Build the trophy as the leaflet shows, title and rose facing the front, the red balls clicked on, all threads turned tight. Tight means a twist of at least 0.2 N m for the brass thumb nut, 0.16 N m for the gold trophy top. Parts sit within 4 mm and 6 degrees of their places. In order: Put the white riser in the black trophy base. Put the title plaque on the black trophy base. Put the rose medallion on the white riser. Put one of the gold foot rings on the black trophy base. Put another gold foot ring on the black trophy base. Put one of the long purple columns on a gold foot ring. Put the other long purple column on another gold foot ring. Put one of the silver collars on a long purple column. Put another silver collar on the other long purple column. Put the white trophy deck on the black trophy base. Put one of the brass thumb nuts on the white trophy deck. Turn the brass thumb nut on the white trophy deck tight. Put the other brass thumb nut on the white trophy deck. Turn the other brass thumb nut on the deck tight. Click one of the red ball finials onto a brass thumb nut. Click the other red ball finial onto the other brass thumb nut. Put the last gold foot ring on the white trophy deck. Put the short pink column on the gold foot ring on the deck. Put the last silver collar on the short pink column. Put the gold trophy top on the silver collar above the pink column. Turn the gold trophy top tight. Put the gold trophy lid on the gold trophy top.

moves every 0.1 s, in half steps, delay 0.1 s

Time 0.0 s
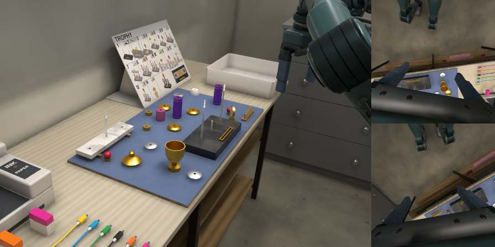C527 R617587503499600500423500436110e689546519 L571578450499600500423500436110e560539377

hold
R500494500 L500494500
R500480500e500482500 L500480500e500482500
R500464500e500464500 L500464500e500464500
R500452500e500454500 L500452500e500454500
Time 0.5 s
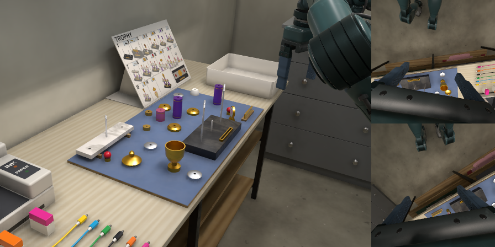C527 R617584503499600500423500436110e689544519 L571575450499600500423500436110e560538377

R500450500e498454499 L500450500e502454501
R500454500e498456499 L500452500e502456501
R500464500e502460501 L500464500e498460499
R500480500e502472504 L500482500e497470497
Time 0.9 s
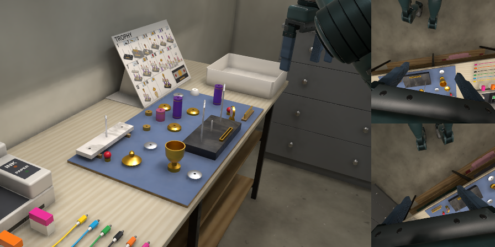C527 R617574503499600500423500436110e689535519 L571564450499600500423500436110e560528377

Re500488503
hold
hold
hold
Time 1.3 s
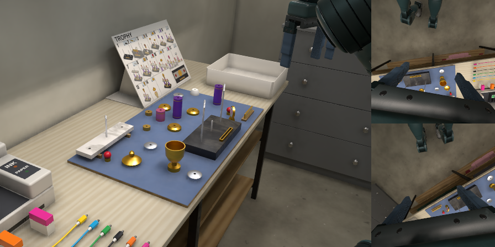C527 R617572503499600500423500436110e689531519 L571563450499600500423500436110e560524377

hold
R500500500 B504500502
B512499507
L499500502 B523498514
B533497521
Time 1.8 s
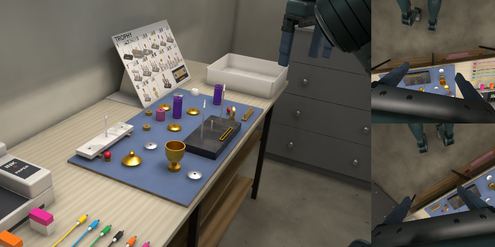C527 R614572504499600501424500435110e687531521 L569563451499600501424500435110e559524378

B543497527
B551496532
B558496537
B563496540
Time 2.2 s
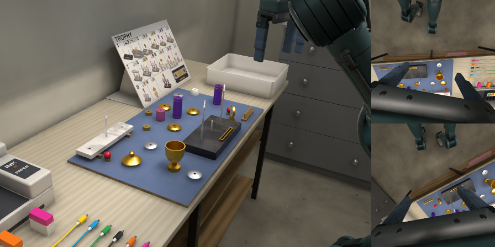C527 R595572515499600500430500429110e668531536 L555563458499600501430500429110e552524383

B567496542
B568496542
B567496542
B565496541
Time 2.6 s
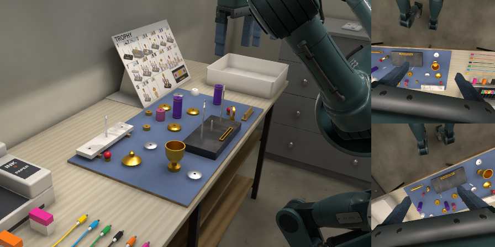C527 R564572528499600500439500421110e635531558 L532563466499600500439500421110e539524392

B561496539
B556497535
B549497530
B540497525
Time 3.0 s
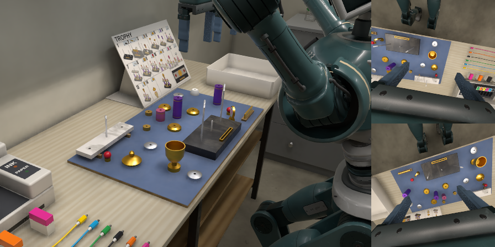C527 R536572536499600500449500414110e602531574 L511563471499600500449500414110e526524398

B530498519
B519498513
B509499506
hold
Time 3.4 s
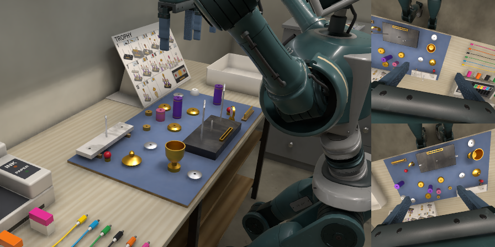C527 R523572538499600500453500412110e584531581 L501563472499600500453500412110e519524400

hold
hold
hold
R499508510500506500460
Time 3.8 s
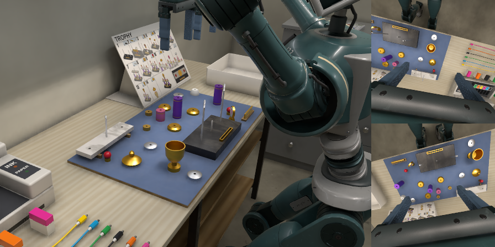C527 R523572538499600500453500412110e584531581 L501563472499600500453500412110e518524400

R500518521500512500460
R501534538500520500460
R502548552500528500463
R501554562500534500500
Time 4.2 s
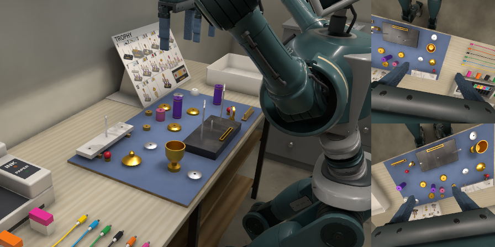C527 R523577544499600500443500418084e585533584 L501563472499600500453500412110e518524400

R501556565500536500500
R501558565500536500500e524522527
R501558565501536498500
R501556565501536498500
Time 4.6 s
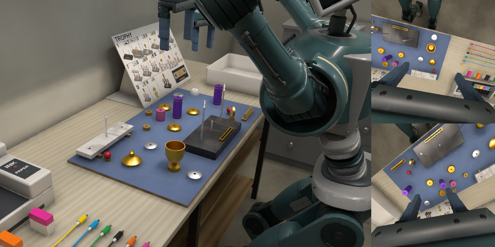C527 R523590558499600500424499435060e590539591 L501563472499600500453500412110e518524400

R501556565500536500500
R503558566502536501500
R501558565500536500500
R501556565500536500500
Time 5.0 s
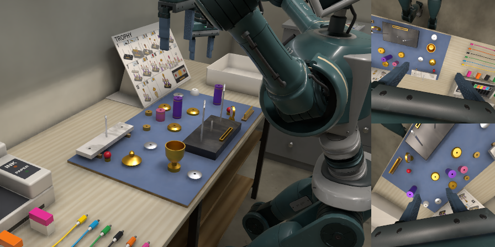C527 R524602572500600500409500458060e594545596 L501563472499600500453500412110e518524400

R501558565500536500500e514522515
R501558565502536501500
R501556565502536501500
R501556565500536500500
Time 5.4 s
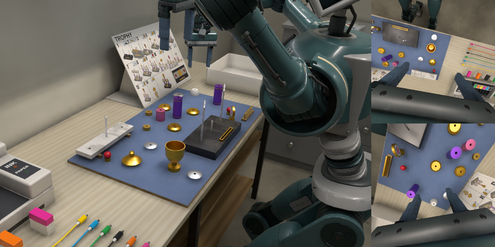C527 R524615586500600500401500484060e597550599 L501563472499600500453500412110e518524400

R501558565501536498500
R501558565501536498500
R501556565500536500500
R500556564502536501500
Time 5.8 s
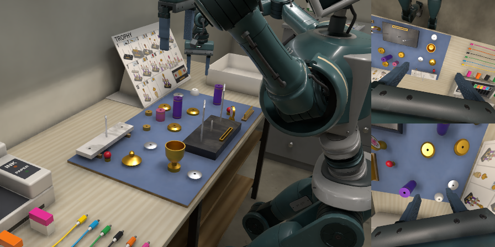C527 R524627601500600500401500512060e597556601 L501563472499600500453500412110e518524400

R503558564502536501500
R501558562500536500500e486526501
R501554559500532500500
R500540543502524501500
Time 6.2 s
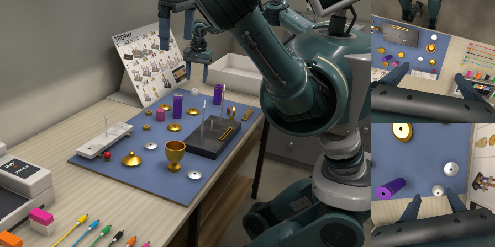C527 R524639614500600499407501538060e595563602 L501563472499600500453500412110e518524400

R500526527502516501500
R499510513
R499502504500502500500
hold
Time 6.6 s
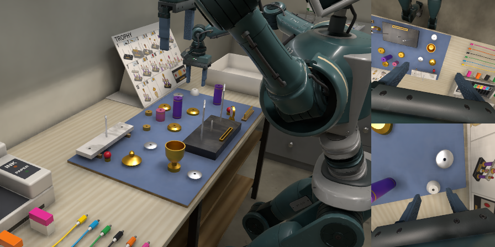C527 R524644620500600500412500547060e593566602 L501563472499600500453500412110e518524400

hold
R498514499
R498530499
R498542499
R497544500e494532500
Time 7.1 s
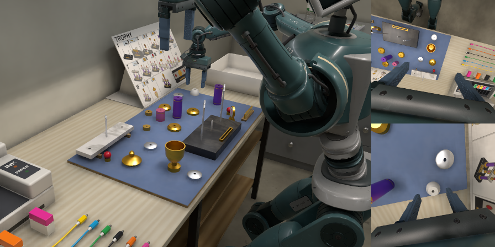C527 R524647619500600500412500547060e592568602 L501563472499600500453500412110e518524400

R498534499e496530502
R502522501500500500468
R500510500
R500504500
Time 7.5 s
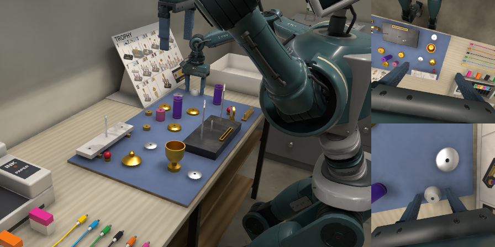C527 R523654620500600500412500547054e591573602 L501563472499600500453500412110e518524400

hold
hold
hold
hold
R500492497
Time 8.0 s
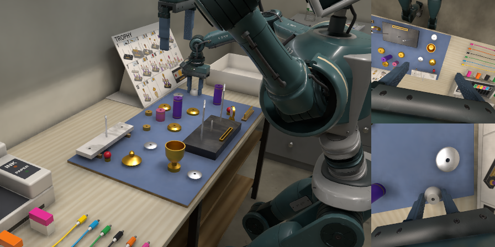C527 R523655620500600500412500547039e591573602 L501563472499600500453500412110e518524400

R501482493500502500500
R504464474500508500500
R507450453500514500500
R510444434500520500500
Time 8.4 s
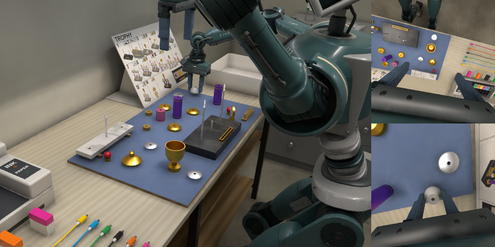C527 R524650616500600500414500550039e593571603 L501563472499600500453500412110e518524400

R512444420500526500500
R514446414498528499500
R513446413498528499500e514460496
R513446413498526499500e507458492
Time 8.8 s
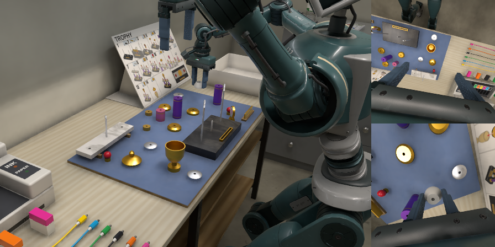C527 R527638599500600500424500565039e598563603 L501563472499600500453500412110e518524400

R513446413501526498500
R513446413500528500500
R513444413498528499500
R514446414498528499500
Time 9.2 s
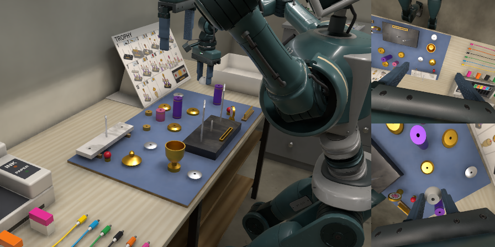C527 R530626580500600500439500579039e599554602 L501563472499600500453500412110e518524400

R513446413498528499500
R513446413500526500500
R513446413500526500500e483454474
R513448413498528499500e480452469
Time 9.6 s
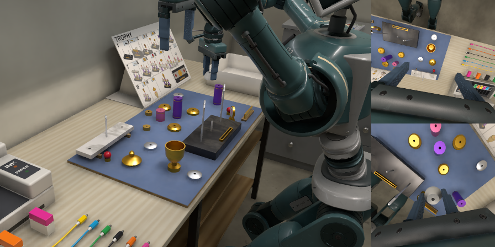C527 R533614561500600500456500590039e597547598 L501563472499600500453500412110e518524400

R511452411498528499500e478454465
R514466408500530500500
R515484407500530500500
R513514416498526499500
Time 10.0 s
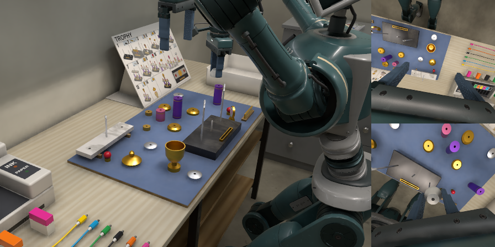C527 R536606541500600500476500597039e592537590 L501563472499600500453500412110e518524400

R510544429497522500500
R508572446499516502500
R506588460499512502500e449514473
R507592468500510500500
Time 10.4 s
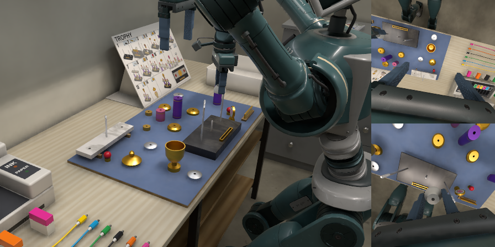C527 R538617527500600500490500600039e583535583 L501563472499600500453500412110e518524400

R505586473500508500500
R504564480499506502500
R502538489499504502500
R501516496
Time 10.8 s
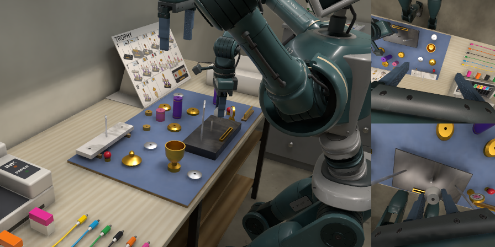C527 R539633522500600499496501600039e572539578 L501563472499600500453500412110e518524400

hold
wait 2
R493500502
R486500501
R479502500
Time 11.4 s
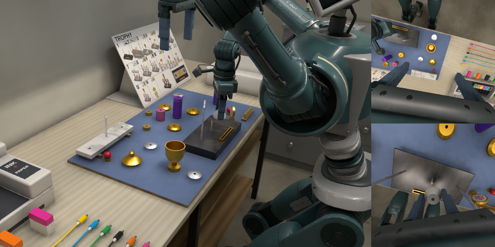C527 R539634522500600499496501600039e571540578 L501563472499600500453500412110e518524400

R473504500502500501500
R477508501
R487510502
R496508502
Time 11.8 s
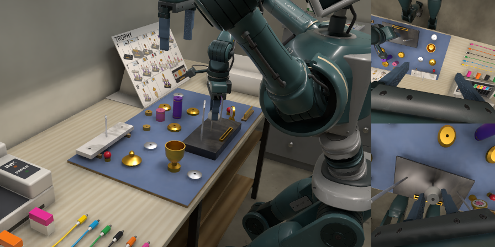C527 R534635522499600500496500600039e569542576 L501563472499600500453500412110e518524400

R500508500
R500508500
R500508500
R500506500
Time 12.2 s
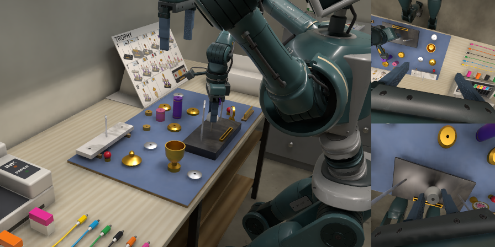C527 R533637522499600500496500600039e568543576 L501563472499600500453500412110e518524400

R500510500
R500518500
R500528500
R500540500
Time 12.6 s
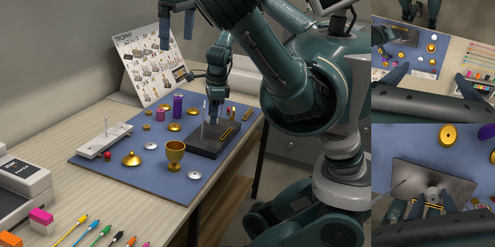C527 R533639522499600500496500600039e567544576 L501563472499600500453500412110e518524400

R500552500
R502550501e480522490
R502540501e485516492
R502532501e488514495
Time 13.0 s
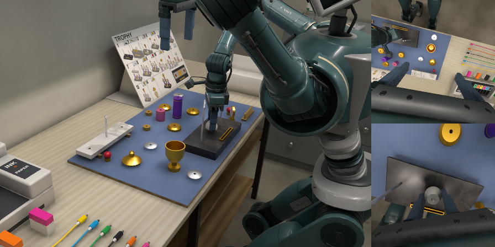C527 R533645522499600500496500600039e564547575 L501563472499600500453500412110e518524400

R502528501
hold
hold
hold
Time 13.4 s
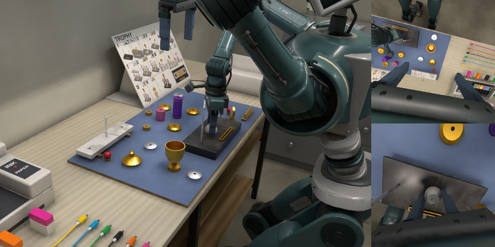C527 R533648522499600500496500600039e563548574 L501563472499600500453500412110e518524400

R500508503
R500502503
R502500501
R500500500500500500515
hold
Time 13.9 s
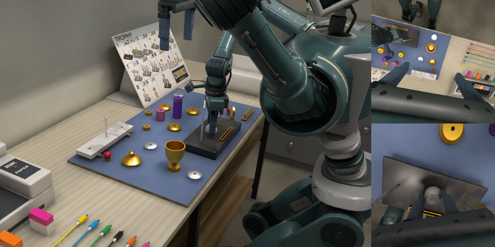C527 R533648522499600500496500600039e563548574 L501563472499600500453500412110e518524400

hold
hold
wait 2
R499498502
R499492502
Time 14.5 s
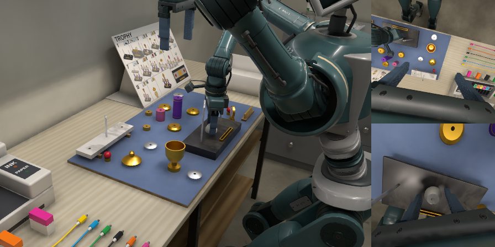C527 R533648522499600500496500600054e563548574 L501563472499600500453500412110e518524400

R500480500
R503454503
R505428507500496500475
R511410512501492498500
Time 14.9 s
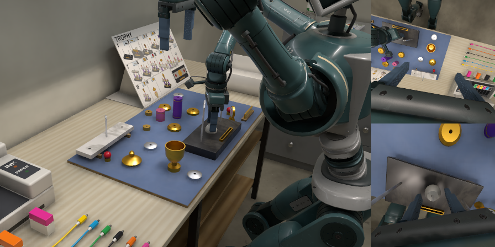C527 R533643523499600500496500600054e566545576 L501563472499600500453500412110e518524400

R512400516501490498500
R515396519498488499500
R517398523498486499500e564464524
R523410528500482500500e564470522
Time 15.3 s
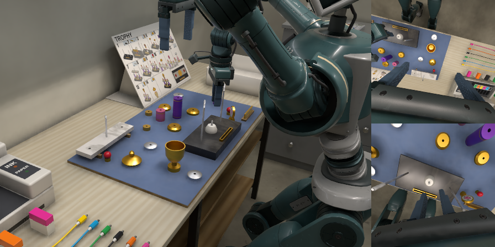C527 R536622526499600500489500599029e577537581 L501563472499600500453500412110e518524400

R528428532501478498500
R537458543501474498500
R544490552500468500500
R548520558500464500500
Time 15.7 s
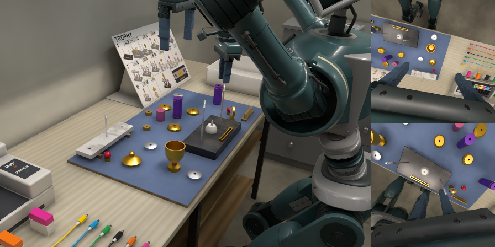C527 R542606533499600500473500596029e591533587 L501563472499600500453500412110e518524400

R550544558500464497500
R550558558500462497500
R550564558500462500500e561552540
R550566558500464500500e566552534
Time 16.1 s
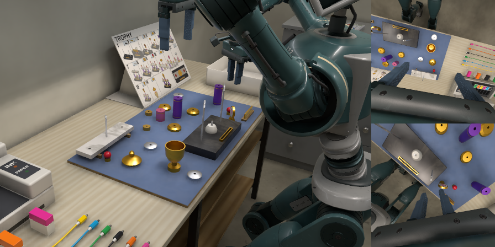C527 R553614545500600499448501585029e604543598 L501563472499600500453500412110e518524400

R550568558500464500500e570556530
R550568558500462500500e577572528
R549566556500462500500e579582522
R547564555503464500500e583584515
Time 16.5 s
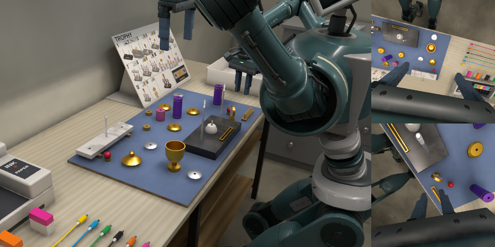C527 R563628558500600499427500568029e619556605 L501563472499600500453500412110e518524400

R546558551503468500500e578572502
R535544539501476498500e561548498
R520528526500484500500e541528496
R509514514500492500500
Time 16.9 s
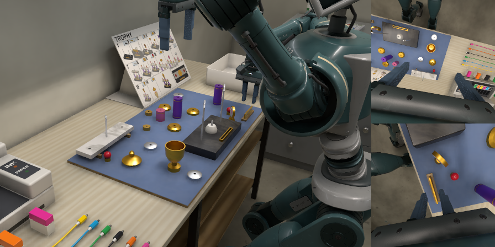C527 R572641569500600500413500549029e635571607 L501563472499600500453500412110e518524400

hold
hold
hold
hold
R500514500
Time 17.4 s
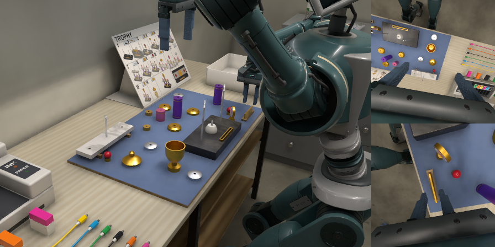C527 R574642570500600500411500546029e638573606 L501563472499600500453500412110e518524400

R500530500
R500542500
R500544500500502500500
R500534500
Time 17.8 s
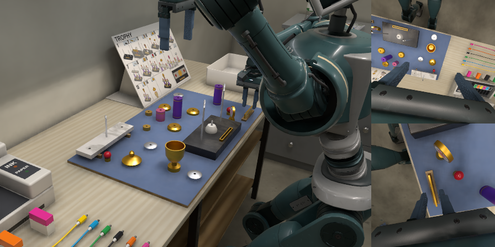C527 R574648570500600500411500546029e636574606 L501563472499600500453500412110e518524400

R500520500502500501471
R500510500
R501504498500500500500
R500502500
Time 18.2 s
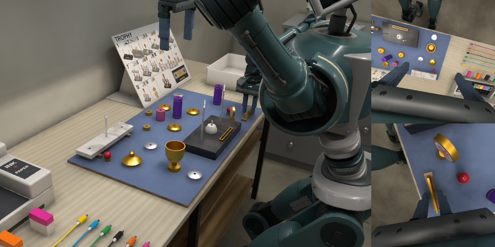C527 R574653570500600500412500547018e635575607 L501563472499600500453500412110e518524400

hold
hold
hold
R500494500
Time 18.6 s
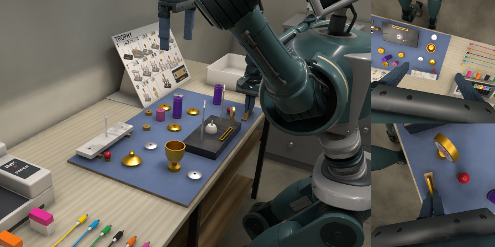C527 R574653570500600500412500547004e635575607 L501563472499600500453500412110e518524400

R498486499
R495468493
R493452483
R485446463
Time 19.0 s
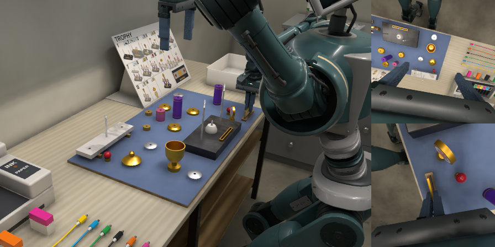C527 R573648569500600500412500547004e635574607 L501563472499600500453500412110e518524400

R476446439
R471452424
R469456417
R466458414
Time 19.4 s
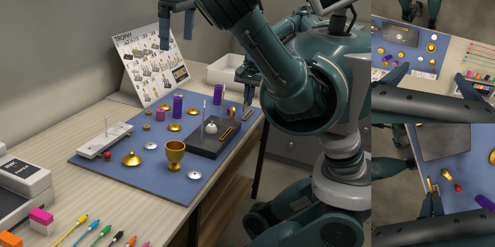C527 R568637556500600501412500547004e623569608 L501563472499600500453500412110e518524400

R466460414499500502500
R465468413
R465480410e384464453
R465500410
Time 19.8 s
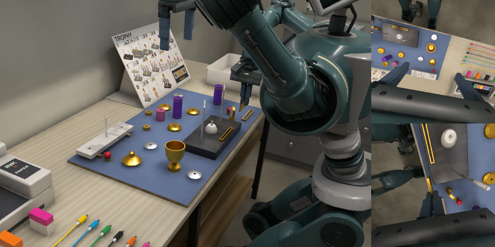C527 R561630537500600501412499547004e598561603 L501563472499600500453500412110e518524400

R466520411
R469536417499500502500
R473542425
R480536447
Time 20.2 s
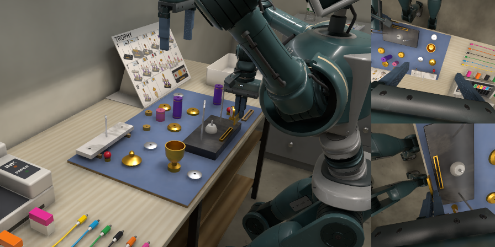C527 R554635519500600501412499547004e574560590 L501563472499600500453500412110e518524400

R487524467
R495512485
hold
hold
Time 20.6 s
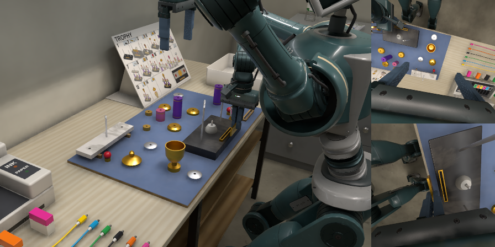C527 R552639512499600500412499547004e565563583 L501563472499600500453500412110e518524400

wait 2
R492502503501500508500
R482506508500500516500
R474508512499500523500
R470510513499500526500
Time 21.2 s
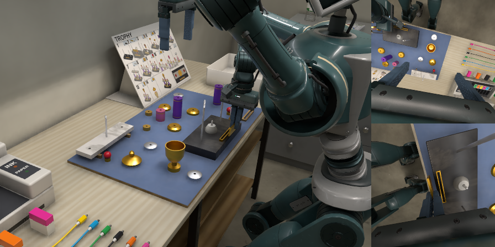C527 R550640513494600500412494547004e566563584 L501563472499600500453500412110e518524400

R478510510498500520500e507498504
R490510505499500510500e503500503
R496508502499500504500
R499510502
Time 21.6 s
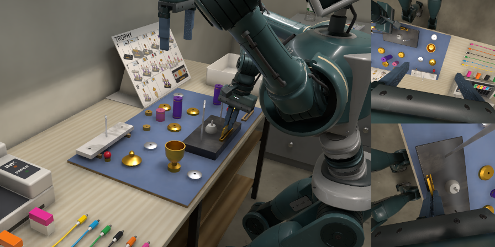C527 R545642515480598499414483547004e567564585 L501563472499600500453500412110e518524400

R501508498
R503506497
R504506498498500499500
R507506498495500496500
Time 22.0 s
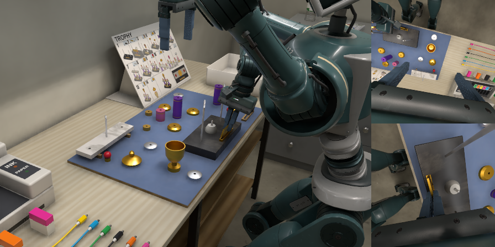C527 R545643515479598500414481547004e567564585 L501563472499600500453500412110e518524400

R507506504494500492500
R506506508493500486500
R502504507495500482500
R500504503499500480500
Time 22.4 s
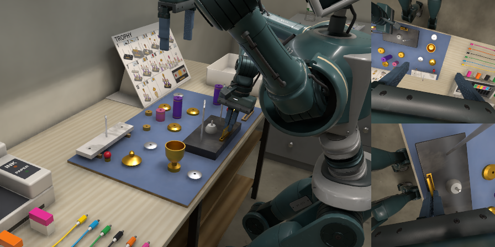C527 R546644516484599497413487547004e569565587 L501563472499600500453500412110e518524400

R499506504503500481500
R500508503506500484500
R500508503506500490500
R500508503507500495500
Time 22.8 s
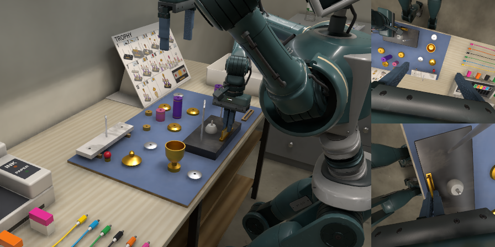C527 R545645516497600497412499547004e567566586 L501563472499600500453500412110e518524400

R499508502
R498506499
hold
hold
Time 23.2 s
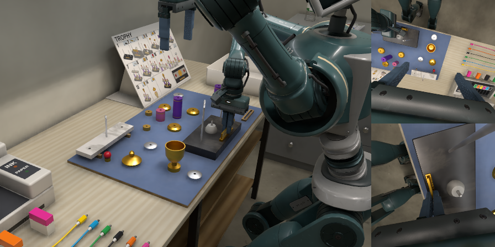C527 R545646516499600500412499547004e565567584 L501563472499600500453500412110e518524400

hold
R500500500
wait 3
R500500500500500500515
hold
hold
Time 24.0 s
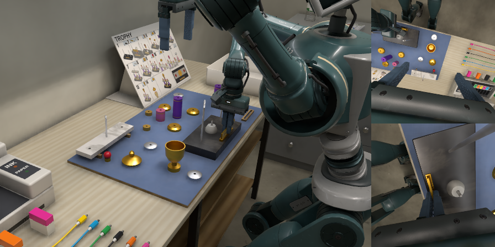C527 R545646516499600500412499547008e565567584 L501563472499600500453500412110e518524400

hold
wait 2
R500498500
R500492500
R502478501
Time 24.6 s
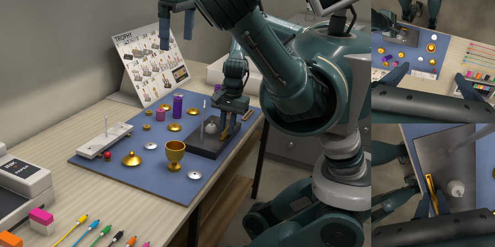C527 R545646516499600500412499547019e565566584 L501563472499600500453500412110e518524400

R502454507500498500500
R504432517500492500513
R506420529501486498500
R510416540501484498500
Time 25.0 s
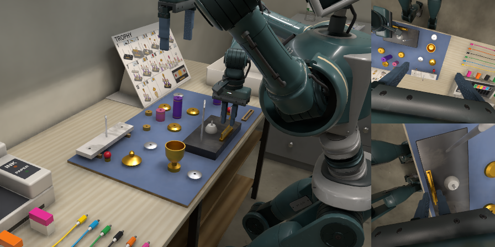C527 R546636518499600500411499545022e569561586 L501563472499600500453500412110e518524400

R511414547500482500500
R513416549500480500500
R513418549500480497500
R512428553500478497500e564480527
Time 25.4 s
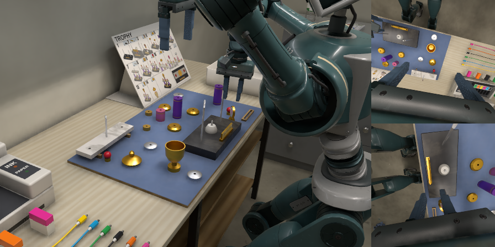C527 R548618527499600500405499533032e582554594 L501563472499600500453500412110e518524400

R514450560500476500500e567492527
R517482563500474500500
R517520560501474498500
R515552556501476498500
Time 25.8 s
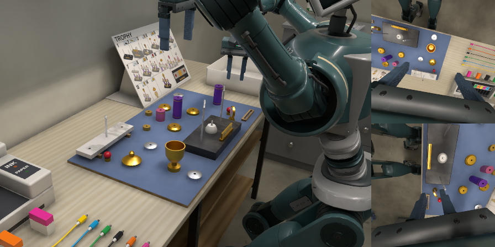C527 R551607539499600500401499516032e596553600 L501563472499600500453500412110e518524400

R512574550500478500500
R511584545500482500500
R512586540501484498500
R509574535500486500500e529534510
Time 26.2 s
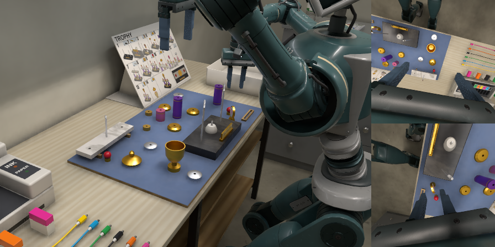C527 R554621551500600500400500499032e605563605 L501563472499600500453500412110e518524400

R507552525500488500500e523518507
R505530515
R502514507502498501500
hold
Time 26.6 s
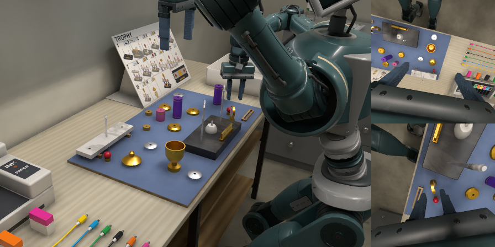C527 R556633556500600500400500491032e610569607 L501563472499600500453500412110e518524400

hold
R498516499
R498536499
R501552498498502499500
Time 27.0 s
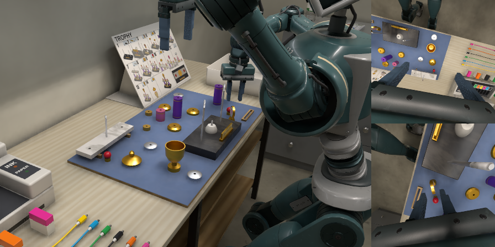C527 R556635557500600500400500491032e610570607 L501563472499600500453500412110e518524400

R501554498
R500542500
R500526500500500500468
R500514500
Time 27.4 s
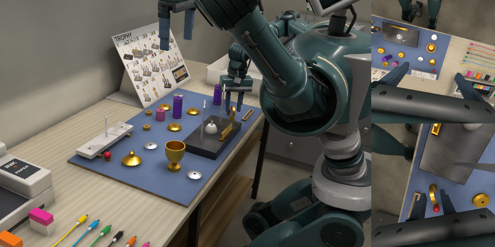C527 R556646556500600500400500492032e608574607 L501563472499600500453500412110e518524400

hold
hold
R500500500
hold
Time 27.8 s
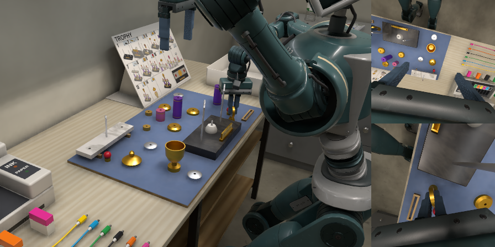C527 R556647556500600500400500491008e608575607 L501563472499600500453500412110e518524400

R500498500
R500490500
R498474499
R497446495500504500500
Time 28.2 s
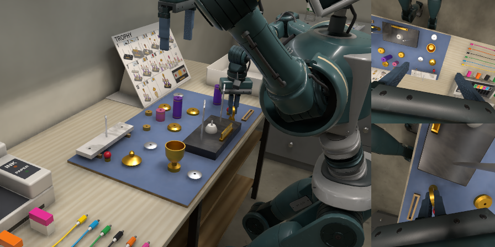C527 R556647556500600500400500492007e608575607 L501563472499600500453500412110e518524400

R492420491500506500500
R489402488500508500500e492452493
R488396484500508500500e485448490
R488392484500510500500e488448489
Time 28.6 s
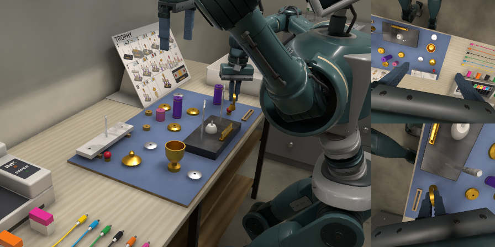C527 R554631555500600500400500495007e608568607 L501563472499600500453500412110e518524400

R488392484500510500500e485450487
R486394482500510500500e480450483
R484398478501512498500e475448480
R478414467501518498500e464448474
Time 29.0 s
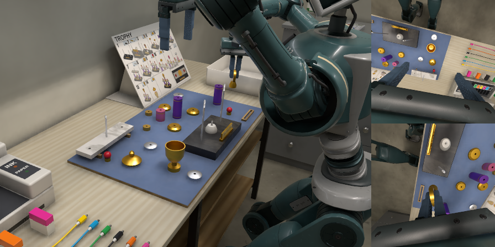C527 R552608551500600500400500503007e605557604 L501563472499600500453500412110e518524400

R469434457500524500500
R461464444500530500500
R459492440500534500500
R463528446499532502500
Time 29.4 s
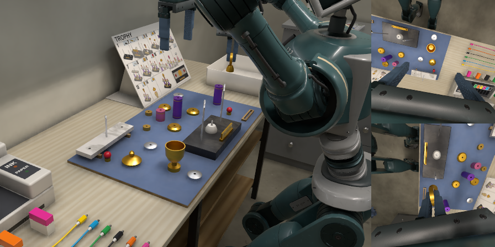C527 R546593542500600500402500520007e595547597 L501563472499600500453500412110e518524400

R470558455499526502500
R478586467499518502500e457518486
R483600474499514502500e461526490
R486602477499512502500
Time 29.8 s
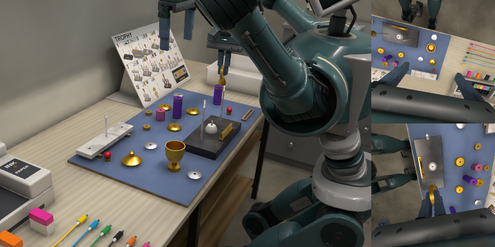C527 R539604532500600500408500539007e584547592 L501563472499600500453500412110e518524400

R487594478500512500500
R490572484500510500500
R494546489
R497520495
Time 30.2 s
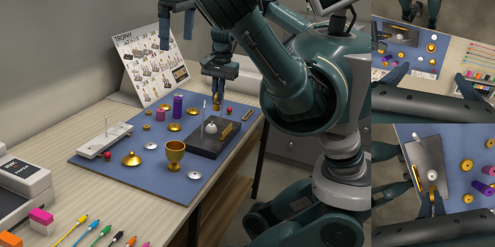C527 R536624527500600500412500547007e575555590 L501563472499600500453500412110e518524400

hold
hold
R497500495
R492502485500500503500
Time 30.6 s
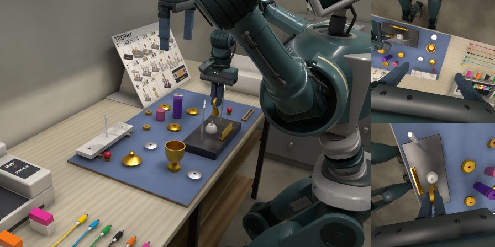C527 R536626527500600500412500547007e574556589 L501563472499600500453500412110e518524400

R489506479
R489508477
R492510485
R497508495499500502500
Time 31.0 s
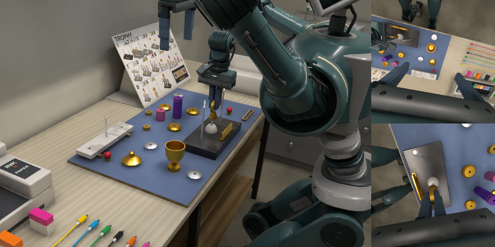C527 R534628522499600500412499547007e571556586 L501563472499600500453500412110e518524400

R500508500
R502508501
R500508500
R500508500
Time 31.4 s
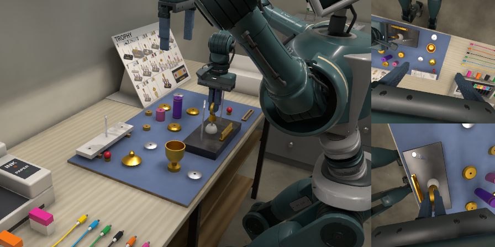C527 R533629522498600499412499547007e570557586 L501563472499600500453500412110e518524400

R500512500
R500516500
R500516500
R500512500
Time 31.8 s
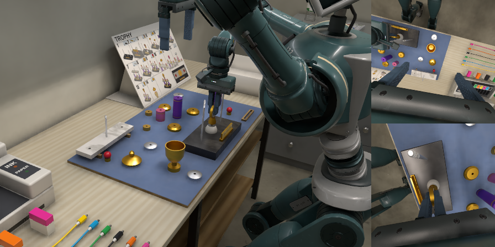C527 R533632522498600499412499547007e569559586 L501563472499600500453500412110e518524400

R500510500
R500506500
R500504500
hold
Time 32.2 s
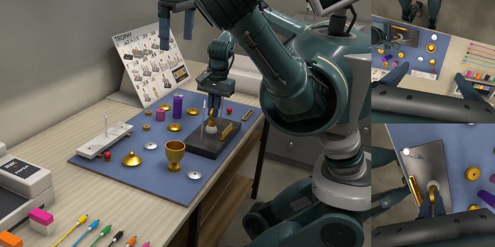C527 R533634522498600499412499547007e569560586 L501563472499600500453500412110e518524400

hold
R500500500500500500515
hold
hold
hold
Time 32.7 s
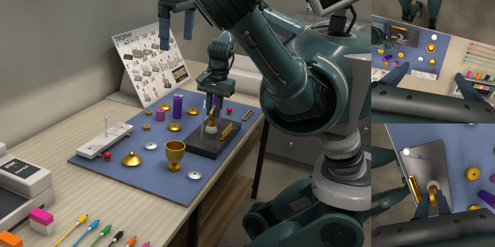C527 R533634522498600500412499547022e569560586 L501563472499600500453500412110e518524400

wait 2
R500496500
R500490500
R500472500e505478497
R499446502
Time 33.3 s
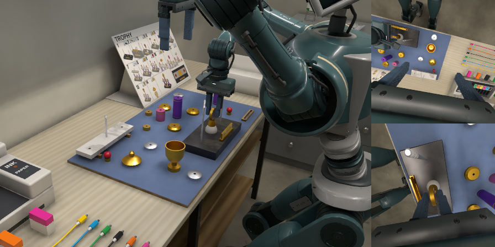C527 R533633522498600500412499547022e569560586 L501563472499600500453500412110e518524400

R496438510499504502540
R493450523495508503540
R489478543490512505540
R483508565486520507536
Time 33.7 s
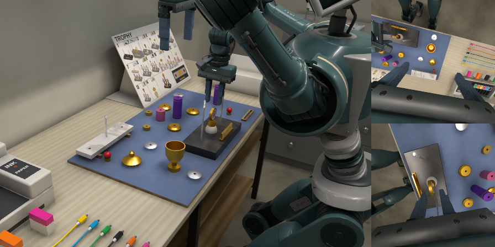C527 R533622524497600498413498549035e574554588 L501563472499600500453500412110e518524400

R479526578484524510500
R477528584481526513500
R476530585482526514500
R477536584485526514500
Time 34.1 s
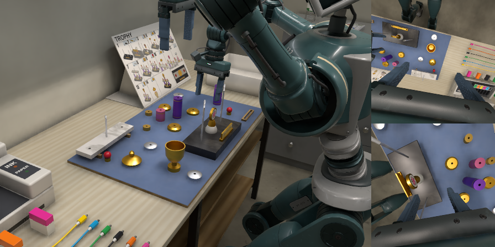C527 R528625540489598487422500563070e588561599 L501563472499600500453500412110e518524400

R477544581487524515500
R477552578487522515500e554536521
R478556576487522515500e548532515
R479554572490522515500
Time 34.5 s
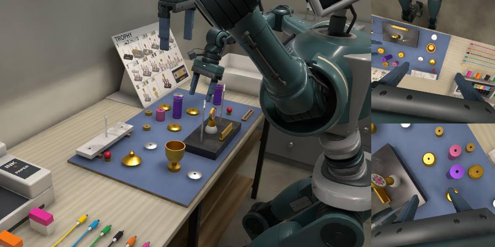C527 R523634558475595479435500576071e601570605 L501563472499600500453500412110e518524400

R482546559492518512500
R488532540495514509500
R493518523498508506500
hold
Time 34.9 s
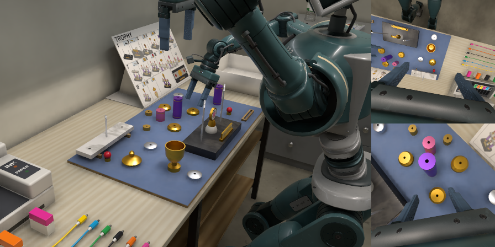C527 R519644570464590477446500584071e607576607 L501563472499600500453500412110e518524400

hold
R500498500
hold
R500506500 L500504503500498500460
R501518498 L502514510498492499500
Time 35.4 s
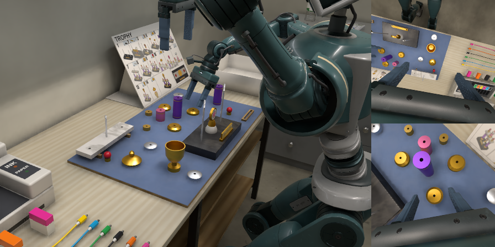C527 R519645572463590477447500585071e608576607 L501563472499600500453500412110e518524400

R501530498 L503530521497484495500
R500536500 L502548537497474492500
R500532500 L502560547497468492500
R500522500499500502500 L502564549498466490500e486498546
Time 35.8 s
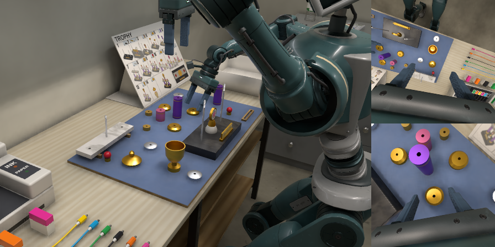C527 R519650571463590477447500585071e607578607 L502569477503600499464500407079e516524405

R500512500499500502468 L503566551498464490500e485500548
R500506500 L503566551498464490500e482504548
R500504500 L505566552499464489500e479508548
L503566554501464490500e477516547
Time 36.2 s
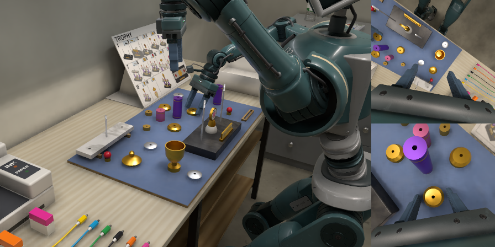C527 R519654572462590477447500585057e607580607 L502583488510599498489499401070e513524415

L502566552501464490500e469530542
L502566552502464489500e467534540
R501496498 L502566552504464490500
R501488498 L503566554502464491500
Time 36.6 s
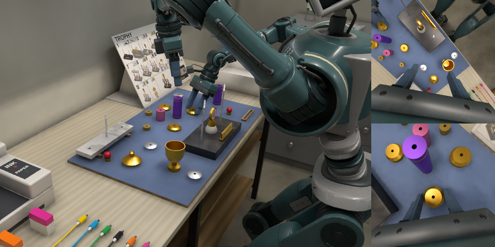C527 R519654572463590477447500585049e607580607 L503598499519598502516499401070e506529425

R507470495 L502566555504462490500
R515448486 L502566555505462491500
R527432476 L501566554507464492500
R538426469 L501566554507464492500e478544534
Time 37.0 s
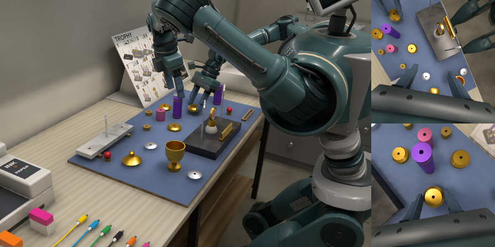C527 R521648570462590477447500585049e609578607 L503612511524596511543499410070e502535435

R542422465 L501566554505464491500
R543422463e533468499 L502566555508464491500
R544424462 L501564557509464492500
R543424463 L499564555508464494500
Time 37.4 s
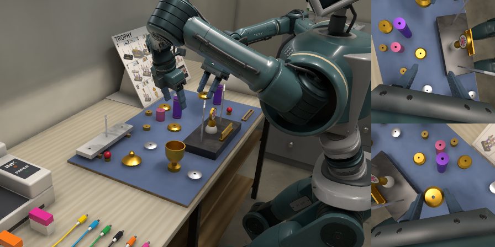C527 R529631563462590477447500585049e617572608 L503627523526594522565499424070e498544442

R543424463 L498564554508464494500
R546426460 L499562552508466494500
R548438457 L498552541508472497500
R552452453500500500500 L498536530506480500500
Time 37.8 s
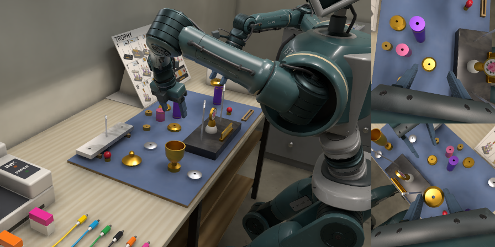C527 R539615555462590477447500585049e623567607 L503640534524591534583499444070e497553451

R548466457 L498520517503488500500
R536480468
R522492482
hold
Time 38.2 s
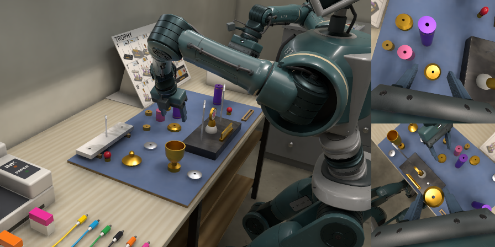C527 R549607546462590477447499585049e627565607 L503646539521590538588500453070e497556455

hold
hold
hold
R494500495
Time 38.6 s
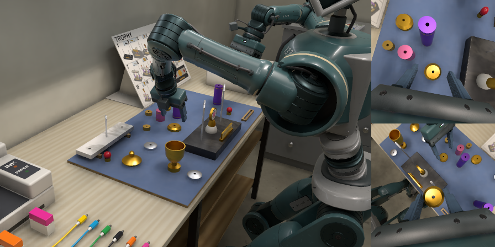C527 R550607545462590477447500585049e628565607 L503646539521590538588500453070e497555455

R485500490e479486500
R471500482e462480501
R465502477e449480498
R469506478
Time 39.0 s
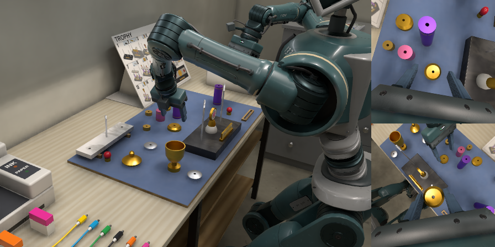C527 R547607543462590477447500585049e623562607 L503645539521590538588500452070e497555455

R478510486
R490510494
R496508499
R500508500
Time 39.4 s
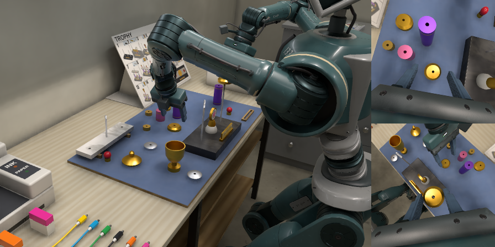C527 R542609540462590477447500585049e615561606 L503645539521590538588500452070e497555455

R500508500
R500508500
R500510500
R500518500
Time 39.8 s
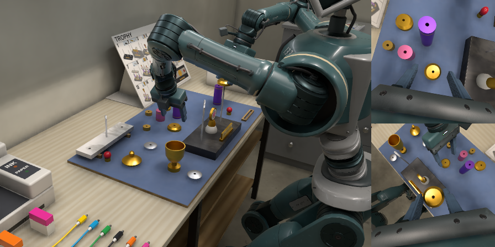C527 R542611540462590477447500585049e615562606 L503645539521590538588500452070e497555455

R500528500
R501542498
R503554500
R500560500
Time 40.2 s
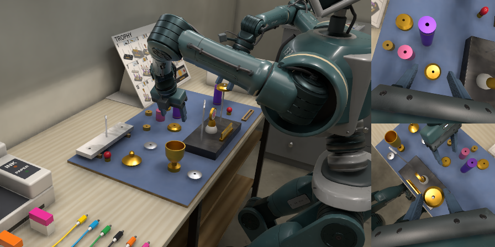C527 R542617540462590477447500585049e614564607 L503645539521590538588500452070e497555455

R500562500e490522502
R500562500e490520502
R500560500e490524502
R500560500e489526501
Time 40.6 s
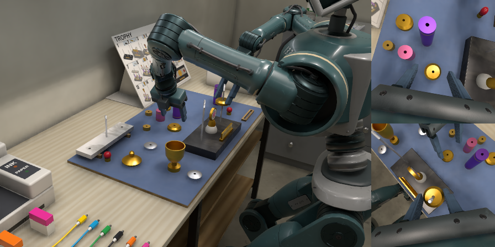C527 R542630540462590477447500585049e612569607 L503645539521590538588500452070e497555455

R500560500
R500552500
R502542501
R502528501
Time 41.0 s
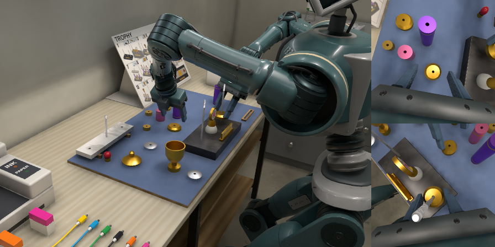C527 R542643540462590477447500585049e610575607 L503646539521590538588500452070e497555455

R500514500
R498504499
R501502498498500499500
hold
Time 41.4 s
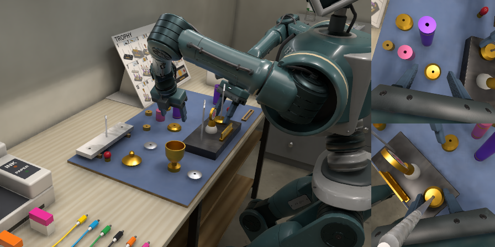C527 R542647540462590477447499585049e609577607 L503645539521590538588500452070e497555455

hold
R500498500500500500515 L503512500
L506526500
L506536500
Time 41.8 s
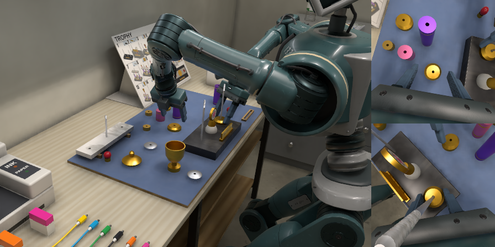C527 R542647540463590476447500585049e610577607 L503646539521590539588500452070e497556455

L502536501
R500492500 L500528500
R499480502 L501518498500500500468
R500454503 L501510498
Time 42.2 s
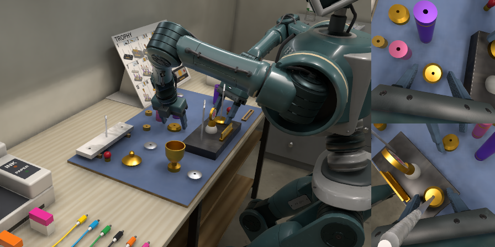C527 R542646540463590476447500585064e610577607 L504653539521590538588500452070e497560457

R500430506500502500490e514460499 L500506500
R499410510501504498500e520452499
R499400513503504497500e520454496 Le502498501
R501396514e521460494
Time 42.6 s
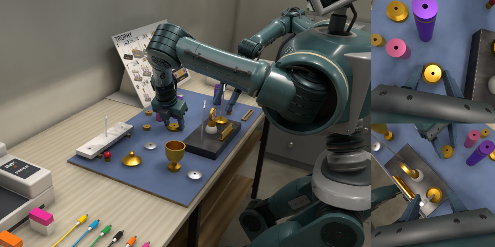C527 R542632541462590477448500586055e613570607 L504655539521590538588500452049e497561457

R498396517501504496500
R499408528504508493500 L501492498
R501422544505510491500 L501478496
R504458565506516487500 L506456487
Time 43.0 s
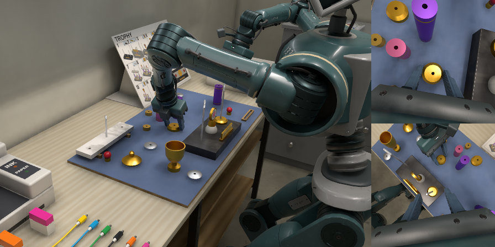C527 R542610545465591480451500587054e617561606 L504654539521590538588500452048e497560457

R505494585507522483500 L513436474
R506524596509526478500 L516422461
R506542599509526478500e514510502 L518418452
R508550597509526478500e509512502 L521418449
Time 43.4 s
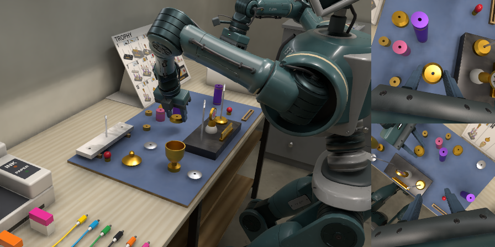C527 R543607562474596489465501594054e621562607 L506642533520590539588501453048e498550450

R509550599509526478500e502510501 L522418448
R509552599507526477500 L522418448
R509550593506524478500 L522418448500500497500e525448432
R508552579503522481500 L524420446e527456427
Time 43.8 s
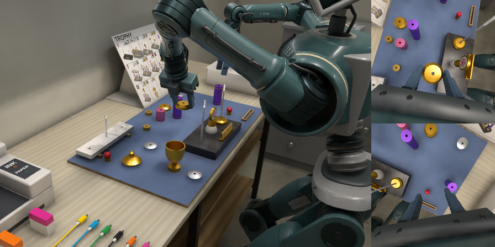C527 R545617583489599498484501599054e622564607 L511624522520590539588501453048e502536436

R505550561502516486500 L526426440e519476418
R504540535502510491500 L528440432e516490410
R501528514 L529454427e511508406
R500514503 L527476433e505524419
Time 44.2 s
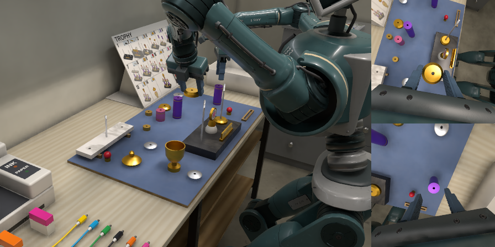C527 R546628596500600499496501600054e620566607 L516608509521590539588500453048e507530418

L521496449e499528441
L512512471e497520470
L505518488
L500512497
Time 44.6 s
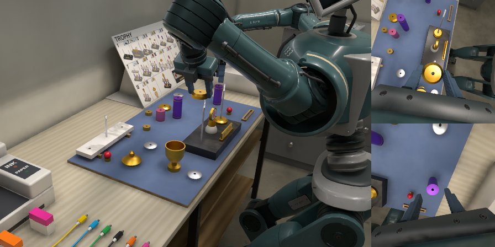C527 R546629597500600500496500600054e620567607 L521606498521590539588500453048e507534405

hold
hold
L505500507
L508500515
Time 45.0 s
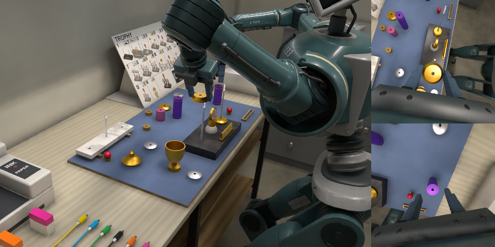C527 R546629597500600500496500600054e620567607 L521608498521590539588500453048e507535405

L514502526
L519504533
L517506529
L510508519500500500500
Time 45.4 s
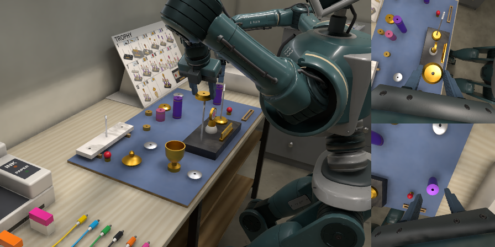C527 R546629597500600500496500600054e620567607 L524609503521590538588499453048e506533411

L503510508
L500508503
L500508500
L500508500
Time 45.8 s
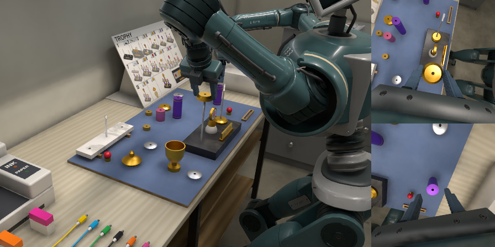C527 R546629597500600500496500600054e620567607 L525610505521590538588500453048e506532415

L500508500
L500510500
L500518500
L500528500
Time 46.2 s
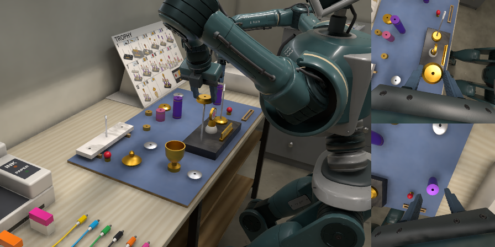C527 R546629597500600500496500600054e620567607 L525613505521590538588499453048e505533416

L500542500
L501556498
L501562498e483522525
L500562500e476536519
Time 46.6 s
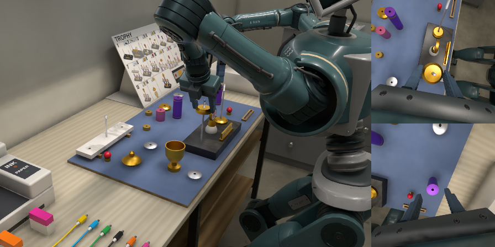C527 R546629597500600500496500600054e620567607 L525623505521590538588499453048e503535419

L500560500499500502500e471550515
L500560500e469556510
L500560500e472560507
L498560499e475562504
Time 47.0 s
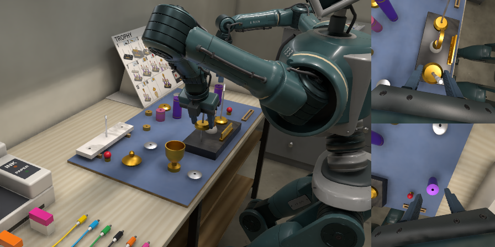C527 R546629597500600500496500600054e620567607 L525636505521590538588499453048e497545423

L498554499e480560504
L500544500e484552500
L500528500e490538496
L500514500e494524495
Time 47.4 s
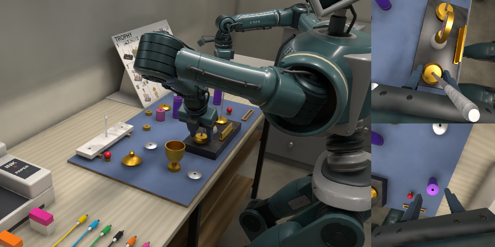C527 R546629597500600500496500600054e620567607 L525647505521590538588499453048e493557423

hold
hold
hold
R498516499 L500500500500500500516
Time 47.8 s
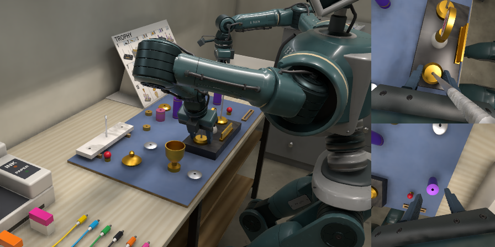C527 R546629597500600500496500600054e620567607 L525647505521590538588500453048e492560423

R498534499
R500546500
R500550500
R500538500 L500494500
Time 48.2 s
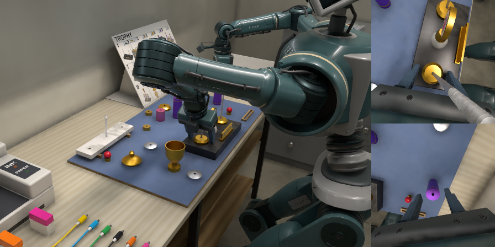C527 R546637597500600500496500600054e619569608 L525647505521590538588500453064e492560423

R500524500500500500468 L500482500
R500510500 L500458500
R500506500 L500436500500500500490
L500418500
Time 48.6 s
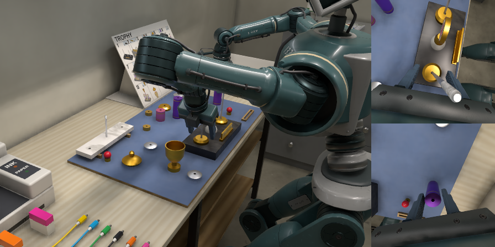C527 R546641597500600500496500600036e618570608 L525641505521590538588500453064e492558421

L500406500
L500402500e519460472
R501500498 L499404502e520462475
R500492497 L489416498497498500500e517470478
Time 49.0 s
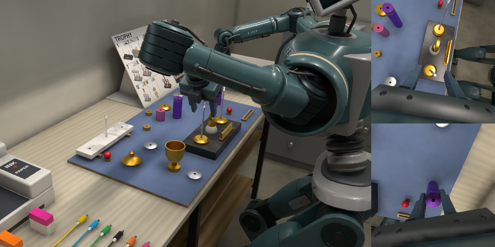C527 R546642597500600500496500600033e618571608 L525621505520590538588500453054e496550415

R499478492 L476434494494494500500e513476479
R500458473 L452468487490486505500
R501442453 L435504480486480507500
R503432433 L429536478485478505500
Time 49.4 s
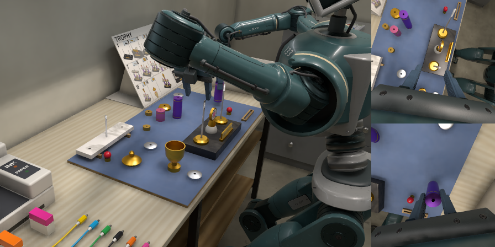C527 R546635593500600500497500600033e618569608 L518610503516593535591500459054e499545411

R504430420e486470495 L432558477485480505500
R504432413e481462494 L439572481486482507500
R504432413 L448572483489486506500
R503432415 L464556487492490503500
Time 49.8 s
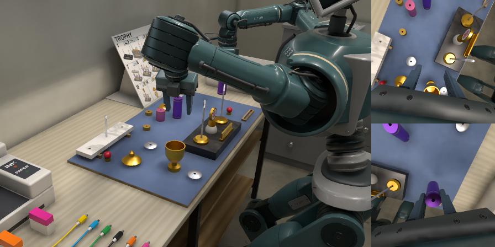C527 R547620575500600500496500600033e616563607 L504623499508596526596499473054e498548412

R503432415 L478536491495492503500
R505432416 L490518496
R506432415
R505436416e460446473
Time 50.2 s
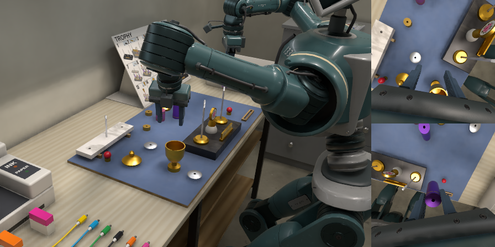C527 R548606557500600500496500600033e608555604 L500630497505597523597500477054e496550413

R504444420
R502460438
R500476460
R500490482
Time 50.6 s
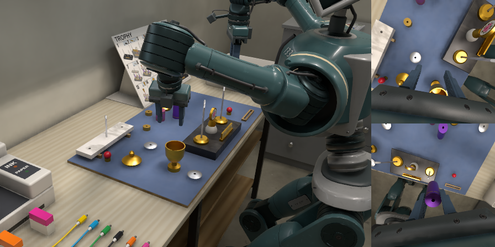C527 R549595542500600501496499600033e600544598 L500629497505597524597500477054e496550413

hold
hold
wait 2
R494500500
R487500499
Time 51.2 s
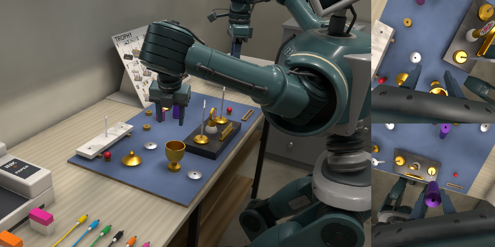C527 R549595541500600500496500600033e598543597 L500629497505597524597500477054e496550413

R477502499
R472504499502500501500
R477508499
R487510499
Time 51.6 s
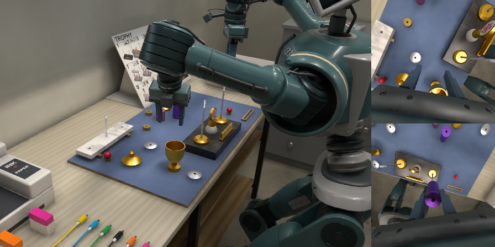C527 R545595540500600500496500600033e595543596 L500629497505597524597500477054e496550413

R494510500
R499508502
R500506500
R500506500
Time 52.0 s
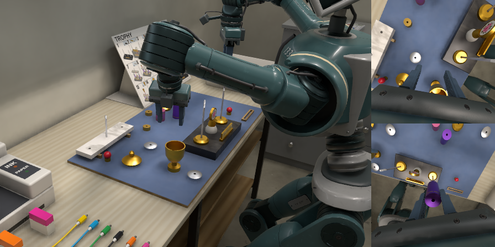C527 R543597540500600501496499600033e594544595 L500629497505597524597500477054e496550413

R500508500
R500510500
R501518498
R501530498
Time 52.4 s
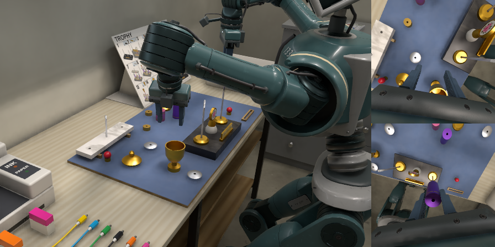C527 R543599540500600501496499600033e593545596 L500629497505597524597500477054e496550413

R500548500
R500562500
R500566500e490520505
R500566500
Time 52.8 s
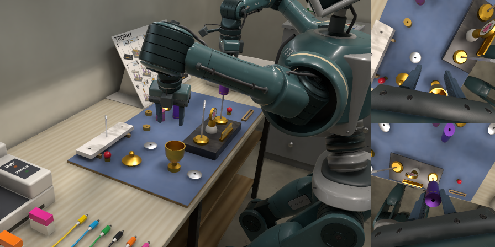C527 R543608540500600501497499600033e592549597 L500629497505597524597500477054e496550413

R500566500
R500566500
R500560500
R500550500
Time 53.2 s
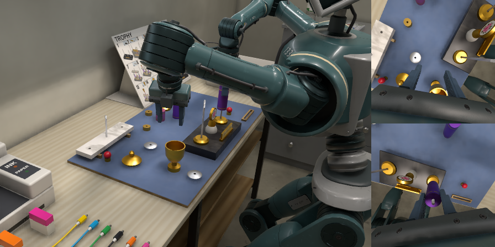C527 R543623540500600501496499600033e589554598 L500629497505597524597500477054e496550413

R500532500
R500516500
hold
hold
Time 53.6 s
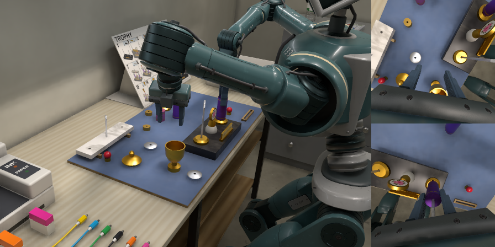C527 R543631541500600501497499600033e587558598 L500629497505597524597500477054e496550413

R500500500
hold
R500500500500500500515
hold
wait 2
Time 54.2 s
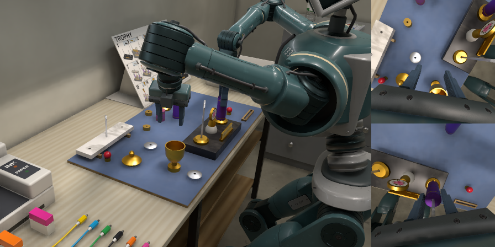C527 R543631540500600501497499600041e587558598 L500629497505597524597500477054e496550413

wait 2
R500498500
R500492500
R500478500
R500452500
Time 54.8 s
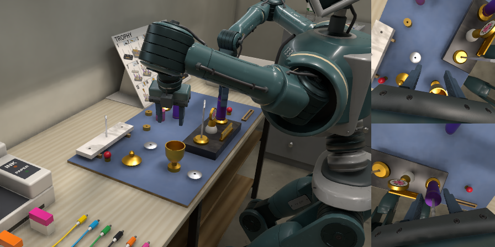C527 R543630540500600501497499600048e587558598 L500629497505597524597500477054e496550413

R499424502500500500515e518464497
R499406502e521456494
R497402503e521456492
R494432513
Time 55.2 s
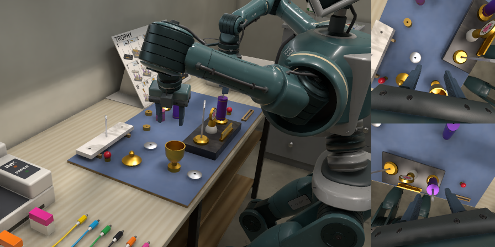C527 R543615541499600501496499600060e591551597 L500629497505597524597500477054e496550413

R486470528 L500500503
R473508548 L501500517
R465532567 L502500534e497492537
R460544579 L504500562e494490564
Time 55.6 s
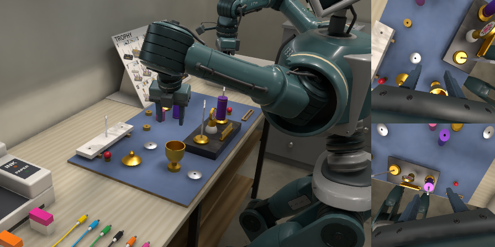C527 R540607546500600501496499600063e594549598 L500629498505597524597500477054e496550415

R457548585 L507500586e494496588
R456552586500500500500 L509500601e496504601
R456556586 L510500607e502510603
R456556586 L510500607e508516603
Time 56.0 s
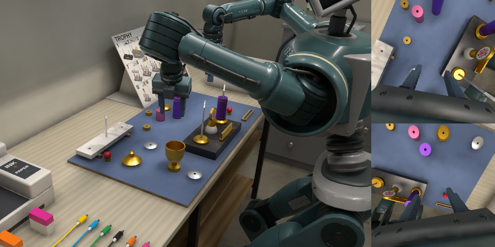C527 R530617564500600500496500600063e595557601 L501629515505597523597500477054e495549432

R454556585 L508500609e515518601
R454556585 L508500609e522520599
R454556585 L510500607e529524597
R454554585 L509500604e534530594
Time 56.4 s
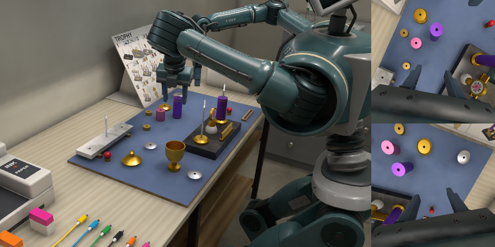C527 R521629582500600500496500600063e592563601 L503629539505597523597500477054e498553454

R456554584499500502500 L508500597e538532587
R455554581 L505500573
R458550575 L503500545500500500500
R467538556 L500500521
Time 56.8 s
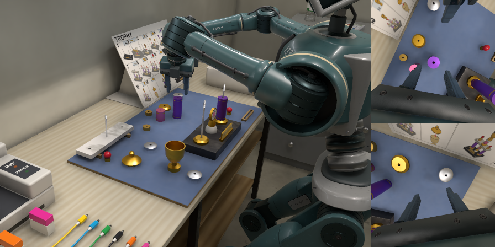C527 R511641601500600499497501600063e585571599 L505629559506597523597500477054e505560472

R478524537
R487510518
hold
hold
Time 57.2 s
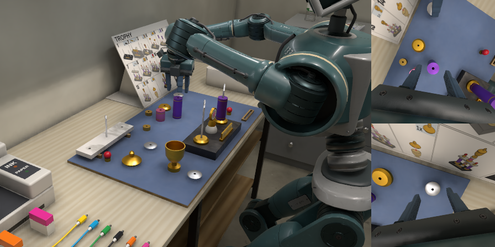C527 R506646610500600499497501600063e578576596 L505629561506597523597500477054e507561475

hold
L500516500
L503532500
L503546500
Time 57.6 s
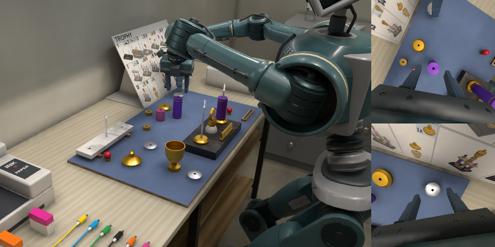C527 R506646610500600499496501600063e578576596 L505630561505597523597500477054e507561475

L503548500
L500538500
L500524500500500500468
L500512500
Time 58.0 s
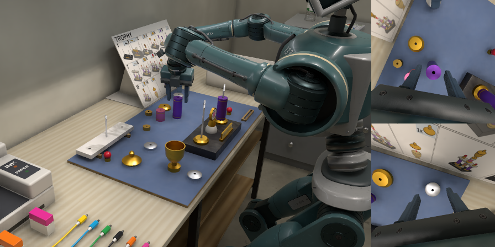C527 R506646610500600499497501600063e578576596 L505640561506597523597500477054e507566476

L500506500
hold
hold
hold
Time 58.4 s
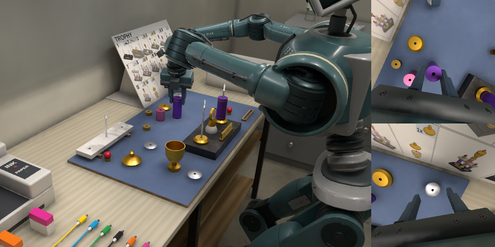C527 R506646610500600499497501600063e578576596 L505641561506597523597500477033e507568476

L500498500
L501490498
L502480494
L507462477
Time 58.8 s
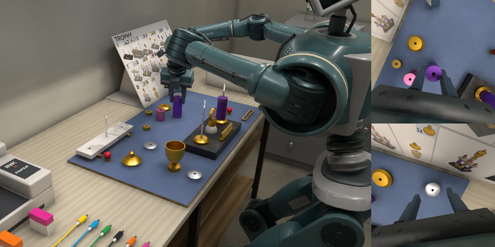C527 R506646610500600499497501600063e578576596 L505640561506597523597500477033e506567476

L511444457
L516434439
L518434428
L521434422e485434426
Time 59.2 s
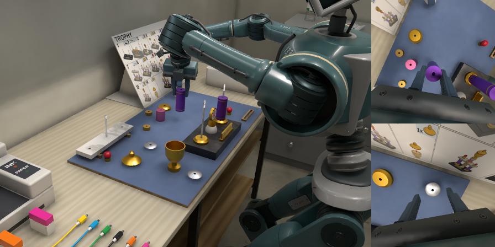C527 R506646610500600499497501600063e578576596 L508628551505597523597500477033e503557467

L522434421e491438423
L522434421e494448422
L521434422e498452421
L521434422e504456420
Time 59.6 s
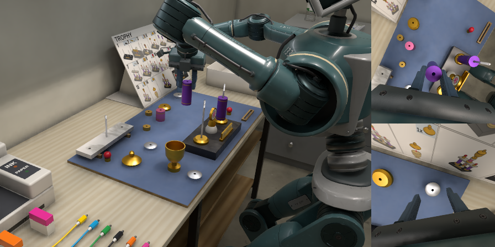C527 R506646610500600499497501600063e578576596 L513614534505597523597500477033e500544451

L521434422e506462420
L521434422e509468417
L522434421e512472417
L522442418e513480416
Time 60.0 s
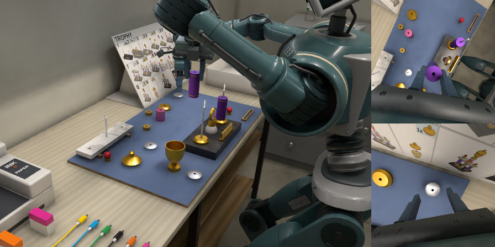C527 R506646610500600499497501600063e578576596 L517600517505597523597500477033e502536433

L522452418e514488414
L519474427e511498427
L516494442e508506443
L509510465e502508467
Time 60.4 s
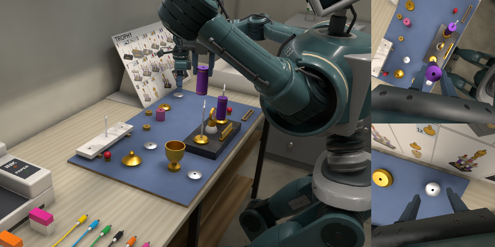C527 R506646610500600499497501600063e578576596 L522592501505597523597500477033e505533416

L505516486498500499500e498506487
L500512497e498502499
hold
hold
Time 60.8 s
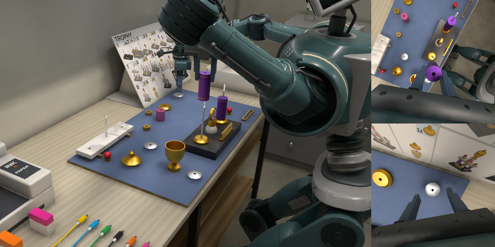C527 R506646610500600499497501600063e578576596 L523595498506597523597500477033e505534412

hold
L502500507
L504500514
L509502524502500501500
L510502528
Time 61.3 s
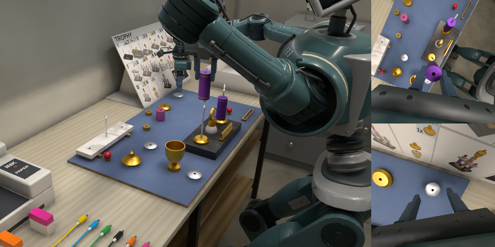C527 R506646610500600499497501600063e578576596 L523595500506597523597500477033e505534413

L507506522500500503500
L504508514
L502510507
L502508501
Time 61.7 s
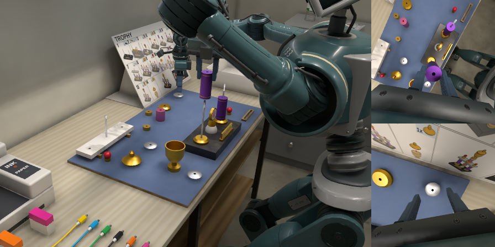C527 R506646610500600499497501600063e578576596 L525596504504597523597501477033e505533419

L500508500
L498506499
L500508500
L500510500
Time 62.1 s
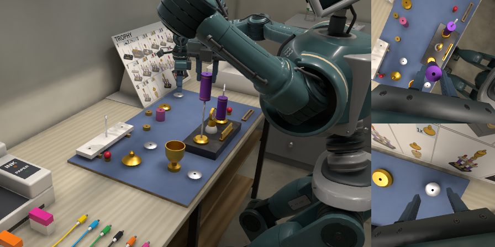C527 R506646610500600499497501600063e578576596 L524598504504597523597501477033e504533419

L500520500
L500532500
L500548500
L500560500e489512512
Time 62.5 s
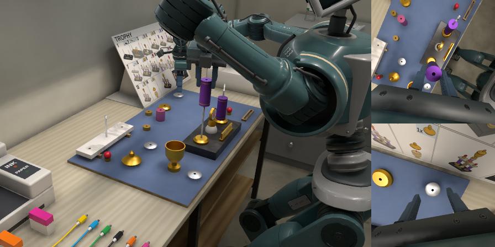C527 R506646610500600499497501600063e578576596 L524603504504597523597501477033e503534420

L500566500e488514516
L500566500e487518518
L500566500e486520519
L500566500e487520521
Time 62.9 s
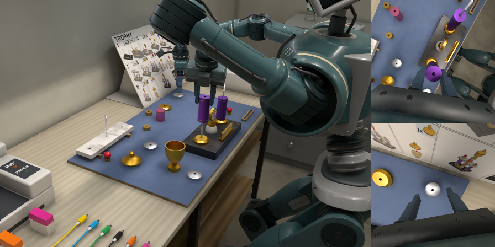C527 R506646610500600499497501600063e578576596 L525617504504597523597501477033e501538424

L500560500e489520522
L500550500e490518518
L500532500
L498516499
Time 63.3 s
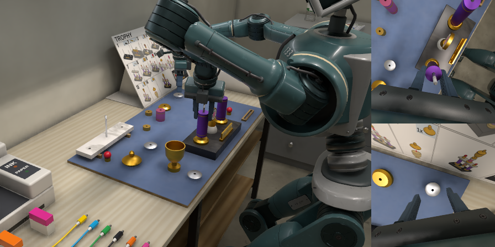C527 R506646610500600499497501600063e578576596 L524629504505597523597501477033e498542428

hold
L500502500
L500500500
hold
L500498500500500500515
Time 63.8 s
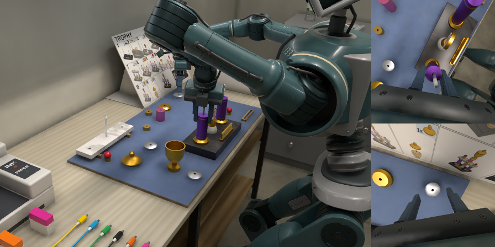C527 R506646610500600499497501600063e578576596 L524631504504597523597501477033e498543429

L500500500
hold
hold
hold
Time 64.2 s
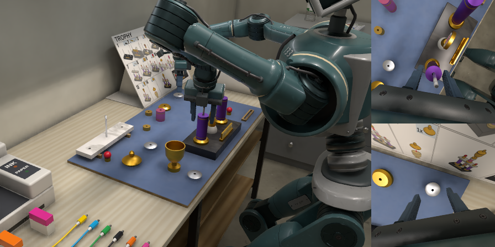C527 R506646610500600499497501600063e578576596 L524631504504597523597501477048e498543429

hold
L500498500
L500492500
L500482500
L500458500
L500434500500500500515
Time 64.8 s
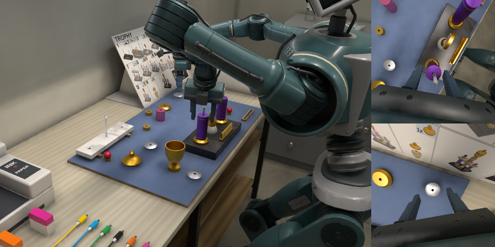C527 R506646610500600499497501600063e578576596 L524629504504597523597501477048e498543428

L494416500
L486412501497500500500e518470473
L470422500494500500500
L452444500492500501500
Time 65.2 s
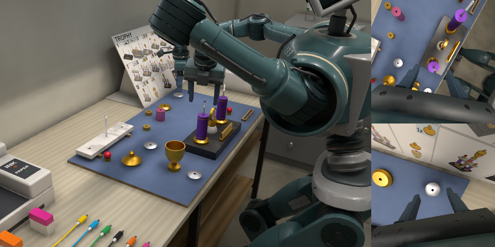C527 R506646610500600499497501600063e578576596 L523612504504597523597501477063e501537422

L439486500490500502500
L436526500489500504500
L439560500487500502500
L442578499490500502500
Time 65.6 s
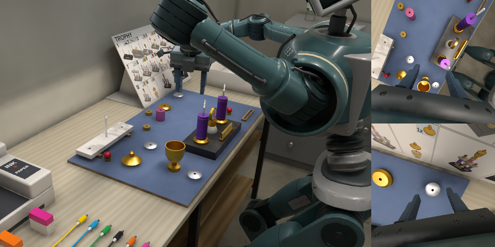C527 R506646610500600499497501600063e578576596 L511608504503599516597501477063e501538422

L443584498490500502500e482534527
L445584496490500502500e483534528
L445582499492500503500e484538531
L445582499492500503500e484542531
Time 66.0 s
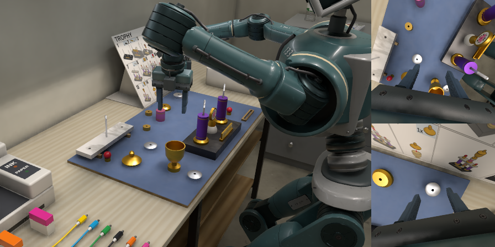C527 R506646610500600499497501600063e578576596 L499625504502600508597500477063e496546428

L448580499492500503500e485546532
L452574497493500502500e489540530
L463556499494500500500e493532523
L476534500496500502500
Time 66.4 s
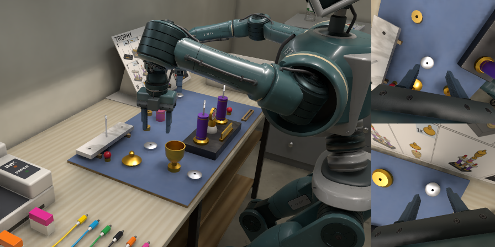C527 R506646610500600499497501600063e578576596 L488642503501600502597500477063e493555435

L490516499
hold
L500500500
hold
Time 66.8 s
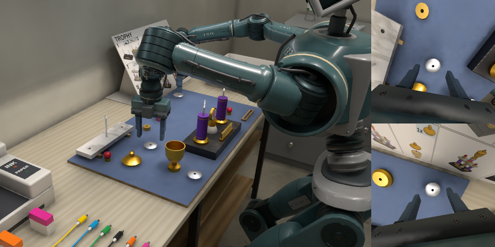C527 R506646610500600499497501600063e578576596 L485647503500600500597500477063e493558437

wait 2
L500510500
L500524500
L502534501
L502534501
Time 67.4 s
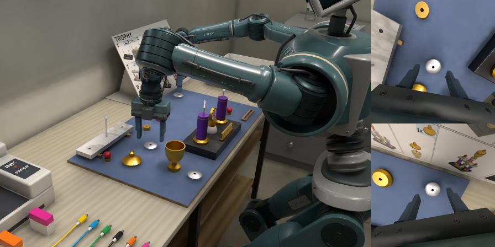C527 R506646610500600499497501600063e578576596 L484649503500600500597500477063e492559437

L500526500
L500518500500500500468
L500510500
hold
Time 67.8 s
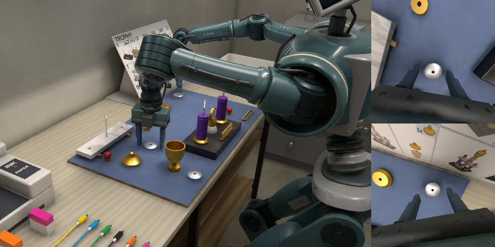C527 R506646610500600499497501600063e578576596 L484655504500600500597500477063e492563439

hold
L500500500
hold
hold
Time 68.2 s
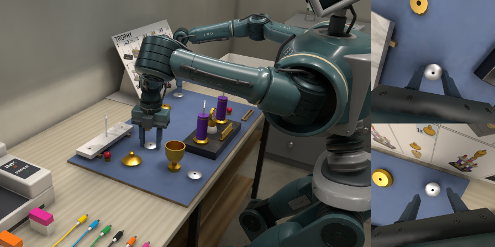C527 R506646610500600499497501600063e578576596 L484655504500600500597500477041e492563439

L501492498
L507478498
L521454497
L537434495
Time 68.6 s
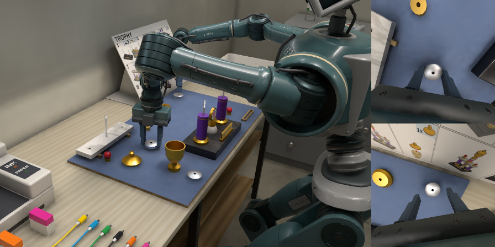C527 R506646610500600499497501600063e578576596 L486652503500600500597500477041e492562438

L550422491
L560418489e517440478
L566416489
L566416489
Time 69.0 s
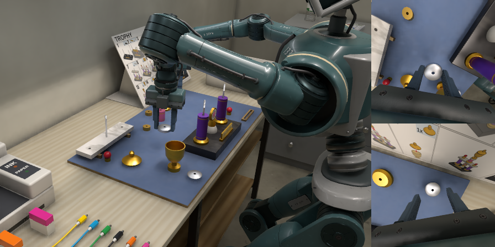C527 R506646610500600499497501600063e578576596 L497636501500600500597500477041e494551434

L567418487
L567416487
L567416490
L565422490e529452488
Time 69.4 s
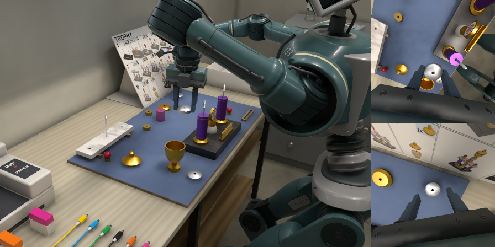C527 R506646610500600499497501600063e578576596 L511617499500600500597500477041e499540429

L555444489
L542468492
L524492497
L510508501
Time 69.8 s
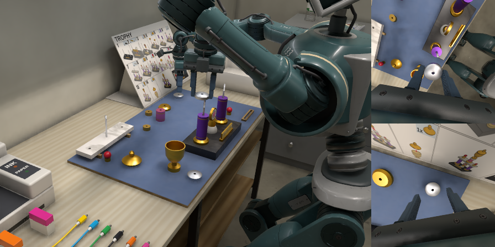C527 R506646610500600499497501600063e578576596 L522607497500600500597500477041e504532427

L503510500
hold
hold
hold
L501500508
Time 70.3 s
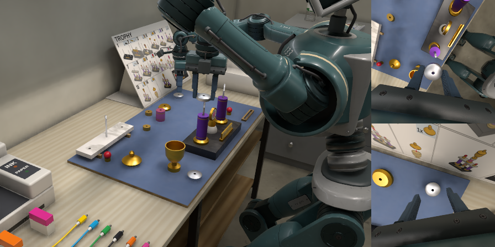C527 R506646610500600499497501600063e578576596 L523609497500600500597500477041e504532427

L502502515
L506504527
L509504532
L507506528
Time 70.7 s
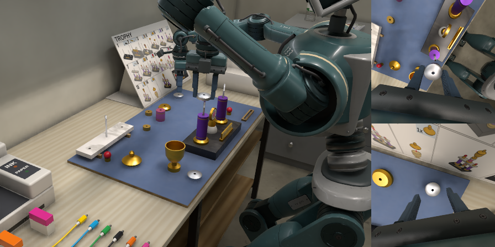C527 R506646610500600499497501600063e578576596 L523609500500600500597500477041e504532431

L504510517
L501510508502500501500
L500508503
L500508500
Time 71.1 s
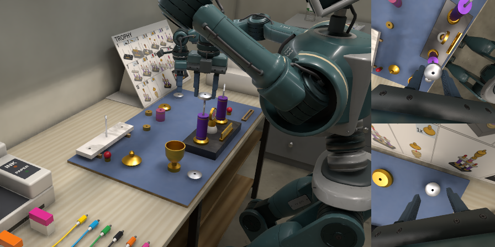C527 R506646610500600499497501600063e578576596 L524611504500600500597500477041e504533436

L501508498
L500508500
L500510500
L500516500
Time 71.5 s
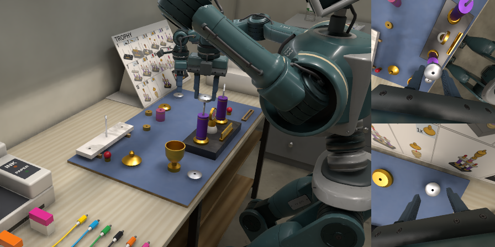C527 R506646610500600499497501600063e578576596 L525612504500600500597500477041e504533436

L500522500
L500534500
L500544500e495510517
L500542500
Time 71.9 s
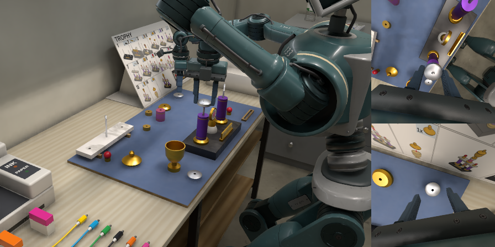C527 R506646610500600499497501600063e578576596 L524617504500600500597500477041e503535438

L500530500
L500518500
L500510500
hold
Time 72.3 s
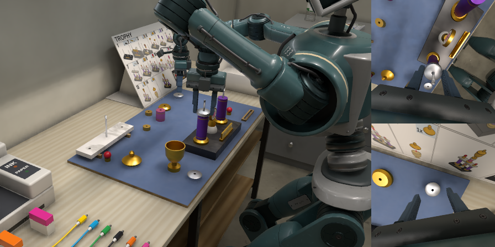C527 R506646610500600499497501600063e578576596 L524624504500600500597500477041e502537440

hold
hold
R500512500 L500500500499500502516
R498522499
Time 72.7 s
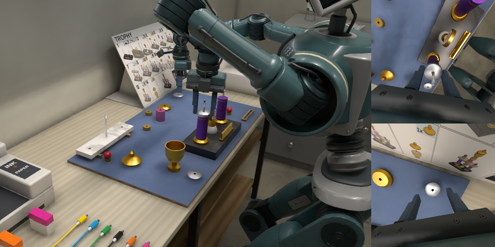C527 R506647610500600499497501600063e578576596 L524625504500600500597500477041e502537440

R500532497501500498500
R498532499
R500526500 L498492499
R502516501500500500468 L497480500
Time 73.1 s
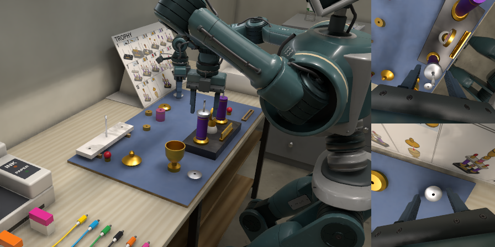C527 R506653609500600500497500600063e577579595 L524625504499600499597501477057e502537441

R500508500 L494456500501500498500
R500504500 L487434502503502497521
L475422502504502498500
L459422501507504498500
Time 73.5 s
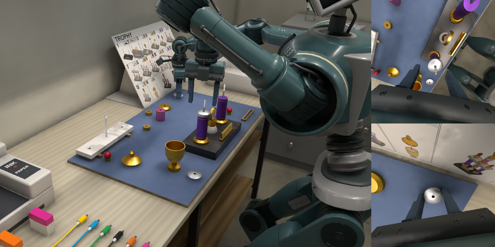C527 R506655610500600500497500600042e576581594 L522614504500600501597500476066e503535436

L439446502510506498500
L421476502514508496500e489520458
R501492498 L409506503515508495500
R504480493 L404522503515508495500
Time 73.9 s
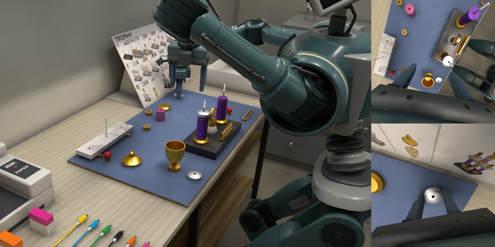C527 R506655610500600500497500600042e577581594 L508604505503600509596500472078e502536427

R514462475 L404530503515510495500
R527448457 L404530503515510495500
R540442439 L404530503517508496500
R548444428 L404530503517508496500
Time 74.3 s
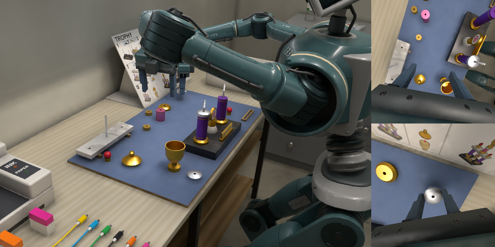C527 R510646603500600500497500600042e582575598 L487610505508598520594499465078e496547421

R550444422e548456518 L404530503515510495500e485544505
R552444420 L404530503515510495500e487542512
R552444420 L407532503515510495500
R550442419 L412538503515508495500
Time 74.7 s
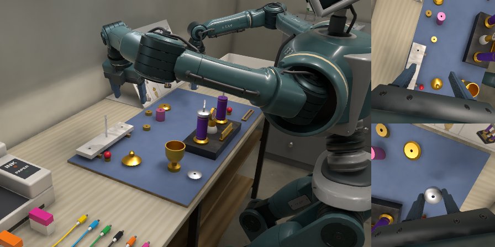C527 R521634586500600500496500600042e592566602 L467617506514594531591500459078e493557422

R550442419 L428554503512506495500
R552444420 L445572502508506497500
R550444422 L463584502507504498500
R552442420e512466495 L476586503
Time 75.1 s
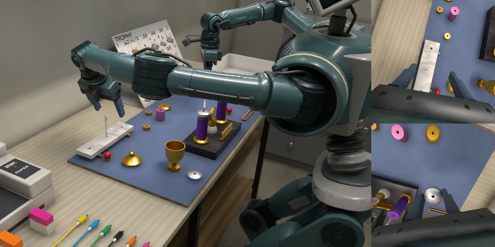C527 R532622569500600500496500600042e598560603 L452629506520591537589500454078e490569428

R550444419e507464492 L486566501503502500500
R550448419e501464490 L492542501
R550460419e495466488 L496520502
R549474423
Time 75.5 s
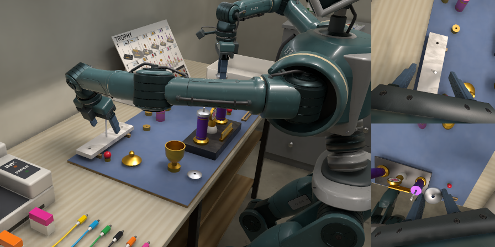C527 R543611552500600500496500600042e600553601 L449642507521590539588500453078e490578433

R537488440
R524496460
R512500481
R504500493499500502500
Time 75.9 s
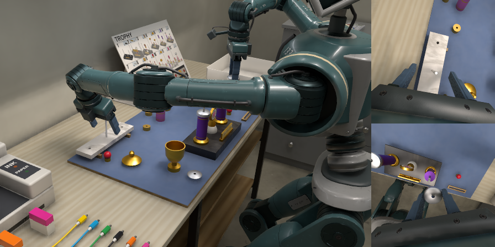C527 R551608541501600500496500600042e598549599 L449642507520590539588500453078e490578433

hold
hold
R492500501
R483500501
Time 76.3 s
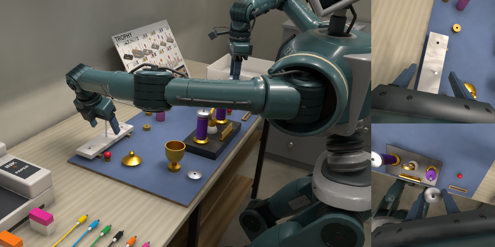C527 R551608541500600500496500600042e598549599 L449642507520590539588500453078e490578433

R473502500
R467504498501500498500
R472508499
R482510500
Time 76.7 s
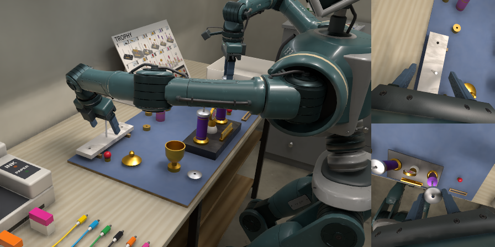C527 R545609540501600500497500600042e594549598 L449642507520590539588500453078e490578433

R493508499
R498508499
R500508500
R500508500
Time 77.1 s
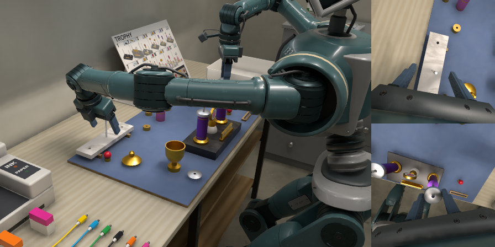C527 R543611540501600500497500600042e591549597 L449642507520590539588500453078e490578433

R500508500
R500510500
R500514500
R500522500
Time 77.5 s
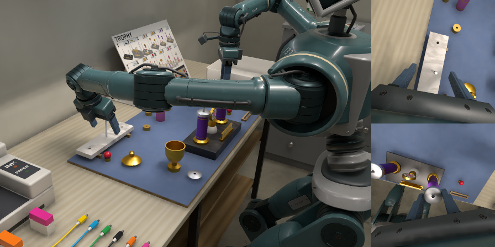C527 R543613540500600500497500600042e591550597 L449642507520590539588500453078e490578433

R500536500
R500544500
R500540500
R501530498
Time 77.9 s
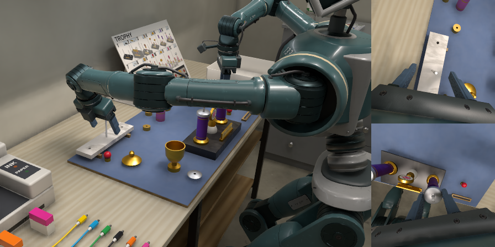C527 R543621540501600500497500600042e589553598 L449642507520590539588500453078e490578433

R501518498e497502500
R500510500e500498500
R499504502
hold
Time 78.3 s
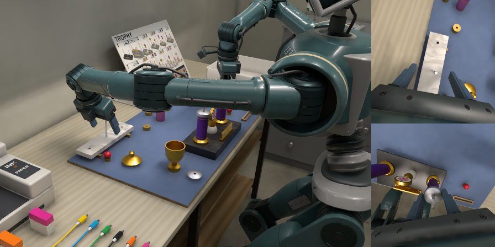C527 R543624540501600500497500600042e589555598 L449642507520590539588500453078e490578433

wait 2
R500502500500500500515 L498512499
L500526500
L500536500
R500498500 L499536502
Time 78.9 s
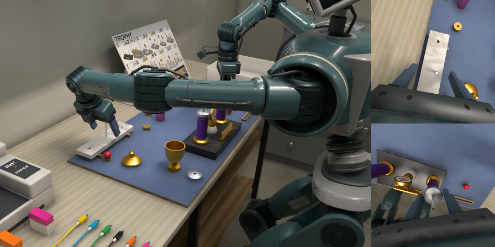C527 R543625540501600500497500600052e589555598 L449645507520590538588500453078e490580433

R500490500 L500530500
R496482502 L500518500500500500468
R481472507 L500510500
R461466514500500500490
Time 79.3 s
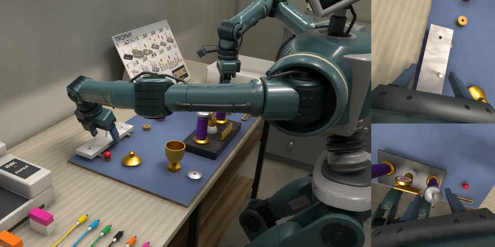C527 R543623540501600500496500600057e589554598 L449651507520590539588500453076e490583434

R436480524
R417500531
R409524534
R407538533e450522478
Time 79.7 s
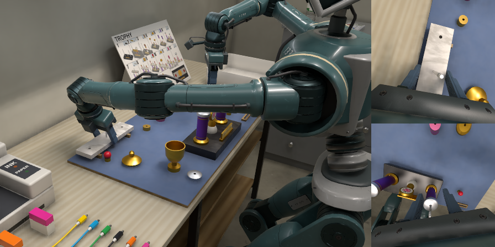C527 R530618545501600500496500600047e584554595 L449652507520590539588500453058e490584435

R407544533e449524473 L502492501
R407546533e449528471 L507482501
R409548534 L525462508
R407546533 L546448514
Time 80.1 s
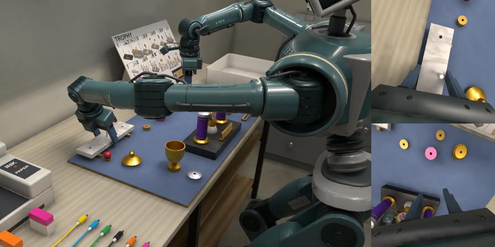C527 R510627552501600500497500600047e573560590 L450650507520590538588500453058e490583434

R407546533 L568442517e498448466
R410546533 L581444520
R414550531 L589446523
R422552528 L589450523
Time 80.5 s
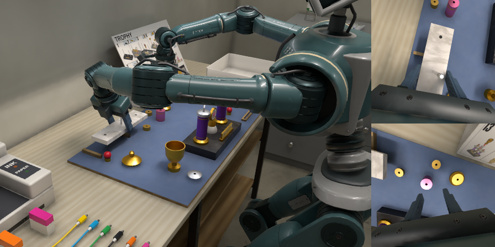C527 R490636559501600499497501600047e561569579 L463640511520590538588500453058e490573427

R444544518 L589450523
R467530511 L588448524
R485514505 L589448526
L588448524
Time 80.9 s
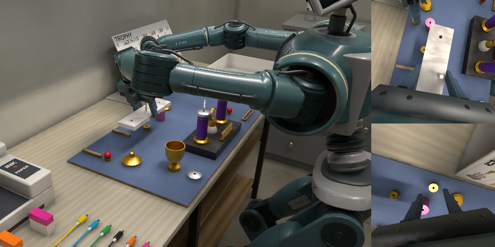C527 R478645564501600499497501600047e552579566 L482630516520590538588500453058e491564423

R499500502 L589448523e511454512
L588448524
L588450524
L588450524
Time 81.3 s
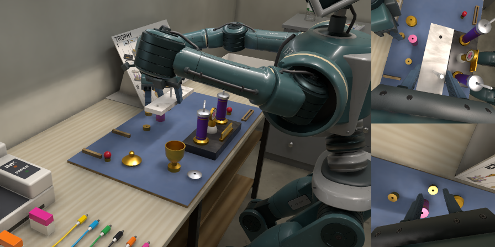C527 R478646564501600500496500600047e551579565 L501619521520590538588500453058e493555426

L585450522
L578454521
L559464515
L537476509
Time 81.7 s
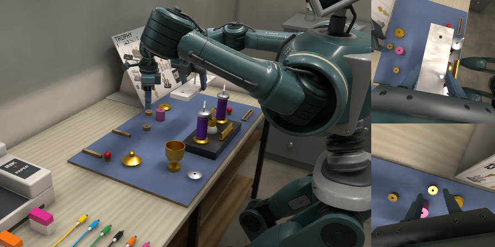C527 R478646564500600500497500600047e551579566 L519609526520590538588500453058e496547431

L517488505
hold
hold
hold
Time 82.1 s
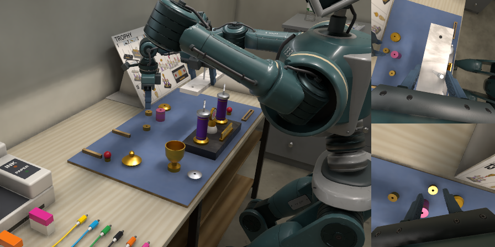C527 R477646564500600500497500600047e551579566 L525607527520590538588500453058e497544433

L507498495
L516500490e505488497
L530502484
L541504480
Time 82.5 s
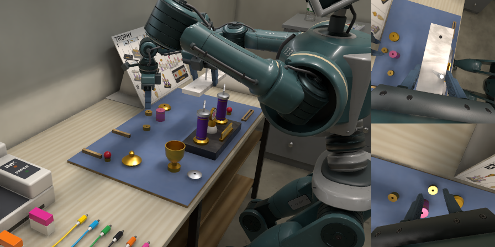C527 R477646564500600500497500600047e551579566 L527607526520590538588500453058e498543433

L538508481
L526510486501500498500
L512510492
L504508495
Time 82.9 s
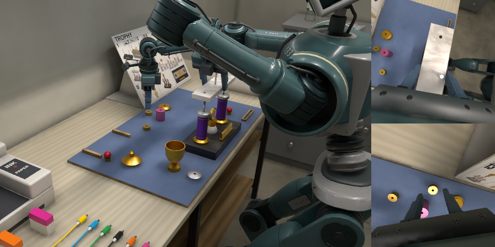C527 R478646564500600500497500600047e551579566 L534609522521590539588500453058e499541432

L500506500
L500506500
L500506500
L501508498
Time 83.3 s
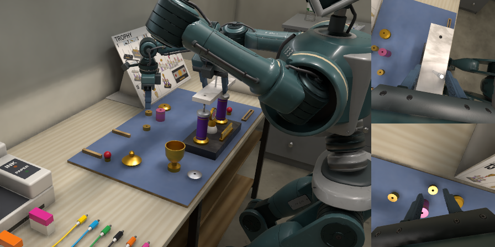C527 R477646564500600500497500600047e551579566 L534611522521590539588500453058e498542432

L500514500
L500524500
L500532500
L501536498
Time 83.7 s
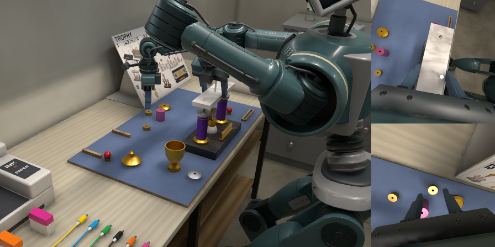C527 R477646564500600500497500600047e551579566 L534616522521590539588500453058e498543434

L498526499
L498512499e503496505
Le504492501
hold
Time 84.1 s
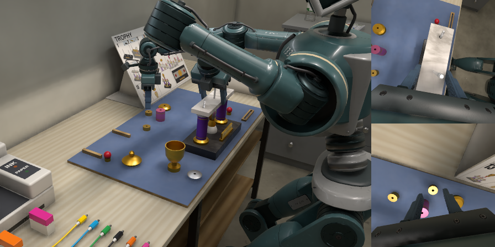C527 R477646564500600500497500600047e551579566 L534621522521590539588500453058e497545435

hold
hold
R501512498 L500500500500500500514
R501524498
R501534498 L500502500
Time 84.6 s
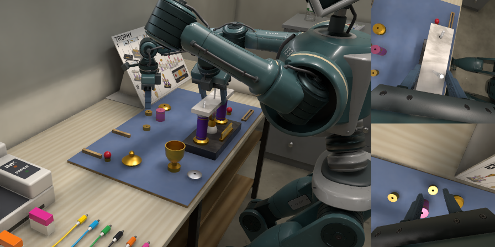C527 R478647564500600500497500600047e551580566 L534621522521590539588500453063e497544436

R502534501 L500500500
R500528500 L500494500
R500516500500500500468 L500482500
R501508498 L494458498499496502500
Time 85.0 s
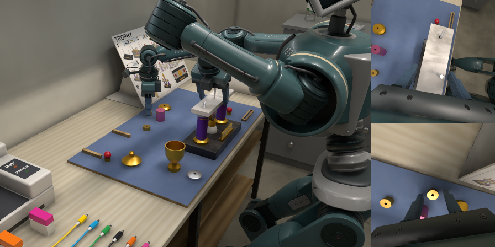C527 R478653564500600500497500600047e551584564 L534621522521590539588500453072e497544435

R500504500 L486434495497494503500
R500502500 L473420492495490503500
L461418490492484503500
L449438485489478504500
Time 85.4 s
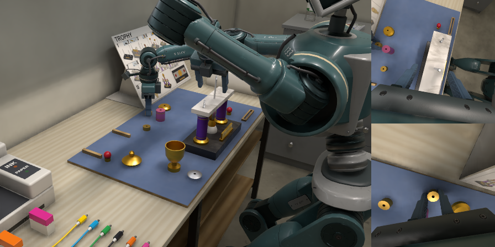C527 R478655564501600500497500600026e551584564 L531608521517591538590501457072e499539431

R500500500 L444466482486476504475
R500492500 L435506480485474505500
R501478498 L429536478483472504500
R508452497500496500500 L428554476483470504500e498502509
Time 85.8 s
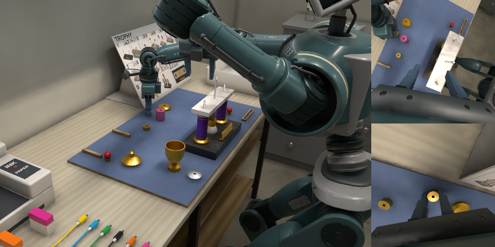C527 R478654564501600500497500600026e551584564 L519600518509595531596500474057e502536427

R521434494500492500500 L428558476482470503500
R542426489499486502500 L430558476482470503500
R563432483500480500500 L430560476482470503500
R577438480498476499500 L430560476480470501500
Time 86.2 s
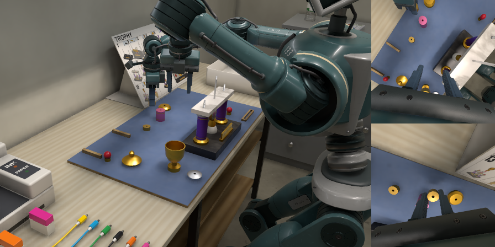C527 R483642562500600500491500600026e556575573 L503612512502598520600499496047e500538429

R582444476498474499500 L432558475482470500500
R586446475498472499500 L435556477483470498500
R586446475498470499500 L439552478486472498500
R586446475498472499500e556460536 L454538483489480498500
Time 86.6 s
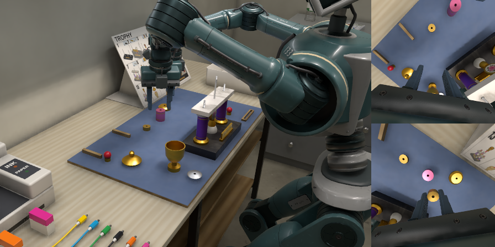C527 R500629557499600500472500596026e568564587 L489625507499600506598500518047e498543434

R586448475501472498500 L472524489493488499500e489528506
R586448475501472498500 L488512495497494500500e491522498
R585446476498472499500
R586446475498470499500
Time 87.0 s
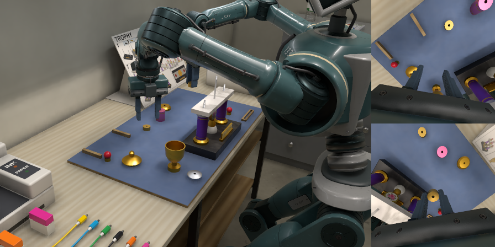C527 R518618552499600501452499588026e580556594 L482631505500600500596500529047e495549436

R586450475498470499500
R585464473500472497500
R579480477501474498500
R561494482500480500500e533494511
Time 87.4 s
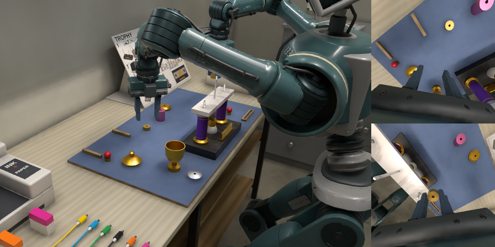C527 R537608547499600501435499576026e592552598 L482631505500600500596500529047e495549436

R542502489498486499500e523496507
R521504494
hold
hold
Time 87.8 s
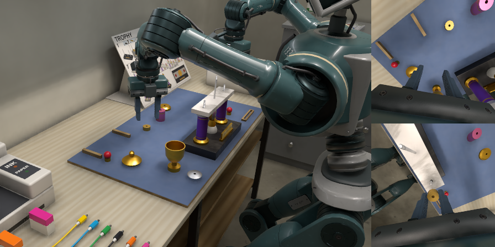C527 R547608544499600501427499568026e597552600 L482631505500600500596500529047e495549436

R492500493
R488502487
R483506483
R483510483500498503500
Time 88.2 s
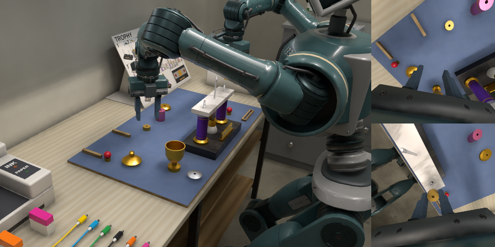C527 R546608543500600500427499568026e595551599 L482631505500600500596500529047e495549436

R489510488
R497510495
R498508499
R500508500
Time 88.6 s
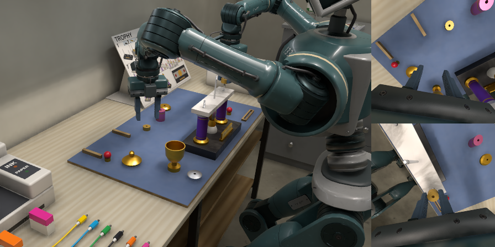C527 R543610540499600501426499568026e591552598 L482631505500600500596500529047e495549436

R500508500
R500508500
R500512500
R500518500
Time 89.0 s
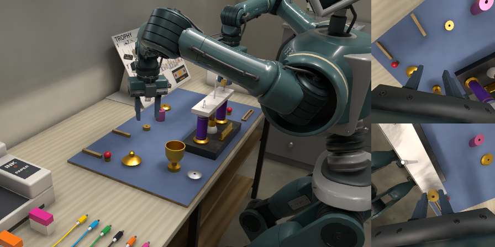C527 R543612540498600501427498568026e591553598 L482631505500600500596500529047e495549436

R500518500
R500518500
R500512500
R500508500
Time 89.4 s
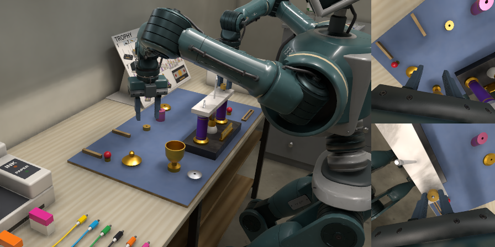C527 R543616540499600501427499568026e590554598 L482631505500600500596500529047e495549436

hold
hold
R500500500
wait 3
R500502500500542500506
R500502500500584500500
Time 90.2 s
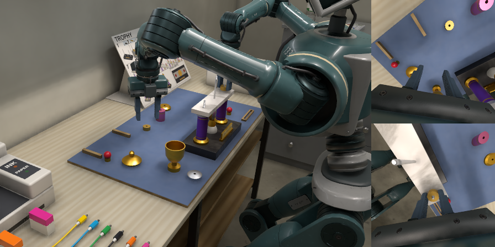C527 R543617540499600501426499568026e590555598 L482631505500600500596500529047e495549436

R500502500499600502500
R500502500499600502500e504484495
R500502500498602499500
R500502500498602499500
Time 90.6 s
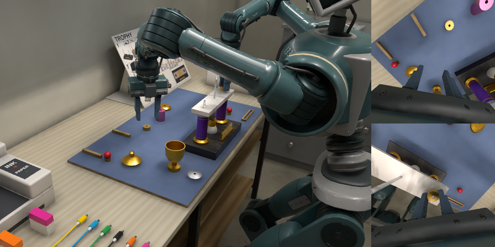C527 R543617540498600500484499599026e591553598 L482631505500600500596500529047e495549436

R500502500499602502500e502484494
R500502500499600502500
R500502500500600500500
R500502500500602500500e501482493
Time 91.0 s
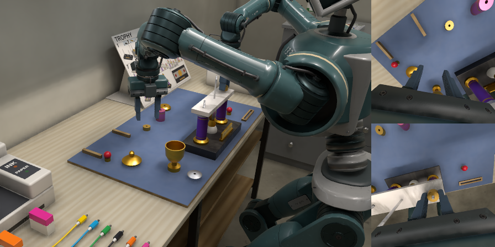C527 R543617540498600500556501583026e591549597 L482631505500600500596500529047e495549436

R498502499499602502500
R498502499499600502500
R498502499497600500500e502480491
R498502499499598502500
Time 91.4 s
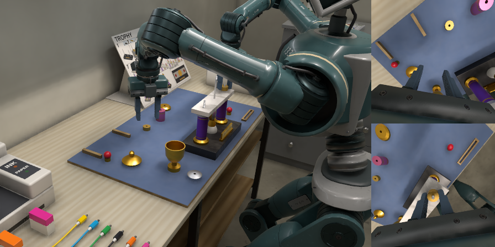C527 R543617540498600501597501523026e592546595 L482631505500600500596500529047e495549436

R498502499500576500500
R498502499500550500500
R498502499499538502500
R498502499499536502500
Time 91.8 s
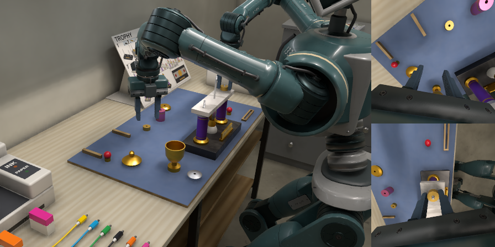C527 R543617540499600501595502468026e592542594 L482631505500600500596500529047e495549436

R500502497499534502500e503464479
R498502499500528500500e507432458
R500500500500516500500
Re503482487
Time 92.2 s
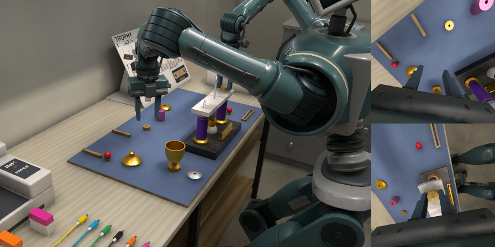C527 R543617540498600501584502445026e593535589 L482631505500600500596500529047e495549436

hold
hold
R499502502500484500510
R499504502500464500500
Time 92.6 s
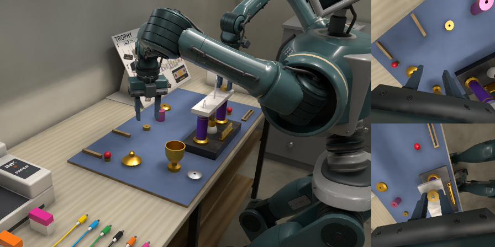C527 R543617540498600501582502443026e593532588 L482631505500600500596500529047e495549436

R500504500500432500500
R500500500500404500500
R500500500500392500500
R498500499500390500500e495520512
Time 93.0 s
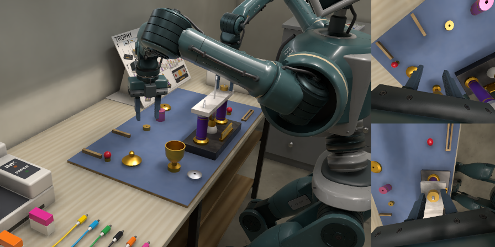C527 R543617540499600500599501487036e593537591 L482631505500600500596500529047e495549436

R498500499502388501500
R500500500502388501500
R502500501501388498500
R500500500501390498500
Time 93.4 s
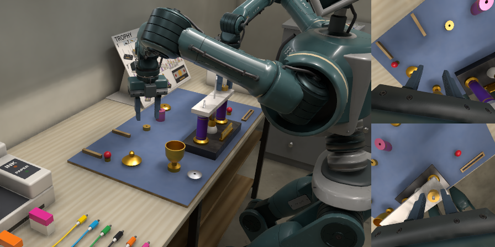C527 R543617540498600500577501564036e592542594 L482631505500600500596500529047e495549436

R498500499500390500500e498516506
R500500500500388500500
R500500500500388500500
R500502500500390500500
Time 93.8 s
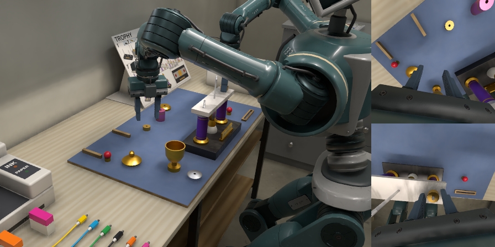C527 R543617540499600500506500600036e591546595 L482631505500600500596500529047e495549436

R500500500500390500500e498514506
R500500500501388498500
R500500500500388500500
R500500500500388500500
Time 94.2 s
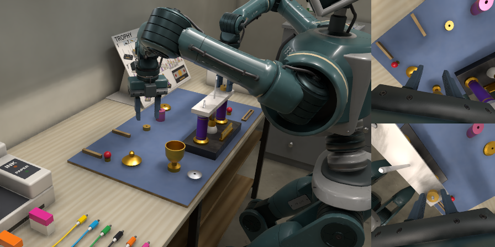C527 R543617540499600500431499572036e591550597 L482631505500600500596500529047e495548436

R500500500500390500500e500514506
R500500500502390501500
R500500500502388501500
R500500500501388498500e496512502
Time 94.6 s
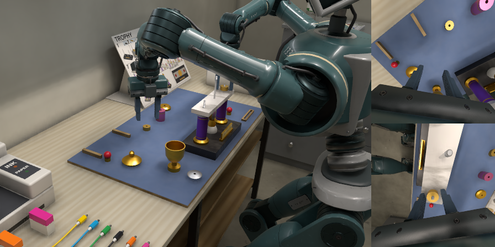C527 R543617540499600500400499499036e590554598 L482631505500600500596500529047e495549436

R500500500501388498500
R500500500501388498500
R500500500500390500500e499514504
R500500500500390500500
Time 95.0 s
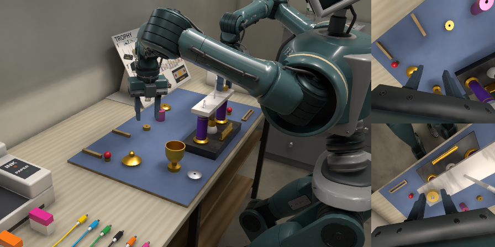C527 R543617540499600501434500425036e590557599 L482631505500600500596500529047e495549436

R500500500500388500500e499510502
R500502500501388498500
R500500500503390500500
R500500500500404500486e500510503
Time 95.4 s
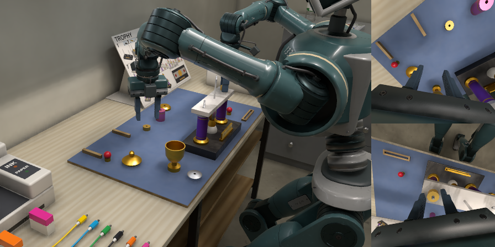C527 R543617540499600501509501400036e589560600 L482631505500600500596500529047e495549436

R500500500500476500500
R500500500500558500500
R500500500500598500500e500484494
R500500500499604502500
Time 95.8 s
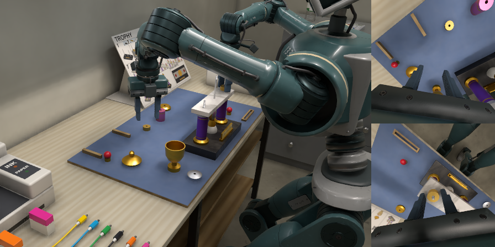C527 R543617540499600501528501404036e589561600 L482631505500600500596500529047e495549436

R500500500499604502500
R500500500500604500500
R500500500498604499500e501484496
R500500500497606500500
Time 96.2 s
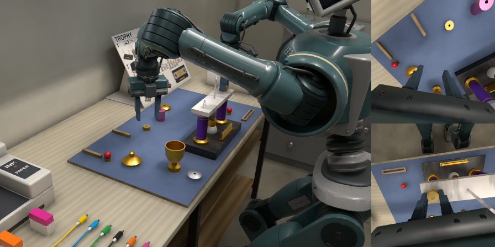C527 R543617540499600501453500412026e589558599 L482631505500600500596500529047e495549436

R500500500499606502500
R500500500500604500500
R498500499500604500500e501482496
R498500499499606502500
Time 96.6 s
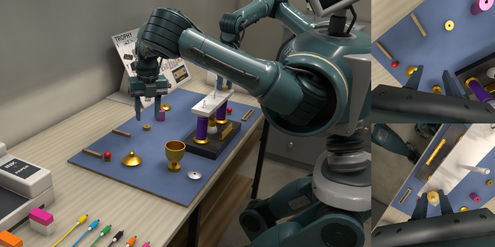C527 R543617541499600501405500470026e590555598 L482631505500600500596500529047e495549436

R498500499499606502500
R498500499499604502500e502482494
R498500499500604500500
R498500499500600500500
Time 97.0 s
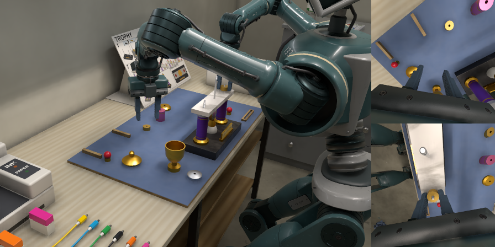C527 R543618541499600500411499545026e591552598 L482631505500600500596500529047e495549436

R498500499500576503500
R498500499500550503500
R498500499500538500500
R500498500500536500500
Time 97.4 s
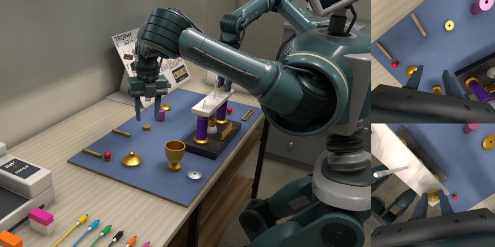C527 R543618540499600500449499586026e591550597 L482631505500600500596500529047e495549436

R500500500500534500500e503488497
R500500500500538500500 L500498500
R500500500500564500500
R500500500500590500500
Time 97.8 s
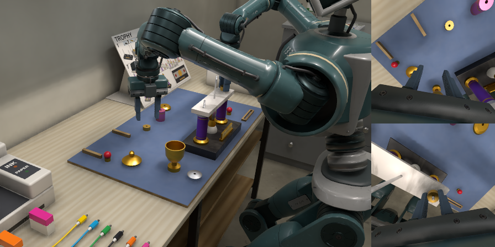C527 R543618540499600500475499597025e591548596 L482631505500600500596500529047e495549436

R500500500500602500500e504480493
R500500500499604502500
R500500500499604502500
R500500500500604500500e502476489
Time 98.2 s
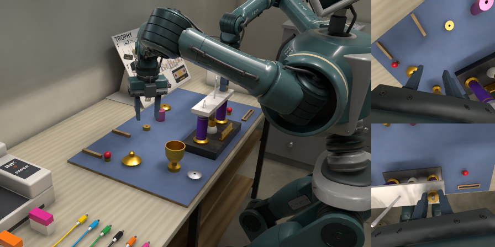C527 R543618540499600500544500590025e592544595 L482631505500600500596500529047e495549436

R500500500500606500500
R500500500499606502500
R500500500499604502500
R498498499500604500500e502472483
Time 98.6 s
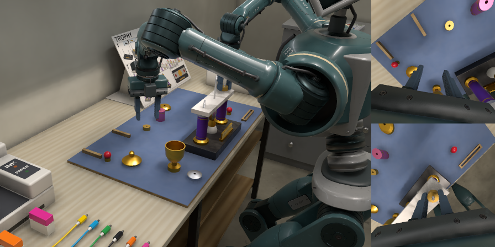C527 R543618541498600500594502533025e592540593 L482631505500600500596500529047e495549436

R498498499500606500500
R498498499499598502500
R498498499499562502500
hold
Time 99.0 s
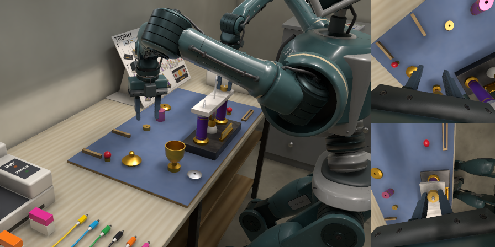C527 R543618540499600501592502460025e593535589 L482631505500600500596500529047e495549436

hold
hold
R498498499500456500511
R498498499500412500500
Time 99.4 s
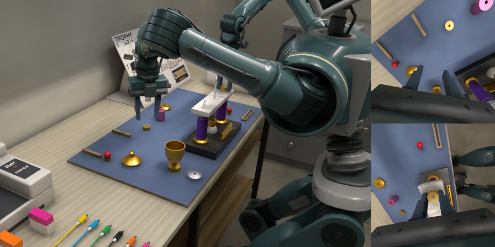C527 R543618540499600501587502451025e593534589 L482631505500600500596500529047e495549436

R498498499500394500500e500522516
R500500500500392500500
R500500500500394500500
R500502500500394500500
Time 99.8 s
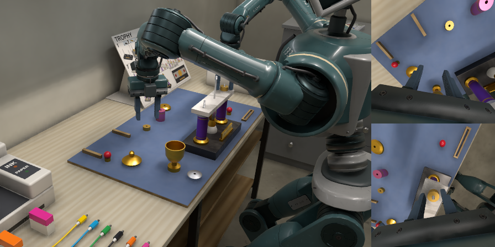C527 R543617540499600500598501519036e592539592 L482631505500600500596500529047e495549436

R500502500500394500500e496518510
R500500500500394500500
R500500500500394500500
R500500500500394500500
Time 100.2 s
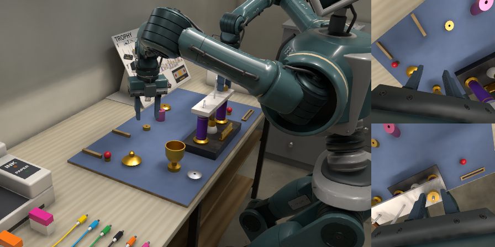C527 R543617540499600500556501583036e592543594 L482631505500600500596500529047e495548436

R500500500502394501500e498516506
R500500500502394501500
R500500500501394498500
R500500500501394498500
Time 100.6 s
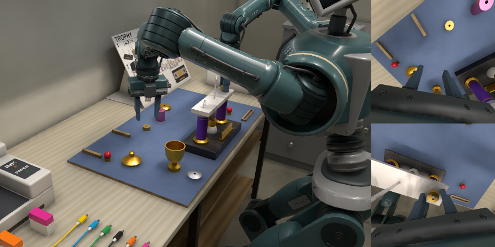C527 R543617540498600500481500598036e591548596 L482631505500600500596500529047e495549436

R500500500500394500500e499512504
R500500500500392500500
R500500500500392500500
R500500500500394500500
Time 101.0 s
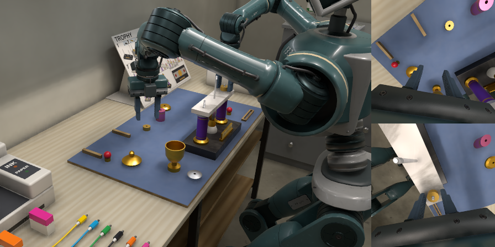C527 R543617540499600500417499556036e591551597 L482631505500600500596500529047e495549436

R500500500501394498500e497512503
R500500500501394498500
R500500500500394500500
R500500500500394500500e499512504
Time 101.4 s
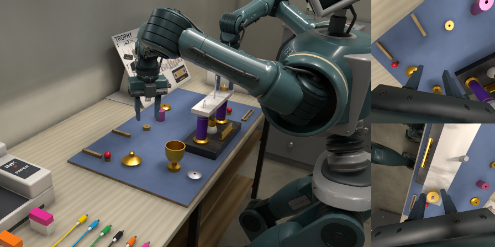C527 R543617540499600501402500481036e590555598 L482631505500600500596500529047e495549436

R500500500500394500500
R500500500500394500500
R500502500502394501500e499510502
R500500500502394501500
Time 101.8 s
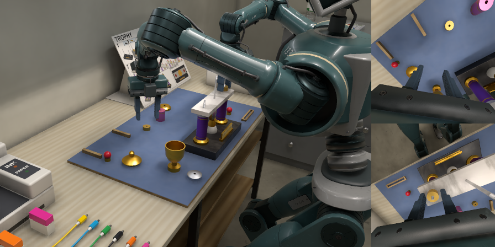C527 R543617540499600500444500417036e590558599 L482631505500600500596500529047e495549436

R500500500501394498500
R500500500501394498500e497508500
R500500500500394500500
R500500500500408500486
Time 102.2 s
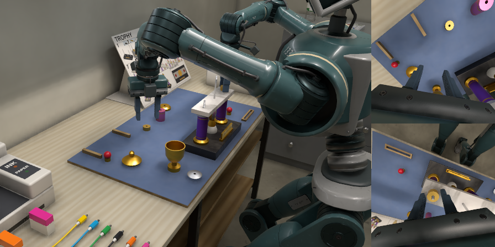C527 R543617540499600501519501402036e589560599 L482631505500600500596500529047e495549436

R500500500500480500500
R500500500500560500500
R500500500500598500500e501482496
R500500500500606500500
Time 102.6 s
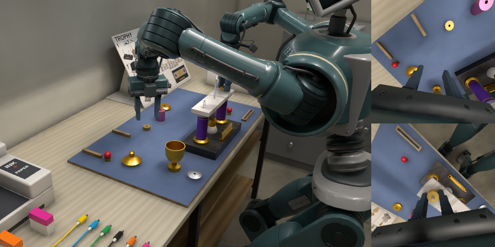C527 R543617540498600500535501406026e589561600 L482631505500600500596500529047e495549436

R500500500500606500500
R500500500500606500500
R500500500499606502500e503486497
R500500500499608502500
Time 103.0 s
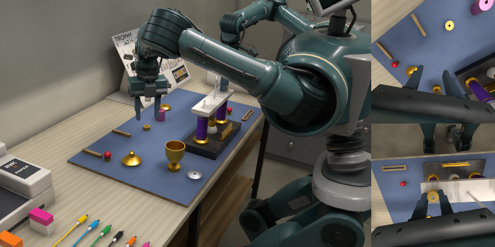C527 R543617540499600501459500409026e589558599 L482631505500600500596500529047e495549436

R500500500499608502500
R500500500500606500500e501484496
R500500500500606500500
R498500499499606502500
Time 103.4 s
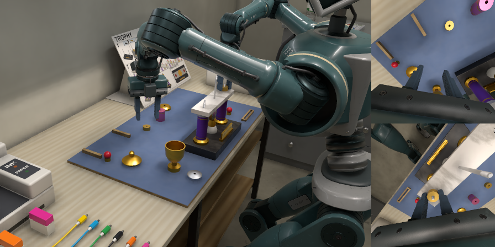C527 R543618540499600501406499465026e590555598 L482631505500600500596500529047e495549436

R498500499499606502500e503486497
R498500499499606502500
R498500499499606502500e504482495
R499500502499606502500
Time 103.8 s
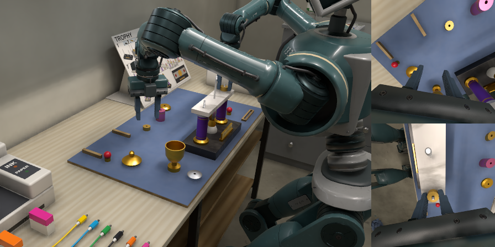C527 R543618540499600501409499541026e590552598 L482631505500600500596500529047e495549436

R500498500500606500500
R500498500500606500500e504478493
R500498500500606500500
R500498500500608500500
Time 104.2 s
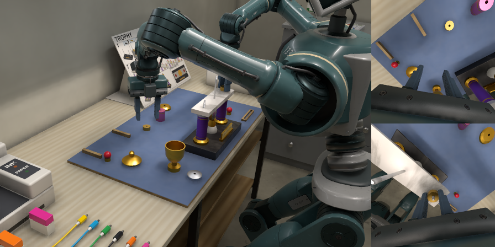C527 R543618540499600500464499593025e591549596 L482631505500600500596500529047e495549436

R500498500499608502500
R500498500499606502500e505478491
R500498500500606500500
R500498500500606500500
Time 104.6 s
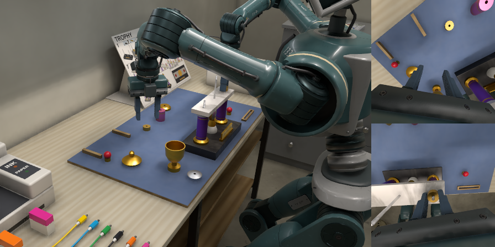C527 R543618540498600500541501591025e592545595 L482631505500600500596500529047e495549436

R500498500500606500500
R500498500499606502500e503474487
R500498500499606502500
R500498500500606500500
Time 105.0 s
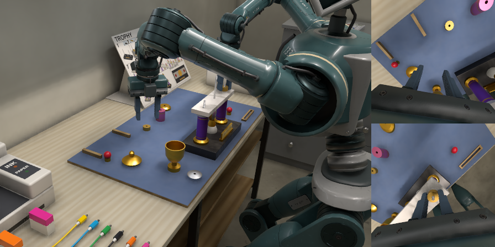C527 R543618540498600500594501535025e592540593 L482631505500600500596500529047e495549436

R498498499500606500500
R498498499499600502500e505474483
R498498499499564502500
hold
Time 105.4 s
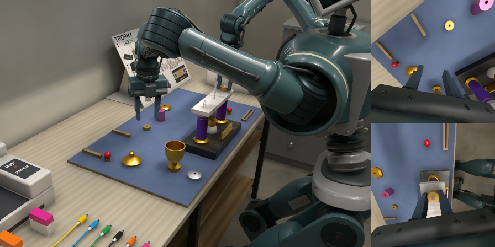C527 R543618540498600501592502460025e593535590 L482631505500600500596500529047e495549436

hold
hold
R498498499500456500511
R498498499500412500500
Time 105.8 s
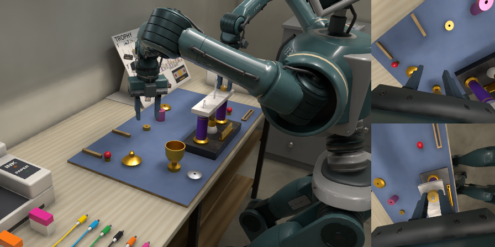C527 R543618540498600501587502451025e593534589 L482631505500600500596500529047e495549436

R500500500500394500500
R500502500500394500500
R500500500500394500500e498520511
R500500500501394498500
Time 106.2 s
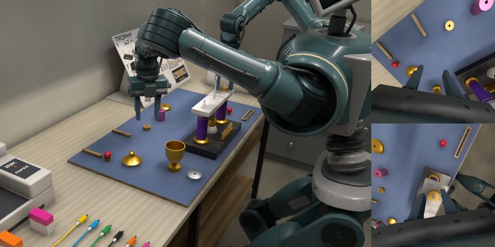C527 R543617540498600500598502519036e592540592 L482631505500600500596500529047e495549436

R500500500503394500500
R500500500500392500500
R500500500500392500500e501516508
R502502501500394500500
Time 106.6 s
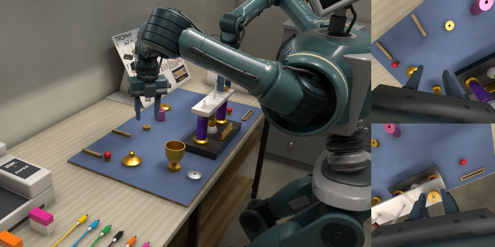C527 R543617540499600500556500583036e591544595 L482631505500600500596500529047e495549436

R500500500500394500500
R500500500500394500500
R500500500500394500500e498514506
R500500500500394500500
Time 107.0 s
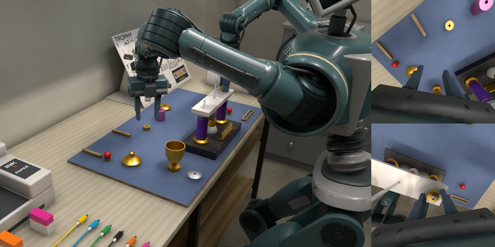C527 R543617540499600500480500598036e591548596 L482631505500600500596500529047e495549436

R500500500502394501500
R500500500502394501500
R500500500501394498500e497512503
R500500500501394498500
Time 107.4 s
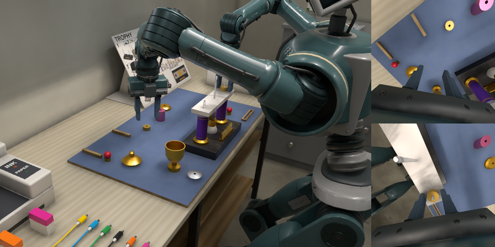C527 R543617540498600500417499555036e591552598 L482631505500600500596500529047e495549436

R500500500501394498500
R500500500500394500500e497514503
R500500500500394500500
R500500500500394500500
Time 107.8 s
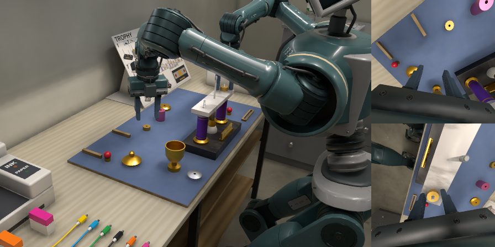C527 R543617540499600501402499481036e590555598 L482631505500600500596500529047e495549436

R500500500500394500500e499514504
R500500500501394498500
R500500500503394500500e496506499
R500502500500394500500
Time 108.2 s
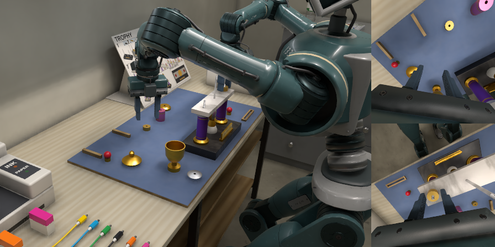C527 R543617540499600501444500417036e590558599 L482631505500600500596500529047e495549436

R500500500500392500500
R500500500500392500500
R500500500501394498500e497506500
R500500500501408498486
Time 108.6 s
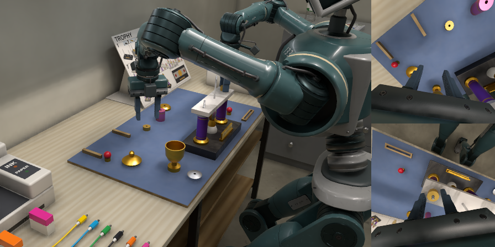C527 R543617540498600500520501402036e589561600 L482631505500600500596500529047e495549436

R500500500500482500500
R500500500499560502500
R500500500500598500500e501486498
R500500500500606500500
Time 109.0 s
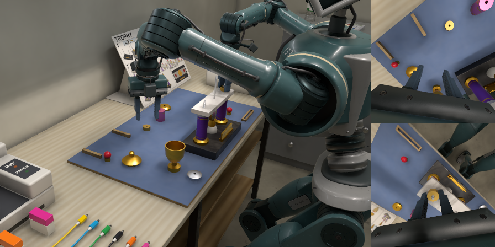C527 R543617540498600500536501407026e589561600 L482631505500600500596500529047e495549436

R500500500500608500500
R500500500500608500500e501484496
R500500500499606502500
R500500500499606502500
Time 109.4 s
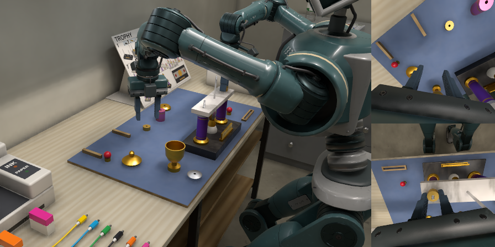C527 R543617540499600501459500409026e589558599 L482631505500600500596500529047e495549436

R500500500499606502500
R500500500500606500500e501484496
R500500500499606502500
R498500499499606502500
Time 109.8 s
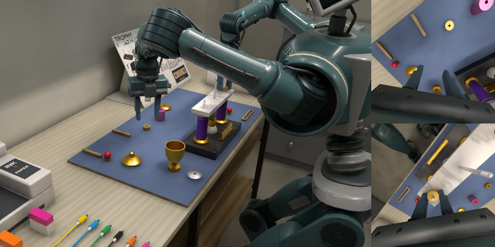C527 R543617541499600501407499464026e590556598 L482631505500600500596500529047e495549436

R498500499499606502500e501484496
R498500499499606502500
R498500499499606502500
R498500499499608502500e504480493
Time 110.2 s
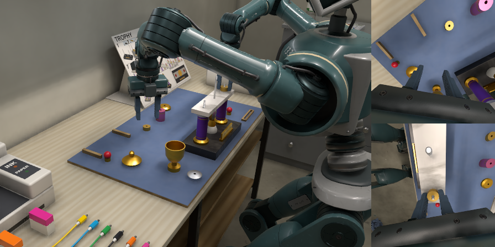C527 R543617541499600501409499540026e590552598 L482631505500600500596500529047e495548436

R498500499499608502500
R498500499499606502500
R498500499499606502500
R497500500500606500500e501480493
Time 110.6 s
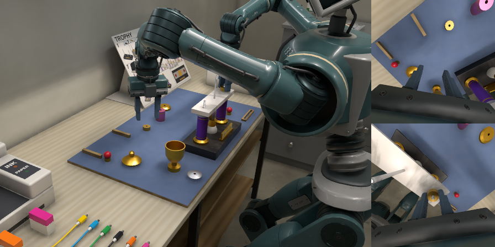C527 R543618540499600500464499593026e591549597 L482631505500600500596500529047e495549436

R497500500500606500500
R497500500499606502500
R497500500499606502500e505478491
R499500502500606500500
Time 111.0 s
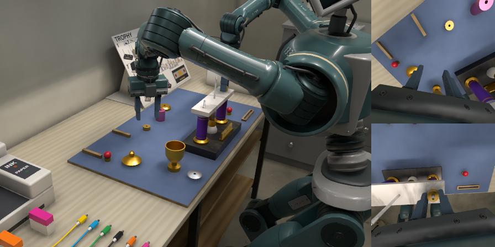C527 R543618540499600500541500591026e592545595 L482631505500600500596500529047e495549436

R499500502500606500500
R499500502500608500500
R499498502500608500500e502474486
R499498502500606500500
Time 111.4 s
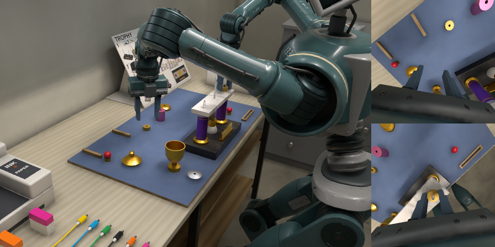C527 R543618540499600500593501536026e592541593 L482631505500600500596500529047e495549436

R499498502502606501500
R499498502502600501500
R499498502500562500500
R500498500500522500500
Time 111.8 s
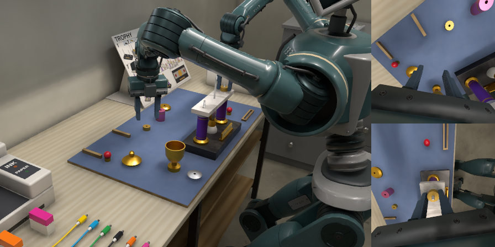C527 R543618540498600501592502460026e592536590 L482631505500600500596500529047e495549436

hold
hold
hold
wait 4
R499496502500456500510
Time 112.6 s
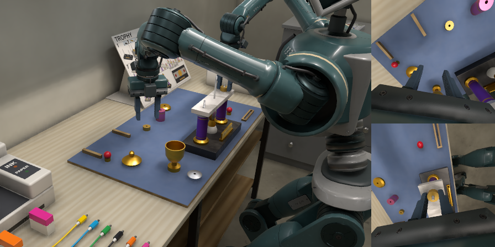C527 R543618540499600501588501452026e592535590 L482631505500600500596500529047e495549436

R499496502500414500500e501516511
R500498500500396500500
R501502498500394500500
R500502500500394500500
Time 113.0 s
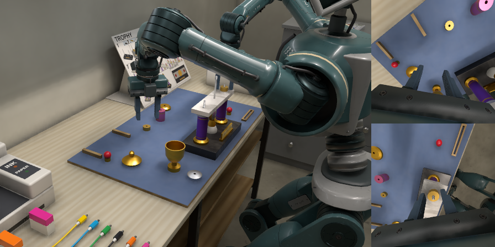C527 R543617540499600500600501510036e593538592 L482631505500600500596500529047e495549436

R500500500500394500500e498518509
R500500500500394500500
R500500500502394501500
R500500500502394501500
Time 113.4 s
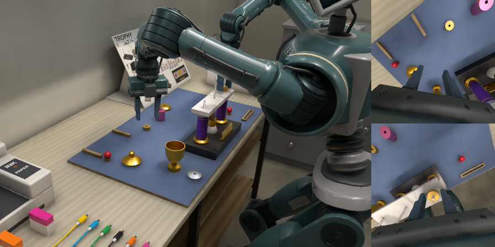C527 R543617540499600500564501577036e592543594 L482631505500600500596500529047e495549436

R501500498501392498500
R500500500501392498500e496514505
R500500500500394500500
R500500500500394500500
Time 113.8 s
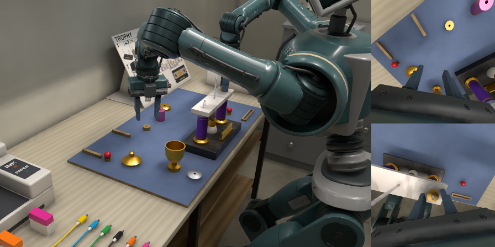C527 R543617540499600500490499599036e591547596 L482631505500600500596500529047e495549436

R500500500500394500500
R500500500500394500500e497514503
R500500500501394498500
R498500499500394500500
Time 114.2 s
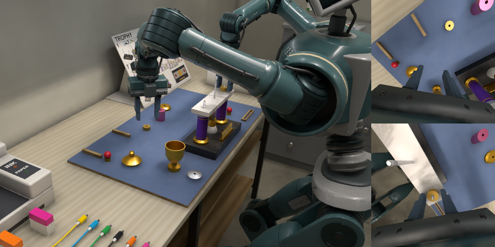C527 R543617541499600500422499563036e591551597 L482631505500600500596500529047e495549436

R500500500500394500500e497514503
R500500500500394500500
R500500500502394501500
R500500500502394501500e499514504
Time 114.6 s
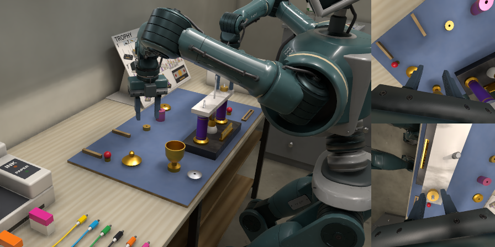C527 R543617540499600500401499490036e590554598 L482631505500600500596500529047e495549436

R500502500501394498500
R500500500501394498500e496512502
R500500500501394498500
R500500500500394500500e500508503
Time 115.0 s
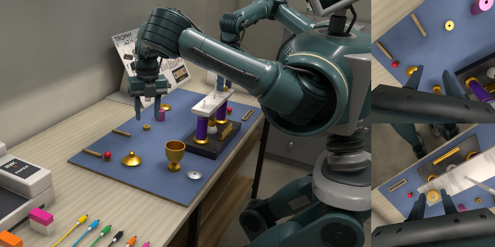C527 R543617540499600501437500422036e590558599 L482631505500600500596500529047e495549436

R500500500500394500500
R500500500500394500500
R500500500501394498500
R500500500501394498500e499508502
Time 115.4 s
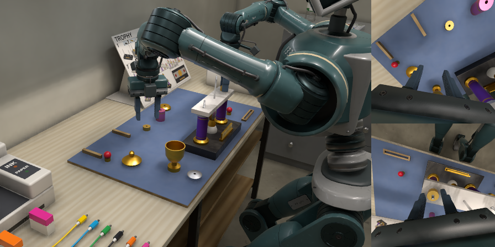C527 R543617540499600500510501401036e589560600 L482631505500600500596500529047e495549436

R500500500502400501500
R500500500500436500500
R500500500500476500500
hold
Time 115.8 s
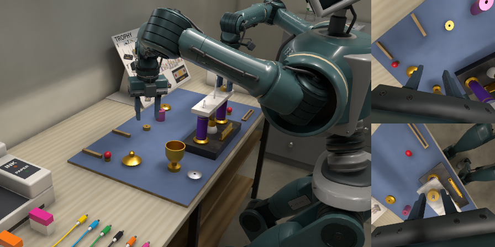C527 R543617540499600500563501422036e589562600 L482631505500600500596500529047e495549436

hold
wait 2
R500502500
hold
hold
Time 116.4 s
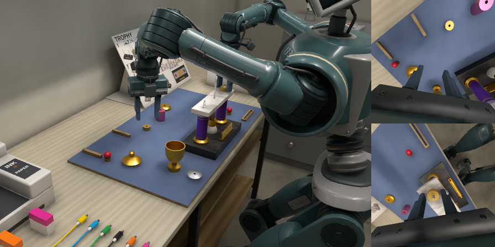C527 R543617540498600501563502422036e589562600 L482631505500600500596500529047e495549436

hold
R500500500500544500486
R500500500500588500500e501486498
R500500500500606500500
R500500500500608500500
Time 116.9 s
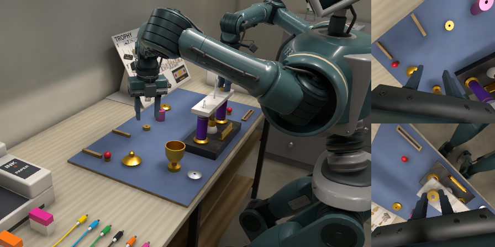C527 R543617540498600501536501407027e589561600 L482631505500600500596500529047e495549436

R500500500499608502500e503486497
R500500500499606502500
R500500500499606502500
R500500500497608500500e503488497
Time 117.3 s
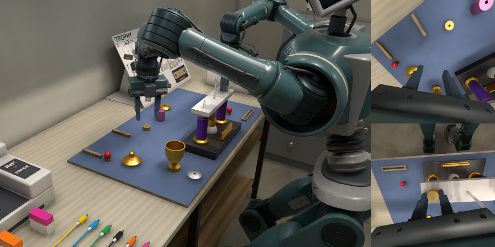C527 R543617540498600501459500409026e589558599 L482631505500600500596500529047e495549436

R500500500497608500500
R500500500499608502500
R500500500500608500500e501484496
R498500499500606500500
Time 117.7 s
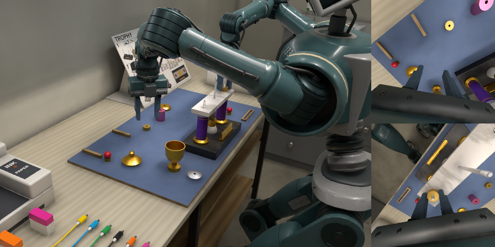C527 R543618540499600501406499466026e590556599 L482631505500600500596500529047e495549436

R498500499499606502500
R498500499499608502500e504484495
R498500499499608502500
R498498499500608500500
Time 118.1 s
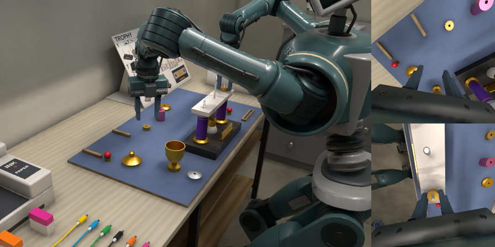C527 R543618540499600500410499543026e590553598 L482631505500600500596500529047e495549436

R498498499500608500500e502480494
R498498499499606502500
R497498500499606502500
R497498500499608502500
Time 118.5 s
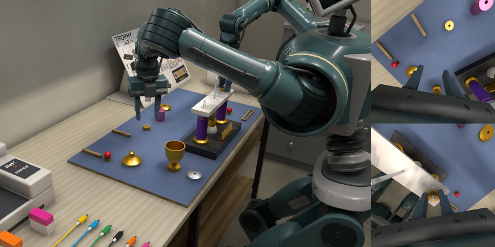C527 R543618540499600500467500594026e591549597 L482631505500600500596500529047e495549436

R497498500500608500500e502478491
R499498502502604501490
R499498502502592501500
R499498502500578500500
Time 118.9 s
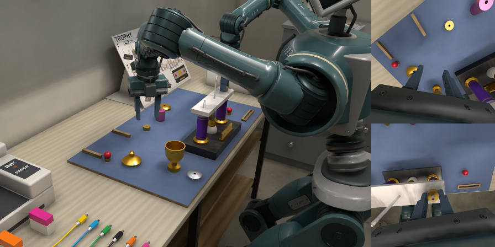C527 R543618540499600500543500590026e592546595 L482631505500600500596500529047e495549436

R499498502500570500500e502482491
R499498502500570500500
R499498502500570500500
R499498502502568501500
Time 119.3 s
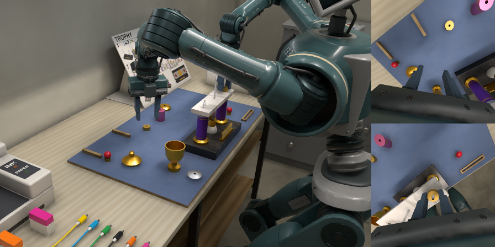C527 R543618540499600500584501554026e592542594 L482631505500600500596500529047e495549436

R499498502502568501500
R499498502500568500500
R499498502499570502500e504480490
R499498502499570502500
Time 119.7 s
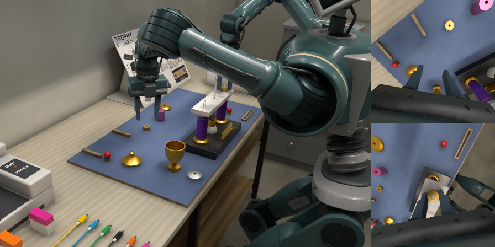C527 R543618540499600500600501507026e592540592 L482631505500600500596500529047e495549436

R499498502502570501500
R500498500500564500500
R498498499500540500500
hold
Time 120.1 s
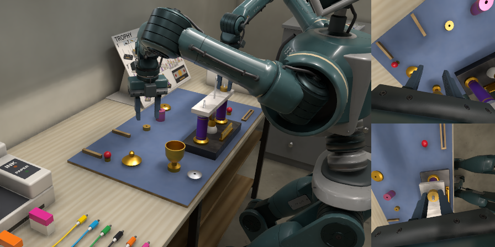C527 R543618541499600501591502458025e593536590 L482631505500600500596500529047e495549436

R500500500500500500500
hold
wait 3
R500500500500498500512
hold
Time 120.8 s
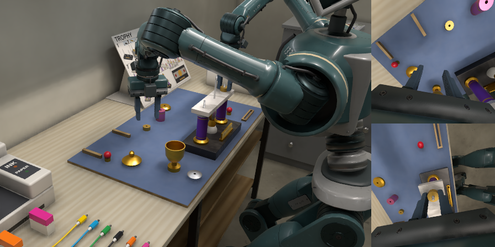C527 R543618540499600501588502452025e593536590 L482631505500600500596500529047e495549436

hold
hold
R500500500500498500500
R500500500500468500500
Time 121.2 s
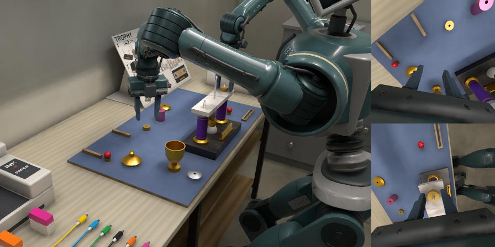C527 R543618541499600501588502453037e593536590 L482631505500600500596500529047e495549436

R500500500500426500500
R500500500501402498500
R500500500501396498500
R500500500500426500500
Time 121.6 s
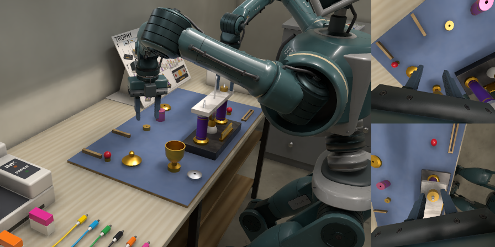C527 R543617541499600501600501496037e592539592 L482631505500600500596500529047e495549436

R500500500500468500500
R500500500
R500500500500500500476
R500500500500500500500
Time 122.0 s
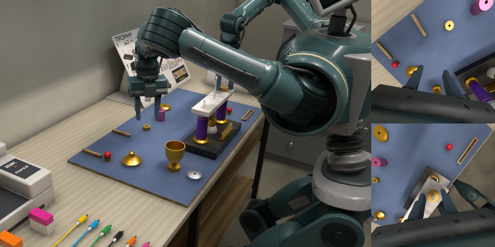C527 R543617540499600501596501529037e592542593 L482631505500600500596500529047e495549436

hold
hold
hold
hold
R500500500500510500500
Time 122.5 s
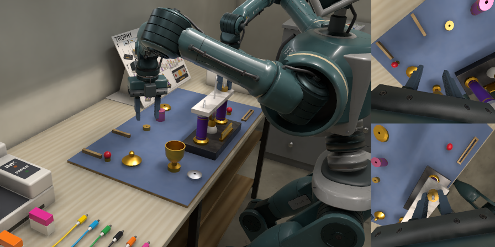C527 R543617540499600501596501530024e592542593 L482631505500600500596500529047e495549436

R500500500500520500500e501490496
R500500500500524500500
R500500500500522500500
R500500500500516500500
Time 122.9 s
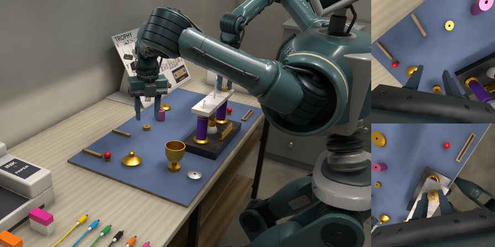C527 R543617540499600501598501519024e592540593 L482631505500600500596500529047e495549436

hold
hold
R500500500500502500512
hold
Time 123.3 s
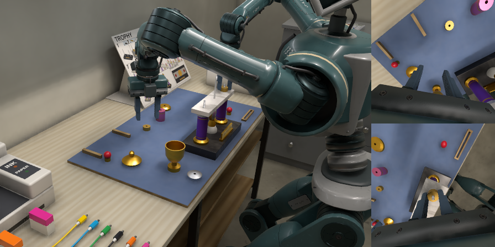C527 R543617540499600501599501513024e592540593 L482631505500600500596500529047e495549436

hold
hold
R500500500500494500500
R500500500500460500500
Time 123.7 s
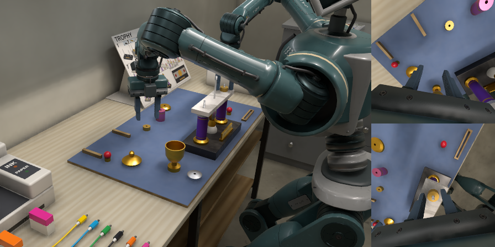C527 R543617540499600501599501513036e592540593 L482631505500600500596500529047e495549436

R500500500500426500500
R500500500501410498500
R502500501501406498500e498514506
R500500500500404500500
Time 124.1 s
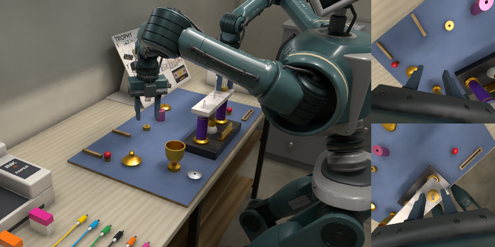C527 R543618540499600501584500555036e591543594 L482631505500600500596500529047e495549436

R500500500500410500500
R500500500500444500500
R500500500501480498500
hold
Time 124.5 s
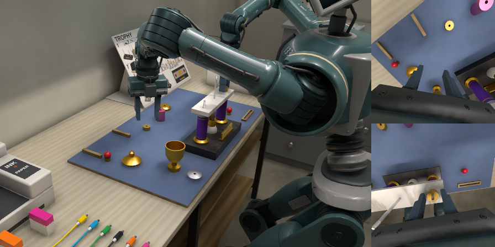C527 R543617541499600501539500592036e591546596 L482631505500600500596500529047e495549436

hold
R500492500500500500504 L499506510
R500482500 L499514526
R500464503 L496524547
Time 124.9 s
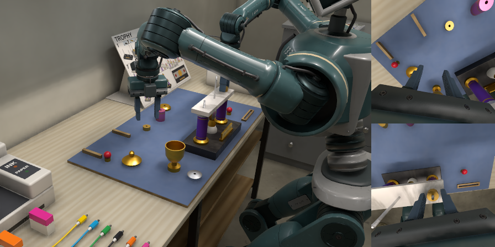C527 R543617540499600502538499593036e591546595 L481631505500600500596500529047e495549436

R502450507500496500506 L494534564
R504456514500486500500 L493540574
R508474521498476499500 L493540577
R510492528498470499500e529508515 L493540577499500502500
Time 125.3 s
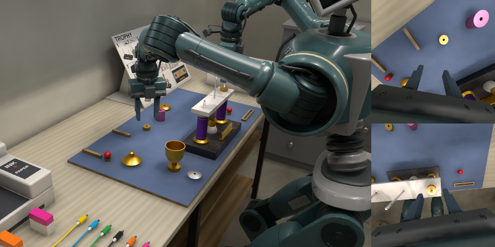C527 R544608542499600502533499594046e595543596 L480638518500600500596500529047e496556449

R512502532500466500500e529512515 L493538571
R512508532500464500500e528518517 L495528554
R513510530498464499500 L496518534
R513518530500464500500
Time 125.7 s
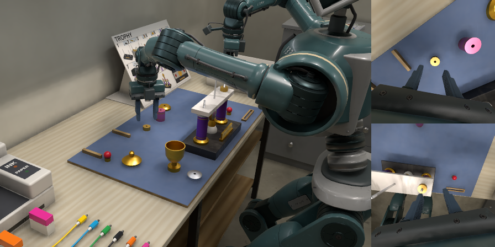C527 R546608548499600501509499600046e601546599 L479645532500600499596500529047e499566465

R512526532500464500500 L499502504
R512534532500464500500
R513540530500466500500
R513548530500466500500
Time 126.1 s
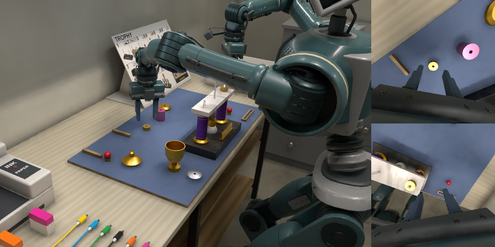C527 R549613555499600500482500598046e606552603 L479646534500600499596500529047e500567467

R512552532501464498500
R512554532501464498500
R513554530500464500500e525526508
R513554530500464500500e525524508
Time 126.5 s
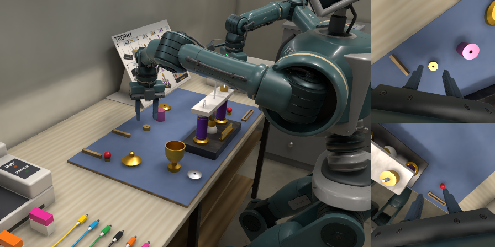C527 R551624562500600501457499590046e611560606 L479646534500600500596500529047e500567467

R512554532500464500500e523524507
R512554532500466500500
R512550529500470500500
R508536521500476500500
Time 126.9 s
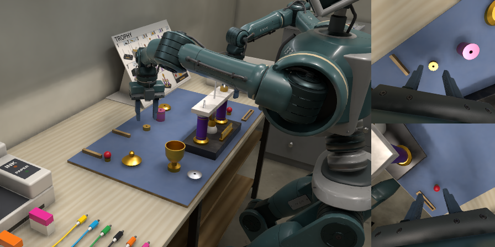C527 R554636569500600500435500576046e616565607 L479646534500600500596500529047e500567467

R507524514500484500500
R502512507
hold
hold
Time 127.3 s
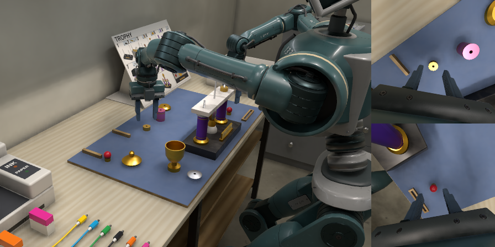C527 R555642572500600500426500567046e618568608 L479646534500600500596500529047e500567467

hold
L500512500
L501526498
L501536498
L500536500
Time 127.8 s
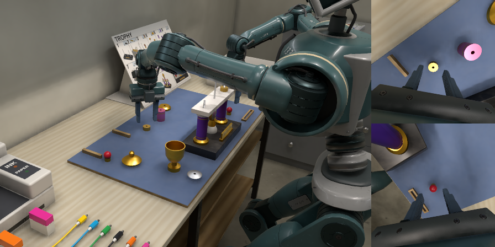C527 R555642572500600500426500568046e618568608 L479649534500600500596500529047e500569467

L500528500
L500516500500502500468
L500508500
L500506500
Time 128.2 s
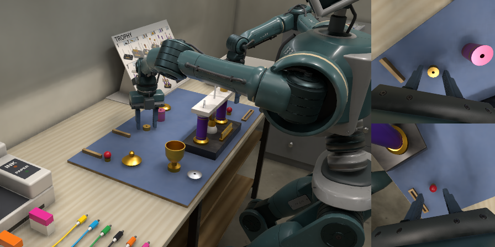C527 R555641572500600500426500568046e618568608 L479655534500600499596500529045e500572468

hold
hold
hold
L500498500
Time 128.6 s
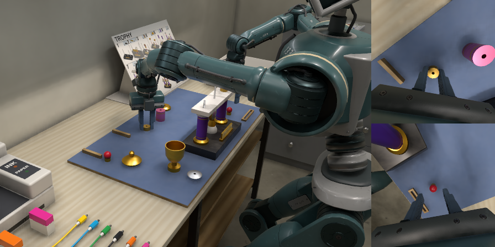C527 R555641572500600500426500568046e618568608 L479656534500600499596500528024e500573468

L501492498500498500500
L505480497
L518460489500492500500
L531444480500486500500
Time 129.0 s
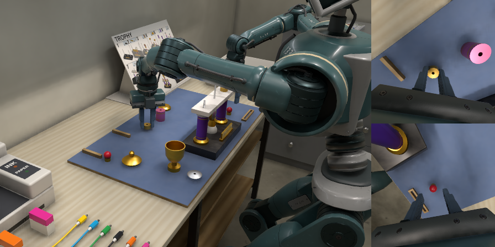C527 R555642572500600500426500568046e618568608 L480653534500600499596500530024e500571467

L545434470501478498500e493426459
L556434464501474498500
L561432461500472500500
L563432459498472499500
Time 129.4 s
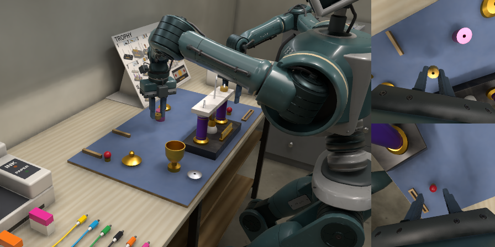C527 R555641572500600500426500568046e618568608 L490639527500600501589500545024e499557459

L563432459498472499500
L561434461498472499500
L561432461498472499500
L560432459500472500500
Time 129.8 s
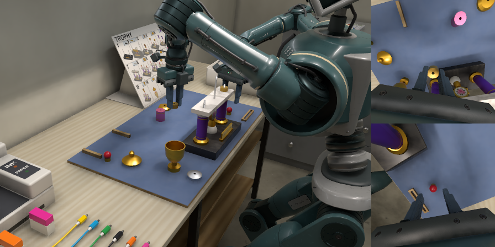C527 R555642572500600500426500568046e618568608 L503625518500600500578500563024e501542450

L563434459500472500500e530438460
L564436458498472499500e534442461
L567442458498470499500e536448462
L567454458500470500500e536454462
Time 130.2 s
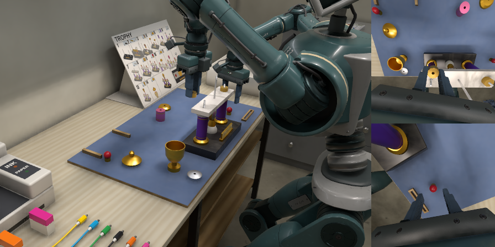C527 R555642572500600500426500568046e618568608 L517611509499600500563500578024e508529441

L559476464500474500500e529464473
L545496470498480499500
R500500500 L526510483498488499500
L510514495
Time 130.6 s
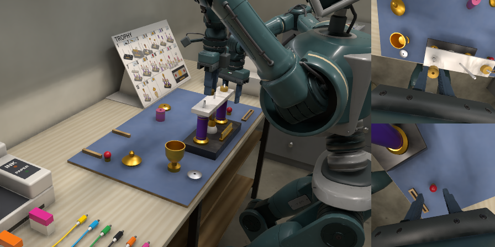C527 R555641572500600500426500568046e618568608 L528607502499600500548500587024e514521435

L503510500
L500504500
hold
hold
L492500503
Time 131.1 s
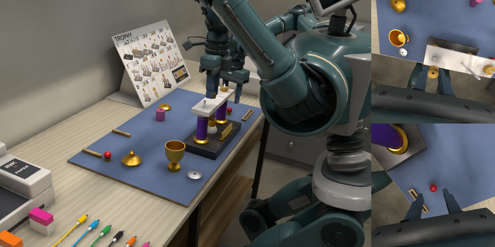C527 R555641572500600500426500568046e618568608 L529609502499600500548500588024e514521436

L483502507
L478508510
L479512511
L488512508
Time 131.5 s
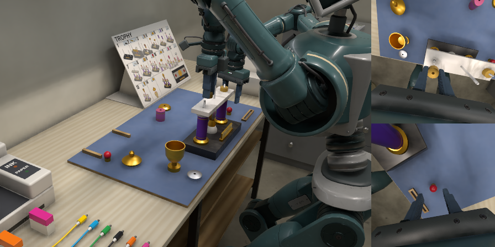C527 R555641572500600500426500568046e618568608 L526609503499600500548500588024e513522436

L495508503
L499508502
L500508500
L500508500
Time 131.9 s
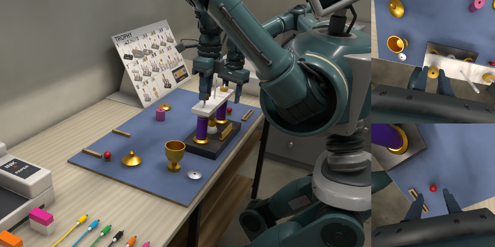C527 R555641572500600500426500568046e618568608 L524612504499600500548500588024e512523438

L500508500
L500512500
L500520500
L500520500
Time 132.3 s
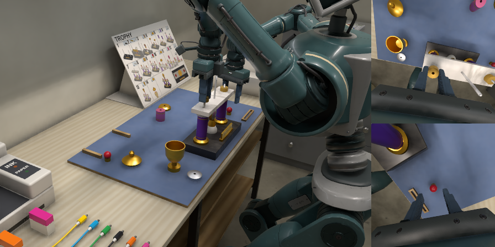C527 R555641572500600500426500568046e618568608 L524614504500600500548500588024e511524438

L500516500
L500512500
L500508500
hold
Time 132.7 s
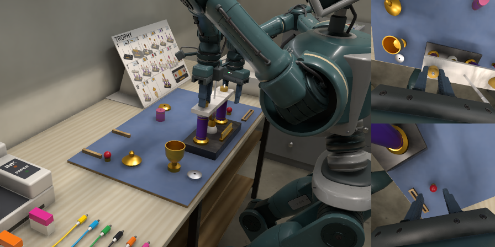C527 R555641572500600500426500568046e618568608 L524617504499600500548500588024e511525440

hold
hold
L498502499500542500508
L498502499500586500500
L498502499500604500500e474530490
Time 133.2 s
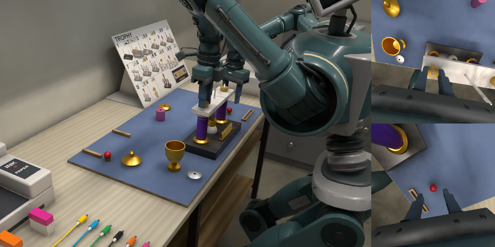C527 R555641572500600500426500568046e618568608 L525618504499600500558500582025e509526440

L498502499500606500500
L498502499500608500500
L498502499500608500500e478530494
L498502499500606500500
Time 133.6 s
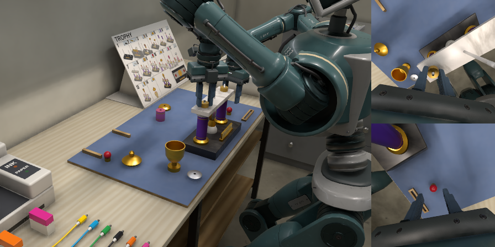C527 R555641572500600500426500568046e618568608 L525618504499600500598500518025e504533438

L498502499499606502500
L498502499499606502500
L498502499500606500500e487524497
L498502499500606500500
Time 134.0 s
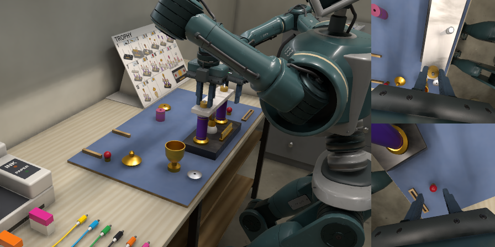C527 R555641572500600500426500568046e618568608 L525618504499600500582501443025e500540437

L498502499500608500500
L498502499499608502500
L498502499499606502500e490520499
L498502499500606500500
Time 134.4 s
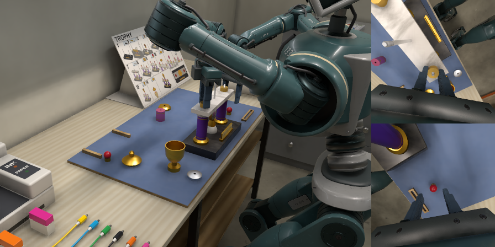C527 R555641572500600500426500568046e618568608 L524618504499600501517501401025e497545436

L498502499500606500500
L498502499499606502500e493520502
L498502499499602502500
L498502499499578502500
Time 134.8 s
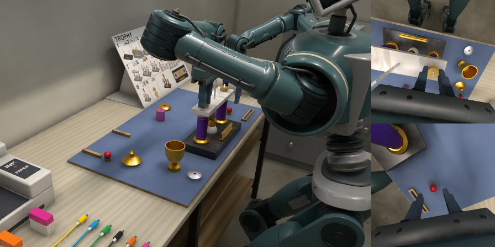C527 R555641572500600500426500568046e618568608 L524618504499600501443500418025e495550436

L498500499497550500500
L498500499497538500500
L498500499500536500500
L498500499500534500500e500500497
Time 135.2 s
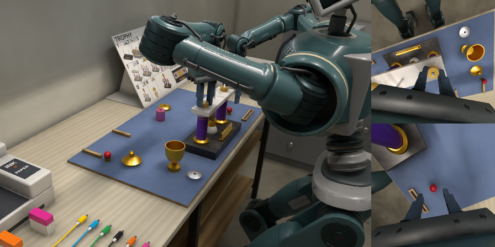C527 R555641572500600500426500568046e618568608 L525618504499600500412499452025e494553436

L498500499500538500500
L498500499499564502500
L498500499499584502500
L498500499500560500500
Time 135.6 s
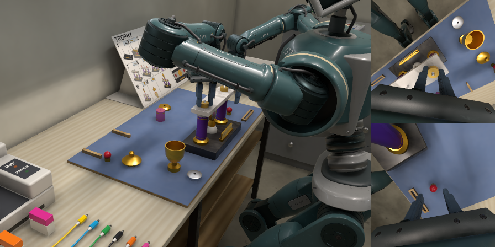C527 R555641572500600500426500568046e618568608 L525618504499600501401499484025e494554436

L498500499500522500500
hold
hold
L498502499499484502511e502490501
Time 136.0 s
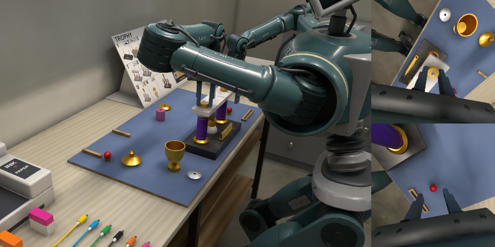C527 R555641572500600500426500568046e618568608 L525618504500600501401499511025e493556436

L498504499499464502500
L498504499500432500500
L500502500500404500500e506482500
L502500501500390500500
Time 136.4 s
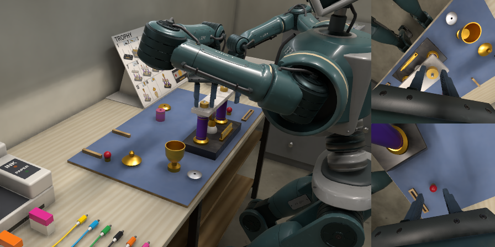C527 R555641572500600500426500568046e618568608 L524618504499600501401499484036e493555436

L502498501500388500500
L500498500500388500500e508476499
L500500500500388500500
L500500500502388501500
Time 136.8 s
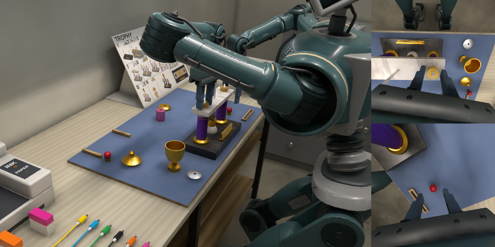C527 R555641572500600500426500568046e618568608 L524618504499600500444499417036e495550436

L500500500502388501500e510476501
L500500500501388498500
L500500500501388498500e513474503
L500500500500388500500
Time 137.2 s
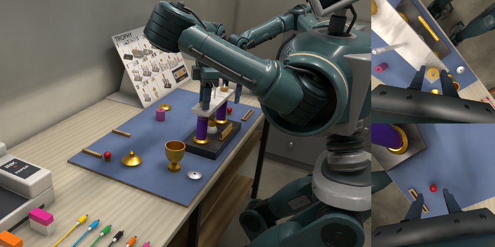C527 R555641572500600500426500568046e618568608 L524618504499600500523501403036e497545436

L500500500500388500500
L500500500500388500500e516472503
L500500500500388500500
L500498500500388500500
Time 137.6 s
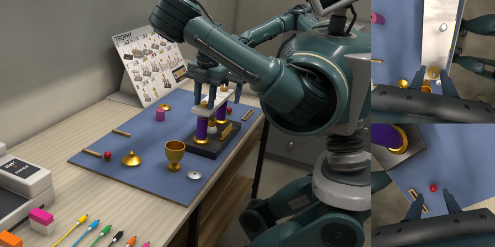C527 R555641572500600500426500568046e618568608 L524618504499600500587501451036e500539437

L500498500500388500500e520468504
L500500500500388500500
L502500501500390500500
L500500500502390501500e527466508
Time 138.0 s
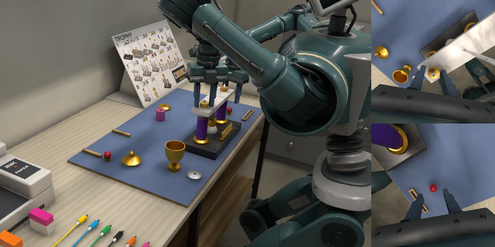C527 R555641572500600500426500568046e618568608 L524618504500600500595500532036e504533438

L500500500500388500500
L500500500500388500500
L500500500500388500500e538462515
L500500500500388500500
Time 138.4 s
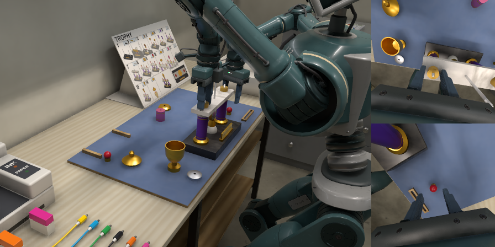C527 R555641572500600500426500568046e618568608 L524618504500600500541500591036e510526440

L500498500500388500500
L500500500500388500500
L500500500500390500500
L500500500500390500500
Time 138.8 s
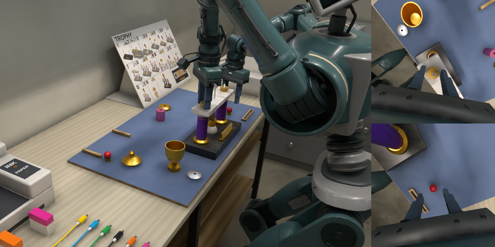C527 R555641572500600500426500568046e618568608 L524618504499600501460499592036e519518444

L500498500500404500486
L500500500500478500500
L500500500500558500500
L498502499500598500500
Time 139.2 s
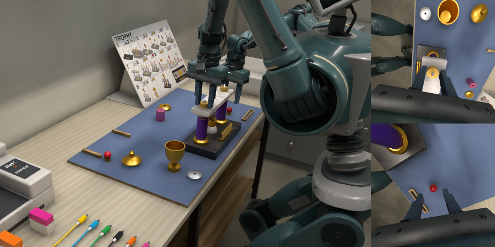C527 R555641572500600500426500568046e618568608 L524618504499600500418499557028e526513447

L498500499500608500500
L498500499500608500500
L497500500500608500500
L497500500500606500500
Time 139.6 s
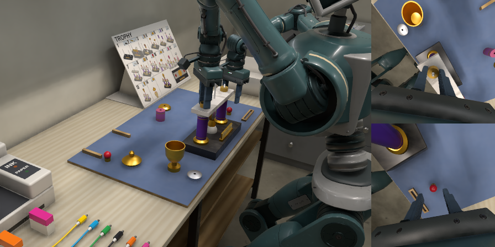C527 R555641572500600500426500568046e618568608 L525618504500600500479499598026e517520443

L500500500500606500500
L501502498500606500500
L501502498500606500500e474530490
L501502498500606500500
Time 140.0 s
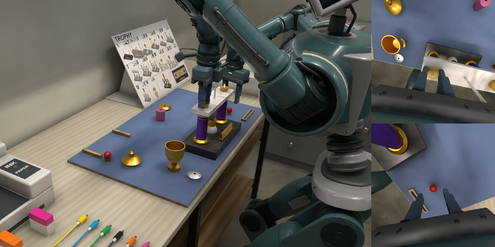C527 R555641572500600500426500568046e618568608 L524618504499600500554500584025e508528440

L500502497500606500500
L500502497500606500500
L500502497499606502500e481526494
L498502496499606502500
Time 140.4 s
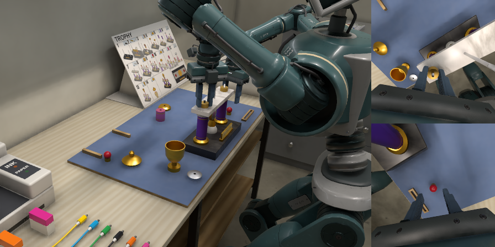C527 R555641572500600500426500568046e618568608 L524618504499600501598501521025e503534438

L498502496497606500500
L498502496498606499500e486526495
L497502497500606500500
L497502497499606502500
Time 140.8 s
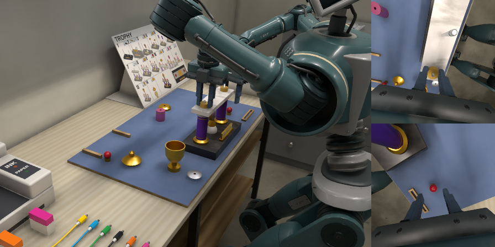C527 R555641572500600500426500568046e618568608 L525618504499600500584501446025e500540437

L497502497499606502500
L497502497499606502500e489520498
L496502499499606502500
L496502499499606502500
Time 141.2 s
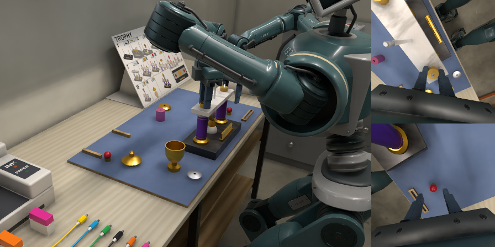C527 R555641572500600500426499568046e618568608 L525618504499600501521501402025e497546436

L496500499500606500500e493520496
L496500499500606500500
L494500500499606502500
L496500502499606502500e493516499
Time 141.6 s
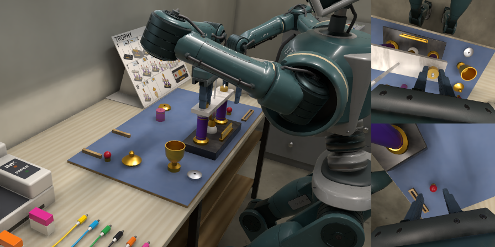C527 R555642572500600500426500568046e618568608 L525618504500600501445500416025e495550436

L496500502500606500500
L496500502500606500500
L496500502502600501500e497514500
L499500502502564501500
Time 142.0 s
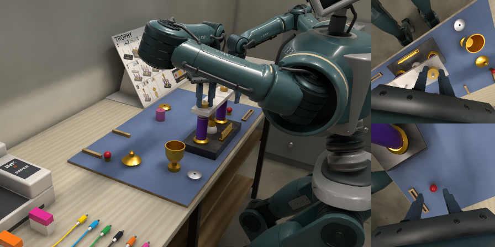C527 R555641572500600500426499568046e618568608 L525618504500600500402500479025e493555436

L499500502
hold
hold
L499500502500456500511
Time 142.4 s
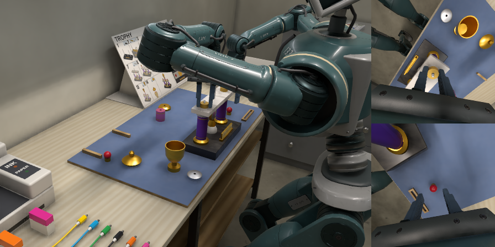C527 R555641572500600500426500568046e618568608 L524618504500600501400499508025e493556435

L499500502500412500500
L499500502500392500500e507478504
L502500501500392500500
L500500500500394500500
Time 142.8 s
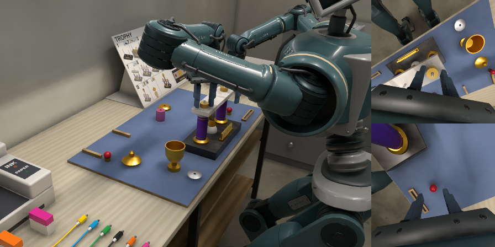C527 R555641572500600500426500568046e618568608 L524618504499600501409500458036e494553436

L500500500500394500500e509478502
L500500500500392500500
L500500500500392500500
L500500500500394500500e510476501
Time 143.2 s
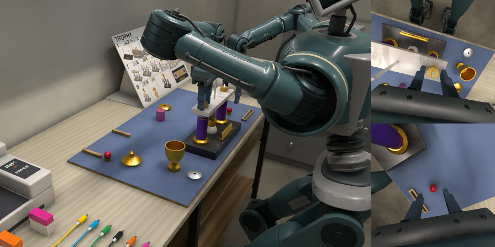C527 R555641572500600500426500568046e618568608 L524618504499600500466500406036e495549436

L500500500500394500500
L502500501502394501500
L501500498502392501500e511474502
L501500498500392500500
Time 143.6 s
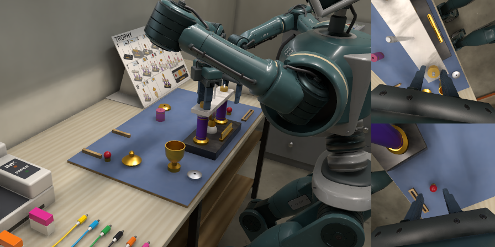C527 R555641572500600500426500568046e618568608 L524618504499600500543501410036e497544436

L500500500500394500500
L499500502500394500500e516472503
L500498500501392498500
L500498500500392500500
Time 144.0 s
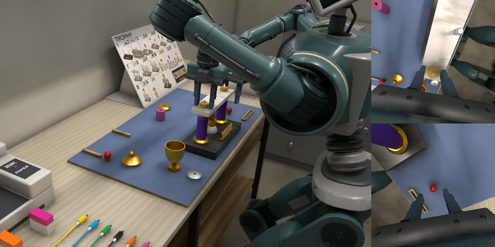C527 R555642572500600500426500568046e618568608 L524618504499600500594501467036e500539437

L500500500500394500500e522468506
L502500501502394501500
L503500500500394500500
L500500500500394500500
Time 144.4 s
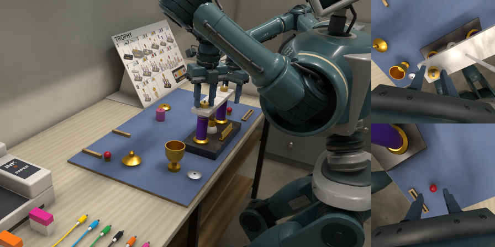C527 R555641572500600500426500568046e618568608 L524618504499600500590501544036e505532438

L499500502500394500500
L500500500500392500500e533464511
L500500500500392500500
L500498500500394500500
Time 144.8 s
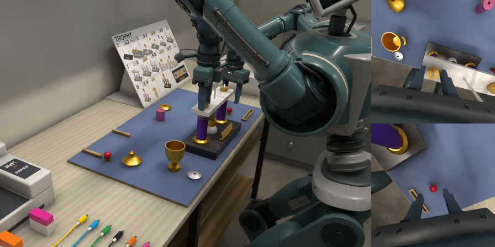C527 R555641572500600500426500568046e618568608 L524618504500600500531500595036e510526441

L500500500500394500500
L500500500500394500500
L500500500500394500500
L500500500500394500500
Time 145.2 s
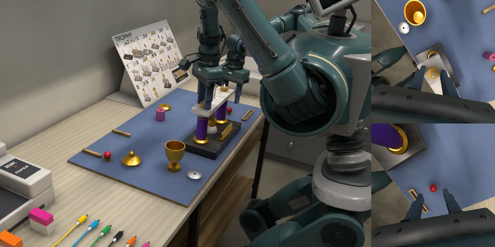C527 R555641572500600500426500568046e618568608 L524618504500600500455500589036e518519444

L500500500500408500486
L500500500500482500500
L500500500500562500500
L498500499500602500500
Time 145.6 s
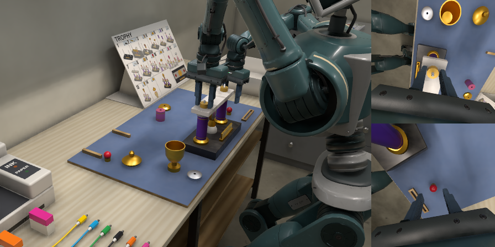C527 R555641572500600500426500568046e618568608 L524618504499600500416499554027e525514447

L498500499500610500500
L498500499500610500500
L499500502500610500500
L500500500500610500500
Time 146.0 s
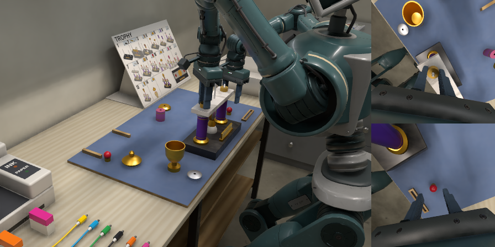C527 R555641572500600500426500568046e618568608 L524618504500600500478500598026e515521442

L500500500500610500500e468530488
L500500500500608500500
L501500498500608500500
L501500498500610500500
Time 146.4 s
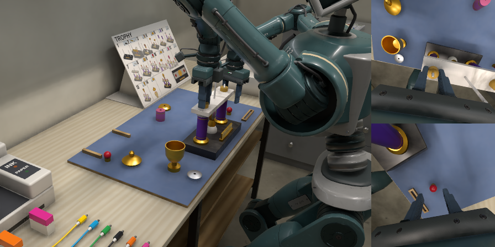C527 R555641572500600500426500568046e618568608 L524618504499600500555500583025e508528440

L500500497500610500500
L500500497500608500500e480528493
L500500497498608499500
L498500499497610500500
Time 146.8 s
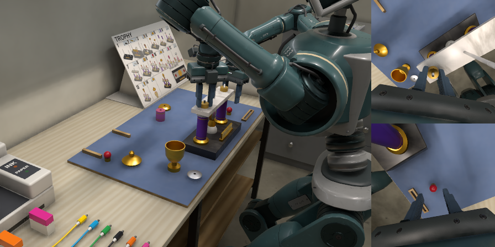C527 R555641572500600500426500568046e618568608 L524618504499600501598501517025e502535438

L498500499499610502500e486526495
L497500497500610500500
L497500497500610500500
L497500497499608502500e489522498
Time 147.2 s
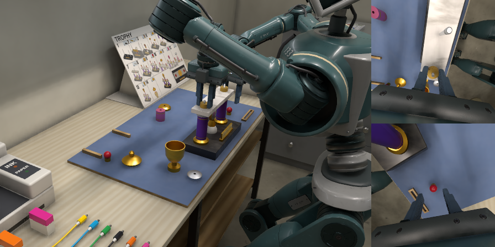C527 R555642572500600500426500568046e618568608 L525618504499600500580501440025e499542437

L497500497499608502500
L497500497499610502500e490520496
L496500499500610500500
L496500499500610500500
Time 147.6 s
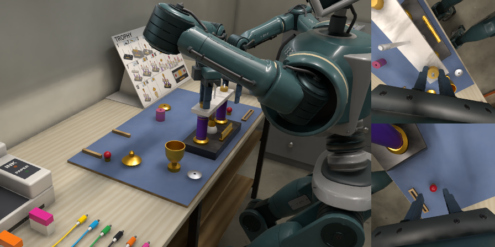C527 R555641572500600500426500568046e618568608 L525618504499600501512501401025e496547436

L496500499499608502500e493518499
L497500500499608502500
L497500500499610502500e494516500
L497500500500610500500
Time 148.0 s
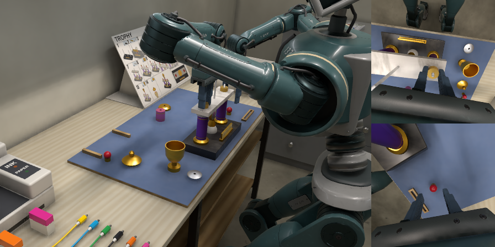C527 R555641572500600500426500568046e618568608 L525618504499600501437500423025e494552436

L497500500500610500500
L497500500500610500500e496516502
L497500500500602500500
L497500500500564500500
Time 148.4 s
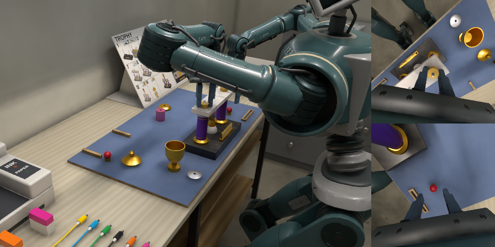C527 R555641572500600500426500568046e618568608 L525618504500600501400500493025e493556436

hold
hold
hold
L499500502500456500511
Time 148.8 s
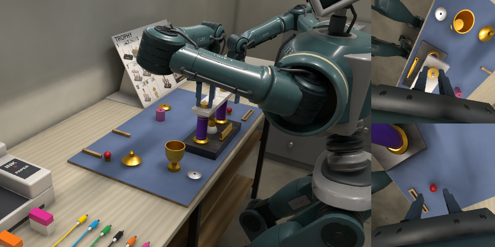C527 R555641572500600500426500568046e618568608 L524618504500600501402500521025e493557436

L499500502500412500500e507478504
L499500502500392500500
L500500500500392500500
L501500498500392500500
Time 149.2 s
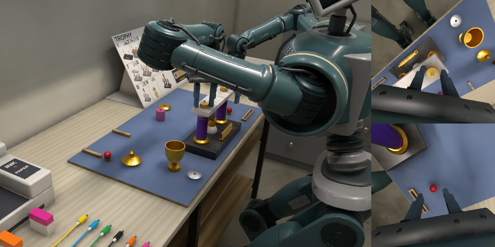C527 R555641572500600500426500568046e618568608 L524618504499600501404500471036e493554436

L500500500500394500500e509476502
L500500500500394500500
L502500501500392500500
L500500500500392500500
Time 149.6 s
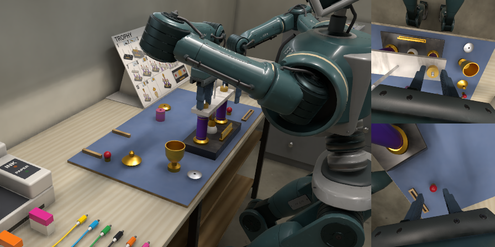C527 R555641572500600500426500568046e618568608 L524618504499600500453500412036e495550436

L500500500500394500500e510474501
L500500500500394500500
L500498500502392501500
L500500500502392501500e513474501
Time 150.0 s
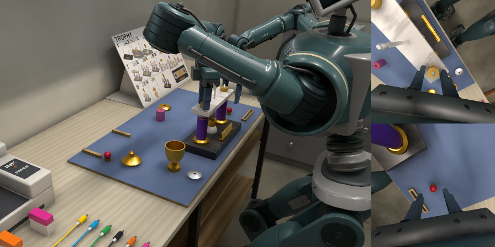C527 R555641572500600500426500568046e618568608 L524618504499600500530500405036e497545436

L501500498500394500500
L500500500500394500500
L500500500501392498500e514474502
L500500500501392498500
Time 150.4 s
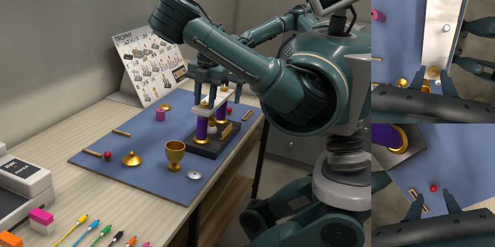C527 R555641572500600500426500568046e618568608 L524618504499600500589501455036e499541437

L500498500500394500500
L500500500500394500500
L502500501500394500500e523466507
L500500500500394500500
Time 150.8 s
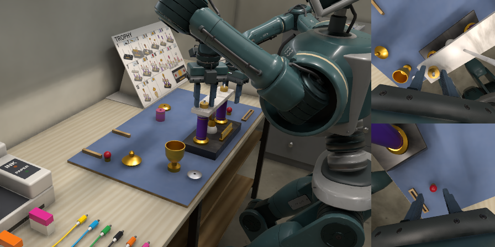C527 R555641572500600500426500568046e618568608 L524618504500600500595500532036e503535438

L500498500500394500500
L500500500500394500500
L500500500500392500500e533464513
L500500500500392500500
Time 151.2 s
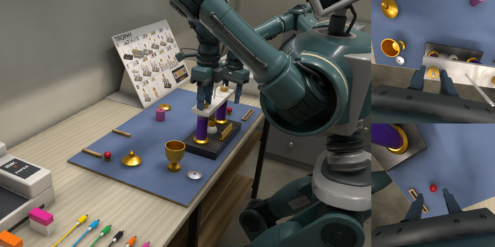C527 R555641572500600500426500568046e618568608 L524618504500600500545500589036e508528439

L500500500500394500500
L500500500500394500500
L500498500500394500500
L502498501500394500500
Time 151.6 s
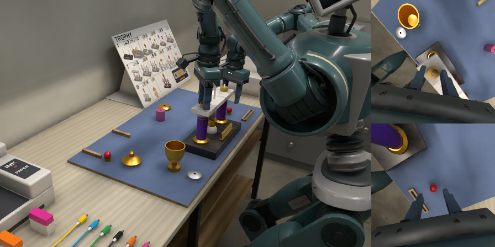C527 R555641572500600500426500568046e618568608 L524618504499600501467499594036e516520443

L502500501500408500486
L500500500500480500500
L500500500500560500500
L498502499500600500500
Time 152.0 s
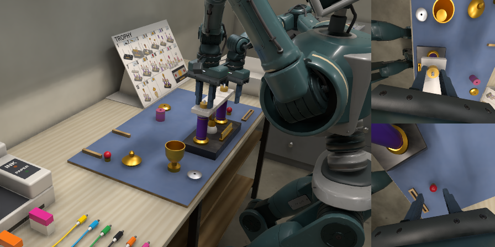C527 R555641572500600500426500568046e618568608 L524618504499600500424499565027e522516446

L498502499500606500500
L500500500500606500500
L500500500500606500500
L500500500500606500500
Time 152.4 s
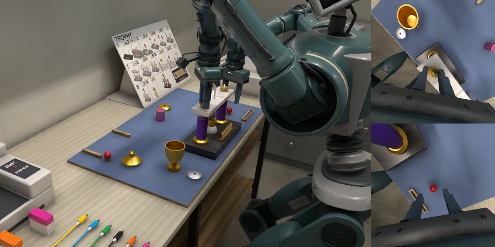C527 R555641572500600500426500568046e618568608 L524618504499600500489499599025e513523441

L500500500500606500500e471532490
L500500500500606500500
L500500500500606500500
L498500499500606500500
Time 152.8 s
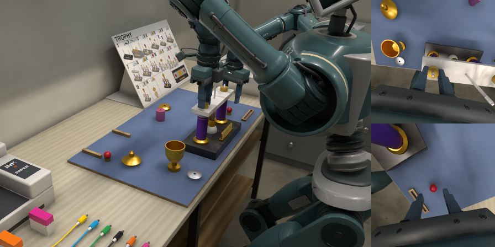C527 R555641572500600500426500568046e618568608 L524618504499600501563500578025e506530439

L498500499500606500500e480530496
L498500499499606502500
L498500499499606502500
L498500499500606500500e486526495
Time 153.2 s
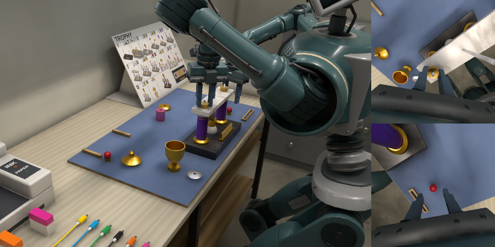C527 R555641572500600500426500568046e618568608 L524618504499600500599501511025e502537437

L498500499500606500500
L498500499499606502500
L498500499499606502500
L498500499499606502500e490520499
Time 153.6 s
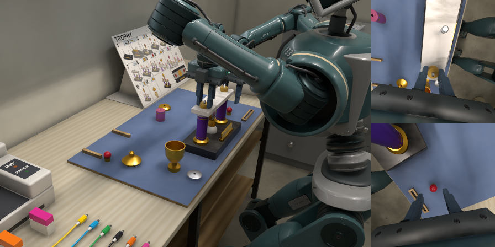C527 R555641572500600500426500568046e618568608 L525618504499600501578501437025e498543437

L498500499500608500500
L498500499500608500500
L498500499499606502500e493518499
L497500500499606502500
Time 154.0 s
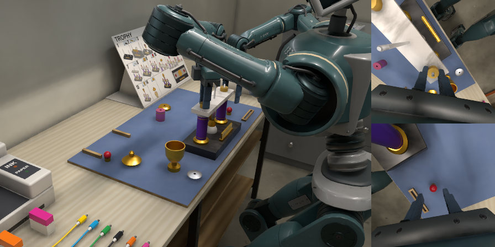C527 R555641572500600500426500568046e618568608 L525618504499600501510501401025e496548436

L497500500499606502500
L497500500500606500500e494516500
L497500500500606500500
L497500500499606502500
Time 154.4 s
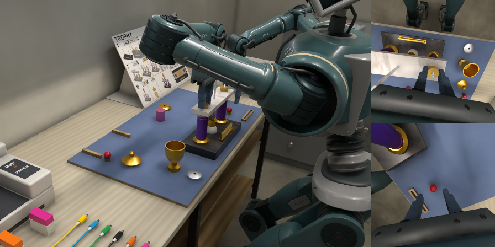C527 R555641572500600500426499568046e618568608 L525618504499600501437500422025e494552436

L497500500499606502500
L497500500500606500500e496514499
L497500500500600500500
L497500500500562500500
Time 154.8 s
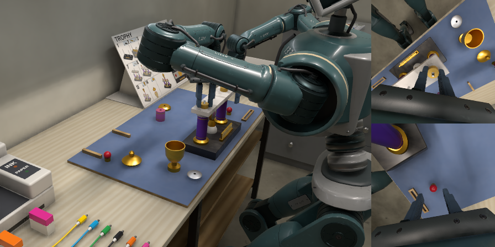C527 R555641572500600500426500568046e618568608 L524618504499600501401499490025e493556436

L497500500500522500500
L497500500499504502500
hold
hold
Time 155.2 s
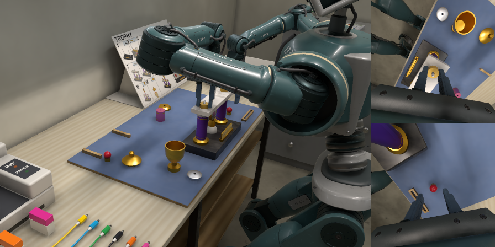C527 R555641572500600500426500568046e618568608 L524618504500600501402499518025e493557436

L500500500500500500500
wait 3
L500500500500456500511
L497500500500412500500
L499500502500394500500
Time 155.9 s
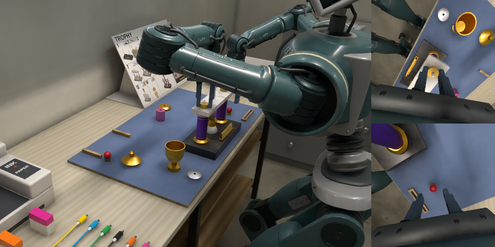C527 R555641572500600500426500568046e618568608 L524618504499600501400499507027e493557436

L500500500500394500500e507478501
L501500498500394500500
L501500498500396500500
L500500500500396500500
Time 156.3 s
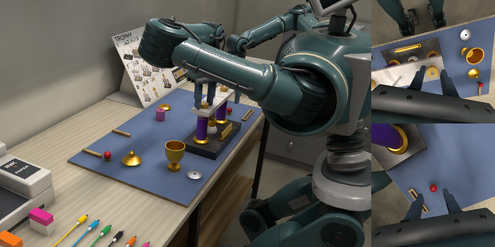C527 R555641572500600500426500568046e618568608 L524618504499600500425500434036e494553436

L500500500500394500500e509478502
L502500501502394501500
L500500500502394501500
L500500500500394500500e509478502
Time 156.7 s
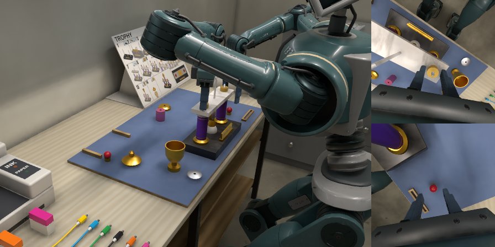C527 R555641572500600500426500568046e618568608 L524618504499600500492500400036e495549436

L500500500500396500500
L500500500500396500500
L500500500500394500500e511476502
L500498500501394498500
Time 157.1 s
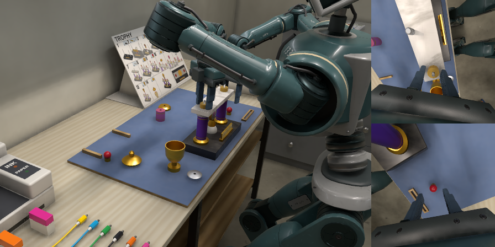C527 R555641572500600500426500568046e618568608 L524618504499600500564501424036e497545437

L500498500502394501500
L500500500500396500500e516472503
L500500500500396500500
L500500500500394500500
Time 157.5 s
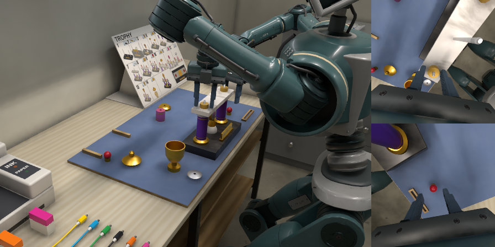C527 R555641572500600500426500568046e618568608 L524618504499600500600501491036e500539437

L500500500500394500500
L502500501500396500500e520468507
L500500500500396500500
L500500500500394500500
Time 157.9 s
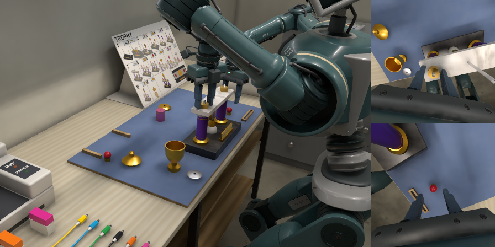C527 R555641572500600500426500568046e618568608 L524618504500600500577500564036e504533438

L500500500500394500500
L502500501500396500500e532464512
L500498500500396500500
L500498500500394500500
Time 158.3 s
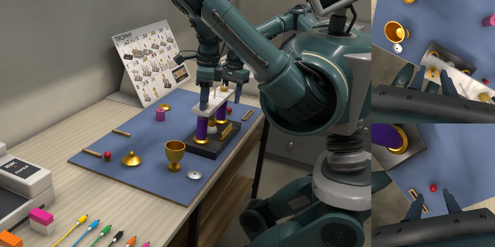C527 R555641572500600500426500568046e618568608 L524618504500600500510500600036e509526440

L500500500500394500500
L500500500500396500500
L502500501500404500500
L500500500500438500500
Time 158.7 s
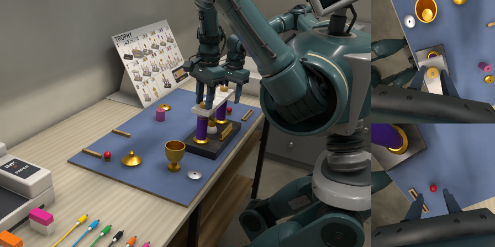C527 R555641572500600500426500568046e618568608 L524618504500600500437499578036e517519443

hold
hold
L500500500500500500500
hold
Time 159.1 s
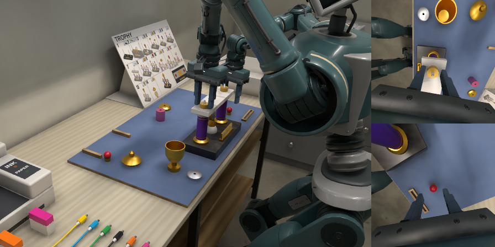C527 R555641572500600500426500568046e618568608 L524618504500600501418499557036e520517445

hold
L500500500500544500486
L500500500500588500500
L500500500500606500500
L500500500500606500500
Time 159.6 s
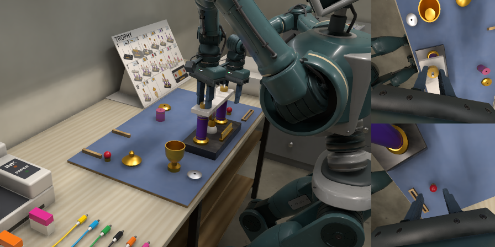C527 R555641572500600500426500568046e618568608 L524618504500600500448500585025e517520443

L500500500500606500500
L500500500500606500500
L500500500500606500500
L500500500500606500500e475530492
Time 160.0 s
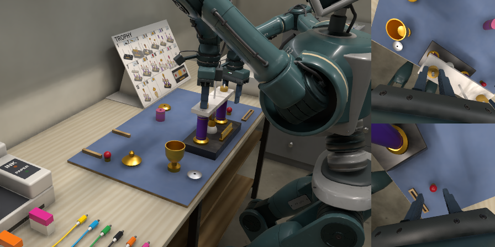C527 R555641572500600500426500568046e618568608 L524618504500600500524500597025e509527440

L500500500500608500500
L500500500500608500500
L498500499500606500500
L498500499500606500500e483526493
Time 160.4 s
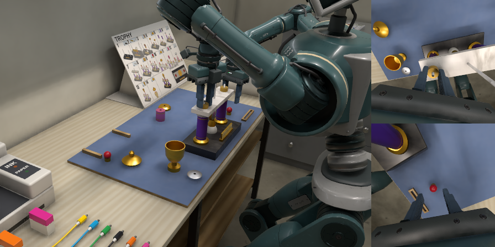C527 R555641572500600500426500568046e618568608 L524618504499600500586501551025e503534438

L498500499500606500500
L498500499500604500490
L498500499500592500500
L498500499500578500500e493514499
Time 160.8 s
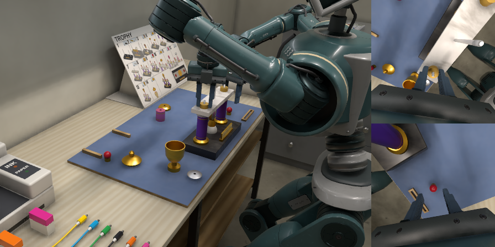C527 R555641572500600500426500568046e618568608 L524618504499600500597501477025e499540437

L498500499500572500500
L498500499500570500500
L498500499499570502500
L498500499499570502500
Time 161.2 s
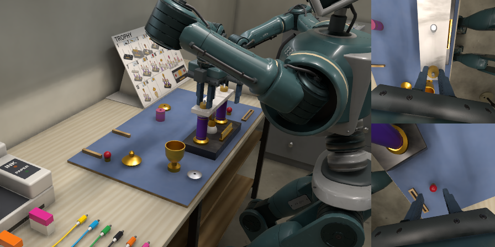C527 R555641572500600500426500568046e618568608 L525618504499600501572501431024e497544436

L498500499500570500500
L498500499500570500500e496510499
L498500499500570500500
L498500499499568502500
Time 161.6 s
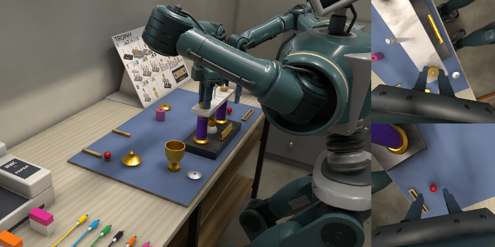C527 R555641572500600500426500568046e618568608 L525618504499600501528501404024e496547436

L498500499499552502500
L500500500500492500500
hold
hold
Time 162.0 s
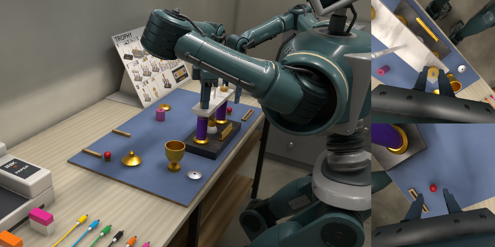C527 R555641572500600500426500568046e618568608 L524618504499600501512501401024e495549436

hold
hold
L500500500500510500500
L500500500500520500500
L500500500500516500500
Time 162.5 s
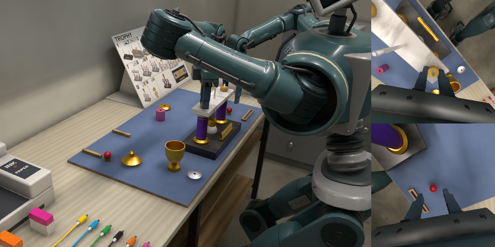C527 R555641572500600500426500568046e618568608 L524618504499600501508501400024e495549436

hold
hold
L500500500500504500512
hold
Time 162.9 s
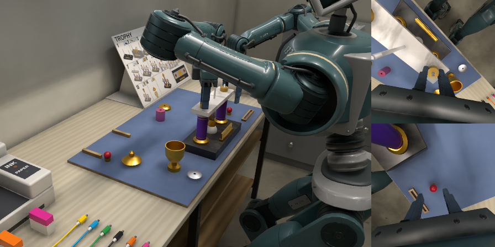C527 R555641572500600500426500568046e618568608 L524618504499600501504501400025e495550436

hold
L500500500500500500500
L500500500500476500500
L500500500500436500500e506484500
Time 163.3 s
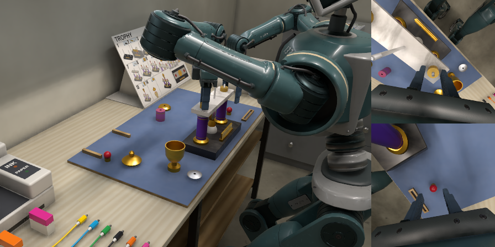C527 R555641572500600500426500568046e618568608 L524618504499600501505501400036e495550436

L500500500501408498500
L500500500501400498500
L500500500501398498500e511474502
L500500500500396500500
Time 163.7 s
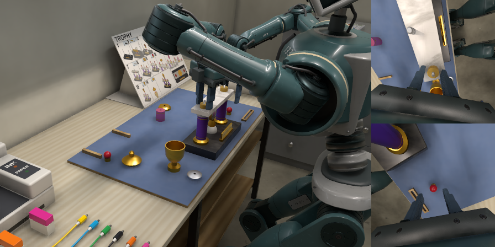C527 R555641572500600500426500568046e618568608 L524618504499600501565501424036e496547436

L500500500500420500500
L500500500500460500500
hold
hold
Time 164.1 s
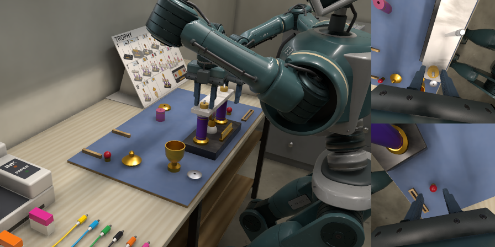C527 R555641572500600500426500568046e618567608 L524618504499600501592501462036e498542436

hold
R500516500 L500492500500500500504
R500532500 L500482500
R502544501498502499500 L496462499
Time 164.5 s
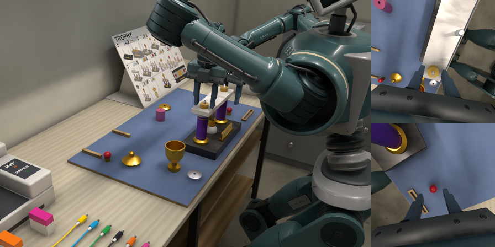C527 R555644572500600500426500568046e618568608 L524617504499600501592501462040e498542436

R500548503 L489450498500496500506
R499538502 L471460490500486500500
R500522500500500500464 L452482485500476500500
R500510500 L438504480500468500500
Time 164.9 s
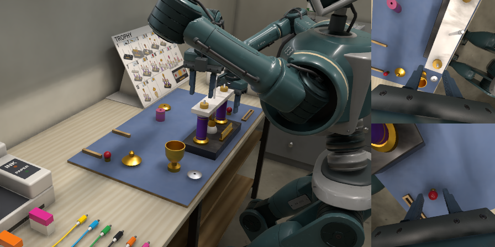C527 R555652572500600500427500568046e616571608 L520609503499600501595501468046e499540432

R500506500 L431520479500466500500e495512469
L428532479500464500500e494516473
L428538479500464500500e491520476
L429540478500464500500
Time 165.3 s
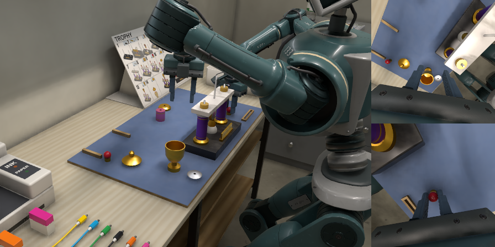C527 R555653572500600500427501568022e615572608 L505613498499600501600501494046e498542425

R500498500 L429540478500466500500
R500490497 L429540480500466500500
R498478496 L428542479500464500500
R495456488 L429540478500464500500
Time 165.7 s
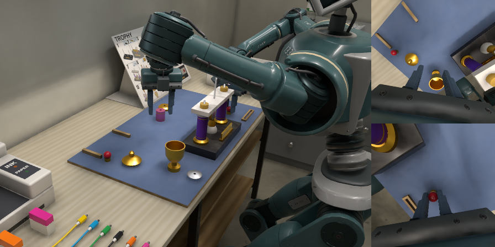C527 R555652572500600500427500568021e615572608 L490622494500600501598500520046e496548421

R491436474 L429540478500466500500
R486424461e478464494 L429540478500466500500
R483418453500500500500e468458491 L428540479499464502500
R483416450e465456488 L428540479499464502500
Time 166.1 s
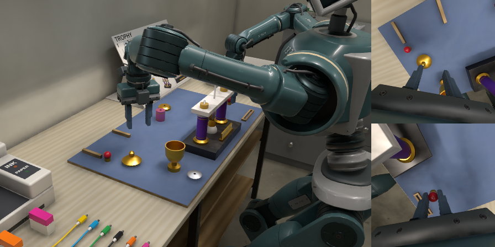C527 R553638566500600500427500568021e614567607 L474631489500600501589500545046e494553419

R484416449500500500500 L429540480500466500500
R481416449 L432538480500466500500
R481418449 L438536480500468500500
R483424447500500500500 L454526486502476501500
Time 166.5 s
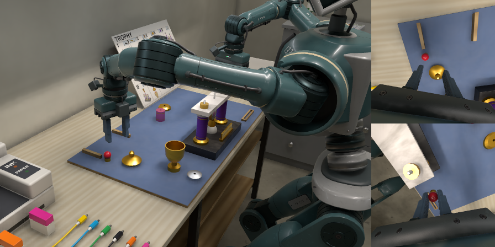C527 R549620555500600500427500568021e606557604 L459639484500600500575500566046e492559421

R483434447 L470516492502486501500
R483454456e465466477 L484506497499494502500
R488476468e476474482 L496504499499498502500
R495490485
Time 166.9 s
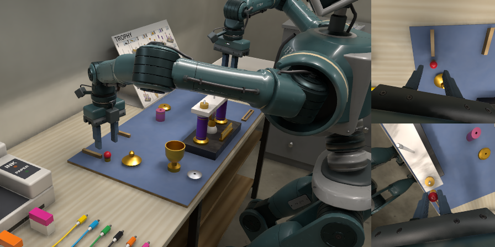C527 R546607544500600501427499568021e598549599 L454642483500600500568500573046e491563422

L500498500
hold
hold
R495502496502500501500
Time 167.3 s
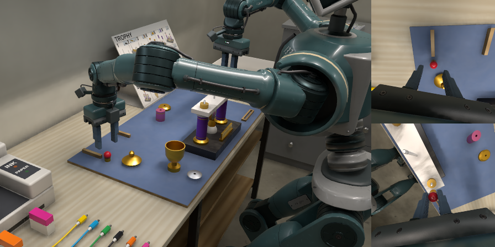C527 R546607543500600500427500568021e596547598 L454642483499600500568500573046e491563422

R491504489
R488508487
R489510488501500498500
R494510492
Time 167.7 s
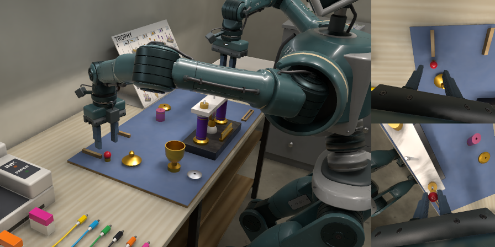C527 R544608541499600501427499568021e594547597 L454642483499600500568500573046e491563422

R498510496
R500510500
R500508500
R500508500
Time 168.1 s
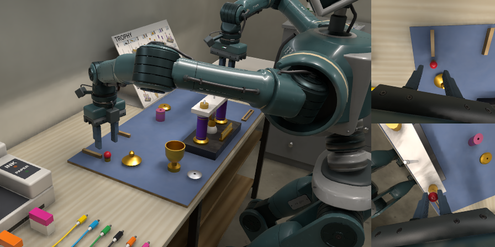C527 R543610540500600502427499568021e591547596 L454642483499600500568500573046e491563422

R500508500
R500508500
R500510500
R500512500
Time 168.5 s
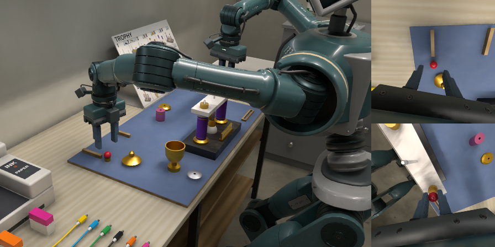C527 R543612540500600501427499568021e591548596 L454642483499600500568500573046e491563422

R500514500
R502518501
R502522501
R502524501
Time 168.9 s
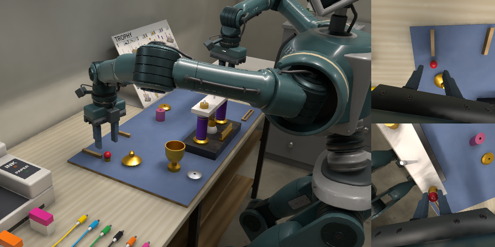C527 R543613540499600502427499568021e591549597 L454642483499600500568500573046e491563422

R502526501
R502528501
hold
hold
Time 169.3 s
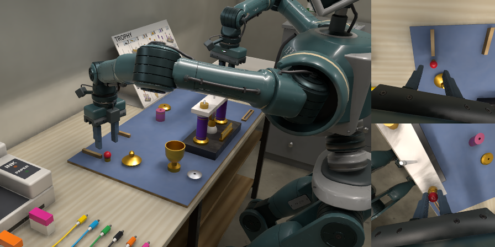C527 R543613540499600502427498568022e591549597 L454642483499600501568500573046e491563422

hold
R502512501 L497516503
R502502501 L499532504e497510513
R502500501 L500544503e497514513
R502500501498500499515 L499542502
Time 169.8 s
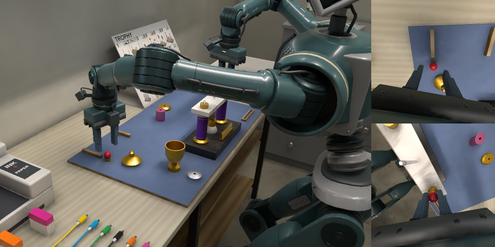C527 R543613540499600502427498568021e591549597 L454646483500600500568500573046e491564423

L500534500
L500522500500500500464
L500512500
R500498500 L500506500
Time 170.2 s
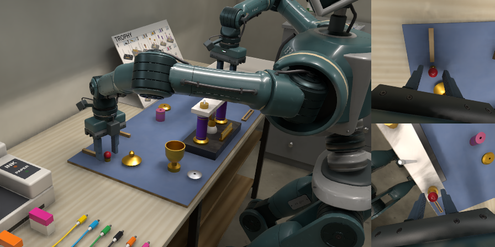C527 R543613540500600501427499568036e591549597 L454653483500600500568500573045e490567425

R500492500
R500480500
R500456500
R497434500500500500534 L500498500
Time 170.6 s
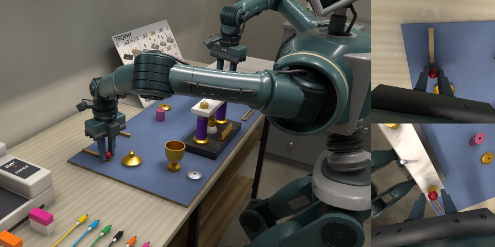C527 R543611540500600501427499568036e591548597 L454654483500600500568500573021e490568425

R493430505e511468488 L500492500
R485446511 L506482502
R469488523 L524464506
R455532535 L542450510
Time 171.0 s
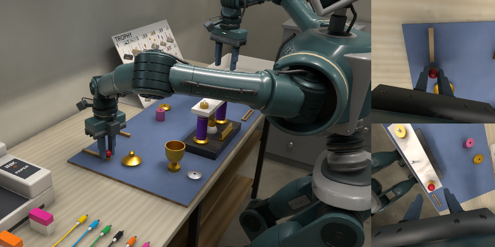C527 R542597541500600501427499568055e594543595 L454652483500600500568500573021e491567425

R446558543 L561444516
R441566546 L573444519
R436568548 L581446520
R435568549 L583448520
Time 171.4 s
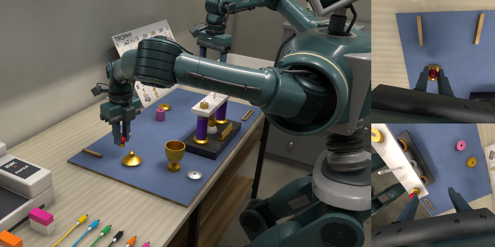C527 R531607550500600501427500568070e589549596 L466640486499600500568500573021e492558421

R435568549e468532493 L585448522e513456501
R435568549e465532491 L583448520e514456505
R435566549e464536490 L583448520
R435566549499500502500e459540486 L582448522
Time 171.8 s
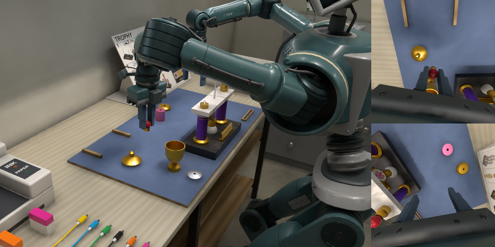C527 R517621561500600501427500568070e582557595 L484629491499600500568500573021e495549420

R434566551 L582448522
R435566549 L583450520
R438564546 L585450522
R440560543 L585450522
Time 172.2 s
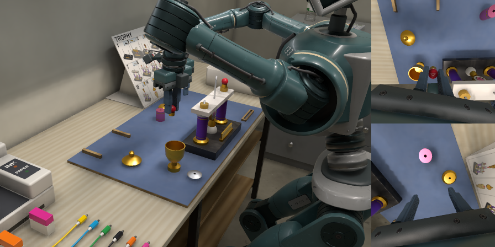C527 R503635571501600500427500568070e573566591 L502618495499600500568500573021e499541423

R454544534 L583452520
R469528520 L581454520
R485512508 L565468517
L548484513e517478520
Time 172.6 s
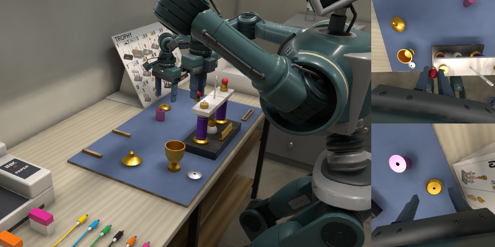C527 R493645579500600500427500568070e565574585 L520608500499600500568500573021e503533429

L526502507501500498500
L510512504
hold
L500504500
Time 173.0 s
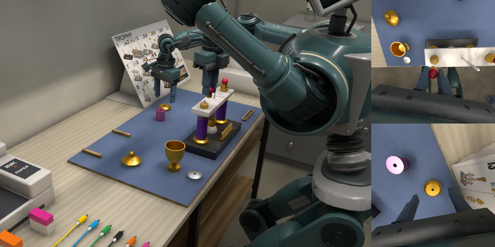C527 R492646579500600500427500568070e565575585 L527607502500600501568500573021e505531432

hold
hold
L493502505
L489504509
L488508514498500499500
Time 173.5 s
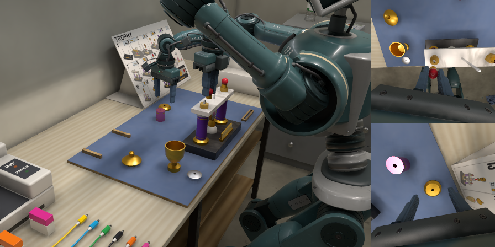C527 R492646579500600500427500568070e565575585 L527607502500600501568500573021e505531433

L489510512
L493510508
L497510503
L500508500
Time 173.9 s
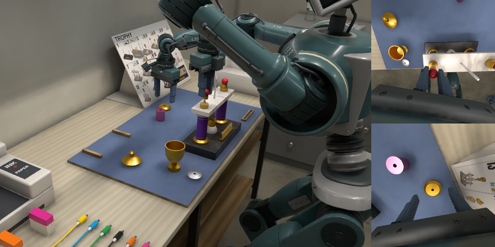C527 R492646579500600500427500568070e565575585 L524609504500600500568500573021e504533435

L501508498
L500508500
L500508500
L500508500
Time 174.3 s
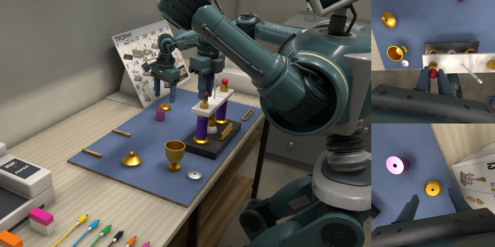C527 R492646579500600500427500568070e565575585 L524611504500600500568500573021e503533435

L500510500
L500512500
L500514500
L500518500
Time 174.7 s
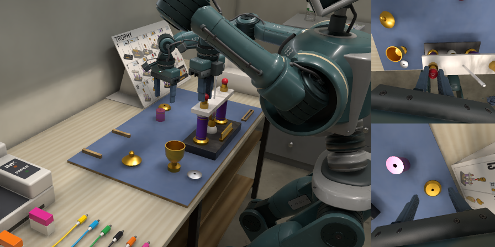C527 R492646579500600500427500568070e565575585 L524613504500600500568500573021e503534436

L500524500
L500526500
L500528500
hold
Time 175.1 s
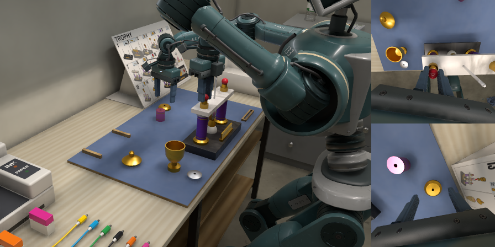C527 R492645579500600500427499568070e565575585 L524613504500600501568500573021e503534436

hold
hold
R499514502 L500514500
R499526502498498499500 L500502500
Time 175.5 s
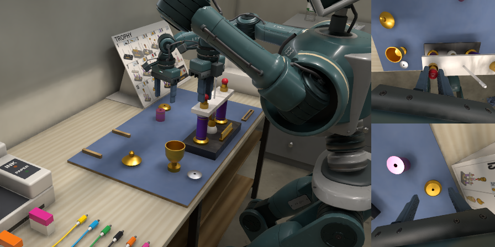C527 R492646579500600500427499568070e565575585 L524613504500600501568500573021e503534436

R500536500 L500500500
R501536498 L500500500500502500515
R500530500
R500520500500500500468
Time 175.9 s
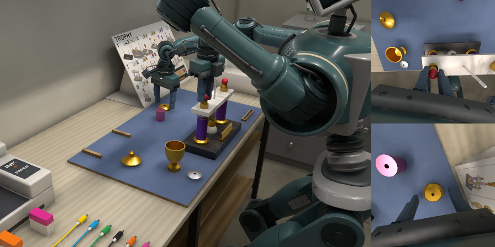C527 R492653579500600500426500568070e564578584 L524613504500600500569500573027e503534436

R500510500
R500504500 L500498500
R500502500 L500492500
L500482500
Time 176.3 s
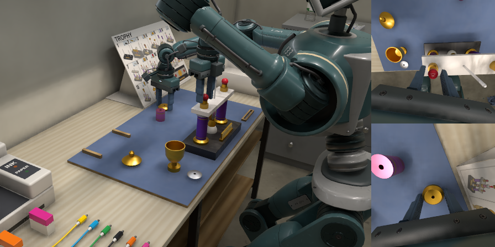C527 R492655579500600500426500568049e564580584 L524613504500600500569500573036e503534436

L500460497
R500500500 L498444493500500500527
R501492498 L497456476
R505480494 L493482457
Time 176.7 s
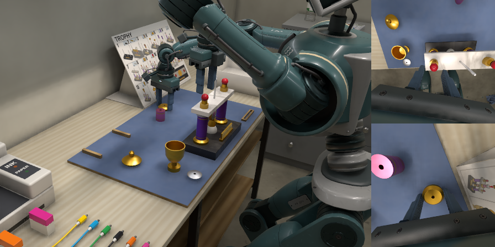C527 R492655579500600500426501568049e564580584 L524604503500600501569500573045e504532433

R516460482 L490520438e495506442
R528444468 L488552428e492518440
R541436456 L490572430
R549436447 L490580435
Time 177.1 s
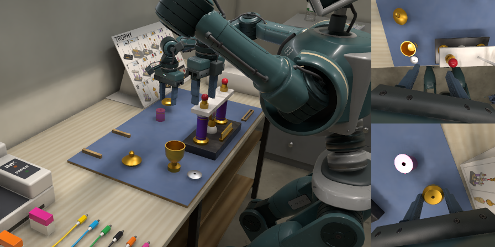C527 R497646574500600500426500568049e567574587 L522610490500600500569500573063e503533421

R553434443e531450519 L490582438
R554434441e528450514 L490582438
R556434440e528454511 L490582438e486554453
R554436441e526458507 L491580441e483580447
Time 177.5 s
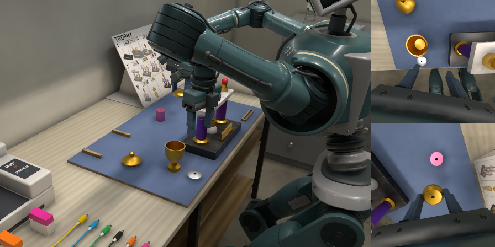C527 R508632562500600500426500568049e575564592 L520628476500600500569499573063e500542411

R553434440 L493576451e484592449
R553434440 L493570462e490582460
R554434441 L496552478e496552480
R554434441500502500500 L498532490e497524495
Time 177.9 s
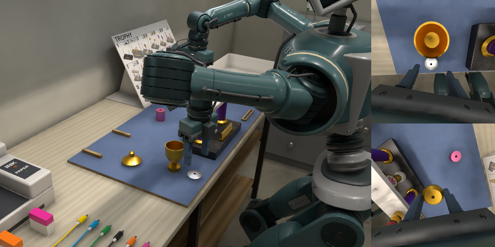C527 R520618549500600500426500568049e580555593 L518644467501600500569499573063e497559400

R554434441 L500514497e499508504
R552434441 L500504500e499502502
R550436443
R548442449
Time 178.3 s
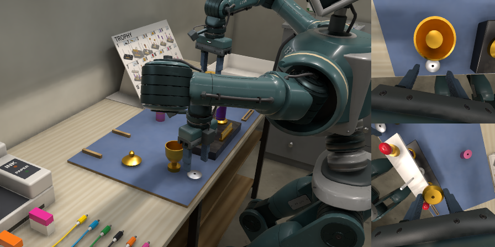C527 R532604537499600500427499568049e583546591 L518646466500600500569500573063e497563400

R537458461
R522472474
R509486487
hold
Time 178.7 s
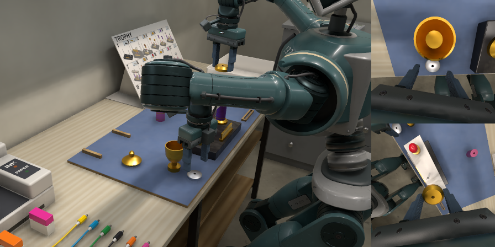C527 R539595529500600500427500568049e584540589 L518646466500600500569500573063e497563400

hold
hold
R494502495
R489502488
R482502478
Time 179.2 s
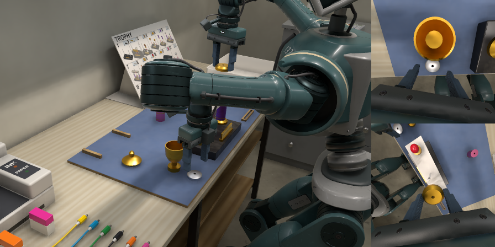C527 R539595528500600500427500568049e584540588 L518646466500600500569500573063e497563400

R475502470
R477506475
R486510482
R495510493
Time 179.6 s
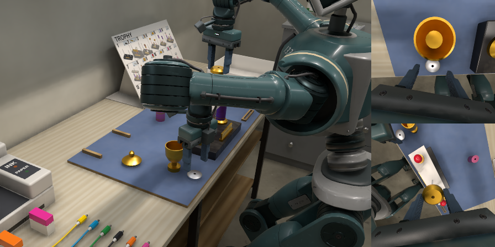C527 R534596523500600500427500568049e578539584 L518646466500600500569500573063e497563400

R498508499
R500508500
R500508500
R500508500
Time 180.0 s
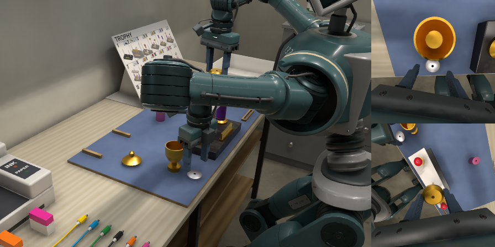C527 R533598522500600500427500568049e577540583 L518646466500600500569500573063e497563400

R500510500
R500516500
R500524500
R500538500e493508499
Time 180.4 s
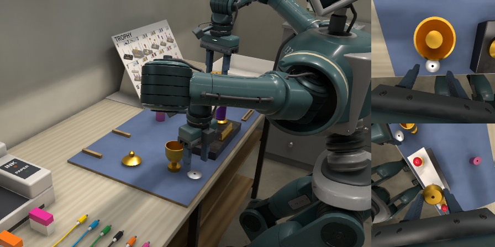C527 R533600522500600500427500568049e576541584 L518646466500600500569500573063e497563400

R500548500
R500552500500498500500
R500552500
R500544500
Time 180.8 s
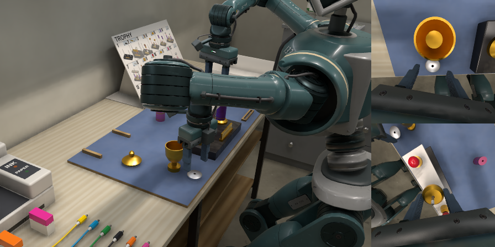C527 R533610522500600500426500568049e574544584 L518646466500600500569500573063e497563400

R500534500
R500522500
R500510500
R500504500
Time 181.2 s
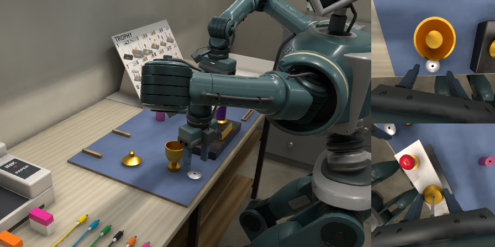C527 R533618522500600500426500568049e572548584 L518646466500600500569500573063e497563400

hold
hold
R500500500
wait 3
R500500500500500500516
hold
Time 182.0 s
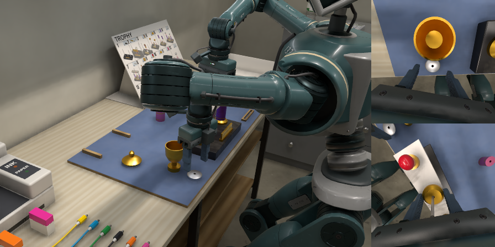C527 R533618522500600500426500568049e572548584 L518646466500600500569500573063e497563400

hold
hold
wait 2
R500498500
R500490500
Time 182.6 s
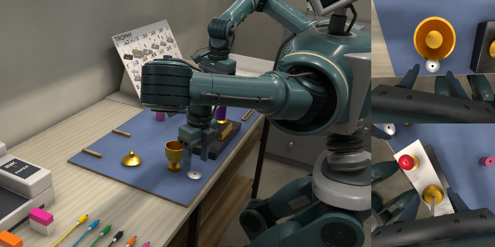C527 R533618522500600500426500568065e572548584 L518646466500600500569500573063e497563400

R499476502
R496450505
R491426508500500500490
R484412512
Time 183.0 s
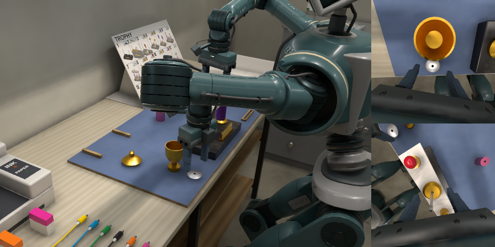C527 R533610523500600500426500568065e574546584 L518646466500600500569500573063e497563400

R474412517
R466422523
R458450530
R450494536e491504495
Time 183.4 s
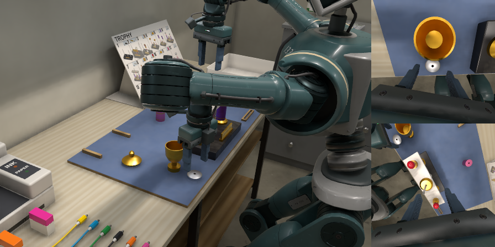C527 R527592527500600500426500568055e577540583 L518646466500600500569500573063e497563400

R446534540
R445562542
R446576540
R447580539
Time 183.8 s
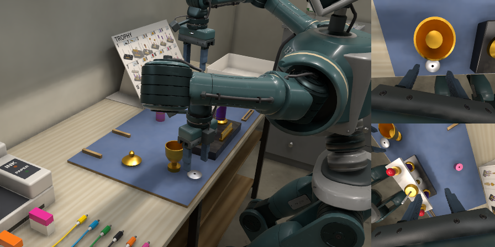C527 R515601536500600500426501568055e573544583 L518646466500600500569500573063e497563400

R448580537
R448580537
R447578539
R447578539
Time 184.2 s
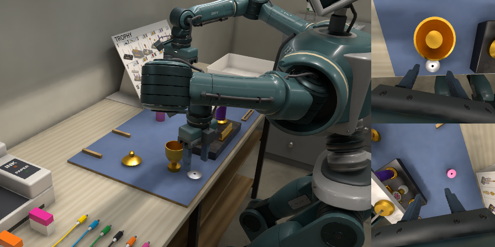C527 R504618544501600500426501568055e568555583 L518646466500600500569500573063e497563400

R448578537
R450576536
R457566531
R469546523
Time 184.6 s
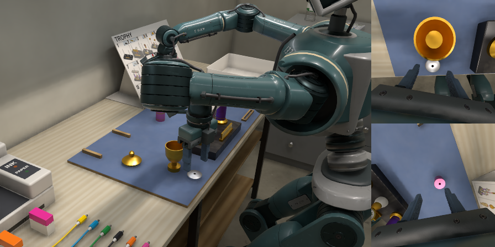C527 R493634552501600500426501568055e562566580 L518646466500600500569500573063e497563400

R481526513
R493510505
hold
R500500500
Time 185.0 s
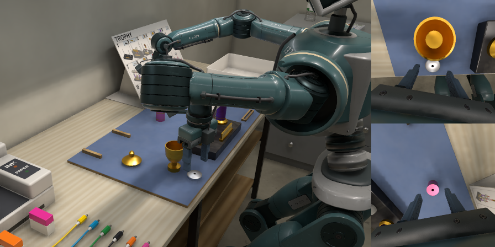C527 R489639554500600500426500568055e559571577 L518646466500600500569500573063e497563400

hold
R500506500e497496497
R501520498
R501536498
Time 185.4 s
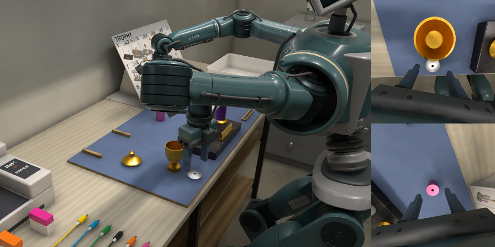C527 R489640554500600500426500568055e559570577 L518646466500600500569500573063e497563400

R501548498
R500546500
R500534500
R500520500500502500468
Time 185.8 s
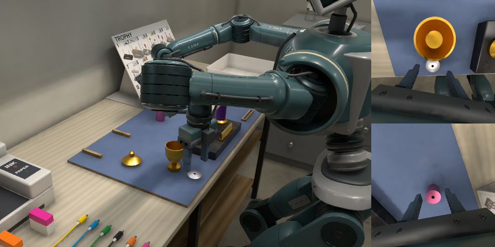C527 R489649554500600500426500568055e558575577 L518646466500600500569500573063e497562400

R500510500
hold
hold
hold
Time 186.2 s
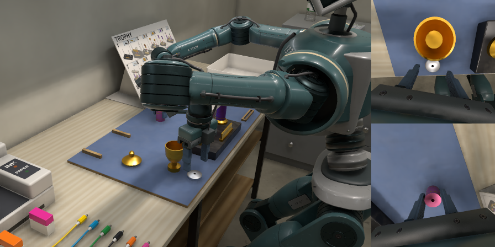C527 R489651554500600500427500568033e558576576 L518646466500600500569500573063e497562400

hold
R500496500
R503488500
R510472495
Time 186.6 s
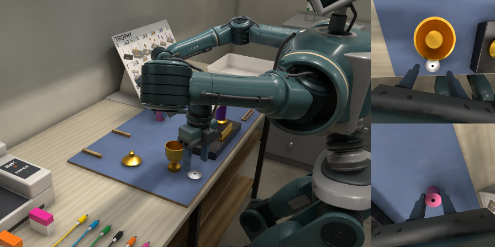C527 R489651554500600500427500568033e558576576 L518646466500600500569500573063e497562400

R522452487
R537434479
R549426471
R559424467
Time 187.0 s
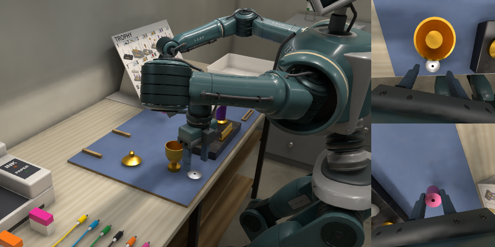C527 R495640551500600500427500568033e561570580 L518646466500600500569500573063e497562400

R560422465
R562422466e532444515
R561422464
R563424465 L500500500
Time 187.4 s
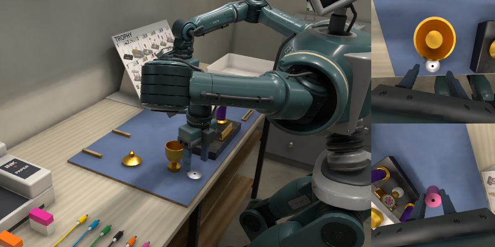C527 R508623543500600500427500568033e568558585 L518647466500600500569500573063e497563400

R560422465
R560422465
R560422465
R560424465
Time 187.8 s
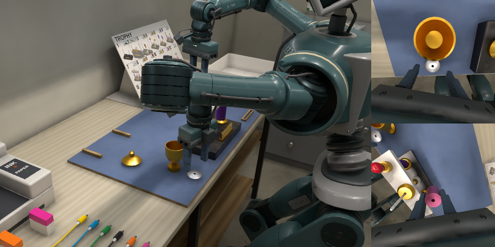C527 R522607536500600500427500568033e575548587 L518646466500600500569500573063e497563400

R560424465
R556432467
R547452474501500498500e521466492
R531478482
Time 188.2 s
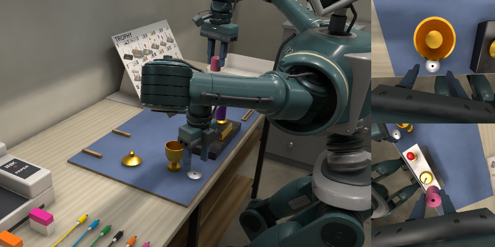C527 R534591529500600500427500568033e581540587 L518647466500600500569500573063e497563400

R516500490
R505510497
R500508500
hold
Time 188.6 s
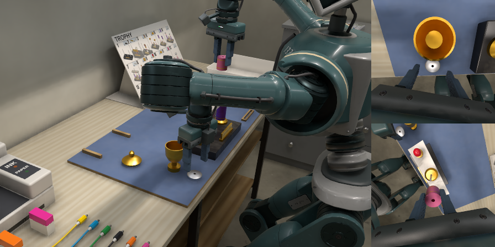C527 R538591527500600501427500568033e583538586 L518647466500600500569500573063e497563400

hold
R497502495
R491502489
R483502483
R480504477
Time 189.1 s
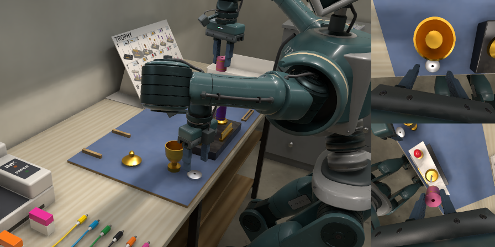C527 R537592526500600501427500568033e582538585 L518646466500600500569500573063e497563400

R485508481
R491510489
R495510496
R498508499
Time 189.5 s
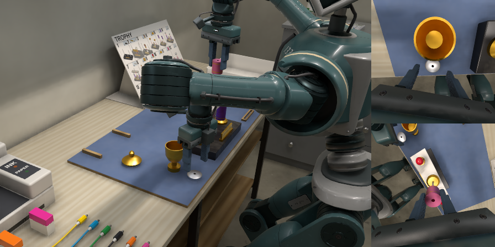C527 R533593522500600501427500568033e578538582 L518647466500600500569500573063e497563400

R501508498
R503508500
R500508500
R499510502
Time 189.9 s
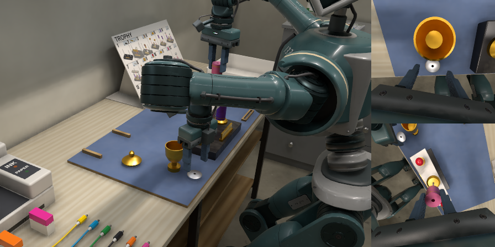C527 R533595522500600501427500568033e577538582 L518647466500600500569500573063e497563400

R500518500
R500528500
R500542500
R500552500
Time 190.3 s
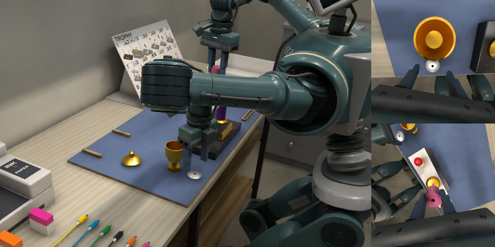C527 R533599522500600501427500568033e576540583 L518646466500600500569500573063e497563400

R500550500e492514503
R500542500
R500528500
R500516500
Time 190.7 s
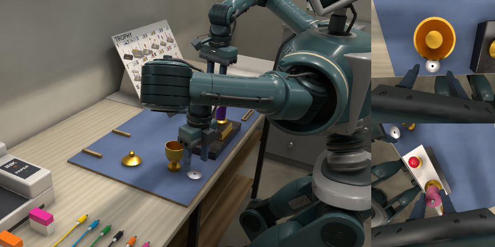C527 R533609522500600501427500568033e574543583 L518646466500600500569500573063e497563400

hold
hold
R500500500500498500516 L500512500
L498526499e496524505
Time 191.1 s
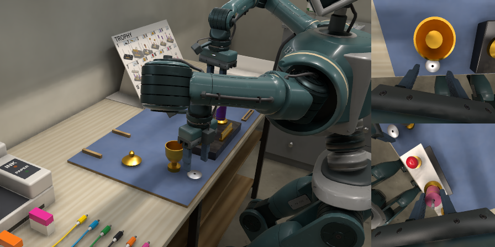C527 R533611522500600501427500568033e574544584 L518646466500600500569500573063e497563400

L498536499e495536503
R500498500 L498536499e496536505
R500492500 L501528498
R502480501 L500518500500500500468
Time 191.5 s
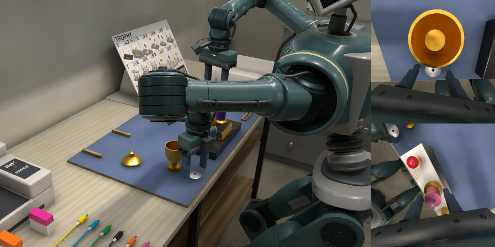C527 R533611522500600501426500568049e574544584 L518653466500600500569500573063e496569400

R502456504 L500510500
R504438511
R512448532
R522474557 L500500500
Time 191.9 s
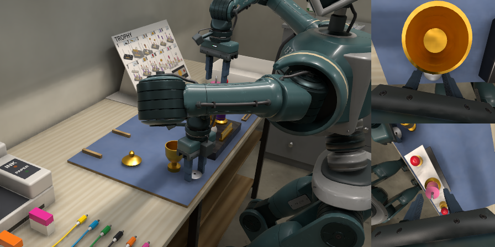C527 R534602523500600501426500568049e577541584 L518656466500600500569500573042e495570401

R532502579
R537518594500500500474e580524557 L500498500
R540522599 L502490501
R540518602 L502478504
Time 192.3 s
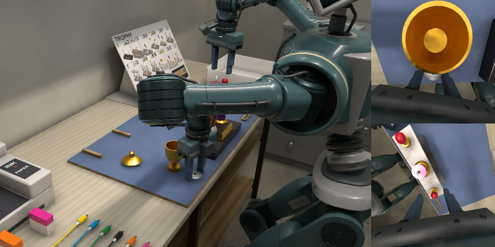C527 R540601539500600500426500568045e590544594 L518656466500600500569500573041e495570401

R542514604 L505454515499504502500
R542510604 L510430528500508500500
R542508604e589534523 L514414539500512500500e498448533
R540508602 L517410547500514500500
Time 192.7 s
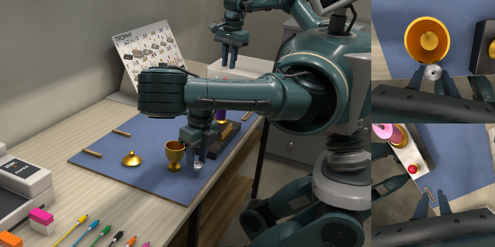C527 R549604561500600500426500568023e610553604 L519646469500600500571500571041e495566403

R539506598 L517410553500516500500
R537508591 L519410554498516499500
R527506569 L520412555498518499500
R517502544 L520412555500518500500e510448552
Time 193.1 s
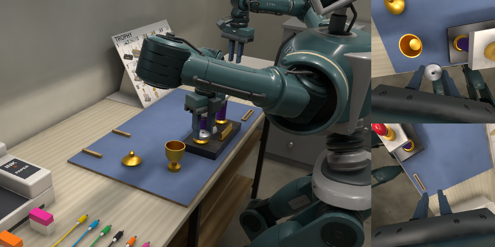C527 R557606582500600500426500568023e627561606 L523627480500600500578500562041e495554412

R508500521 L521416558500518500500e512450553
R503500505498502499500 L522420562500518500500e512456559
R500500500 L526432571500520500500e513464570
R500500500500500500500 L529444579500524500500e515472580
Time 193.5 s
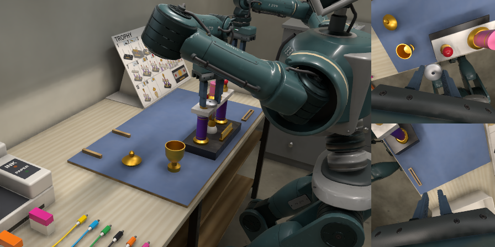C527 R559606588500600500427500568023e631563606 L528608492499600499586501551041e497544425

R500500500 L529456585503526500500e518480585
L529464582503526500500
L522474562500520500500
L515484540500512500500
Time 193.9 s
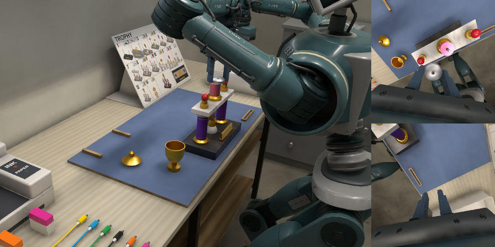C527 R559606588500600500427500568023e631563606 L534598510499600500594501534041e501539442

L507492519
hold
hold
hold
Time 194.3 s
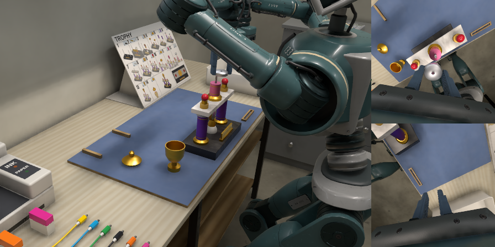C527 R559606588500600500427500568023e631563606 L536596515499600500596501529041e503538448

L498500506
L495502514
L492504525
L491504532
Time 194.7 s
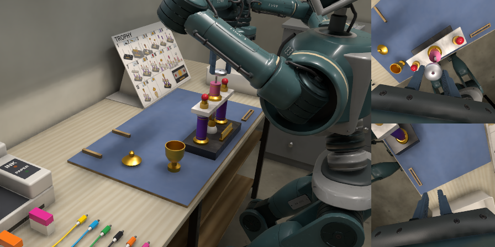C527 R559606588500600500427500568023e631563606 L535596517499600500596501529041e503538449

L492506527
L495510517
L496510507
L499508502
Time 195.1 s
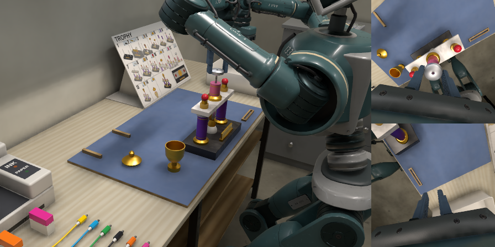C527 R559606588500600500427500568023e631563606 L534598522499600500596501529041e503540453

L500508500
L500508500
L500508500
L501508498
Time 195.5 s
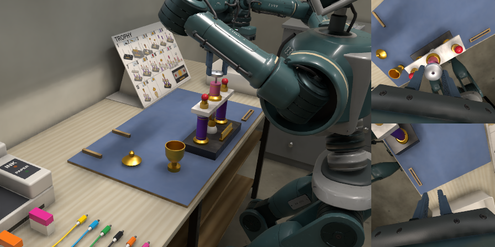C527 R559606588500600500427500568023e631563606 L534599522499600500596501529041e503540454

L501514498
L500518500
L499520502
L500520500
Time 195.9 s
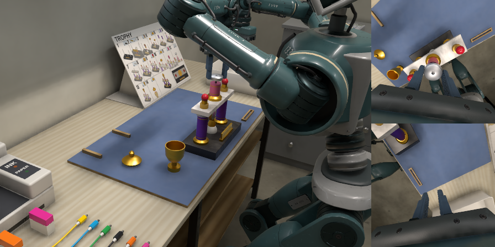C527 R559606588500600500427500568023e631563606 L534602522499600500596501529041e503542454

L500514500
L500508500
hold
hold
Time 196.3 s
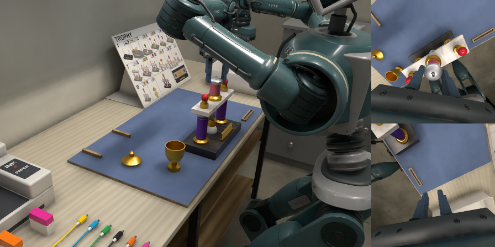C527 R559606588500600500427500568023e631563606 L534605522499600500596501529041e502543454

L500502500500500500516
hold
hold
hold
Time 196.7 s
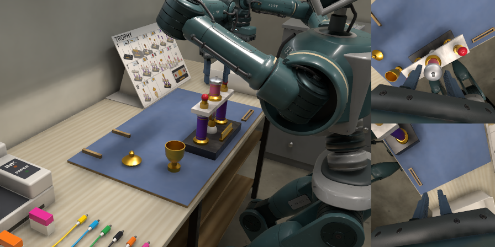C527 R559606588500600500427500568023e631563606 L534605522499600500596501529057e502543454

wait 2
L500498500
L500492500
L500482500
L497464495500502500500
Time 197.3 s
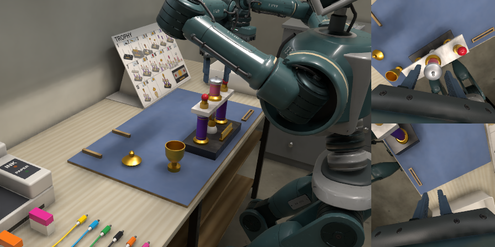C527 R559606588500600500427500568023e631563606 L534604522499600500596501529057e502543454

L491452486498504499521
L477464466500506500500
L464490447500508500500
L455514431500510500500e475512422
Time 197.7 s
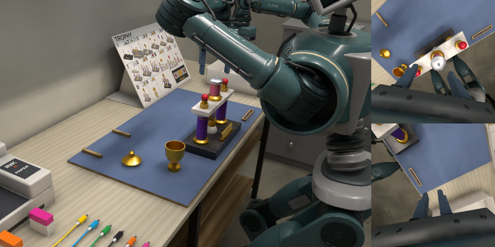C527 R559606588500600500427500568023e631563606 L530597517499600500597501526076e502540450

L450530421498512499500e475522414
L448538420500512500500e476530409
L450544424500512500500e480536413
L454554428500512500500
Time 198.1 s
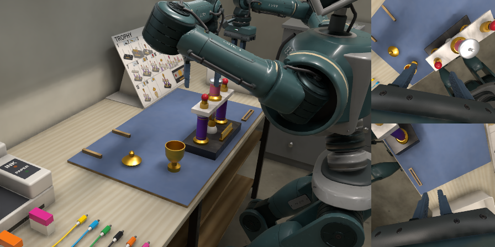C527 R559606588500600500427500568023e631563606 L520603501500600500598500518078e496545432

L458562433498512499500
L459568437498510499500
L459570440500510500500
L462570440499510502500
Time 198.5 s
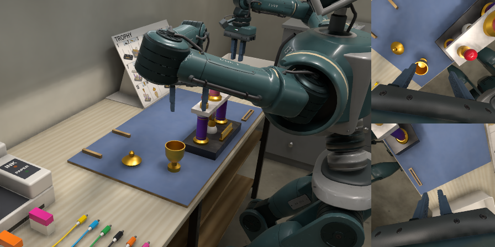C527 R559606588500600500427500568023e631563606 L511617487501600500600499509078e494555415

L465564445499508502500
L475548459500506500500
L483530474
L492514488
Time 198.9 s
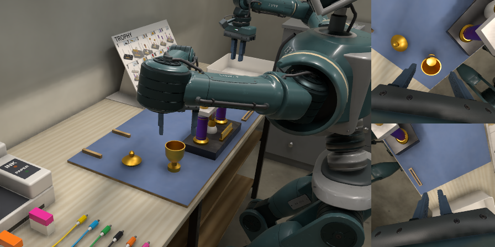C527 R559606588500600500427500568023e631563606 L504629476500600500600500504078e496563403

hold
hold
hold
L500516500e499498504
L500532500
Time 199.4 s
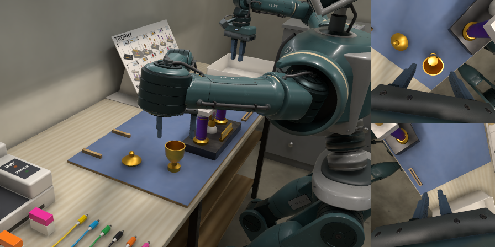C527 R559606588500600500427500568023e631563606 L503630475500600500600500504078e496564401

L500542500
L500544500500502500500
L499534502
L500520500500500500468
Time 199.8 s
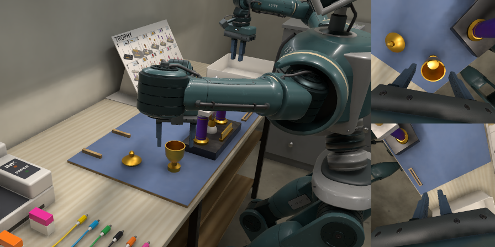C527 R559606588500600500427500568023e631563606 L503638475500600500600500503078e495567402

L500510500
L500506500
hold
hold
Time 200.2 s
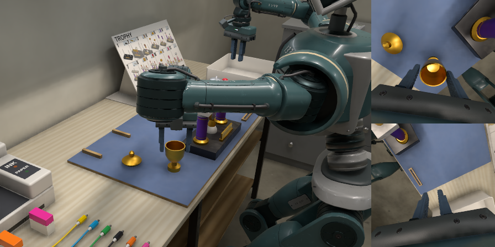C527 R559606588500600500427500568023e631563606 L503641475500600500600500503058e495568403

hold
L500498500
L502490501
L502478504
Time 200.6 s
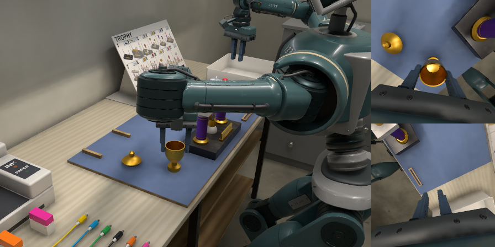C527 R559606588500600500427500568023e631563606 L503641475500600500600500503057e495568403

L508454509500496500500
L514430518500492500500
L522414527500490500500e501452523
L526410534500490500500
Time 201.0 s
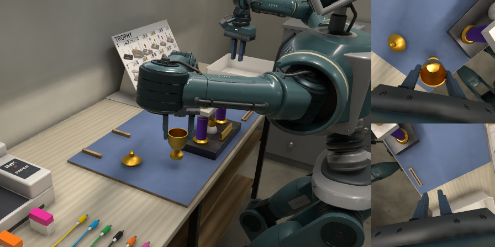C527 R559606588500600500427500568023e631563606 L506629478500600500600500507057e495565404

L528410535500488500500
L528410535500488500500
L526408534500488500500
L528408535500488500500
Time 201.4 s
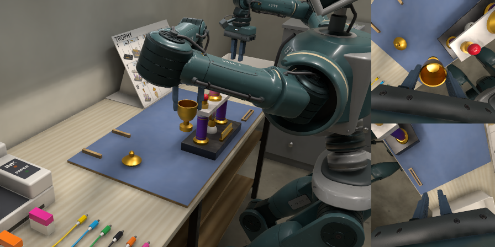C527 R559606588500600500427500568023e631563606 L512610486500600500599500515057e495554411

L528410535500488500500
L529414536500486500500e518446540
L535424545500484500500e520446550
L543438554500480500500e522450560
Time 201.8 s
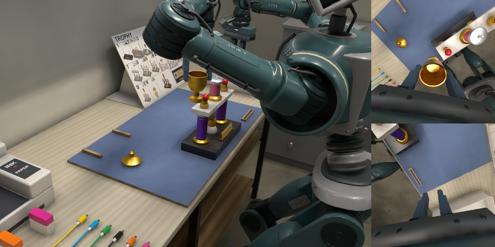C527 R559606588500600500427500568023e631563606 L518591493500600500597500525057e498543419

L552452565501478498500
L558464570501476498500
L560476571500474500500
L554486566500474500500
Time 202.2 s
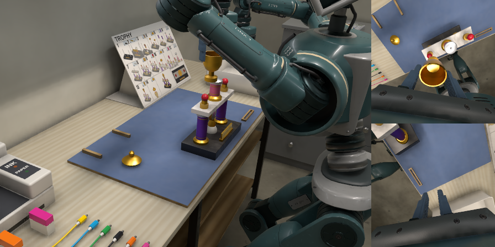C527 R559606588500600500427500568023e631563606 L529581507500600500591500541057e503533434

L541496550502482501500
L526502531503490500500
L511504515501494498500
hold
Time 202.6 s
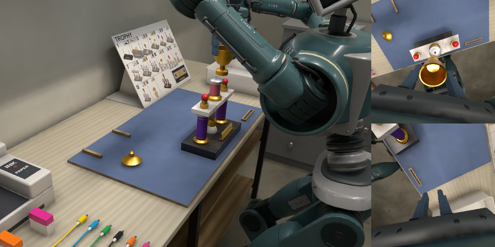C527 R559606588500600500427500568023e631563606 L537581517500600501585500552057e508529446

hold
hold
L496500505
L494500510
L488502519499500502500
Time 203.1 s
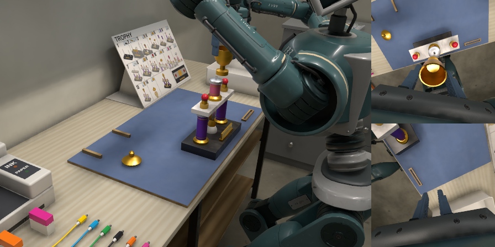C527 R559606588500600500427500568023e631563606 L537581517500600501585499553057e508530447

L484504524
L487508521
L492510512
L498510506
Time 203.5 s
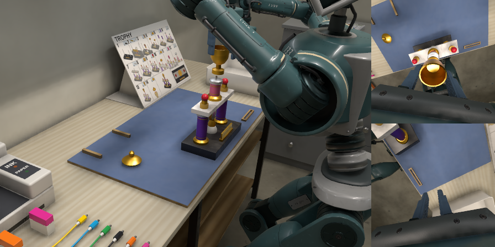C527 R559606588500600500427500568023e631563606 L534582521500600500585500553057e509531451

L500508503
L500506500
L500506500
L500508500
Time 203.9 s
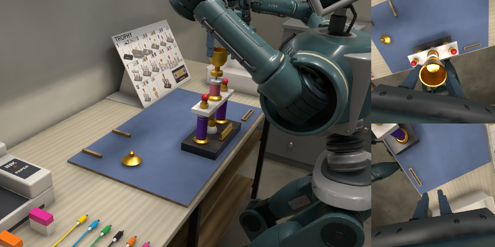C527 R559606588500600500427500568023e631563606 L534584522500600500585500553057e508532451

L500508500
L500506500
L500506500
L500506500
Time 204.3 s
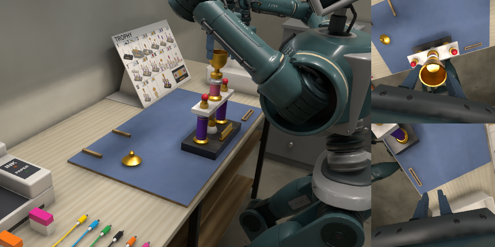C527 R559606588500600500427500568023e631563606 L534585522500600500585500553057e508532452

L500506500
hold
hold
L500500500
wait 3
L500502500500542500508
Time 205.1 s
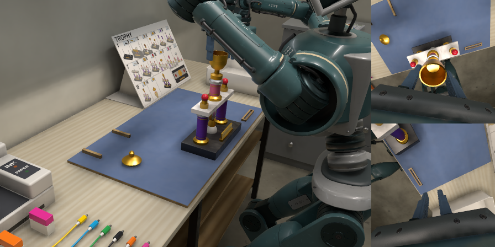C527 R559606588500600500427500568023e631563606 L534586522500600500585500553057e508532452

L500502500500586500500
L498504499500602500500
L498504499500604500500
L498504499500604500500
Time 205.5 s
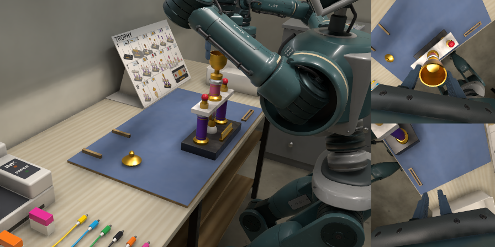C527 R559606588500600500427500568023e631563606 L534586522499600500600501506057e505537453

L498504499500602500500e489524506
L498504499500602500500
L498504499500604500500
L498504499500604500500
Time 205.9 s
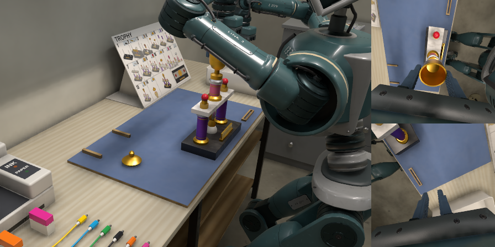C527 R559606588500600500427500568023e631563606 L534586522499600500577501436057e503542455

L498504499500604500500
L497504500500602500500e496510502
L497504500500602500500e500498497
L497504500500604500500
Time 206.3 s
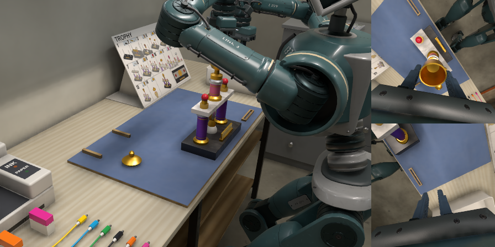C527 R559606588500600500427500568023e631563606 L534586522499600500511501401057e501547456

L497502500500604500500e498502499
L497502500500602500500e500498500
L497502500500602500500e501496498
L497502500500604500500e501498498
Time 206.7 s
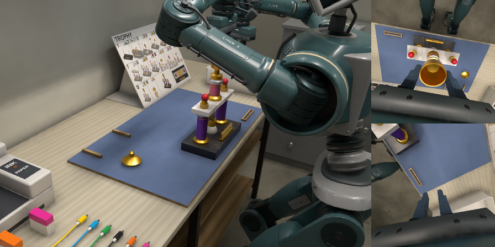C527 R559606588500600500427500568023e631563606 L534586522500600500440500420057e501547456

L499502502500602500500
L499502502500602500500
L499502502500596500500
L499502502500560500500e497508503
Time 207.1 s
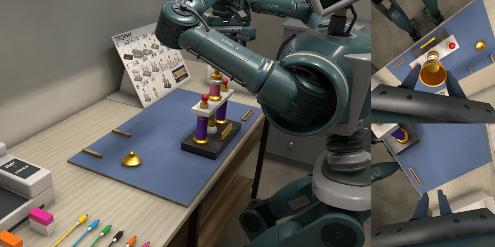C527 R559606588500600500427500568023e631564606 L534586522500600500401500484057e500550457

L499502502500522500500
hold
hold
L500504500500484500511
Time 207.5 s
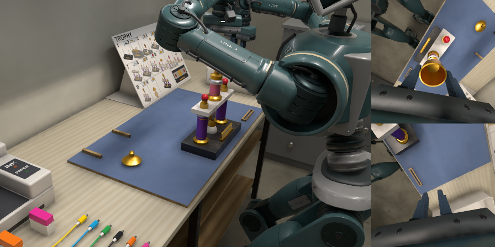C527 R559606588500600500427500568023e631563606 L534586522500600500401500511057e500550458

L500506500500464500500
L500506500500432500500
L500500500500404500500
L500498500500390500500
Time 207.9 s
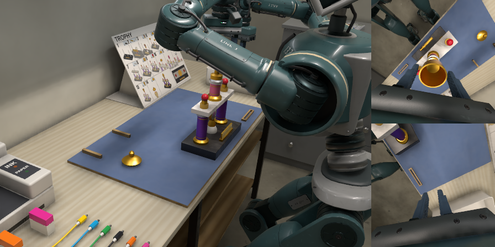C527 R559606588500600500427500568023e631563606 L534587522500600500401500485068e500549457

L500500500500388500500e509470487
L500500500500388500500
L500500500500388500500
L500500500500388500500
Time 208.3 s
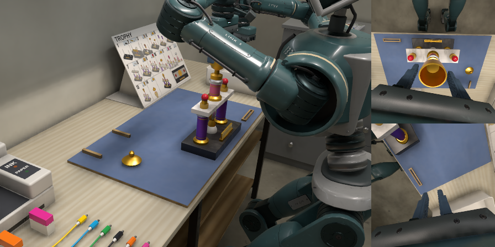C527 R559606588500600500427500568023e631564606 L534587522500600500444500417068e502544455

L500500500500388500500e515466489
L500498500502388501500
L500498500500388500500
L500500500500388500500
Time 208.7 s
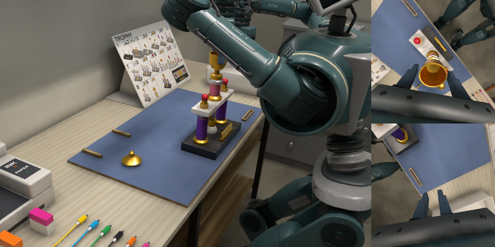C527 R559606588500600500427500568023e631563606 L534587522499600500523501403068e505537453

L500500500500388500500e522464493
L501500498500390500500
L500500500500390500500
L500500500500388500500e529464494
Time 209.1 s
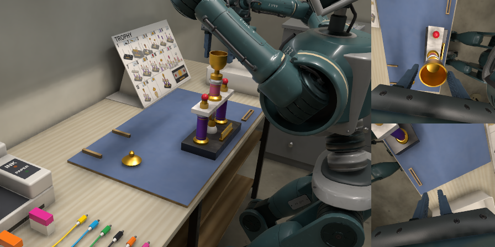C527 R559606588500600500427500568023e631563606 L534587522499600500587501451068e509530451

L502500501500388500500
L502498501500388500500
L500500500500388500500
L500500500500388500500e540464498
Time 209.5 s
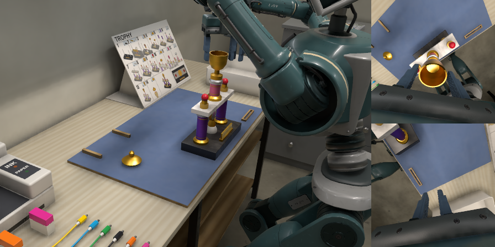C527 R559606588500600500427500568023e631563606 L534587522500600500595500531068e516523450

L500500500500390500500
R500500500 L500498500500390500500
L500500500500388500500
L500500500500388500500e553468504
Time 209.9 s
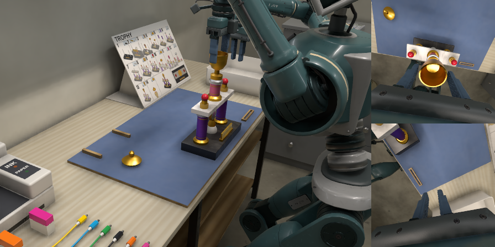C527 R559606588500600500427500568023e631563606 L534587522500600500541500591068e524516449

L500500500500390500500
L500500500500390500500e529486504
L500500500498388499500e509496502
L500500500498388499500
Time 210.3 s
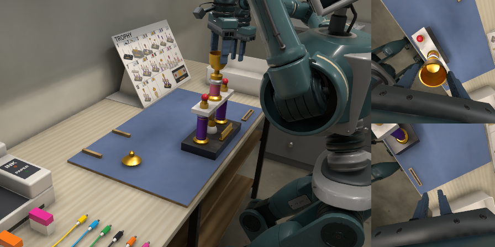C527 R559606588500600500427500568023e631563606 L534587522499600500461499592068e533510450

L500498500500404500486
L503498500500480500500
L500500500500562500500
L500502500500602500500
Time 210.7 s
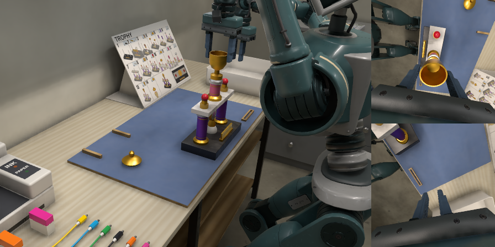C527 R560606588500600500427500568023e631563606 L534587522499600500418499557058e537508451

L501502498500610500500
L500502500500612500500
L500502500500610500500
L500502500500610500500
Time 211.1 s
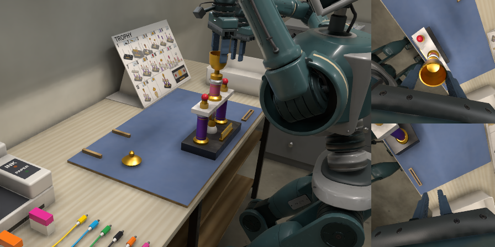C527 R559606588500600500427500568023e631563606 L534587522499600500482500598058e526514449

L500502500500610500500
L500502500498610499500
L500502500498610499500e465534504
L500502500500608500500
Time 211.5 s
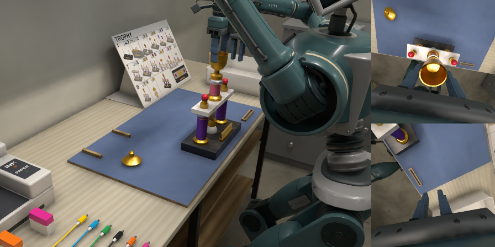C527 R559606588500600500427500568023e631563606 L534587522499600500559500581058e517521450

L500502500500608500500
L500502500500610500500
L500502500500610500500e475532507
L500502500500610500500
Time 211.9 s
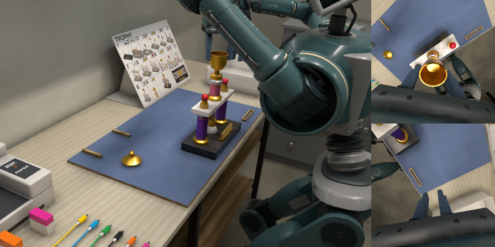C527 R559606588500600500427500568023e631563606 L534587522499600500599501513058e510529451

L500502500500610500500
L500502500500610500500
L500502500500608500500e485530508
L500502500500608500500
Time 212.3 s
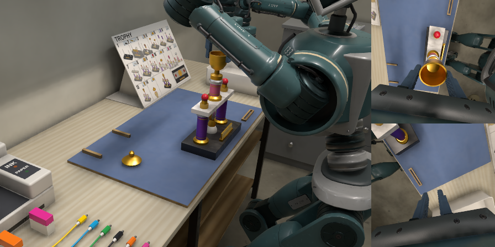C527 R559606588500600500427500568023e631563606 L534587522499600500578501437058e505536452

L500502500500610500500
L500502500500610500500
L500502500500610500500e489526509
L501502498498610499500
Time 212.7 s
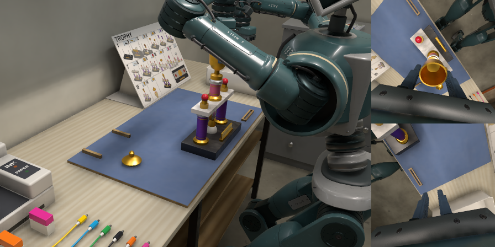C527 R559606588500600500427500568023e631563606 L534587522499600501509501400058e502543454

L501502498498610499500
L501502498500610500500
L501502498500610500500e499504502
L501502498500610500500e501496498
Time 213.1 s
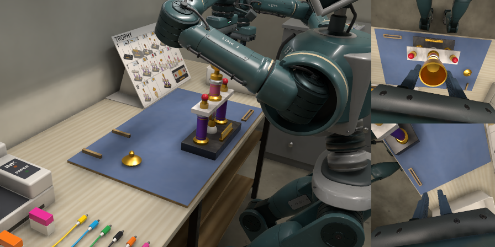C527 R559606588500600500427500568023e631563606 L534587522499600501434500425058e500549456

L501502498500608500500
L500502497498608499500
L500502497499602502500
L500502497499566502500
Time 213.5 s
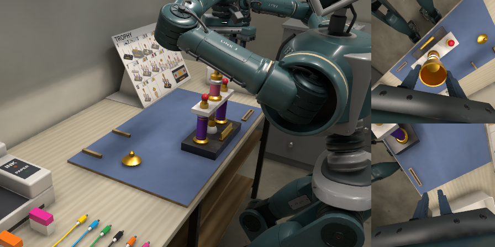C527 R559606588500600500427500568023e631563606 L534587522500600501400500496058e500551457

hold
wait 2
L500500500500500500500
hold
hold
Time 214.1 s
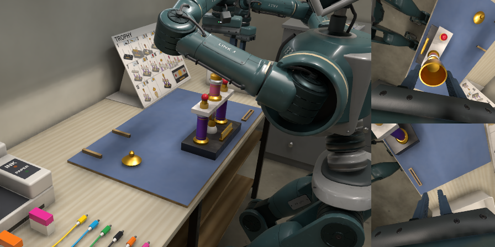C527 R559606588500600500427500568023e631563606 L534587522500600501403499525058e499553458

hold
L498500499500456500511
L500502497500412500500e508466485
L500502497500394500500e513448479
L500500500500392500500
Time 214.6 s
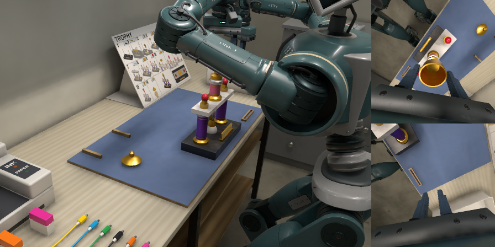C527 R559606588500600500427500568023e631564606 L534587522500600501400500494068e500550457

L500498500500392500500
L499500502500392500500e511472491
L500500500500394500500
L502500501500394500500e515468489
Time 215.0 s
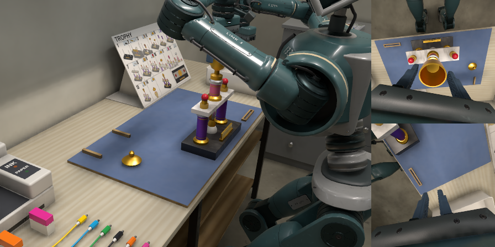C527 R559606588500600500427500568023e631563606 L534587522499600500434500425069e503542454

L500500500500394500500
L500498500500392500500
L500498500501392498500
L500500500500394500500
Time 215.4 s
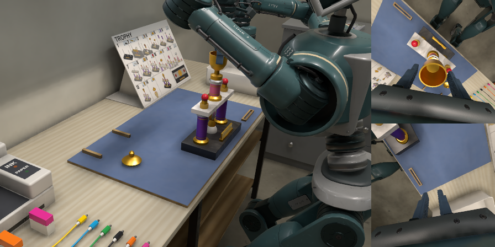C527 R559606588500600500427500568023e631564606 L534587522499600500507500400069e506536452

L500500500500394500500
L502500501500394500500
L500500500500394500500
L500500500500394500500
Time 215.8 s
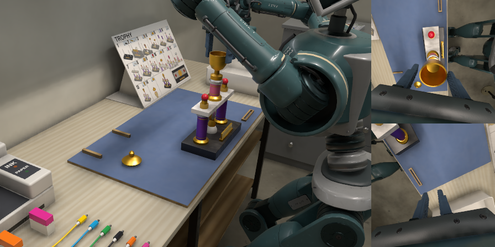C527 R559606588500600500427500568023e631564606 L534587522500600500576500435069e509530451

L500500500500392500500e529464494
L500500500500392500500
L500498500500394500500
L500500500500394500500
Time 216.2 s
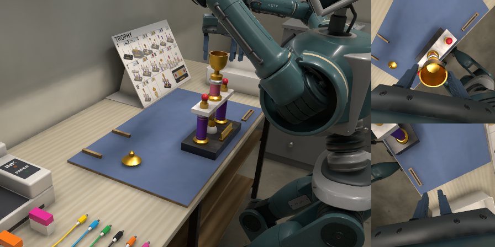C527 R559606588500600500427500568023e631563606 L534587522500600500600500509069e515523450

L500500500500394500500e541466499
L503500500500394500500
L500498500499394502500
L500500500500394500500
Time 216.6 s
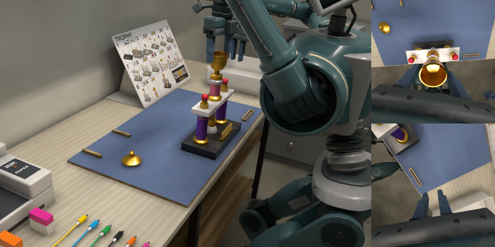C527 R559606588500600500427500568023e631564606 L534587522500600500564500577069e523516449

L500500500500394500500
L500500500500394500500
L500498500500394500500e521488503
L500500500500394500500e503498500
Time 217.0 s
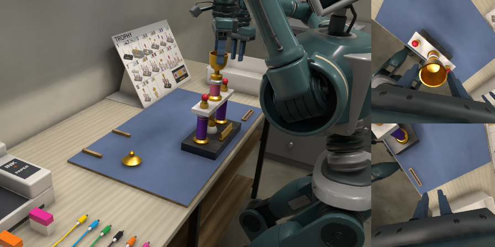C527 R559606588500600500427500568023e631563606 L534587522500600500490500600069e533511450

L500500500500394500500e502500501
L500500500500408500486e509496502
L502500501500480500500
L500500500500558500500
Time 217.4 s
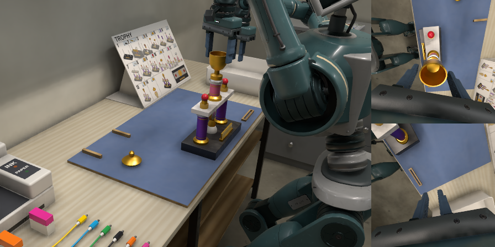C527 R559606588500600500427500568023e631563606 L534587522499600500425499566069e534510450

L498500499500598500500
L498500499500608500500
L498500499500608500500
L498500499500606500500
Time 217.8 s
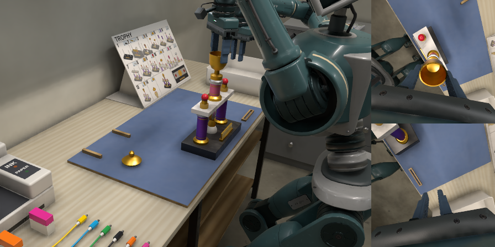C527 R559606588500600500427500568023e631563606 L534587522499600500474500596057e525515449

L500500500500606500500
L500500500500606500500
L500500500500606500500e469530505
L500500500500606500500
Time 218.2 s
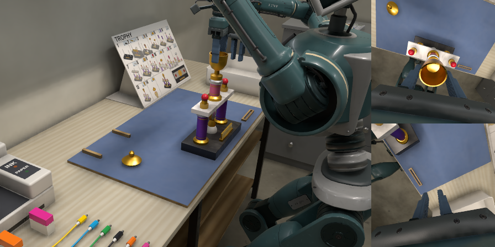C527 R559606588500600500427500568023e631563606 L534587522499600500550500587057e516522450

L500500500500606500500
L500500500498606499500
L500500500498606499500
L500500500500606500500e481530507
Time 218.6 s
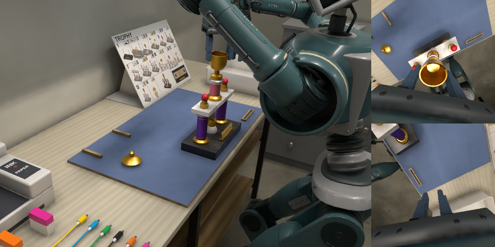C527 R559606588500600500427500568023e631563606 L534587522499600500597501526057e510529451

L500502500501606498500
L500502500500606500500
L500502500500606500500
L500502500500606500500e486526509
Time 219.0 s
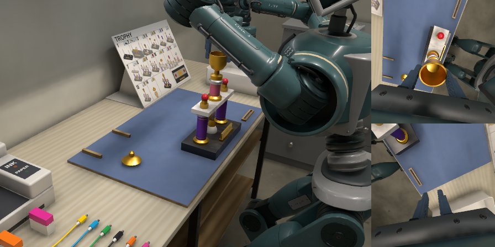C527 R559606588500600500427500568023e631564606 L534587522499600500587501450057e506536452

L500502500498606499500
L500502500498606499500
L500502500500606500500
L500502500500606500500
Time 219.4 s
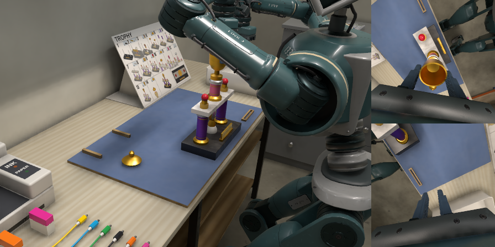C527 R559606588500600500427500568023e631563606 L534587522499600500526500403057e503542454

L501500498500606500500e492524506
L501500498500606500500
L501500498498606499500e499504502
L501500498498608499500e500498500
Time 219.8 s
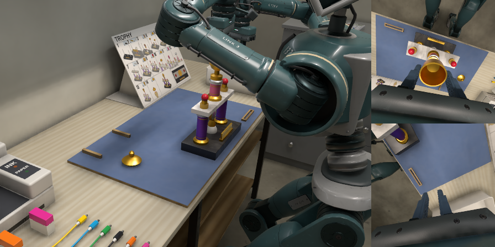C527 R559606588500600500427500568023e631564606 L534587522499600501450500413057e501548456

L501500498500608500500e499504502
L501500498500606500500e500500500
L501500498500606500500
L500500497500598500500e498512506
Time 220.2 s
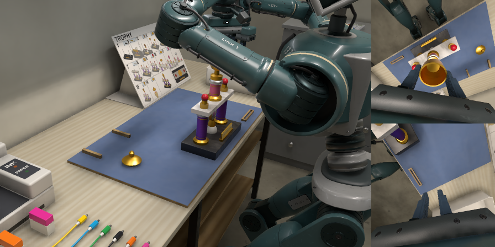C527 R559606588500600500427500568023e631563606 L534587522499600501403500474057e501548456

L500500497500562500500
L500500497500524500500
hold
hold
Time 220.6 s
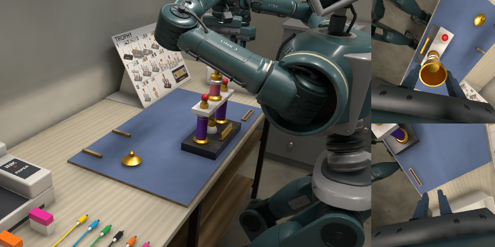C527 R559606588500600500427500568023e631563606 L534587522500600501402499522057e500550457

L500500497498456499511
L500500497498412499500
L500500500500392500500e509470489
L499500502500392500500
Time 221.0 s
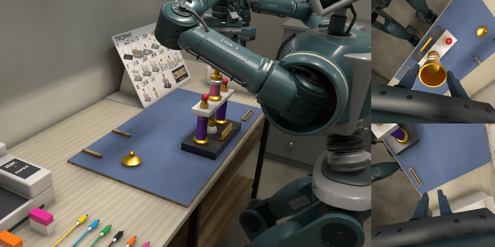C527 R559606588500600500427500568023e631563606 L534587522500600500400500491068e500548456

L500500500500394500500
L500500500500394500500
L500500500500394500500e514468491
L502498501500394500500
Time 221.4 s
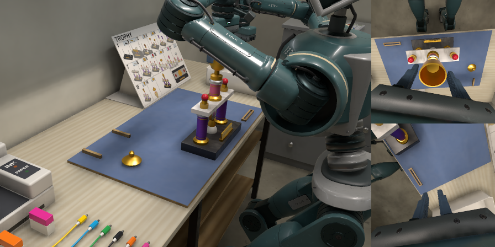C527 R559606588500600500427500568023e631564606 L534587522499600500436500423068e502543454

L500498500500394500500
L500500500500394500500
L500500500500394500500e519466490
L500500500500394500500
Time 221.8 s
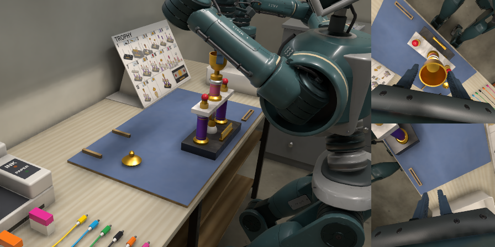C527 R559606588500600500427500568023e631564606 L534587522499600500510500400068e505536452

L500500500500394500500
L500500500500394500500
L500500500500394500500e528464493
L500498500500394500500
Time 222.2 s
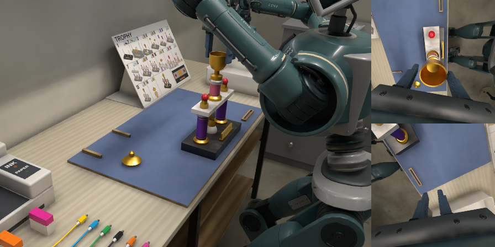C527 R559606588500600500427500568023e631564606 L534587522500600500577500437068e510530451

L500498500500394500500
L500500500500394500500
L500500500500394500500e535464496
L502500501500394500500
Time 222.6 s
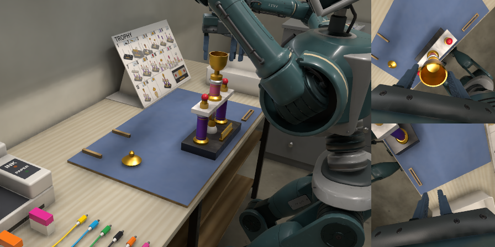C527 R559606588500600500427500568023e631564606 L534587522500600500599500510068e516522450

L502500501500396500500
L500500500500396500500
L498500499500394500500e547468501
L501500498500394500500
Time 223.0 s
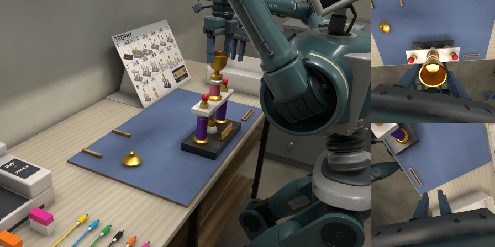C527 R559606588500600500427500568023e631563606 L534587522500600500563500577068e524515449

L503498500500394500500
L500500500500394500500e524490503
L499500502498394499500e506498502
L500500500498394499500e502500501
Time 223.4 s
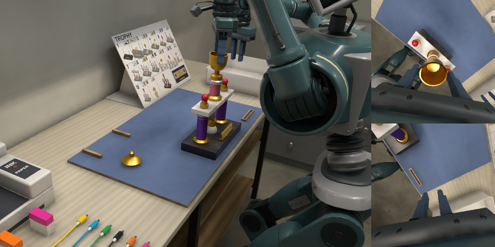C527 R559606588500600500427500568023e631563606 L534587522499600500489499599068e533510450

L500500500500394500500e500500500
L500500500500410500486
L500500500500482500500
L500500500499560502500
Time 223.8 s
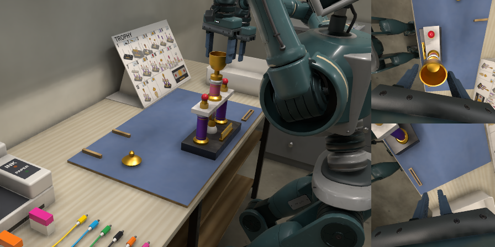C527 R559606588500600500427500568023e631563606 L534587522500600501425500566065e534510450

L500500500500598500500
L500500500500606500500
L500500500500606500500
L500500500500606500500
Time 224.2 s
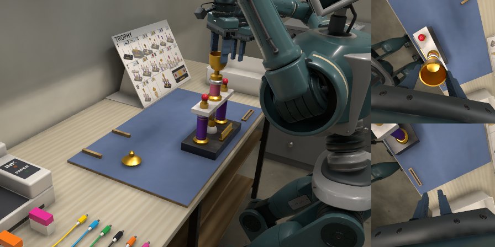C527 R559606588500600500427500568023e631563606 L534587522499600500473500596058e526514449

L500500500500606500500
L500500500498606499500
L500500500498604499500
L500502500500604500500
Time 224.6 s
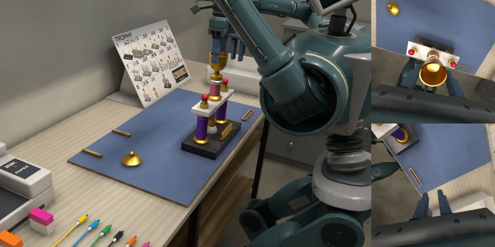C527 R559606588500600500427500568023e631563606 L534587522499600500549500587058e517521450

L500502500500606500500
L500502500500606500500e476530506
L500502500500604500500
L500502500500604500500
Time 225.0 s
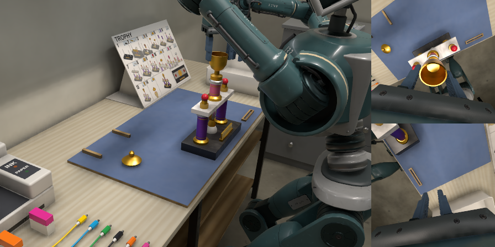C527 R559606588500600500427500568023e631564606 L534587522499600500596501527058e511529451

L500502500500606500500
L500502500500606500500e482528508
L500502500498606499500
L500502500498606499500
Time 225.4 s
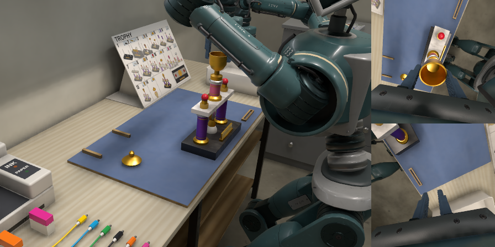C527 R559606588500600500427500568023e631563606 L534587522499600500588501452058e506535452

L500502500500606500500
L500502500500606500500
L500502500498606499500e491524508
L500502500498606499500
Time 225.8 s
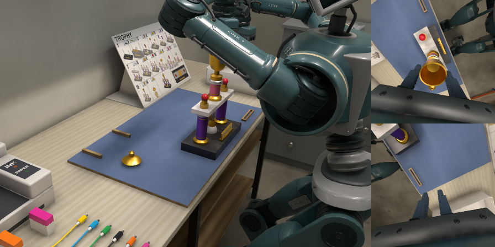C527 R559606588500600500427500568023e631563606 L534587522499600501528501404058e503542454

L500502500500606500500
L501502498500606500500
L501502498500604500500e498510506
L501502498498606499500e500498500
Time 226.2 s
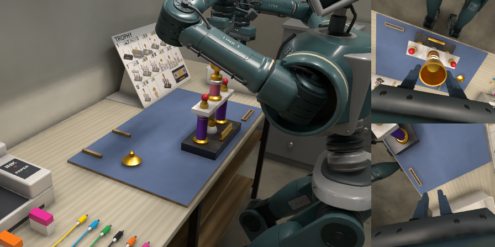C527 R559606588500600500427500568023e631563606 L534587522499600501452500412058e501548456

L501502498498606499500e500500500
L501500498500606500500e501498498
L501500498500606500500
L500500497500598500500e496516507
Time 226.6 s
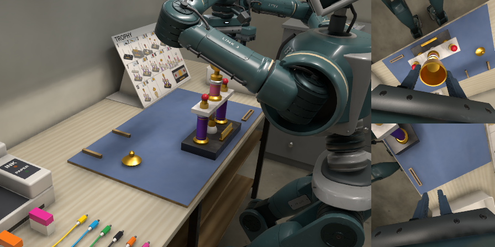C527 R559606588500600500427500568023e631564606 L534587522500600501404500471058e501548456

L500500497500562500500
L498500499500524500500
hold
hold
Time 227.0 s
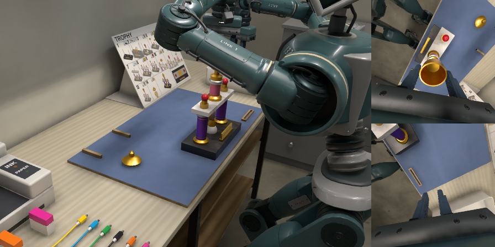C527 R559606588500600500427500568023e631563606 L534587522500600501402500518058e500550457

L500500497499454502510
L500500497499412502500e508474491
L500500500500394500500
L499500502500392500500
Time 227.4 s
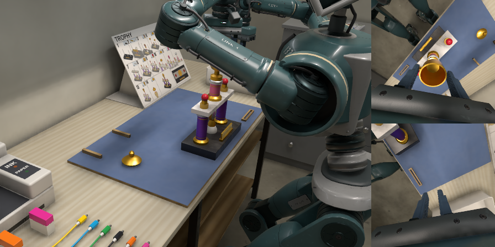C527 R559606588500600500427500568023e631564606 L534587522499600500401499488068e501548456

L500500500500394500500e509470489
L500500500500394500500
L500500500500394500500
L500500500500394500500
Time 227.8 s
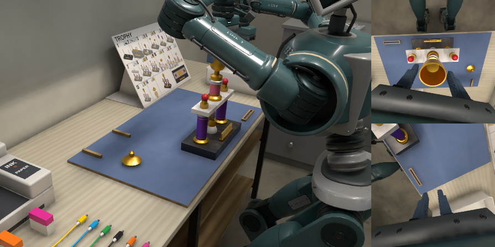C527 R559606588500600500427500568023e631563606 L534587522499600500439500421068e503542454

L500498500500394500500e518466489
L500498500500394500500
L500500500502394501500
L502500501502394501500
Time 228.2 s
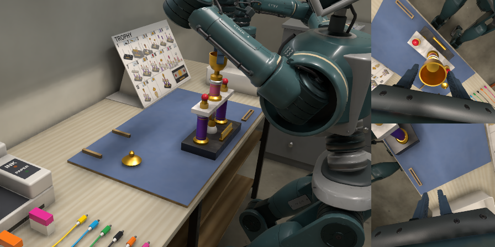C527 R559606588500600500427500568023e631564606 L534587522499600500513500401068e506535452

L500500500500394500500e522466493
L500500500500394500500
L500500500500394500500
L503500500500394500500e528468493
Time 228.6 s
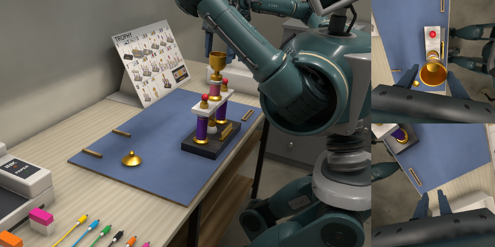C527 R559606588500600500427500568023e631563606 L534587522499600500580501439068e511528451

L500498500500394500500
L500498500500394500500
L500500500500394500500e535466496
L500500500500394500500
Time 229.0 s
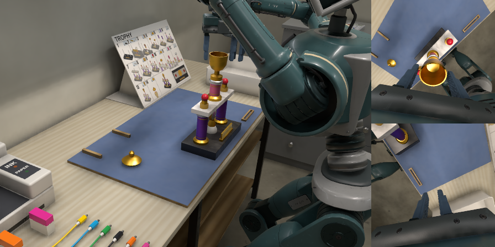C527 R559606588500600500427500568023e631564606 L534587522499600500599501514068e517522450

L502500501500394500500
L500500500500394500500
L500500500500396500500e548468500
L500498500500396500500
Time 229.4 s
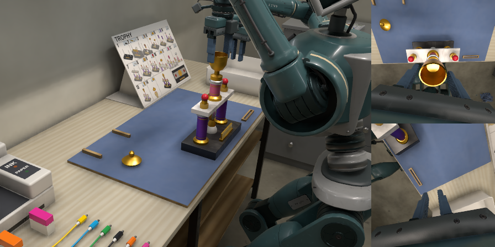C527 R559606588500600500427500568023e631563606 L534587522500600500560500580068e525515450

L500498500500394500500e537478503
L500500500500394500500e521488503
L500502500499394502500e509496502
L500500500500394500500e500502500
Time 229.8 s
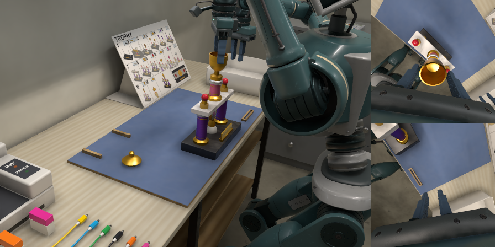C527 R559606588500600500427500568023e631563606 L534587522500600500486500599068e533510450

L500500500500394500500e500500500
L500500500500402500500
L502500501500438500500
L500500500500476500500
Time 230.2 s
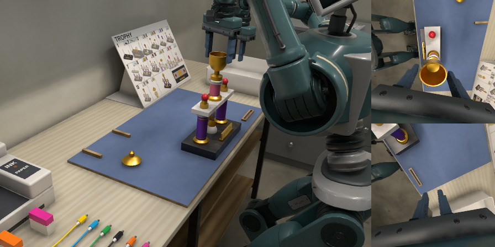C527 R559606588500600500427500568023e631563606 L534587522500600500422499562068e535510450

hold
hold
L501500498500546500486
L500500500500590500500
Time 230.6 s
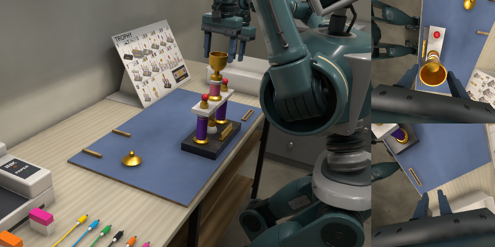C527 R559606588500600500427500568023e631563606 L534587522500600500415499553068e536509450

L500500500500608500500
L500500500500608500500
L500500500500608500500
L500500500500608500500
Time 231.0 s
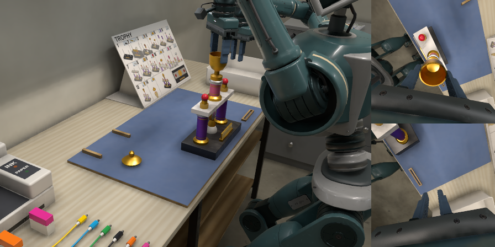C527 R559606588500600500427500568023e631563606 L534587522499600500472500596058e526514449

L500500500500608500500
L500500500500608500500
L500500500498608499500
L500500500498608499500e472530505
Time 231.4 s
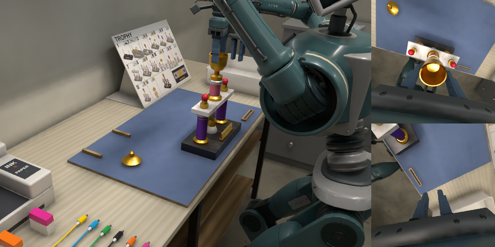C527 R559606588500600500427500568023e631563606 L534587522499600500549500587058e517522450

L500500500500608500500
L500500500500608500500
L500500500500608500500
L500500500500608500500
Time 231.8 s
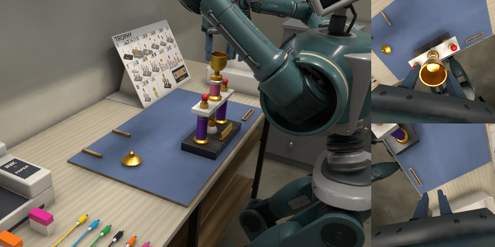C527 R559606588500600500427500568023e631563606 L534587522499600500597501525058e510529451

L500500500500608500500e479530506
L500500500500608500500
L500500500500610500500
L500500500498610499500
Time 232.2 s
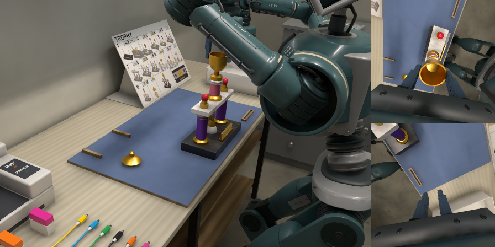C527 R559606588500600500427500568023e631563606 L534587522499600500585501448058e506536452

L500500500498608499500e488528508
L500500500498604499492
L500500500498582499500
L500500500498558499500
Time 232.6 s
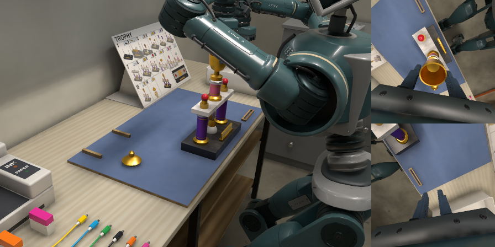C527 R559606588500600500427500568023e631564606 L534587522499600501522501403058e503542454

L500500500498548499500
L500500500498546499500
L500500500498546499500
L500500500500544500500
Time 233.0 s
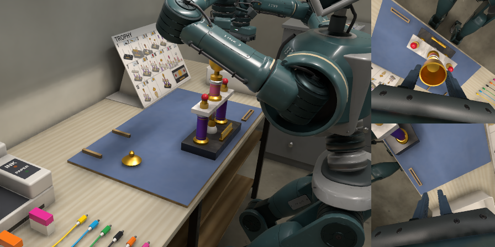C527 R559606588500600500427500568023e631564606 L534587522499600501483501401057e501546455

L500500500500544500500e499504502
L500500500500546500500
L500500500500546500500
L500500500500544500500
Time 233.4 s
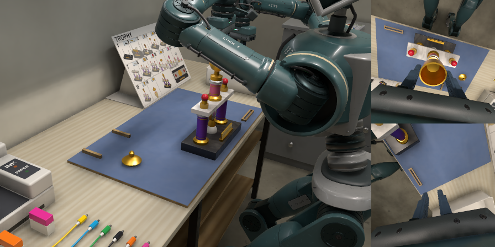C527 R559606588500600500427500568023e631563606 L534587522499600501451500413057e501547456

L500500500500544500500e503492497
L500500500500544500500e504484495
L500500500500534500500
L500500500500522500500
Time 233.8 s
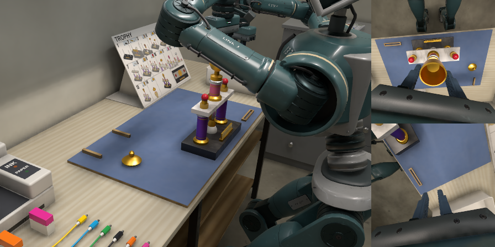C527 R559606588500600500427500568023e631563606 L534587522500600501426500433057e501547456

L500500500500516500500
L500500500500514500500
L500500500500514500500
L500500500500516500500
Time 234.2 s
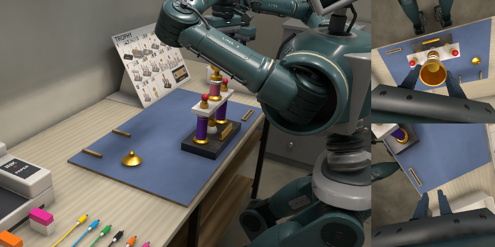C527 R559606588500600500427500568023e631563606 L534587522500600501417500444057e501548456

L500500500500516500500
L500500500500496500500
hold
hold
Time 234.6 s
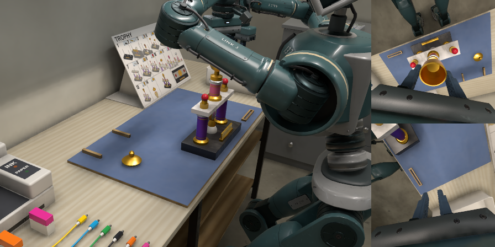C527 R559606588500600500427500568023e631563606 L534587522500600501414500449057e500548456

hold
hold
L500500500500510500500
L500500500500522500500
L500500500500518500500
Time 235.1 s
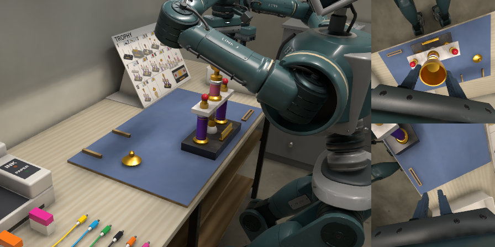C527 R559606588500600500427500568023e631563606 L534587522500600501414500450057e500548456

L500500500500508500500
hold
hold
L500500500500502500511
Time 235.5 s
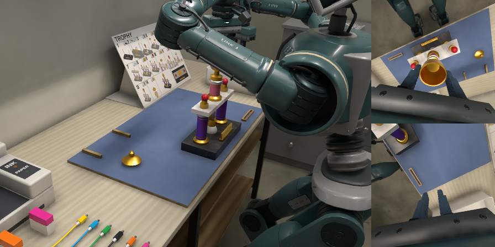C527 R559606588500600500427500568023e631563606 L534587522500600501410500456057e500549457

hold
hold
hold
L500500500500480500500
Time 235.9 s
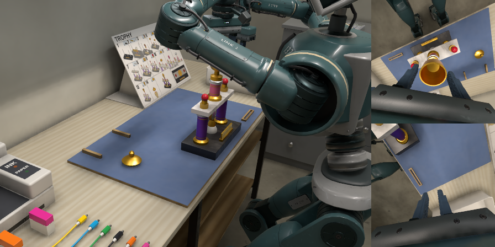C527 R559606588500600500427500568023e631563606 L534587522500600501410500457068e500549457

L500500500500442500500
L500500500500414500500
L500500500500406500500e508472488
L500500500501404498500
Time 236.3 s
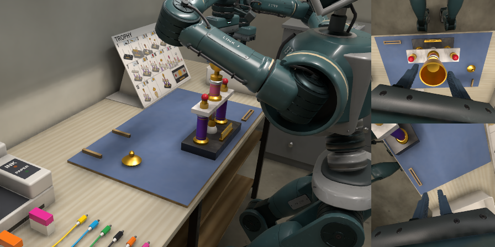C527 R559606588500600500427500568023e631563606 L534587522499600501438500422068e501547456

L500498500501404498500
L500500500500404500500
L500500500500404500500
L500500500500404500500e514470491
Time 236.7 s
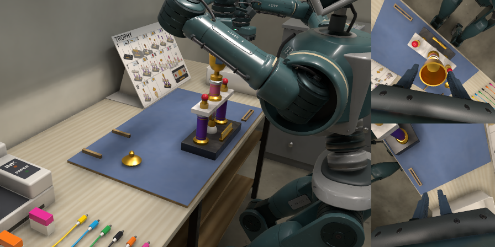C527 R559606588500600500427500568023e631563606 L534587522499600501504501400068e503541454

L500500500501404498500
L500498500501426498500
L500500500500464500500
hold
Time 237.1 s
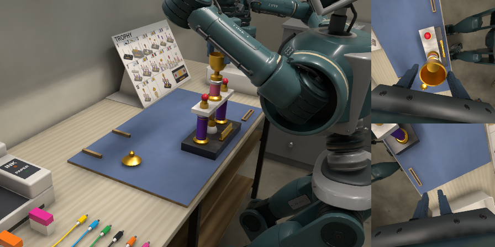C527 R559606588500600500427500568023e631563606 L534587522499600501559501420068e505536452

L500500500500500500500
hold
L500496500500500500504
L500488500
L497474497500498500500
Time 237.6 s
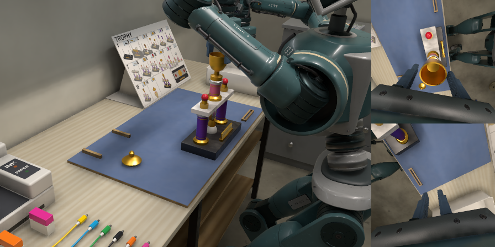C527 R559606588500600500427500568023e631563606 L534587522499600501561501420072e505536452

L490462494500494500500
L474462485500486500468
L457478473500478500500
L445502465500470500500e489498453
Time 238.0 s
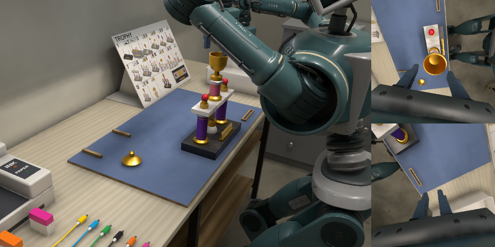C527 R559606588500600500427500568023e631563606 L530579520499600501566502425064e506533449

L441528461498466499500
L439548460498466499500
L439564460500466500500
L439570460500466500500
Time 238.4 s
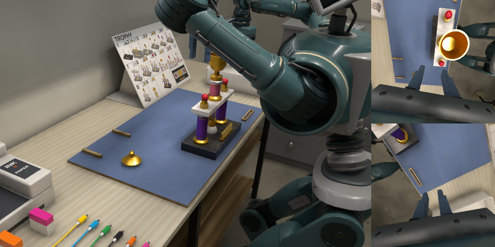C527 R559606588500600500427500568023e631563606 L517586512500600501583501444040e502536439

L439572460500466500500
L438572461500466500500
L439572460499466502500e488528460
L439572460497466500500
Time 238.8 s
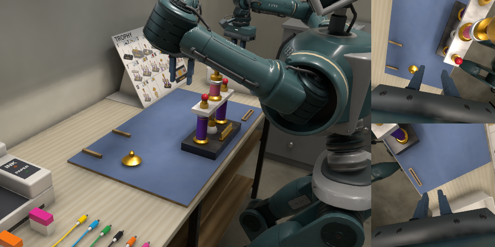C527 R559606588500600500427500568023e631563606 L504602503500600501594501466040e497543429

L439570460500466500500
L438570461500464500500
L439572460500464500500
L439572460500466500500
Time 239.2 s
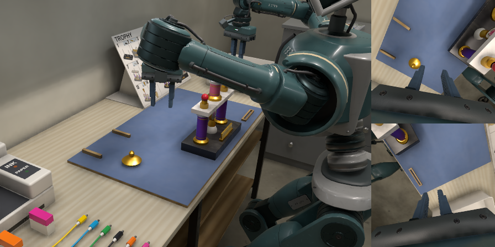C527 R559606588500600500427500568023e631563606 L491617494500600500600500492040e495550421

L439572460500466500500
L441570461499466502500e495530482
L442566463499468502500e496524486
L453554469500474500500
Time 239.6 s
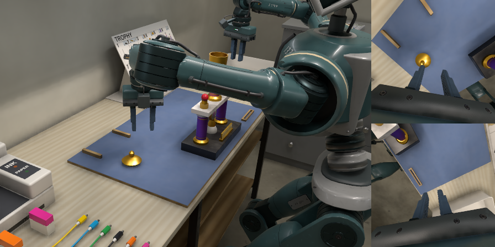C527 R559606588500600500427500568023e631563606 L478633486500600500598500518040e493558415

L466540478500482500500
L481522488502490501500
hold
L498500499
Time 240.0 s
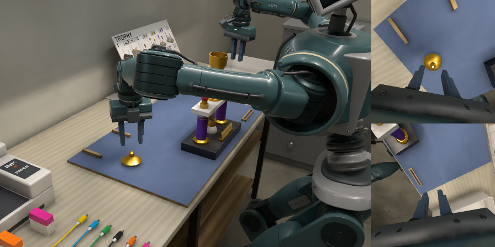C527 R559606588500600500427500568023e631563606 L472640482500600501596500529040e493562413

hold
hold
L502514501
L502528501497500500500
L500540500
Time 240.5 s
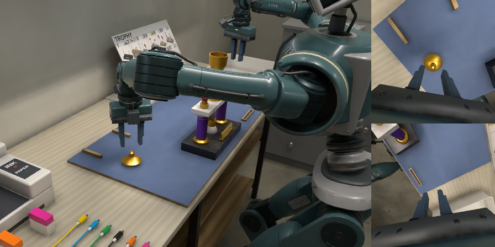C527 R559606588500600500427500568023e631563606 L472642482500600501596500529040e493563413

L500542500
L500532500
L500518500500500500467
L500510500
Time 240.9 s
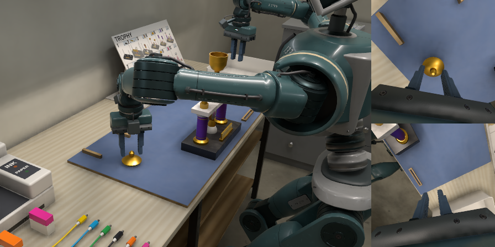C527 R559606588500600500427500568023e631563606 L472649482500600499596500529039e492566415

hold
hold
L500500500
hold
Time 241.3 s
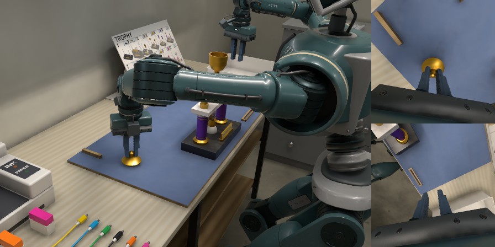C527 R559606588500600500427500568023e631563606 L472650482500600499596500529015e492567415

L500498500
L502492501
L506478502
L516456509
L528436517
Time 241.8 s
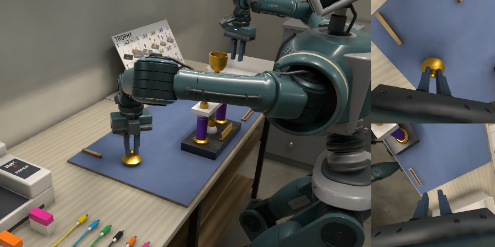C527 R559606588500600500427500568023e631563606 L472648482500600500596500529015e492566415

L541424526
L550420531e508454509
L553418531e509452514
L553418531e509458514
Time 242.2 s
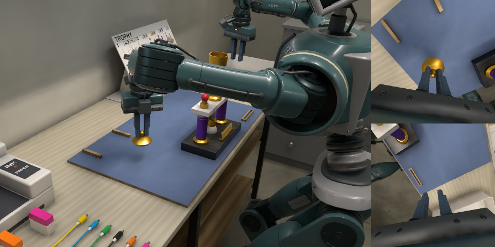C527 R559606588500600500427500568023e631563606 L480633487500600500596500529015e493558416

L554420532e511458518
L554420532e513456522
L554420532e514456523
L553418531
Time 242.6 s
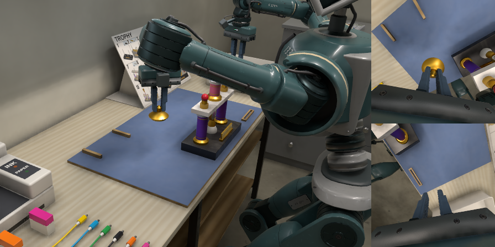C527 R559606588500600500427500568023e631563606 L492616494500600499596500529015e496549420

L553418531
L554420532
L554420532
L553420531
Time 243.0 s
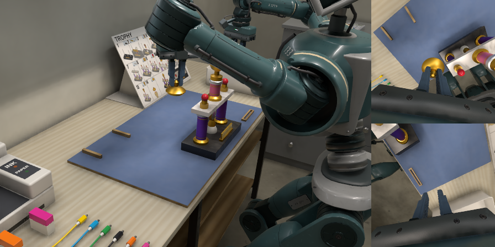C527 R559606588500600500427500568023e631563606 L504598500500600499596500529015e499540425

L553418531
L554420532e532454533
L559430536
L565442538
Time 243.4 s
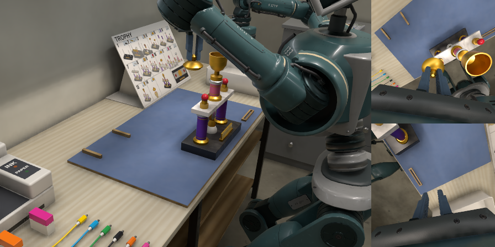C527 R559606588500600500427500568023e631563606 L515581507500600499596500529015e505531433

L571458541
L571472541
L556486533
L537494522
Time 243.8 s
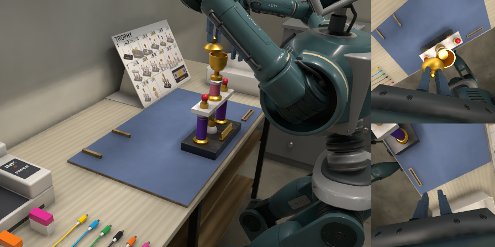C527 R559606588500600500427500568023e631563606 L530571515500600499596501529015e512524443

L518498510
hold
hold
hold
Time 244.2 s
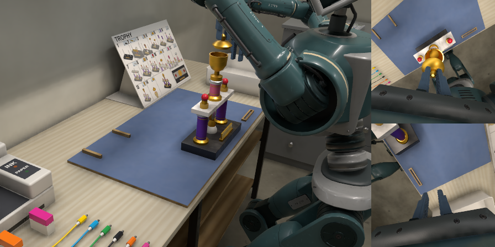C527 R559606588500600500427500568023e631563606 L535570519500600499596500529015e514523447

hold
L498506506
L497512513
L494520519
L494524519
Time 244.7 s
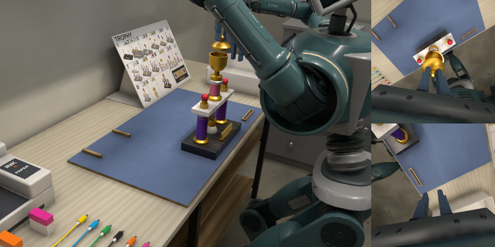C527 R559606588500600500427500568023e631563606 L535572520500600499596500529015e514524448

L497520513
L499512504
L500508500
L500508500
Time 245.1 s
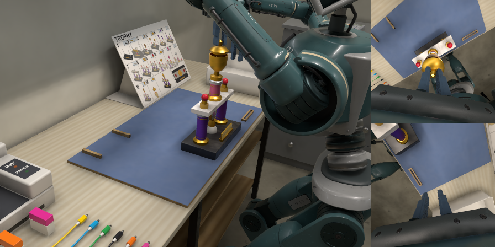C527 R559606588500600500427500568023e631563606 L534576522500600499596500529015e513525451

L500508500
L500508500
L500506500
L500506500
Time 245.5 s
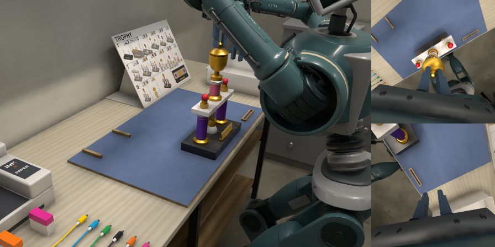C527 R559606588500600500427500568023e631563606 L534578522500600499596500529015e513526451

L500506500
hold
L500502500
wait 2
L500500500500500500515
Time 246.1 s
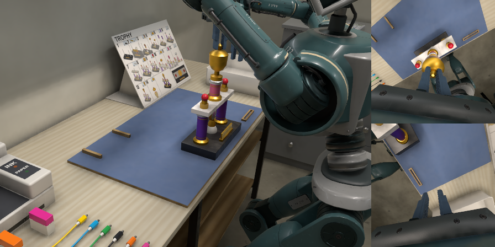C527 R559606588500600500427500568023e631563606 L534579523500600499596500529015e512526451

hold
hold
hold
hold
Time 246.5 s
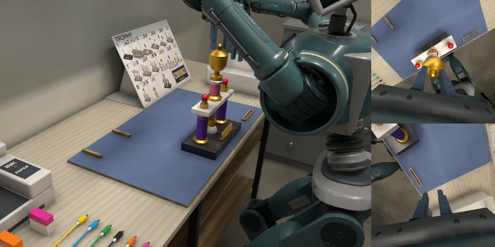C527 R559606588500600500427500568023e631563606 L534579523500600499596500529030e512526451

hold
L498496499
L498488499
L498472499e512486495
L498450496
L490442484500500500510
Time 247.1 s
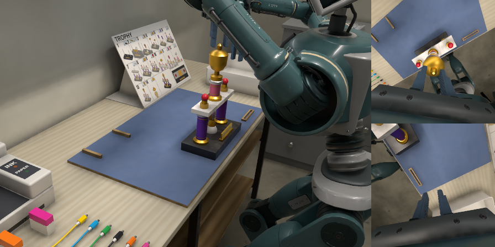C527 R559606588500600500427500568023e631563606 L534576522500600499596500529030e513525450

L476448460
L462466437
L454482422
L449492415
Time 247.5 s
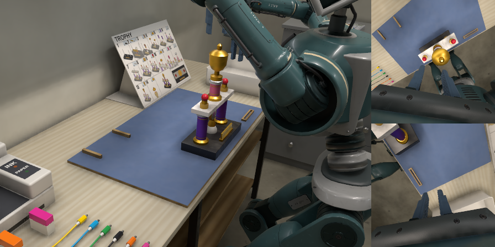C527 R559606588500600500427500568023e631563606 L529565514500600500596500529040e513523442

L446494413
L446494413e486516413
L448494414
L454500422
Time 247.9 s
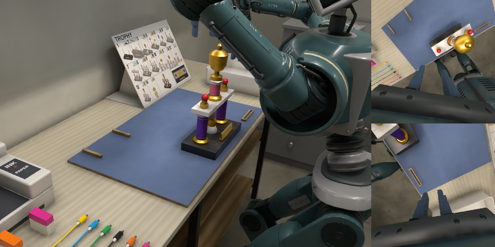C527 R559606588500600500427500568023e631563606 L518563496500600500596500529040e508526423

L462512437
L475520459
L487522481
L495516493
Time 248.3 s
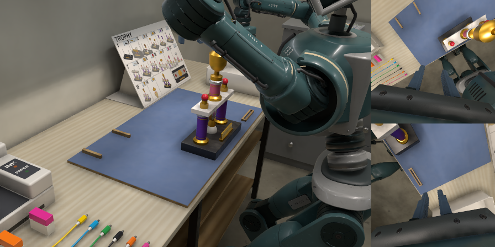C527 R559606588500600500427500568023e631563606 L510565482500600500596500529040e507532410

hold
hold
hold
hold
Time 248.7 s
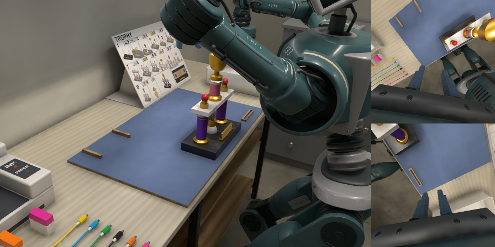C527 R559606588500600500427500568023e631563606 L509567481500600499596500529040e506533409

hold
hold
hold
hold
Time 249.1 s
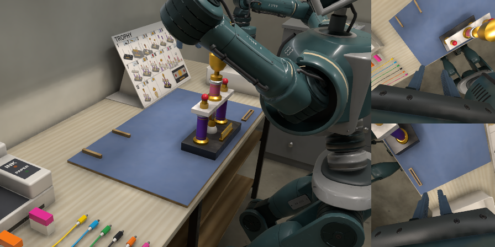C527 R559606588500600500427500568023e631563606 L509567481500600499596500529040e506533409

hold
hold
hold
hold
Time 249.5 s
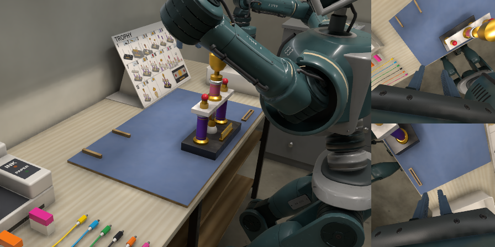C527 R559606588500600500427500568023e631563606 L509567481500600499596500529040e506533409

done
